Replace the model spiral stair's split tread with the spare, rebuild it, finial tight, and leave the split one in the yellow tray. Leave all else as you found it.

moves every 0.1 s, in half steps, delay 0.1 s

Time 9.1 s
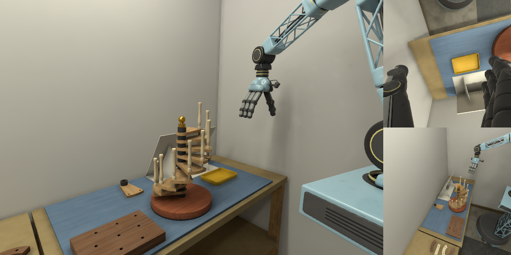C510 R585529518501600501411501455152t500408676i530590678m500590678r470590678e625415418

hold
R500496500
R500488500e500488500
R500474500e500474500
R500462500e500462500
R500454500e501458497
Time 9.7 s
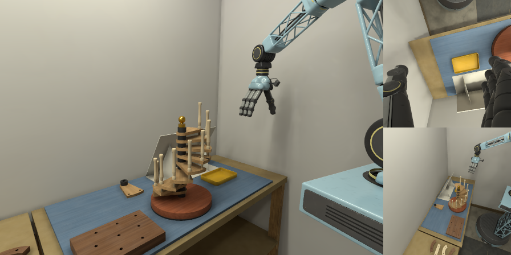C510 R585525518501600501411501455152t500408676i530590678m500590678r470590678e626411418

R500448500e501456497
R500448500e501456497
R502454499e500456500
R502458499e500456500
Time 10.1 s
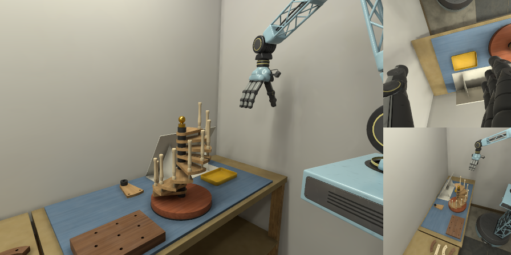C510 R585514518500600501411501455152t500408676i530590678m500590678r470590678e626401418

R500458500e500456500
R500456500e500458500
R500460500e500458500
R500460500e500458500
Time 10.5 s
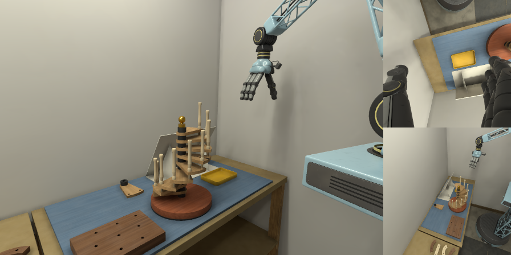C510 R585505518500600501411501455152t500408676i530590678m500590678r470590678e626392418

R500458500e500458500
R500458500e500458500
R500458500e500458500
R500458500e500458500
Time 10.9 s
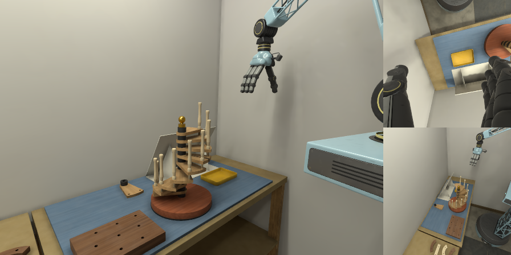C510 R585496518500600501411501455152t500408676i530590678m500590678r470590678e626384418

R500460500e500458500
R500460500e500458500
R500464500e499458503
R500472500e499460505
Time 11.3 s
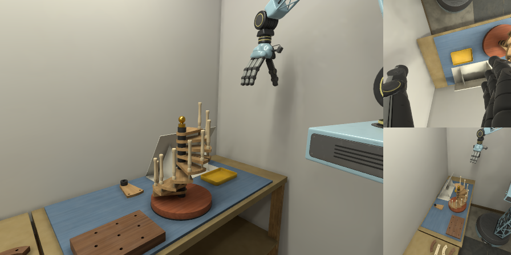C510 R585488518500600501411501455152t500408676i530590678m500590678r470590678e626375418

R500484500e500474504
Re500492500
hold
R500498500
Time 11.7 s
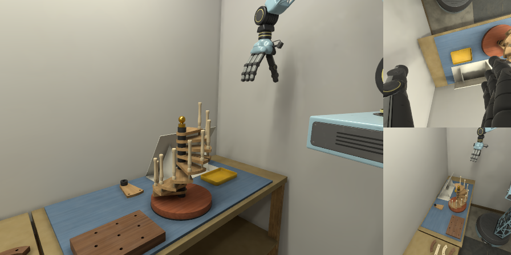C510 R585485518501600501411501455152t500408676i530590678m500590678r470590678e625372418

hold
hold
B500500502
B500500508
B500500517
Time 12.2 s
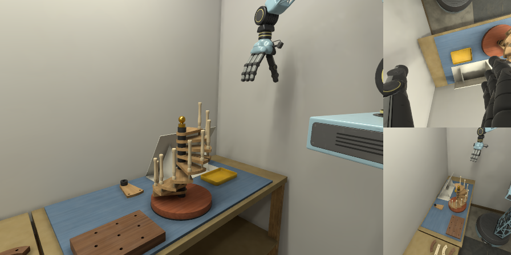C510 R584485518500600501411501455152t500408676i530590678m500590678r470590678e625372418

B500500526
B500500534
R497498499 B500500542
B500500550
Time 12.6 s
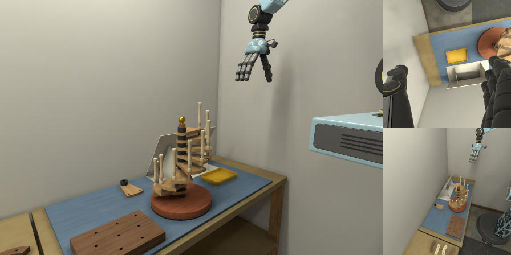C510 R572485513500600501415501448152t500408676i530590678m500590678r470590678e620372417

B500500557
R499500498 B500500563
R499500498 B500500569
B500500573
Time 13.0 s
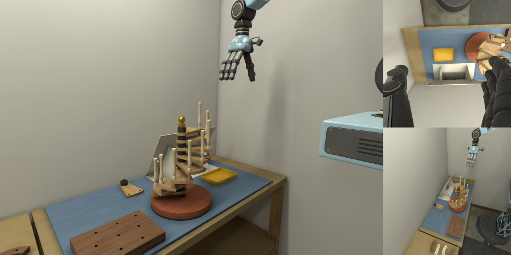C510 R548485498500600501425501434152t500408676i530590678m500590678r470590678e611372412

B500500576
B500500579
B500500581
R500500498 B500500581
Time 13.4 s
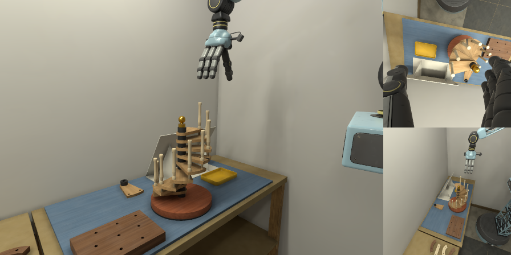C510 R520485474500600501441501419152t500408676i530590678m500590678r470590678e601372404

B500500579
B500500578
B500500576
B500500572
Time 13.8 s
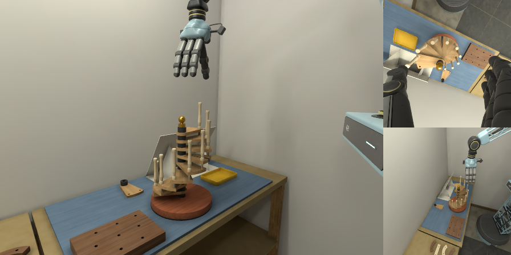C510 R498485443500600501461501408152t500408676i530590678m500590678r470590678e593372393

B500500567
R501498502 B500500562
B500500556
B500500548
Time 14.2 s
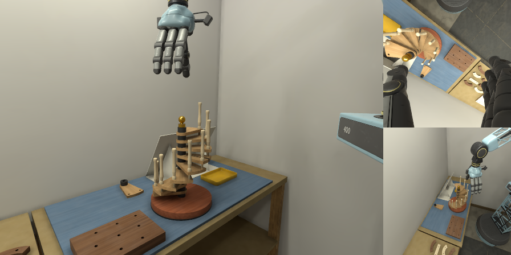C510 R486485414500600501480501402152t500408676i530590678m500590678r470590678e589372384

B500500540
R501500503 B500500532
B500500524
R501500503 B500500516
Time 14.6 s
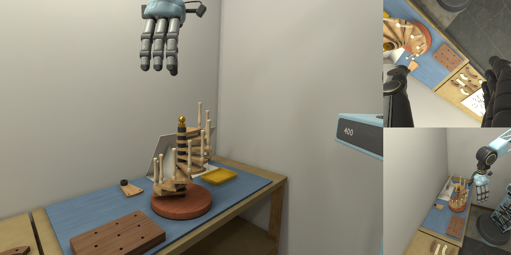C510 R482485397500600501491501400152t500408676i530590678m500590678r470590678e588372379

R501500503
B508500501
B523500499
B539500500
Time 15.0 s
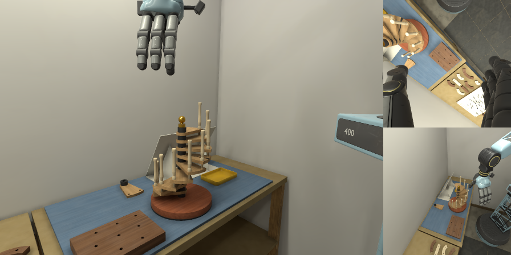C510 R480484394499600501493501400152t500408676i530590678m500590678r470590678e584372378

R488506500 B550500500
B556500500
B557500500
B553500500
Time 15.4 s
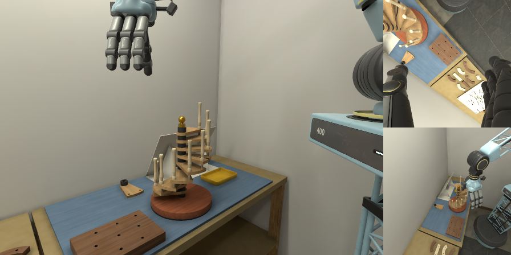C510 R458485395500600501493501400152t500408676i530590678m500590678r470590678e561372380

B544500500
B530500500
B514500500
B503500497
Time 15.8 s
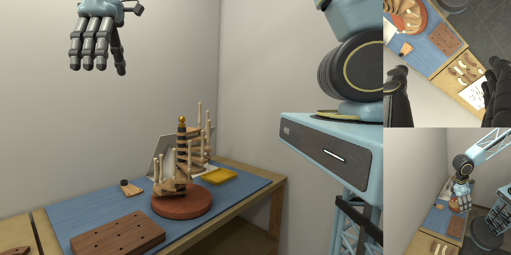C510 R441486396500600501493501400152t500408676i530590678m500590678r470590678e548372381

B500500492
B500500484
B500500477
B500500470
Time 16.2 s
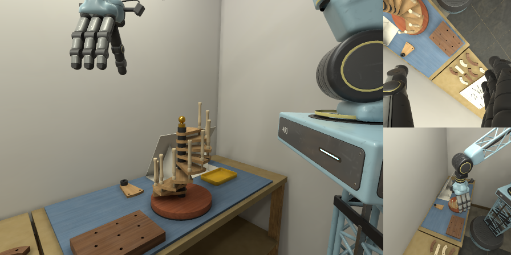C510 R442485401500600501490501401152t500408676i530590678m500590678r470590678e549372383

R504498502 B500500464
R501498503 B499500458
B499500452
R501500503 B500500446
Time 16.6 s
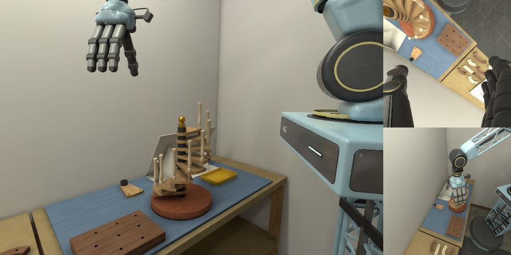C510 R447485419500600501479501402152t500408676i530590678m500590678r470590678e551372389

B500500440
B500500436
B500500432
R502498500 B500500428
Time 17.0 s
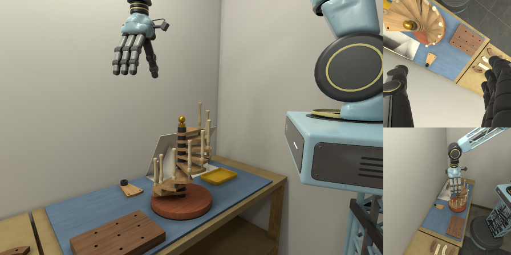C510 R459485446500600501462501407152t500408676i530590678m500590678r470590678e556372398

B500500425
B500500422
B500500420
B500500418
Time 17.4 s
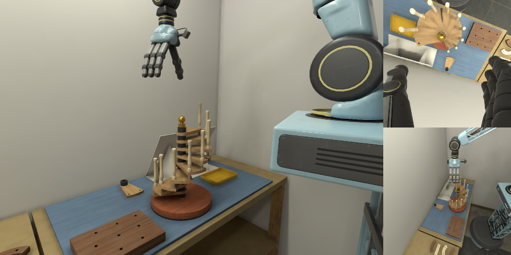C510 R480485475500600501443501418152t500408676i530590678m500590678r470590678e564372408

R502500500 B500500417
B500500417
B500500417
B500500418
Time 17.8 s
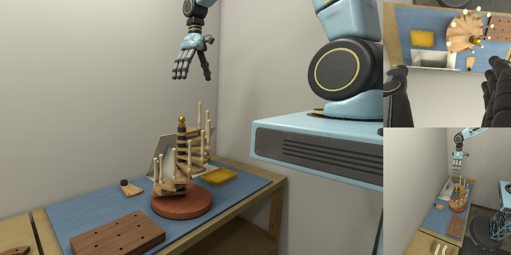C510 R509485502500600501425501434152t500408676i530590678m500590678r470590678e575372416

B500500420
B500500422
R500500500 B500500424
B500500427
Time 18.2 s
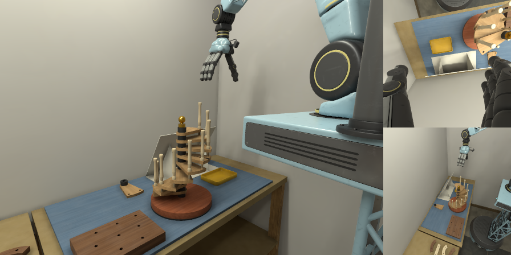C510 R543485519500600501412501453152t500408676i530590678m500590678r470590678e587372421

B500500431
B500500435
B500500440
B500500445
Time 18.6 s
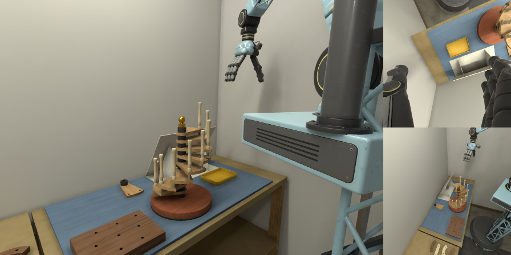C510 R574485528500600501404501472152t500408676i530590678m500590678r470590678e597372423

B500500451
R497500500 B500500457
B500500463
B500500469
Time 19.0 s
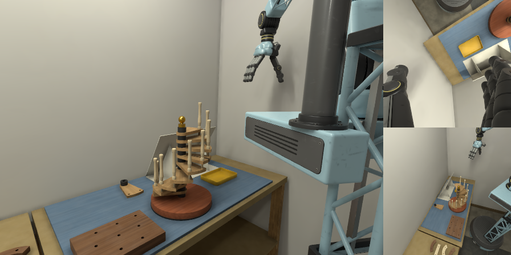C510 R596485531501600501401501485152t500408676i530590678m500590678r470590678e604372424

B500500476
R498498499 B500500483
R496498499 B500500489
hold
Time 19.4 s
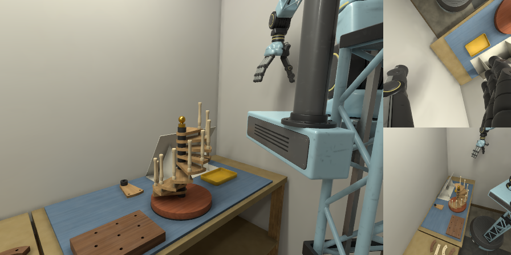C510 R607485531501600501400501492152t500408676i530590678m500590678r470590678e607372423

hold
hold
R484494508500508500500
R462488516500516500500t500504500i500496500m500496500r500496500
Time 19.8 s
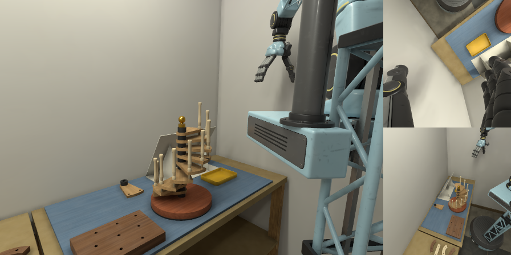C510 R607485531501600501400501493152t500408676i530590678m500590678r470590678e607372424

R438486525500526500500t500507500i500493500m500493500r500493500
R417490529500536500500t500510500i500490500m500490500r500490500
R404490529500548500500t500510499i500490499m500490499r500490499
R396490526498554499500t500509499i500490499m500490499r500490499
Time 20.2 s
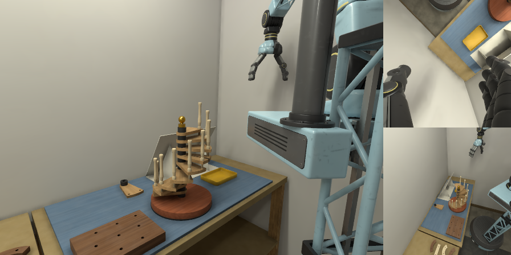C510 R593482536501600501401501515141t500416676i530581679m500581679r470581679e603373428

R393490520500560500500t500507500i500490500m500490500r500490500
R392494515500564500500t500506500i500490500m500490500r500490500
R394494509500568500500t500507500i500489500m500489500r500489500
R395496502500568500500t500507500i500489500m500489500r500489500
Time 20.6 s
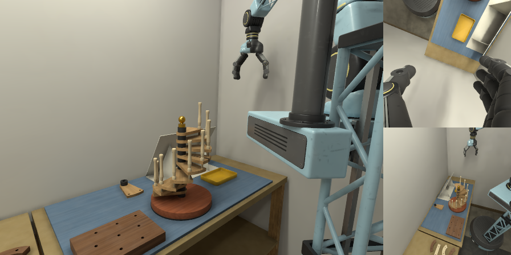C510 R570480540502600500417501556120t500425676i530568678m500568678r470568678e595376434

R398498494502568501500t500508499i500489500m500489500r500489500
R401500486502570501500t500508499i500488500m500488500r500488500
R406500480500570500500t500509500i500488500m500488500r500488500
R407502476499570502500t500509500i500488500m500488500r500488500
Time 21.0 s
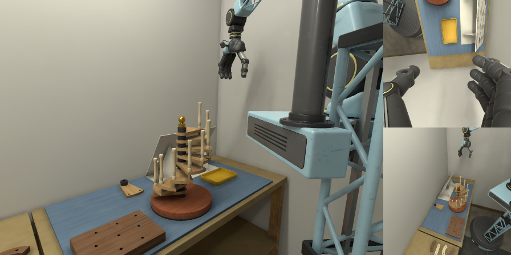C510 R549480538501600500455501589097t500434676i530554678m500554678r470554678e586377435

R411504468500570500500t500510500i500489500m500489500r500489500
R414504461500572500500t500511500i500489500m500489500r500489500
R419506454502572501500t500511500i500488500m500488500r500488500
R423510452502570501500t500510500i500495500m500495500r500495500
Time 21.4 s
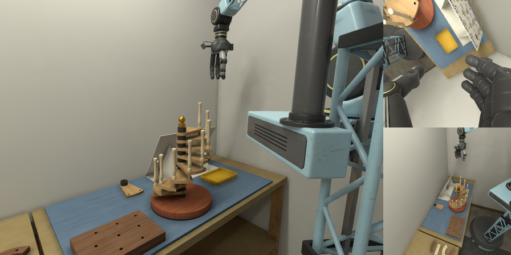C510 R530481531501600499506501600073t500445676i530541678m500541678r470541678e578377432

R427512448500570500500t500511500i500495500m500495500r500495500
R430514440500570500500t500511500i500497500m500497500r500497500
R434516435500570500500t500512500
R440518430500572500500t500506499i500496499m500496499r500496499
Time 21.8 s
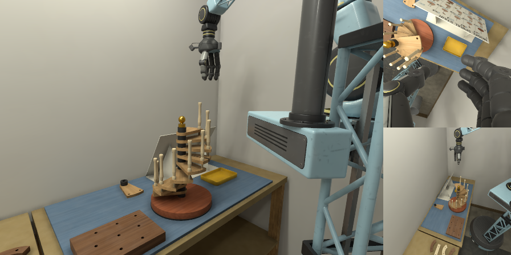C510 R515484520500600500554500584054t500457676i530534678m500534678r470534678e572376426

R443518427500572500500t500501500i500499500m500499500r500499500
R446524423500570500500t500502500
R450528418500570500500t500505499i500499500m500499500r500499500
R457532416500570500500t500515497i500493499m500493499r500493499
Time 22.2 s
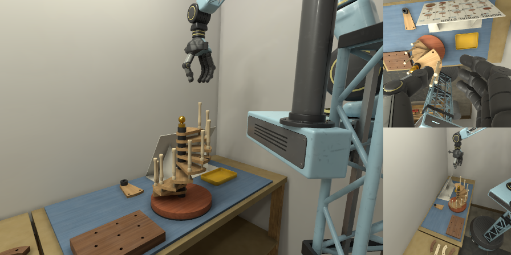C510 R503489504500600500588500547048t500461676i530533678m500533678r470533678e568375419

R461536414500568500500t500502500i500501500m500501500r500501500
R465542412498566499500
R469548410498564499500
R474558413500562500500
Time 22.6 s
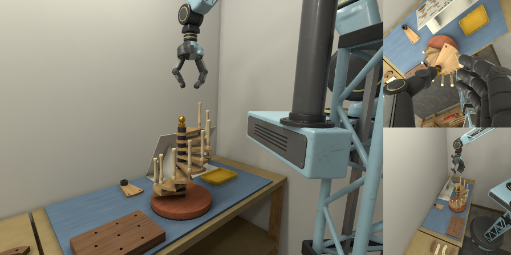C510 R495497486500600500600500499043t500466675i530532678m500532678r470532678e565374411

R480568418500558500500
R486574431500552500500
R491576450500544500500
R496572469500532500500
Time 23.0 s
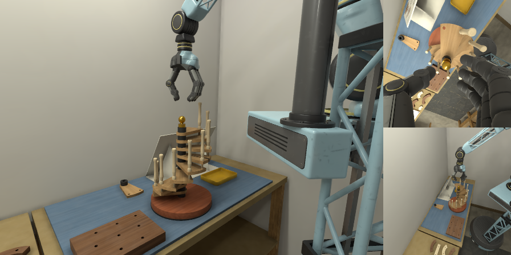C510 R490511470500600500592500460046t500465676i530533678m500533678r470533678e560375408

R500556487500520500500
R501536496
R500516500
R500504500499500502500
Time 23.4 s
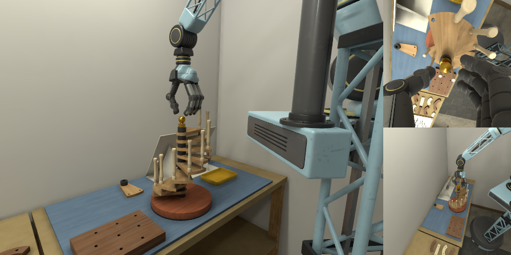C510 R490522467500600500586500449046t500465676i530533678m500533678r470533678e556377410

hold
hold
R501516496
R499532494500502500500e477510497
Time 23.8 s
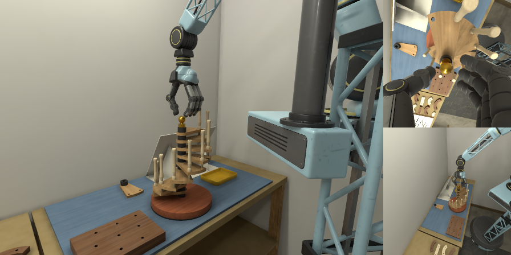C510 R490522467500600500586500449046t500465676i530533678m500533678r470533678e555377410

R499538494e468512493
R498532499e469510491
R502522501e476508492
R502514501e483506492
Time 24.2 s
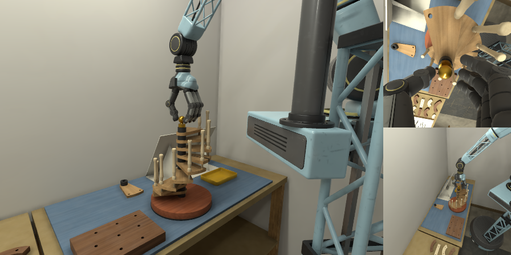C510 R490530466500600499585500448046t500465676i530533678m500533678r470533678e549379409

hold
hold
hold
Rt500501500i500499500m500499500r500499500
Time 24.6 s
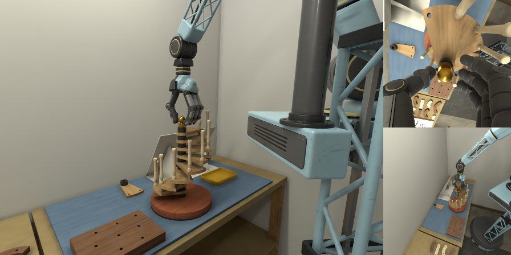C510 R490531466500600500585500448046t500465676i530533678m500533678r470533678e548380408

Rt500504500i500496500m500496500r500496500
hold
Rt500504500i500496500m500496500r500496500
Rt500504500i500496500m500496500r500496500
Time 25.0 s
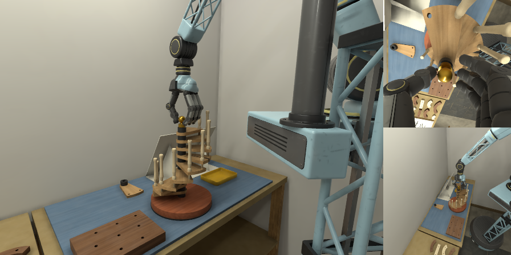C510 R490531466500600500585500448039t500468676i530530678m500530678r470530678e548380408

Rt500504500i500496500m500496500r500496500
Rt500504500i500496500m500496500r500496500
Rt500501500i500496500m500496500r500496500
Rt500499500i500496500m500496500r500496500
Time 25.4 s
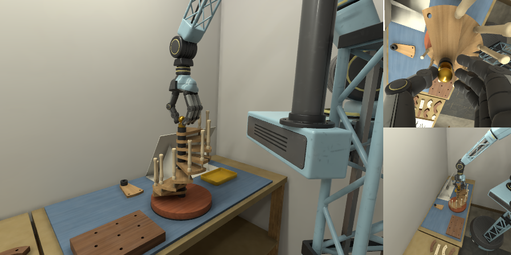C510 R490531466500600500585500448031t500471676i530526678m500526678r470526678e548380408

Ri500496500m500496500r500496500
Ri500496500m500496500r500496500
Ri500496500m500496500r500496500
Ri500496500m500496500r500496500
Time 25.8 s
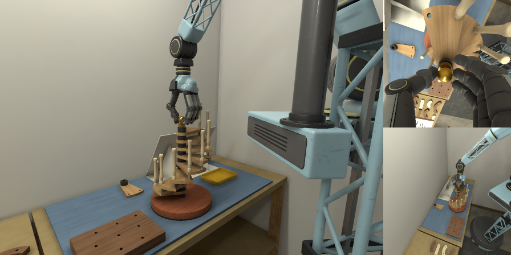C510 R490531466500600500585500448028t500470676i530521678m500521678r470521678e548380408

Ri500496500m500496500r500496500
Ri500496500m500496500r500496500
Ri500496500m500501500r500496500
Ri500496500m500501500r500496500
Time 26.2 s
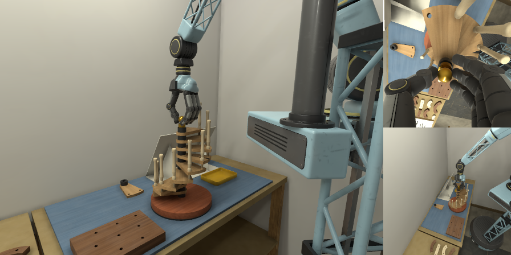C510 R490531466500600500585500448025t500470676i530516678m500518678r470516678e548380408

Rt500506498i500498499m500496499r500498499
Rt500519494i500492497m500489497r500492497
Rt500531487i500487494m500482493r500487494
Rt500532486i500487494m500481492r500487494
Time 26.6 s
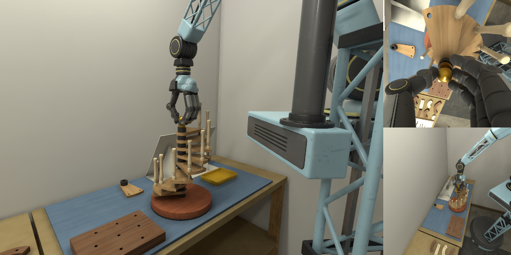C510 R490531466500600500585500448021t500473675i530510676m500518678r470510676e548380408

R504500498i500490496m500478492r500490496
Rm500476491
hold
Rt500527487m500475490
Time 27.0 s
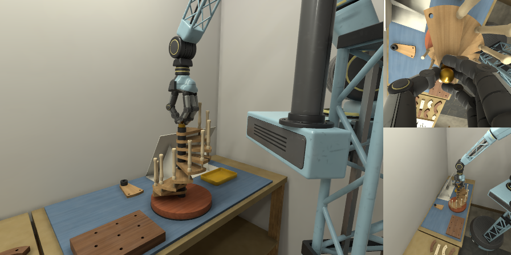C510 R489531467500600500585500448020t500477674i530498671m500520678r470498671e547380409

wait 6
R505500497
R503500500t500527488
R500500500m500474490
R500500500
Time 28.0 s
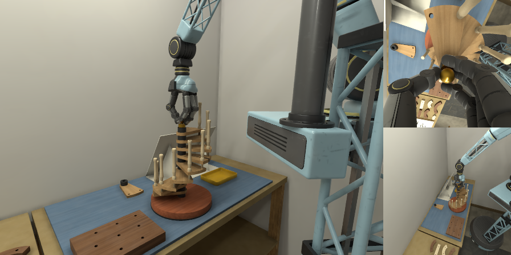C510 R489531467500600499585500448019t500478674i530498671m500521679r470498671e547380409

R500498500t500526488i500499500m500471489r500499500
R501498498502494501500
R501500498502472501500
R500500497500448503500i500499500m500469488r500499500
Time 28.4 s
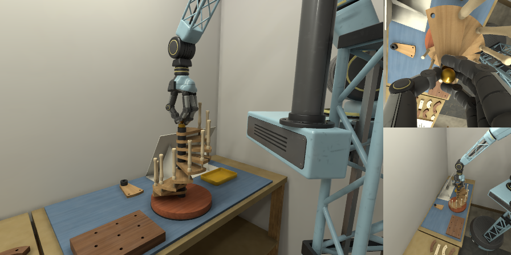C510 R488531467500600500589500455019t500479674i530497671m500521679r470497671e547381409

R501498496500434503500
R501498496500430503500
R501500496502430501500
R502500497500430503500
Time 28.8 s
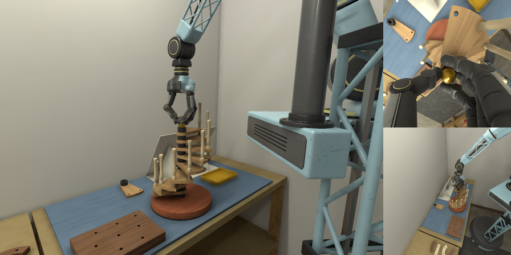C510 R488531467501600500600499501019t500480674i530497671m500522679r470497671e550380413

R504500495500432503500
R504500495500432503500
R505500497499432502500
R505500497499436502500
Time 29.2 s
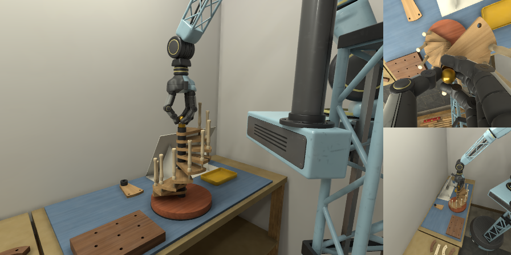C510 R488531467501600500588499548019t500480674i530497671m500522679r470497671e552380416

R504500498498458503500t500524489m500468487
hold
hold
hold
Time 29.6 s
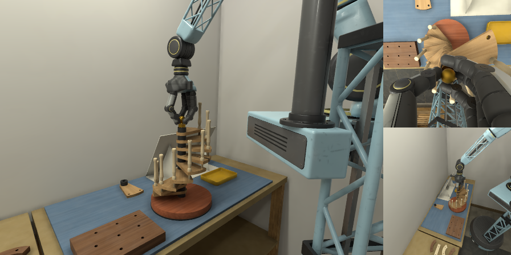C510 R488531466500600500578500563019t500480674i530497671m500522679r470497671e553380417

R507500498499462502500
R507500498499424502500
R507500498499406502500
R507500498498404503500
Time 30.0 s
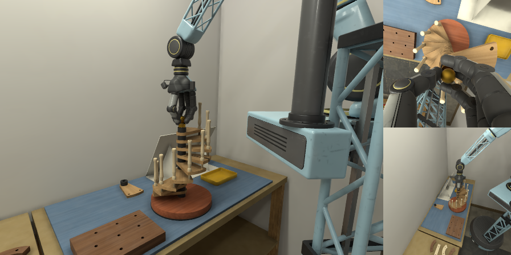C510 R488531466501600501545499589019t500480674i530497671m500522679r470497671e556380420

R507500498496402502500
R507500501497400500500
R507500501497400500500t500524490m500467486
R507500501497400500500
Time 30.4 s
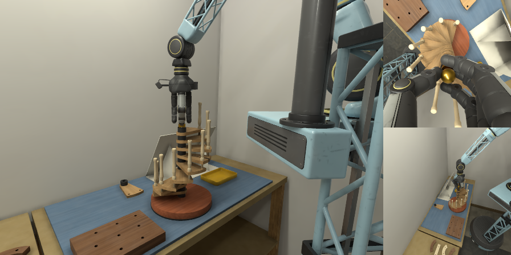C510 R489531466501600501475499597019t500480674i530497671m500522679r470497671e560380425

R506500502497398500500
R506500502497398500500
R506500502497400500500
R505500504496400499500
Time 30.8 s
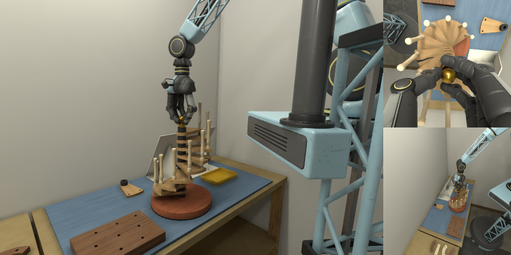C510 R489531466500600501417499556019t500480675i530497671m500522680r470497671e564380430

R505500504496400499500
R502502504498400499500
R502502504500400500500
R500500503498400499500e524514544
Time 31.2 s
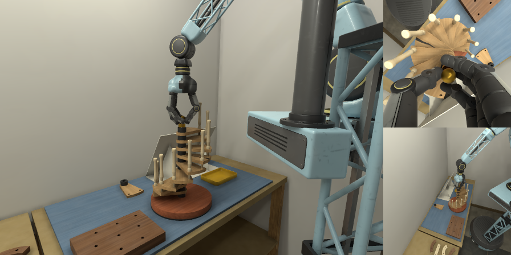C510 R489531467500600501401500487019t500480675i530497671m500522680r470497671e569382437

R500502503498400499500
R499502502498400499500t500522490m500466485
R498500499500400500500
R498502499500400500500
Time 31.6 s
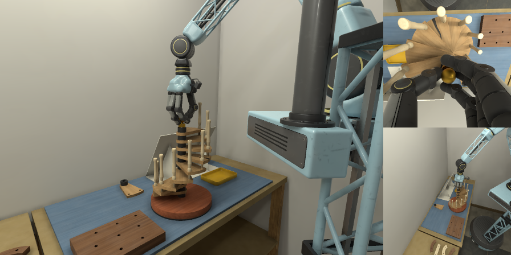C510 R489531467500600500434500425019t500480675i530497671m500522680r470497671e574385446

R498502499500400500500
R497502498500400500500
R498502496500400500500
R498502496500400500500
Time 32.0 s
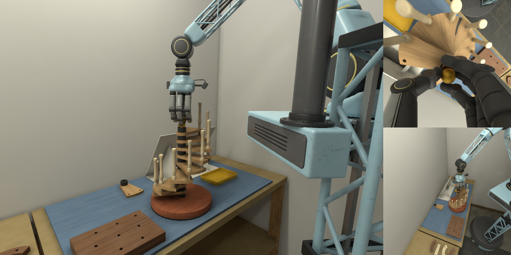C510 R489531468499600500501500400019t500480675i530497671m500522680r470497671e580390455

R497502495500400500500
R498502493500400500500
R499502492500400500500
R499502492500400500500
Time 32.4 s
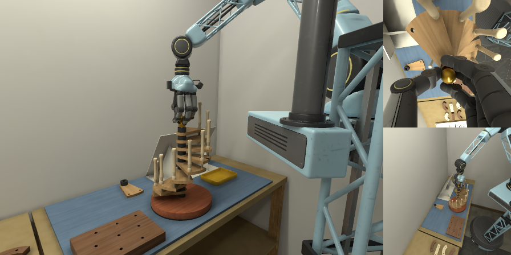C510 R489531468500600500567500426019t500480675i530497671m500522680r470497671e585397465

R499502492499400502500
R502502491499402502500
R502502491499408502500m500466484
R502502491500440500500
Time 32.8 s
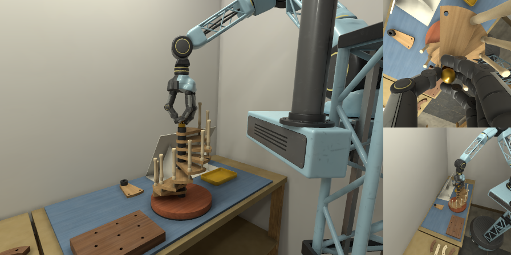C510 R488531468500600500599500486019t500480675i530497671m500522680r470497671e590406475

R503502492500476500500e509516515
hold
hold
R503500492t500518492m500476490
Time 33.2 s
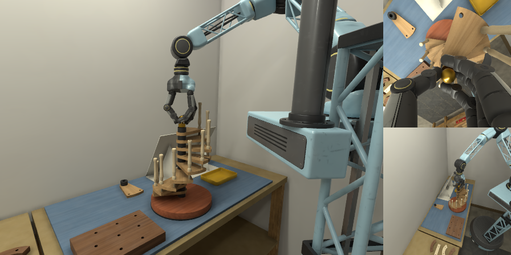C510 R488531467500600500600500497019t500480675i530497671m500522679r470497671e591408476

Rt500507498m500489497
Rt500499500m500499500
Ri500501500m500501500r500501500
Ri500502500r500502500
R501502496500500500500t500500499
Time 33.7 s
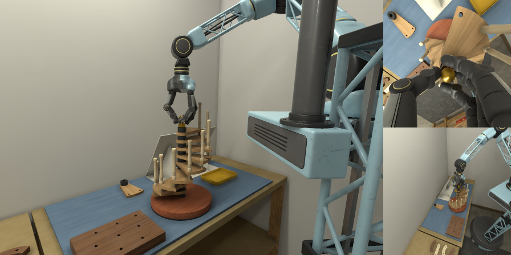C510 R488530467500600500600500497024t500477675i530497671m500524680r470497671e591408476

Rt500499499i500503500m500502499r500503500
R503502500500506500500t500494500i500511503m500505499r500511503
R503500500500540500500t500489500i500521505m500507498r500521505
R502500501500576500500t500490501i500522506m500503499r500522506
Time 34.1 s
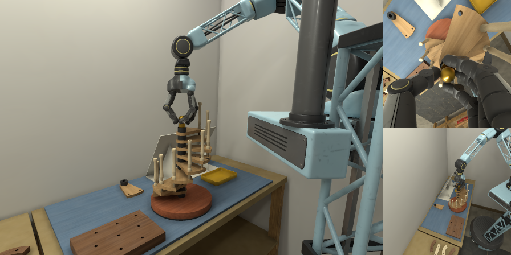C510 R489531467500600500599500486032t500472675i530508673m500528679r470508673e590406475

R500498500500594500500t500496501i500517504m500499500r500517504
R500498500501596498500i500510502m500498500r500510502
R502500504501596498500t500503500m500498500
R502500501501598498500t500503500i500503501r500503501
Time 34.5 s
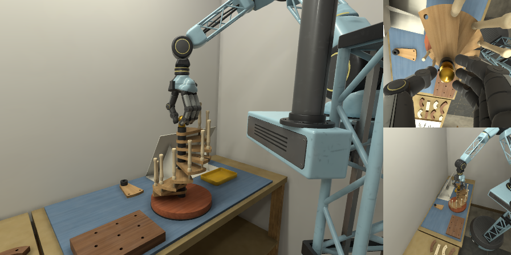C510 R489531467500600500568500427036t500468676i530525677m500527678r470525677e585397465

R502498501500600500500t500503500
R502498501500602500500
R503500500501602498500
R503500500501600498500
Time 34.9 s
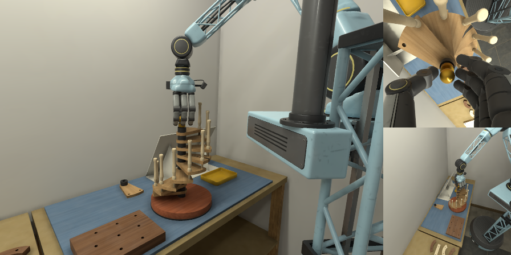C510 R489531467500600500501500400033t500471676i530526678m500527678r470526678e579390455

R501498498501600498500e476478459
R503498500501600498500
R502498501500600500500
R501500498500600500500
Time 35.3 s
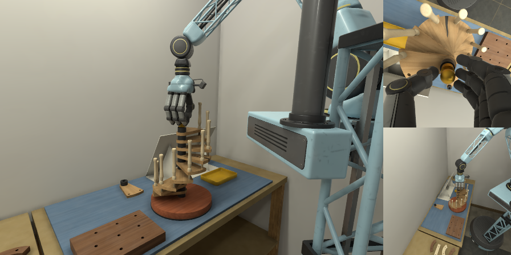C510 R489531467500600500434500425033t500471676i530526678m500527678r470526678e574386446

R501500498501600498500
R501500498501600498500
R501498498501600498500
R501498498500600500500
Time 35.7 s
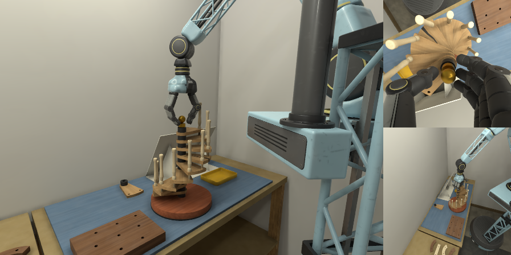C510 R490531467501600500401501488033t500471676i530526678m500527678r470526678e569383438

R500498500500600500500
R501500498501600498500
R498500499501600498500
R498500499500598500500
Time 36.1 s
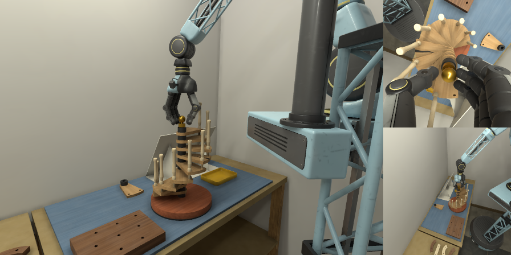C510 R489531466501600500418501558033t500471676i530526678m500527678r470526678e564381431

R498500499500596500500
R501500498501596498500
R498498499501596498500
R498498499501596498500
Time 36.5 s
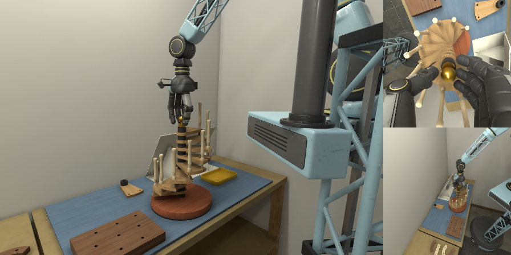C510 R489531466500600499475501597033t500471676i530526678m500527678r470526678e560380425

R499500502500596500500
R499500502500596500500
R500500500501596498500
R498498499501596498500
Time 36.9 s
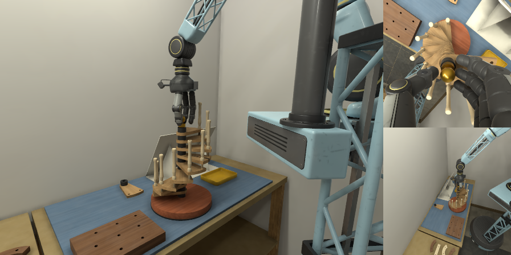C510 R489531466500600499543501590033t500471676i530526678m500527678r470526678e556380420

R500500500501596498500
R500500503500596500500
R500500503500596500500
R499500502501596498500
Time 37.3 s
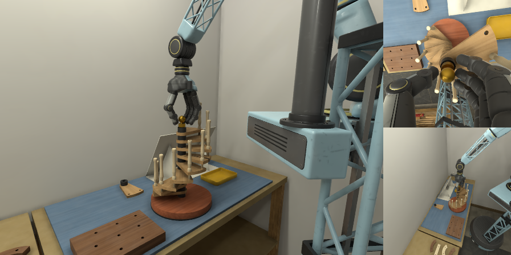C510 R489531466499600499591501541033t500471676i530526678m500527678r470526678e553380415

R500500500501594498500
R500500500501596498500
R504498501501596498500
R506498499500596500500
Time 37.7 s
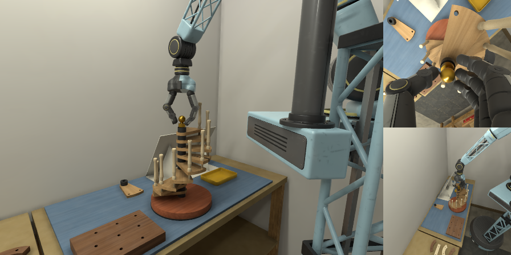C510 R489531467500600500596500472033t500471676i530526678m500527678r470526678e548380410

R507500498500572500500
R503500500500534500500
R502500501
hold
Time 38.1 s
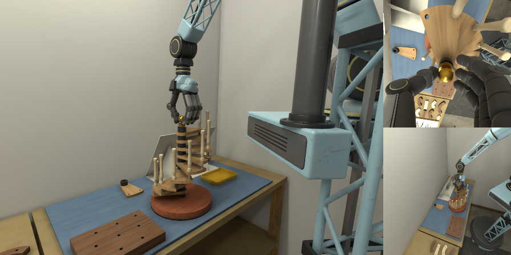C510 R489531466499600500582500443033t500471676i530526678m500527678r470526678e547380407

hold
Rt500504500i500496500m500496500r500496500
R500496500t500505500i500495500m500495500r500495500
Rt500505500i500495500m500495500r500495500
R501498498t500499500i500495500m500495500r500495500e492500491
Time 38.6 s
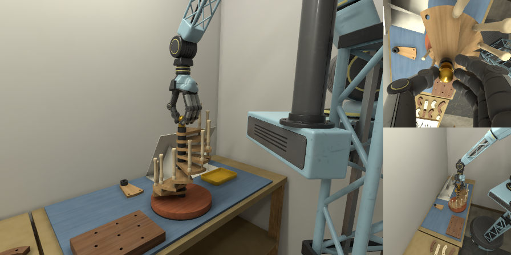C510 R489530466499600500582500443026t500473676i530522678m500523678r470522678e547380407

R501502498i500495500m500495500r500495500
Ri500495500m500495500r500495500
Ri500495500m500499500r500495500
Ri500495500r500495500
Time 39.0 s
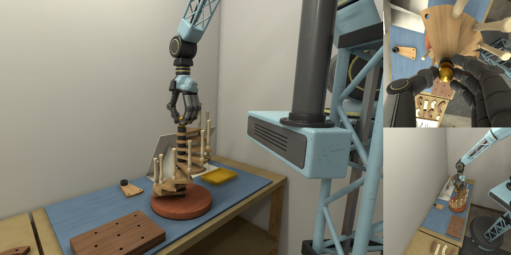C510 R489531466499600500582500443025t500472676i530516678m500519679r470516678e546380406

Rt500506498i500499499m500496498r500499499
R497498500t500511497i500498498m500494498r500498498
R498498503t500513496i500497498m500492498r500497498
R496498505m500492497
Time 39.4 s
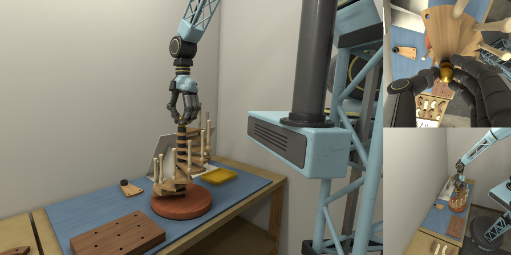C510 R489531466499600500582500443022t500475675i530513677m500520679r470513677e546380406

R496498502500476500500i500497499m500489496r500497499
R497498500500438500500m500488496
R500498500502412501500i500498500m500487496r500498500
R500498497500404503500m500486496
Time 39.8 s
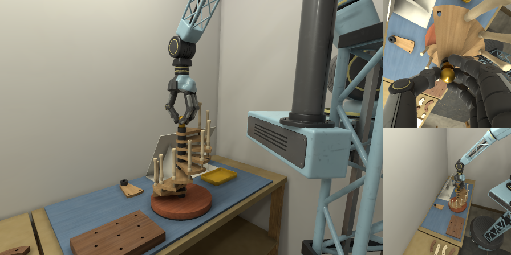C510 R489531467500600500597500477021t500477675i530510676m500521679r470510676e547380409

R500498497499404502500
R501498498500404500500
R500498497502402501500
R501498496500402503500
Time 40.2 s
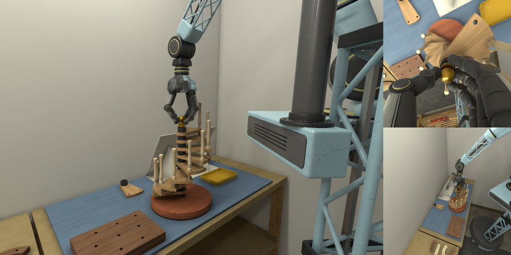C510 R488531466500600500589500545021t500477675i530510676m500521679r470510676e551379414

R501498496499404502500
R502498497497404500500
R502498497499404502500
R502498497499404502500
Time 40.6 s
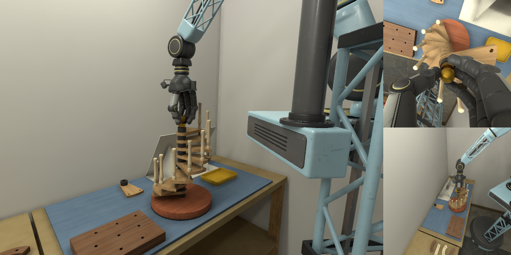C510 R489531466500600500539500592021t500477675i530510676m500521679r470510676e555379419

R504498495499404502500
R504498498497404500500
R504498498497404500500
R504498498499404502500i500499500m500485495r500499500
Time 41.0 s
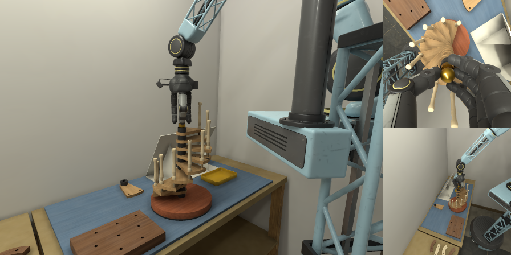C510 R489531466500600500470500595021t500477675i530510676m500521679r470510676e559380424

R504498498499404502500
R504498498500404500500t500508498
R506500499498404499500m500484495
R506498499498404499500
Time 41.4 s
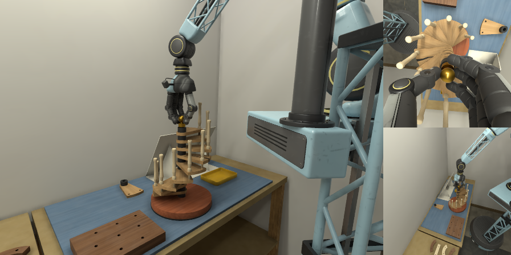C510 R489530466500600500416500554021t500478675i530509676m500522679r470509676e563380429

R504500501497404500500
R504500501497404500500
R504500501500402500500
R503500500500400500500
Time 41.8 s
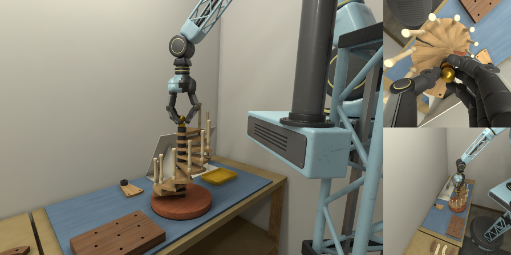C510 R489530467500600500401500486021t500478675i530509676m500522679r470509676e567381435

R503500500500400500500
R504500501498400499500
R503500500498400499500
R503500500498398499500
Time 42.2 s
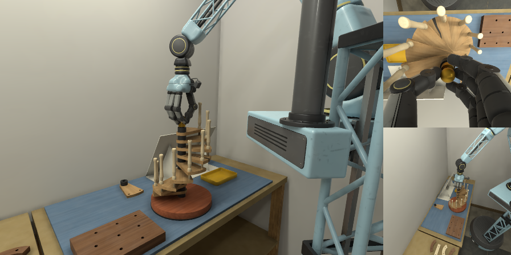C510 R489530467500600501435501424021t500477675i530509676m500521679r470509676e572384442

R503500500499398502500
R501500498499400502500
R501500498500400500500
R500500500500400500500
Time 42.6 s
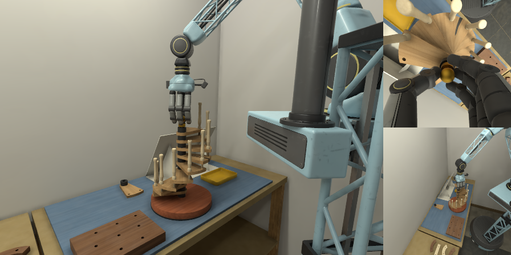C510 R489530467500600501503501400021t500477676i530509676m500521679r470509676e577388451

R501500498499404502500e534534557
R501500498497412500500
R501500498500412500500
R498500496500406500500
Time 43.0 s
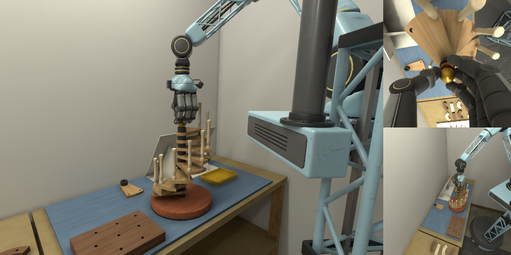C510 R489530467500600500564500423020t500477676i530509676m500520679r470509676e584394461

R500500497499402502500t500510497i500499500m500484494r500499500
R500500497497402500500e530548556
R499500494499406502500
R498500496499436502500
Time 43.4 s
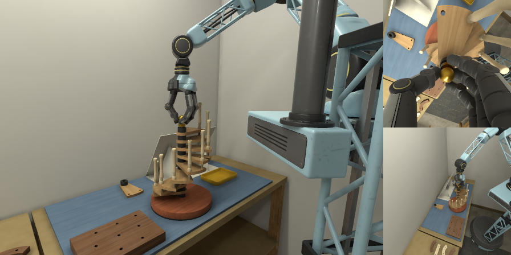C510 R489530467500600500599500483020t500477676i530508676m500520679r470508676e589403472

R498500496500472500500
hold
hold
R501498496t500508498m500486495e505506506
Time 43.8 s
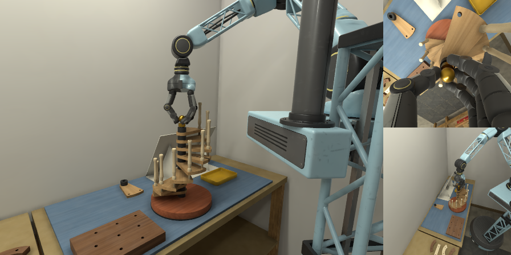C510 R488530467500600500600500496020t500478676i530508676m500521679r470508676e590405474

Rt500503499m500494498e507512513
Rt500500499m500500501
Rt500499500i500501500m500501500r500501500
R499500494i500502500r500502500
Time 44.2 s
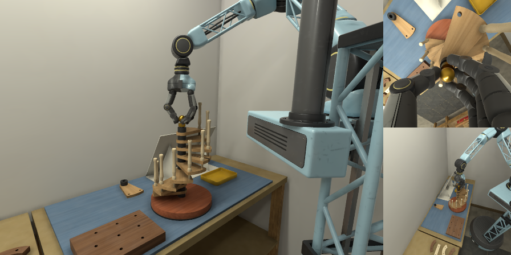C510 R488530467500600500600500496024t500476676i530508676m500523680r470508676e591407476

R501502498t500499500m500500499
Rt500498500i500503500m500502499r500503500
R500500503500508500500t500494500i500508501m500505499r500508501
R500498503500540500500t500493500i500515502m500506499r500515502
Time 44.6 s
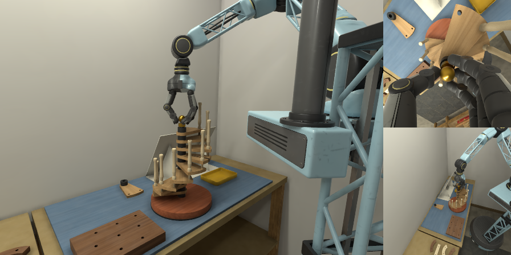C510 R489530467500600500600500494028t500474676i530512676m500525679r470512676e590406475

R500498500500574500500t500495500i500514502m500503500r500514502
R501500498500594500500t500498500m500500499
R502500501501600498500t500501499
R502498504501602498500t500502500i500502500r500502500
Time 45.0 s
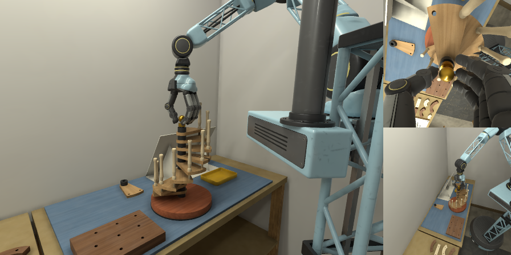C510 R489530467500600500578500437034t500469676i530525678m500527678r470525678e586398467

R500498503501600498500
R503498500500600500500
R503500500500600500500
R503500500501600498500e476474456
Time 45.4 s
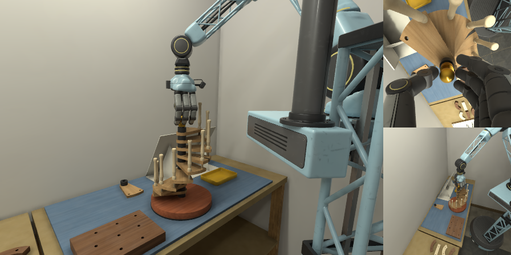C510 R489530467500600500516500401032t500471676i530526678m500527678r470526678e581390456

R502500501501600498500
R500498500501602498500
R503498500501602498500
R501498498500600500500
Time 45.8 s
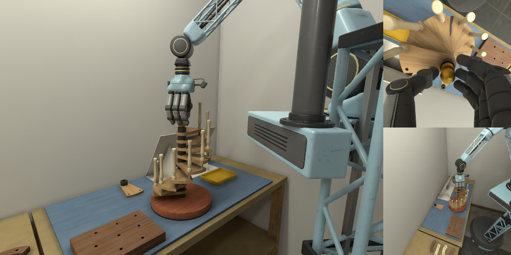C510 R489530467500600500445500416032t500471676i530526678m500527678r470526678e575386447

R501500498500600500500
R501500498501600498500
R501498498501600498500
R501498498501600498500
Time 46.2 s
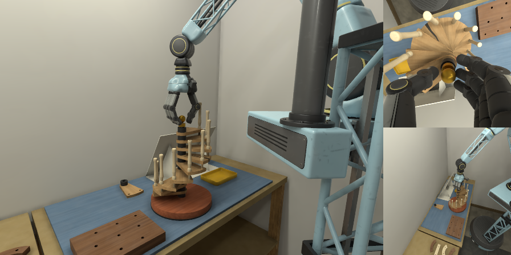C510 R489530467500600500403501474032t500471676i530526678m500527678r470526678e570383439

R501500498500600500500
R501500498500598500500
R501500498501596498500
R498498499501596498500
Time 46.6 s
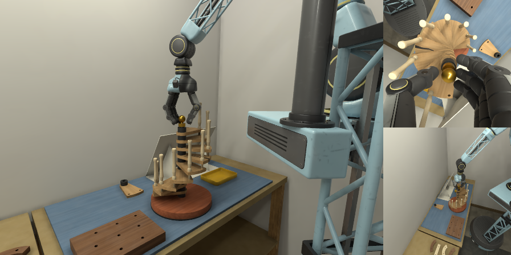C510 R490530466501600500410501544033t500471676i530526678m500527678r470526678e565381432

R498498499500596500500
R500500500500596500500
R500500500501596498500
R498500499501596498500
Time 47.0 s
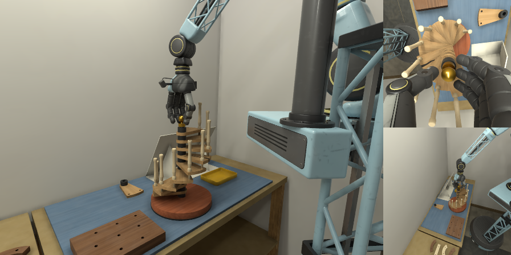C510 R489530466500600499460501592033t500471676i530526678m500527678r470526678e561380426

R498498499500596500500
R500500500500596500500
R499500502501596498500
R497500500501596498500
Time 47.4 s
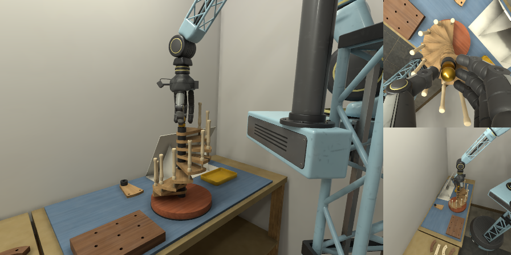C510 R489530466500600499529501596033t500471676i530526678m500527678r470526678e557379421

R497498500501596498500
R500498500500596500500
R502500501500596500500
R502500501501596498500
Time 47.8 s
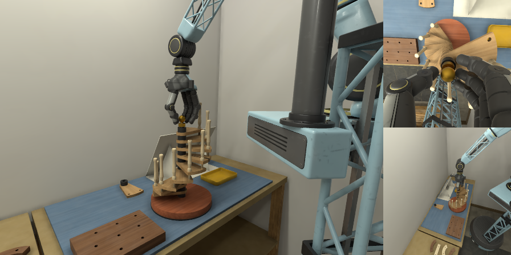C510 R489530466499600499584501554033t500471676i530526678m500527678r470526678e554379416

R499500502501596498500
R499500502501596498500
R502500501500596500500e486502482
R504500501500596500500
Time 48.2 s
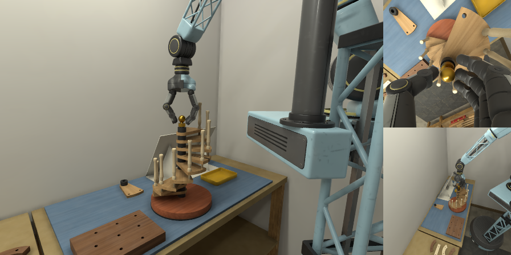C510 R488530466499600500599501487033t500471676i530526678m500527678r470526678e550380411

R507500498501594498500
R505498497501570498500
R501498498500534500500
R502500501
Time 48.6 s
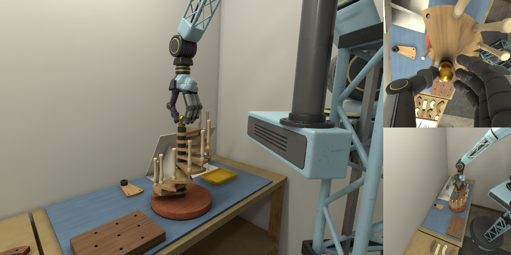C510 R489530466499600500581501442033t500471676i530526678m500527678r470526678e548380407

hold
Rt500501500
R500498500t500504500i500496500m500497500r500496500
Rt500505500i500495500m500496500r500495500
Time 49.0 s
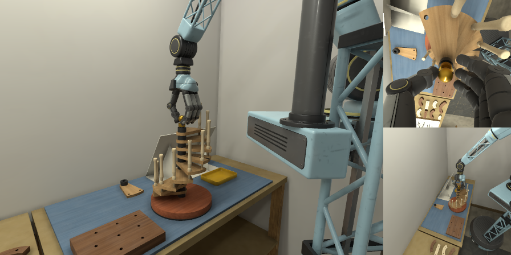C510 R489530466499600500581500442031t500472676i530526678m500526678r470526678e548380408

Rt500501500i500495500m500496500r500495500e493500492
R502500501i500495500m500496500r500495500
Ri500495500m500496500r500495500
Ri500495500m500496500r500495500
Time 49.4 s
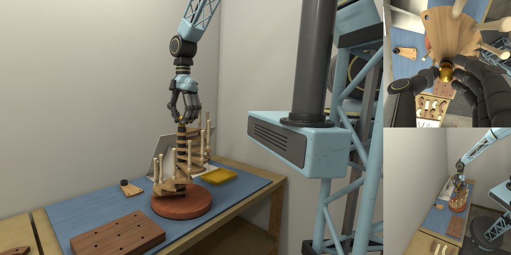C510 R489530466499600500581500442026t500473676i530519678m500521678r470519678e547380407

Ri500495500m500496500r500495500
Ri500495500m500501500r500495500
Rt500505498i500499499m500499499r500499499
R499500502t500510497i500498499m500497499r500498499
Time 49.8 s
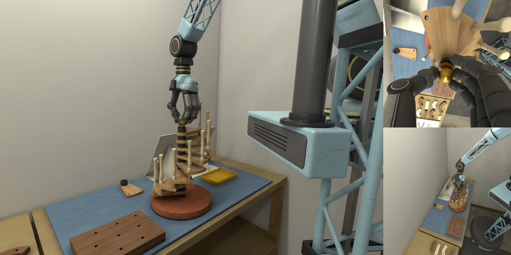C510 R489530466499600500581500442025t500473676i530514678m500521678r470514678e547380407

R496500502t500514496i500497498m500493498r500497498
R496500502t500512496
R497500500500476500500i500496499m500491498r500496499
R498500499500438500500m500489497
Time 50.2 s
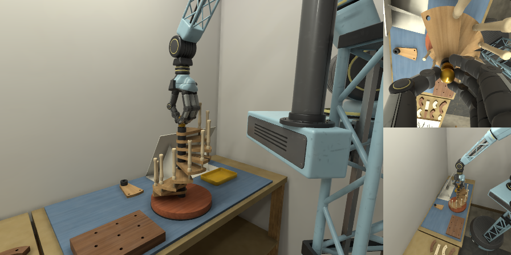C510 R489530467500600500585500447021t500478675i530511676m500522678r470511676e546380407

R498498499500412500500t500509497
R500498497502404501500m500488496
R501498496500404503500
R501498496499404502500i500499500r500499500
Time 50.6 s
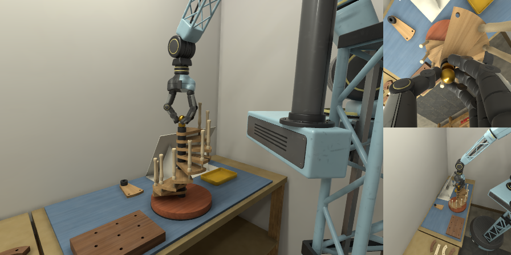C510 R488530467500600500600500510021t500478675i530509676m500522678r470509676e550379412

R502498497499402502500
R502498497499402502500
R505498497500404500500
R505498497500404500500
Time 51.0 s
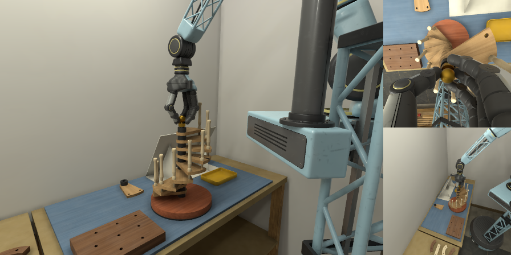C510 R488530467500600500569500572021t500478675i530509676m500522678r470509676e554379417

R505498497499404502500
R507498498499404502500
R506498499500404500500t500509497m500487496
R506498499498404499500
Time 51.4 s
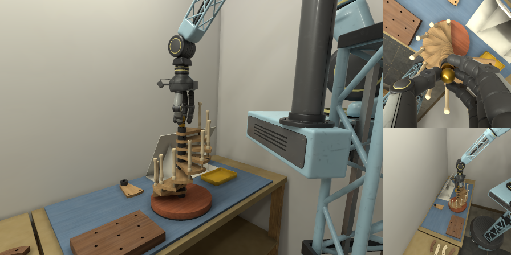C510 R488530466500600500506500600021t500478675i530509676m500522678r470509676e558379422

R507498501497404500500
R507498501499404502500
R507498501499404502500
R506498502500404500500
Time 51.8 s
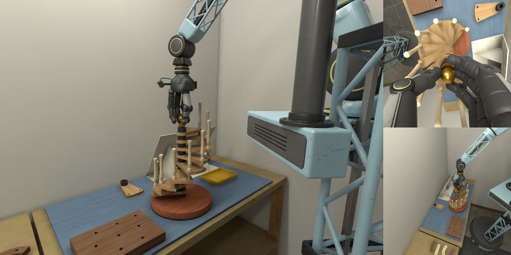C510 R489530466500600500440500580021t500479675i530509676m500522679r470509676e562380427

R506498502500404500500i500499500m500485496r500499500
R505498504500404500500
R505500504498404499500
R505500504498402499500
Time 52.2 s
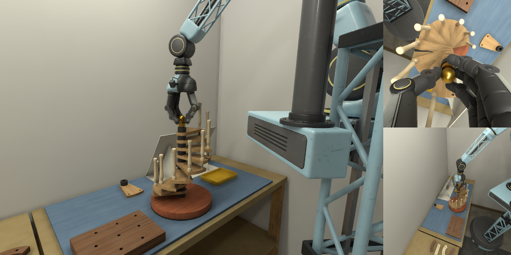C510 R489530466500600501403500523021t500479675i530508676m500522679r470508676e565381432

R505498504497400500500
R502498504499398502500
R502500504500398500500
R500500503500400500500e526516541
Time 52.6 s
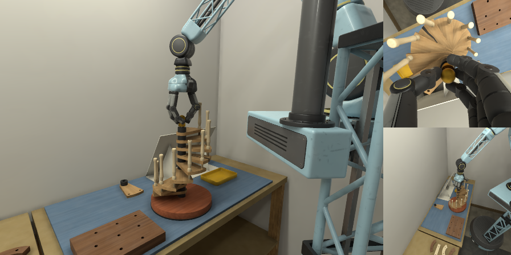C510 R489530467500600501413500452021t500479675i530508676m500522679r470508676e570383439

R500500503500400500500t500509498m500484495
R500498503499400502500
R499498502500398500500
R498500499500398500500
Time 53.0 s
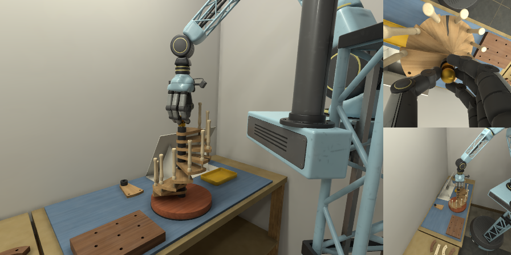C510 R489530467500600501467501406020t500479676i530508676m500522679r470508676e576386448

R498500499498400499500
R498500499497400500500
R498500499499398502500
R498500496499398502500
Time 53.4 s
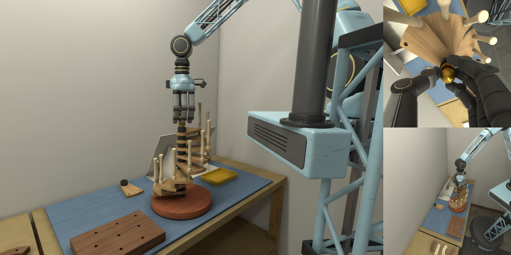C510 R489530468500600500539500408020t500478676i530508676m500522679r470508676e582392457

R498500496499400502500t500510497i500499500m500483494r500499500
R498500496499400502500
R499500494499400502500
R499500494500402500500
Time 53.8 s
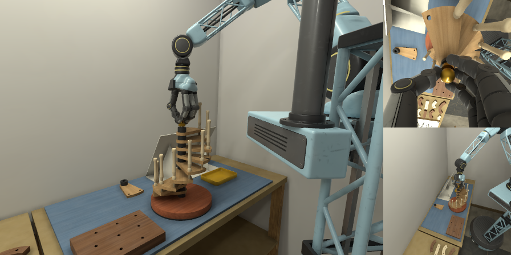C510 R489530467499600500590501457020t500478676i530507676m500522679r470507676e588400468

R499500494500414500500
R501500493500450500500
R502500494498482499500
R502500494498498499500
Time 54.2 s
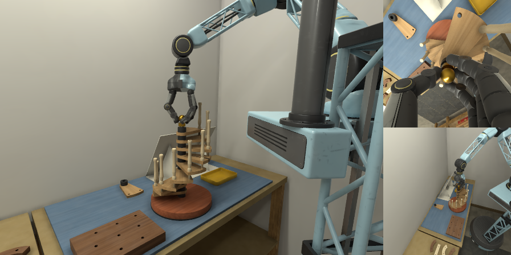C510 R488530467499600500600501497020t500478676i530507676m500522679r470507676e590405473

hold
Rt500506498m500489496
Rt500502499m500497499e504510511
R501498496t500499500m500501500
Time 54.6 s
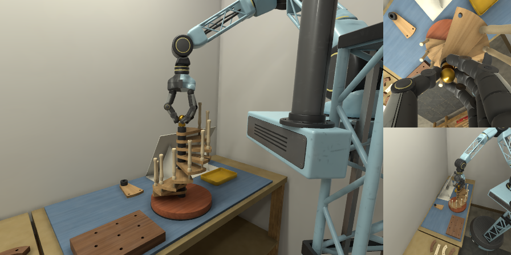C510 R488530467499600500600501497021t500478676i530507676m500522679r470507676e591406474

R501500496i500501500r500501500e503510510
Rt500499500i500502500m500501500r500502500e502504504
Rt500499500
Rt500496499i500505500m500503499r500505500
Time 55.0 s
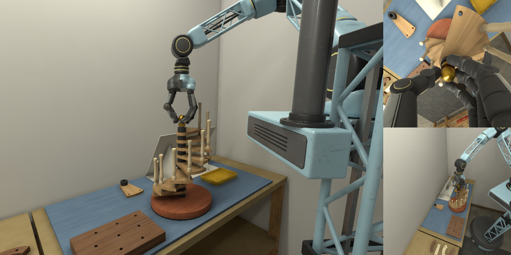C510 R488530467500600500600500496025t500476676i530508676m500524680r470508676e591407476

Rt500493499i500512501m500506499r500512501
R502500501500512500500t500493500i500516502m500505499r500516502
R502500501500548500500t500496500i500513502m500502499r500513502
R502500501501582498500t500499500i500508501m500499499r500508501
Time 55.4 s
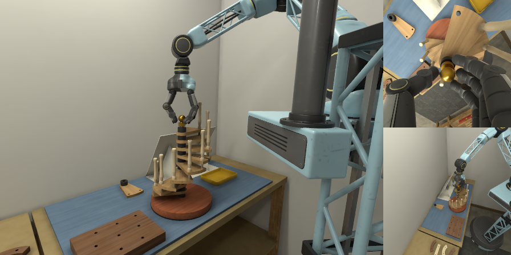C510 R489530467499600500598500482036t500470676i530522678m500529678r470522678e590405474

R501500498501598498500t500501500m500498500
R500500500501600498500i500502500
R502498501500598500500m500499500r500501500
R503498502500598500500t500501500
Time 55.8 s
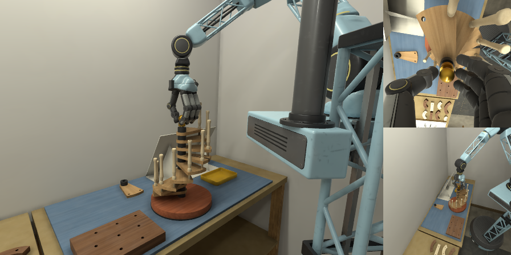C510 R489530467500600500563500422033t500470676i530526678m500527678r470526678e585396463

R503498500501600498500
R502500501501602498500e474470455
R500500500501602498500
R504500501501602498500
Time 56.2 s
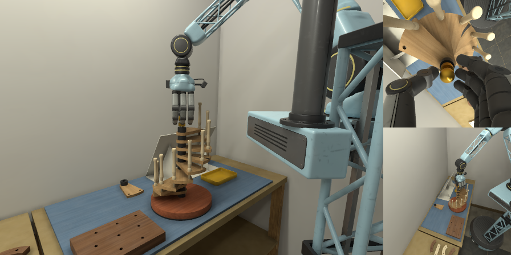C510 R489530467500600500494500400032t500471676i530526678m500527678r470526678e579389453

R503498500501602498500
R501498498500602500500
R500498500500600500500
R503498500501598498500
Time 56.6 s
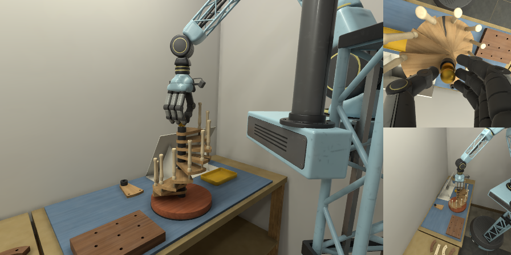C510 R489530467500600500428500430032t500471676i530526678m500527678r470526678e574385444

R501500498501598498500
R500500497501598498500
R501500498500598500500
R503498500500598500500
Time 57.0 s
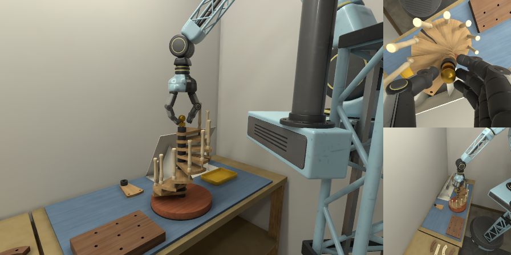C510 R489530467500600500400500495032t500471676i530526678m500527678r470526678e569382436

R501498498501598498500
R498498499501598498500
R498500499501598498500
R500500500500598500500
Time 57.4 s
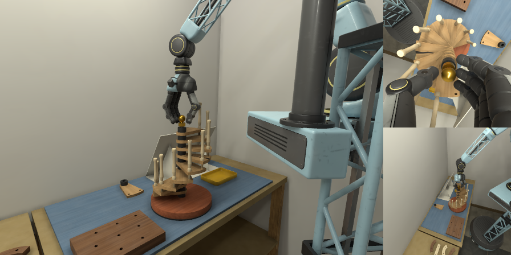C510 R489530466501600500421501562033t500471676i530526678m500527678r470526678e564380430

R500500500500598500500
R498500499501598498500
R498500499501598498500
R498498499501598498500
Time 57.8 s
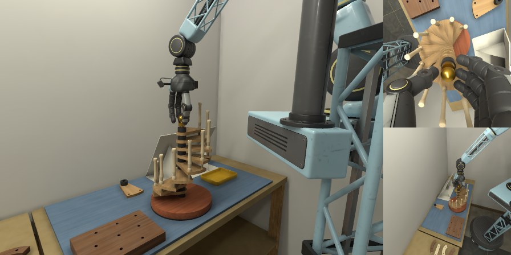C510 R489530466500600499481501598033t500471676i530526678m500527678r470526678e560380424

R500498500500598500500
R499500502500598500500
R499500502501598498500
R499500502501598498500
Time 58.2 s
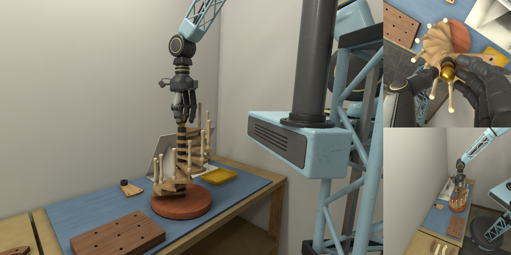C510 R489530466500600499550501586033t500471676i530526678m500527678r470526678e556379419

R500500500501598498500
R500500500501600498500
R499500502500600500500
R499500502500598500500e486500482
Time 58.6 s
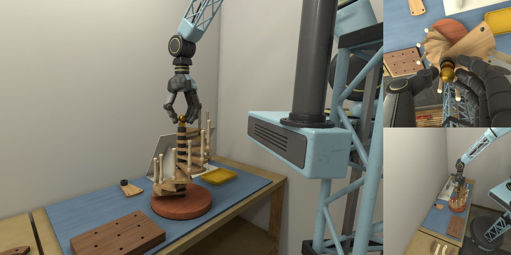C510 R488530466500600499595501531033t500471676i530526678m500527678r470526678e552379414

R503500502501598498500
R507498501501598498500
R505498497501592498500
R504500498500558500500
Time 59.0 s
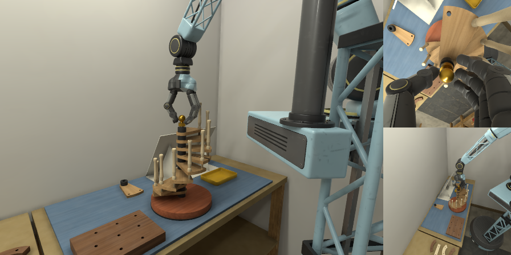C510 R489530466500600500593500463033t500471676i530526678m500527678r470526678e549379409

R502500501500522500500
hold
hold
R500498497t500502500i500499500m500498500r500498500
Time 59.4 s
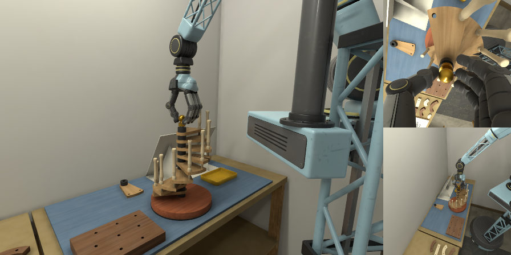C510 R489530467499600500589500454033t500471676i530526678m500527678r470526678e549379409

R500496497t500505500i500495500m500495500r500495500
R501498498t500505500m500495500
Rt500500499i500495500m500495500r500495500
Rt500499500i500495500m500495500r500495500
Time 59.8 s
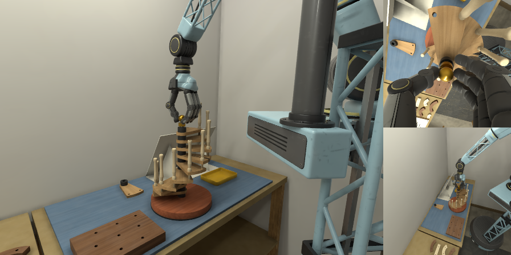C510 R489529466499600500589500454026t500473676i530522678m500522678r470522678e549379408

Ri500495500m500495500r500495500
Ri500495500m500495500r500495500
R500500500i500495500m500500499r500495500
R499502502i500495500m500501499r500495500
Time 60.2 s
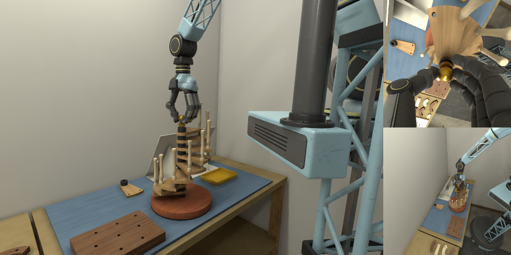C510 R489529466500600500589500454025t500471676i530516678m500519679r470516678e549379408

R496500502t500506498i500499499m500496498r500499499
R496500502t500510497i500498499m500493499r500498499
R496500502500494500500t500513496i500497498m500490498r500497498
R496500502500460500500
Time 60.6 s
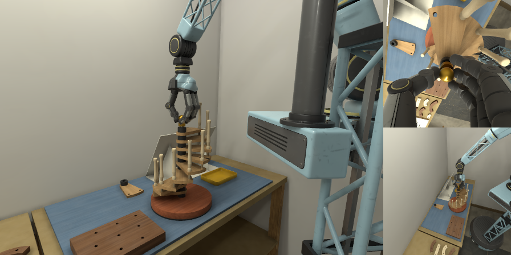C510 R489530467500600500589500455022t500476675i530513677m500521679r470513677e548380409

R497500500500426500500t500510497i500497499m500487497r500497499
R501498498502406501500m500486496
R501498498500402503500m500485495r500498499
R501498498499404502500t500509497i500498500r500498500
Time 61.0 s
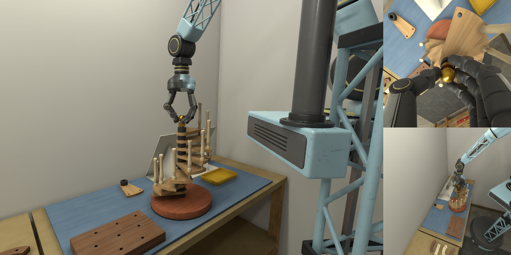C510 R488530467500600500599500515021t500477675i530510676m500522679r470510676e552379413

R501498498499404502500m500485495
R501498496499402502500
R502498497500402500500
R502498497500404500500
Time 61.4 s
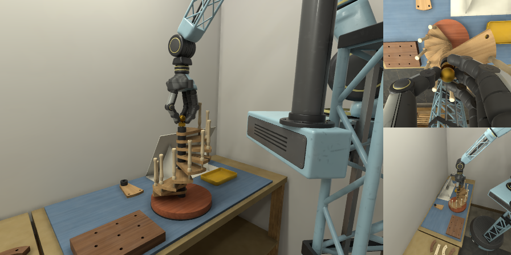C510 R489530466500600500566500575021t500477675i530509676m500521679r470508676e555379418

R502498497499404502500
R502498497499404502500
R504498498499402502500
R504498498499402502500m500483495r500499500
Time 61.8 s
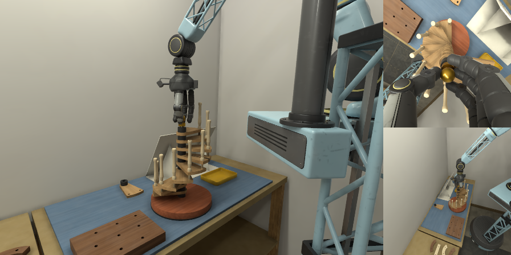C510 R489530466500600500501500600021t500478675i530509676m500522679r470508676e559379423

R504498498499404502500
R504498498500404500500
R504498498498404499500
R504498498498404499500
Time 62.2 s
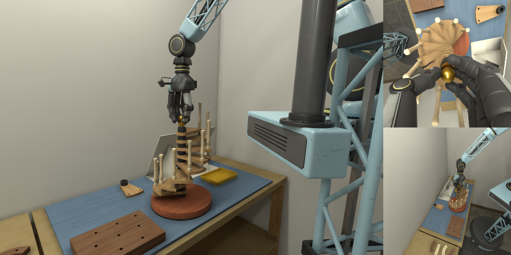C510 R489530466500600500436500577021t500478675i530509676m500522680r470508676e563380428

R504500501497404500500
R504500501499402502500e526508535
R503498500499402502500
R503498500498402499500
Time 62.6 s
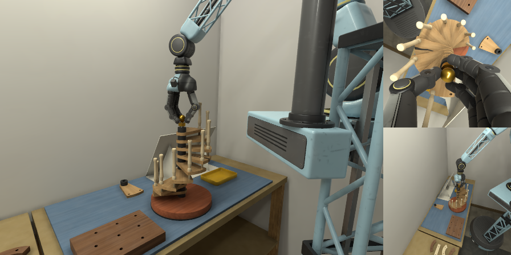C510 R489530467500600500401500517021t500478675i530509676m500522680r470507676e568381434

R503500500498402499500
R503500500500400500500
R503498500499400502500
R503498500498398499500t500508498m500483494
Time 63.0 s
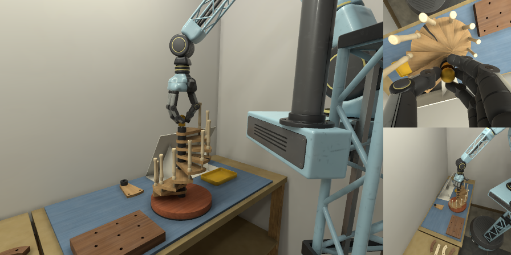C510 R489529467500600501415500448021t500478675i530508676m500522680r470507676e572383441

R500500500498398499500
R500500500500398500500
R501500498499400502500t500509497i500499500m500482493
R501500498499400502500
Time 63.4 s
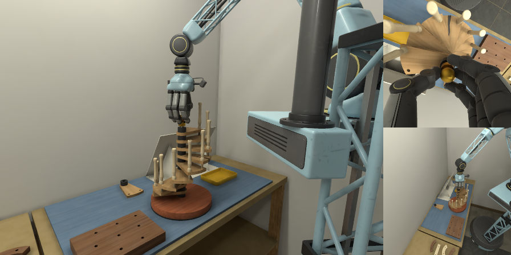C510 R489529467500600501472501404021t500477676i530508676m500521680r470507676e577387449

R500500500499398502500
R498500499500398500500
R498498499500414500500
R498494499500452500500
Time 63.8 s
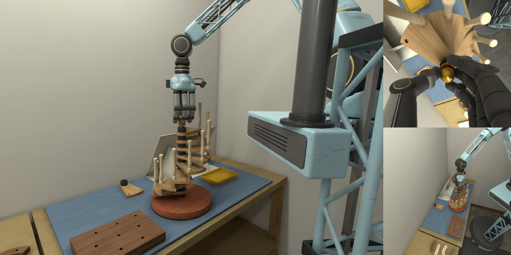C510 R489529467500600501541501409021t500477676i530508676m500521680r470507676e582392458

R501492498
hold
hold
R500498500
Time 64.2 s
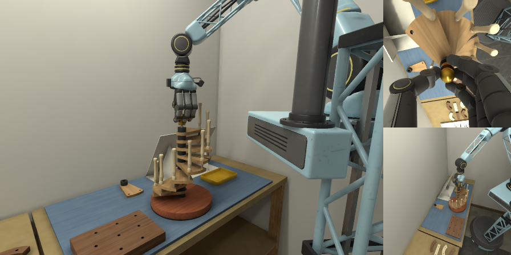C510 R489529467500600501547501412021t500477676i530508676m500521680r470507676e583393459

hold
R501492498
R501480498
R494472495e510496497
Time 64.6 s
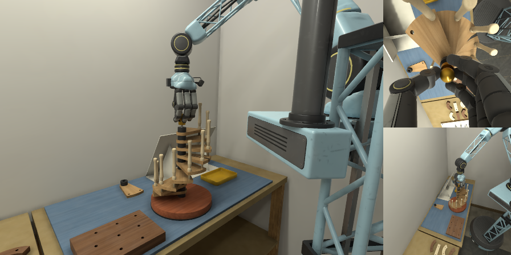C510 R489527467500600501546501411021t500477676i530508676m500521680r470507676e584392458

R480478487500504500500e493500499
R462496478498510499500e469506501
R440520463500514500500
R426538455500520500500
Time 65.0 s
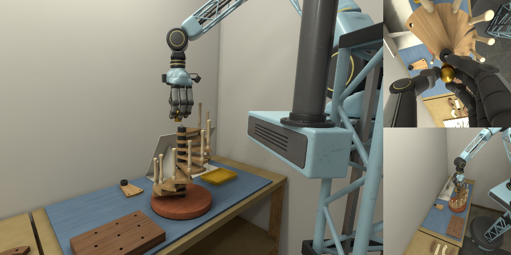C510 R481526462500600500541500409021t500477676i530508676m500521680r470507676e578393458

R421550448500524500500
R418556449500528500500
R419562447500530500500
R419562447502532501500
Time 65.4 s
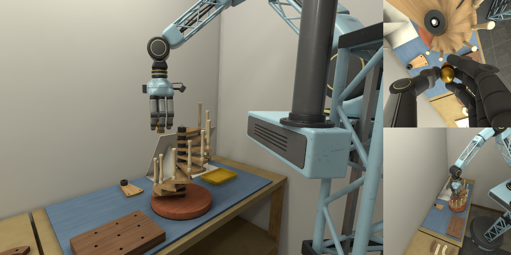C510 R464538452501600500522500403021t500477676i530508676m500521680r470507676e558401459

R421564451502532501500
R423564450502534501500
R423566450502536501500
R423568450502536501500
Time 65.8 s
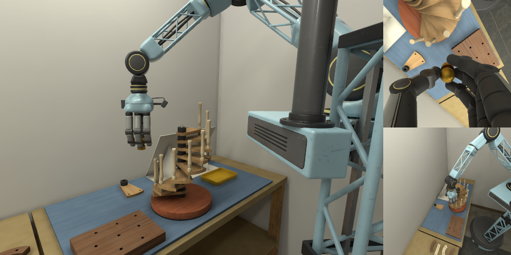C510 R447552441501600500498500400021t500477676i530508676m500521680r470507676e537411455

R426568452502538501500
R426570455500538503500
R426570455500538503500
R427572453502536501500
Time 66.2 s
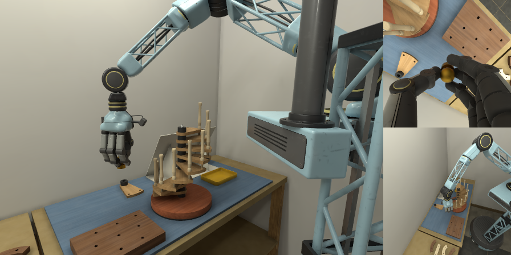C510 R432567431501600500471500404021t500477676i530508676m500521680r470507676e518423448

R427574453502536501500
R429576455500534503500e427574463
R430578456500532503500
R434580458500532503500
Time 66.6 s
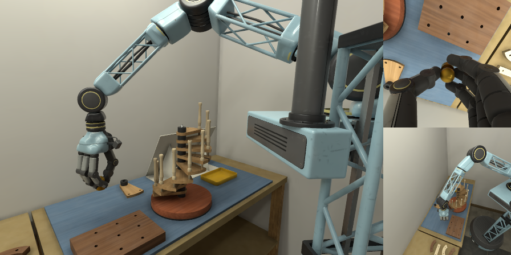C510 R417583421501600500448500415021t500477676i530508676m500521680r470507676e502439439

R434582458500530503500
R437584461500526503500
R445586467502524501500
R457584474500520503500
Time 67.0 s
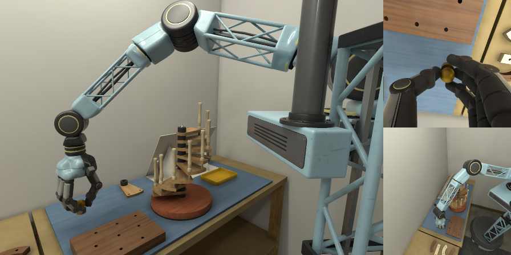C510 R403602413501600500432501427021t500477676i530508676m500521680r470507676e490457429

R474574485500514503500
R491558495
R499538502500502503500
R502522501
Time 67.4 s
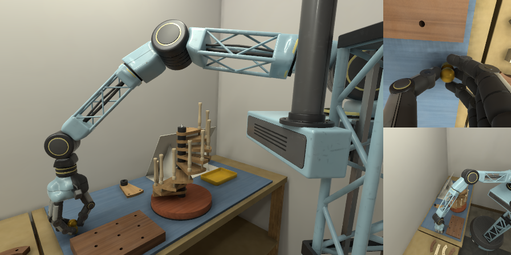C510 R400615411501600500427500431021t500477676i530508676m500521680r470507676e486469426

R500508500
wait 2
R502502501t500509498m500482493
Rt500501501i500512505m500490497r500511504
Rt500478508i500538510m500514504r500538510
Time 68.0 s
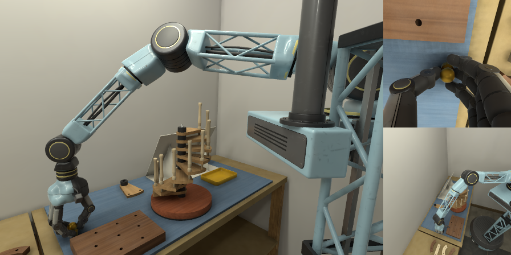C510 R400616411500600500427500431020t500477676i530508676m500520679r470508676e485470425

Rt500451506i500582501m500548505r500582501
Rt500440501i500598480m500558502r500599481
Rt500451494i500571477m500552495r500571477
Rt500470492i500535481m500531493r500536481
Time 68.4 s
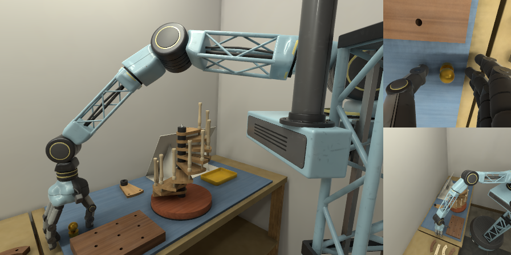C510 R400616411500600500427500431115t500429683i530598675m500568684r470599676e485470425

Rt500485494i500515489m500516495r500512491
Ri500510492r500509493
R501498498t500497498m500501499r500509492
R501484498t500502499m500497499
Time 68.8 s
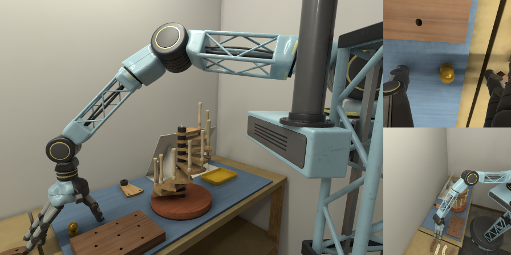C510 R400616411500600500427500431152t500409677i530623659m500590678r470620662e485470425

R502466501t500506500i500501499m500493500
R503440502t500509500m500491500
R506422505t500510500m500490500
R522408514t500509499m500490499
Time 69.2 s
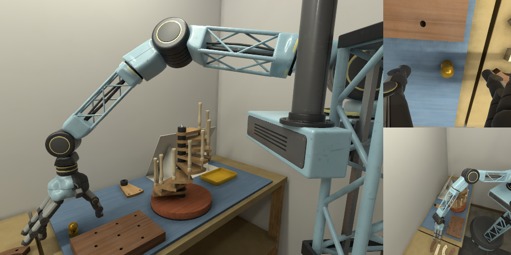C510 R400608411499600500428500431141t500417677i530625657m500581679r470621661e488461426

R537406527t500507499m500489499e541416535
R550404537498500499500t500506500m500489500e551412542
R558408540t500506500m500489500
R561412542497500500500t500507500m500489500r500504496
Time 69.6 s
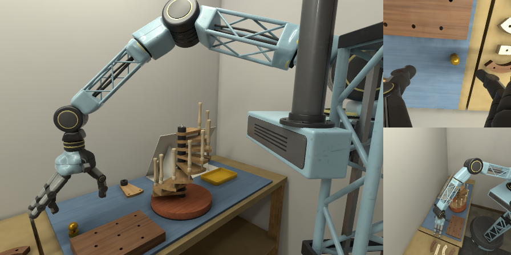C510 R408588417499600500428499431119t500425676i530625657m500567678r470621661e498442433

R562416541t500508499m500489500
R564416545t500508499m500489500
R566418549498498499500t500508499m500489500
R567420550t500509500m500489500
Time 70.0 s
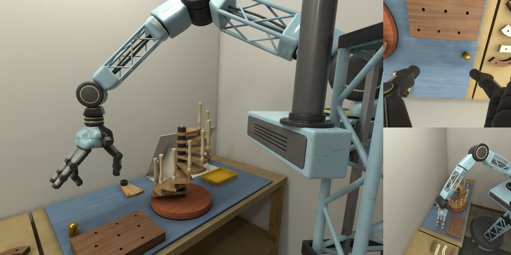C510 R421570426498600499428498431096t500434676i530625657m500554678r470620661e512424440

R569420549t500509500m500488500
R569420549498500499500t500510500m500488500
R567422547497500500500t500510500m500489500
R570424550t500509500m500495500
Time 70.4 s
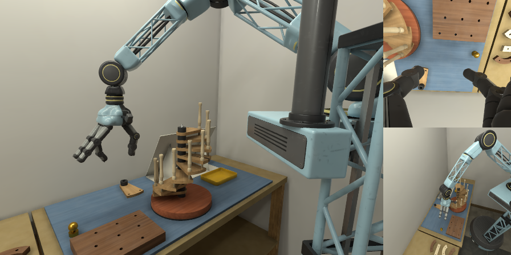C510 R435554436497600499429497430073t500444676i530625657m500540678r470620661e528409444

R572426551497498500500t500510500m500496500
R572426551t500511500
R572426551t500512500
R572428551498500499500t500501500i500499500m500497500
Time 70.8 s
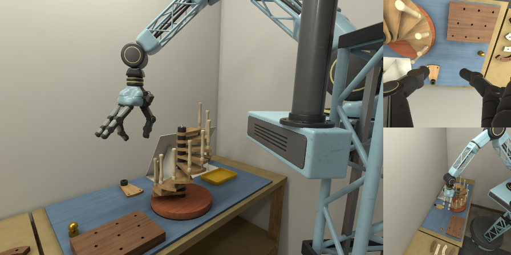C510 R450538446496600498429496430057t500455676i530625657m500535678r470620661e547397446

R572430551t500503499i500497503m500491498r500503498
R573430552497498500500t500502500i500501500m500501500r500505496
R574432555t500505500m500503500
R574434555
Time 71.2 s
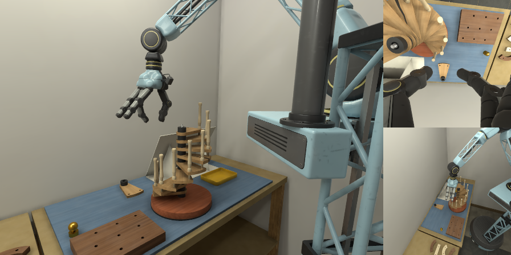C510 R465524457495600497430494429049t500459675i530624657m500531677r470623659e565387444

R575436554498500499500t500502500i500499500m500496500r500501499
R577438555497500500500i500501499m500501500
R578440556t500501500i500502498r500502498
R580444560i500503497
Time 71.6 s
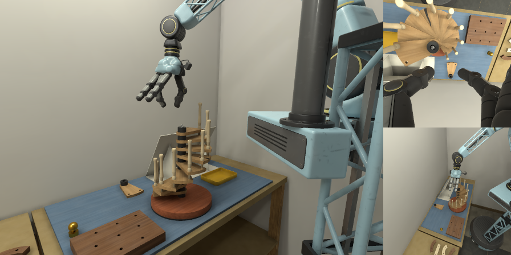C510 R481510468495600496430493429047t500462676i530622660m500533678r470623659e580380439

R581448558498498499500i500504497
R581458558e556484483
R581472558i500502498
R569500551498500499500i500501499
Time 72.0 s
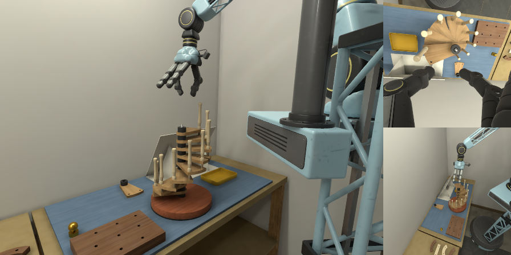C510 R498500481495600495431493428049t500463676i530624657m500535678r470623659e592376434

R550524537
R528540519500500500500
R511540509
R504526501
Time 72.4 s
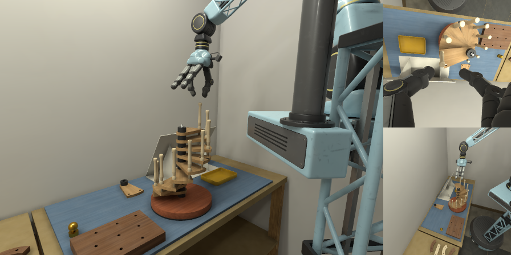C510 R507505487494600494431492428049t500463676i530625657m500535678r470623659e595378438

hold
hold
hold
R503514502500500503500r500502498
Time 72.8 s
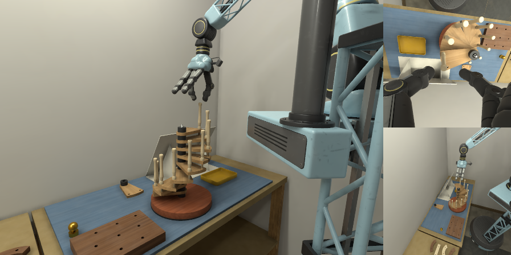C510 R508508487495600495431492428049t500463676i530625657m500535678r470623659e595378438

R506528505499502504500t500504500m500496500
R506532505499502504500t500507500m500493500
R503524502t500510500m500490500
Rt500511500m500489500
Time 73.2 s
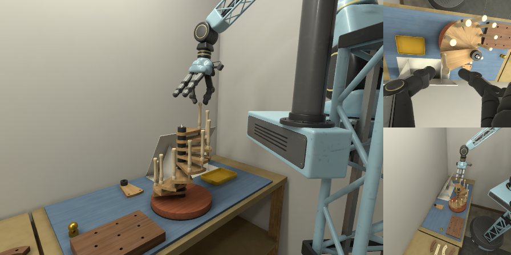C510 R508513488492600494431490429040t500467676i530625657m500530678r470622660e595379441

Rt500511500m500489500
R500500500t500511500m500489500
Rt500502499i500499501m500497499r500502498
Rt500505499i500495504m500493498r500499500
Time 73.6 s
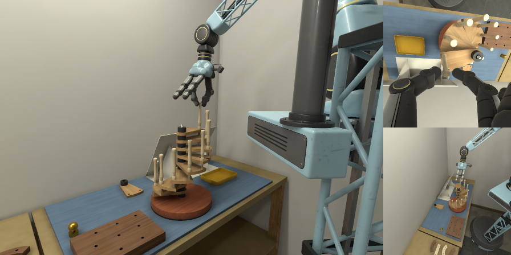C510 R508514488492600494431490429015t500479676i530625657m500518678r470622660e595380441

Rt500502500i500500499m500498500r500503497
Rt500503501i500501499m500497501
Rt500501500i500502499m500499500r500506495
Rt500504498i500497503m500493497r500501499
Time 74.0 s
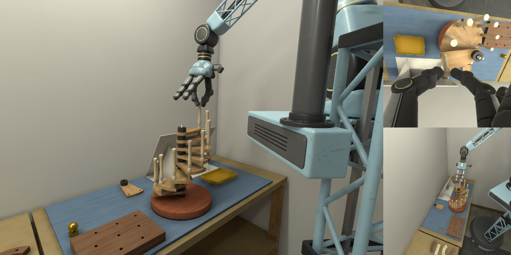C510 R508514488492600494431490429013t500480676i530624657m500517678r470620661e595380441

Rt500506497i500493506m500489495r500496503
Ri500493506r500491507
Rt500508498i500492506m500488496r500492506
Ri500492506r500492506
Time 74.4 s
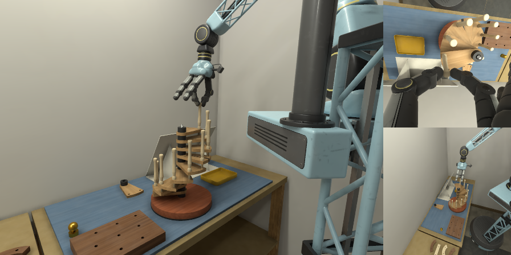C510 R508514488492600494431490429011t500481675i530618663m500515677r470616664e595380441

Ri500492506r500492505
Ri500492505r500492505
Rt500507497i500492505r500492505
R501494498i500493504r500492504
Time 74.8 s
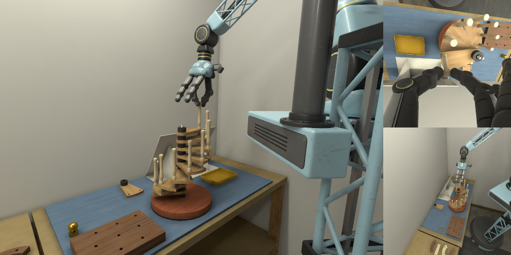C510 R508514488492600494431490429011t500481676i530608670m500515677r470606671e595380441

R503488500i500493504
R502474501
R500460500i500495502r500495502
R500446500
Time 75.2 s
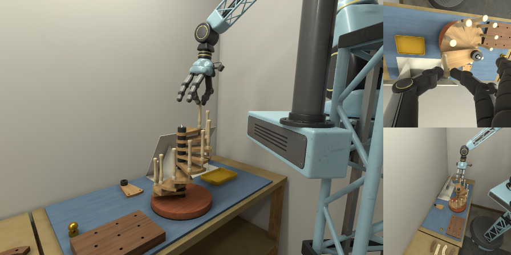C510 R509510488492600494431490429011t500481675i530600674m500515677r470599674e596378438

R500440500i500497501r500496502
R487440500i500496501
R472446501500498500500
R441468494
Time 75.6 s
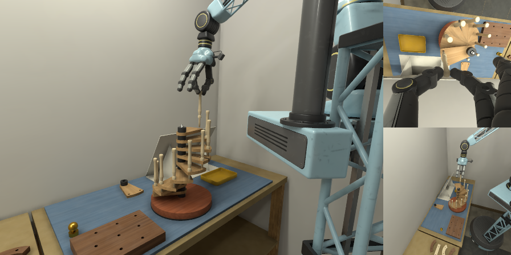C510 R507498488492600495431490428011t500481675i530595676m500515677r470595676e596375433

R413490485498496499500
R397514476
R395530469501496498500
R402542456500494500500
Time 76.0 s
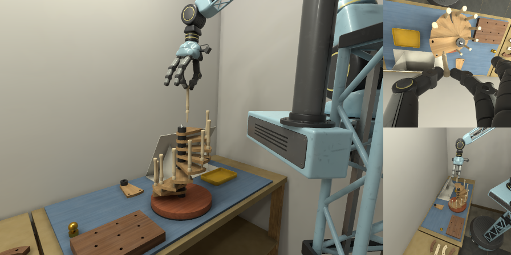C510 R489497485493600494432491427011t500481675i530594676m500515677r470595676e586381441

R410548450502494501500
R419556444502496501500
R424560438500494500500
R430564433500494500500
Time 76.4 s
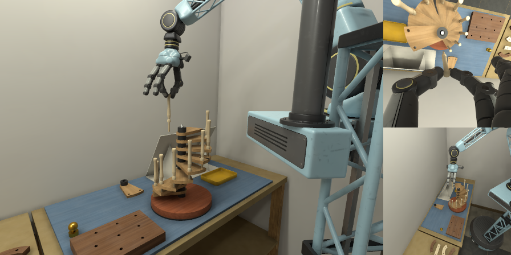C510 R470507474494600494435491425011t500481675i530594676m500515677r470594676e572387448

R440566430502494501500
R448568427502494501500
R455572424500494500500
R461574424500494500500
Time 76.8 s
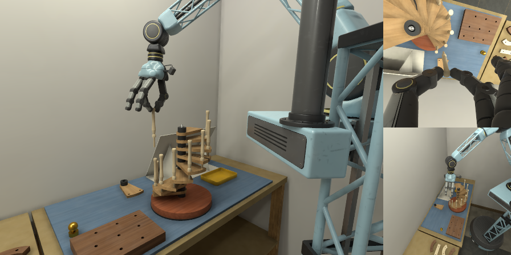C510 R458522459495600494438492422011t500481675i530594676m500515677r470594676e558394450

R466578423
R475580422502496501500
R481580424502494501500
R487584429500494500500
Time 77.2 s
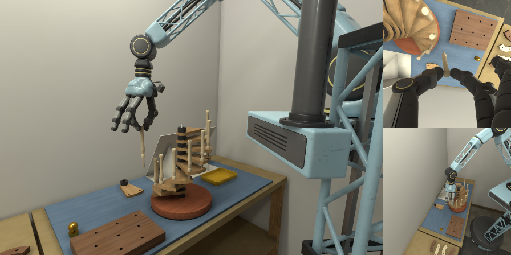C510 R451539443496600494441493420011t500481675i530594676m500515677r470594676e544400448

R490590434
R496590446499496502500
R499584459
R502568478500498500500
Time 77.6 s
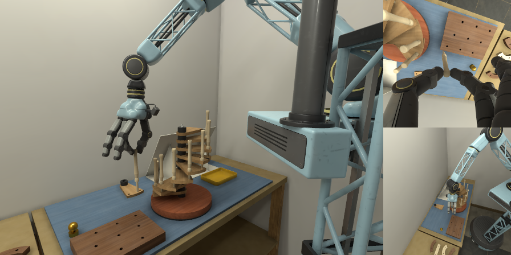C510 R449557430496600493444492418011t500481675i530594676m500515677r470594676e532408447

R502548491
R501524498
hold
hold
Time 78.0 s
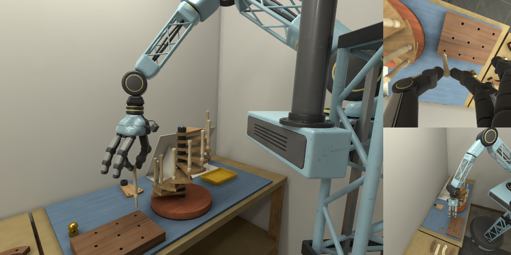C510 R449566428496600493444492417011t500481675i530594676m500515677r470594676e528411447

hold
R494514498
R489526494
R492532494
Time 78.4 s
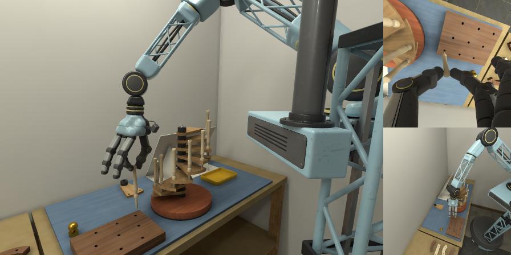C510 R448568428496600493444492417011t500481675i530594676m500515677r470594676e526413447

R498530499
R503528500
R503528500
R500532500
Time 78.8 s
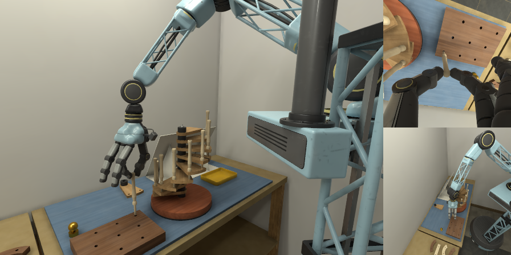C510 R448574427496600493444492417011t500481675i530594676m500515677r470594676e523417447

R500532500
R500524500
R501516498
R500512500
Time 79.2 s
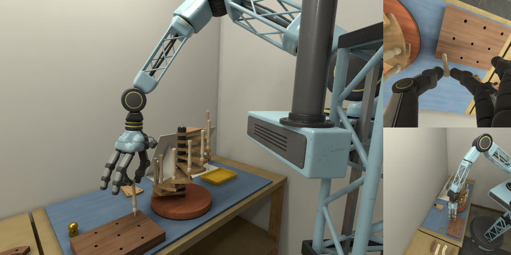C510 R447580427496600493444492417011t500481675i530594676m500515677r470594676e520420448

R502512501
hold
hold
hold
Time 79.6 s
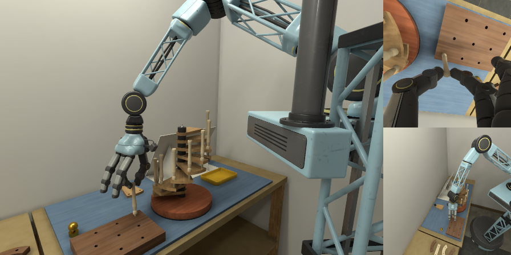C510 R447582427496600493444492417011t500481675i530594676m500515677r470594676e519421448

R500502500
Rt500505498m500491496
R500500500t500502499m500497499
Rt500499500m500501500
hold
Rt500499500m500501500
Rt500499500
R503498500t500496500i500504498m500504500r500504498
R503482500t500492500i500512494m500508500r500513494
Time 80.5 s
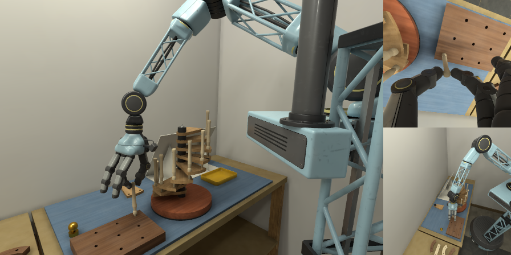C510 R447582427496600493444492417015t500479675i530594676m500517678r470595676e519421448

R500460500t500490500i500516491m500511500r500519489
R498434506t500488500i500520488m500512500r500518489
R499416514500502500500t500488500m500512500r500514490
R497406536t500488500i500510494m500512500r500512491
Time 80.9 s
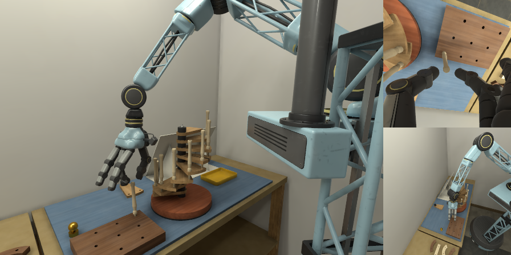C510 R447572428496600494444492417038t500468676i530613665m500529678r470614666e526414447

R498404554500504500500i500508494r500508493
R500410571501506498500i500506495
R507416579501506498500
R517424582501506498500i500505496
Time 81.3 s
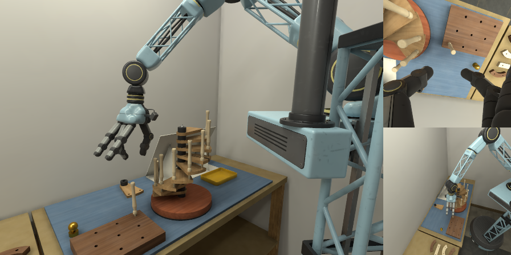C510 R447553440496600495441493419057t500459676i530621660m500539678r470623658e538406450

R529428586501506498500r500501499e563476524
R544434583501506498500i500503497e566472519
R561440578501506498500
R576448565501506498500
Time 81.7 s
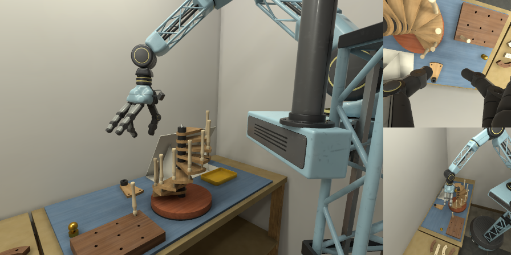C510 R454538458496600496438494422058t500458676i530625657m500539678r470624657e552399453

R591456553500506497500
R603468537500506497500
R608482521501504498500
R600498505501504498500
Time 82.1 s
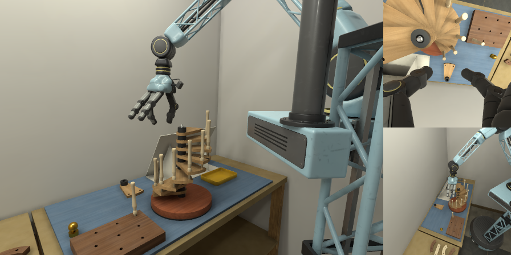C510 R474530468496600496435495424058t500458676i530625657m500539678r470625657e569389450

R584512497
R552526495500502497500
R522530497
R504520498
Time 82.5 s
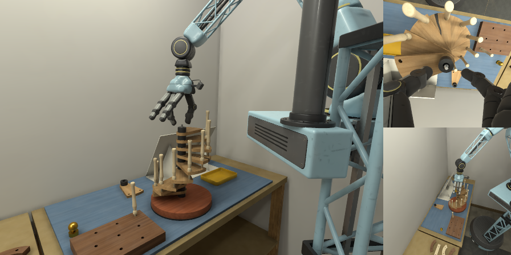C510 R489533467497600497434496425058t500458676i530625657m500539678r470625657e574387448

R500508500
hold
hold
R498508499502500501500t500501500m500499500
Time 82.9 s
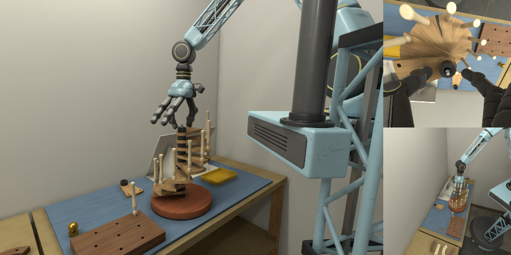C510 R489535467497600497434496425058t500458676i530625657m500539678r470625657e573387448

R498516496t500505500m500495500
R500518497503500500500t500508500m500492500
R500514500t500511500m500489500
Rt500512500m500489500
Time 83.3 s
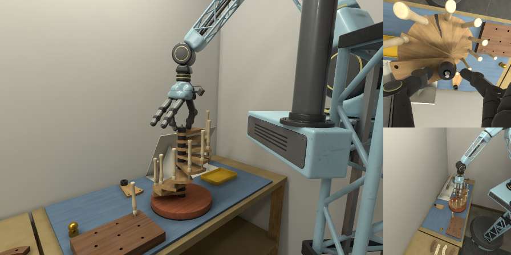C510 R489538467497600498434497425048t500463676i530625657m500534678r470625657e571388449

Rt500501500m500499500
Rt500507498i500497503m500490497r500497503
Rt500515495i500493506m500477492r500494505
Rt500524491i500493506m500465485r500493506
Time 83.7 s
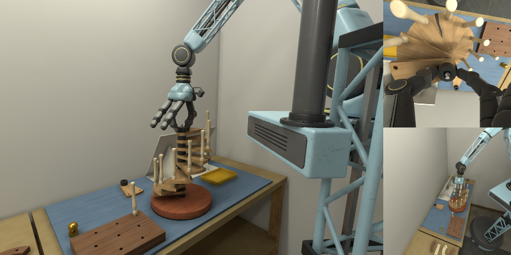C510 R489538467497600498433497425032t500471675i530624658m500526677r470623658e571388449

Rt500523492i500492506m500466485r500492506
Ri500492506m500466485r500492506
Ri500492506r500492506
R500496500i500492505r500492505
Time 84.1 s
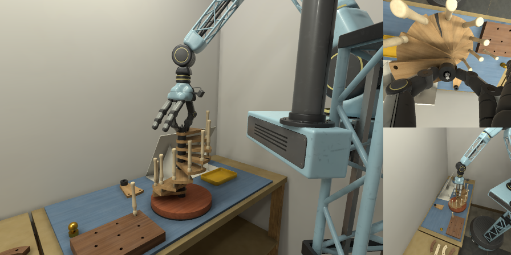C510 R489538467497600498433497425028t500473675i530614666m500524677r470614665e571388449

R500488500i500492505r500492505
R500474500i500492505r500492505
R500462500i500492505r500492505
R500454500i500493504r500492504
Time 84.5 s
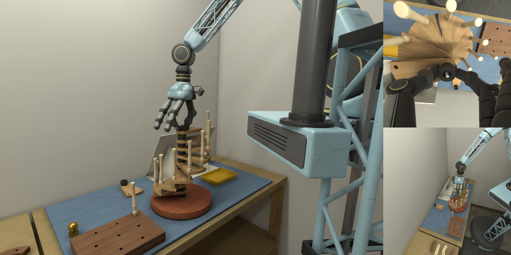C510 R489535467497600498433497425028t500473675i530604672m500524677r470604672e573386447

R500448500
R497444500500502500500r500496502
R489446504500504500500r500496502
R467464510500506500500
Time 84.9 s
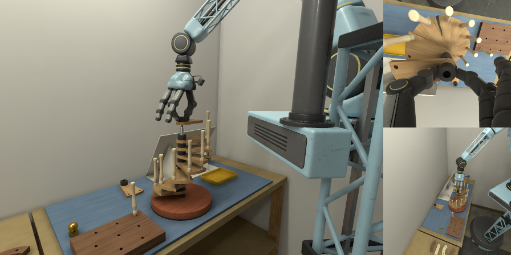C510 R488524467497600499433497426028t500473675i530599675m500524677r470597675e577382442

R442490516500508500500
R418518517500510500500
R406540516500514500500
R404552509500516500500
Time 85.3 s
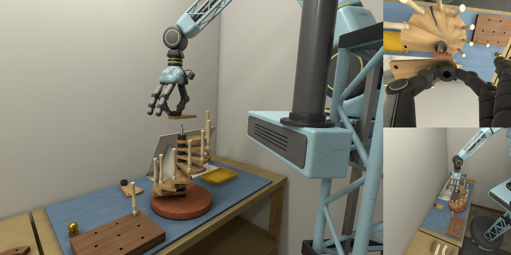C510 R475524470497600498428497431028t500473675i530599675m500524677r470595677e566389448

R405560505500518500500
R407564496502520501500
R411568491502522501500
R413568485502522501500
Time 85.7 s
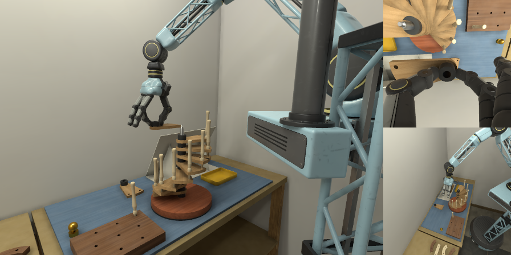C510 R455537471497600498419497441028t500473675i530599675m500524677r470595677e547402454

R415570482502522501500
R419574477502522501500
R420574473502524501500
R422574470502524501500
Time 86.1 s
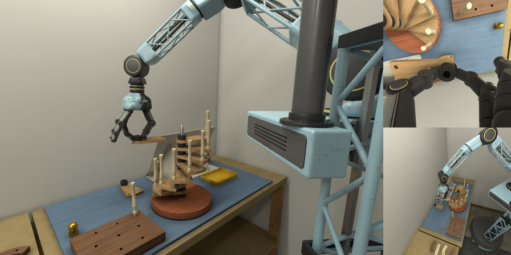C510 R438553467498600498411497455028t500473675i530599675m500524677r470595677e529416453

R423576465502524501500
R427578461502524501500
R430578456502524501500
R434576454502522501500
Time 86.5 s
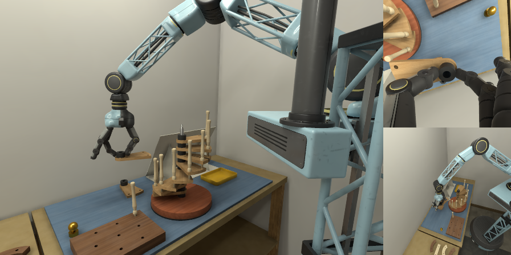C510 R422569459498600499404498472028t500473675i530599675m500524677r470595677e513431448

R437576451502522501500
R438578449502522501500
R442580444500520503500
R444580441500518503500e447576461
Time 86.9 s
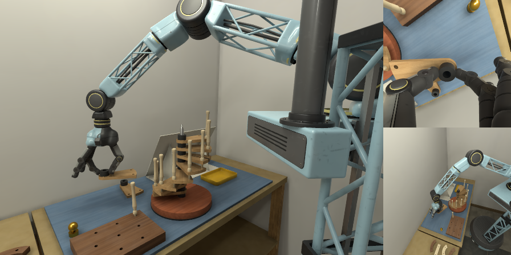C510 R408586449498600499401498487028t500473675i530599675m500524677r470595677e499447440

R448578439502518501500e449578458
R454578441502516501500
R462578445502514501500
R475568460500510503500
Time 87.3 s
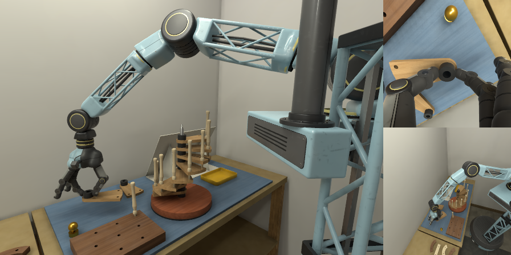C510 R398603437498600500400498500028t500473675i530599675m500524677r470595677e489463431

R486556476
R495540493
R501528498
R502512501
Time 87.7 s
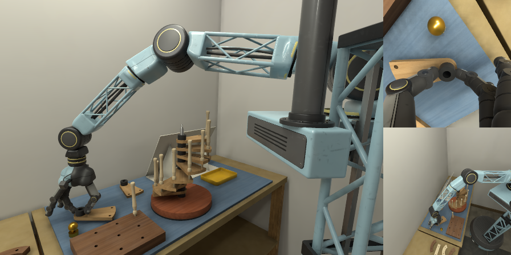C510 R395614432497600500400497503028t500473675i530599675m500524677r470594677e486472429

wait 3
Rt500511496m500482494
Rt500501500m500499500
Rt500499500m500501500
hold
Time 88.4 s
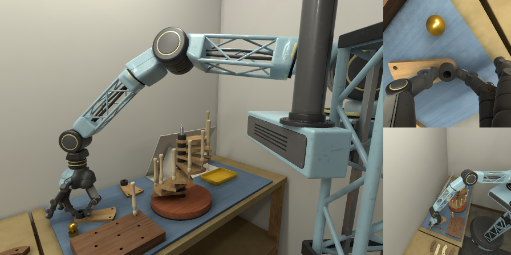C510 R395615432497600500400497503033t500471675i530599675m500527677r470594677e486472429

R500502500t500499500
R500498500t500499500m500500499
R501482498t500495500i500502499m500504500r500502499
R503462500t500492500i500513492m500508500r500516491
R512438504i500516490m500507501r500520488
R525422510500498500500t500496501i500516490m500504501r500520488
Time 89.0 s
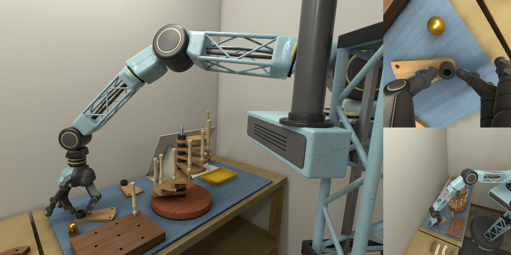C510 R395610432497600500400497503043t500466675i530605671m500532677r470603672e488465429

R542410515500494500500i500514489r500514490
R556406519500492500500i500510492r500510492
R567408525500492500500i500507494r500505495
R572412525498492499500r500503497
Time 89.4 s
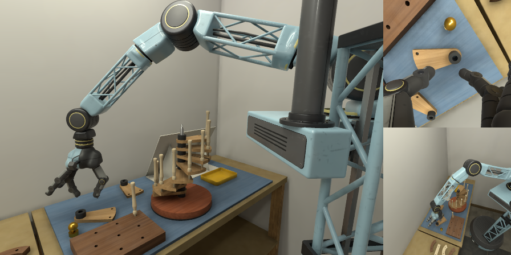C510 R404592436495600500400495498048t500463676i530622659m500534678r470618663e497444433

R573414527498492499500
R573416527498492499500i500501499
R576416526498492499500
R579418529500490497500
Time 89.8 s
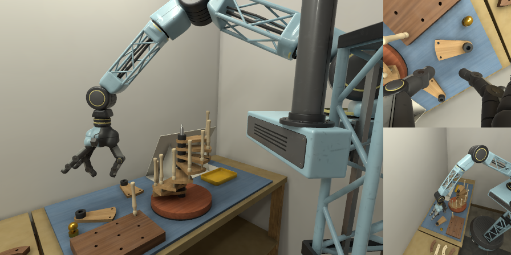C510 R419574441495600500400495492048t500463676i530624657m500534678r470616664e511424438

R579420529500488497500
R580422527498490499500
R582424528498490499500
R583424530498488499500
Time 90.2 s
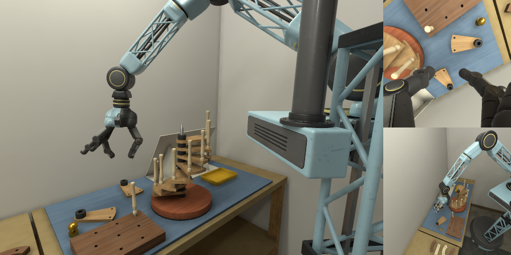C510 R436557447494600500401494485048t500463676i530624657m500534678r470616665e527408441

R583424530498488499500
R583426530498490499500
R583428530498490499500
R585428531498488499500
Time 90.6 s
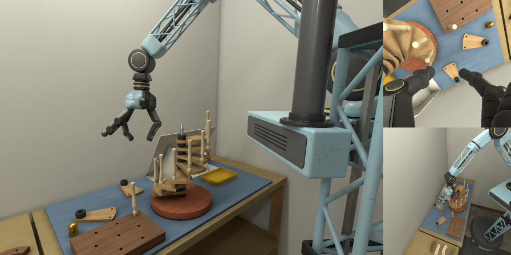C510 R453542453494600499403494477048t500463676i530624657m500534678r470616665e546394441

R585430531498488499500e594452497
R587430532497490500500
R588432533497490500500
R589434532498490499500
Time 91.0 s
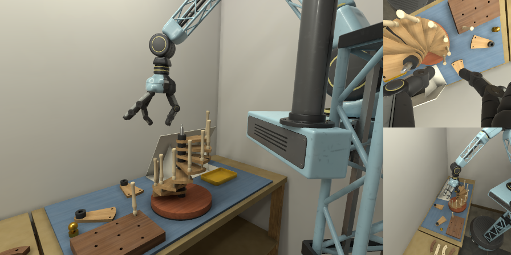C510 R471527460493600498405493469048t500463676i530624657m500534678r470616665e566384438

R589438532498490499500
R589440532498490499500
R594444535498492499500
R596448537498492499500
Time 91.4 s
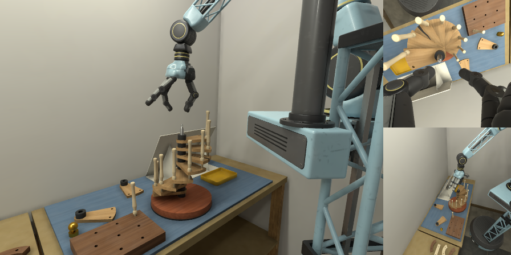C510 R490514467493600498408493462048t500463676i530624657m500534678r470616665e582375429

R596460537497492500500
R593476534497494500500
R577504528498496499500
R555528520501496498500
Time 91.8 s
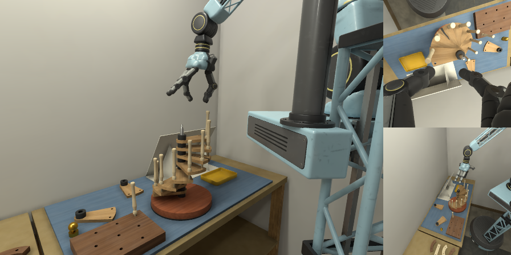C510 R510507474492600497410491458048t500463676i530624657m500534678r470616665e592371421

R527542511
R509540505
R503524500
R500506500500500500500
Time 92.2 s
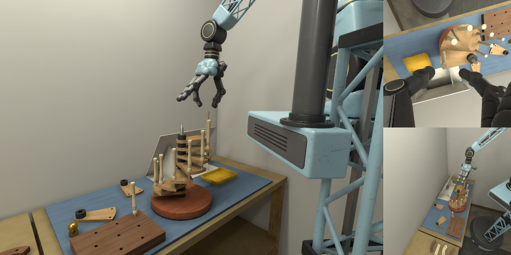C510 R515515476493600497410492457048t500463676i530624657m500534678r470616665e592373426

hold
hold
R504516501502500501500t500502500m500498500r500509492
R508528499502500504500t500506500m500495500
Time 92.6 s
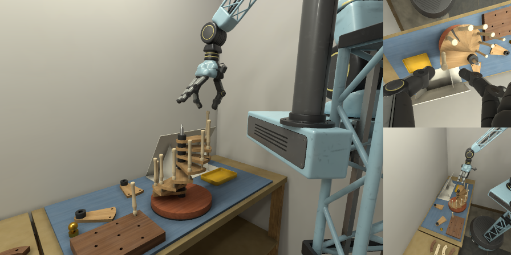C510 R515516476493600497410492456048t500463676i530624657m500534678r470616664e592373426

R508532499502500504500t500509500m500492500
R504524498t500511500m500490500
R501514498t500512500m500489500
R498504499t500512500m500488500
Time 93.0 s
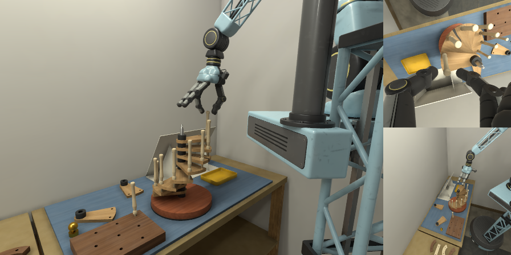C510 R516522476491600498410491456030t500473676i530624657m500525678r470620661e592374429

Rt500503499m500497499r500504496
Rt500506498i500496504m500492497r500502498
Rt500503500i500501500m500498500r500504496
Rt500501500m500499500
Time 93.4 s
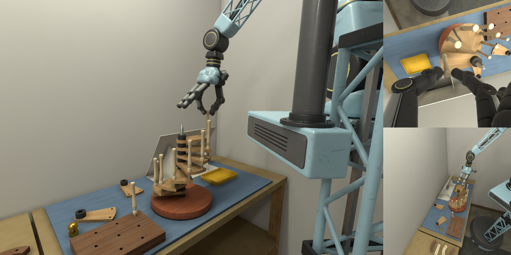C510 R516522476491600498411491456014t500480675i530623658m500517677r470619662e592374429

Rt500503499i500499500m500495499r500504497
Rt500506497i500494505m500489496r500499501
Rt500507497i500491507m500488495r500495504
Rt500508497i500492506r500491507
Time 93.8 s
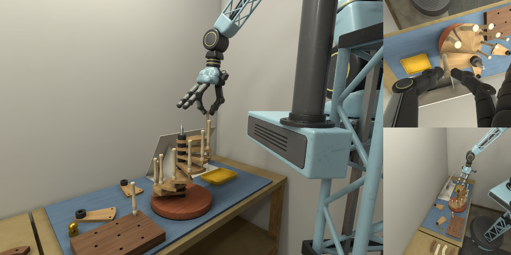C510 R516522476491600498411491456012t500481675i530617663m500516677r470620661e592374429

Ri500495504m500489496r500491506
Ri500498501r500493505
Rr500493504
Rr500492505
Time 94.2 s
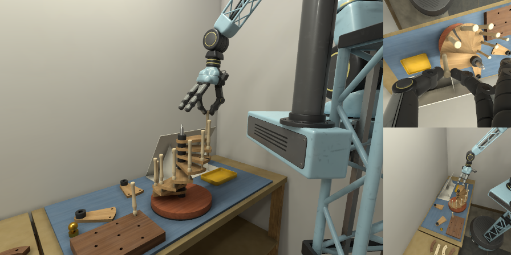C510 R516522476491600498411491456011t500482675i530608670m500516677r470610669e592374429

Ri500495503
Ri500494504r500494503
R502494501
R502488501
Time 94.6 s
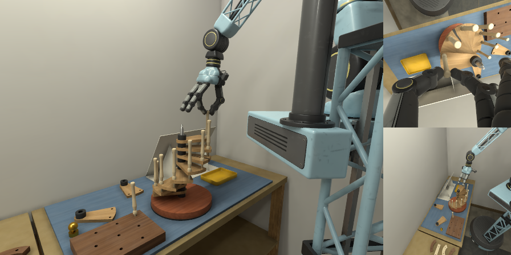C510 R516522476491600498411491456011t500482675i530604672m500516677r470601674e592374428

R500474500r500496502
R501460498i500501499r500496502
R501446498
R498440499
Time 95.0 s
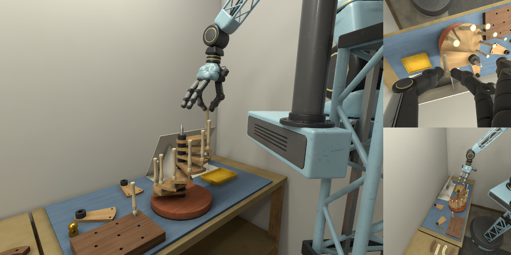C510 R516515476491600498411491456011t500482675i530603673m500516677r470597676e594371422

R490442490i500498501r500498500
R479448478
R456458456
R435470434i500497501
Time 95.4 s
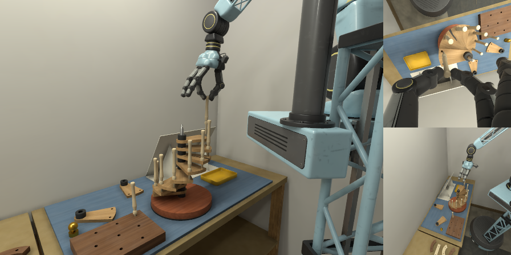C510 R513504472491600498410491456011t500482675i530602674m500516677r470594676e593369413

R425484421
R420496417
R422506418498498499500i500496501
R420514420
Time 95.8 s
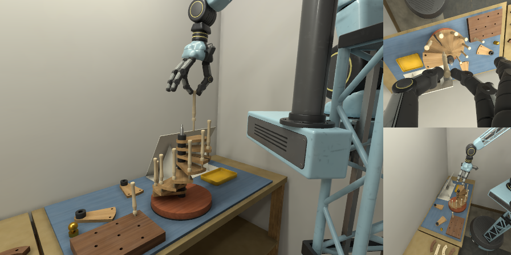C510 R497501456491600498410491456011t500482675i530599675m500516677r470595676e588369412

R420524420
R422532421
R426542422
R428550426498500499500
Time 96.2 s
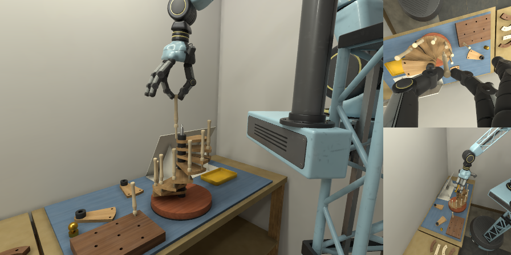C510 R481506439492600498411492456011t500482675i530595676m500516677r470595676e578373419

R432560431
R436568435
R444580441
R451586446
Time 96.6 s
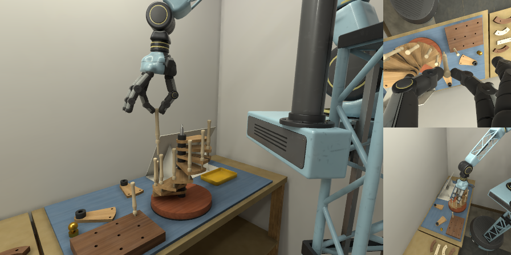C510 R467520425493600497411493456011t500482675i530595676m500516677r470595676e560380427

R456596456
R464602464
R474606472
R482608478500500500500
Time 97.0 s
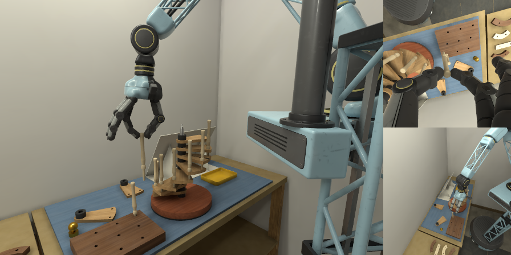C510 R458540415493600497411493456011t500482675i530595676m500516677r470595676e541391430

R490602487
R494594495
R498572499
R502552501
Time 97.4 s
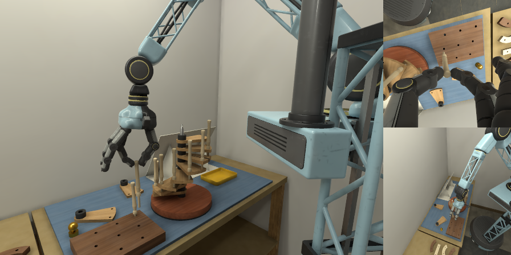C510 R455562412494600496411493456011t500482675i530595676m500516677r470595676e527402431

R502526501
R502508501
hold
hold
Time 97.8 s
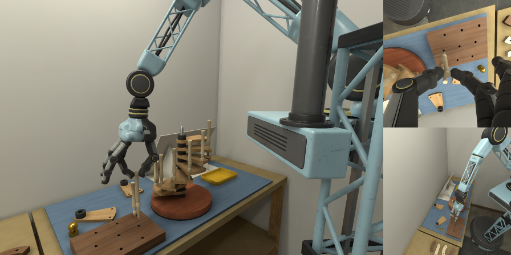C510 R455567413493600497411492456011t500482675i530595676m500516677r470595676e525403431

hold
hold
R499512502
R497526500
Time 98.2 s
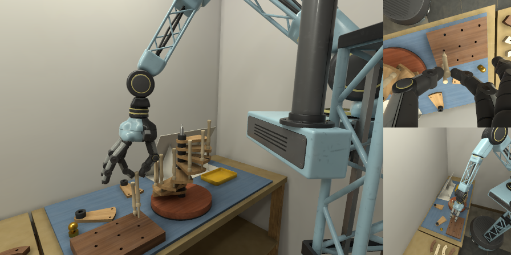C510 R455567413493600497411492456011t500482675i530595676m500516677r470595676e525404431

R497532500
R498530499
R501526498
R503528500
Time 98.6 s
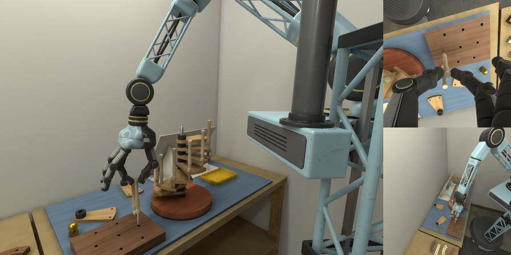C510 R454574413493600497411493456011t500482675i530595676m500516677r470595676e520408431

R500532500
R500534500
R503526500
R503516500
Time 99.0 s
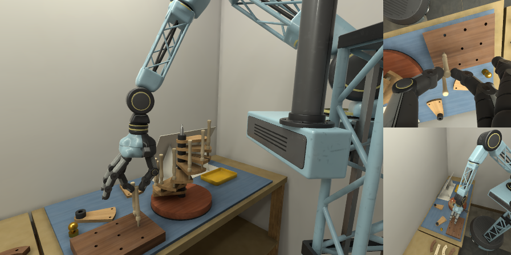C510 R454580412493600496411493456011t500482675i530595676m500516677r470595676e516412430

R500510500
R500510500
R500508500
hold
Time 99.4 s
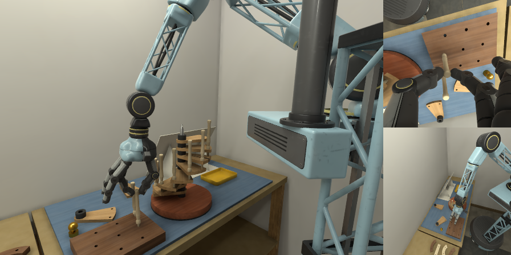C510 R454583413493600497411492456011t500482675i530595676m500516677r470595676e515413430

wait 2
Rt500504499m500494498
R500498500t500501500m500499500
Rt500499500m500501500
R502500501
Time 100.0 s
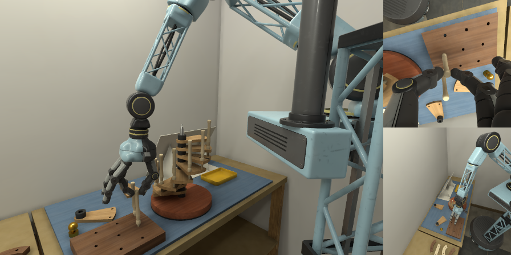C510 R454582413493600497411492456014t500480676i530595676m500518678r470595676e515413430

Rt500499500m500501500
R501498498t500498500i500502499r500502499
R501482498t500494500i500504498m500505500r500504498
R502464501t500490500i500516492m500509500r500516491
R503440505t500488500i500520489m500512500r500520489
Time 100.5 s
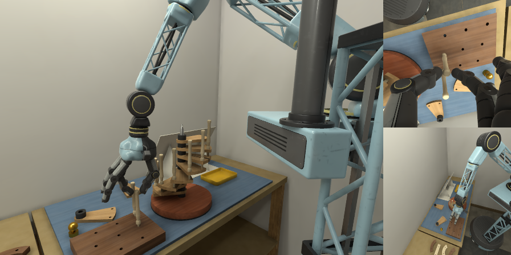C510 R454579413493600497411492456023t500475676i530601673m500522678r470600673e517411430

R509422512500496500500t500488500i500516490m500513500r500517490
R516410525500492500500t500488500i500514490m500513500r500512492
R523406538498490499500t500490500i500510492m500510500r500510492
R530408549500488497500
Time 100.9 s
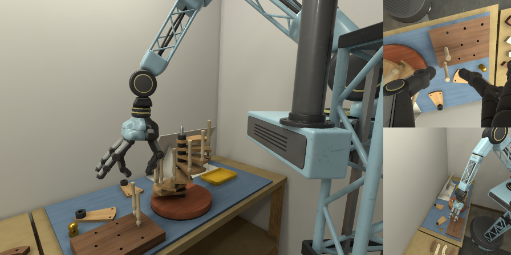C510 R457561417493600497413492452052t500462676i530621660m500537678r470619661e531400434

R535412556500488497500i500503497r500505496e589458536
R539418561500486497500
R542422566500486497500i500501499r500501499
R543426569500486497500
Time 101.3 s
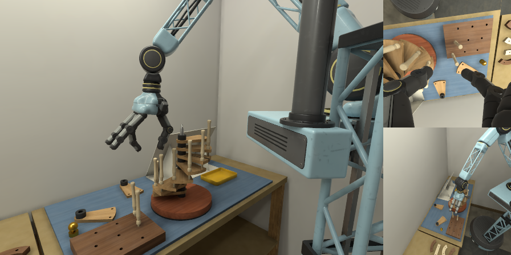C510 R465543430494600497418494443057t500459676i530624657m500539678r470625657e550391440

R544428570500484497500
R546432574500484497500r500503497
R548438578501486498500
R550446582501486498500
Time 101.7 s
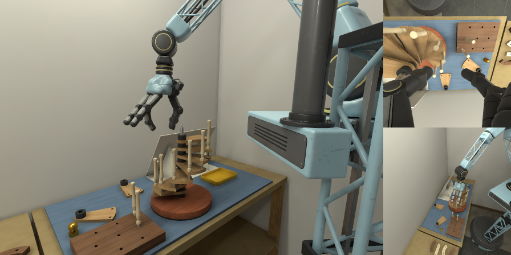C510 R475529445496600497425495435058t500459676i530625657m500539678r470622659e566385441

R552456583500486497500
R552478583498488499500
R548502578501490498500
R537536557501492498500
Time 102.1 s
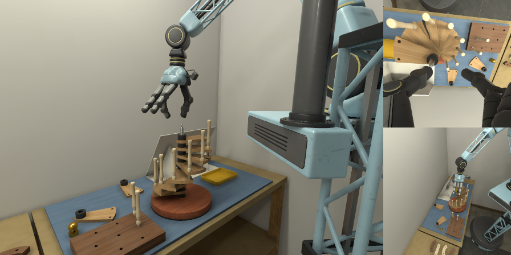C510 R486524462497600497431495428058t500459676i530625657m500539678r470622659e577384445

R524562537501492498500
R512576517
R505572507
R500556500
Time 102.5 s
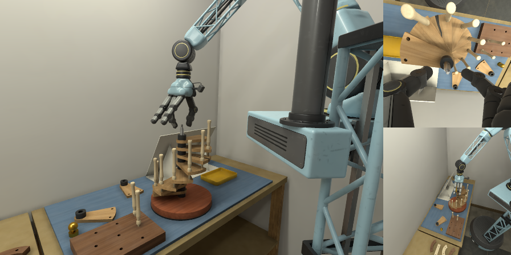C510 R489538467498600496434496425058t500459676i530625657m500539678r470622659e574390453

R498540499
R500520500
R501506498
hold
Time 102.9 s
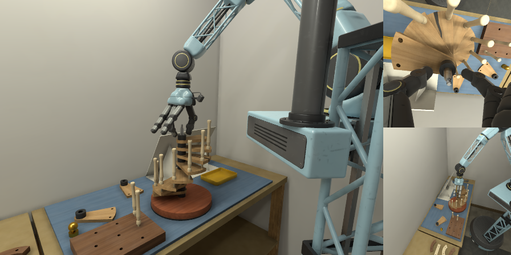C510 R489543467498600497434496425058t500459676i530625657m500539678r470622659e571392455

hold
R501508498502500501500t500501500m500499500r500502498
R500516497t500505500m500495500
R500516497502500501500t500508500m500492500
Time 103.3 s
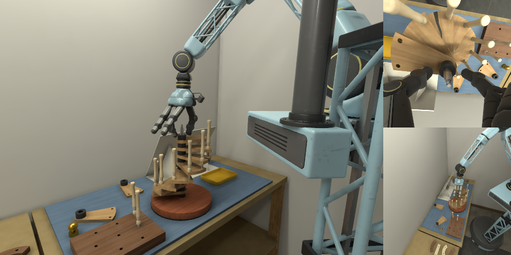C510 R489545467497600498434496425056t500460676i530625657m500538678r470622660e571393455

R498512499t500511500m500490500r500503497
Rt500512500m500489500
R503502500t500501500m500499500
Rt500507499i500497502m500490498r500502498
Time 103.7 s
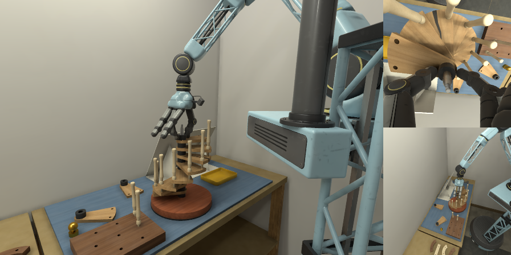C510 R489546467497600498434496425034t500470676i530625657m500528678r470621660e570393455

Rt500514496i500493506m500478493r500499501
Rt500523492i500493506m500466486r500496503
R500500500t500523491i500492506m500466485r500493505
Rt500524491i500492506m500465485r500492506
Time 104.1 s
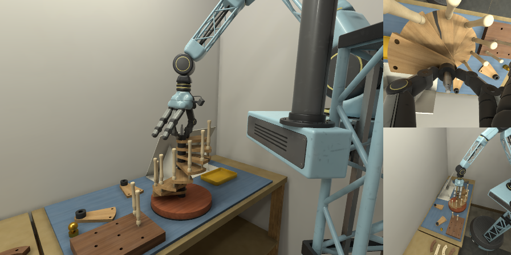C510 R489547467497600498434497425028t500473675i530617663m500524677r470616664e570393455

Ri500492506r500492505
R500494500i500492505r500492505
R500488500i500492505r500492505
R500476500i500492505r500492505
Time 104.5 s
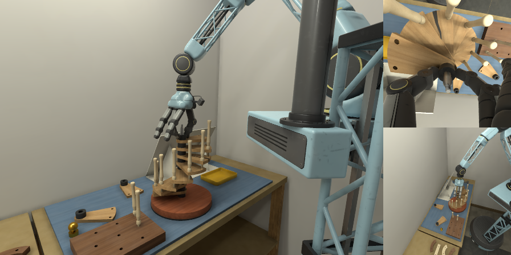C510 R489546467497600498434496425028t500473675i530607670m500524677r470606671e570393455

R500466500i500492505r500493504
R500456500i500492504m500465484
R500452500
R500452500r500498501
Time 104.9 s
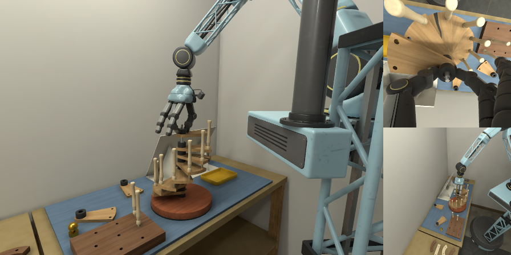C510 R489538467497600498434496425028t500473675i530598675m500524677r470600674e574389451

R500452500i500497501r500498501
R500452500
R500452500
R505458507
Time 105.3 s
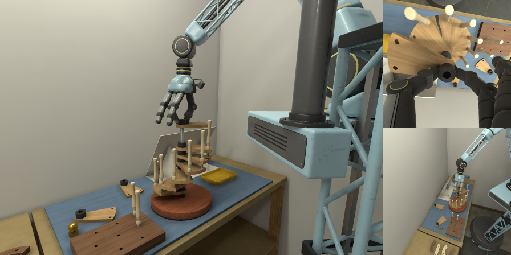C510 R489528467497600498434496425028t500473675i530595676m500524677r470598675e578385447

R510466513500502500500
R528482532500508500500
R544494547500514500500
R561506565500518500500
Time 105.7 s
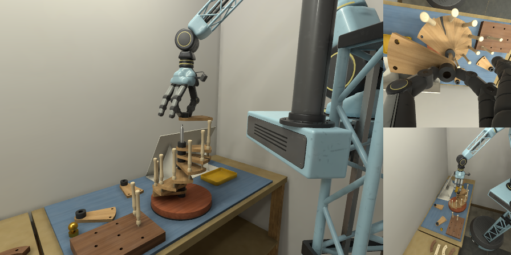C510 R494524473496600498430496429028t500473675i530595676m500524677r470598675e583383445

R571512575501522498500
R575518579500528497500
R574522581498530499500
R574526581500532500500
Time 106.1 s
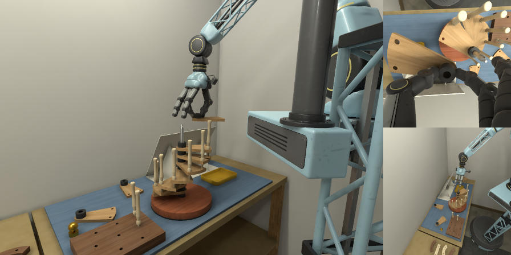C510 R509527489497600498418496443028t500473675i530595676m500524677r470598675e590384448

R574528581501532498500
R572530577501534498500e525516527
R571532575501536498500
R571536575501538498500
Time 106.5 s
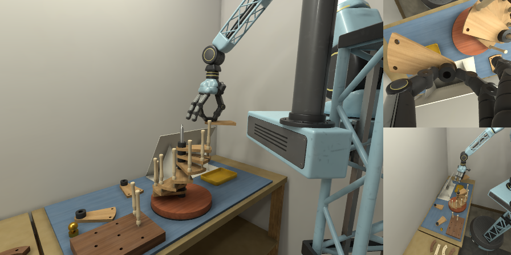C510 R524534506496600499406496465028t500473675i530595676m500524677r470598675e595388454

R570538575501538498500
R567544573501538498500
R566546572501538498500
R564550570501538498500
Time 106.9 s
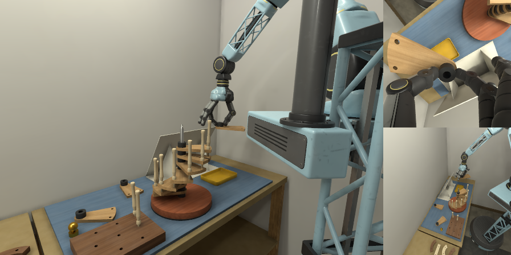C510 R539544521497600500400497493028t500473675i530595676m500524677r470598675e598393462

R563552569503538500500
R562556566503538500500
R562562564500538500500
R558568563500538500500
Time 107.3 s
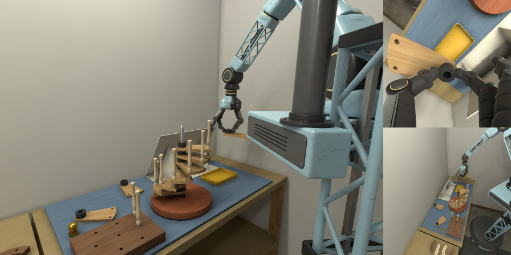C510 R552556536497600500402497521028t500473675i530595676m500524677r470598675e600402471

R554574560501538498500
R551578555501536498500
R546582551501534498500
R543588546503532500500
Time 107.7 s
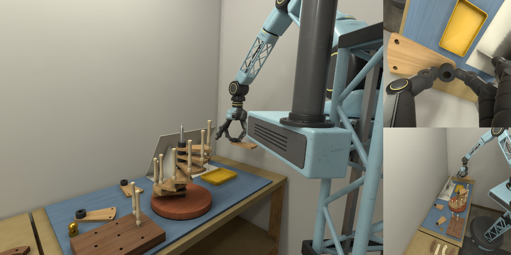C510 R563573548497600501411497546028t500473675i530595676m500524677r470598675e601414482

R538594540503532500500
R530598533501530498500
R523602526501528498500
R516602518500524500500
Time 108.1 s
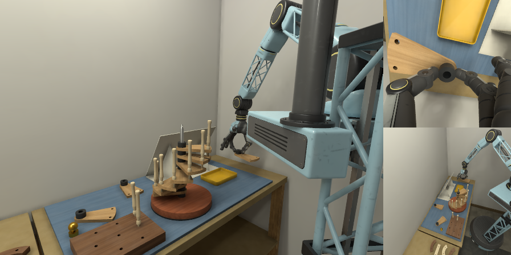C510 R570594556498600501424497564028t500473675i530595676m500524677r470598675e599430492

R511596511502520501500
R505580507503514500500
R500562500503508500500
R497542498
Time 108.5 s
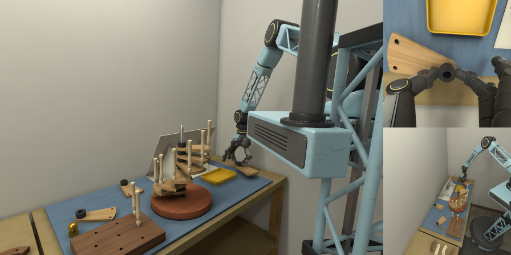C510 R571611557498600502431497573028t500473675i530595676m500524677r470598675e596444499

R501528498
R500512500
hold
R498500499
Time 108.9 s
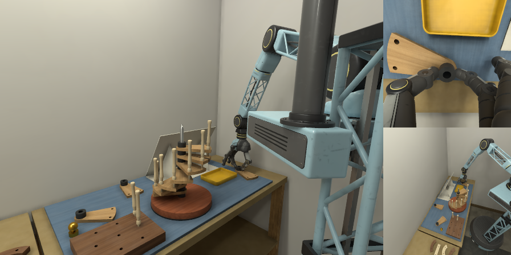C510 R571615557498600502431497573028t500473675i530595676m500524677r470598675e595447500

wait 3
Rt500512496m500481493
R500498500t500501500m500499500
Rt500499500m500501500
R500500500
Rt500499500
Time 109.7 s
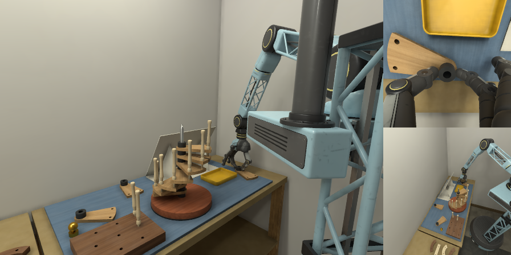C510 R571615557498600502431497573033t500471675i530595676m500527678r470598675e595447500

R500498500m500500499
R500482500t500495500i500502499m500504500r500502499
R498462499t500491500i500515492m500508500r500514492
R497436495t500492500i500517491m500508500r500520487
R492420484t500496500i500516490m500505500r500519487
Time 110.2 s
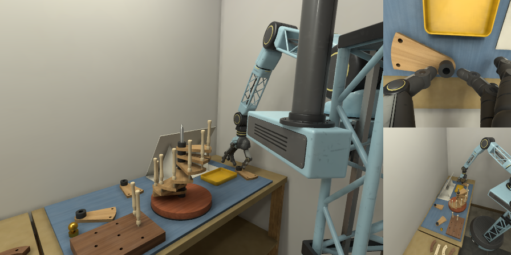C510 R571608557497600503431496573046t500464676i530606670m500533678r470609669e596441497

R485408470i500515489r500512491
R474406455i500513490r500508493
R467408444r500505496
R462412438500498500500i500505496
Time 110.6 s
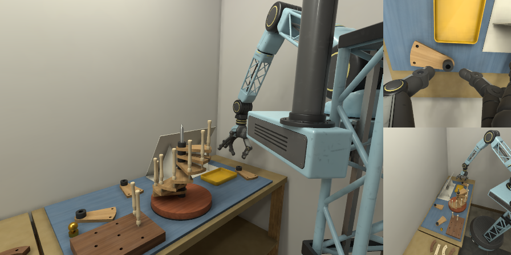C510 R566589548497600503431496573049t500463676i530622659m500535678r470623659e594423488

R461416434r500502498
R460420428499498502500
R457424426i500501499
R458428424
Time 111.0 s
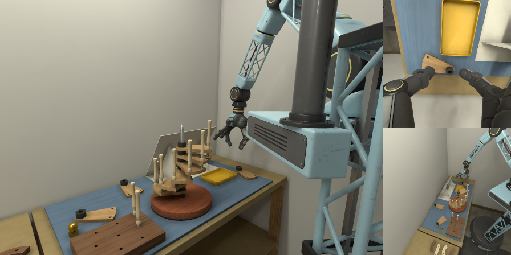C510 R558572534496600504430495572049t500463676i530624657m500535678r470624657e590406474

R456430423
R455432421500498500500
R453432420e491442430
R453434420499498502500e494446429
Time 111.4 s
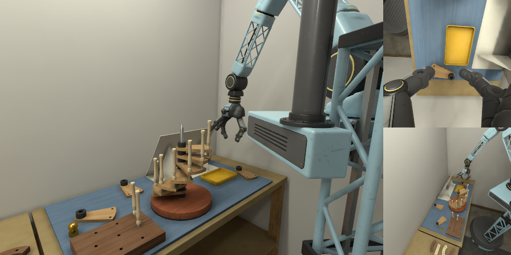C510 R548557517496600505430494571049t500463676i530625657m500535678r470624657e586392459

R454436419e494450427
R453438417499498502500
R451440416
R451442416
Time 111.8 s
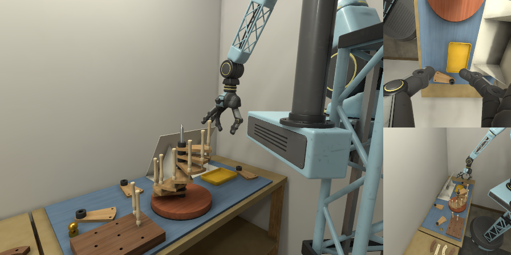C510 R538544500495600505429493570049t500463676i530625657m500535678r470624657e584381442

R451442416
R451444416499498502500
R450446415
R450446415
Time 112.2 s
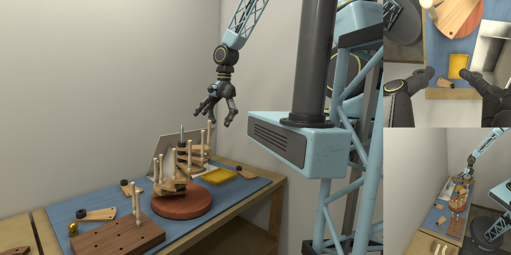C510 R528532482495600506429492570049t500463676i530625657m500535678r470624657e584374425

R451450416
R453456420500498500500
R460468434
R471480449
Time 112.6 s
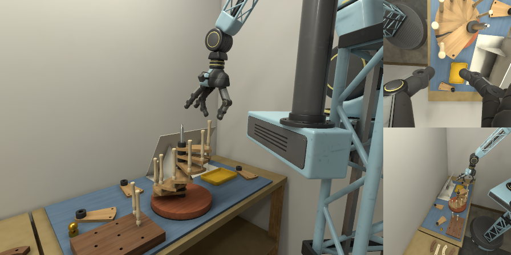C510 R519523465495600506428492569049t500463676i530625657m500535678r470624657e584369411

R484498472
R493512489
R498514499
hold
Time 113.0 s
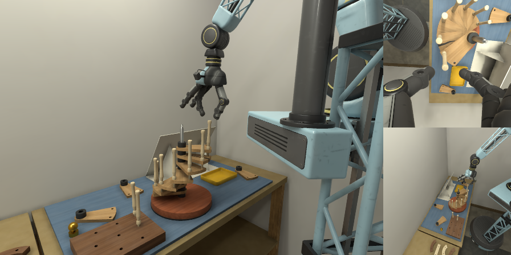C510 R516524461495600506428492569049t500463676i530625657m500535678r470624657e583369411

hold
R501498498
hold
hold
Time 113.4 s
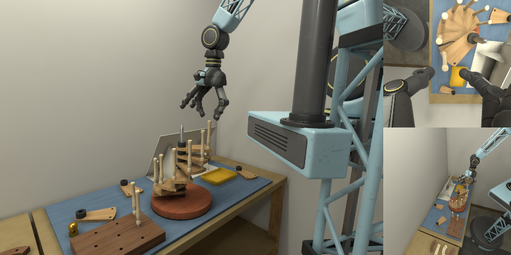C510 R516524461495600505428492569049t500463676i530625657m500535678r470624657e583369411

R503514500502500501500t500503500m500498500
R504528498505500504500t500506500m500494500
R504532498t500510500m500491500
R501524498t500511500m500489500
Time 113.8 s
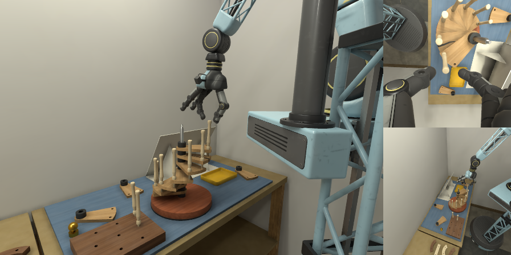C510 R517528461493599507428490569039t500468676i530625657m500530678r470624657e582370413

R500514500t500511500m500489500
Rt500511500m500489500
Rt500501500m500499500
Rt500504499i500497503m500494498r500497503
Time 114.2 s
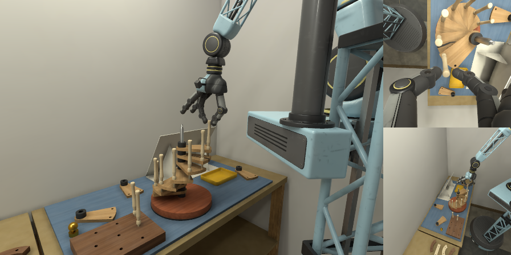C510 R517530461493599507428490569016t500479676i530625657m500519678r470624657e581371415

Rt500502500i500501500m500499500r500501500
Rt500504501m500497501
Rt500499500i500501499m500502501r500501499
Rt500501499i500499501m500496498r500499501
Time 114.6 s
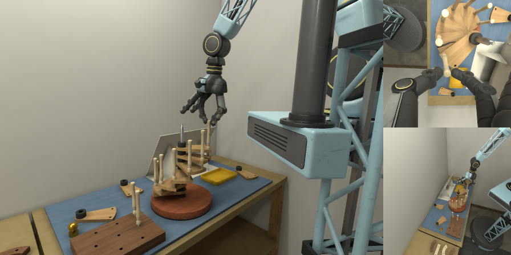C510 R517530461493599507428490569014t500480676i530624658m500518678r470624658e581371414

Rt500504498i500496503m500491496r500496503
Rt500509497i500492506m500487495r500492506
Rt500509497i500492506r500492507
Ri500492506m500490497r500492506
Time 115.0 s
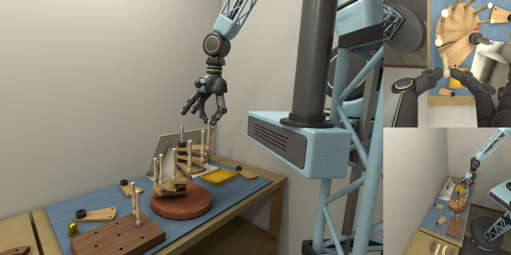C510 R517530461493599507428490569011t500481675i530617663m500515677r470617663e581371414

Ri500492505m500489497r500492506
Ri500492505r500492505
Ri500492505m500489496r500492505
R501498498i500492505r500492505
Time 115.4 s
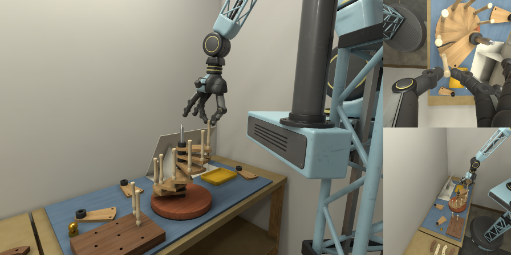C510 R517530461493599507428490569011t500481675i530608669m500516677r470607670e581371414

R501494498i500492505r500492504
R500488500i500491504
R500476500
R500462500i500495502r500495502
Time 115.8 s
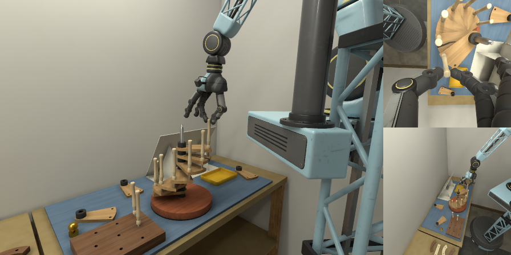C510 R516527461493599507428490569011t500481675i530597675m500516677r470599674e582370412

R501452498
R500448500
R493452499
R481460498499498502500
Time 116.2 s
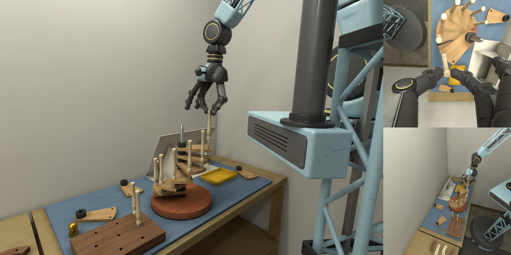C510 R516517461493599508428489569011t500481675i530595676m500516677r470595676e587368404

R459470494497494500500
R435476490498490499500
R414482481498486499500
R402484469500482500500
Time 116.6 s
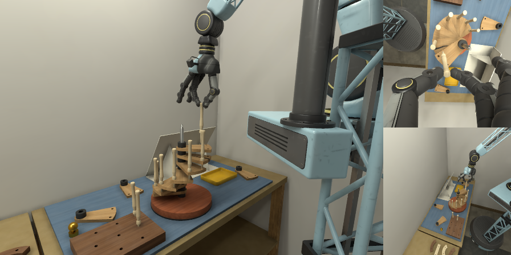C510 R504512458493600506424490564011t500481675i530595676m500516677r470595676e584368406

R402486459500480500500
R405490449500478500500
R412498441500478500500
R416506432499476502500
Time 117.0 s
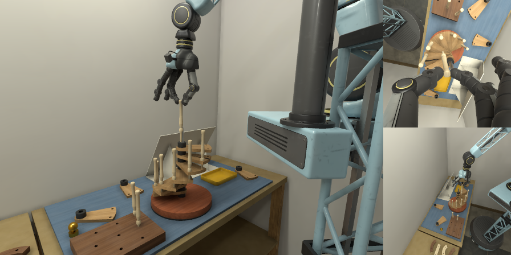C510 R484510448493600505415491552011t500481675i530595676m500516677r470595676e575371411

R425514424499474502500
R434520418499474502500
R444530416500474500500
R454540413500474500500
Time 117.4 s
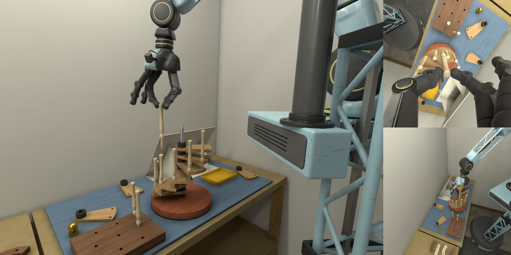C510 R469514431492600503407491535011t500481675i530595676m500516677r470595676e565374414

R464550413499474502500
R471560417499474502500
R480568421500474500500
R487578426500474500500
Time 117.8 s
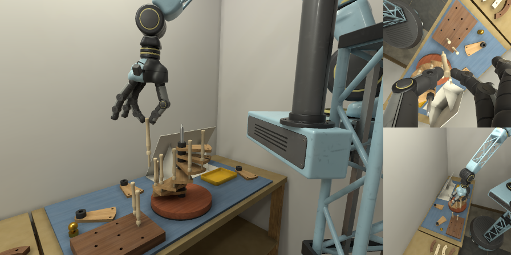C510 R463526414492600502402492516011t500481675i530595676m500516677r470595676e554379416

R492586435499476502500
R496590446499478502500
R500596457500480500500
R501598466500480500500
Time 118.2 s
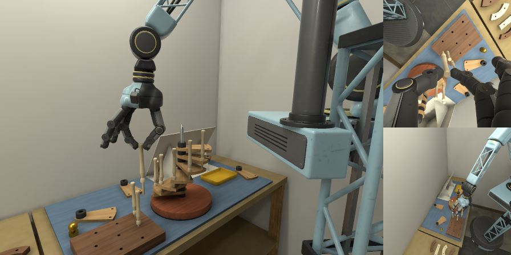C510 R461545402492600500400492500011t500481675i530595676m500516677r470595676e539387417

R502594478500484500500
R501582488499488502500
R504564495499492502500
R504546498
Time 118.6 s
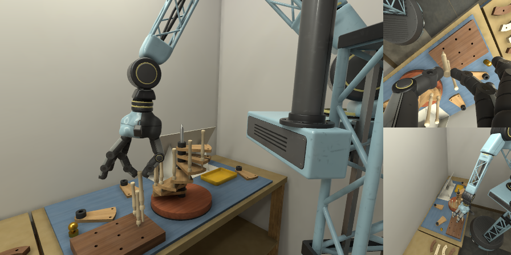C510 R461563398492600499401492490011t500481675i530595676m500516677r470595676e526396417

R501524498500498500500
hold
hold
hold
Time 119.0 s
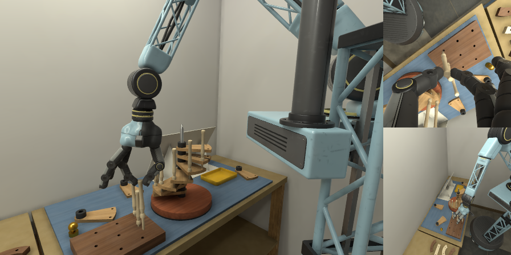C510 R461566398493600499401493489011t500481675i530595676m500516677r470595676e524398417

hold
hold
R497514500
R493528502
R494532501
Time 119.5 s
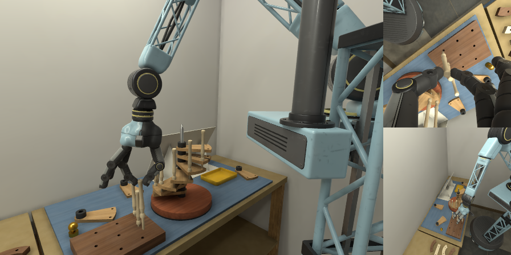C510 R461568398493600499401492489011t500481675i530595676m500516677r470595676e521400417

R499528502
R503526500
R502528501
R499532502
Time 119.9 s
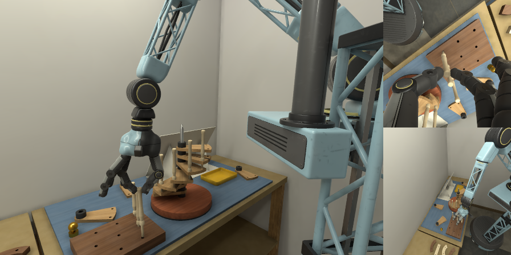C510 R461574398493600499401493489011t500481675i530595676m500516677r470595676e517404416

R500534500
R503526500
R503514500
R501510498
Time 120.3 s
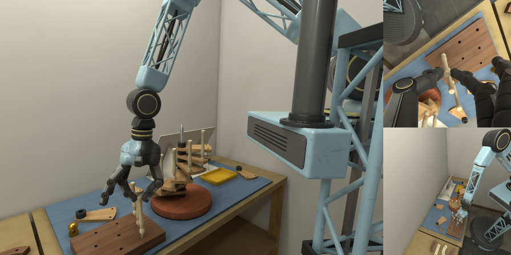C510 R460581398493600499401493489011t500481675i530595676m500516677r470595676e513407415

R500512500
R500510500
hold
hold
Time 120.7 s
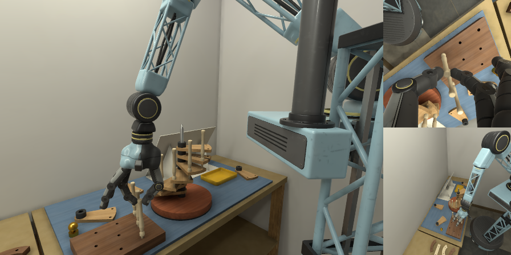C510 R460583398493600499401493489011t500481675i530595676m500515677r470595676e512408414

hold
R500498500t500506498m500492497
Rt500502499m500497499
Rt500499500m500501500
R502502501
Rt500499500
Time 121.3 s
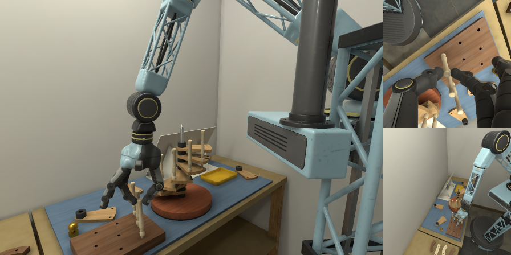C510 R460582398493600499401492489014t500480675i530595676m500517678r470595676e512408414

R500498500t500499500m500501500
R500482500t500497500m500503500e512488507
R502464501t500492500i500510495m500508500r500510495e526478513
R505448507t500489500i500517491m500511500r500519489e540468521
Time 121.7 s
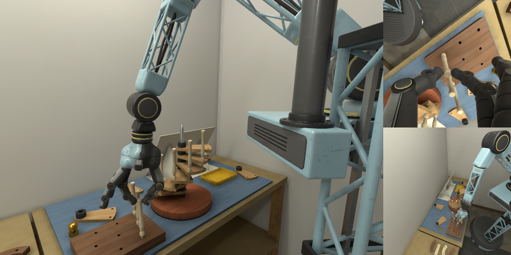C510 R460580398493600499401492489018t500478675i530595676m500519678r470595676e514406415

R509436515500498500500t500488500i500517490m500512500r500520488
R514428537500496500500t500488500i500516489m500512500r500518488
R523424556500494500500t500488500i500513490m500512500r500511492
R528426568500494497500i500510493r500507494
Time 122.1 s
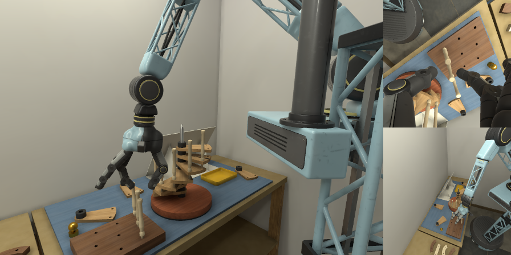C510 R462567404492600499401492488045t500465676i530616664m500533678r470619662e528397422

R532430573500494497500i500506495r500504496
R531434575500492497500i500503498
R531434577498492499500
R533436581500492497500i500504496
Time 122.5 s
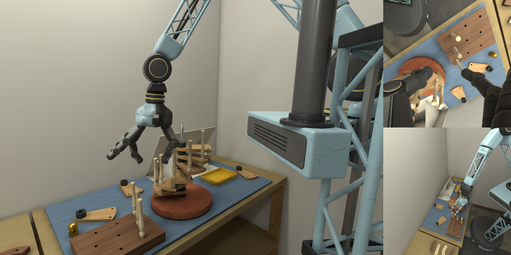C510 R469552419493600499402493482058t500459675i530622660m500540678r470624657e545389432

R534440583500492497500i500503497
R534444583500492497500
R535446585500492497500i500503497
R536448587500492497500
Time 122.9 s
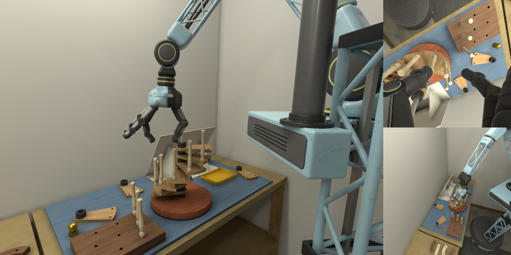C510 R476539436494600499403494476058t500458675i530622659m500540678r470624657e561385437

R535454588500492497500
R535462591501494498500
R537472590501494498500
R534492580
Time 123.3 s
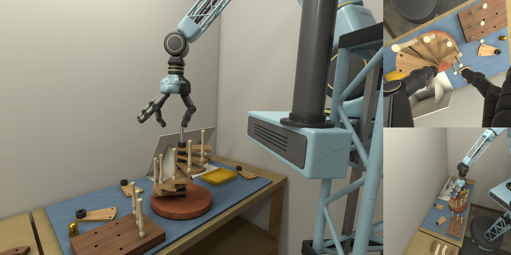C510 R484530455496600499404496471058t500458675i530622659m500540678r470624657e572383440

R526514564500496500500e519516538
R514544537
R506568518501498498500
R503580502
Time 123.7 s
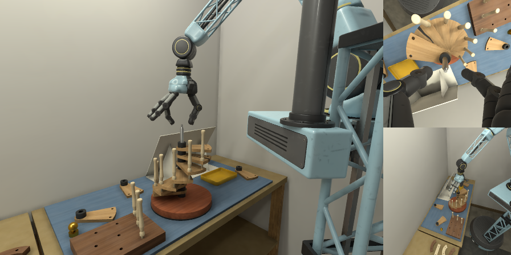C510 R489535467496600498405496468058t500458675i530622659m500540678r470624657e573388449

R500578497
R501560498
R502542501
R500520500
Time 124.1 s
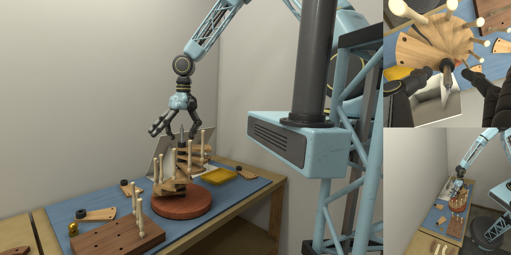C510 R489549467497600499405496468058t500458675i530622659m500540678r470624657e566394454

hold
R501498498
hold
hold
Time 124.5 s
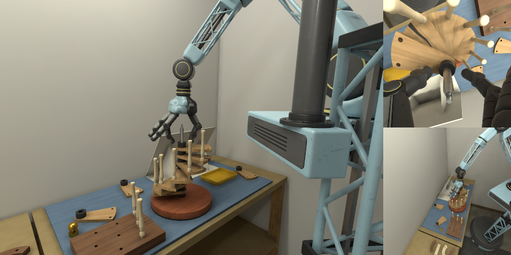C510 R489551467497600499405496468058t500458675i530622659m500540678r470624657e565394454

hold
R498508499500502500500t500503500i500502498m500497500
R498516499t500506500m500494500
R497518500t500510500m500491500
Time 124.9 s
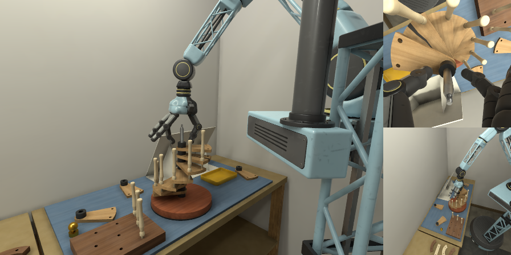C510 R489553467497600499405496469054t500460676i530621660m500537678r470624657e564395454

R499514502502500501500t500511500i500503497m500489500
Rt500511500m500489500
Rt500502500m500496500r500500501
Rt500510497i500501499m500485495r500496504
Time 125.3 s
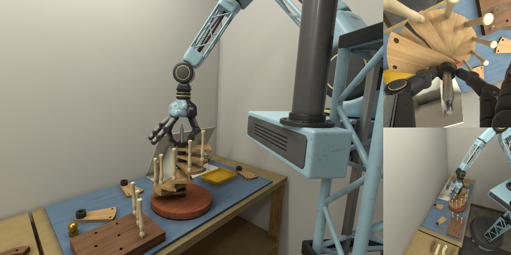C510 R488554467496600500405496469033t500470676i530621661m500527678r470625657e563395455

Rt500518494i500498502m500473490r500493506
Rt500524491i500494504m500466485r500493506
Ri500493505m500468486r500492506
Rt500524491i500492506m500467485r500492506
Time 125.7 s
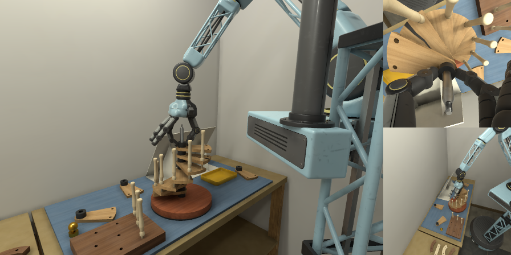C510 R488555467496600500405496469028t500472675i530614665m500524677r470617663e563395455

Ri500492505r500492506
R500496500i500492505r500492505
R500488500r500492505
R500478500i500493504r500492505
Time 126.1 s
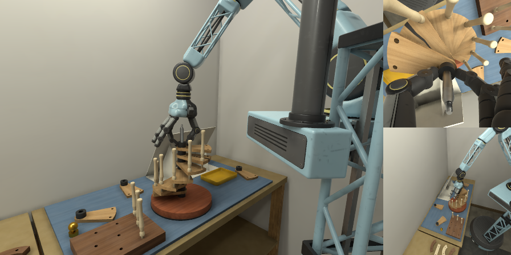C510 R488554467496600500405496469028t500472675i530606671m500524677r470607670e563395454

R500466500r500492504
R500458500
R500454500i500496502r500496502
R498454499r500495502
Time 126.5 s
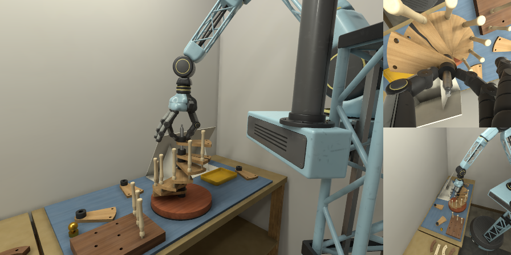C510 R488546467496600500405496469028t500472675i530600674m500524677r470599674e567391451

R500452500
R498452499
R498452499i500498501
R500452500
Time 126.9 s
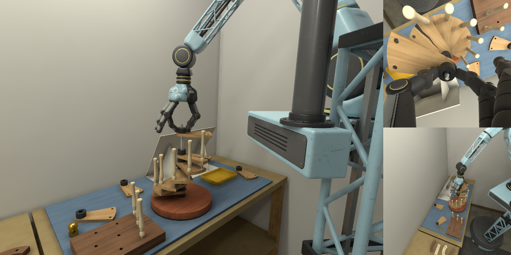C510 R488537467496600500405496469028t500472675i530598675m500524677r470595676e572387447

R500450500
R498442499
R493438499
R476440499
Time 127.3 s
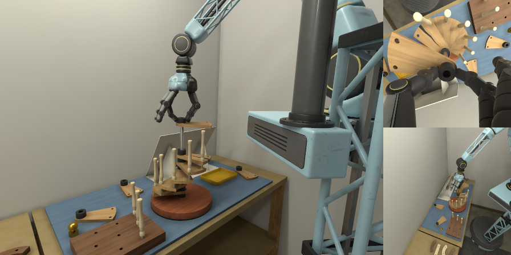C510 R488525467496600500405496469028t500472675i530597676m500524677r470595676e576382442

R453450499
R422468495498502499500
R401484491e444532530
R391502491
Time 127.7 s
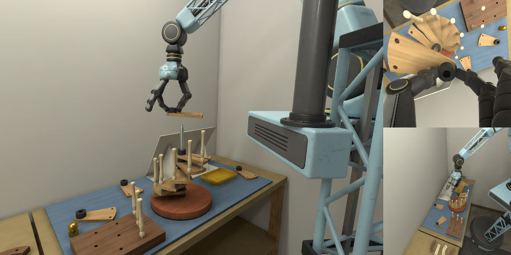C510 R473518466496600499405496470028t500472675i530597676m500524677r470595676e570385443

R391516493500502500500
R395530492
R399542490
R405554492502502501500
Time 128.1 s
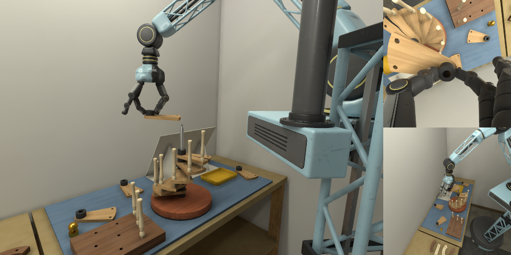C510 R451524464497600499404497471028t500472675i530597676m500524677r470595676e552396450

R411564494
R421574494502502501500
R427582493
R435588492500502503500
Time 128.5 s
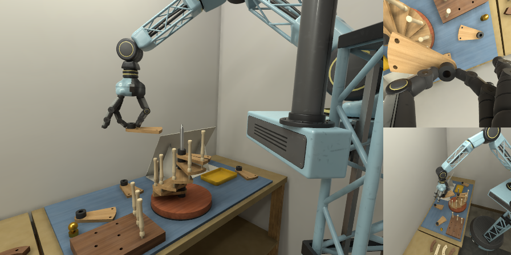C510 R433539463497600499404497472028t500472675i530597676m500524677r470595676e535411453

R442592496500502503500
R451596497502502501500e440576512
R458600498502502501500
R464604497502502501500
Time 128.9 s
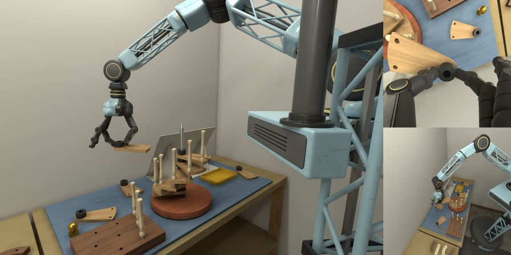C510 R422559462497600499403497474028t500472675i530597676m500524677r470595676e521427456

R470606497500502503500
R476608499500502503500
R481608498
R487608500502502501500
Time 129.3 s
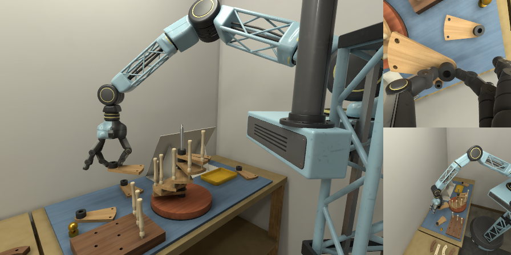C510 R416582461497600499403497475028t500472675i530597676m500524677r470595676e511444456

R490608500
R494604501502502501500
R497596500e477576507
R500580500e483562505
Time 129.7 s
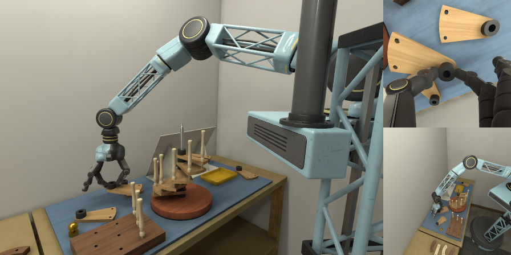C510 R414604461497600499403497477028t500473675i530597676m500524677r470595676e505460456

R502564501
R503544500
R503528500
R502512501
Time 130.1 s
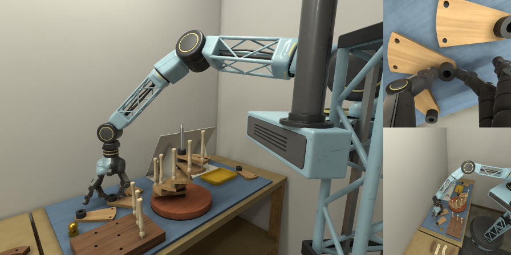C510 R414615461497600499403497477028t500473675i530597676m500524677r470595676e502468456

R500502500
hold
hold
Rt500518494m500474490
Rt500506498m500491497
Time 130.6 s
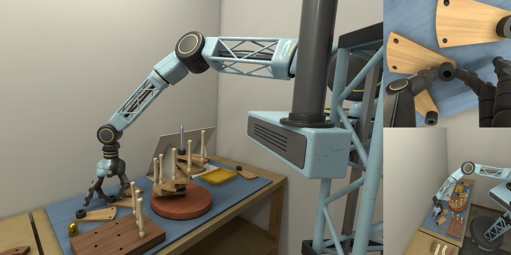C510 R414615461497600500403497477030t500472675i530597676m500526677r470595676e502468456

Rt500499500m500500501
Rm500501500
R500502500t500499500
R500500500t500499500m500500499
R500484500t500497500m500502499
R502462501t500492501i500509495m500507500r500510495
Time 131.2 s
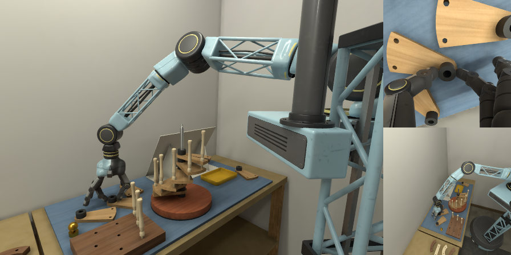C510 R414614461497600499403497477034t500470675i530597676m500527677r470595676e502467456

R504432501500502500500t500490501i500516490m500508501r500519489
R511412499498504499500t500494501i500516490m500506501r500520488
R520398498499506502500t500498500i500516489m500502500r500518488
R532392497500506500500i500513491r500513491
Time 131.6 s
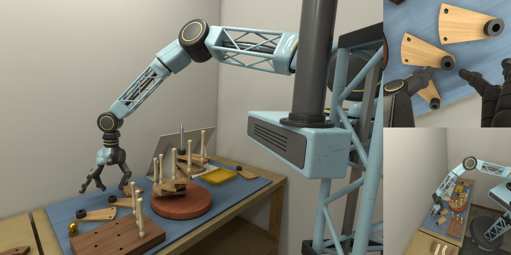C510 R416598461496600499402496479048t500463676i530614665m500534678r470616664e507453456

R546392496498506499500i500510492r500508494
R555394492498506499500i500506495r500504496
R562402492498508499500e562404502
R566404491498508499500r500501499
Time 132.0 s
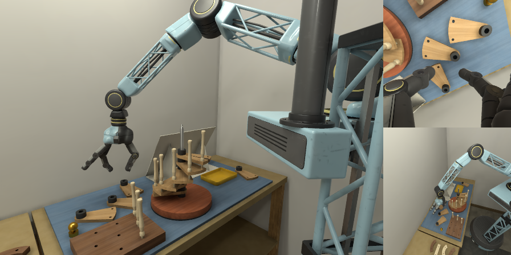C510 R427576459495600500401495483047t500463675i530624657m500534678r470621660e518431455

R575408492498508499500r500503497
R579412490498508499500r500503497
R583416488498508499500r500505496
R587420489498508499500
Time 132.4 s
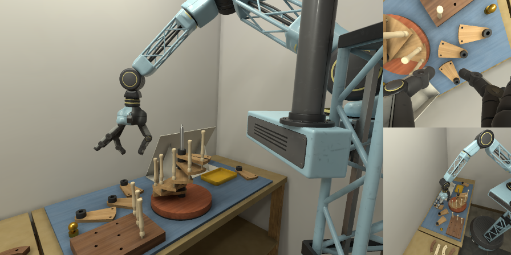C510 R443557457494600500401494489047t500463675i530625657m500534678r470620661e533411452

R590424489498510499500r500505496
R591428487499510502500r500504497
R595432485498510499500r500502498
R599434486498508499500
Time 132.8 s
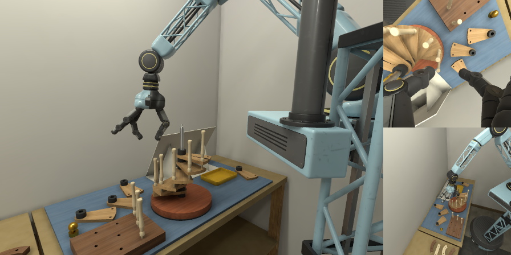C510 R462542455493600500400493496047t500463675i530625657m500534678r470625657e551394445

R599438486498508499500
R601442488498508499500
R605448486498508499500
R608456485498508499500
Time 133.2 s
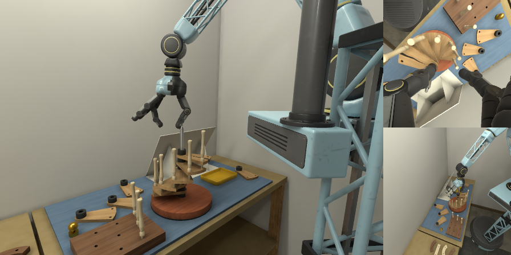C510 R483530452492600501400492501047t500463675i530625657m500534678r470623659e569380434

R609466487498506499500
R607478487498506499500
R591500487
R569522490498504499500e530492485
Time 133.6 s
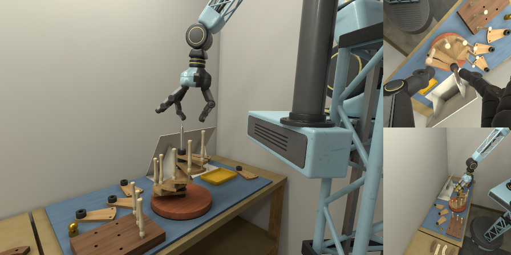C510 R504525449492600501400492505047t500463675i530625657m500534678r470623659e584372421

R536534496
R516536500
R503522500
hold
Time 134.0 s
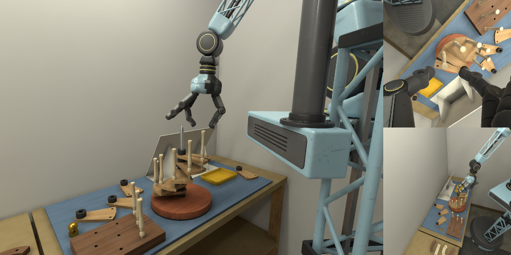C510 R509532449492600500401492507047t500463675i530625657m500534678r470623659e584373424

hold
hold
R506514499503500502500t500501500m500499500r500502498
R508528496506502505500t500505500m500496500
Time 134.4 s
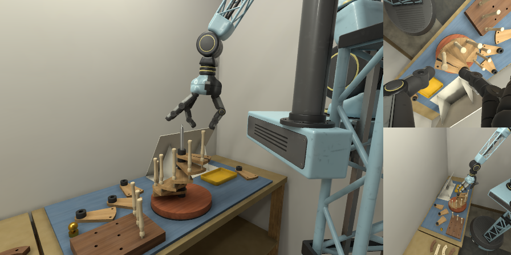C510 R509533448492600501401492507047t500463675i530625657m500534678r470623659e583373424

R507530495t500508500m500492500
R502524497503500502500t500511500m500490500
Rt500511500m500489500
R500504500t500511500m500489500
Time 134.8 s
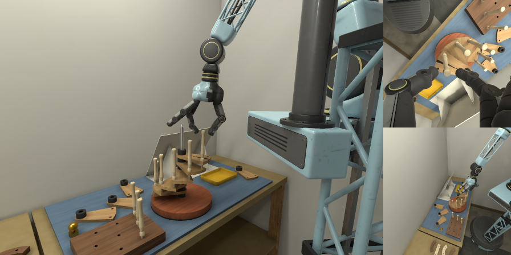C510 R510538448490599504401490507028t500473676i530625657m500524678r470622660e580374425

Rt500501500m500499500
Rt500503499i500498502m500495498r500501499
Rt500501500i500500499m500499500r500503497
Rt500504501m500497501
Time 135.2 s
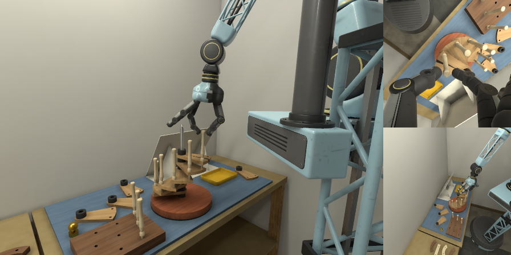C510 R510538448490599504401490507017t500478675i530624658m500518677r470621660e580374425

Rt500503501i500501499
Rt500504500m500496500
Ri500503497m500496499r500503497
Rt500505498i500499500m500491497r500500499
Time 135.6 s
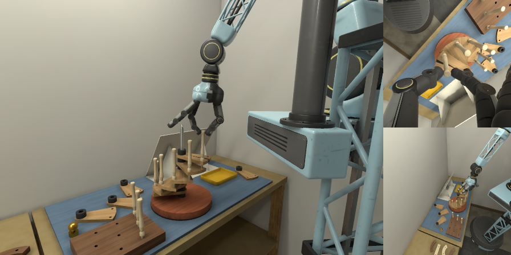C510 R510538448490599504401490507013t500481676i530622659m500517678r470621660e580374425

Rt500508497i500495504m500487495r500496503
Ri500493505r500493505
Rt500509497i500494504m500487495r500494504
Ri500496503r500497502
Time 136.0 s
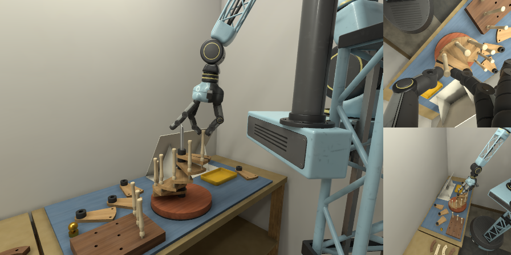C510 R510538448490599504401490507011t500481676i530609669m500516678r470609669e580374425

Rr500499500
Ri500501499
R502494501
R502488501
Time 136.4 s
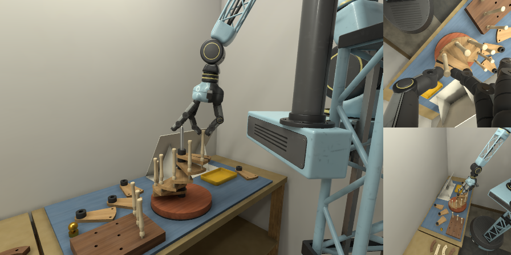C510 R510538448490599504401490507011t500482676i530605672m500516678r470603674e581374425

R500474500
R501460498
R501450498
R501446496
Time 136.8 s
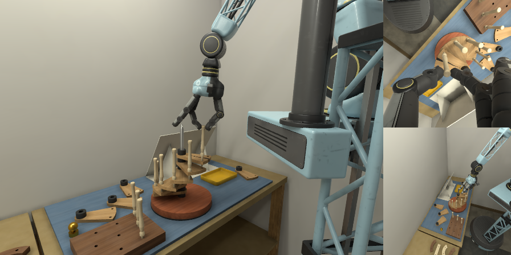C510 R510530448490599504401489507011t500482676i530603673m500516678r470602674e585371418

R501450488
R500462474
R495480448498498499500
R489498423498496499500
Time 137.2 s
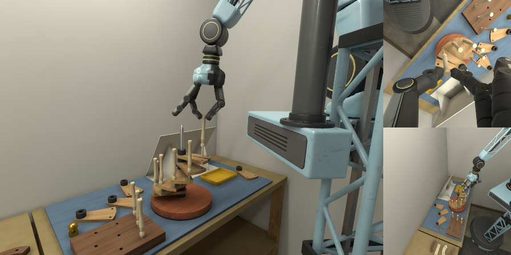C510 R510522442490599504401490506011t500482676i530603674m500516678r470602674e589368407

R479514407498496499500
R469524400498496499500
R462534399498494499500e463512537
R453538405498494499500e454520565
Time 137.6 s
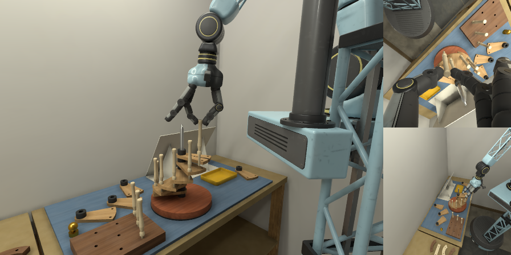C510 R504526421491600503400491503011t500482676i530603674m500516678r470602674e584369407

R445540414497494500500e439532582
R439542419497492500500e423540582
R437542428497494500500e416548579
R438542439497494500500e414550568
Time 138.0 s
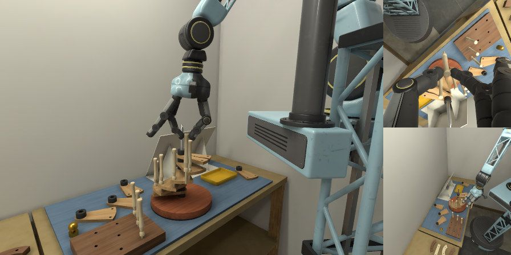C510 R492535404491600502400491498011t500482676i530603674m500516678r470602674e568377424

R437540448497494500500e413548544
R431542451499494502500e407546521
R426544455500494500500
R418550459500494500500
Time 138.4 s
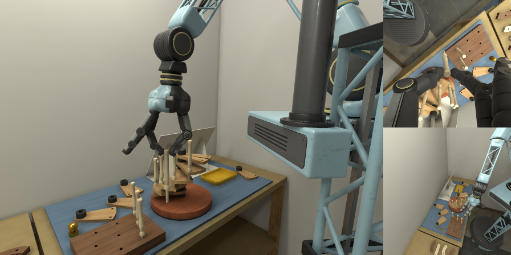C510 R477544393492600501400492494011t500482676i530603674m500516678r470602674e548387430

R411552464499494502500
R409556470499496502500
R410556478499496502500
R420556486499496502500
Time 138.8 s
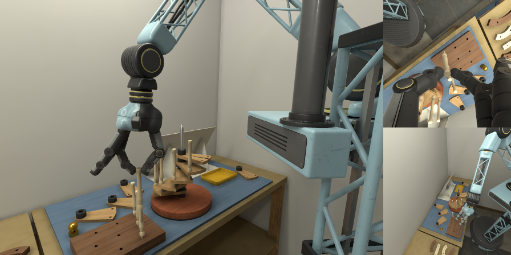C510 R459556387493600499401493491011t500482676i530603674m500516678r470602674e528401431

R437552494499496502500e439560506
R463542499e459544504
R483530502e477524500
R496514502e490508497
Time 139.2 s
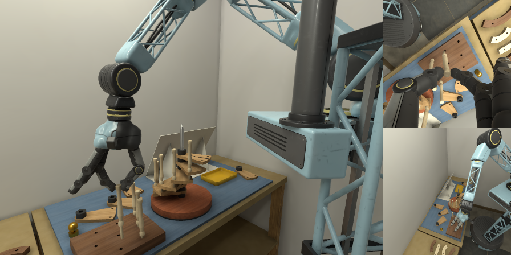C510 R449566386493600499401493490011t500482676i530603674m500516678r470602674e518411432

hold
hold
hold
hold
R500512503
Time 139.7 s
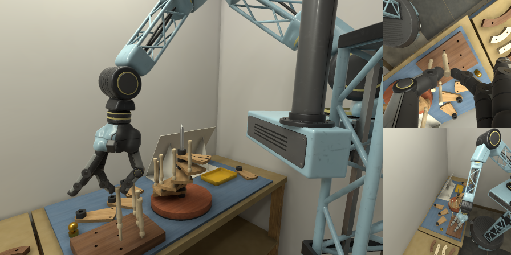C510 R449566386492600499401492489011t500482676i530603674m500516678r470602674e517411432

R498524506
R496530505
R498528503
R502526501
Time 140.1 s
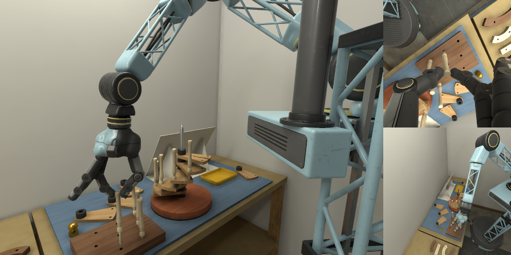C510 R448571387492600499401492489011t500482676i530603674m500516678r470602674e514415432

R503528500
R501532498
R500534500
R500524500
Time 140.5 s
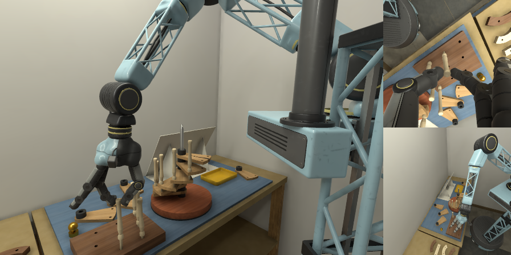C510 R448578386492600499401492489011t500482676i530603674m500516678r470602674e511418431

R502514501
R500510500
R500512500e494510501
R500510500e496508502
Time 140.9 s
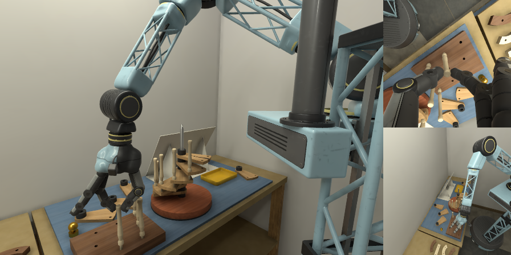C510 R448581387492600499401492489011t500482676i530603674m500516678r470602674e509420430

Re499504502
hold
R503498500
Rt500506498i500504498m500490497r500505497
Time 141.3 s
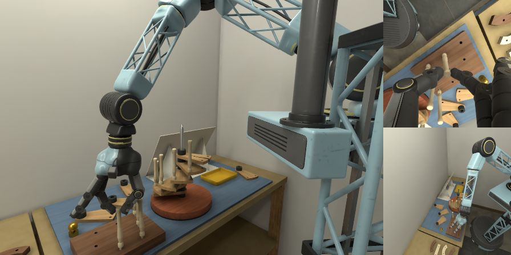C510 R448582387492600499401492489011t500482676i530603674m500516678r470602674e509421430

Rt500502499i500501499m500497499r500502499
R500498500t500499500i500499500m500501500r500500501
Ri500499501r500499501
R500500500t500499500i500496502
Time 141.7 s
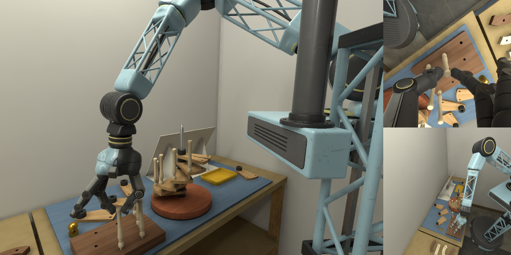C510 R448582387492600499401492489014t500480676i530603673m500517678r470602674e509420430

Rt500499500m500500499r500498501
R502498501t500497500i500503499m500503500r500504498
R502482501t500492500i500510494m500508500r500510493
R502464501t500490500i500516489m500510500r500516489
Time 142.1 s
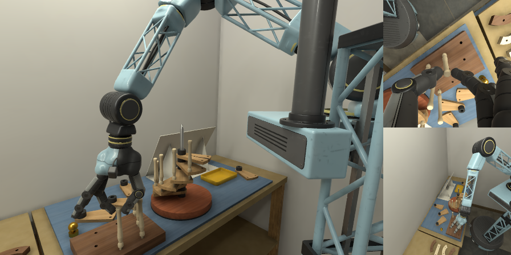C510 R449582387492600499401492489017t500478676i530602674m500519678r470603673e510420430

R505448507t500489500i500517488m500511500r500515489
R510442516496502499500t500489500i500513490m500511500r500512491
R519436540494504498500t500488500i500509492m500511500r500508493
R530436562490506497500i500504496m500509500
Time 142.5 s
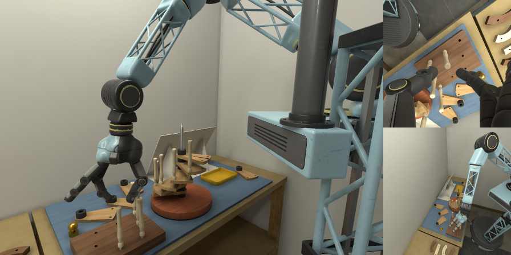C510 R450571389492600497401492490043t500466676i530621661m500532678r470621660e519412435

R536436577487508497500t500494500i500505496r500503497e586460562
R542440583484510498500i500505496r500505496e587454545
R542444583484510498500i500505496e587454532
R542446586482510496500r500503497e583460530
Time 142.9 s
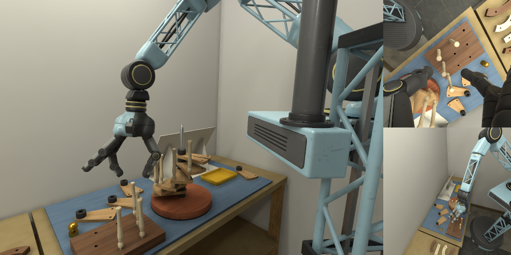C510 R458558405493599489400493497057t500459676i530623658m500539678r470623659e537403445

R544450590481510498500e582466528
R544452593481512498500e579470526
R544454593481512498500e574474519
R543454592481512498500e566476513
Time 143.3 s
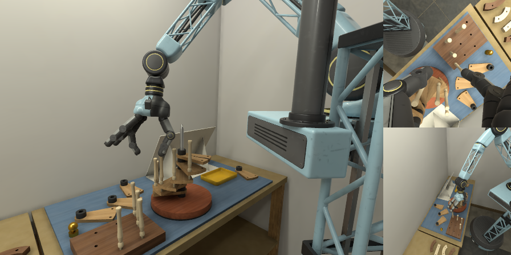C510 R467547424493597477400494505057t500459676i530625657m500539678r470624657e554396450

R544456593481512498500e558480510
R544460593482510501500e561490522
R546462594482510501500
R546466594484510500500
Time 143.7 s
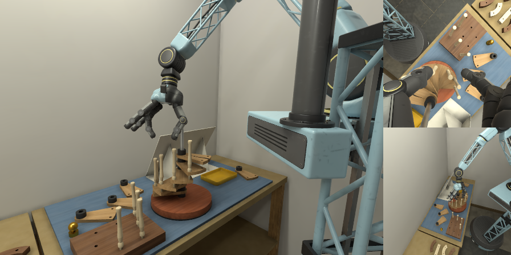C510 R476538443490593465401495514057t500459676i530625657m500539678r470624657e567393454

R546470594486508499500
R544478590487506500500
R538490578490506500500
R532506560493504499500
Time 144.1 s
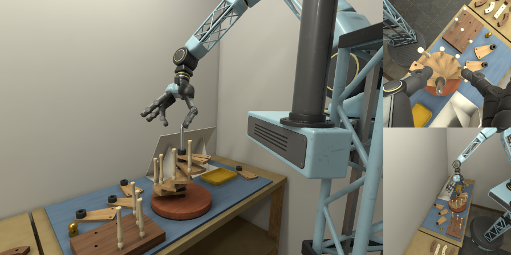C510 R486532462487589457402496520057t500459676i530625657m500539678r470624657e578396462

R517530534496502499500
R506552512
R500576503
R500588500
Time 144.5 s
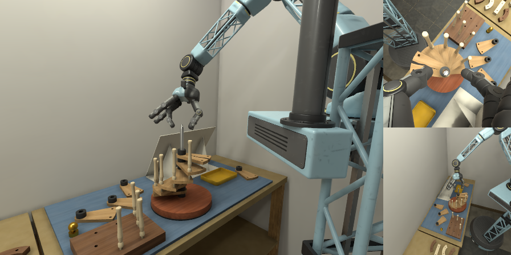C510 R489540468487588454402497522057t500459676i530625657m500539678r470625657e577403469

R501584498
R500570500
R501550498
R503536500
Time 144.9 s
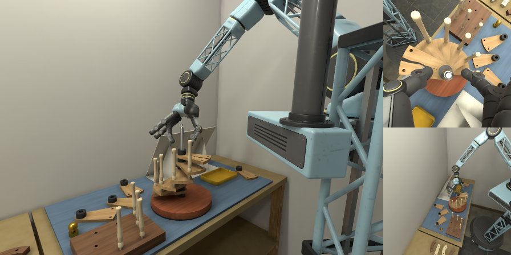C510 R489556468487588454402497522057t500459676i530625657m500539678r470625657e573412476

R500518500
hold
hold
hold
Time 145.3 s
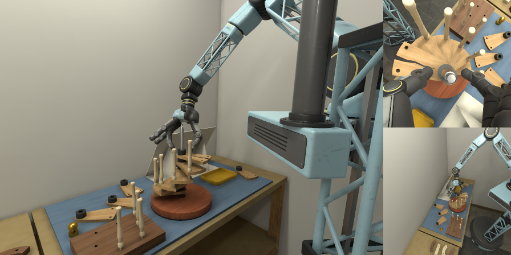C510 R489560468487588455402497522057t500459676i530625657m500539678r470625657e572413477

R503508500502502501500t500502500m500498500
R506516499t500506500m500495500
R506518499t500509500m500491500
R503512500t500511500m500489500
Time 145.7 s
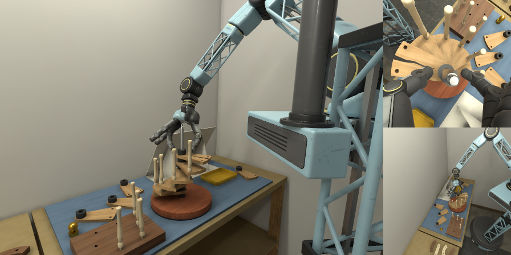C510 R489562468486588455403496522051t500462676i530625657m500536678r470625657e572414478

R500506500t500512500m500489500
Rt500505499i500499501m500496499
Rt500512496i500496503m500485495r500495504
R500504500t500519493i500493506m500472489r500493506
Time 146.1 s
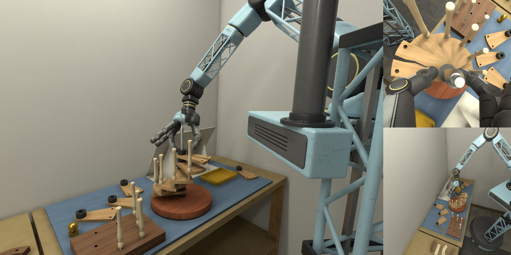C510 R489563468487588455403497522034t500470676i530624657m500527678r470624657e572414478

Rt500524491i500493506m500465485r500492506
Ri500492506m500467485r500492506
Rt500523491i500492506m500466484r500492506
Ri500492506r500492505
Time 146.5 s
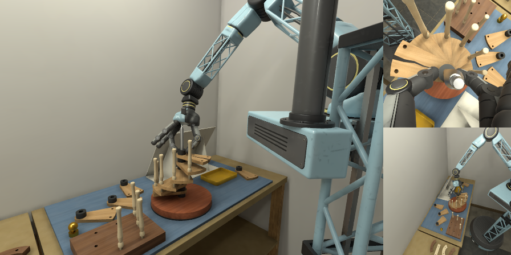C510 R489563468487588455403497522028t500473675i530615665m500525677r470615664e572414478

R500498500i500492505r500492505
R500492500i500492505r500492505
R500490500t500521493i500494504m500469487r500492505
R500488500503500500500t500522492i500493504m500467486r500492505
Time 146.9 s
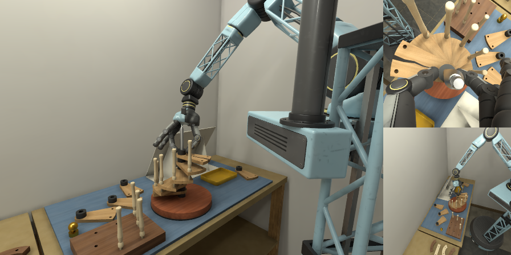C510 R489562468487588455403497522028t500473675i530606671m500524677r470605671e572414477

R501488498512500497500t500523491i500495502m500465484r500491504
R500486497525500494500i500498501
R501486496533500493500i500498501r500496502
R499486494535500491500i500496502
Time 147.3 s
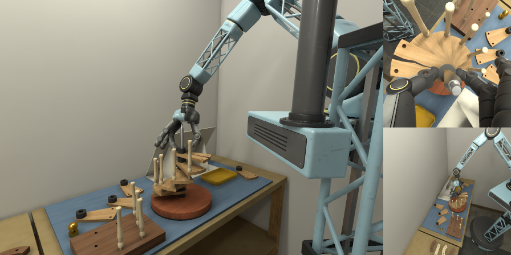C510 R489560468489593466403497522028t500473675i530601674m500525677r470595676e567405468

R501486496535500491500i500497501
R501486496535500491500
R501486496535500491500i500498501r500499500e451456411
R501484496532500492500e457464418
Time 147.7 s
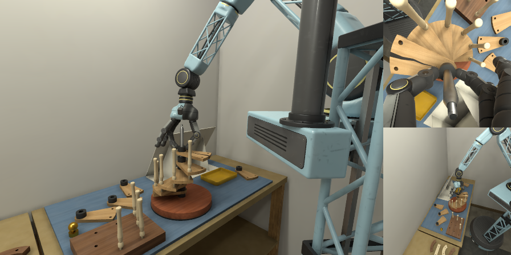C510 R489558467494599489402496522028t500473675i530597675m500525677r470595676e556395450

R501476498519498495500e476470436
R501466498e499474459
R502456501503500500500e517476475
R502454501
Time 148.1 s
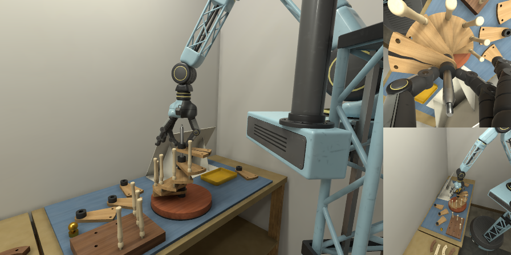C510 R489553467497600501402497521028t500473675i530596676m500525677r470594676e555389440

R501452498
R501450498
R500450500
R502450501
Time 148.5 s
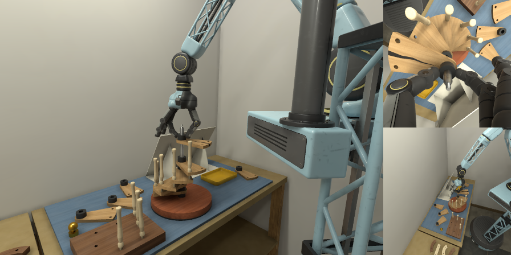C510 R489543467497600502402496521028t500473675i530595676m500525677r470594676e560384436

R502450501
R502450501t500520493i500499500m500468487
R500450500t500522491m500465484
R500448500
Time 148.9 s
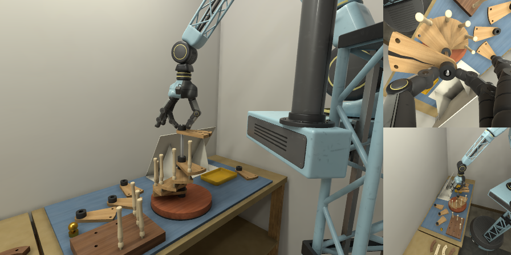C510 R489533467497600502402496521028t500473675i530595677m500525677r470594676e565380431

R503444502498498499500
R505444507498496499500
R517462521500492500500
R527488537500488500500
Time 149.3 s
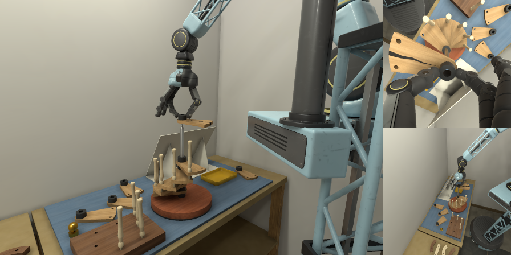C510 R490522468497600501402497519028t500473675i530594676m500525677r470594676e571377427

R540522556498482499500
R548546568498476499500
R553564572500470500500
R553572569500466500500
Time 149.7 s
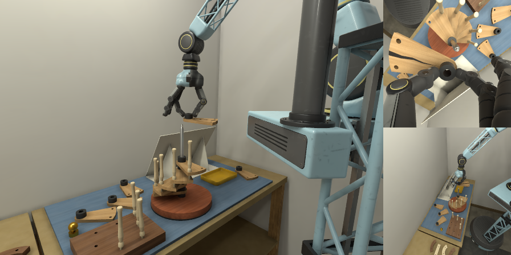C510 R498528480497600500400497504028t500473675i530594676m500525677r470594676e573381437

R551576565500462500500
R548580565500462500500
R546580561501460498500
R546578559503460500500
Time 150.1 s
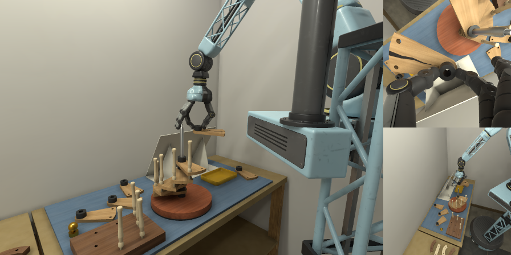C510 R509545494497600499403497477028t500473675i530594676m500525677r470594676e575391454

R542578556502460501500
R541580555500462500500
R541584555500462500500
R538586555503460500500
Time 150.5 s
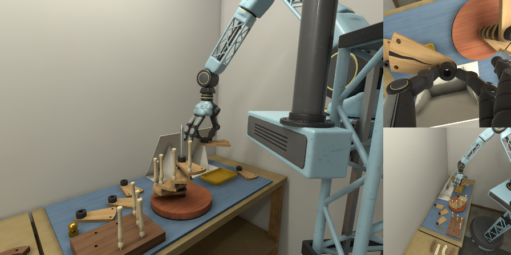C510 R518562506498600498413497450028t500473675i530594676m500525677r470594676e579403470

R541588552503460500500
R539590551500462500500
R536594548500466500500
R534596547503468500500
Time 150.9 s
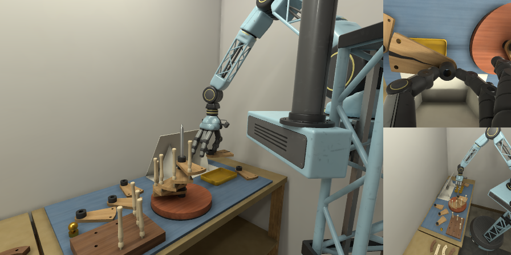C510 R526582517499600497431497427028t500473675i530594676m500525677r470594676e583420485

R527592537503474500500
R522586527502478501500
R512568517502486501500
R507546508503492500500
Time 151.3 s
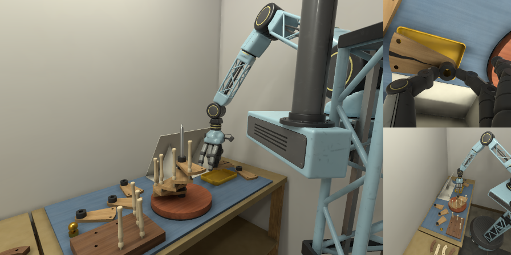C510 R531601525499600497446497416028t500473675i530594676m500525677r470594676e584435494

R500520500
hold
hold
hold
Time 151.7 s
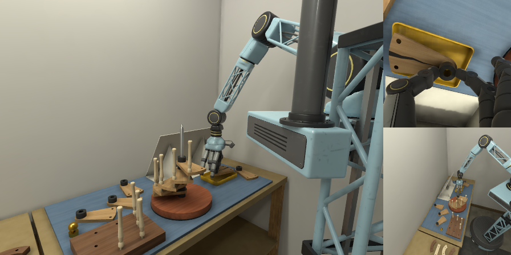C510 R531606525499600498448498415028t500473675i530594676m500525677r470594676e582437494

R500498500
hold
R499504502498500496500
R495512503495502491500
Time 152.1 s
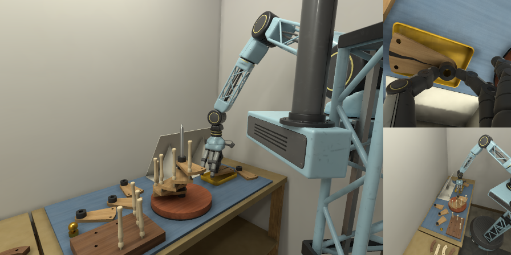C510 R531606525499600498447498415028t500473675i530594676m500525677r470594676e582438495

R492522504494502488500
R495530503
R500532500
R503526500
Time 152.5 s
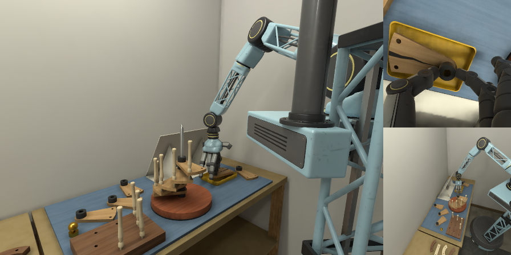C510 R530611526506600495447499415028t500473675i530594676m500525677r470594676e578444497

R501516498
hold
hold
R500502500
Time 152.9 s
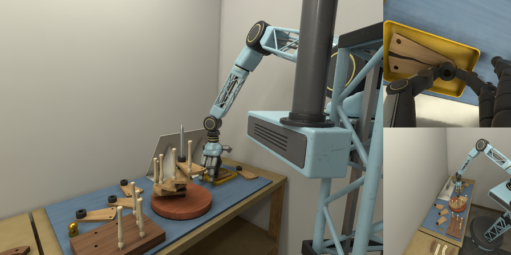C510 R531614526505600495447499415028t500474675i530594676m500525677r470594676e577446497

hold
Rt500511497m500481494
Rt500501500m500499500
Rt500499500m500501500
hold
R500502500t500499500
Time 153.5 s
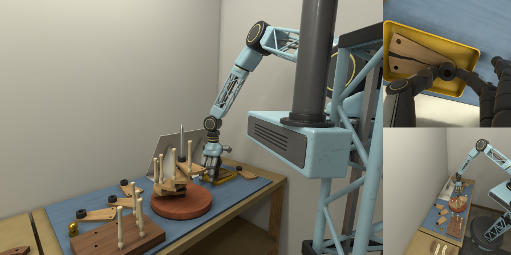C510 R531614526505600495447499415032t500472675i530594676m500527678r470594676e577446497

Rm500500499
R500490500t500495500i500502499m500504500r500502499
R500472500t500489500i500515492m500510500r500515492
R498446499500506500500t500488500i500517491m500510501r500520489
R498422496498520499500t500493501i500516490m500507501r500520488
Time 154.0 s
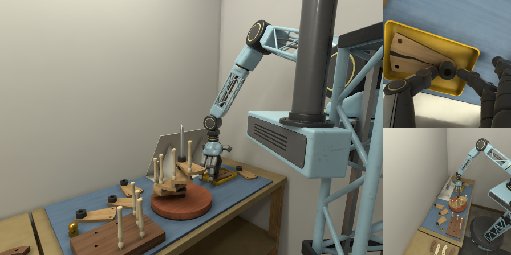C510 R531610526505600495446499416045t500465675i530602673m500533677r470602672e578441495

R495404493498534499500i500516489r500516489
R492394491498546499500i500513490r500511491
R485390483497554498500i500510492r500507494
R479390478496560499500
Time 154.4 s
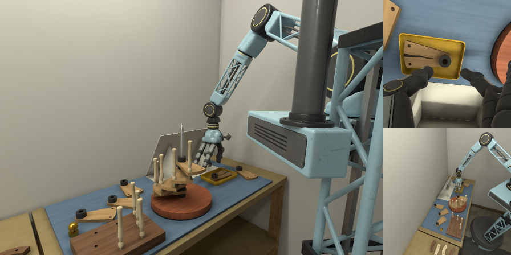C510 R529590524504600494426499433054t500460676i530621660m500538678r470622660e581425487

R473392473496566499500i500505496
R471394472496570499500r500501499
R465398467496572499500i500502498
R457402467496576499500
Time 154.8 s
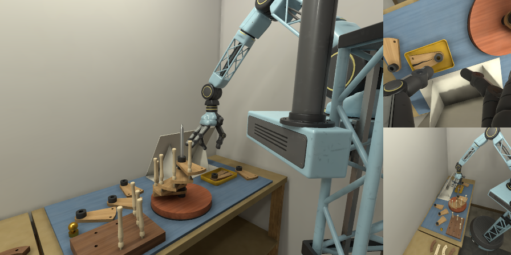C510 R524568518500600490403498475054t500460676i530625657m500538678r470624657e580408475

R454404464496578499500
R451408465496578499500
R450412466497578500500
R446418465497578500500
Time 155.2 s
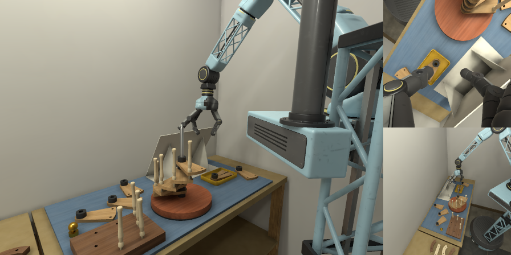C510 R513548511494599490405498532054t500460676i530624657m500538678r470624657e575395460

R443422466497580500500
R440424466498580503500
R439426468498578503500
R438430469499576502500
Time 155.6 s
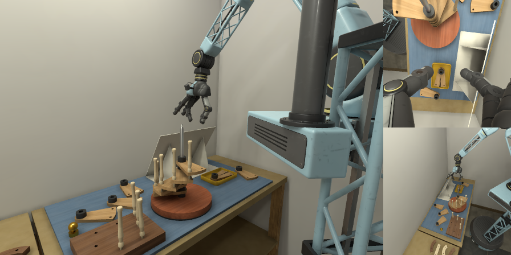C510 R501531504488599494439497579054t500460676i530624657m500538678r470624657e570385444

R435436472499574502500
R434440474499572502500
R436442478500570503500
R435444480500568503500
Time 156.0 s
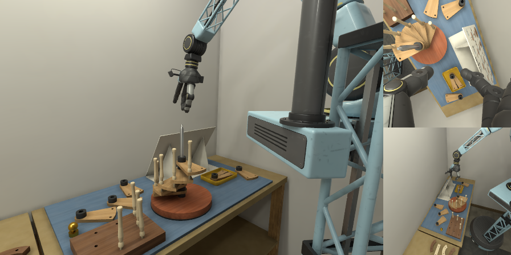C510 R488518498485599501488498599054t500460676i530624657m500538678r470624657e564380431

R432448480502566501500
R430452483502564501500
R427452486502564501500
R426452488502564501500
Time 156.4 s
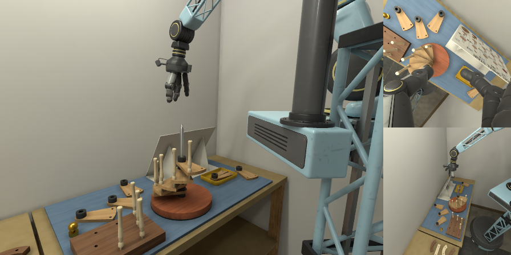C510 R473507494485599509536497593054t500460676i530624657m500538678r470624657e557379421

R422454490502564501500
R418456492502564501500
R408456497503566500500
R400456501503568500500
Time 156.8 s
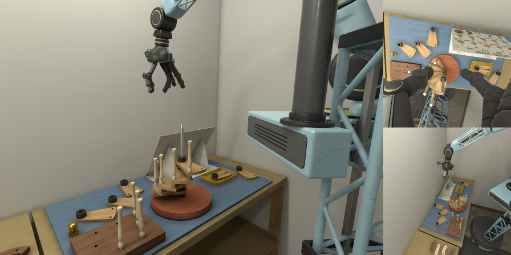C510 R457497492490598515574497567054t500460676i530624657m500538678r470624657e544383416

R392460505503566500500
R389466512504562501500
R396476520504556501500
R403486523503548500500
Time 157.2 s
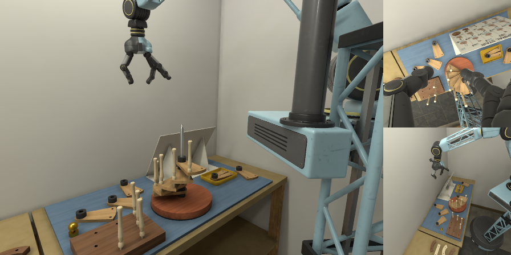C510 R434488494499598520597496526054t500460676i530624657m500538678r470624657e525396415

R419502523502538501500
R437522522502530501500
R462544516502520501500
R487568510
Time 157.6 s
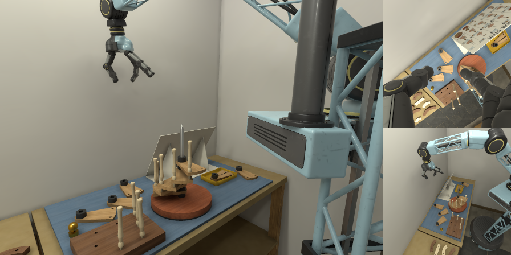C510 R419490498505598521600495499054t500460676i530624657m500538678r470624657e510412419

R501588506
R506604502
R503612500
R502614501
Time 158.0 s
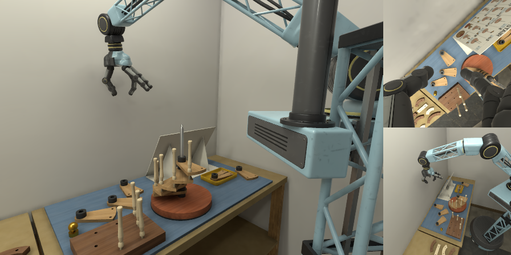C510 R418509499505598521600496497054t500460676i530624657m500538678r470624657e507417420

R503614500
R503612500
R503612500500502500500
R500612500
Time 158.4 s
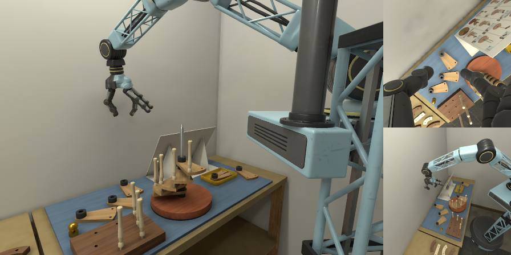C510 R418533499505598521600496497054t500460676i530624657m500538678r470624657e502425422

R500614500
R503614500e479550517
R503612500
R503612500
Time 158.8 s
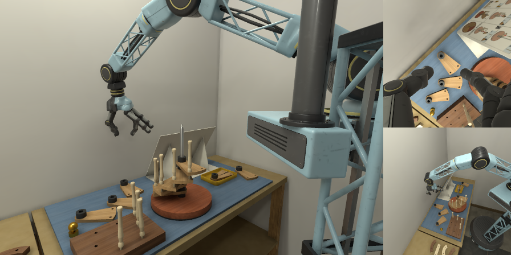C510 R418558499505598520600495497054t500460676i530624657m500538678r470624657e496437425

R501612498
R500612500
R499612502
R498614506
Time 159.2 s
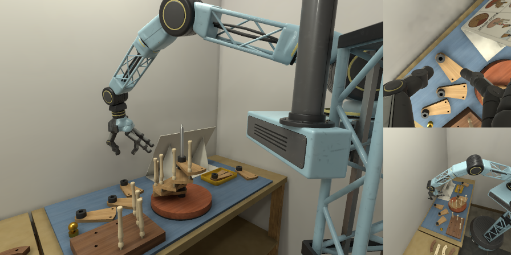C510 R418581499505598520600495497054t500460676i530624657m500538678r470624657e491452428

R492608507
R483598509
R479578507
R485558506
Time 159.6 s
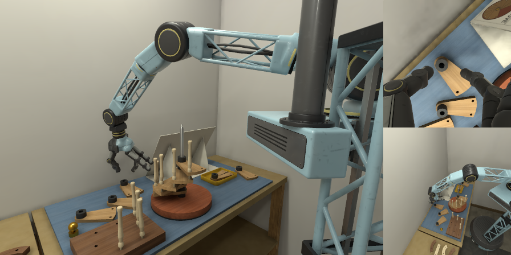C510 R415603500505598520600495497054t500460676i530624657m500538678r470624657e487471431

R492532504
R499512502
R500502500
hold
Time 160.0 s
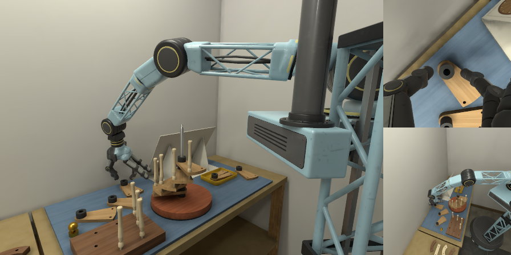C510 R414610501505598520600496497054t500460676i530624657m500538678r470624657e487475431

hold
R501510496502500501500t500504500m500496500
R501522493t500508500m500493500
R502528494502500501500t500511500m500490500
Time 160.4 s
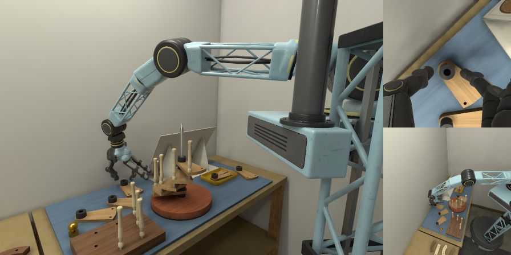C510 R414612500504598521600496497048t500463676i530624657m500535678r470624657e487477431

R501522498t500512500m500489500
Rt500504499m500495499r500500501
Rt500511497i500495504m500483495r500495504
Rt500519493i500493506m500471488r500493506
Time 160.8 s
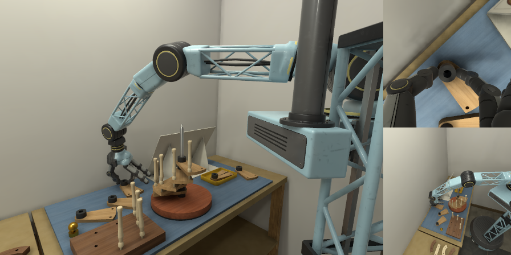C510 R414615500504598521600497497031t500472676i530623658m500526678r470624658e486479431

R500500500t500525490i500492506m500464484r500491508
Ri500492506r500494505
Rt500524490i500492506m500464484r500495503
Ri500492505r500495504
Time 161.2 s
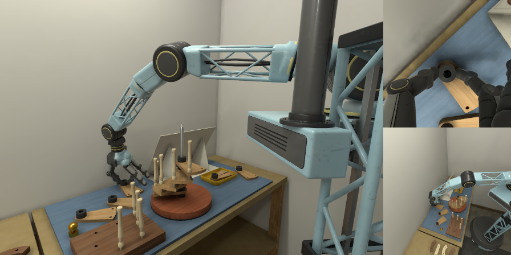C510 R414615500504598521600497497028t500473675i530614666m500525677r470612668e486479431

Ri500492505r500497502
R502494501i500492505
R502488501i500492505
R501478498i500492505r500498501
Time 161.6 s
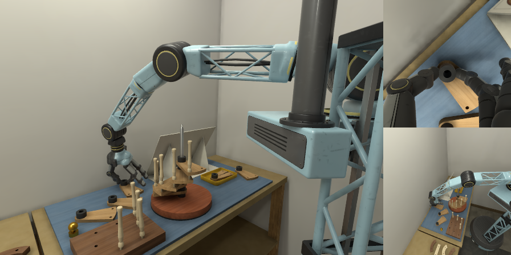C510 R414614500504598521600497497028t500473675i530604672m500525677r470609670e486478431

R502468497t500524491i500493504
R504454495r500497502
R504446495r500496502
R507448495
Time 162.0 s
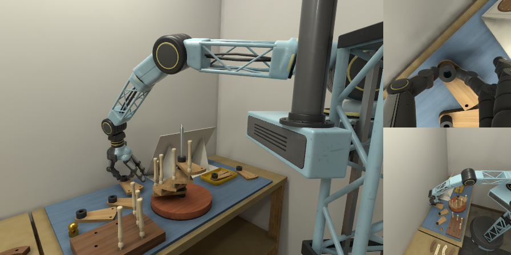C510 R414606499503598522600497497028t500474675i530597676m500525677r470605672e487470429

R508456493
R504472495r500497501
R502488497r500496502
hold
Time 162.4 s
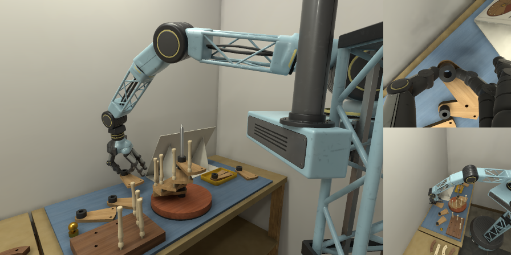C510 R415601498504598521600497497028t500474675i530597676m500525678r470600674e487465428

Rr500496502
R500494500
R501476498e505482504
R502454497500498500500e510460500
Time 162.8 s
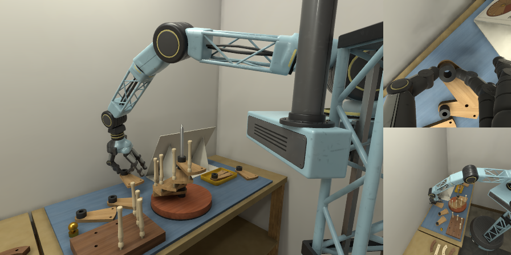C510 R415599498504598521600497497028t500474675i530597676m500525678r470597676e488463428

R507428488500496500500r500498500
R511410476498494499500
R514398465498494499500
R522396459497494498500
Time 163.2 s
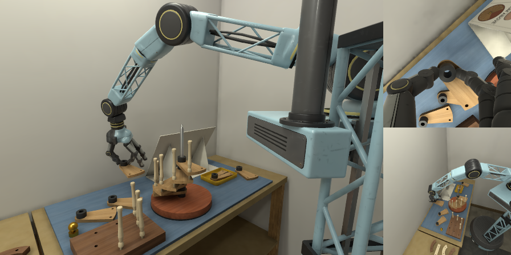C510 R417582494503598521600497500028t500474675i530597676m500525678r470595676e491447424

R528400451497492498500
R533402447498490499500
R540406445498490499500
R546408444497492498500
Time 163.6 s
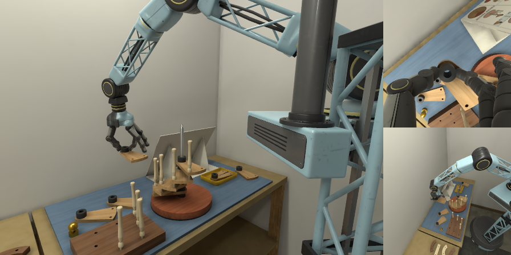C510 R423562484501598521600497507028t500474675i530597676m500525678r470595676e499426416

R550412445497492498500
R556414448497490498500e561412471
R563416448497490498500e567414473
R568420452498490496500e569418473
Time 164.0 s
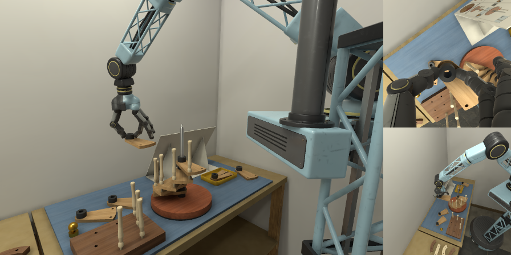C510 R435544473500598519599497514028t500474675i530597676m500525678r470595676e512407409

R574424457498490496500e572422473
R581428462495490496500
R589432471495490496500
R594436477497492498500
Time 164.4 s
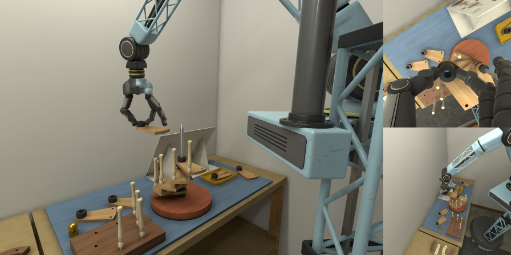C510 R451530465500598518598496522028t500474675i530597676m500525678r470595676e528390403

R599444484498492496500
R603452492498492496500
R609462504498492496500
R609476514497494498500
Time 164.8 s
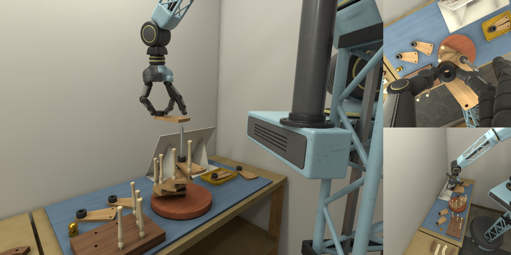C510 R472520463500598518596495528028t500474675i530597676m500525678r470595676e547379400

R596498520498494499500
R575518521500496497500
R545532514500498497500
R519534508
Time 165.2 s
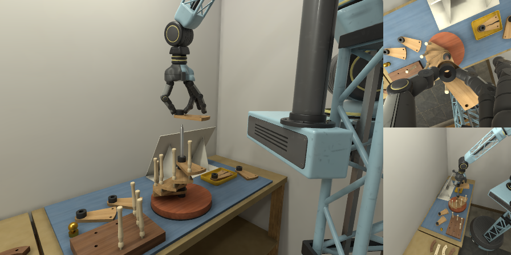C510 R488522467500599517595495531028t500474675i530597676m500525678r470595676e555375402

R506522502
hold
hold
hold
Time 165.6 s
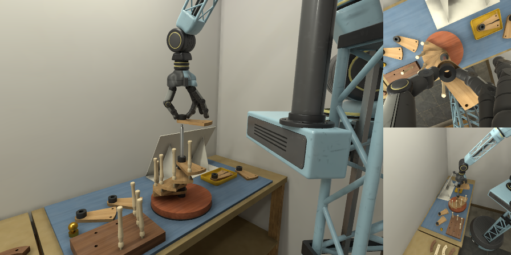C510 R489525467500599517595495531028t500474675i530597676m500525678r470595676e553376403

R497508498500496497500
R497518495500494497500
R498526496
R501528498501498498500
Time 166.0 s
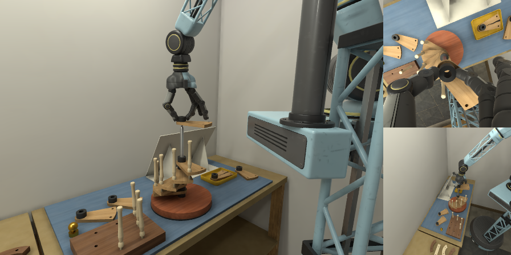C510 R488529466501599517594493533028t500474675i530597676m500525678r470595676e550378403

R503530500
R501532498
R501540498
R500548500
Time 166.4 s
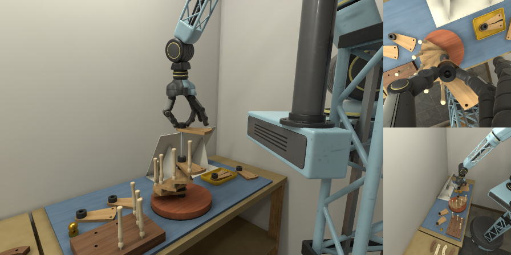C510 R488536466501598517594493534028t500474675i530597676m500525678r470595676e545380405

R500552500
R502550501
R502550501
R502550501
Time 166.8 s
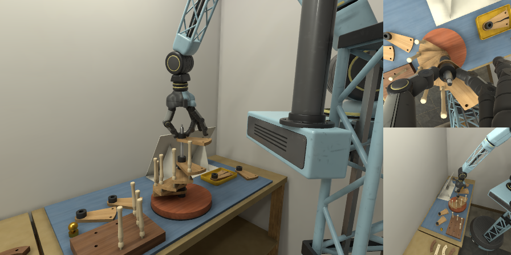C510 R488548466501599517594493534028t500474675i530597676m500525678r470595676e537386408

R502552501
R502548501498500499500
R500534503488500496500
R499516504476500492500t500523491m500463482
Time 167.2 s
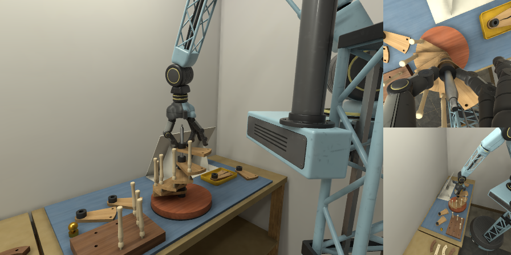C510 R488558466503599514594492534028t500474675i530597676m500525678r470595676e531391414

R499506507469500491500
R498504506467500490500
R496504505467500490500
R496506505467500490500
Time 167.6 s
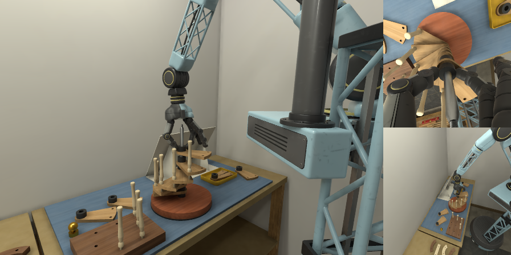C510 R488559467511599493593493535028t500474675i530597676m500525678r470595676e532396429

R498504506467500490500
R499504504467500490500
R498506503467500490500
R498508503469500491500
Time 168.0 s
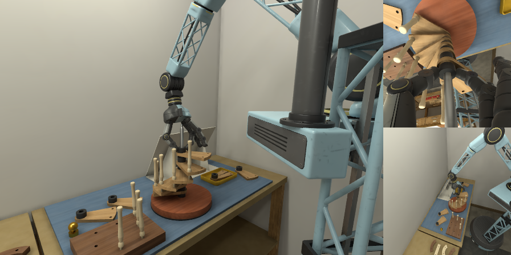C510 R488561467518594471593493537028t500474675i530597676m500525678r470595676e531405441

R498510503479500494500
R499510502
R498508499
R498508499
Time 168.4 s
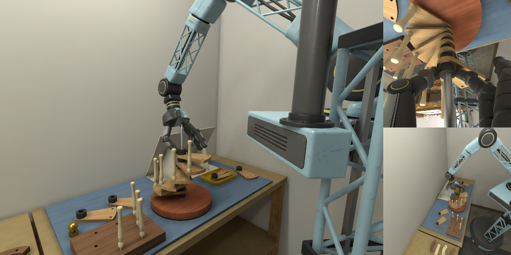C510 R488563468521590462593494537028t500474675i530597676m500525678r470595676e529410447

hold
hold
hold
hold
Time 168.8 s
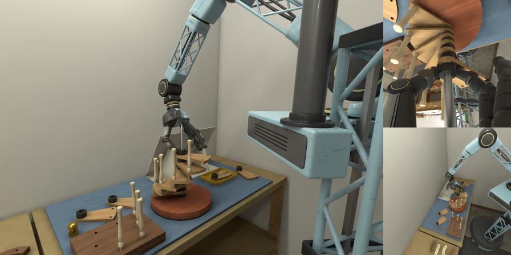C510 R488563468521590462593494537028t500474675i530597676m500525677r470595676e529410447

hold
R498504499500502500500
R498504499500506500500
R498504499500508500500
R498504499502508501500
hold
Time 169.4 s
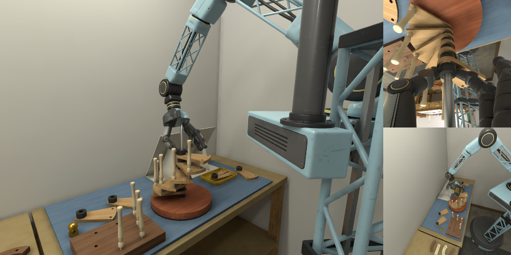C510 R488563468519590461594494534028t500474675i530597676m500525677r470595676e530410447

R500504500
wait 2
Rt500511496m500480493
Rt500501500m500499500
Rt500499500m500500501
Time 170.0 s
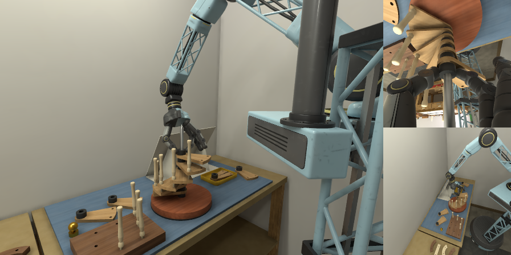C510 R488563468518591462594495532030t500474675i530597676m500526678r470595676e530410447

Rm500500499
Rt500499500m500500499
R500500497t500499500i500502499r500502499
R500482497t500495500i500503498m500504501r500504498
R500460500t500490500i500515491m500507501r500516492
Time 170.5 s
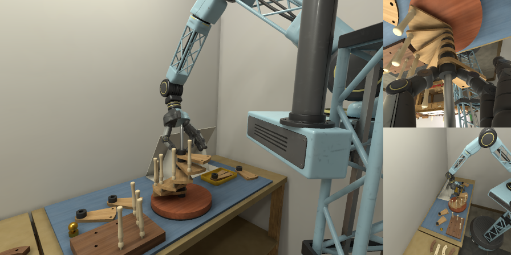C510 R488563468519590462594494532034t500472675i530598675m500529677r470596675e530409447

R500430500t500492500i500519488m500508500r500520489
R501412498m500504500r500516490
R500398500i500513490m500501500r500514490
R500394500498498499500i500509493r500510492
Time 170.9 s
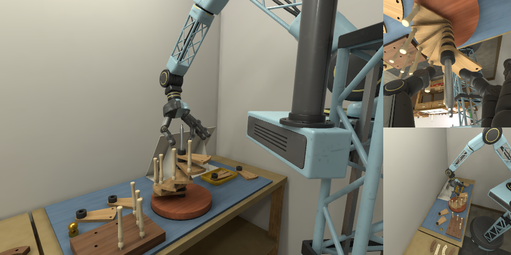C510 R488548467518591462595495532049t500464675i530616664m500535678r470615665e537400440

R496396492500486500500i500507494m500499500r500507494
R490408480503470500500
R477432454506456502500r500504496
R465460432508446503500i500504497r500503497
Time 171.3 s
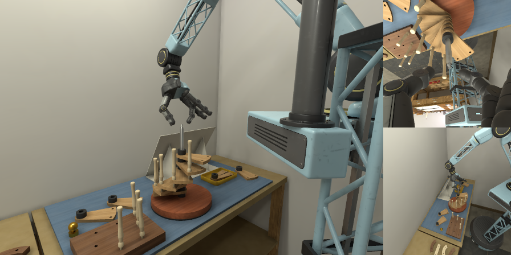C510 R487527465523592467589494545048t500463675i530622660m500535678r470620661e542391430

R460490415506436505500
R458508411508428506500i500503497
R461524414507426508500r500503497
R463528418505426509500
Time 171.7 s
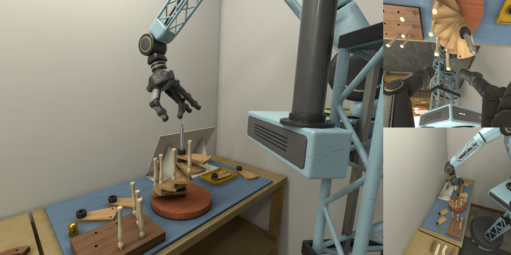C510 R478526448530594485559494581048t500463675i530625657m500535678r470619662e539388420

R466532423504426511500r500503497
R468534427503426512500r500503497
R471536429503426512500r500503497
R472538432500426513500r500503497
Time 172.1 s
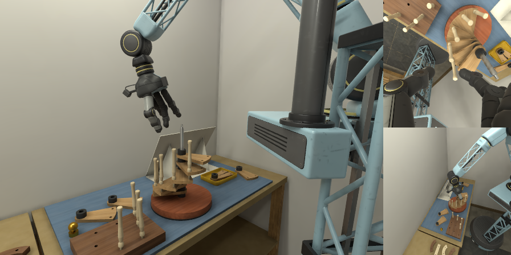C510 R471533432526596503509494599048t500463675i530625657m500535678r470617663e536388412

R472540435497426513500
R472542438496426512500r500505496
R472542438496428512500r500506495
R474544436493428512500
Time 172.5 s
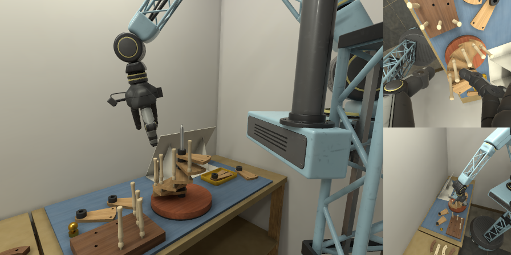C510 R464542419514598513456494589048t500463675i530625657m500535678r470617664e533389409

R475548438491428511500r500505496
R474550442490428510500r500505496
R471554439491426508500r500505496
R469558435489426507500r500503497e463538532
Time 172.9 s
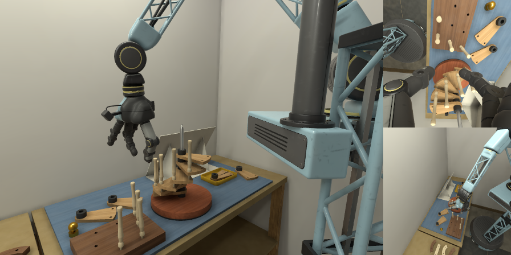C510 R458552405500599511416494555048t500463675i530625657m500535678r470622659e527393411

R469566433488428506500
R468570437486434505500
R472570445488444503500
R478564457492456501500
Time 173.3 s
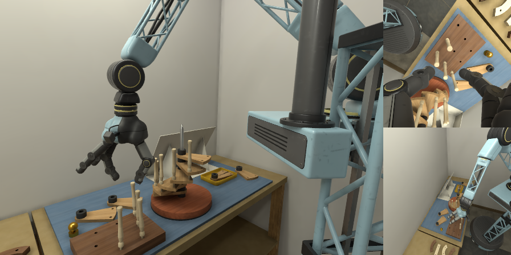C510 R451566391494600502400494507048t500463675i530625657m500535678r470624657e517405418

R488552476496474502500
R496538489497488500500
R501520498
R500508503499500502500
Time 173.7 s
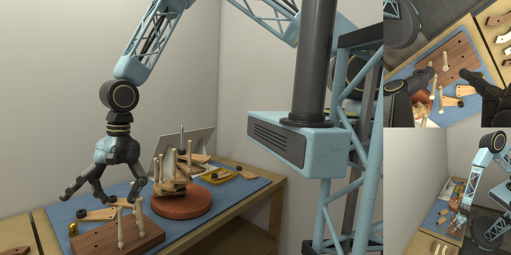C510 R449576386494600498401494489048t500463675i530625657m500535678r470624657e511412420

hold
hold
hold
hold
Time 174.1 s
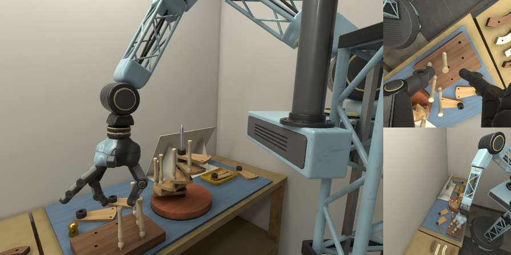C510 R448576386493600498401493489048t500463675i530625657m500535678r470624657e511412419

R502498501
R502498501
hold
hold
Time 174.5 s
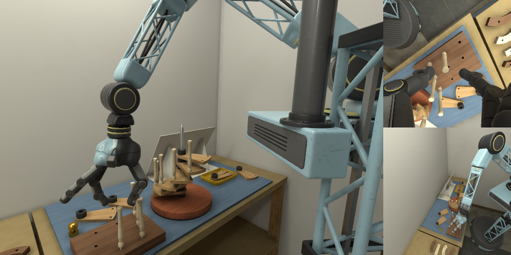C510 R448576387493600498401493490048t500463675i530625657m500535678r470624657e511412420

R501514506497500500500t500501500m500499500
R501528508493500502500t500504500m500495500
R502532507t500508500m500492500
R503524502t500510500m500489500
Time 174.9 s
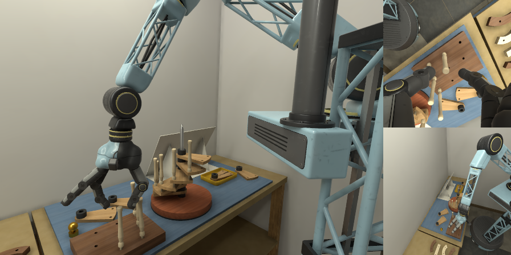C510 R449581388493600495401492490041t500466675i530625657m500531678r470624657e510415422

R501512498t500511500m500489500
Rt500511500m500488500
Rt500511500m500495500
Rt500504500m500495500
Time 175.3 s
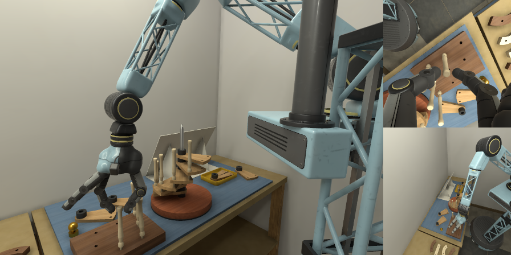C510 R449582388492600495401492490016t500479675i530625657m500518678r470624657e509416422

Rt500504500m500496500
Rt500501500i500499501m500496499
Rt500504499i500495504m500493497r500496504
Rt500507497i500493506m500488495r500493506
Rt500508497i500492506r500493506
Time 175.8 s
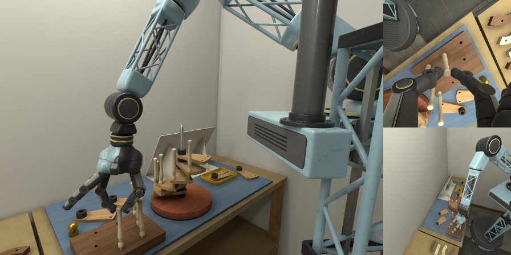C510 R449582388492600495401492490012t500481676i530622659m500516678r470623658e509416422

Rt500509497i500492506m500488496r500492506
Ri500492506r500492506
Rt500508497i500492505r500492506
Ri500492505m500488495r500492505
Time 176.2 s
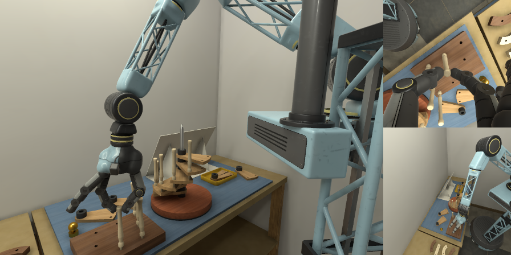C510 R449582388492600495401492490011t500482675i530613666m500516678r470613666e509416422

Ri500492505r500492505
Ri500492505r500493504
Ri500492505r500493504
R500494500i500491504r500494503
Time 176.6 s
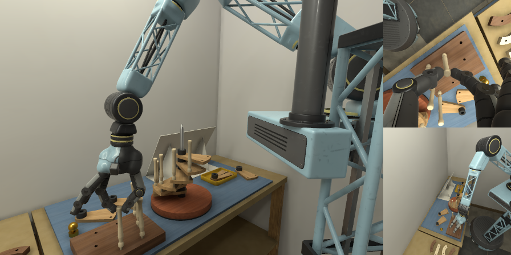C510 R449582388492600495401492490011t500482675i530603672m500516678r470604672e509416422

R500488500
R502474501i500496502r500496502
R502460501
R500446503r500496501
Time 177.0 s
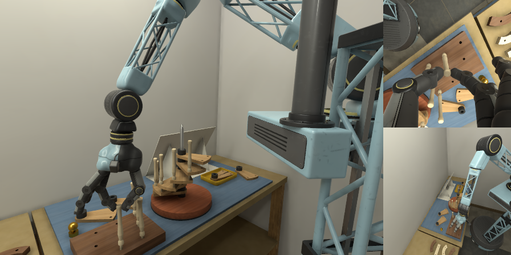C510 R449579388492600495401492490011t500482675i530595676m500516678r470598675e512412423

R505438504
R522430504500502500500e550454514
R545424504
R565422508501504498500
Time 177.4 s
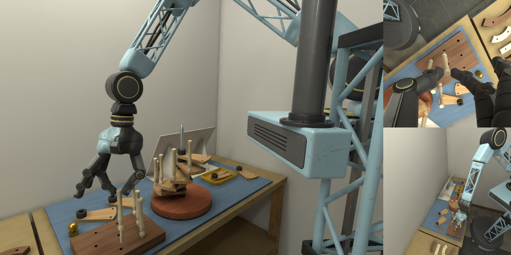C510 R451565389492600495401492491011t500482675i530595676m500516678r470595676e522402425

R579428513501504498500
R585434521501504498500
R586438529501506498500
R589440536501506498500
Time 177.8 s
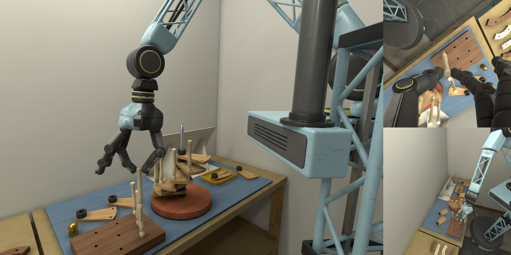C510 R468550392492600497401491493011t500482675i530595676m500516678r470595676e541388423

R586444542500506497500
R581446548500506497500e601448478
R578448556501506498500e598448452
R573448562501506498500e593450436
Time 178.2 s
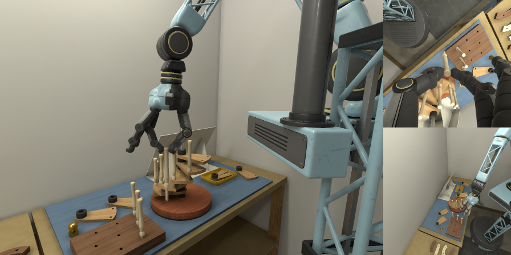C510 R485538401492600498400492497011t500482675i530595676m500516678r470595676e562376417

R568450569501506498500e583458433
R561452578501506498500e572468437
R556456584501506498500e562476450
R548458588501506498500
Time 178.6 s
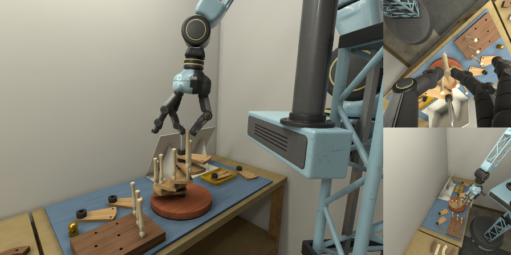C510 R499528416492600499400492501011t500482675i530595676m500516678r470595676e579369404

R541460593501506498500
R533466597501506498500
R526472597
R516480584501502498500
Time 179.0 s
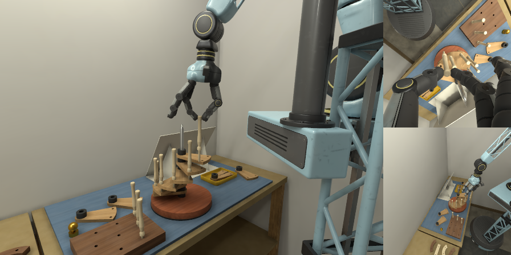C510 R508520436492600499400492505011t500482675i530595676m500516678r470595676e585367402

R510488566501502498500
R505502539
R501512518503502500500
R501512506
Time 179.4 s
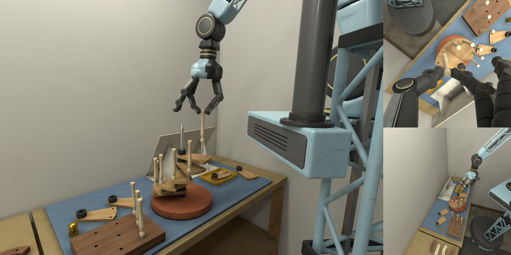C510 R509519448492600500400492506011t500482675i530595676m500516678r470595676e585368406

hold
R500500500
hold
hold
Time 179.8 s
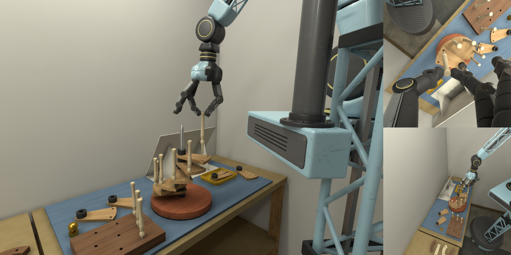C510 R509520448492600501401492507011t500482675i530595676m500516678r470595676e585368407

hold
R500500497
hold
hold
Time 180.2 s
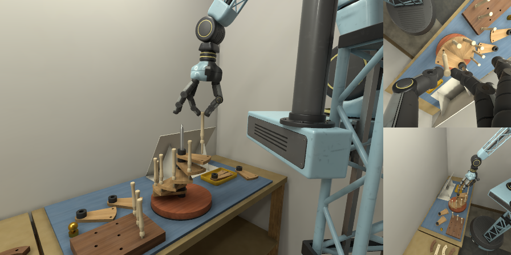C510 R509520448492600501401492507011t500482675i530595676m500516678r470595676e585368407

hold
R502510501
R503520502
R502528504
R502528501
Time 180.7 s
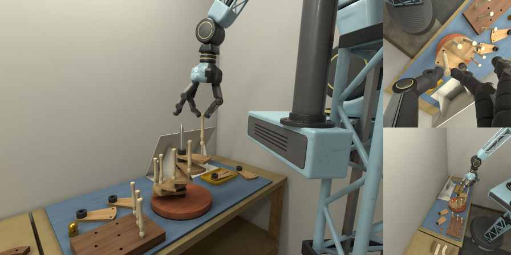C510 R509523448492600501401492507011t500482675i530595676m500516678r470595676e583369410

R500528500
R501528498
R500532500
R498534499
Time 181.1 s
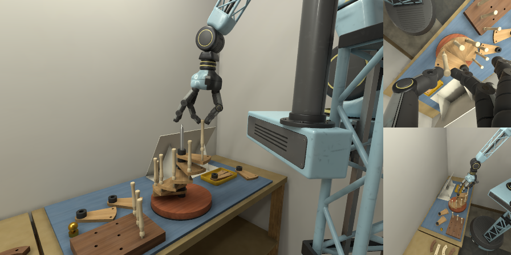C510 R509529449492600501401492507011t500482675i530595676m500516678r470595676e580371415

R500534497
R500530497
R501524498
R500518500
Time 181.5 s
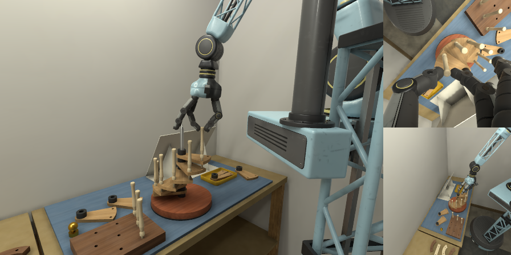C510 R509536448492600500401492507011t500482675i530595676m500516678r470595676e576373420

hold
hold
hold
hold
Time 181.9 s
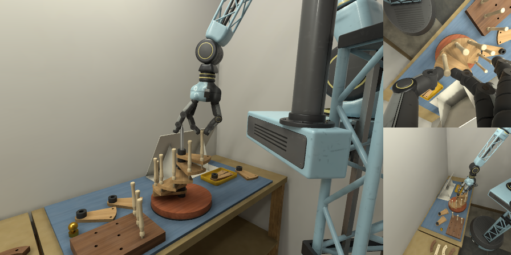C510 R509538448492600501401492507011t500482675i530595676m500516678r470595676e575374421

Rt500506498m500491497
R500498500t500502499m500497499
Rt500499500m500501500
R502500501
R502502501t500499500
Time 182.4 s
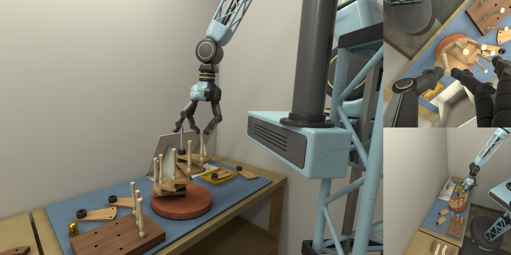C510 R509537448492600501401492507014t500481675i530595676m500517678r470595676e575374421

R500498500t500499500m500501500
R501484498t500497500i500502499m500503500r500502499
R498466499t500492500i500511494m500508500r500511495
R494450501t500490500i500517491m500510500r500516491
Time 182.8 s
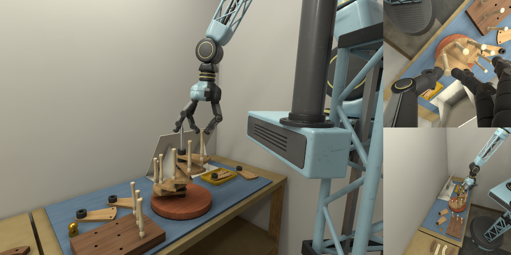C510 R509536448492600501401492507018t500479676i530596676m500519678r470596675e577372418

R483444502500498500500t500488500i500519488m500511500r500520488
R458458505498496499500t500488500i500516489m500511500r500518488
R430478509498496499500t500488500i500512490m500512500r500513490
R408504514498496499500t500491500i500509493r500507494
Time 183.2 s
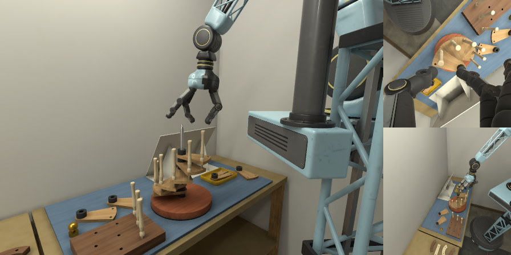C510 R503526449492600500400492505044t500466676i530617663m500532678r470619662e578372416

R398520517500494500500r500504497
R398532514500494500500i500503498
R399540512500494500500r500501499
R402546512500492500500
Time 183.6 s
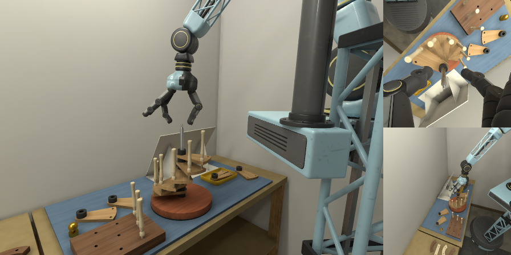C510 R482530452494600499400494502057t500459676i530624657m500539678r470625657e562380429

R403550513502492501500i500501499
R406554513502492501500
R410558511502492501500
R412564512502492501500i500502498
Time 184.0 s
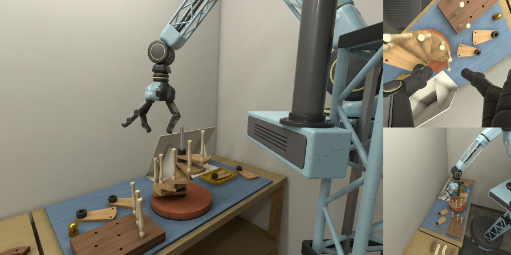C510 R462541454495600499400495496057t500459676i530623658m500539678r470624657e545393438

R413566513502492501500
R416568513502492501500
R419572510502490501500
R421576510502490501500
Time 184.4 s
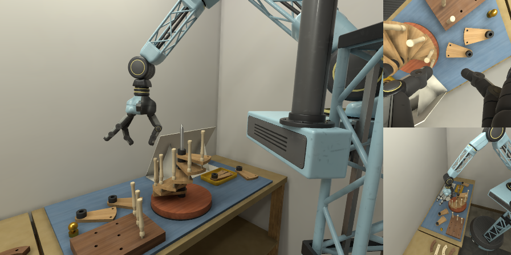C510 R444555457496600499401495490057t500459676i530623659m500539678r470624657e529409444

R426580511502492501500
R431582510502492501500
R434586510502492501500
R440590509500492503500
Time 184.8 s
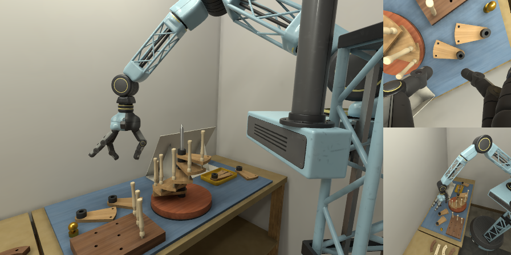C510 R429572459497600499401497484057t500459676i530623659m500539678r470624657e514427447

R445594508500494503500
R455598506502494501500
R464600504502494501500
R475596503
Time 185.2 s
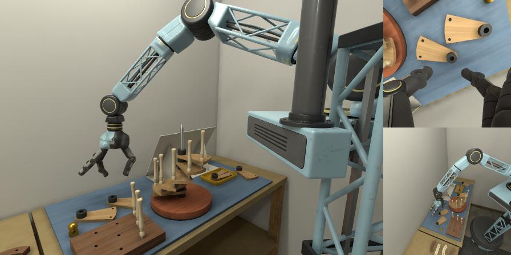C510 R418592460498600499402497479057t500459676i530623659m500539678r470624657e504448449

R485586506502496504500
R493566502
R498546499502498501500
R500522500
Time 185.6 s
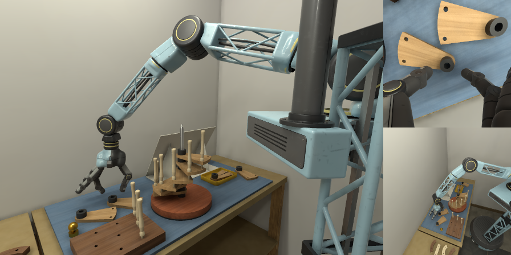C510 R415608461497600499403497477057t500459676i530623659m500539678r470624657e500460449

hold
R502498501
hold
R500500500t500501500i500502498m500498500
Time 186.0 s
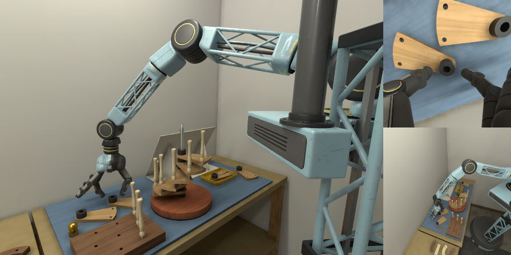C510 R415610461497600499403497477057t500459676i530623659m500539678r470624657e499460449

R500512500t500505500m500495500
R501522498499500502500t500508500m500491500
R501524498t500511500m500489500
R502518501t500512500m500488500
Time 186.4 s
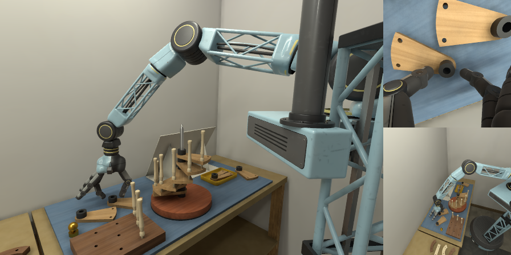C510 R415613461496600499403496477046t500463676i530622660m500533678r470624657e499463449

R503510500t500502500m500496499
R500504500t500510497i500500499m500485495r500496504
Rt500517494i500497502m500472489r500493506
Rt500524491i500494505m500464484r500493506
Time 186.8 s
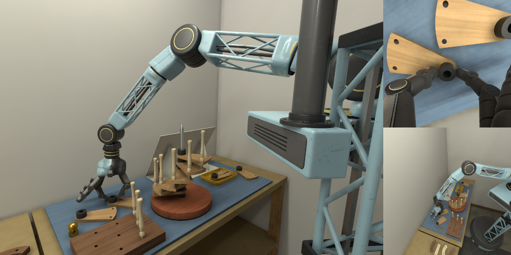C510 R415615461496600499403496477030t500471675i530620661m500525677r470623658e499464449

Ri500494505r500492506
Rt500524491i500495503r500492506
Ri500496503r500492506
R500498500i500496502r500492505
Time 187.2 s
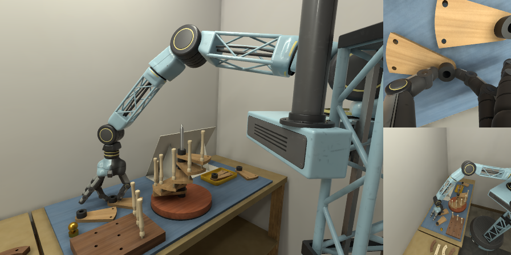C510 R415615461496600499403496477028t500472675i530611668m500523677r470613666e498464449

R500494500i500494503r500492505
R500486500i500496502r500492505
R502472501i500494504r500492505
R503456500i500493504
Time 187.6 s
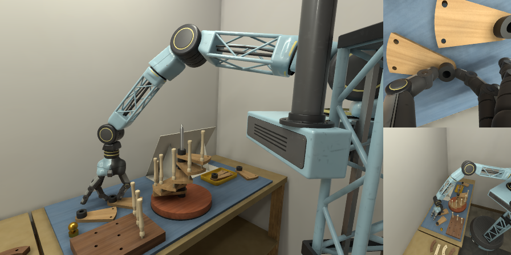C510 R414614461496600499403496477028t500472675i530605671m500523677r470604672e499462449

R504436498i500494503r500497501
R503418500500498500500i500498501r500499500
R506402499i500498500r500499500
R508392499i500498501r500497501
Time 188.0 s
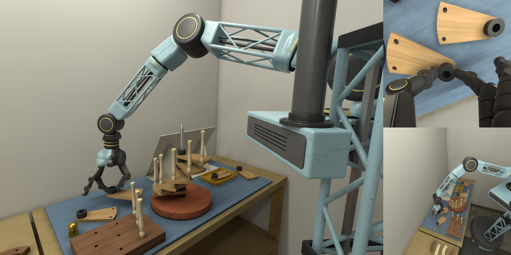C510 R415600461495600499403495476028t500472675i530600675m500523677r470599675e503450449

R513386500500498500500
R518386504i500497501r500497501
R523386503500498497500
R526388503
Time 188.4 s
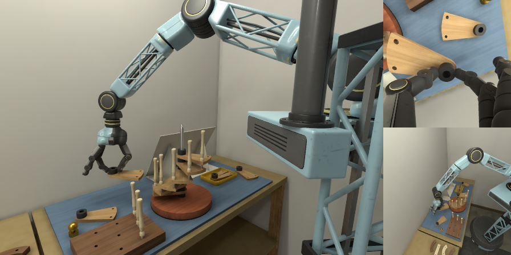C510 R418577461495600500403495475028t500472675i530596676m500523677r470595676e511432447

R532390502498498499500e553428501
R539392502498498499500e557428502
R548394504498498499500
R552398505500498497500
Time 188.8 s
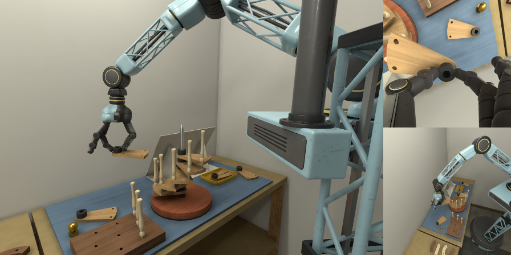C510 R425554462495600499404495474028t500472675i530595676m500523677r470595676e523416446

R559402506500496497500
R566408506
R576414506498498499500
R583420507498498499500
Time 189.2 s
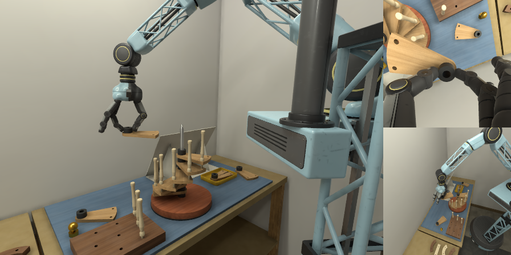C510 R438534463495600500404496472028t500472675i530595676m500523677r470595676e538400443

R591430507
R598440508
R604454510500498497500
R608464511
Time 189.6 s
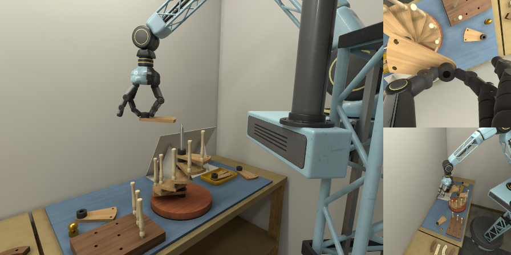C510 R457521464495600499405495471028t500472675i530595676m500523677r470595676e556387438

R611480511
R609494509497498498500
R601514508
R582528508
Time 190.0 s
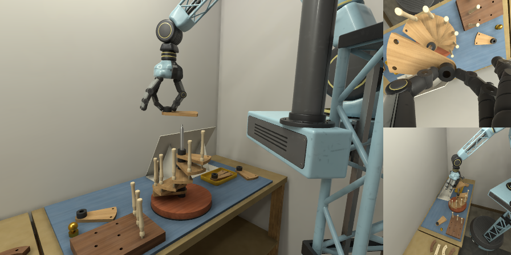C510 R479518466496600499405496469028t500472675i530595676m500523677r470595676e570379433

R552534505
R523532503
R506520499501500498500
hold
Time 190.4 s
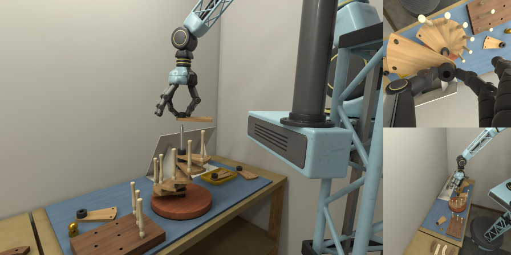C510 R489525467496600498405496469028t500472675i530595676m500523677r470595676e572380434

hold
hold
R499506502497500498500
R498516503494500495500
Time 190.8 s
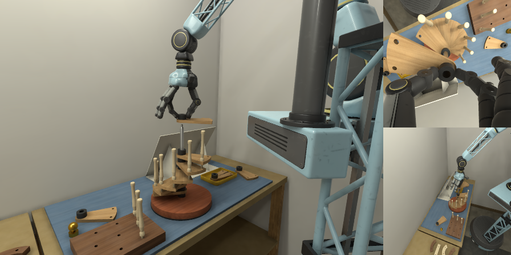C510 R489525467497600499405496469028t500472675i530595676m500523677r470595676e571380434

R498524503
R500528503
R501530498
R503532500
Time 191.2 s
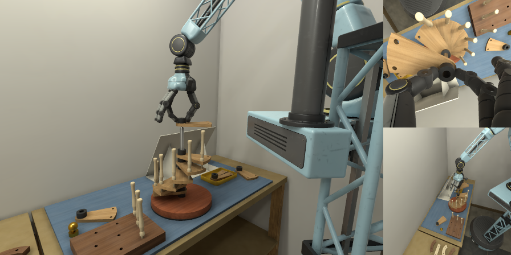C510 R488531467499600496405497469028t500472675i530595676m500523677r470595676e568383439

R502542501
R503550500
R500554500
R500554503
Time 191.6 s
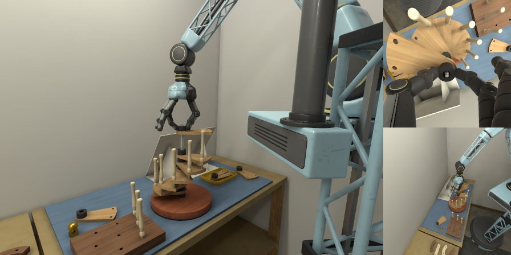C510 R488540467499600496405497469028t500472675i530595676m500524677r470595676e564387444

R500554503
R500552503
R500538503
R502524501
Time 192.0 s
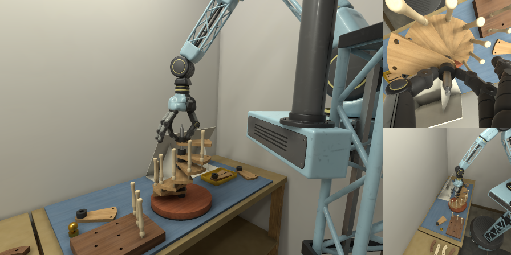C510 R488552467499600496405497469028t500472675i530595676m500524677r470595676e558393448

R502514501
R500510503
hold
hold
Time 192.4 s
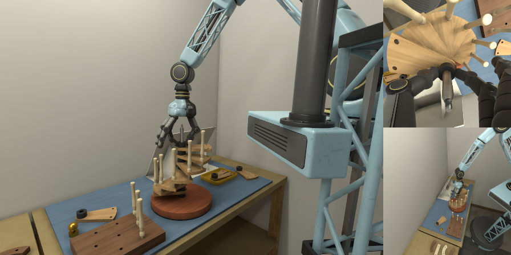C510 R488555467499600496405497469028t500472675i530595676m500524677r470595676e557394449

hold
hold
hold
R502504501500502500500
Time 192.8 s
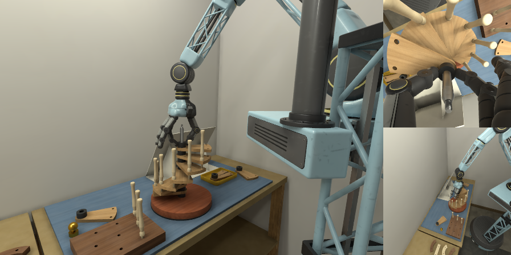C510 R488555467498600496405497469028t500472675i530595676m500524677r470595676e557394449

R502506501
hold
hold
hold
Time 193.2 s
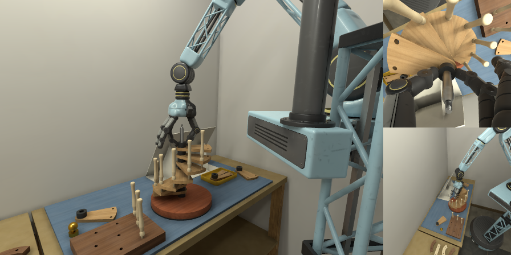C510 R488555467498600496405497469028t500472675i530595676m500524677r470595676e557394449

hold
hold
R502510501
R502514501
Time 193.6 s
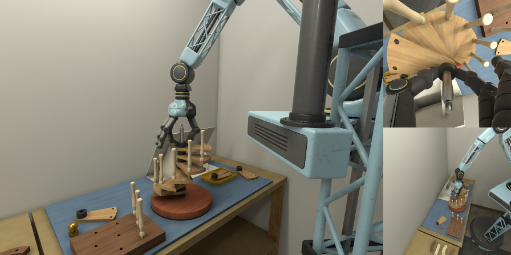C510 R488555467499600497405498469028t500473675i530595676m500524677r470595676e556394449

hold
hold
R499506502t500517494m500473489
R500500500t500506498m500490497
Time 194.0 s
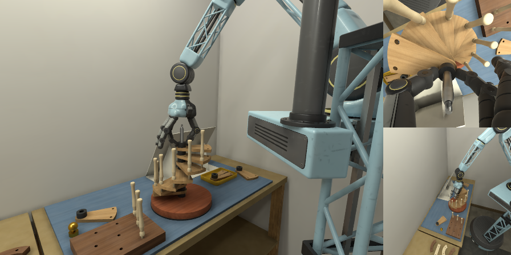C510 R488555467499600497405498470028t500473674i530595676m500524677r470595676e556394449

R502498501t500499500m500500501
R502498501m500501500
hold
R500498500t500499500m500500499
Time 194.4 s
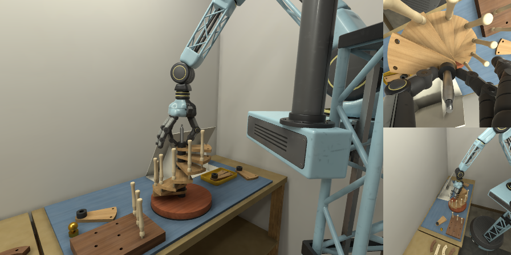C510 R489555467498600496405497470033t500471675i530595676m500527678r470595676e557394449

R500486500t500497500m500501500
R500468500t500493500i500510495m500507500r500510495
R500444500t500491500i500519489m500508500r500519489
R500426500t500494501i500520488m500506500r500520488
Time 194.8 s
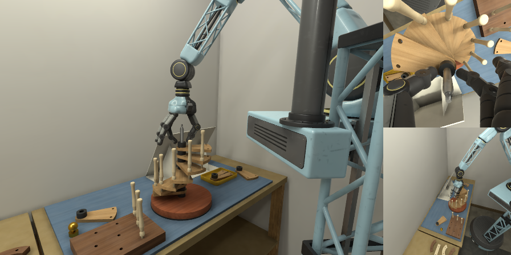C510 R489549467498600496405497470043t500465675i530603672m500532678r470603672e560390446

R498414499t500498501i500518488r500518488
R498412496i500513491r500511492
R492426481498502499500i500508494r500508494
R485448461498504499500i500504496r500505496
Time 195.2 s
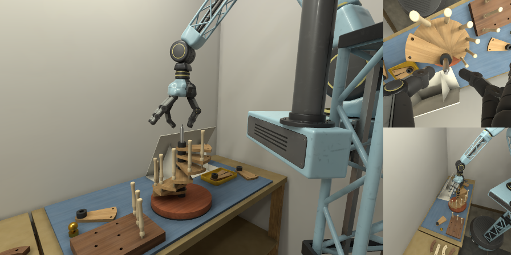C510 R488531466498600496405497470048t500463676i530623659m500534678r470622660e568383438

R473476433500504500500
R465500415500506500500i500501499
R461518406500506500500
R461530406500506500500
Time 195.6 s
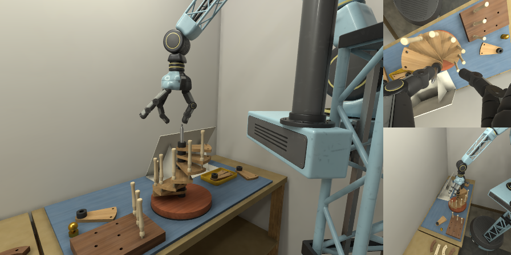C510 R481529450498600497404497474048t500463676i530625657m500534678r470625657e564381431

R465540409500506500500
R466546410500508500500
R465550412500508503500
R467554413500508503500
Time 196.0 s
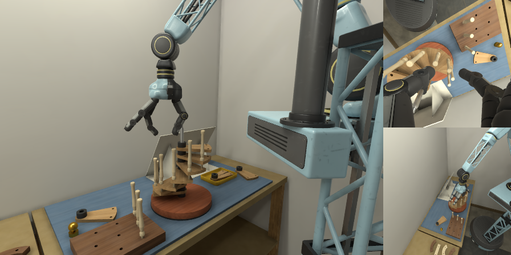C510 R473539431498600497402497479048t500463676i530624657m500534678r470625657e552384427

R467556416500508503500
R468560417499508502500
R469566423500506500500
R471570427502506501500
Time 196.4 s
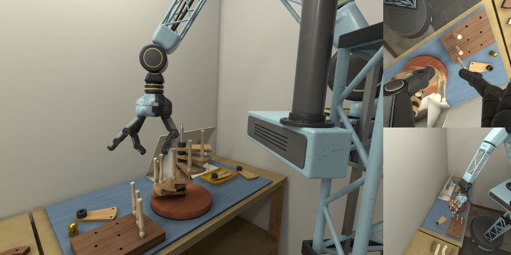C510 R467552413497600497401497485048t500463676i530624657m500534678r470625657e537390422

R473574431500506503500
R477576439500506503500
R483572456
R489564471502502501500
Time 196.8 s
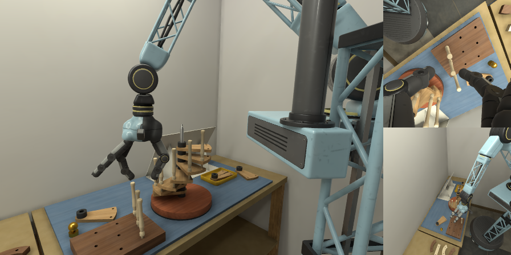C510 R461568400496600498401496489048t500463676i530624657m500534678r470625657e522399414

R495550486
R499536494
R502520501
hold
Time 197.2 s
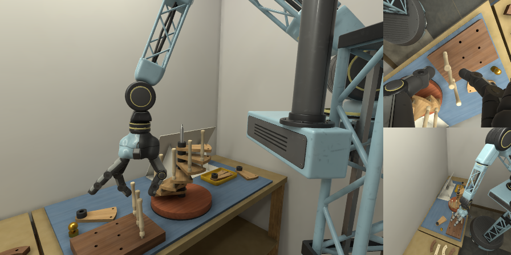C510 R461576399496600498401496489048t500463676i530624657m500534678r470625657e515404412

hold
hold
hold
R498514499498502499500t500501500m500499500
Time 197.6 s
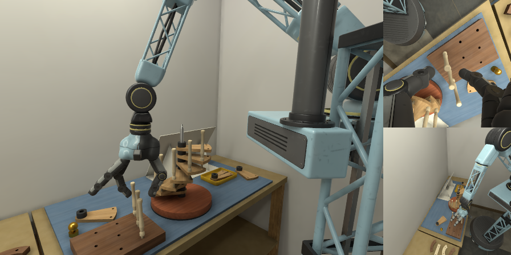C510 R461576399496600498401496489048t500463676i530624657m500534678r470625657e515404412

R496528499t500505500m500496500
R497532500t500508500m500492500
R497524500t500511500m500490500
R501512498t500512500m500489500
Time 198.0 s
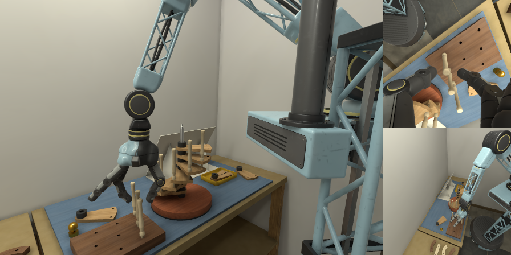C510 R460582399497600497401496490034t500470676i530624657m500528678r470625657e511408412

Rt500512500m500489500
Rt500504500m500497500
Rt500503499i500498502m500496499r500499501
R502500501t500501500i500500499m500500501r500500499
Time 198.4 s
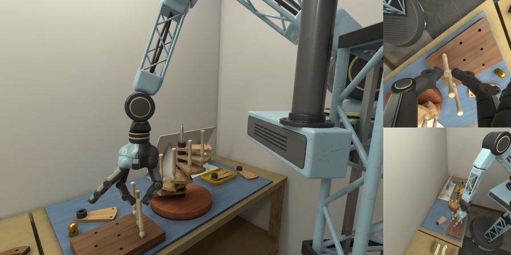C510 R460582398496600497401496490017t500479676i530624657m500519677r470624657e511409412

Rt500504500i500500499m500497500
R500500500498500499500m500497501r500501499
Rt500501500i500501499m500498499
Rt500503499i500500501m500494498r500502498
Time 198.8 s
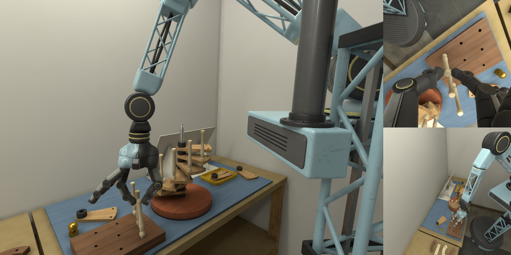C510 R460582399497600497401497490014t500481676i530624657m500518678r470622660e511409413

Rt500506497i500496504m500489495r500497503
Rt500507497i500493506m500488495r500493506
Rt500508497i500493506m500488496r500492506
Ri500492506r500492506
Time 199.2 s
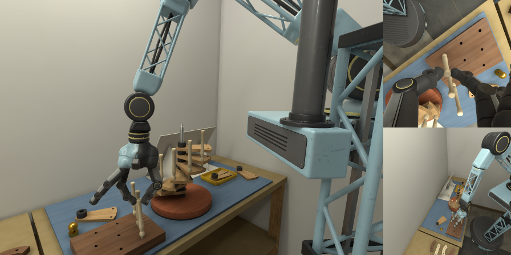C510 R460582399497600497401497490011t500482675i530619662m500516677r470616665e511409413

Ri500492506r500494505
Ri500492506r500493504
R502498501i500492505r500496502
R502494501i500492505
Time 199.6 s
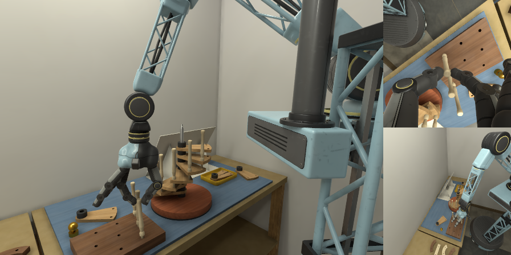C510 R460582399497600497401497490011t500482675i530610669m500516677r470604673e511409413

R500488500i500492505
R500474500i500492505
R499460502
R499444502
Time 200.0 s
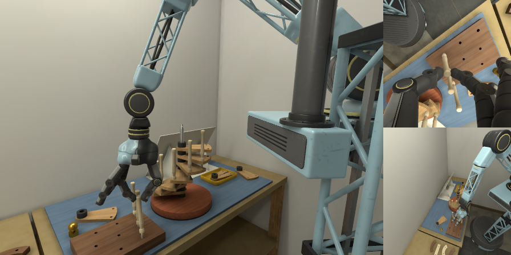C510 R460577399497600497401497490011t500482675i530600674m500516677r470602674e514405413

R498430503500502500500
R497414508500508500500
R496402512500512500500
R496394525500516500500
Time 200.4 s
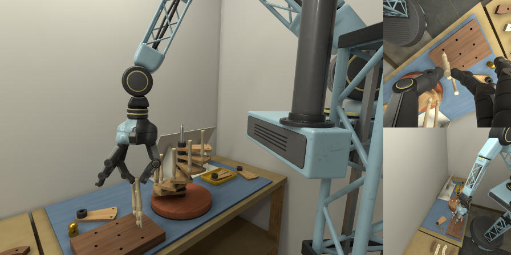C510 R459560400496600497400496495011t500482675i530599675m500516677r470602674e526395414

R497392533500518500500
R498396544500520500500
R501402554500522500500
R505408565500524500500
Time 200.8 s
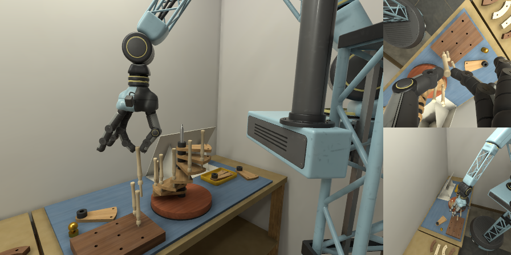C510 R459538409495600498401495509011t500482675i530599675m500516677r470602674e541384413

R510412571500526500500
R519420576502526501500
R526426581502526501500
R538436585502526501500
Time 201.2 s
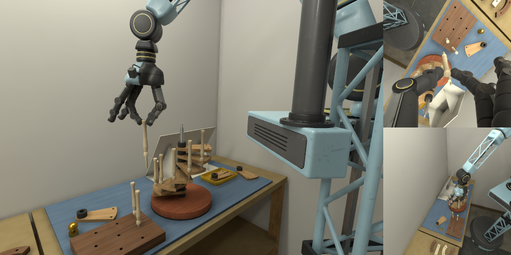C510 R462521425494600500404494528011t500482675i530599675m500516677r470602674e555378412

R546444587501526498500
R559454584501526498500
R567460580503526500500
R578470576503526500500
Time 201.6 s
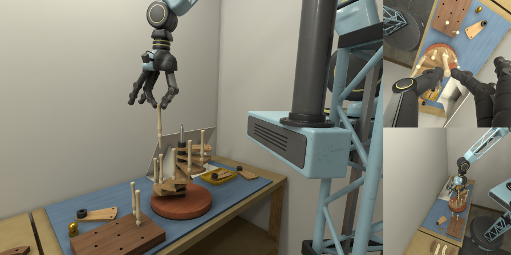C510 R474510443494600502411493545011t500482675i530599675m500516677r470602674e566373410

R585478569502524501500
R594486561501522498500
R602492552501522498500
R605500541501520498500
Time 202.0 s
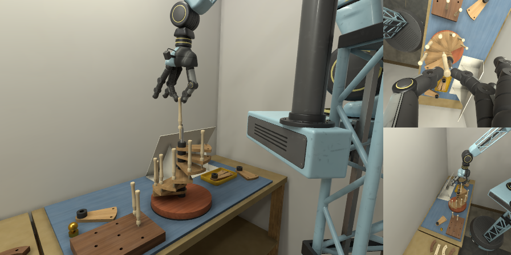C510 R493507456494600504420493560011t500482675i530599675m500516677r470602674e578369406

R605506531503518500500
R592510521501514498500
R575512511501510498500
R546518506501506498500
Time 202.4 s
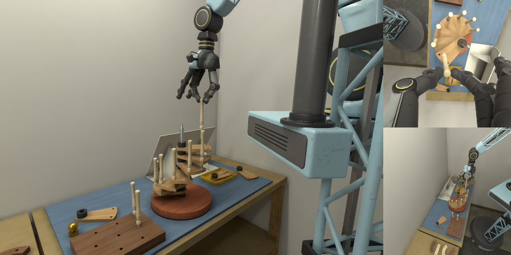C510 R513509461494600505427492568011t500482675i530599675m500516677r470602674e586367400

R524520501501504498500
R507514501
hold
hold
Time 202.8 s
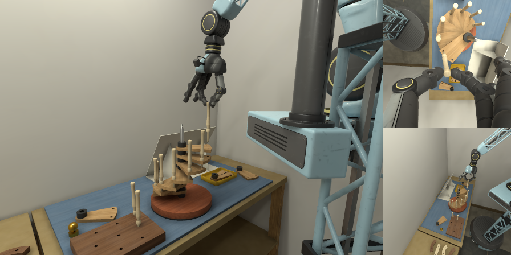C510 R516512462495600506428492569011t500482675i530599675m500516677r470602674e586367400

hold
R502510501
R503520500
R503528500
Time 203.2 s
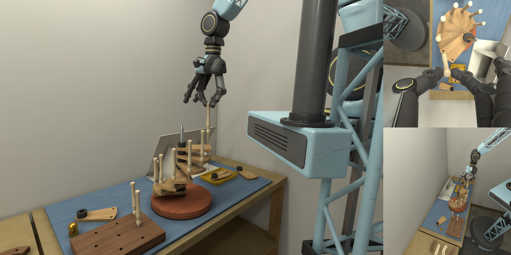C510 R516514461495600506428492569011t500482675i530599675m500516677r470602674e585367402

R502528501
R502528501
R500528500
R500532497
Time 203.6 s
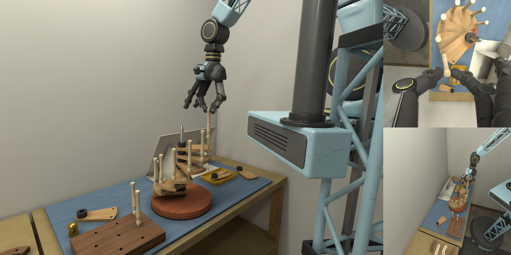C510 R516520462495600506428492569011t500482675i530599675m500516677r470602674e582368406

R500534497
R501534498
R501530498
R501524498
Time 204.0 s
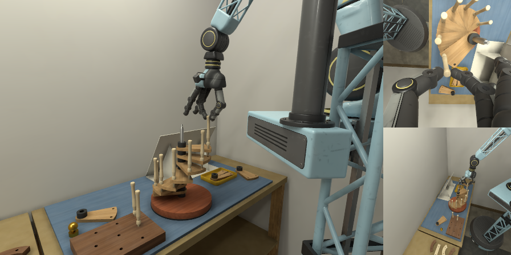C510 R516527461495600506428492569011t500482675i530599675m500516677r470602674e579370410

R501518498
hold
hold
hold
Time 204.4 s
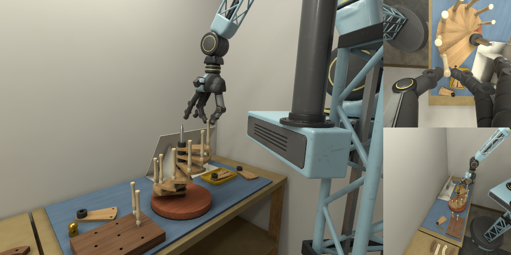C510 R516529461495600506428492569011t500482675i530599675m500516677r470602674e577371412

R500500500
Rt500506498m500491497r500505497
Rt500502499m500497499r500502499
R502498501t500499500m500501500r500501500
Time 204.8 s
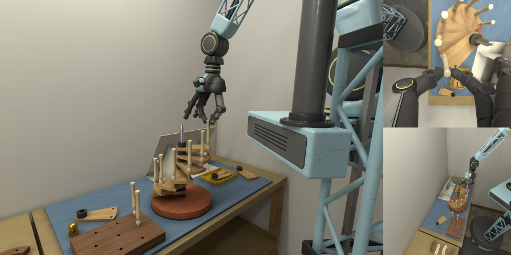C510 R516529461495600506428492569012t500481675i530599675m500516678r470603674e577371412

Rr500499500
R500500500t500499500m500501500
Rt500499500
R500498500t500496500i500505497m500503500r500505497
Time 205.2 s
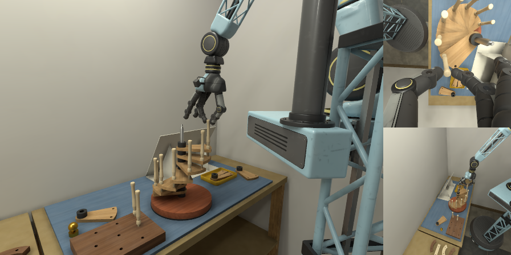C510 R516529461495600506428492569015t500480675i530599675m500518678r470601674e577371412

R500482500t500493500i500512493m500507500r500511493
R502464501t500490500i500515491m500510500r500515490
R503458505t500488500i500514491m500512500r500515490
R510468513t500487500i500510493m500512500r500512491
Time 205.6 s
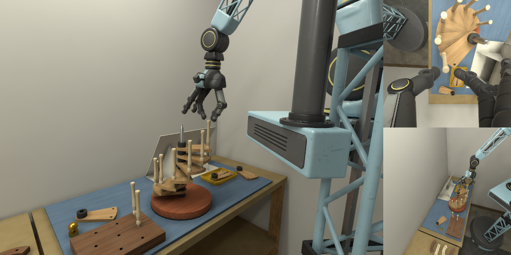C510 R516523462494600506428492569033t500471676i530614666m500527678r470616665e580369408

R520490536t500487500i500506495m500512500r500508493
R533514559t500491500i500505496
R543536574498502499500i500507494r500503497
R552548583
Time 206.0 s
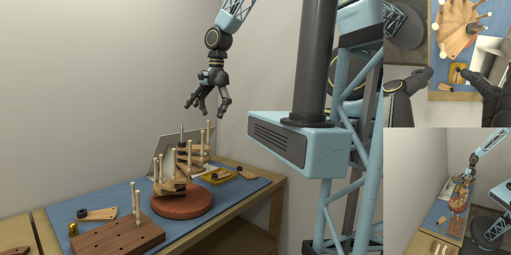C510 R522525472495600505428493569056t500459676i530621660m500539678r470623658e581370413

R552554586
R550556585
R552560583500502500500
R550562582
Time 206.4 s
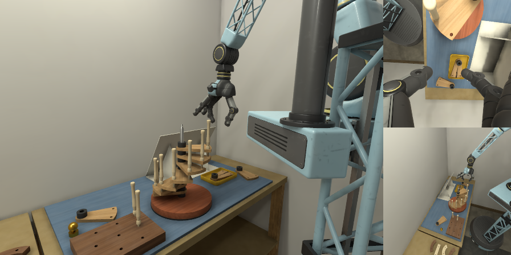C510 R533537490495600504429494570058t500458676i530624657m500539678r470624657e579376430

R549564584
R549564584501502498500
R550566579
R548566578
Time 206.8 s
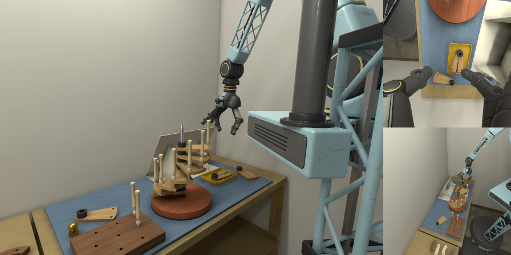C510 R543551508496600504429495571058t500458676i530624657m500539678r470624657e579386449

R547568580
R547568580501502498500
R546570577
R545572576
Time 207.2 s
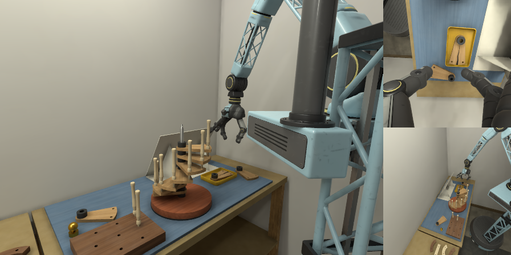C510 R553565524497600503430495571058t500458676i530624657m500539678r470624657e582399466

R545572576500502500500
R545574576
R545578573
R543580572
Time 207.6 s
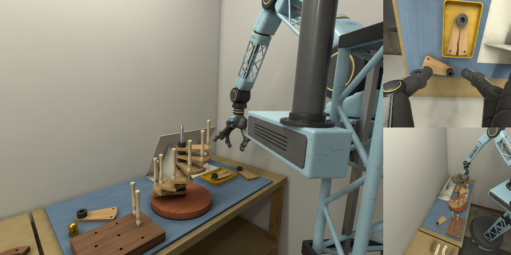C510 R563581540497600502431496572058t500458676i530624657m500539678r470624657e587414481

R540582569503502500500
R539584564
R531584552
R524580541501500498500
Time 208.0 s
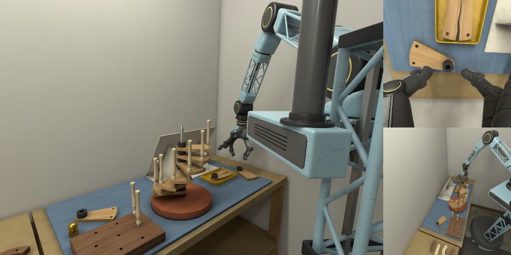C510 R571599554497600502431496573058t500458676i530624657m500539678r470624657e591432493

R514566524
R504546511
R499522502
R498506499
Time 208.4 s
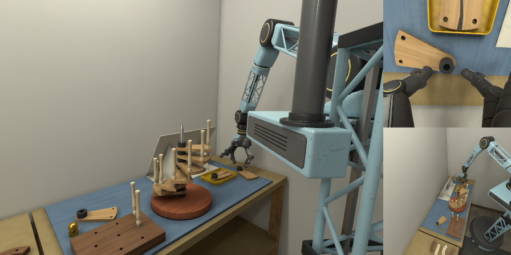C510 R573610557498600502431497573058t500458676i530624657m500539678r470624657e591442497

hold
hold
R498512499502502501500t500501500m500498500
R497526498502504501500t500505500m500495500
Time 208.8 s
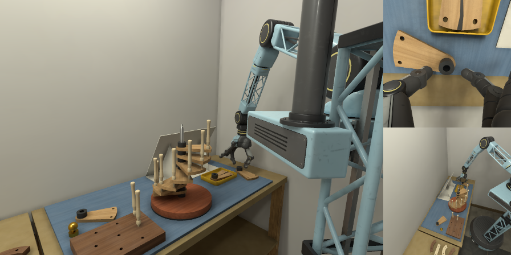C510 R572610557497600503432496573057t500458676i530624657m500539678r470624657e591442498

R497530498t500508500m500491500
R500522500t500511500m500489500
R501512498t500512500m500489500
Rt500501500m500499500
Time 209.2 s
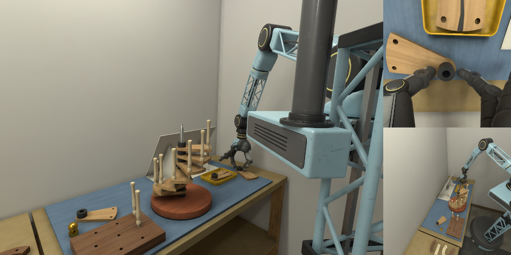C510 R572615557497600503433496574037t500468676i530624657m500528678r470624657e590445499

Rt500507498i500499501m500490497r500497502
Rt500515495i500496504m500477491r500493506
Rt500524492i500492507m500465485r500492506
Rt500524492i500491507m500465485r500492506
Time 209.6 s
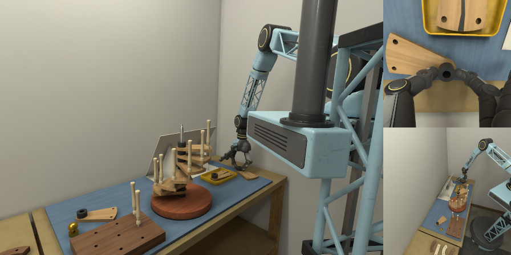C510 R572615557497600503433496574029t500472675i530621661m500524677r470619662e590446499

Ri500492506r500492506
Ri500492506r500492505
R500496500i500492505r500492505
R500488500i500492505r500492505
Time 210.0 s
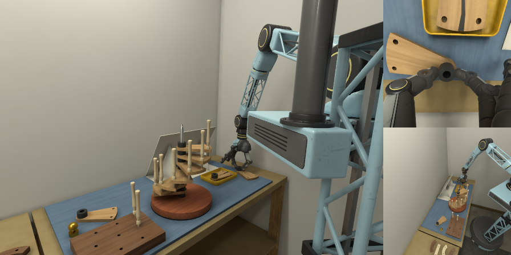C510 R572615557497600503433496574028t500472675i530610668m500524677r470609668e590445499

R500472500m500466484r500492505
R500456500500496500500i500494504r500492504
R497434498500492500500i500494503r500492504
R494416495500486500500r500493504
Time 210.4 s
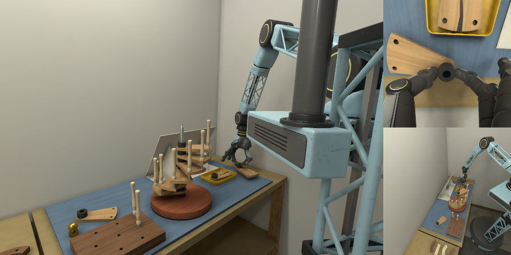C510 R572607557497600504431495572028t500472675i530602673m500524677r470599674e591439496

R488398486499480502500
R483390479497474500500i500497501
R475390473498472499500i500496502
R467394467498470499500
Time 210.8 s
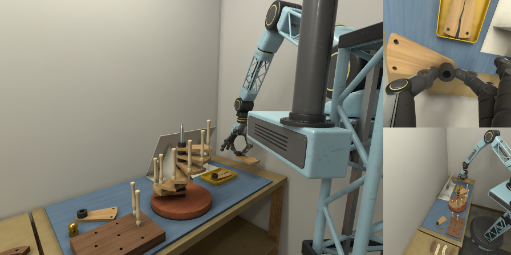C510 R569585553497600503419495559028t500472675i530598675m500524677r470595676e594422487

R459398458497468500500
R459402452497466500500
R452408447500464500500
R446412443498462499500
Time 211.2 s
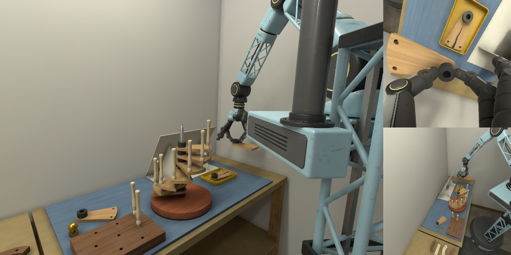C510 R560565543496600503407495537028t500472675i530596676m500524677r470595677e595406475

R441418439497462500500
R441424436497462500500
R439428435497460500500
R435432431498460499500
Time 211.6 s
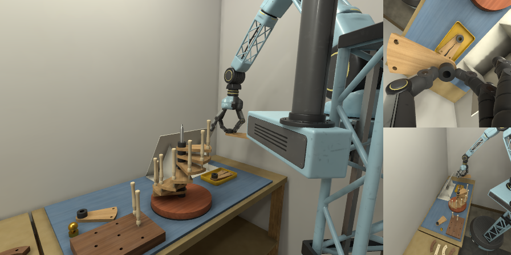C510 R547549530496600501401496510028t500472675i530596676m500524677r470595677e594395463

R433438427498460499500
R431442426499460502500
R431446426497460500500
R431448426497460500500
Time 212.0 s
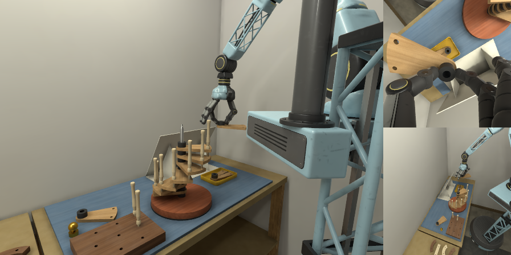C510 R533536514496600500402496481028t500472675i530596676m500524677r470595677e592387453

R428452423497462500500
R426456422499462502500
R426460419500464500500
R425464421500464500500
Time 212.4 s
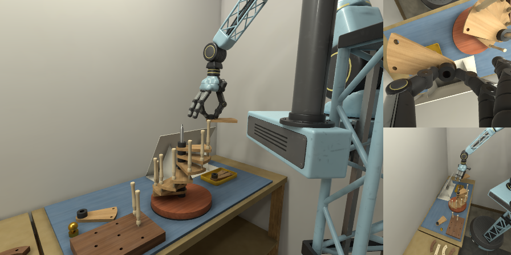C510 R518527498496600499411496454028t500472675i530596676m500524677r470595677e589382445

R423466420498466499500
R424472418497468500500
R424478418499472502500
R424484418500474500500
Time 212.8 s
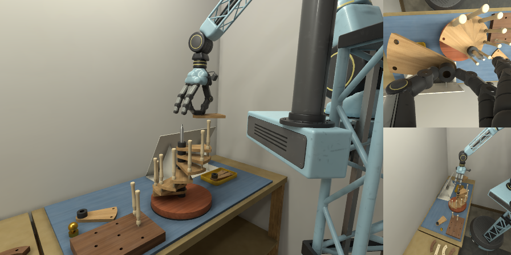C510 R502521481497600498424496435028t500472675i530596676m500524677r470595677e584380439

R429494425498478499500
R441506436497482500500
R464518459499488502500
R485522480
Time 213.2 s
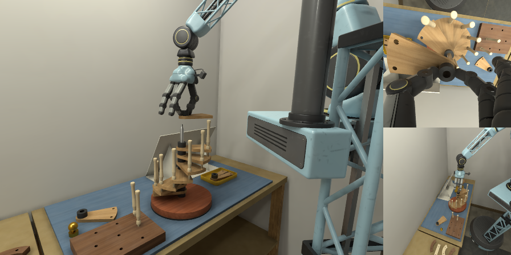C510 R489523467498600497434496425028t500472675i530596676m500524677r470595677e577381439

R497516495
hold
hold
hold
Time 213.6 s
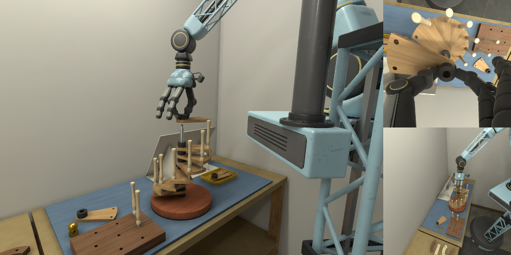C510 R489525467497600497434496425028t500472675i530596676m500524677r470595677e576382441

hold
hold
R499508502501500496500
R499516502501500493500
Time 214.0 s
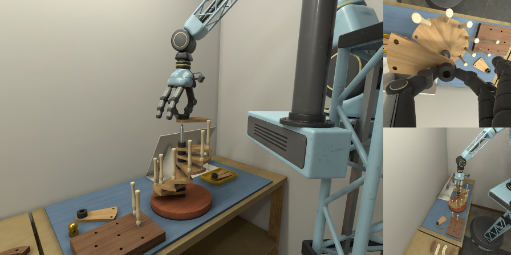C510 R489525467498600497434497425028t500472675i530596676m500524677r470595677e575382441

R498524503
R500528503
R503530500
R501532498
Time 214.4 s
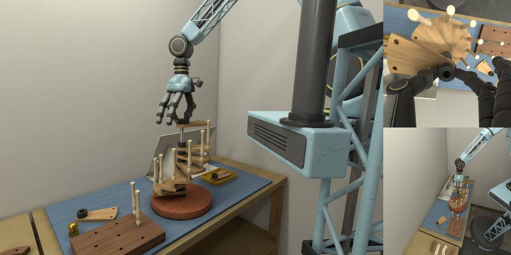C510 R489531467500600497434498425028t500472675i530596676m500524677r470595677e571385444

R500538500
R502542501
R503542500
R502542501
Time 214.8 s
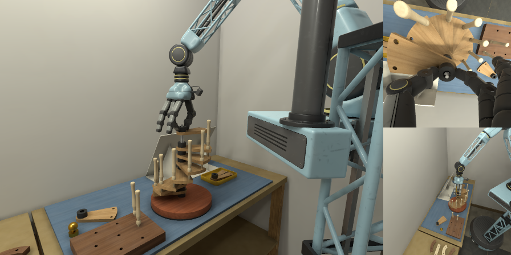C510 R489540467500600497434498425028t500472675i530596676m500524677r470595677e568389448

R502534501
R502522501
R502512501
R502510501
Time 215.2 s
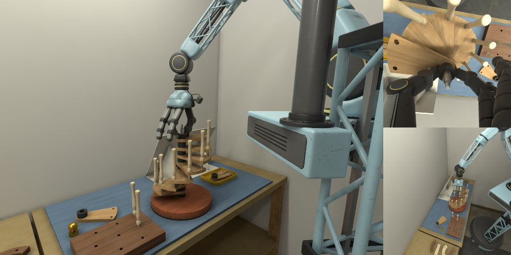C510 R489546467500600497434498425028t500473675i530596676m500524677r470595677e565392451

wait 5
Rt500517494i500499500m500473490
Rt500506498m500490497
Rt500499500i500501500m500500501
R500502500i500501500m500501500
R500502500t500499500
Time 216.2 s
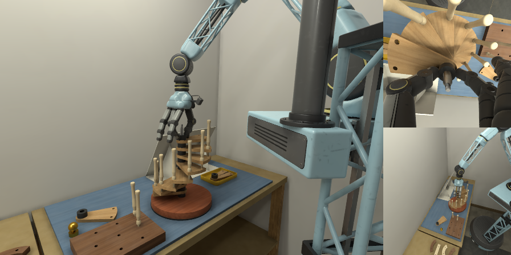C510 R489547467500600497434498425031t500472675i530596676m500526678r470595677e564392451

R500498500t500499500
R500482500t500496500m500501499
R498462499t500492500i500509495m500507499r500510495
R500436497t500492501i500516491m500509500r500517491
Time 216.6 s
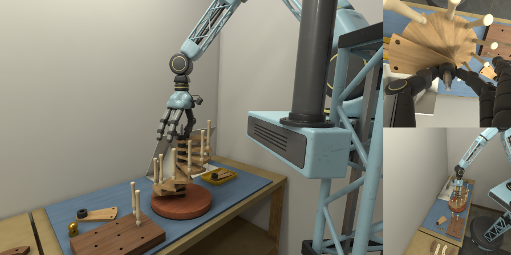C510 R488544467500600497434498425035t500469675i530596676m500527677r470595676e566390449

R501418496t500495501i500517490m500507501r500522486
R491412488498504499500i500516489m500503501r500518487
R484422475498508499500i500512490r500512491
R470448454499508502500i500510492r500508494
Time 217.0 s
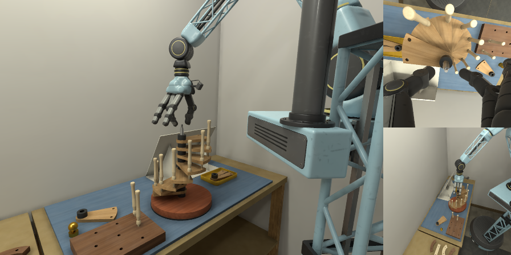C510 R488528465500600497432498426049t500463676i530616664m500535678r470618662e572383441

R459478435499508502500m500499500r500504496
R454508423498512499500i500504497r500502498
R449530419498514499500r500503497
R449546419499514502500
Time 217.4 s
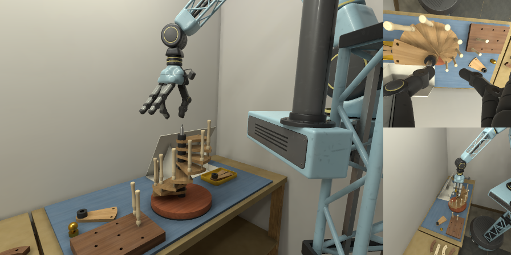C510 R479525452500600497427498432048t500463676i530625657m500535678r470621660e565383436

R452554422500514503500
R457562426499514502500r500504496
R457566428499514502500
R458570434499514502500
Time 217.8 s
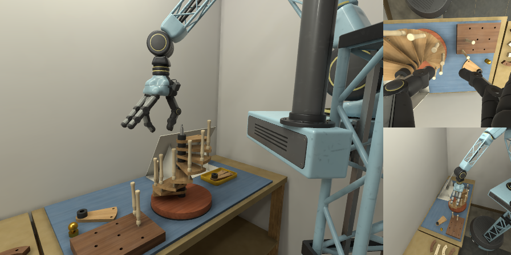C510 R469537435499600496420497440048t500463676i530625657m500534678r470622659e551388435

R459572435500514503500r500503497
R462576438499514504500
R464580442499514504500r500503497
R468584447500512503500
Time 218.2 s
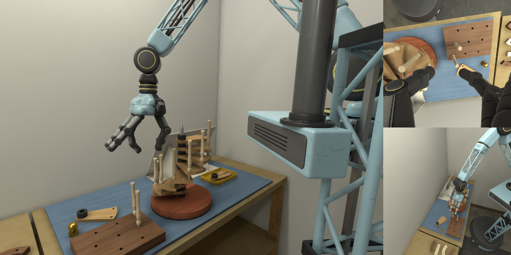C510 R460553422497600496414495449048t500463676i530625657m500534678r470621660e535396432

R473586453500510503500
R480578467500508503500
R489566481500506503500r500503497
R496550492
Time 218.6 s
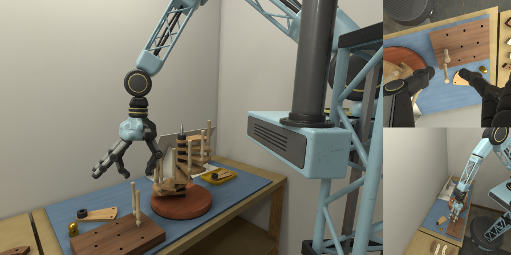C510 R455570413496600496411495455048t500463676i530625657m500534678r470621660e521406428

R500536497
R501518498r500503497
R500506500
Rr500503497
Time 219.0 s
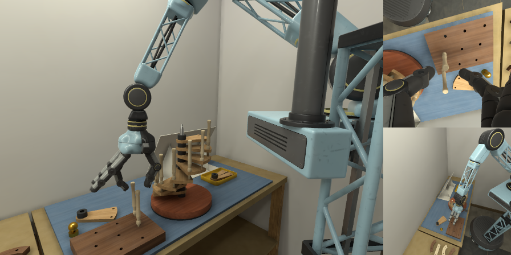C510 R454577412495600496411494456048t500463676i530625657m500534678r470619662e517409427

Rr500503497
R502500501t500502500m500498500r500506495
R504512501503502502500t500506500m500495500
R506524499505502507500t500509500m500492500
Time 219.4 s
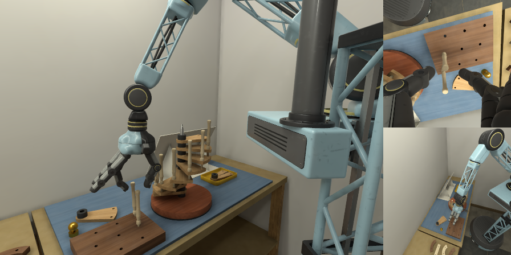C510 R454577413494600497410494456045t500465676i530625657m500533678r470622660e517409426

R505526497t500511500m500490500
R504522498t500512500m500489500
R502512501t500512500m500488500
Rt500503499m500497499
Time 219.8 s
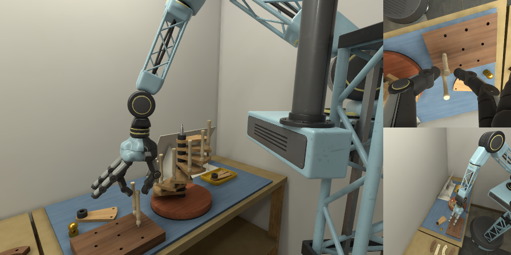C510 R455582412492600498410492456020t500477676i530625657m500520678r470624657e514411423

R500500500t500506498i500497502m500492497r500498502
Rt500503500i500499500m500498500r500500499
Rt500501500i500501499m500499500
Rt500503499i500499501m500495499r500499500
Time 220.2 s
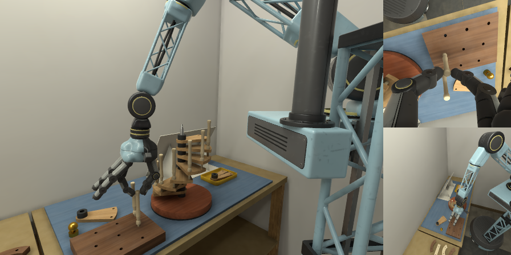C510 R455582412492600498410492456014t500481676i530623658m500518678r470621660e513411423

Rt500506498i500494505m500489496r500497502
Rt500507497i500493506m500488495r500495504
Rt500508497i500492506m500488495r500495504
Ri500492506m500489496r500496503
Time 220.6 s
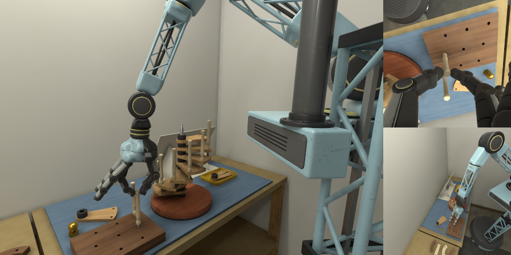C510 R455582412492600498410492456011t500481675i530617663m500516677r470612667e513411423

Ri500492506r500497502
Ri500492505
Ri500492505r500498501
Ri500492505r500498501
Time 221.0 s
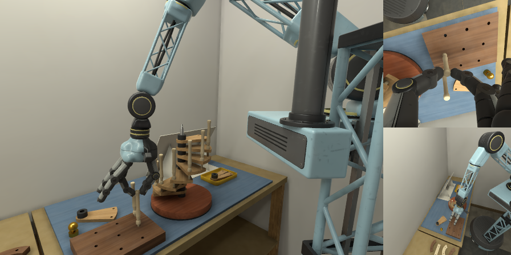C510 R455582412492600498410492456011t500481675i530607670m500516677r470609670e513411423

Ri500492505r500497502
Ri500492504r500495503
R501494498
R501488498
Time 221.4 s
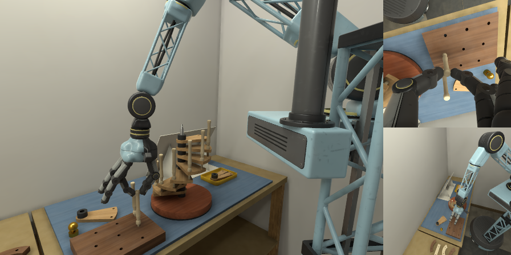C510 R455582412492600498410492456011t500481675i530598675m500516677r470604673e514410423

R500474500i500497501r500498501
R500460500
R500444500
R501430498r500498501
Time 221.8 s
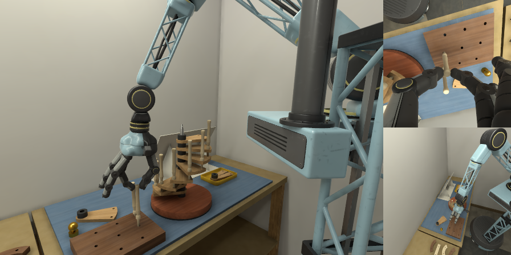C510 R455574412492600498410492456011t500481675i530595676m500516677r470602673e519405424

R504414501
R508400503
R513392510
R516390515
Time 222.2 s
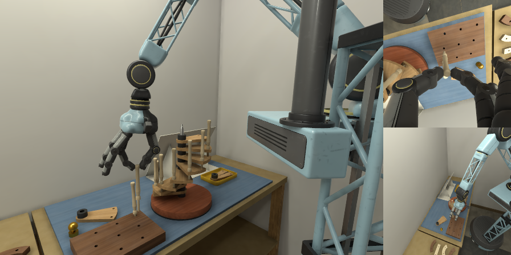C510 R456554413492600499410492456011t500481675i530595676m500516677r470601674e533394423

R522392524
R527396531498500499500
R536400538
R542404543
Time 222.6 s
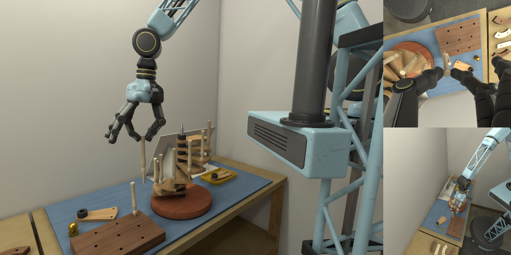C510 R462532419492600498410492456011t500481675i530595676m500516677r470601674e551382422

R547410550
R551416555
R556424562497500498500
R561432568
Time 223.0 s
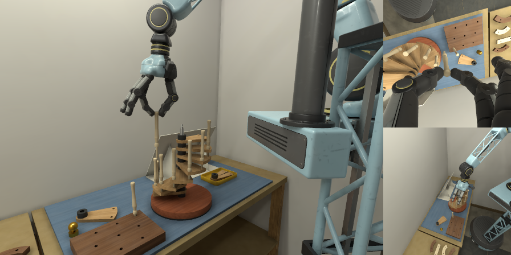C510 R473514430492600498410492456011t500481675i530595676m500516677r470601674e569374418

R565440573
R566446575
R568452576
R571460578
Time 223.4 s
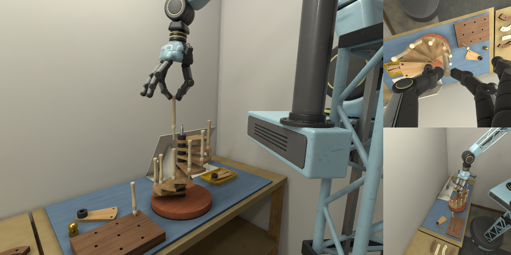C510 R487502446492600497410492456011t500481675i530595676m500516677r470601674e582370411

R574468581
R576476582
R574486583
R573496582498500499500
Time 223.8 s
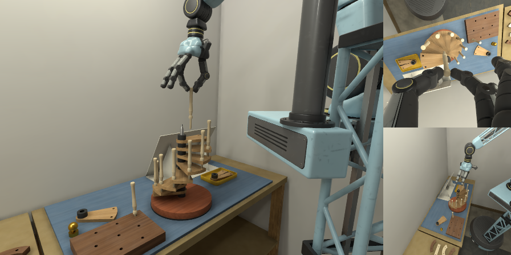C510 R502497463493600497410492456011t500481675i530595676m500516677r470601674e588368408

R568508576
R559520564
R538528540
R516532518
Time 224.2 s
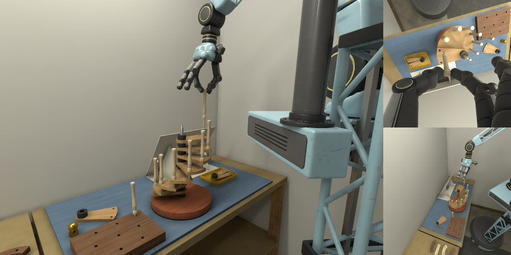C510 R514501476493600496410492456011t500481675i530595676m500516677r470601674e591369413

R503520505
R500508500
R501500498
hold
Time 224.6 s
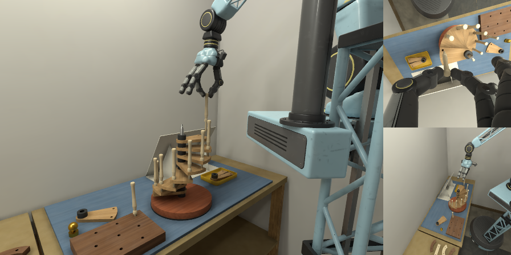C510 R515503477493600496410492456011t500481675i530595676m500516677r470601674e590369415

R500502500
R503512502
R508524506
R506530505
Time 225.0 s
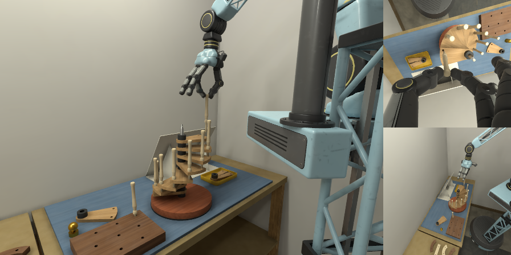C510 R515506477493600496410492456011t500481675i530595676m500516677r470601674e590370416

R503530502
R501528498
R501528498
R501530498
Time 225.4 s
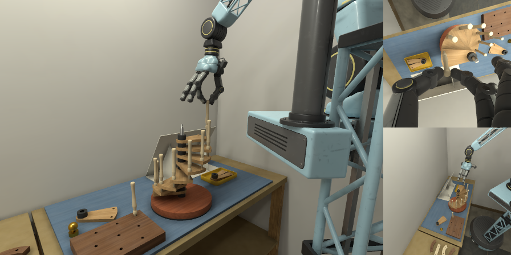C510 R516512477493600496410492456011t500481675i530595676m500516677r470601674e589371420

R501534498
R500534497
R501532498
R500524500
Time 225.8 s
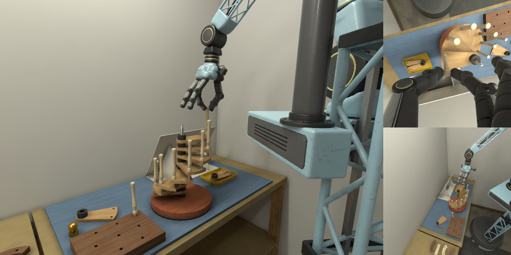C510 R516519477493600496410492456011t500481675i530595676m500516677r470601674e587373425

R501516498
R501508498
hold
hold
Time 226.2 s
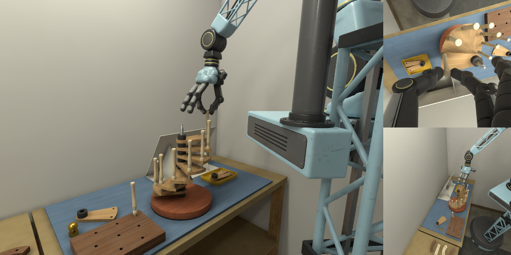C510 R516521477493600496410492456012t500481675i530595676m500516677r470601674e587374427

hold
Rt500504499m500494498
R500498500t500501500m500499500
Rt500499500m500501500
R500500500
Rt500499500m500501500
R500498500t500499500
R500482500t500495500i500502499m500505500r500502499
R500462500t500491500i500515492m500509500r500512492
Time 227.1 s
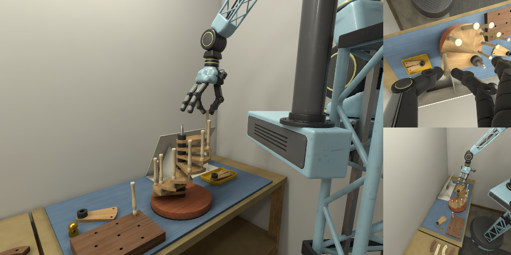C510 R516520477493600496410492456017t500479676i530595676m500519678r470601674e587373426

R495444496t500488500i500517491m500512500r500518488
R485438493500502500500t500487500i500516490m500513500r500518487
R458454485500504500500t500487500i500515489m500513500r500512490
R433478478501504498500t500490500i500513490m500510500r500507494
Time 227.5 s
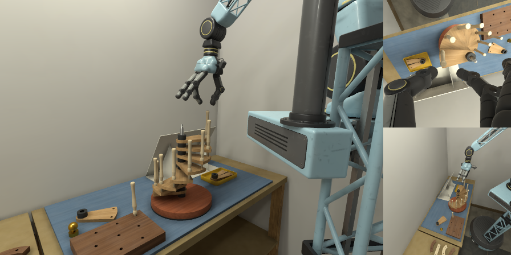C510 R512509475493600497410492457045t500465676i530614665m500533678r470620661e588371419

R413508472501506498500
R405530466498508499500i500505496r500503498
R403546465500508500500t500498500
R405552466500508500500
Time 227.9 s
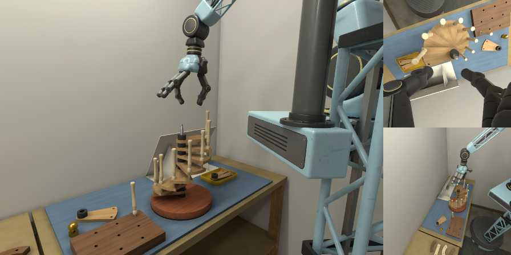C510 R493514469494600497408493462057t500459676i530624658m500539678r470625657e578375426

R407556466500508500500i500501499
R409560467502510501500
R411564468502510501500
R412564467502510501500
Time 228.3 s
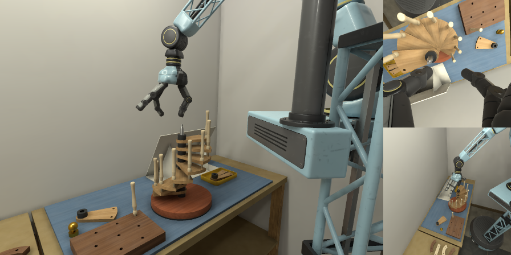C510 R473526462495600498405494469058t500459676i530624657m500539678r470625657e562383435

R413566468502510501500
R414568471502510501500
R417570473502512501500
R418572472502512501500
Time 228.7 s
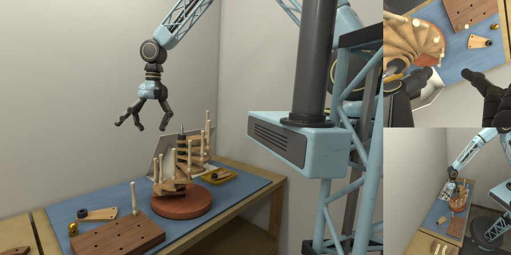C510 R455540455495600498403495477058t500459676i530625657m500539678r470625657e543394438

R418572472502510501500
R418572472502510501500
R420574473502512501500
R420576473502512501500
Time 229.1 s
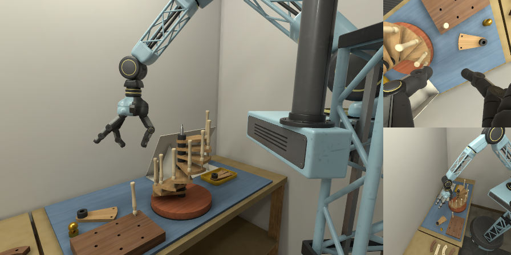C510 R438556449496600499401496485058t500459676i530625657m500539678r470625657e525408438

R421576474502510501500
R423578472502510501500
R424578474502510501500
R424580474500510503500
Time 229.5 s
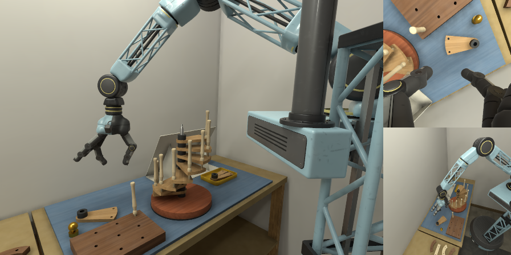C510 R421572443497600500400497493058t500459676i530625657m500539678r470625657e508424434

R426582475500508503500
R429584477502508501500
R430586479502508501500
R435588480500508503500
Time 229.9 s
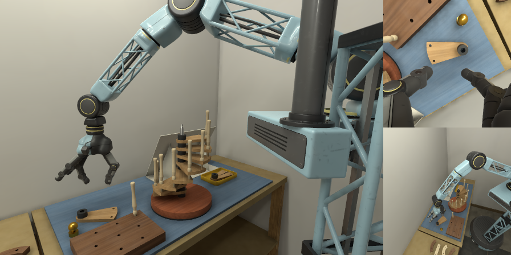C510 R406590438497600500400497499058t500459676i530625657m500539678r470625657e495444430

R445588483500506503500
R457582487500504503500
R475566493
R490546500500502503500
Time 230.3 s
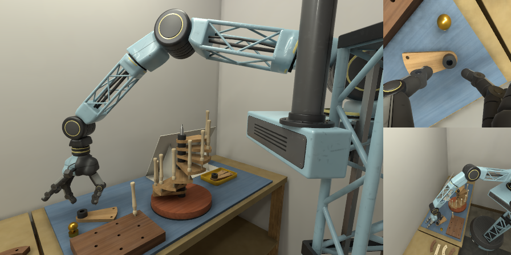C510 R397607434497600500400497502058t500459676i530625657m500539678r470625657e487463426

R499522502
hold
hold
hold
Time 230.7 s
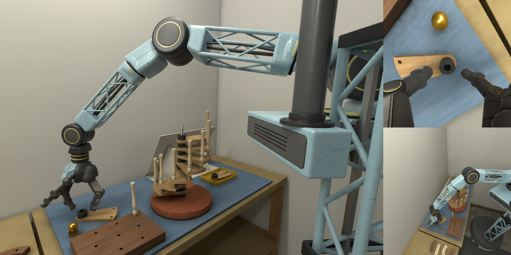C510 R396610434496600500400496503058t500459676i530625657m500539678r470625657e487465426

hold
hold
R499512494t500503500m500497500
R499522492t500507500m500494500
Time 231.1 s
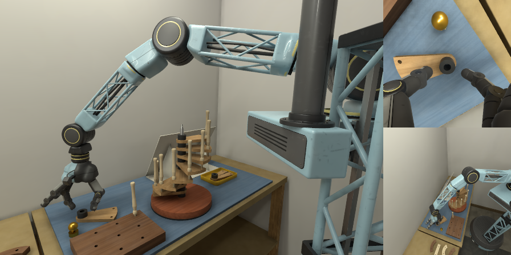C510 R396611434496600500400496503057t500459676i530625657m500539678r470625657e487466426

R499526492502500501500t500510500m500490500
R500520497t500512500m500489500
R503512500t500512500m500489500
Rt500506499i500498502m500492498r500499501
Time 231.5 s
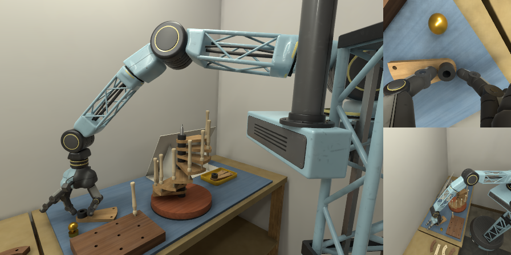C510 R396615433496600501400496503034t500470676i530625657m500527678r470625657e486469425

Rt500499500i500500501m500500501r500500499
Rt500508497i500498502m500488496r500499501
Rt500518494i500494505m500475490r500496503
Rt500525490i500491507m500464483r500494505
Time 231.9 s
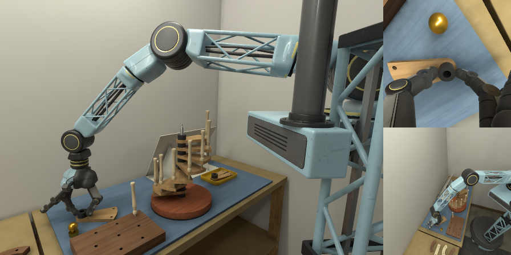C510 R396615433496600501400496503030t500472675i530621661m500525677r470622660e485469425

Rt500524491i500492506m500465484r500492507
R499498502i500495504r500492506
R499494502i500498501r500492506
R500488500r500495504
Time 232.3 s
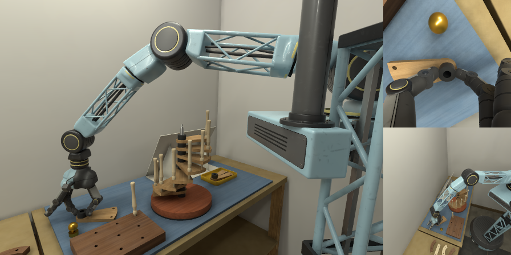C510 R396615433496600501400496503028t500473675i530609670m500525677r470610669e486469425

R503472500i500499500r500499501
R503458500
R506436502500496500500
R510422503498492499500
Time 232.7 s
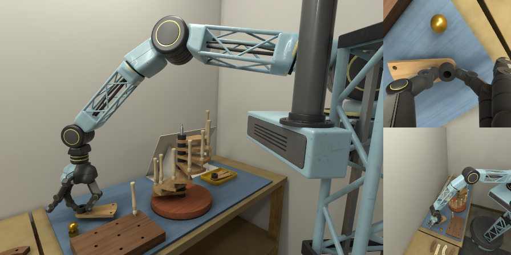C510 R397607433495600501400495502028t500473675i530602674m500525677r470608671e487462425

R519404508498488499500
R530398511498486499500
R537394514500484500500
R545398517501482498500
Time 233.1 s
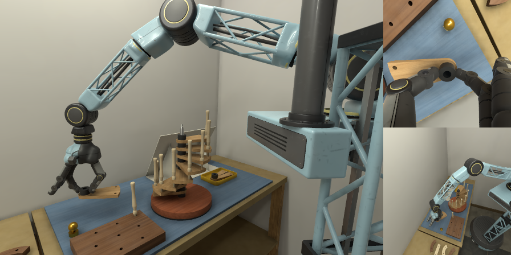C510 R402587435495600500400495492028t500473675i530602674m500525677r470607671e495444429

R554402519500480497500
R560406521500480497500
R564410525498478499500
R568412523498478499500
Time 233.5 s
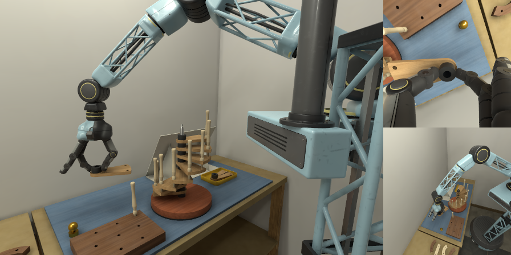C510 R413568440495600500403495477028t500473675i530602674m500525677r470607671e507425433

R572416525500478497500
R573418527500476497500
R576422529500476497500
R578424530498476499500
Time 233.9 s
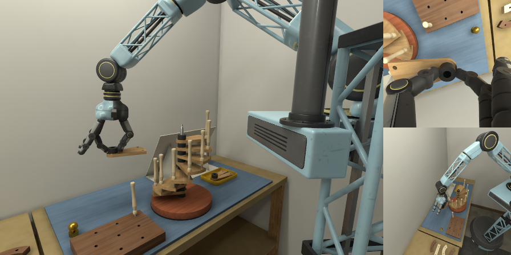C510 R429551445496600499408496461028t500473675i530602674m500525677r470607671e522410437

R581426530498476499500
R583428530500478497500
R585432531500478497500
R585436531498478499500
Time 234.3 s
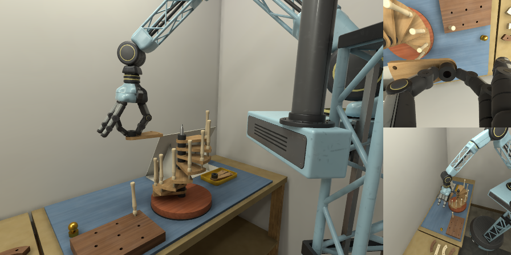C510 R446536451496600498416496446028t500473675i530602674m500525677r470607671e540397439

R588440533498478499500
R591442536500480497500
R593446534500480497500
R594452533498480499500
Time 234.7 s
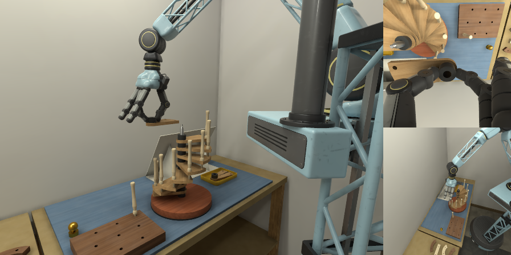C510 R464524458497600498425496434028t500473675i530602674m500525677r470607671e558387438

R597460535498482499500
R597472538500486497500
R584492532500488497500
R564512525498490499500
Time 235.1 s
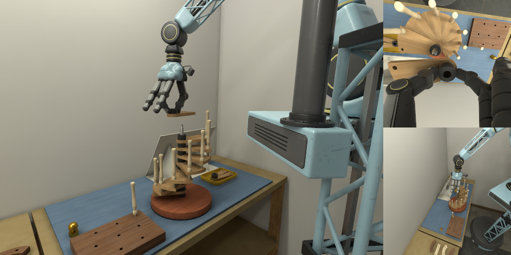C510 R484519466497600497433496426028t500473675i530602674m500525677r470607671e572380436

R537528514
R515532507501498498500
R503520502
R500506500
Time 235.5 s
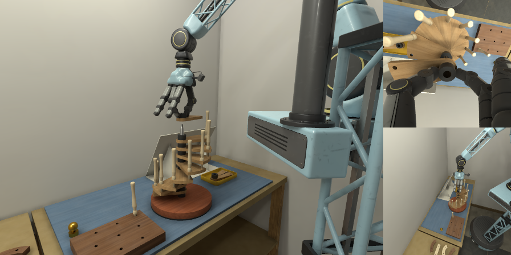C510 R488525468498600497435496424028t500473675i530602674m500525677r470607671e573381438

hold
hold
R501506498502500501500
R501516496504500501500
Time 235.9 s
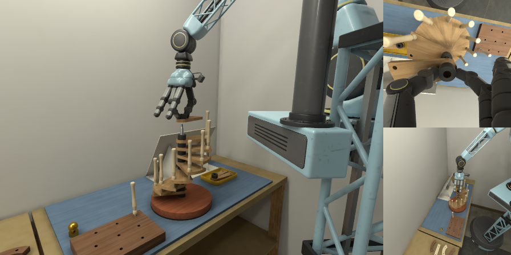C510 R489525468497600498435496424028t500473675i530602674m500525677r470607671e573381438

R502524497
R501528498
R502530501
R502532501
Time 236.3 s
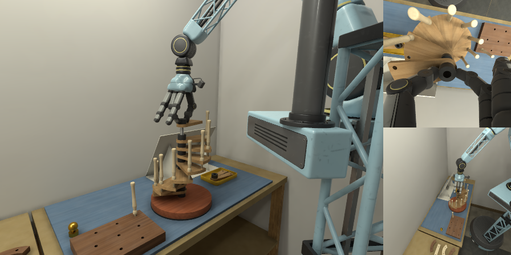C510 R489532467497600499435497424028t500473675i530602674m500525677r470607671e571383440

R501532498
R502532501
R502522501
R502512501
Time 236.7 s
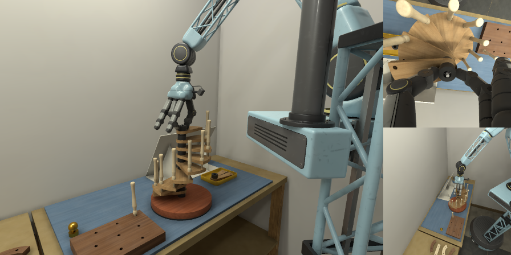C510 R489538467497600499435497424028t500473675i530602674m500525677r470607671e568386443

R502504501
hold
hold
hold
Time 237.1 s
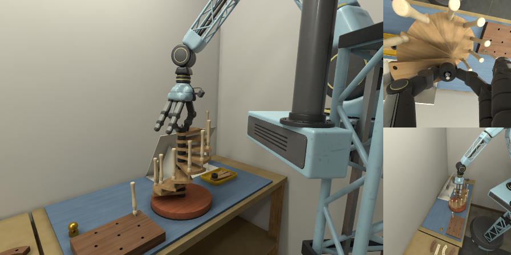C510 R489539467497600499435497424028t500473675i530602674m500525677r470607671e567386443

hold
R502500501t500517494i500505497m500473489r500501500
Rt500506498i500502499m500490497
Rt500499500i500501500m500500501
R502502501i500499500m500501500r500500501
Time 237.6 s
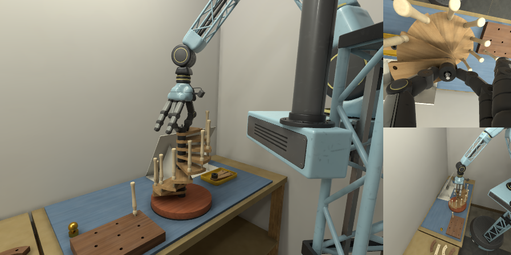C510 R489539467497600499435497424031t500473675i530603674m500526678r470607670e567386443

Rt500499500r500500501
R501498498t500499500
R501484498t500496500i500505497m500502499r500503498
R498464499t500491501i500511493m500506500r500509494
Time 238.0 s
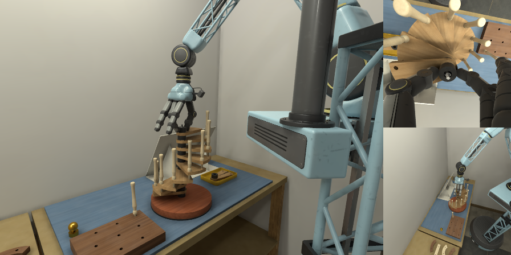C510 R489538467497600499435498424034t500471675i530602673m500528677r470607670e568385443

R492446491t500491501i500515490m500508500r500512491
R480440480499498502500t500494501i500515490m500505501r500508494
R461456462497496500500i500512491r500505496
R442478444i500508493r500505496
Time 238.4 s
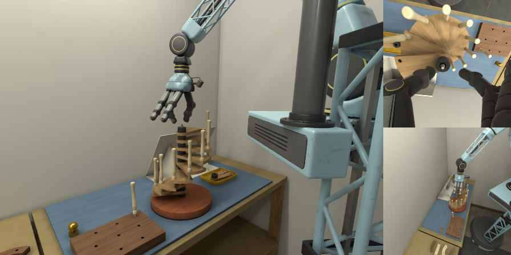C510 R485527463497600499436497423048t500463676i530620662m500535678r470617663e570382437

R431508433498496499500r500505495
R426528429498496499500i500503497r500505495
R429544432497496500500r500505496
R432554434497496500500r500503497
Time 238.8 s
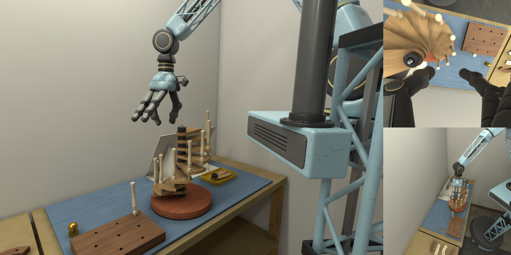C510 R470531449498600497438496422048t500463676i530624657m500535678r470619662e558386438

R435562437497494500500r500503497
R440570438497494500500r500505496
R445578444498494503500r500503497
R449584448498494503500
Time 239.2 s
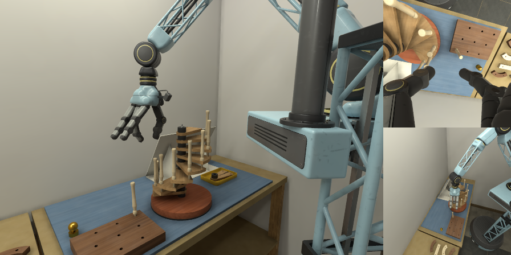C510 R457546436498600495441495419048t500463676i530624657m500535678r470620662e541396440

R456588456r500505496
R464594464499496502500r500507494
R476594476499496502500
R485586486
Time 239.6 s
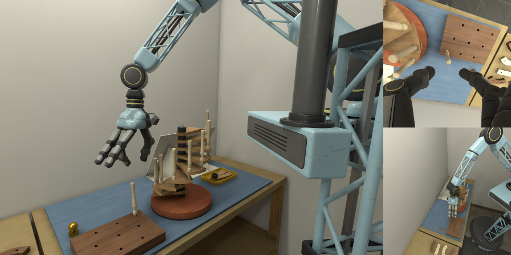C510 R449566428499600494444494418048t500463676i530624657m500535678r470623659e526410442

R495566493
R498546496
R500524500
hold
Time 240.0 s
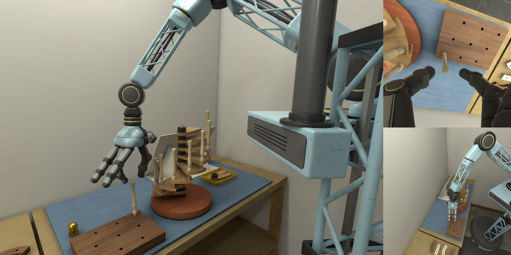C510 R448577427498600493444493417048t500463676i530624657m500535678r470625657e520416442

hold
hold
hold
R498512503497498498500t500502500m500498500
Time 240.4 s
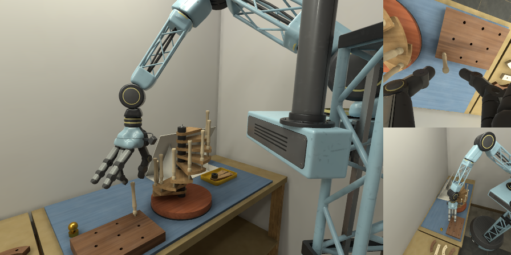C510 R448576427498600494444493417048t500463676i530624657m500535678r470625657e520416442

R493526505495498496500t500505500m500495500
R495530506t500509500m500491500
R498524503t500511500m500489500
R501512498t500512500m500489500
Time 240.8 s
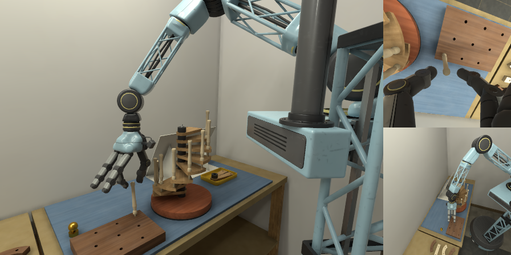C510 R447582428500600491445493417033t500471676i530624657m500527678r470625657e517421445

Rt500512500m500489500
Rt500502499m500497499
Rt500505498i500497503m500492497r500498502
Rt500502500i500501500m500498500r500500499
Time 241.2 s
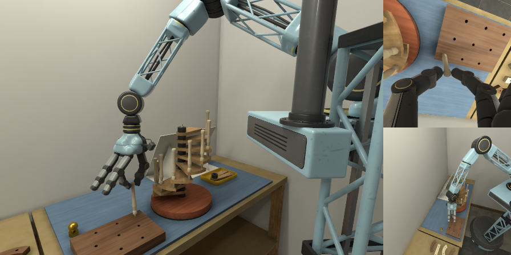C510 R447582428499600491445493417016t500479675i530624657m500518677r470624657e517422445

Rt500500501m500500501
Rt500503499i500499501m500496499r500499500
Rt500506498i500494505m500490496r500497502
Rt500509497i500491508m500487495r500495504
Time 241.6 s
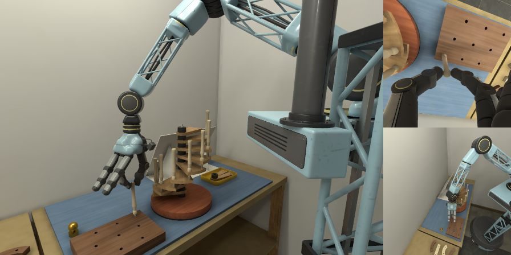C510 R447582428499600491445493417012t500480675i530622659m500516677r470617663e517422445

Ri500491507m500489496r500495504
Ri500492506r500496503
Ri500492506r500497502
Ri500492505r500497502
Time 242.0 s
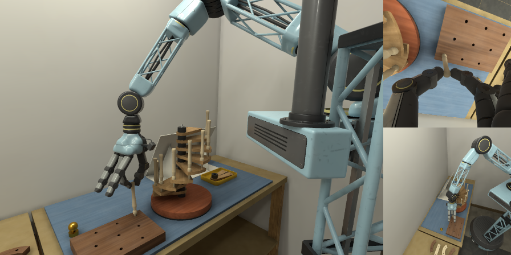C510 R447582428499600491445493417011t500481675i530612667m500516677r470610669e517422445

Ri500494504m500489496
Rr500498501
Ri500496502
R500494500i500497502r500497501
R500488500i500497502r500496502
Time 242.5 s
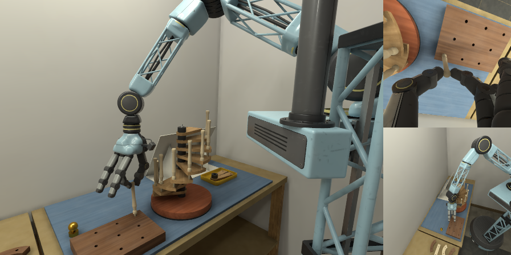C510 R447582428499600491445493417011t500481675i530604673m500516677r470606671e517422445

R499474502i500497501r500495503
R499458502i500499500r500494503
R498442503
R498430503i500497501
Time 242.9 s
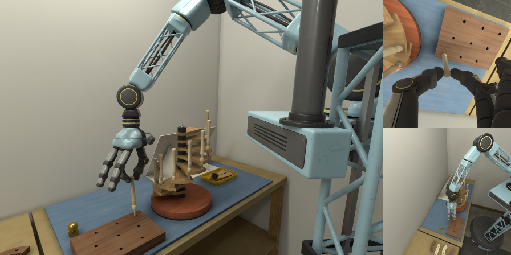C510 R446574428499600492444493417011t500481675i530602673m500516677r470600674e521417445

R497414510500502500500r500496501
R498402522i500495502r500496502
R499396537500504500500i500495502
R502398550500504500500
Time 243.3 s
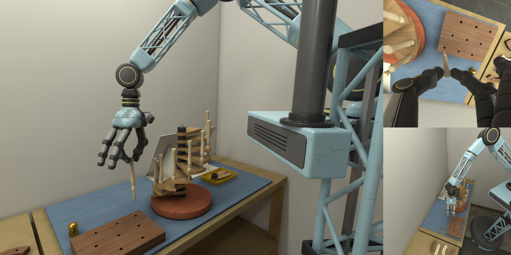C510 R446554432499600492443493418011t500481675i530597675m500516677r470596676e531406444

R507402559500504500500
R512408565500504500500e556462500
R517412572500506500500e554466502
R525418575500506500500e555468505
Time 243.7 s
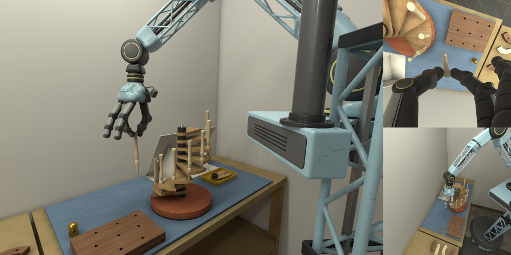C510 R448535446498600492440493420011t500481675i530594676m500516677r470595676e543398444

R531422577500506500500e556470506
R537424580500506500500e556472503
R546428577500506500500
R553432575
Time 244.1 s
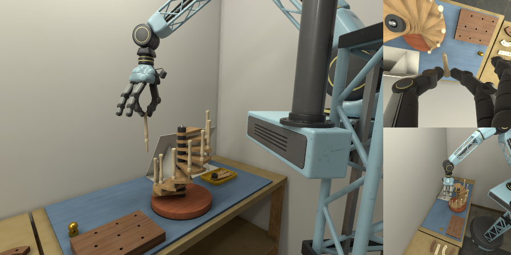C510 R456518462497600493437492423011t500481675i530594676m500516677r470595676e556391445

R563436572502504501500
R568440569502506501500
R578444563500506500500
R584448558500506500500
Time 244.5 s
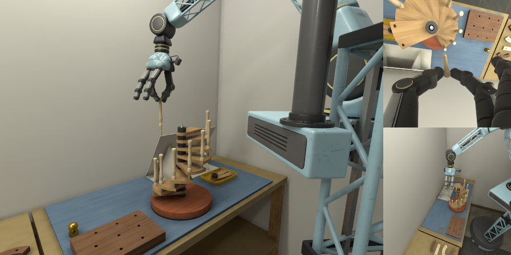C510 R470506476495600493435492425011t500481675i530594676m500516677r470595676e569385442

R592454551
R596456542500504500500
R601462533500504500500
R602468526501504498500
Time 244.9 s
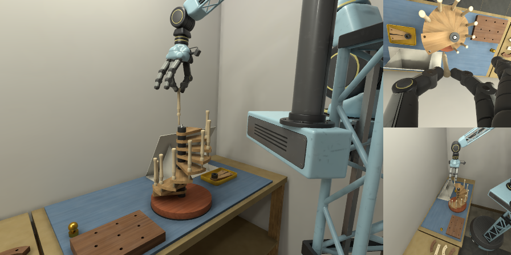C510 R490496486494600494432492427011t500481675i530594676m500516677r470595677e583378435

R590478517501504498500
R574488509
R546504503
R522514502
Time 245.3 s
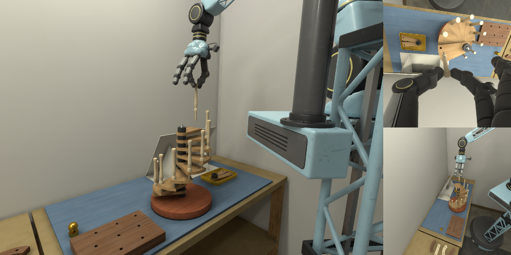C510 R506494488494600494431492428011t500481675i530594676m500516677r470595677e590373427

R506512502
hold
hold
hold
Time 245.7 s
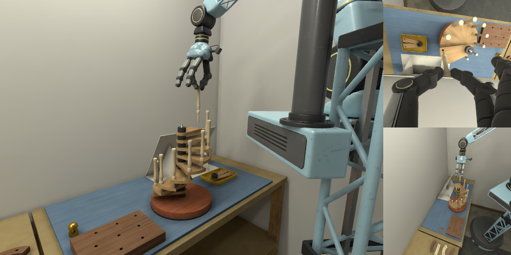C510 R507495488495600494431492428011t500481675i530594676m500516677r470595677e590374428

R503512502
R505524504
R504530501
R501530498
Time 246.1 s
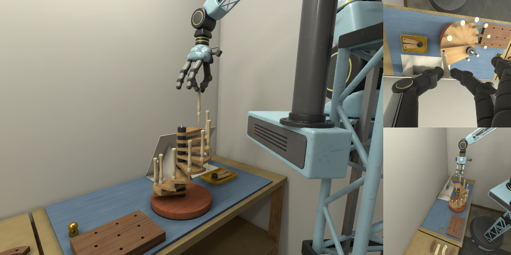C510 R507499489495600494431493428011t500481675i530594676m500516677r470595677e590374430

R500528497
R500528500
R503532500
R504536498
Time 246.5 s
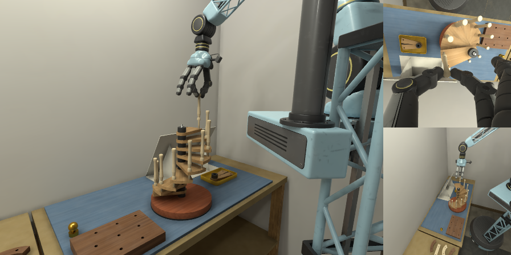C510 R507506489495600494431492428011t500481675i530594676m500516677r470595677e589376433

R501534498
R500530500
R500524500
R501516498
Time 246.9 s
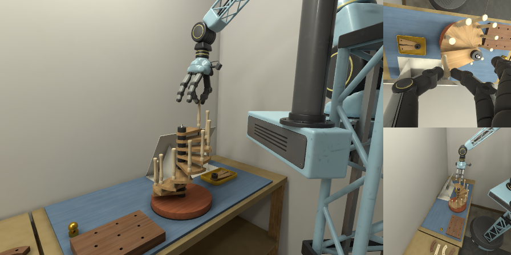C510 R507512489495600494431492428011t500481675i530594676m500516677r470595677e588378436

R501508498
hold
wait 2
Rt500503499m500493498r500499500
Rt500486506i500499500m500512505r500498500
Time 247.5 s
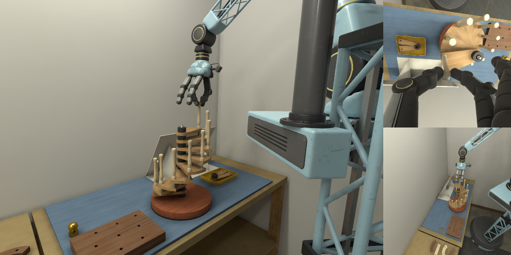C510 R507513488495600494431492428011t500481675i530594676m500516677r470595677e588378437

Rt500458509i500497501m500544508r500497501
Rt500437503i500497502m500562504r500497501
Rt500446498m500549499
Rt500462493i500498501
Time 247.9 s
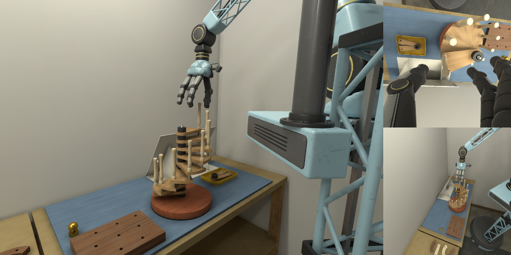C510 R507513488495600494431492428118t500429683i530592678m500571684r470591677e588378437

Rt500480494m500520494
Rt500488495
Rt500491497
R502490501t500499498i500497500m500499498r500495500
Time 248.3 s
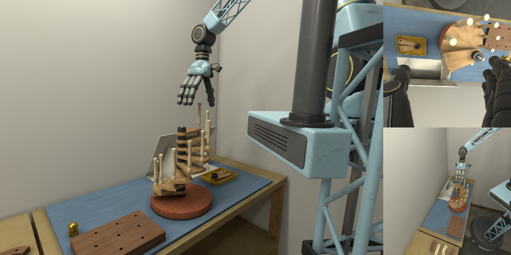C510 R507513488495600494431492428152t500409677i530590678m500589679r470591678e588378437

R502474501t500505499i500493500m500493499r500492500
R498464499t500510500i500491500m500490500r500490501
R494468498t500510499i500490500m500490500r500490500
R477484497t500509500i500490500m500490500r500490500
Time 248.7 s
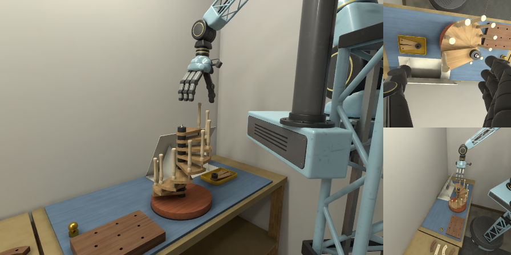C510 R507507488495600495431493428138t500417676i530580679m500579678r470580678e589376434

R455506496t500508500i500490500m500490500r500489500
R433526491500502500500t500507500i500490500m500490500r500489500
R417540486t500507500i500489500m500489500r500489500
R409548480t500507500i500489500m500489500r500489500
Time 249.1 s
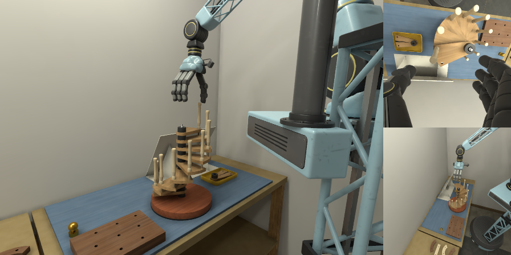C510 R494512487495600494430492429116t500426677i530567679m500566678r470566678e582381440

R407552476501500498500t500507500i500489500m500489500r500489500
R407554470t500508499i500489500m500489500r500489500
R407556466503500500500t500509499i500489500m500489500r500488500
R411556464t500510500i500489500m500489500r500488500
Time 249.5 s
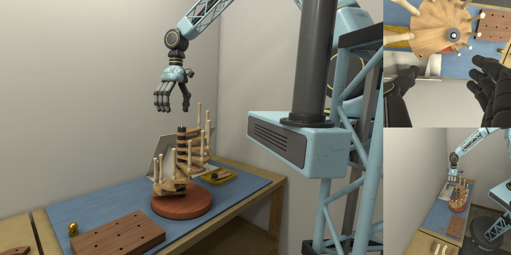C510 R475523481496600495430494429094t500435676i530554678m500552678r470552678e566389448

R414556461t500510500i500489500m500488500r500488500
R415558459502502501500t500511500i500489500m500488500r500489500
R418560456503502500500t500510500i500488500m500488500r500489500
R419560452t500510500i500494500m500495500r500495500
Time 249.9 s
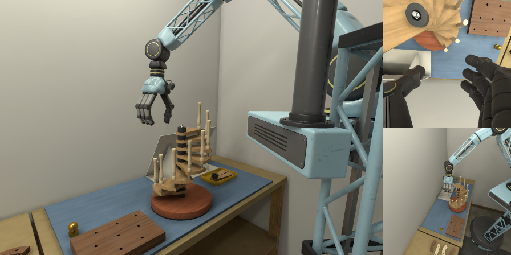C510 R457535472497600496429495429069t500446676i530540679m500539678r470539678e550399451

R421560448503500500500t500510500i500495500m500495500r500495500
R425562449t500511500i500496500
R426562445t500512500
R427562443502502501500t500502499i500497499m500498499r500498499
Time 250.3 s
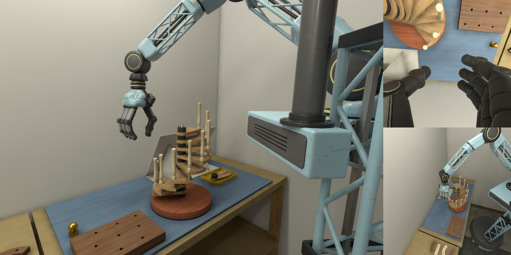C510 R440548461498600496429496429053t500458676i530535679m500534678r470534678e533409450

R430562440503502500500t500504499i500496499m500497499r500497499
R434564438t500503500i500499500m500500499r500499500
R437564438503500500500t500501500m500500501
R438564436t500504499i500499500m500499500r500499500
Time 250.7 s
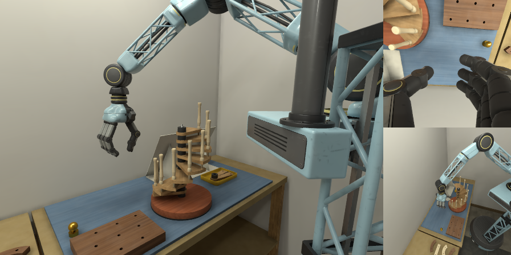C510 R426562449499600498429498430048t500461676i530533678m500533678r470533678e517421444

R441564433502502501500t500502500i500501500m500501500r500501500
R445568431502502501500t500502500i500499500m500499500r500499500
R446568430t500502500i500501500m500501500r500501500
R449568429503500500500t500501500
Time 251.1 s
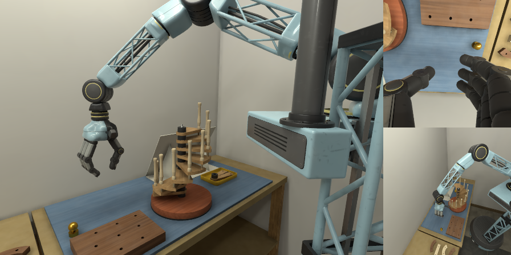C510 R414576434500600498428499431046t500463676i530533678m500533678r470533678e504434437

R451570429
R457572428
R461574429
R466576436502502501500
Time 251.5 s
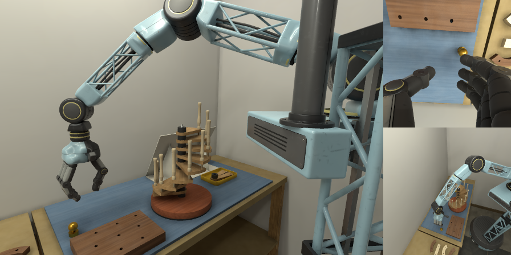C510 R404592419501600499428500431046t500464676i530533678m500533678r470533678e492448427

R473576443
R482566461
R492550481
R499530494
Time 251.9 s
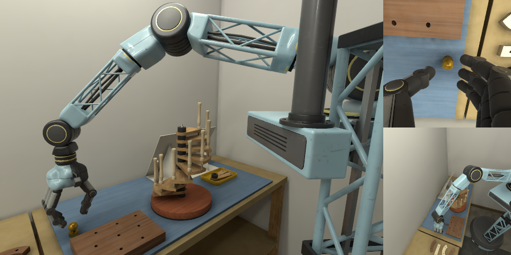C510 R400605411501600500427500432046t500464676i530533678m500533678r470533678e486460420

R503514500
hold
hold
hold
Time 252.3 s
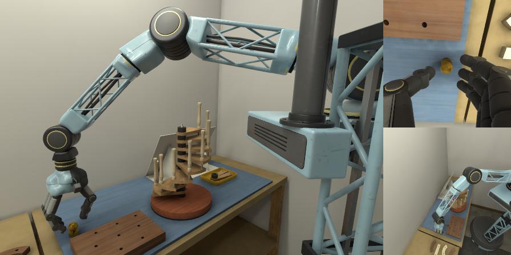C510 R400607411500600500427500432046t500464676i530533678m500533678r470533678e486461420

hold
R500516500
R498530499
R498538499
R500532500
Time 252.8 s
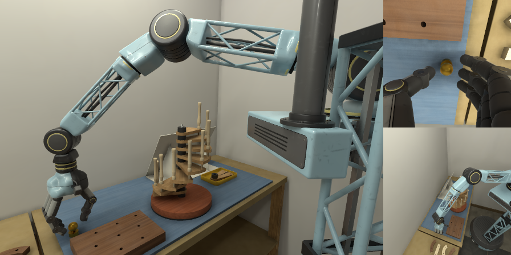C510 R399611410500600500427500432046t500464676i530533678m500533678r470533678e485465420

R503522500
R503514500
hold
hold
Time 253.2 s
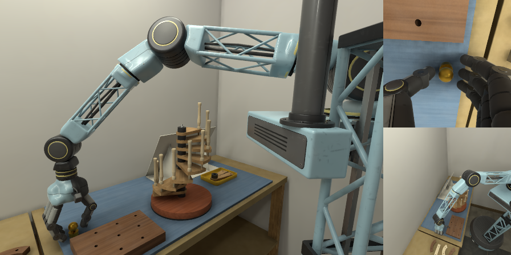C510 R400616411500600500427500432046t500464676i530533678m500533678r470533678e484468420

hold
hold
R501498498t500501500i500498500m500499500r500499500
R501496498t500504500i500495500m500495500r500495500
Ri500495500
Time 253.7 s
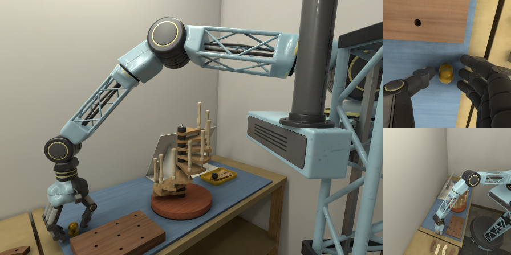C510 R400616410500600500427500432045t500464676i530533678m500533678r470533678e484468420

Rt500504500i500495500m500495500r500495500
Rt500504500i500495500m500495500r500496500
Rt500504500i500495500m500495500r500496500
Rt500504500i500495500m500495500r500496500
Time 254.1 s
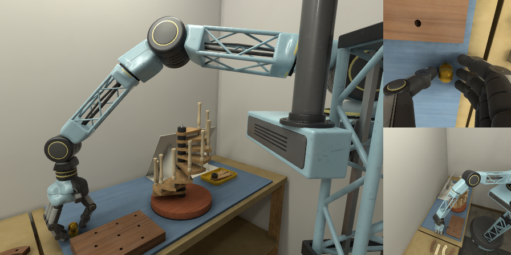C510 R400616410500600500427500432034t500469675i530526678m500526678r470527678e484467420

Rt500504500i500495500m500495500r500496500
Rt500504500i500495500m500495500r500496500
Rt500504500i500495500m500495500r500496500
Rt500499500i500495500m500495500r500496500
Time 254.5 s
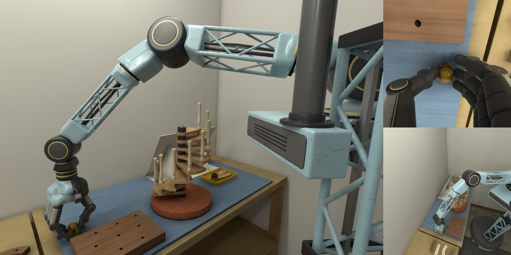C510 R400616410500600500427500432025t500473676i530520678m500521678r470522678e484467420

Ri500495500m500501500r500496500
Ri500495500m500501500r500496500
R503500502i500496500r500496500
R505500504r500496500
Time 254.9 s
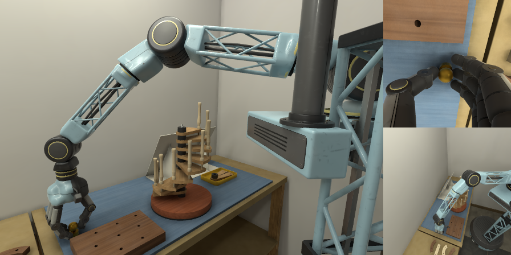C510 R400616410500600500427500432026t500471676i530515678m500521678r470518678e484467420

R505496504r500496500
R503486502t500503499i500499499m500497499r500500499
R503472502500498500500t500507498i500497498m500495498r500499499
R506454502500492500500t500512497i500494498m500492498r500497499
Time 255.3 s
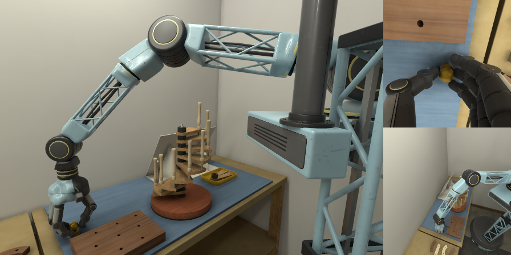C510 R400614411500600500427500431027t500472675i530512678m500522678r470515677e485465420

R511434506500484500500r500496499
R523418516500474500500t500509497i500496499m500493498r500496499
R536408523500466500500t500505499m500495499r500497500
R548406530500458500500t500504499m500496499r500497499
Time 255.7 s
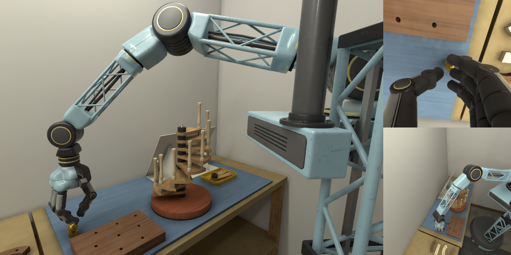C510 R404600413499600500438500422008t500483672i530507676m500514676r470511676e491450425

R542428525498464499500t500495504i500506503m500502502r500502502
R522466514t500497504i500506502m500500502
R504494501500496497500t500498503
R498502499t500503501
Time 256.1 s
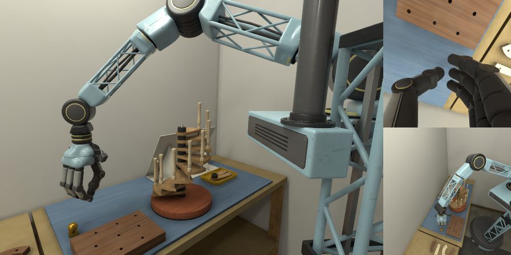C510 R410588417499600500454499411009t500481675i530512678m500513678r470512678e496442430

Rt500501500i500499500
Rt500505498i500497499m500497499r500497499
Rt500502500i500500501m500501500r500501500
Rt500503499i500499500m500499499r500499499
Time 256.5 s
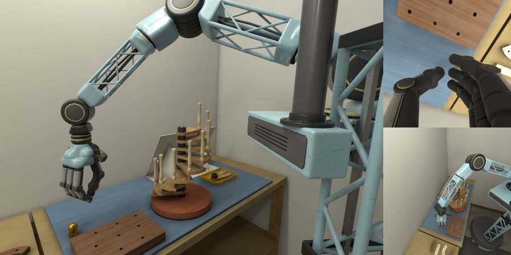C510 R410588417500600500454500411004t500484675i530511677m500511678r470511678e496442430

R497502498500502500500i500501500
R489510491500508500500t500494500i500507500m500507500r500507500
R477526484500516500500t500484501i500517500m500517501r500518501
R467542477500526500500t500480501i500521500m500521501r500521501
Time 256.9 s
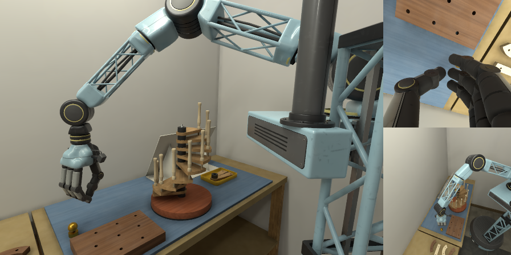C510 R408590416500600500451500413009t500483675i530515678m500515677r470514677e494445428

R464552474500534500500
R466556476500536500500r500508500
R472556481502530501500
R485548490502520501500t500498500
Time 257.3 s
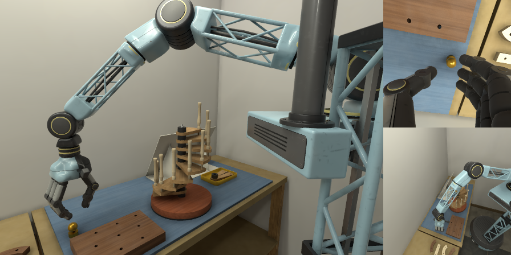C510 R401601411501600499432500427044t500466676i530533678m500533678r470533678e487457421

R495534496
R500516500
hold
hold
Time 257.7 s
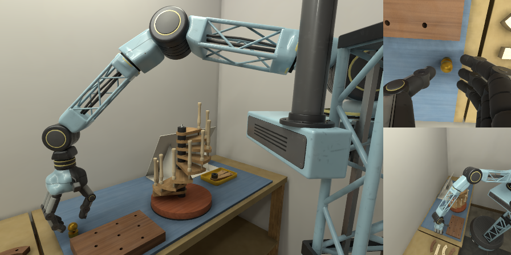C510 R400607410500600500427500431045t500465676i530534678m500533678r470533678e485461420

R502498501500502500500
R502498501
hold
R500506500
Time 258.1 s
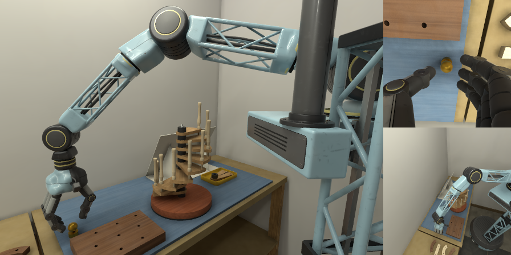C510 R400607410500600500427500432046t500465676i530534678m500533678r470533678e486461420

R501522498499498502500
R501534498
R500536500
R502530501
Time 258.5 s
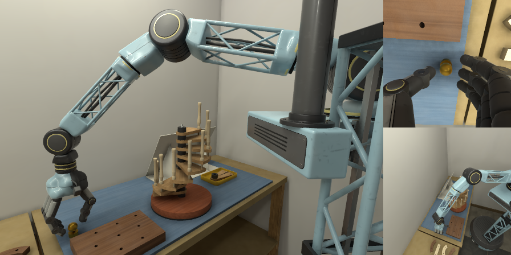C510 R399612410500600499427500431046t500465676i530534678m500533678r470533678e485465420

R503520500
R503512500
hold
hold
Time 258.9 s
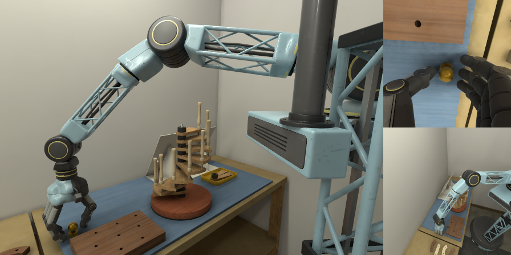C510 R400616410500600499427500431046t500465676i530534678m500533678r470533678e484467420

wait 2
R501498498t500501500m500499500r500499500
R501498496t500505500i500496500m500495500r500495500
hold
Rt500505500i500496500m500495500r500495500
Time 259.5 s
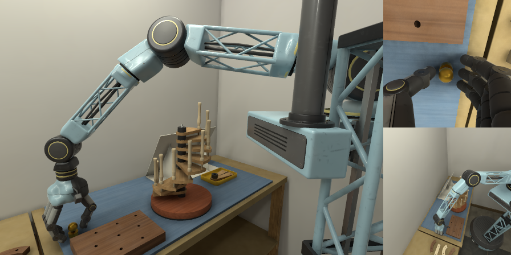C510 R400616410500600499427499431041t500467676i530532678m500531678r470531678e484467419

Rt500505500i500496500m500495500r500495500
Rt500505500i500496500m500495500r500495500
Rt500505500i500496500m500495500r500495500
Rt500501500i500496500m500495500r500495500
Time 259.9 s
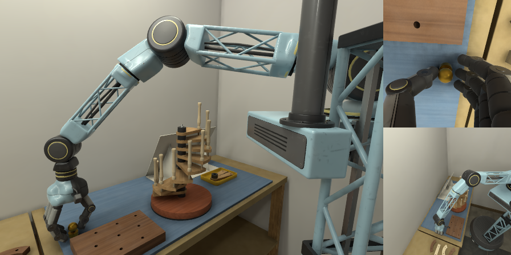C510 R400616410500600500427500431030t500472676i530527678m500525678r470525678e484467419

Rt500499500i500496500m500495500r500495500
Ri500496500m500495500r500495500
Ri500496500m500494500r500495500
R502498501i500496501m500499500r500495500
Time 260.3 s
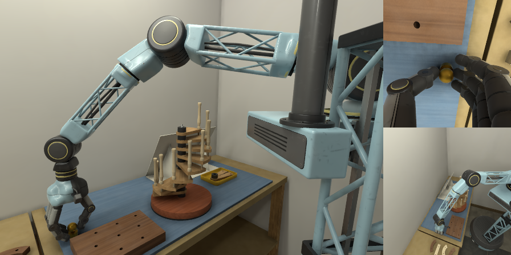C510 R400616409500600499427499431025t500472676i530523678m500520679r470519678e484467419

R503498502i500496501r500495500
R505500504i500495500m500501499r500495500
R505500504i500494500r500497500
R505498504t500502499i500499499m500498499r500499499
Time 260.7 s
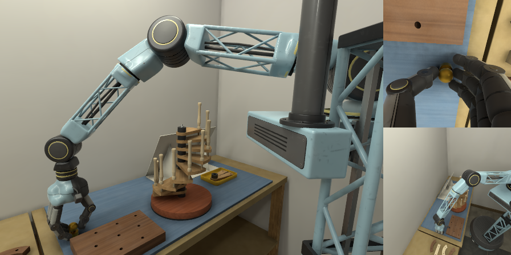C510 R400616410500600499427499431026t500471676i530518678m500521678r470513678e484467420

R503486502t500506498i500498499m500495499r500498499
R502472501t500511497i500497498m500493498r500496498
R505452504500492500500t500513496i500495498m500491497r500495498
R509432507500482500500
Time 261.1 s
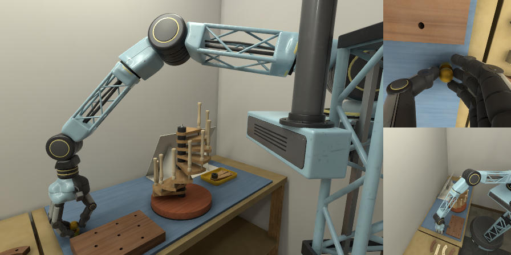C510 R401612410500600499428499431023t500475675i530514677m500521679r470511677e485462421

R523416516500474500500i500497499m500488497r500497499
R536406523500466500500
R548404530500460500500t500508498m500486496
R554408535500454500500i500499500r500499500
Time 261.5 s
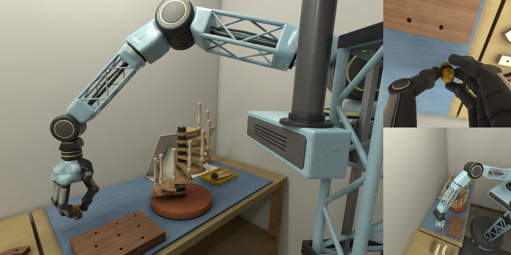C510 R406595414499600500444499417022t500477675i530511676m500522679r470507676e493445427

R560412537498450499500
R565414540500448497500
R568418543500446497500t500509497i500499500m500485495r500499500
R568420543498444499500
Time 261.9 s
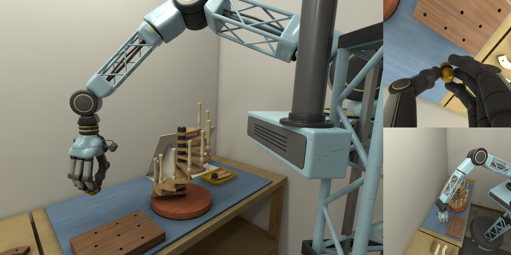C510 R418577422499600500477500403022t500477675i530510676m500522679r470506676e507429437

R568424546498442499500
R570424547498440499500
R574428545500438497500
R576428546500438497500
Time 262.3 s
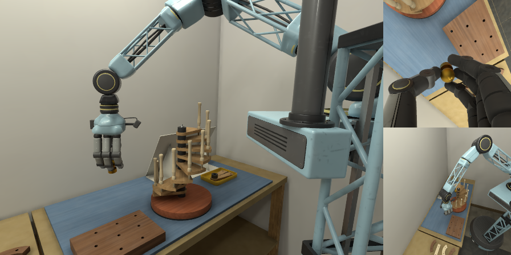C510 R433561431499600500519500402022t500477675i530509676m500522679r470506676e524417448

R574432548498438499500
R576432549498440499500
R577434550498440499500
R577436550498442499500
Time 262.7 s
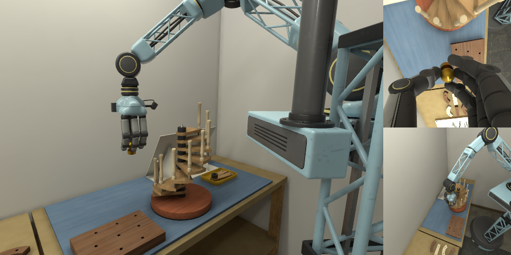C510 R448547441500600500560500420022t500477675i530509676m500522679r470506676e543407456

R577438550498444499500
R579440552500446500500
R580442550500450500500
R582444551498452499500i500499500m500484495r500499500
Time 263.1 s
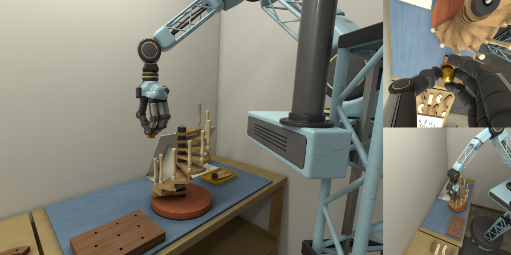C510 R465534452499600501587501450022t500477675i530509676m500522679r470506676e564400461

R581448553498456499500
R581456553498462499500e596488517
R571470545498470499500e591508533
R557484537498476499500e579530549
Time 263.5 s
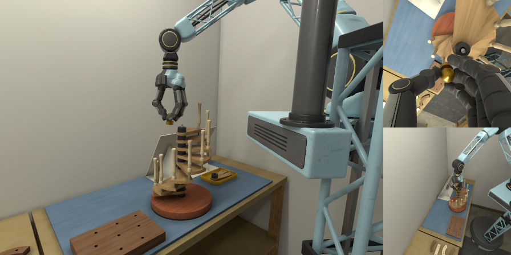C510 R482524463500600500598500478022t500477675i530509676m500522680r470505676e585397465

R537504524498486499500e551538548
R517518511500494500500e523532536
R504514501501498498500e502520520
Re497508508
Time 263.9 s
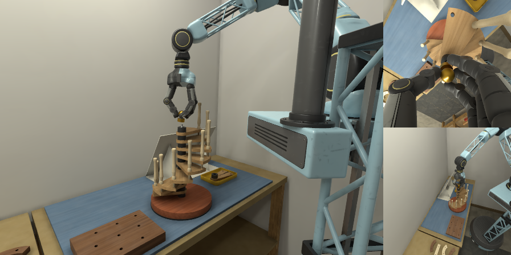C510 R488525467499600500599501487022t500477675i530509676m500522680r470505676e592404473

Rt500508498m500483494
R500498500
R500500500
R502504501
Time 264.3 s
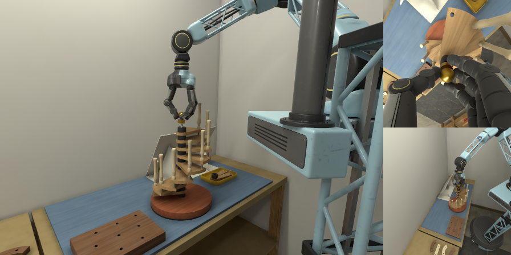C510 R489526467500600500599500487022t500476676i530509676m500521680r470505676e591404473

R504510501
R504512501
R503512500
R500512500
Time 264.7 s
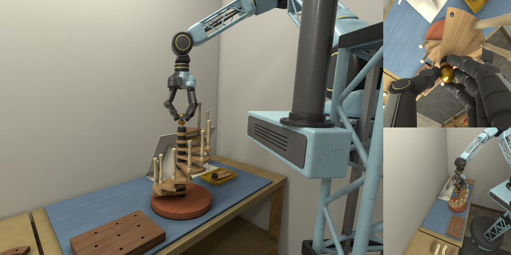C510 R489527467500600500599500487022t500476676i530509676m500521679r470505676e591404473

R499516502
Rt500510497i500499500m500486495
R500506500499506502500
R500506500500540500500
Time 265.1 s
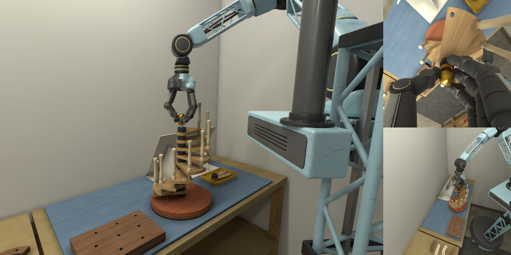C510 R489529468500600500599500487018t500477675i530508676m500518678r470505676e591405474

R500506500500576500500
R500506500501596498500
R500506503501602498500
R500502503500602500500
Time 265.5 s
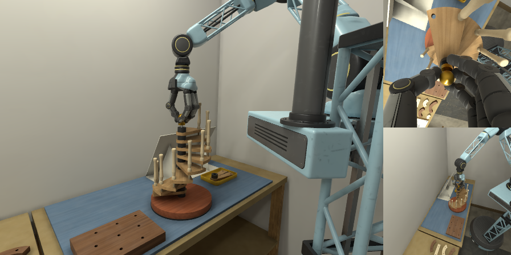C510 R489530468501600500578499438019t500477675i530508676m500519678r470505676e586397465

R499496502502600501500
R499496502503600500500
R499496502503602500500
R498496503502602501500
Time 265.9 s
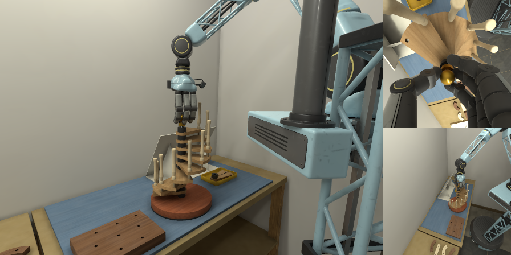C510 R490530468501600500518500402019t500478675i530508676m500520679r470505676e580390455

R499496504502600501500
R499498504501600498500
R499498504501602498500t500506498m500485495
R499498504503602500500
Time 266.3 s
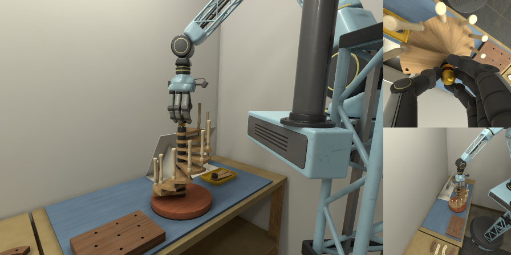C510 R490530467500600499448500414019t500479675i530508676m500521679r470505676e575385446

R501498506503600500500
R499498507501600498500
R501498508501602498500
R502498507501602498500
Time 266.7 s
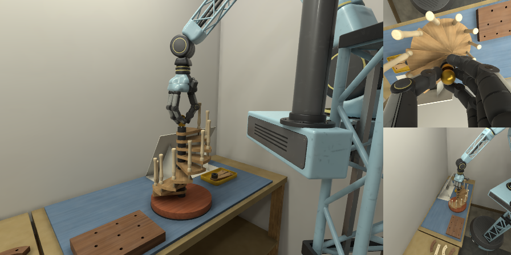C510 R489530466500600499405500470019t500479675i530508676m500521679r470505676e569382438

R502498507501602498500
R504498508501602498500
R504498508501600498500
R505498507501598498500
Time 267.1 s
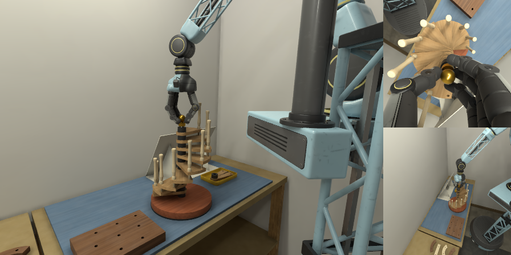C510 R489530466500600499409500541020t500478676i530508676m500521679r470505676e565380431

R505498507501598498500m500484494
R506498505501598498500
R506498505501596498500
R506498505501596498500
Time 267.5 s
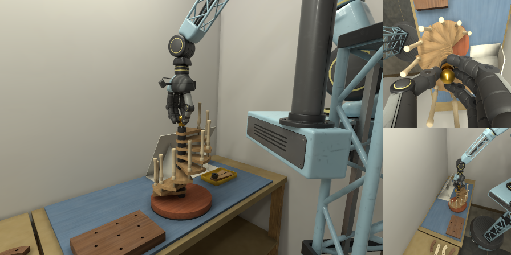C510 R488530466500600500457500590020t500478676i530508676m500521679r470505676e560380425

R508498503501596498500m500483494
R508498503501596498500
R508498503498596499500
R506498502498598499500
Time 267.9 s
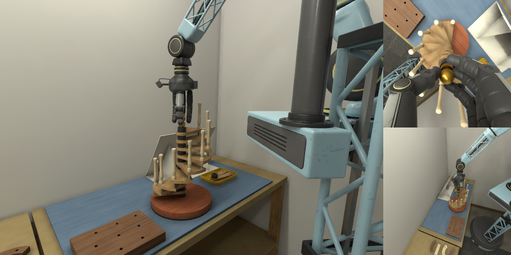C510 R488530467500600500524500597019t500477676i530508676m500519679r470505676e557379421

R506498502501598498500
R506498499501596498500
R503498500501596498500t500510497m500486494e486500482
R503498500500596500500
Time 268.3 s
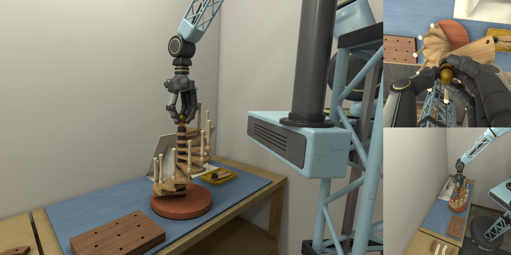C510 R489530467500600500581500559020t500476676i530508676m500519679r470505676e553379416

R502498501500596500500
R500498500501598498500
R500498503500598497500
R500498503500598500500
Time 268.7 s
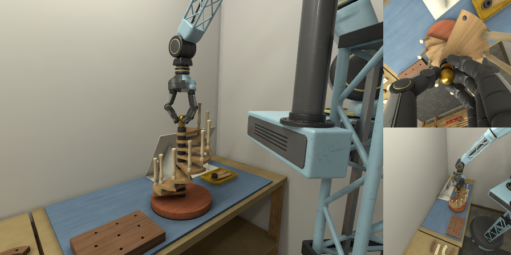C510 R489530467500600500600500492019t500477676i530508676m500520679r470505676e549380411

R500496503500594500500
R500492503501560498500
R499488502501522498500e494500482
R499486502e500498487
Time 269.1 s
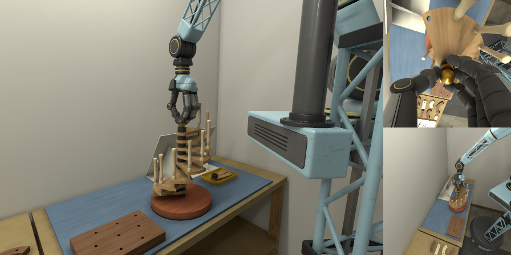C510 R489530468501600500582499443020t500478676i530508676m500521679r470505676e546380407

Rt500506497m500483493e502498494
hold
hold
R499496502t500504499m500491497
R499500502t500501500m500500501e492502494
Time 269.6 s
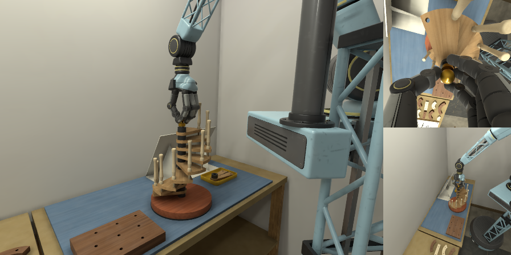C510 R489530468501600500582500443021t500477676i530508676m500521680r470505676e546380407

R499500502t500499500i500501500m500501500r500501500e492502494
Re497502498
R500502500500500500500t500498500i500502500m500500499r500502500
Ri500502500m500500499r500502500
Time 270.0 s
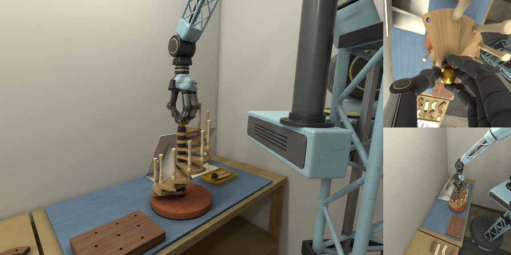C510 R489530468500600500582500443024t500477676i530508676m500524680r470506676e545381406

Rt500495500i500506500m500504499r500506500
R500500500500494500500t500492500i500514501m500506498r500515501
R500500500499460502500t500494500i500515502r500517502
R501498498499422502500t500497500m500501499r500514502
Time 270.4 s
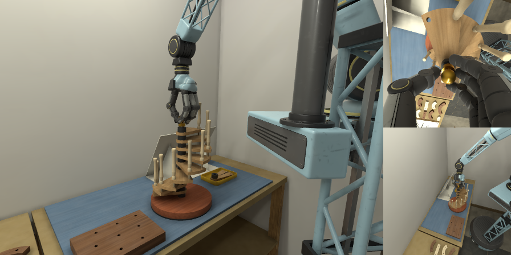C510 R489530468500600500584500446034t500471676i530517676m500528678r470515676e546381407

R501498498500404500500t500501500i500506501m500498500
R501500498500404500500r500504501
R500500497500404500500
R501500498499404502500
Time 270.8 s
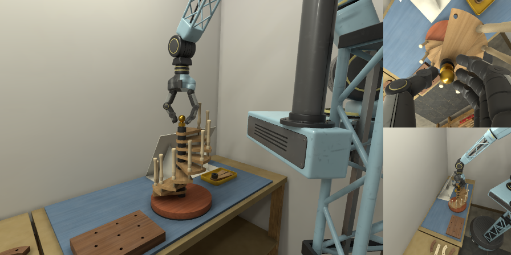C510 R489530467501600500599499511034t500471676i530526678m500527678r470526678e550380412

R503498500499404502500
R503498500499406502500
R501500498500406500500
R502500497500406500500
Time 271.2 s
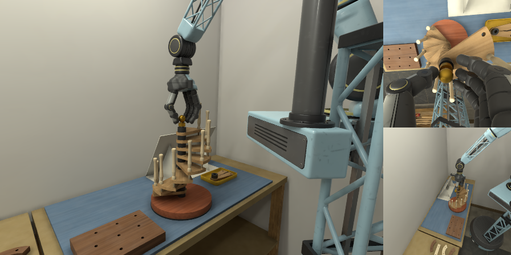C510 R489530467500600500569500572033t500471676i530526678m500527678r470526678e554379417

R502500497499404502500
R503500500499404502500
R502500501499404502500
R502500501500406500500
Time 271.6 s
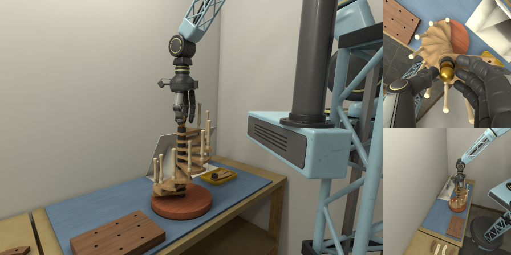C510 R489530467500600500507500600033t500471676i530526678m500527678r470526678e558379422

R503500500500406500500
R503500500499404502500
R502498501499404502500
R502498501500406500500
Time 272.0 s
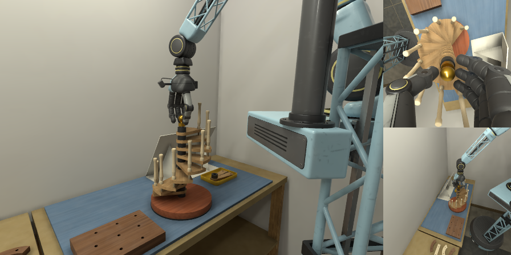C510 R489530467500600500441500581033t500471676i530526678m500527678r470526678e562380427

R502500501500406500500
R502500501498404499500
R502500501497404500500
R502500501499402502500
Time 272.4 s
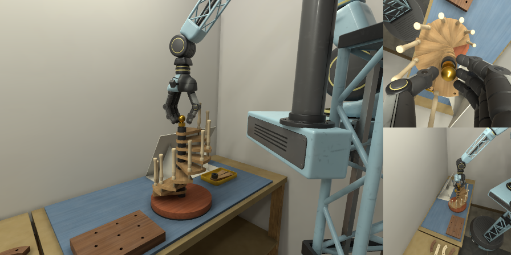C510 R490530467500600500403500524033t500471676i530526678m500527678r470526678e566381432

R502500501499402502500
R500500500500400500500
R499500502500400500500
R499500502499400502500m500499500
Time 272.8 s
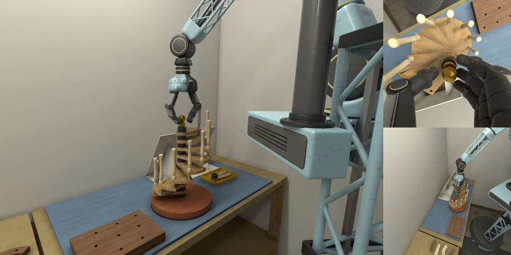C510 R490530468500600500411500454033t500471676i530526678m500527678r470526678e570383439

R500500503499400502500
R502500501500402500500
R500502500500402500500
R498500499499400502500
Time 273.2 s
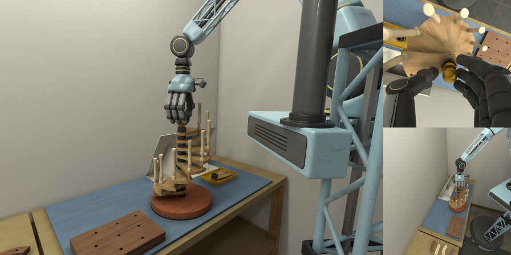C510 R489530468500600500463500407033t500471676i530526678m500527678r470526678e575386447

R500500500499400502500
R499500502499400502500
R498500499500400500500
R497500498500400500500
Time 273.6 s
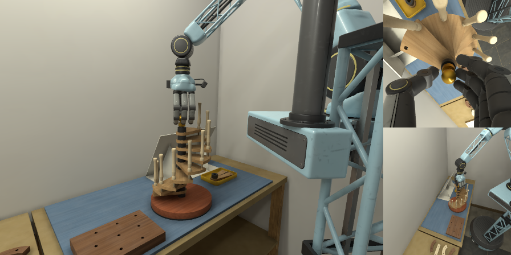C510 R489530468500600500535500406033t500471676i530526678m500527678r470526678e581391456

R500500497499400502500
R501500498499402502500
R504502498499402502500
R505502497500402500500
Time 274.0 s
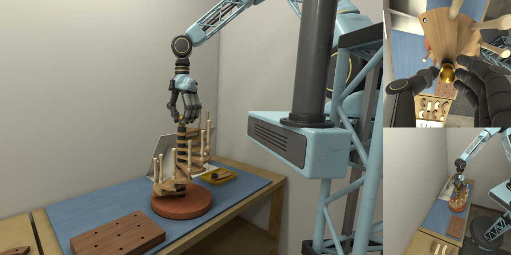C510 R489530468500600500588500453033t500471676i530526678m500527678r470526678e587398466

R504500498500432500500
R503498500500472500500
hold
hold
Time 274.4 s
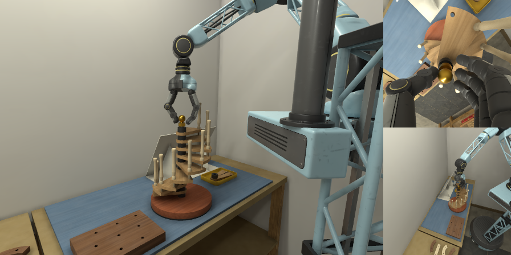C510 R490530468500600500600500491033t500471676i530526678m500527678r470526678e589401470

R498500499m500498500r500499500e503508510
Ri500497501m500495500r500496500e505516517
R498500499i500496501m500494500r500495500
R498500499i500496500m500494500r500495500
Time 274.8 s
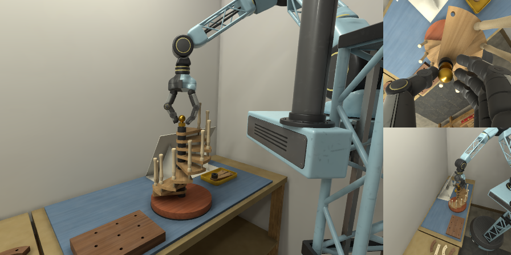C510 R489530468500600500600500490030t500471676i530525678m500524678r470524678e590403472

Ri500494500m500494500r500495500
Ri500494500m500494500r500495500
Ri500495500m500499500r500495500
Ri500494500m500500499r500495500
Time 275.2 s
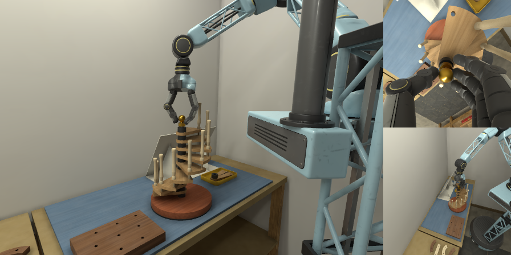C510 R489530467500600500600500490025t500471676i530518678m500519679r470518678e590403472

R497500500i500498500m500498499r500499500
R496500499t500504499i500499499m500495498r500500499
R494500501t500508498i500498498m500493498r500498499
R494500501500506500500t500512496i500495498m500490497r500496498
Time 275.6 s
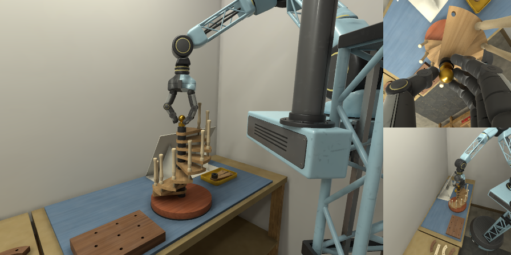C510 R489530467500600500600500490024t500472676i530515678m500520679r470516678e589404472

R496500502500538500500r500496498
R497498500500574500500t500509497i500496499m500488497r500496499
R499498502500596500500m500487497
R499498502501602498500m500486496
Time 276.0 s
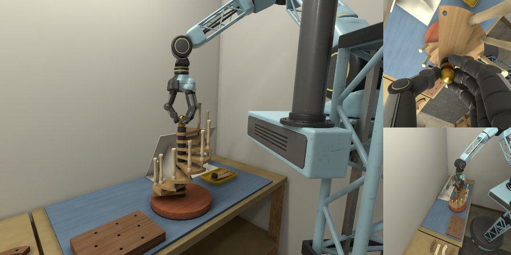C510 R489530467500600500590500457021t500477674i530510676m500521679r470511676e586398467

R500498503501602498500i500499500
R500498503503602500500t500507498r500499500
R500498503502602501500m500485495
R500498503502602501500
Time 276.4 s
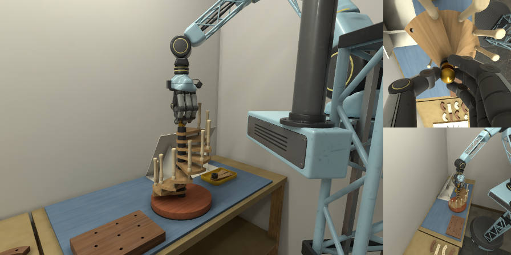C510 R489530467500600500538500408020t500477674i530509676m500521679r470510676e580391456

R502498504501602498500
R500498503501602498500
R502498504501602498500
R503498502503602500500
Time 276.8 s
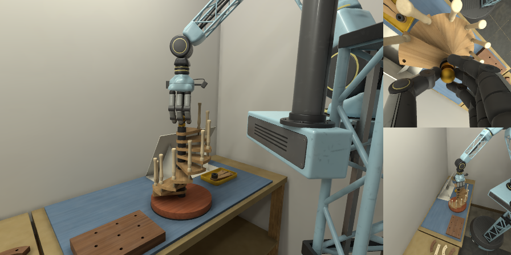C510 R489530467500600499467500406020t500477675i530509676m500521679r470509676e575386447

R503498502503602500500
R503498502501602498500
R503498502501602498500
R503498502501602498500
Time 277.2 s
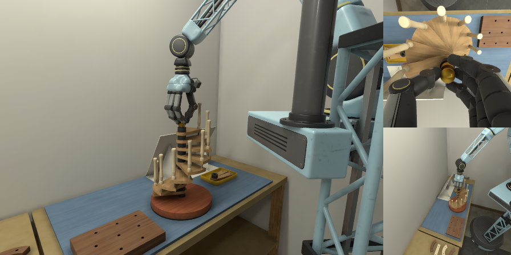C510 R489530467500600500412500452021t500477675i530509676m500521679r470509676e569383439

R503498502501600498500
R503498502501598498500
R503498502501598498500
R502498501501598498500
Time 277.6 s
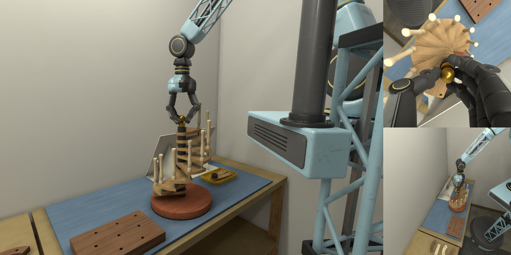C510 R489530467500600500402500521021t500477675i530509676m500521679r470509676e565381432

R502498501501598498500
R502498501501598498500
R502498501500598500500
R502498501500598500500
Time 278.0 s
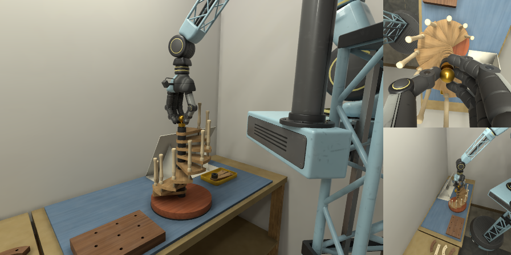C510 R489530467500600500439500579020t500477675i530509676m500520679r470509676e561380426

R502498501501596498500
R500498500501596498500
R500498500500596500500
R500498500500596500500
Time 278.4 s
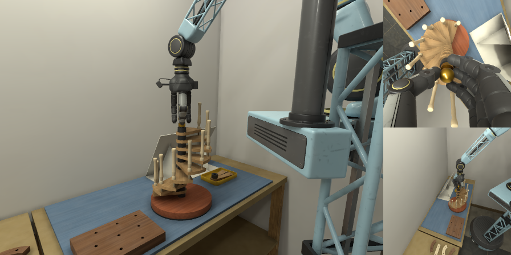C510 R489530467500600500505500600020t500476675i530509676m500520679r470509676e557379421

R499498502500596500500
R499498502500596500500
R499498502500596500500
R499498502501596498500
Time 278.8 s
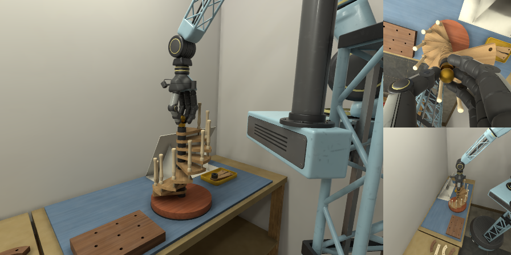C510 R489530467500600500568500573021t500476675i530509676m500520679r470509676e553379416

R498498503501596498500
R498498503500596500500
R498498503500596500500
R496498505500596500500t500509498i500499500m500484495r500499500
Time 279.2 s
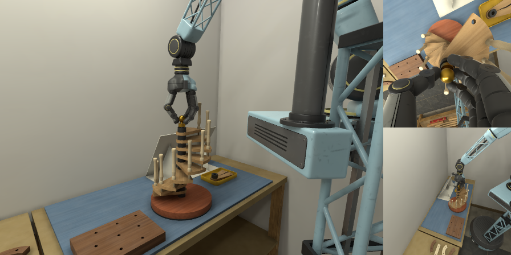C510 R489530467500600500599500512021t500477675i530509676m500520679r470509676e549380411

R496498505500596500500
R499498504500596500500e484504482
R499500504501576498500
R499500504501538498500
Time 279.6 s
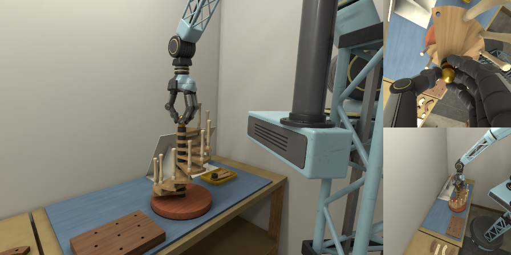C510 R489530467500600499584500446020t500478675i530508676m500521680r470509676e545381407

R499500504502510501500
hold
hold
R499498504t500503499m500492498
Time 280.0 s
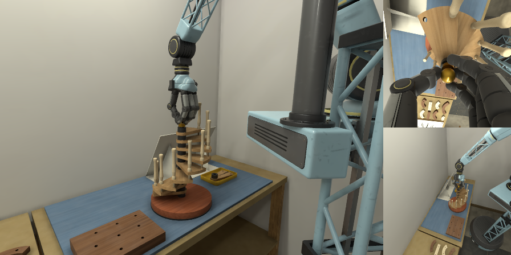C510 R489530467500600500579500438020t500478675i530508676m500522680r470509676e545381406

Rt500501500m500499500e495502493
Rt500499500i500501500m500501500r500501500
Re490504490
R500502503t500498500i500502500m500499499r500502500
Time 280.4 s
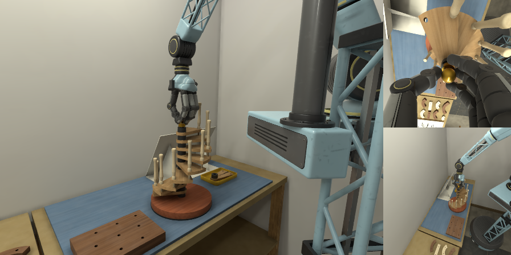C510 R488530468500600500579500438024t500478676i530509676m500525681r470509676e544381405

R500502500i500502500m500499499r500502500
Rt500495500i500506500m500503499r500506500
R500500500500494500500t500492500i500514501m500505498r500514501
R501500498500460500500t500494500i500514502m500504497r500514502
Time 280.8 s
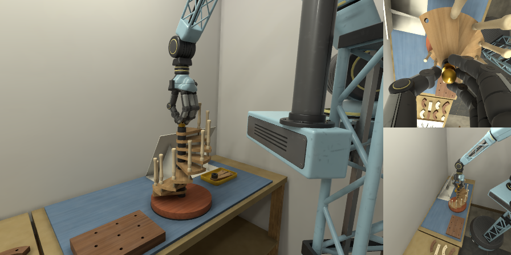C510 R488530468500600500579500439029t500475676i530513676m500527680r470513676e543381404

R501500498500426500500i500511502m500501498
R501500498500406500500t500500501m500498499r500505501
R501500498500404500500t500501500m500498500
R500500497500404500500r500502500
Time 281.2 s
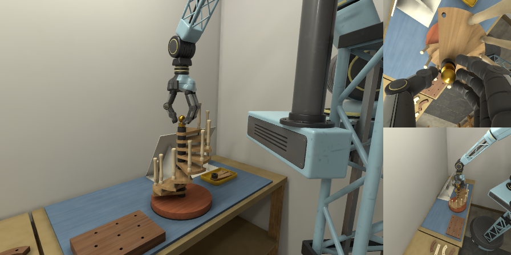C510 R488530468500600500599500488035t500470676i530525678m500528678r470525678e547380409

R500500497499404502500i500501500
R501498498499404502500m500499500
R503498500500404500500
R502500497500404500500
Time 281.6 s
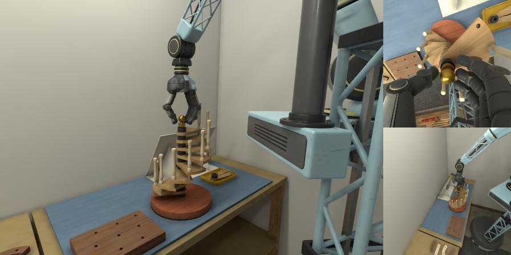C510 R488530467500600500584500554033t500471676i530526678m500527678r470527678e551380414

R502500497499404502500
R503500500499404502500
R503498500500404500500
R503500500500404500500
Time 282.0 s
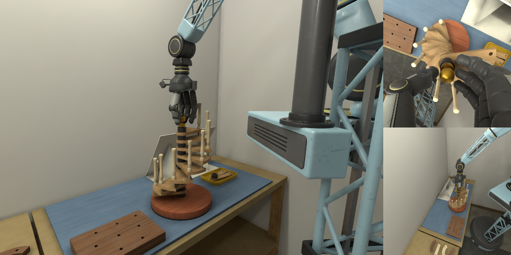C510 R489530467500600500529500596033t500471676i530526678m500527678r470527678e555379419

R501500498500404500500
R502500501497404500500
R502500501497404500500
R503500502499404502500
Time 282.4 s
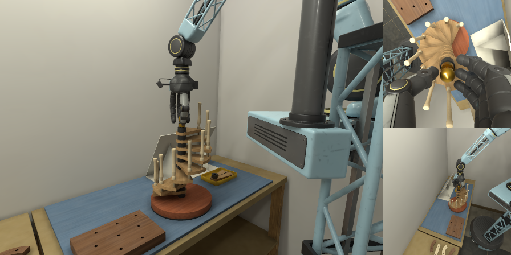C510 R489530467500600500460500592032t500471676i530526678m500527678r470527678e559380424

R502500501500404500500
R502500501500404500500
R502500501499404502500
R502500501499404502500
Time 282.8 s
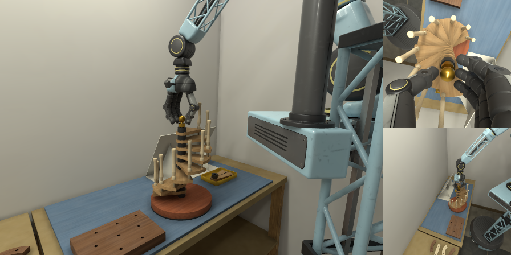C510 R489530467500600500410500544032t500471676i530526678m500527678r470527678e563380430

R502500501499404502500
R500500500500402500500
R500500503500402500500
R500500503500400500500
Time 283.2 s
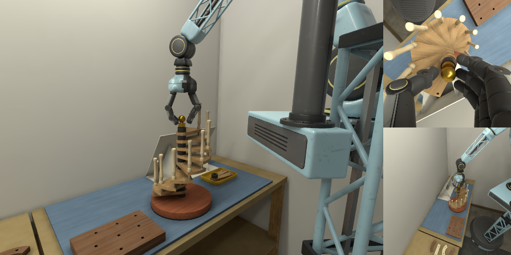C510 R489530467500600500403500475032t500471676i530526678m500527678r470527678e567382436

R502500501499400502500
R500500500499400502500
R497500500500400500500
R497500500500398500500
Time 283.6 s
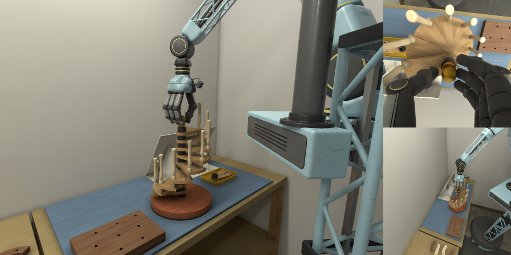C510 R489530468500600500444500417033t500471676i530526678m500527678r470527678e572384443

R500500500499398502500
R500500500499400502500
R500500500500402500500
R498500499500408500500
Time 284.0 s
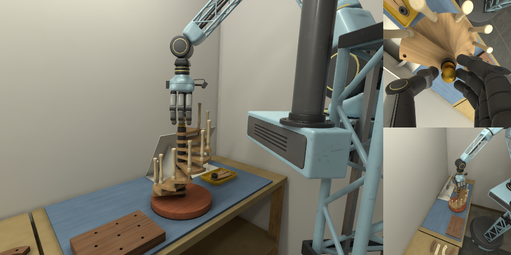C510 R489530468500600500514500401033t500471676i530526678m500527678r470527678e578388452

R498502499498412499500e528532552
R500502497497410500500
R500500500499404502500
R501500498499402502500
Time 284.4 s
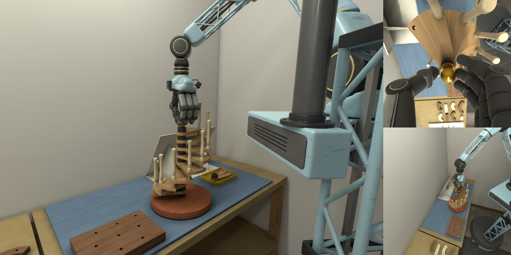C510 R488530468500600500572500431033t500471676i530526678m500527678r470527678e584395462

R504500495499402502500
R507500498499412502500
R506500499500448500500
R501500498500482500500
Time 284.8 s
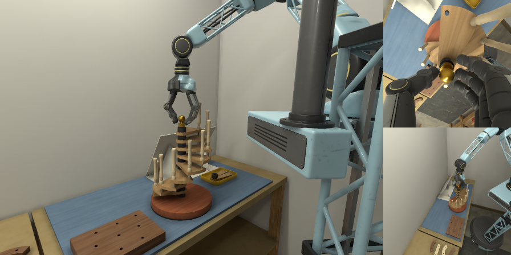C510 R489530468500600500599500490033t500471676i530526678m500527678r470527678e589402470

hold
hold
hold
hold
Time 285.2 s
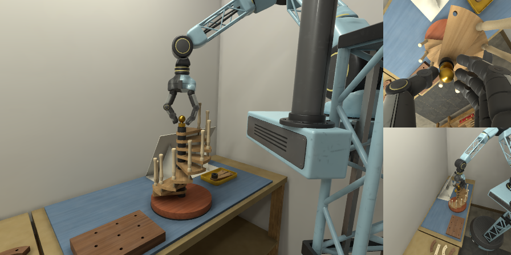C510 R489530467500600500600500493033t500471676i530526678m500527678r470527678e589402470

R501498498t500504500i500496500m500497500r500497500e507508511
Rt500505500i500495500m500496500r500496500e512516517
Ri500495500m500496500r500496500e511518519
Rt500499500i500495500m500496500r500496500e508518516
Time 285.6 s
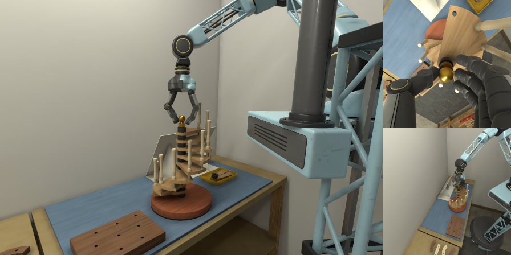C510 R489530467500600500600500492028t500473676i530523678m500524678r470524678e590404473

Rt500499500i500495500m500496500r500496500
R502502501i500495500m500496500r500496500
Ri500495500m500496500r500496500
R500500500i500495500m500496500r500496500
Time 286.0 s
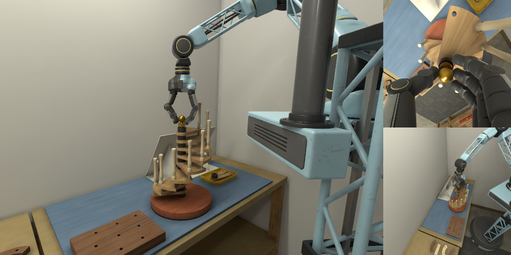C510 R489530468500600500600500492025t500472676i530517678m500520678r470519678e591406474

R498500499i500496500m500501500r500496500
R496500499m500501500r500496501
Rt500502500i500499500m500499500r500501501
R494500501500506500500t500506498i500498499m500495499r500499499
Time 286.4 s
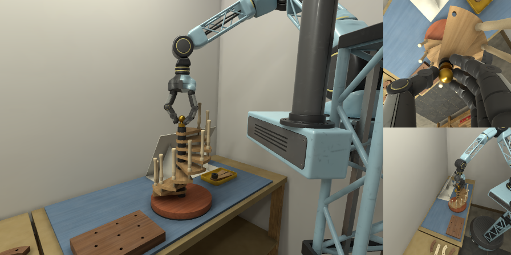C510 R489530468500600500600500492026t500472676i530513678m500521678r470515678e590406474

R497500500500538500500t500511497i500496498m500492498r500497498
R499500502500574500500t500512496i500494498m500491497r500495498
R500498500501596498500m500490497
R500498500501600498500t500510497i500496499m500488497r500496499
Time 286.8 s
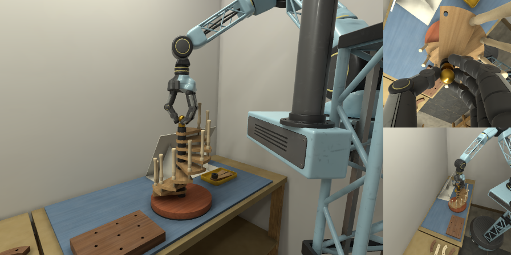C510 R489531468500600500591500458021t500478675i530509676m500521679r470512677e587400468

R500498500501598498500
R502498501502592501500m500487496
R502500501503588500500i500499500m500486496
R502498501501592498500i500499500r500499500
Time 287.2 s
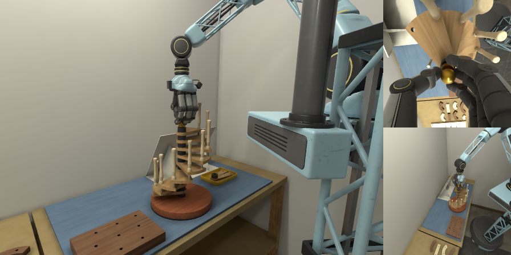C510 R489530468500600500543500410020t500479675i530506676m500522679r470510676e582393458

R500498503501598498500
R500500503502600501500
R502498501503600500500
R500498503501600498500
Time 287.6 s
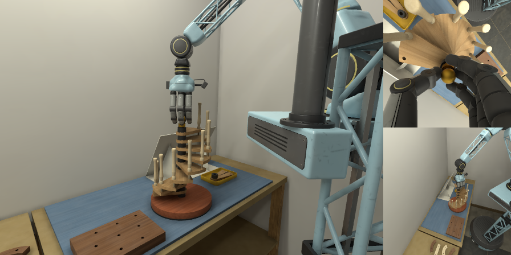C510 R489531468500600500474500403020t500479675i530505676m500522680r470509676e576387449

R500500503501602498500
R500498503503602500500
R500500503503602500500
R500500503501600498500
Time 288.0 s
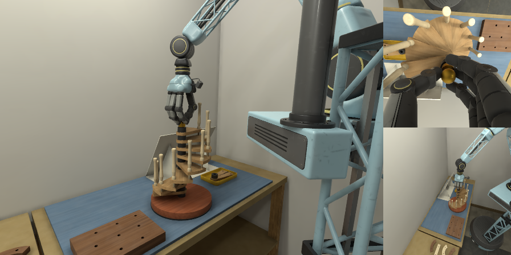C510 R489531467500600500416500446020t500479675i530505676m500522680r470509676e571383440

R502498504501598498500
R502500504501598498500
R502500504501598498500m500484495r500499500
R501498506501598498500
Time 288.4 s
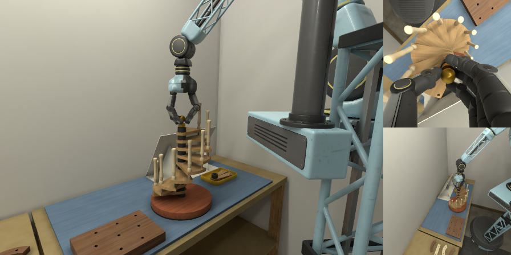C510 R489531467500600500401500514020t500479675i530505676m500522680r470509676e566381433

R501500506501596498500
R502500504501596498500
R503500505500596497500
R503500505500598497500
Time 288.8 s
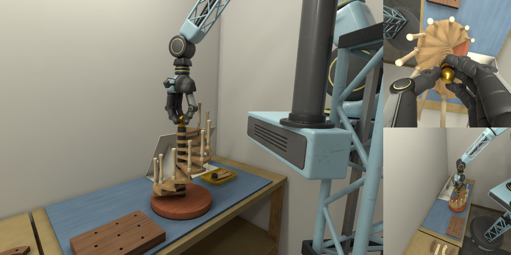C510 R489531466499600500434499575020t500478675i530505676m500521679r470508676e562380427

R503500505501598498500
R503500502501596498500
R503500502498596499500
R503500502498596499500
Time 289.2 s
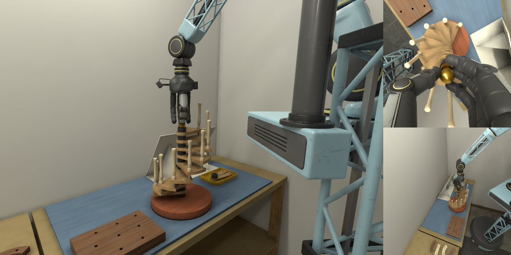C510 R488531467500600500498500600020t500477676i530505676m500520679r470508676e557380422

R503500502501598498500
R503500502501598498500t500511496m500488496
R502500501500596497500
R502500501498596499500
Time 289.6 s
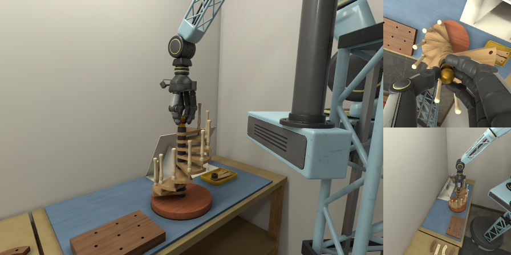C510 R488531467500600500564500577020t500477676i530505676m500520679r470508676e553380417

R500500503500596500500
R500498503501596498500
R500498503501596498500
R500500503500596500500
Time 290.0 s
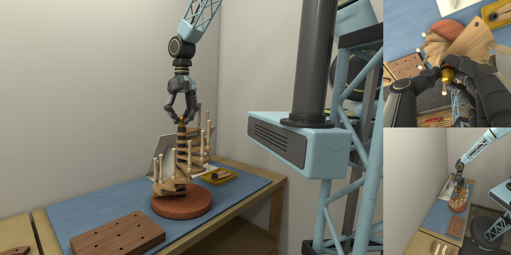C510 R488531467500600500598500518020t500477675i530505676m500521680r470508676e549380412

R500498503500598500500m500486495
R500498503500598500500
R499500504501588498500
R500498503500552500500
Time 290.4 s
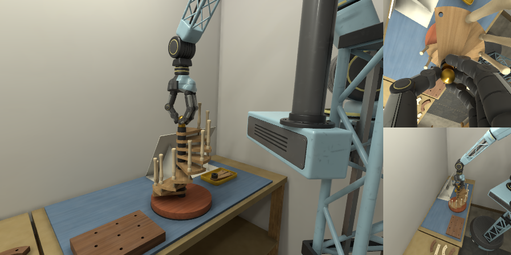C510 R489531467500600500587500450020t500479675i530505676m500522680r470508676e545381407

R500498503502518501500
hold
Rt500508498m500484495
Rt500505498m500488496
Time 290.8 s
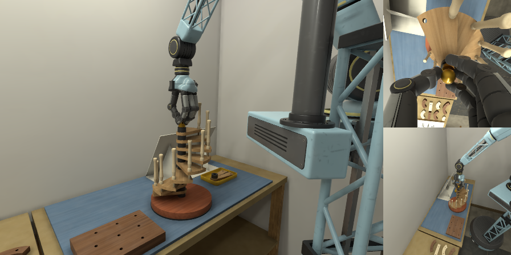C510 R489531468500600500578500437020t500479675i530505676m500522680r470508676e545381406

Rt500502499m500497499
Rt500499500m500501500e495500493
Ri500501500r500501500
Rt500499500i500502500r500502500e490502490
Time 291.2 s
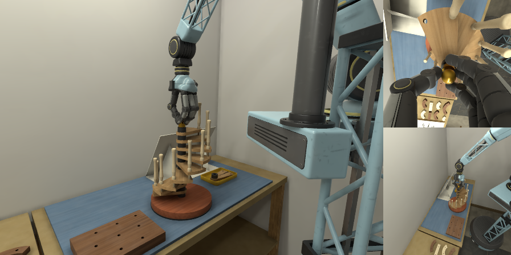C510 R488531468500600500578500437024t500478675i530505676m500525680r470508676e544381405

R500500500500500500500t500498500m500500499
Rt500496500i500504500m500502499r500504500
Rt500492500i500511501m500505499r500511501
R502500501500490500500i500516502m500504499r500515502
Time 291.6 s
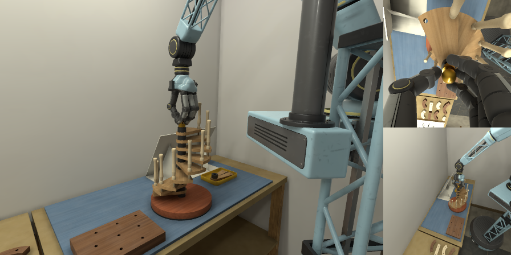C510 R488531468500600500578500437029t500475675i530510676m500527679r470513676e543381404

R503500500500456500500i500516502m500501499r500513502
R501500498500422500500t500498500m500498499
R500500497500406500500t500500501
R500500497500404500500t500501500r500502500
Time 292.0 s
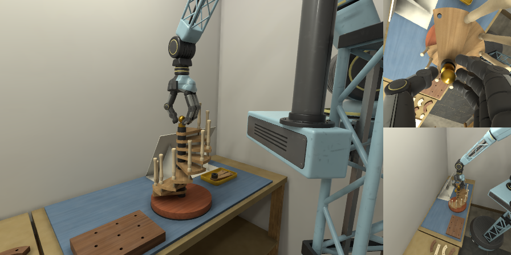C510 R488531468500600500598500479034t500470676i530525678m500528678r470525678e546381408

R500500497499404502500t500501500i500501500
R501500498499404502500t500501500
R503500500500404500500
R501498498500404500500
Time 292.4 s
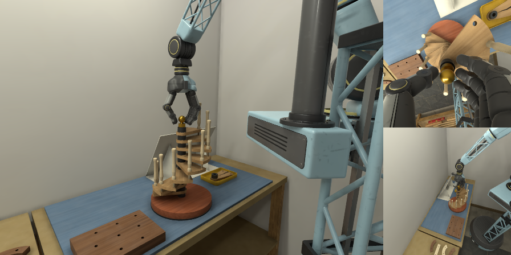C510 R489531467500600500588500547033t500471676i530526678m500527678r470526678e550380413

R501498496499402502500
R501500498499402502500
R504500501500404500500
R503500500500404500500
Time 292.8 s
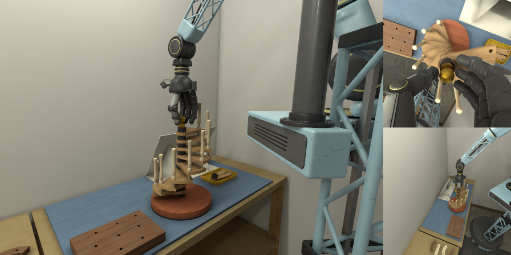C510 R489531467500600500536500593033t500471676i530526678m500527678r470526678e554379418

R501500498499404502500
R503500500499404502500
R504498501500404500500
R503498500500404500500
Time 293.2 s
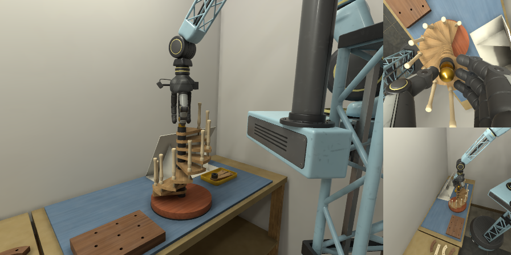C510 R489531467500600500467500594033t500471676i530526678m500527678r470526678e558379423

R500500500498404499500
R502500501497404500500
R500500503499404502500
R503500502499404502500
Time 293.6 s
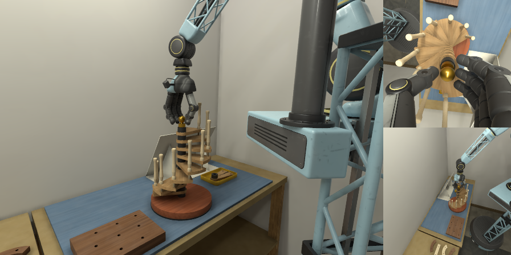C510 R489531467500600500414500551033t500471676i530526678m500527678r470526678e562380429

R502500501500404500500
R502500501500404500500
R500500500499402502500
R502500501499402502500
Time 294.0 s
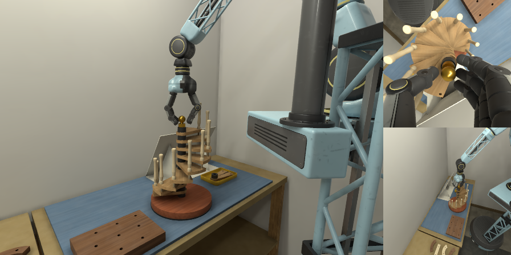C510 R489531468500600500402500483033t500471676i530526678m500527678r470526678e567381435

R500500503500400500500
R499502502500400500500
R497500500499400502500
R500500500499398502500
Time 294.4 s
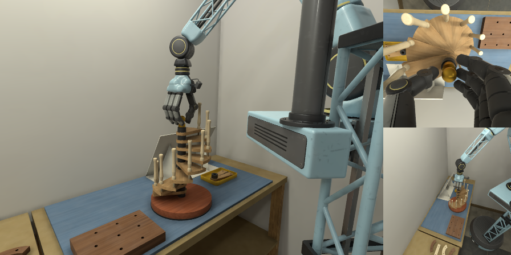C510 R489531468500600500438500422033t500471676i530526678m500527678r470526678e571384442

R502500501500398500500
R498500499500400500500
R498500499499400502500
R500500500499402502500
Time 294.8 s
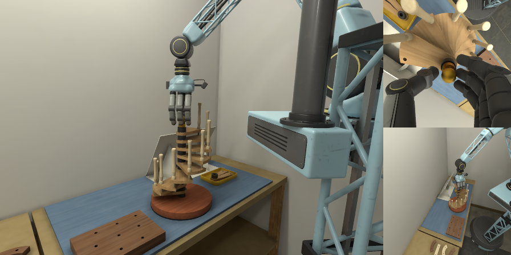C510 R489531468500600500507500400033t500471676i530526678m500527678r470526678e577388450

R500500500499408502500
R498500499500412500500e528534552
R497502498500410500500
R500502500500404500500
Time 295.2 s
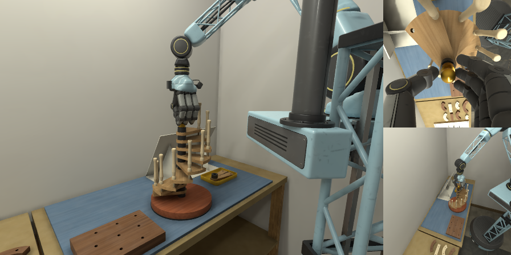C510 R488531468500600500567500426033t500471676i530526678m500527678r470526678e582394461

R504500498499402502500
R507500495499402502500
R510500497500414500500
R506500499500450500500
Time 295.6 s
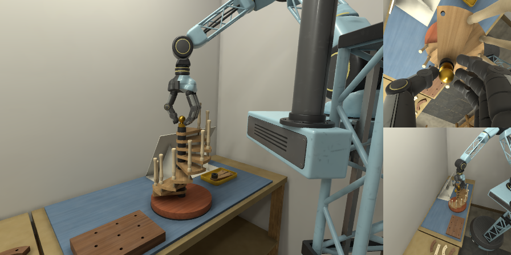C510 R490531468500600500599500486033t500471676i530526678m500527678r470526678e589401470

R501500498
hold
hold
hold
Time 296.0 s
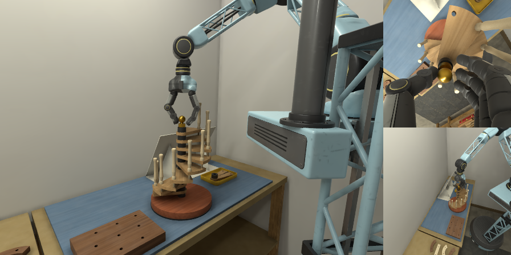C510 R490531467500600500600500493033t500471676i530526678m500527678r470526678e589402471

Rm500499500e505510509
R500498500i500496500m500496500r500496500
Rm500495500r500495500e508518519
R500500500i500496500m500495500
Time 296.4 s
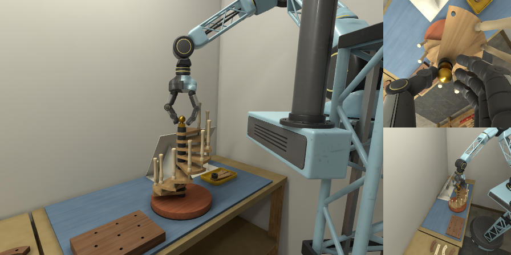C510 R490530467500600500600500492030t500471676i530524678m500524678r470524678e590404473

Ri500495500m500495500r500495500e506516515
Rm500495500r500495500
Ri500495500m500495500r500495500
Ri500495500m500495500r500495500
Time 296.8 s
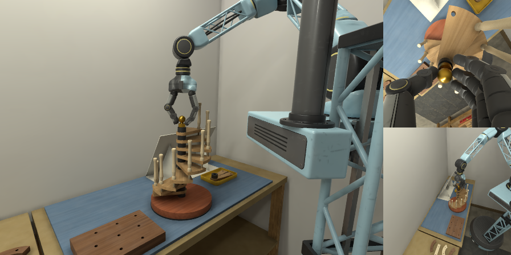C510 R490531468500600500600500492025t500471676i530519678m500518678r470518678e591406475

R497500500i500495500m500495500r500495500
R494500501i500495500m500499500r500496500
R492500501t500507498i500498499m500496498r500498499
R492500501t500519493i500493496m500488495r500493496
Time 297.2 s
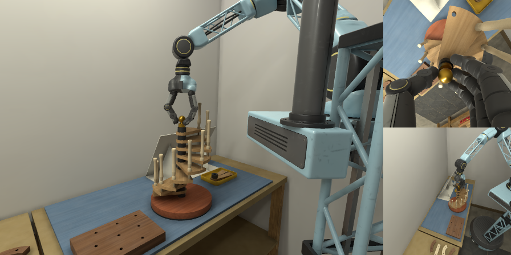C510 R489531468500600500600500492024t500472676i530514678m500519679r470513678e591406475

R494500501500498500500t500530487i500488494m500481492r500487494
R497500500500506500500t500529487i500487494m500478491r500487494
R500500500500540500500t500525489i500491497m500476491r500491497
R502500501500576500500t500519492i500498500r500498500
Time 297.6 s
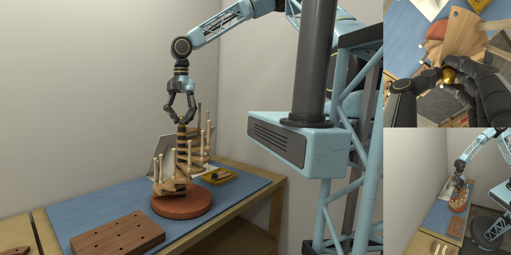C510 R488531468501600500598499482019t500480674i530501672m500522679r470500672e589405474

R503500500502596501500t500522490i500499500m500473490r500499500
R503500500502600501500t500525488i500498499m500471489r500498499
R503500500502598501500
R502500501502598501500t500526488i500497499m500470489r500497499
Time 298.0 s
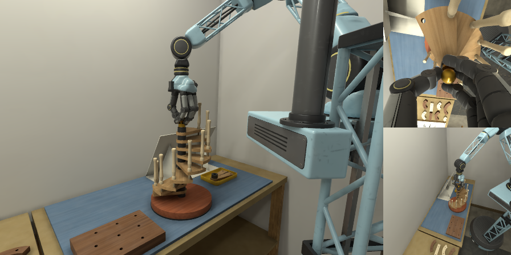C510 R488531468500600499563499423019t500480674i530499671m500522679r470499671e584397464

R503500500503600500500t500525488i500498500
R503500500503602500500
R503500500503602500500
R503500500503602500500
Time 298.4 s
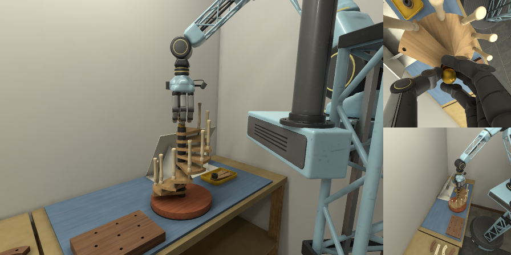C510 R489531468500600499495499400019t500481674i530497671m500523680r470497671e579390454

R502500501503604500500
R500500500504604498500
R500500500504602498500
R499500502504600498500m500468488
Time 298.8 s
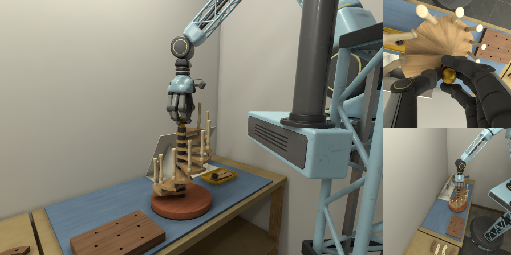C510 R490531468500600499429499430019t500481674i530497671m500523680r470497671e573385445

R499500502504600498500
R499500502502598497500
R498500503502598497500
R498500503502598497500
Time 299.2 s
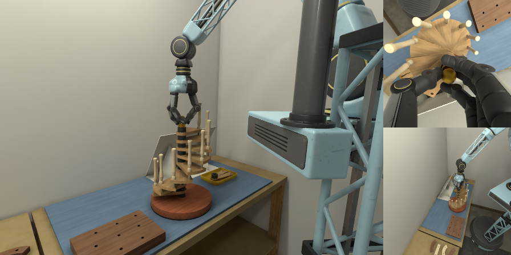C510 R490531467499600499400499494019t500481674i530497671m500523680r470497671e568382437

R499500504501598496500
R498500506501598496500
R498500506501600496500
R498500506501600496500
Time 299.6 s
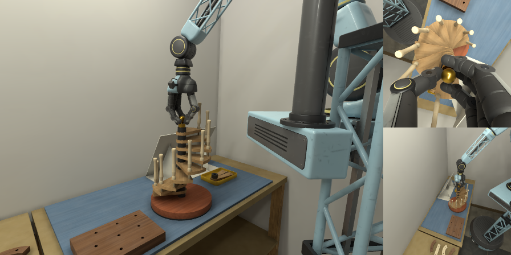C510 R489531466499600500421499561019t500480674i530497671m500522680r470497671e564380430

R499500507500598497500
R499500507500598497500
R501500506500598497500
R502500507500598497500
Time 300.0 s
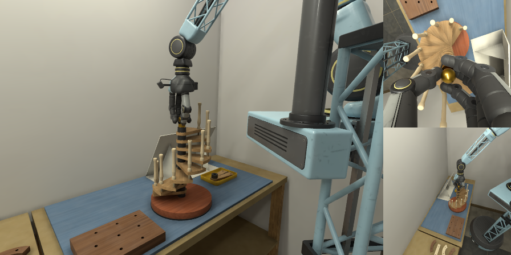C510 R489531466499600501481499598019t500480674i530497671m500522680r470497671e559380424

R502500507498588499500
R502500507498574499500
R502500507498568499500e488502496
R502500507498568499500
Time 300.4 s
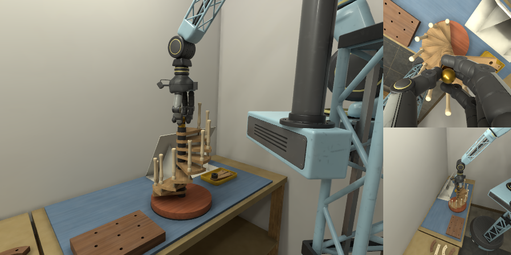C510 R488531466500600501538499593019t500480674i530497671m500522680r470497671e556379420

R502500507497566500500
R502500507497566500500
R502500507497568500500
R502500507498568499500
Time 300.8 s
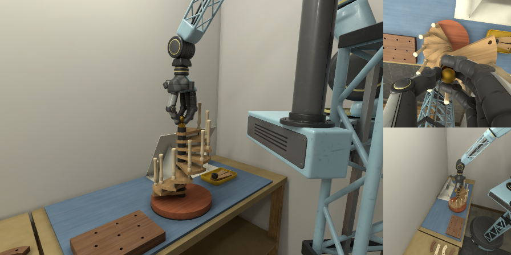C510 R488531467500600501576500564019t500480674i530497671m500522680r470497671e553380417

R502500507498568499500
R503500505497566500500
R506500502499544502500
Rm500469487r500499500
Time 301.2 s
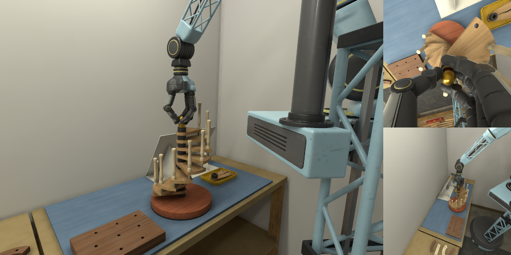C510 R488531468500600500596500527017t500481674i530497671m500521680r470497671e550380414

hold
hold
R505498497497524500500
R505498497498546499500
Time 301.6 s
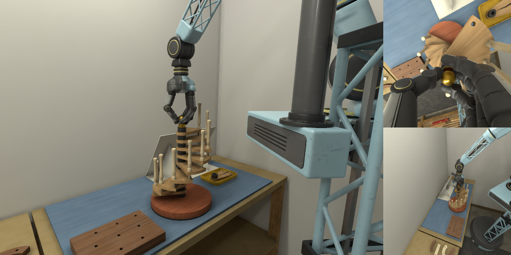C510 R488531468500600501598500521016t500481674i530497671m500520680r470497671e550380414

R505500497498556499500
R505498494499556502500t500523489r500496498
R503498492499558502500m500472488
R502500491500554500500t500525489i500498500m500472488r500491496
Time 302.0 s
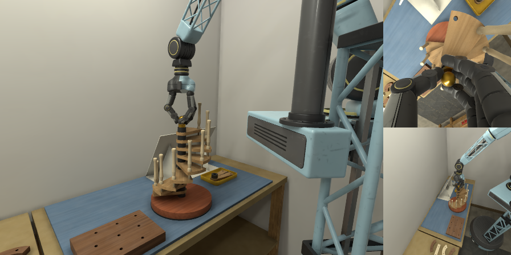C510 R489531469500600501598500481014t500481674i530497671m500519679r470501673e548380411

R499500492498536499500
R497500490t500524489r500488495
Rt500526487m500475491r500492497
Rt500524488i500501501m500476491
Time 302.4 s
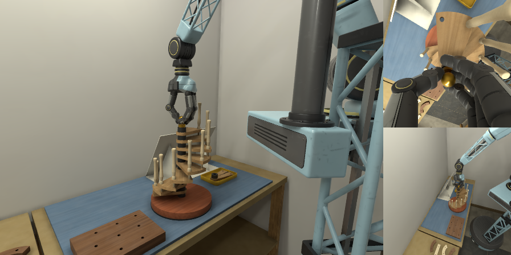C510 R489531469501600501594500467013t500482674i530496671m500519680r470503674e547381410

Rt500518492m500482494r500494498
Rt500506498i500501500m500493498r500498499
Rt500499500i500500499m500500499r500500499
Rr500501500
Rt500499500i500501500m500500499
Ri500502500r500501500
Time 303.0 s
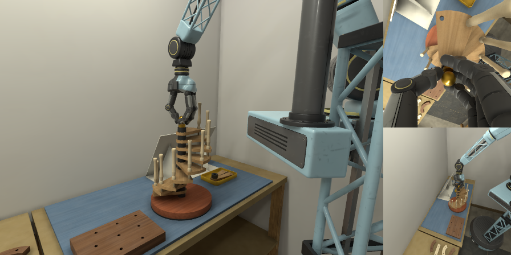C510 R488531468501600501594500466020t500480675i530496671m500523680r470504674e547381410

Rt500498499i500504500m500499499r500503500
Rt500493500i500513503m500502499r500511502
Rt500487500i500523505m500505498r500519503
Rt500484501i500525506m500508498r500521503
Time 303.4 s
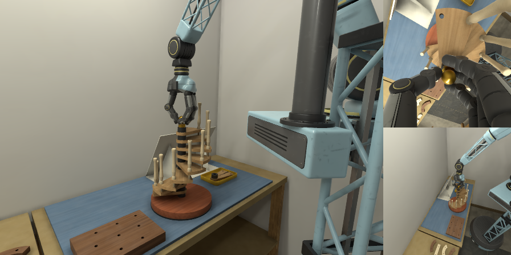C510 R488531468500600500594500466026t500476675i530504673m500525679r470510675e547381410

Rt500486501i500524504m500510498r500520502
Rt500490501i500518502m500508500r500514501
Rt500495500m500504500
Rt500499500r500504500
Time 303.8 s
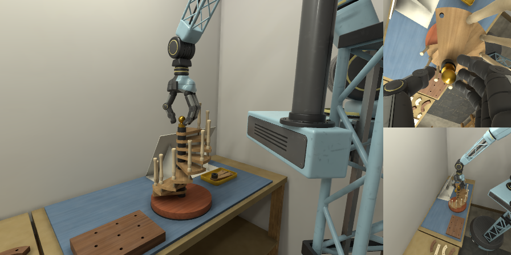C510 R488531468500600500594500466051t500461676i530532678m500535678r470533678e547381410

R500496500t500501500
R500480500t500502500
R500460500
R501434498
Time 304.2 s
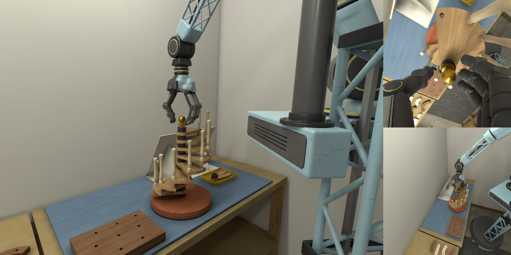C510 R488529468500600500594500466051t500461676i530535678m500535678r470535678e549379408

R503414500
R500404500
R500408500
R499426502
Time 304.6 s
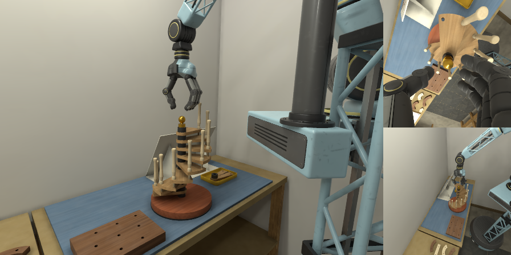C510 R488511468500600500594500466051t500462676i530535678m500535678r470535678e559374403

R500446500
R500472500
R500490500
hold
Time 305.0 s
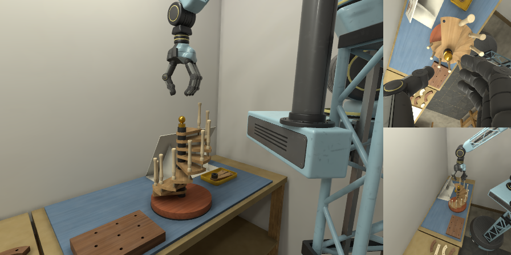C510 R488501468500600500594500466051t500462676i530535678m500535678r470535678e562372401

hold
hold
hold
hold
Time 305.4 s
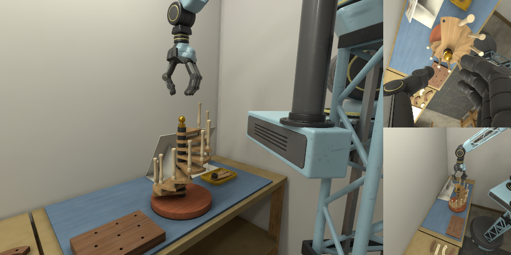C510 R488501468500600500594500466051t500462676i530535678m500535678r470535678e562372401

hold
hold
hold
hold
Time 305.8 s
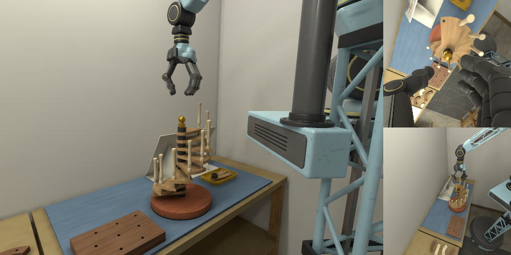C510 R488501468501600500594500466051t500462676i530535678m500535678r470535678e562372401

hold
hold
hold
hold
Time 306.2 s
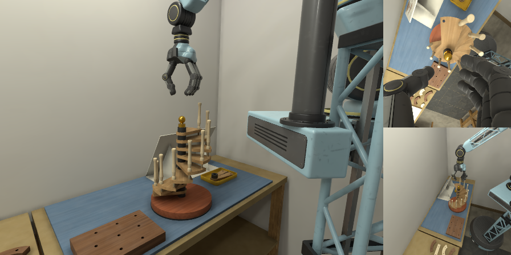C510 R488501468501600500594500466051t500462676i530535678m500535678r470535678e562372401

done
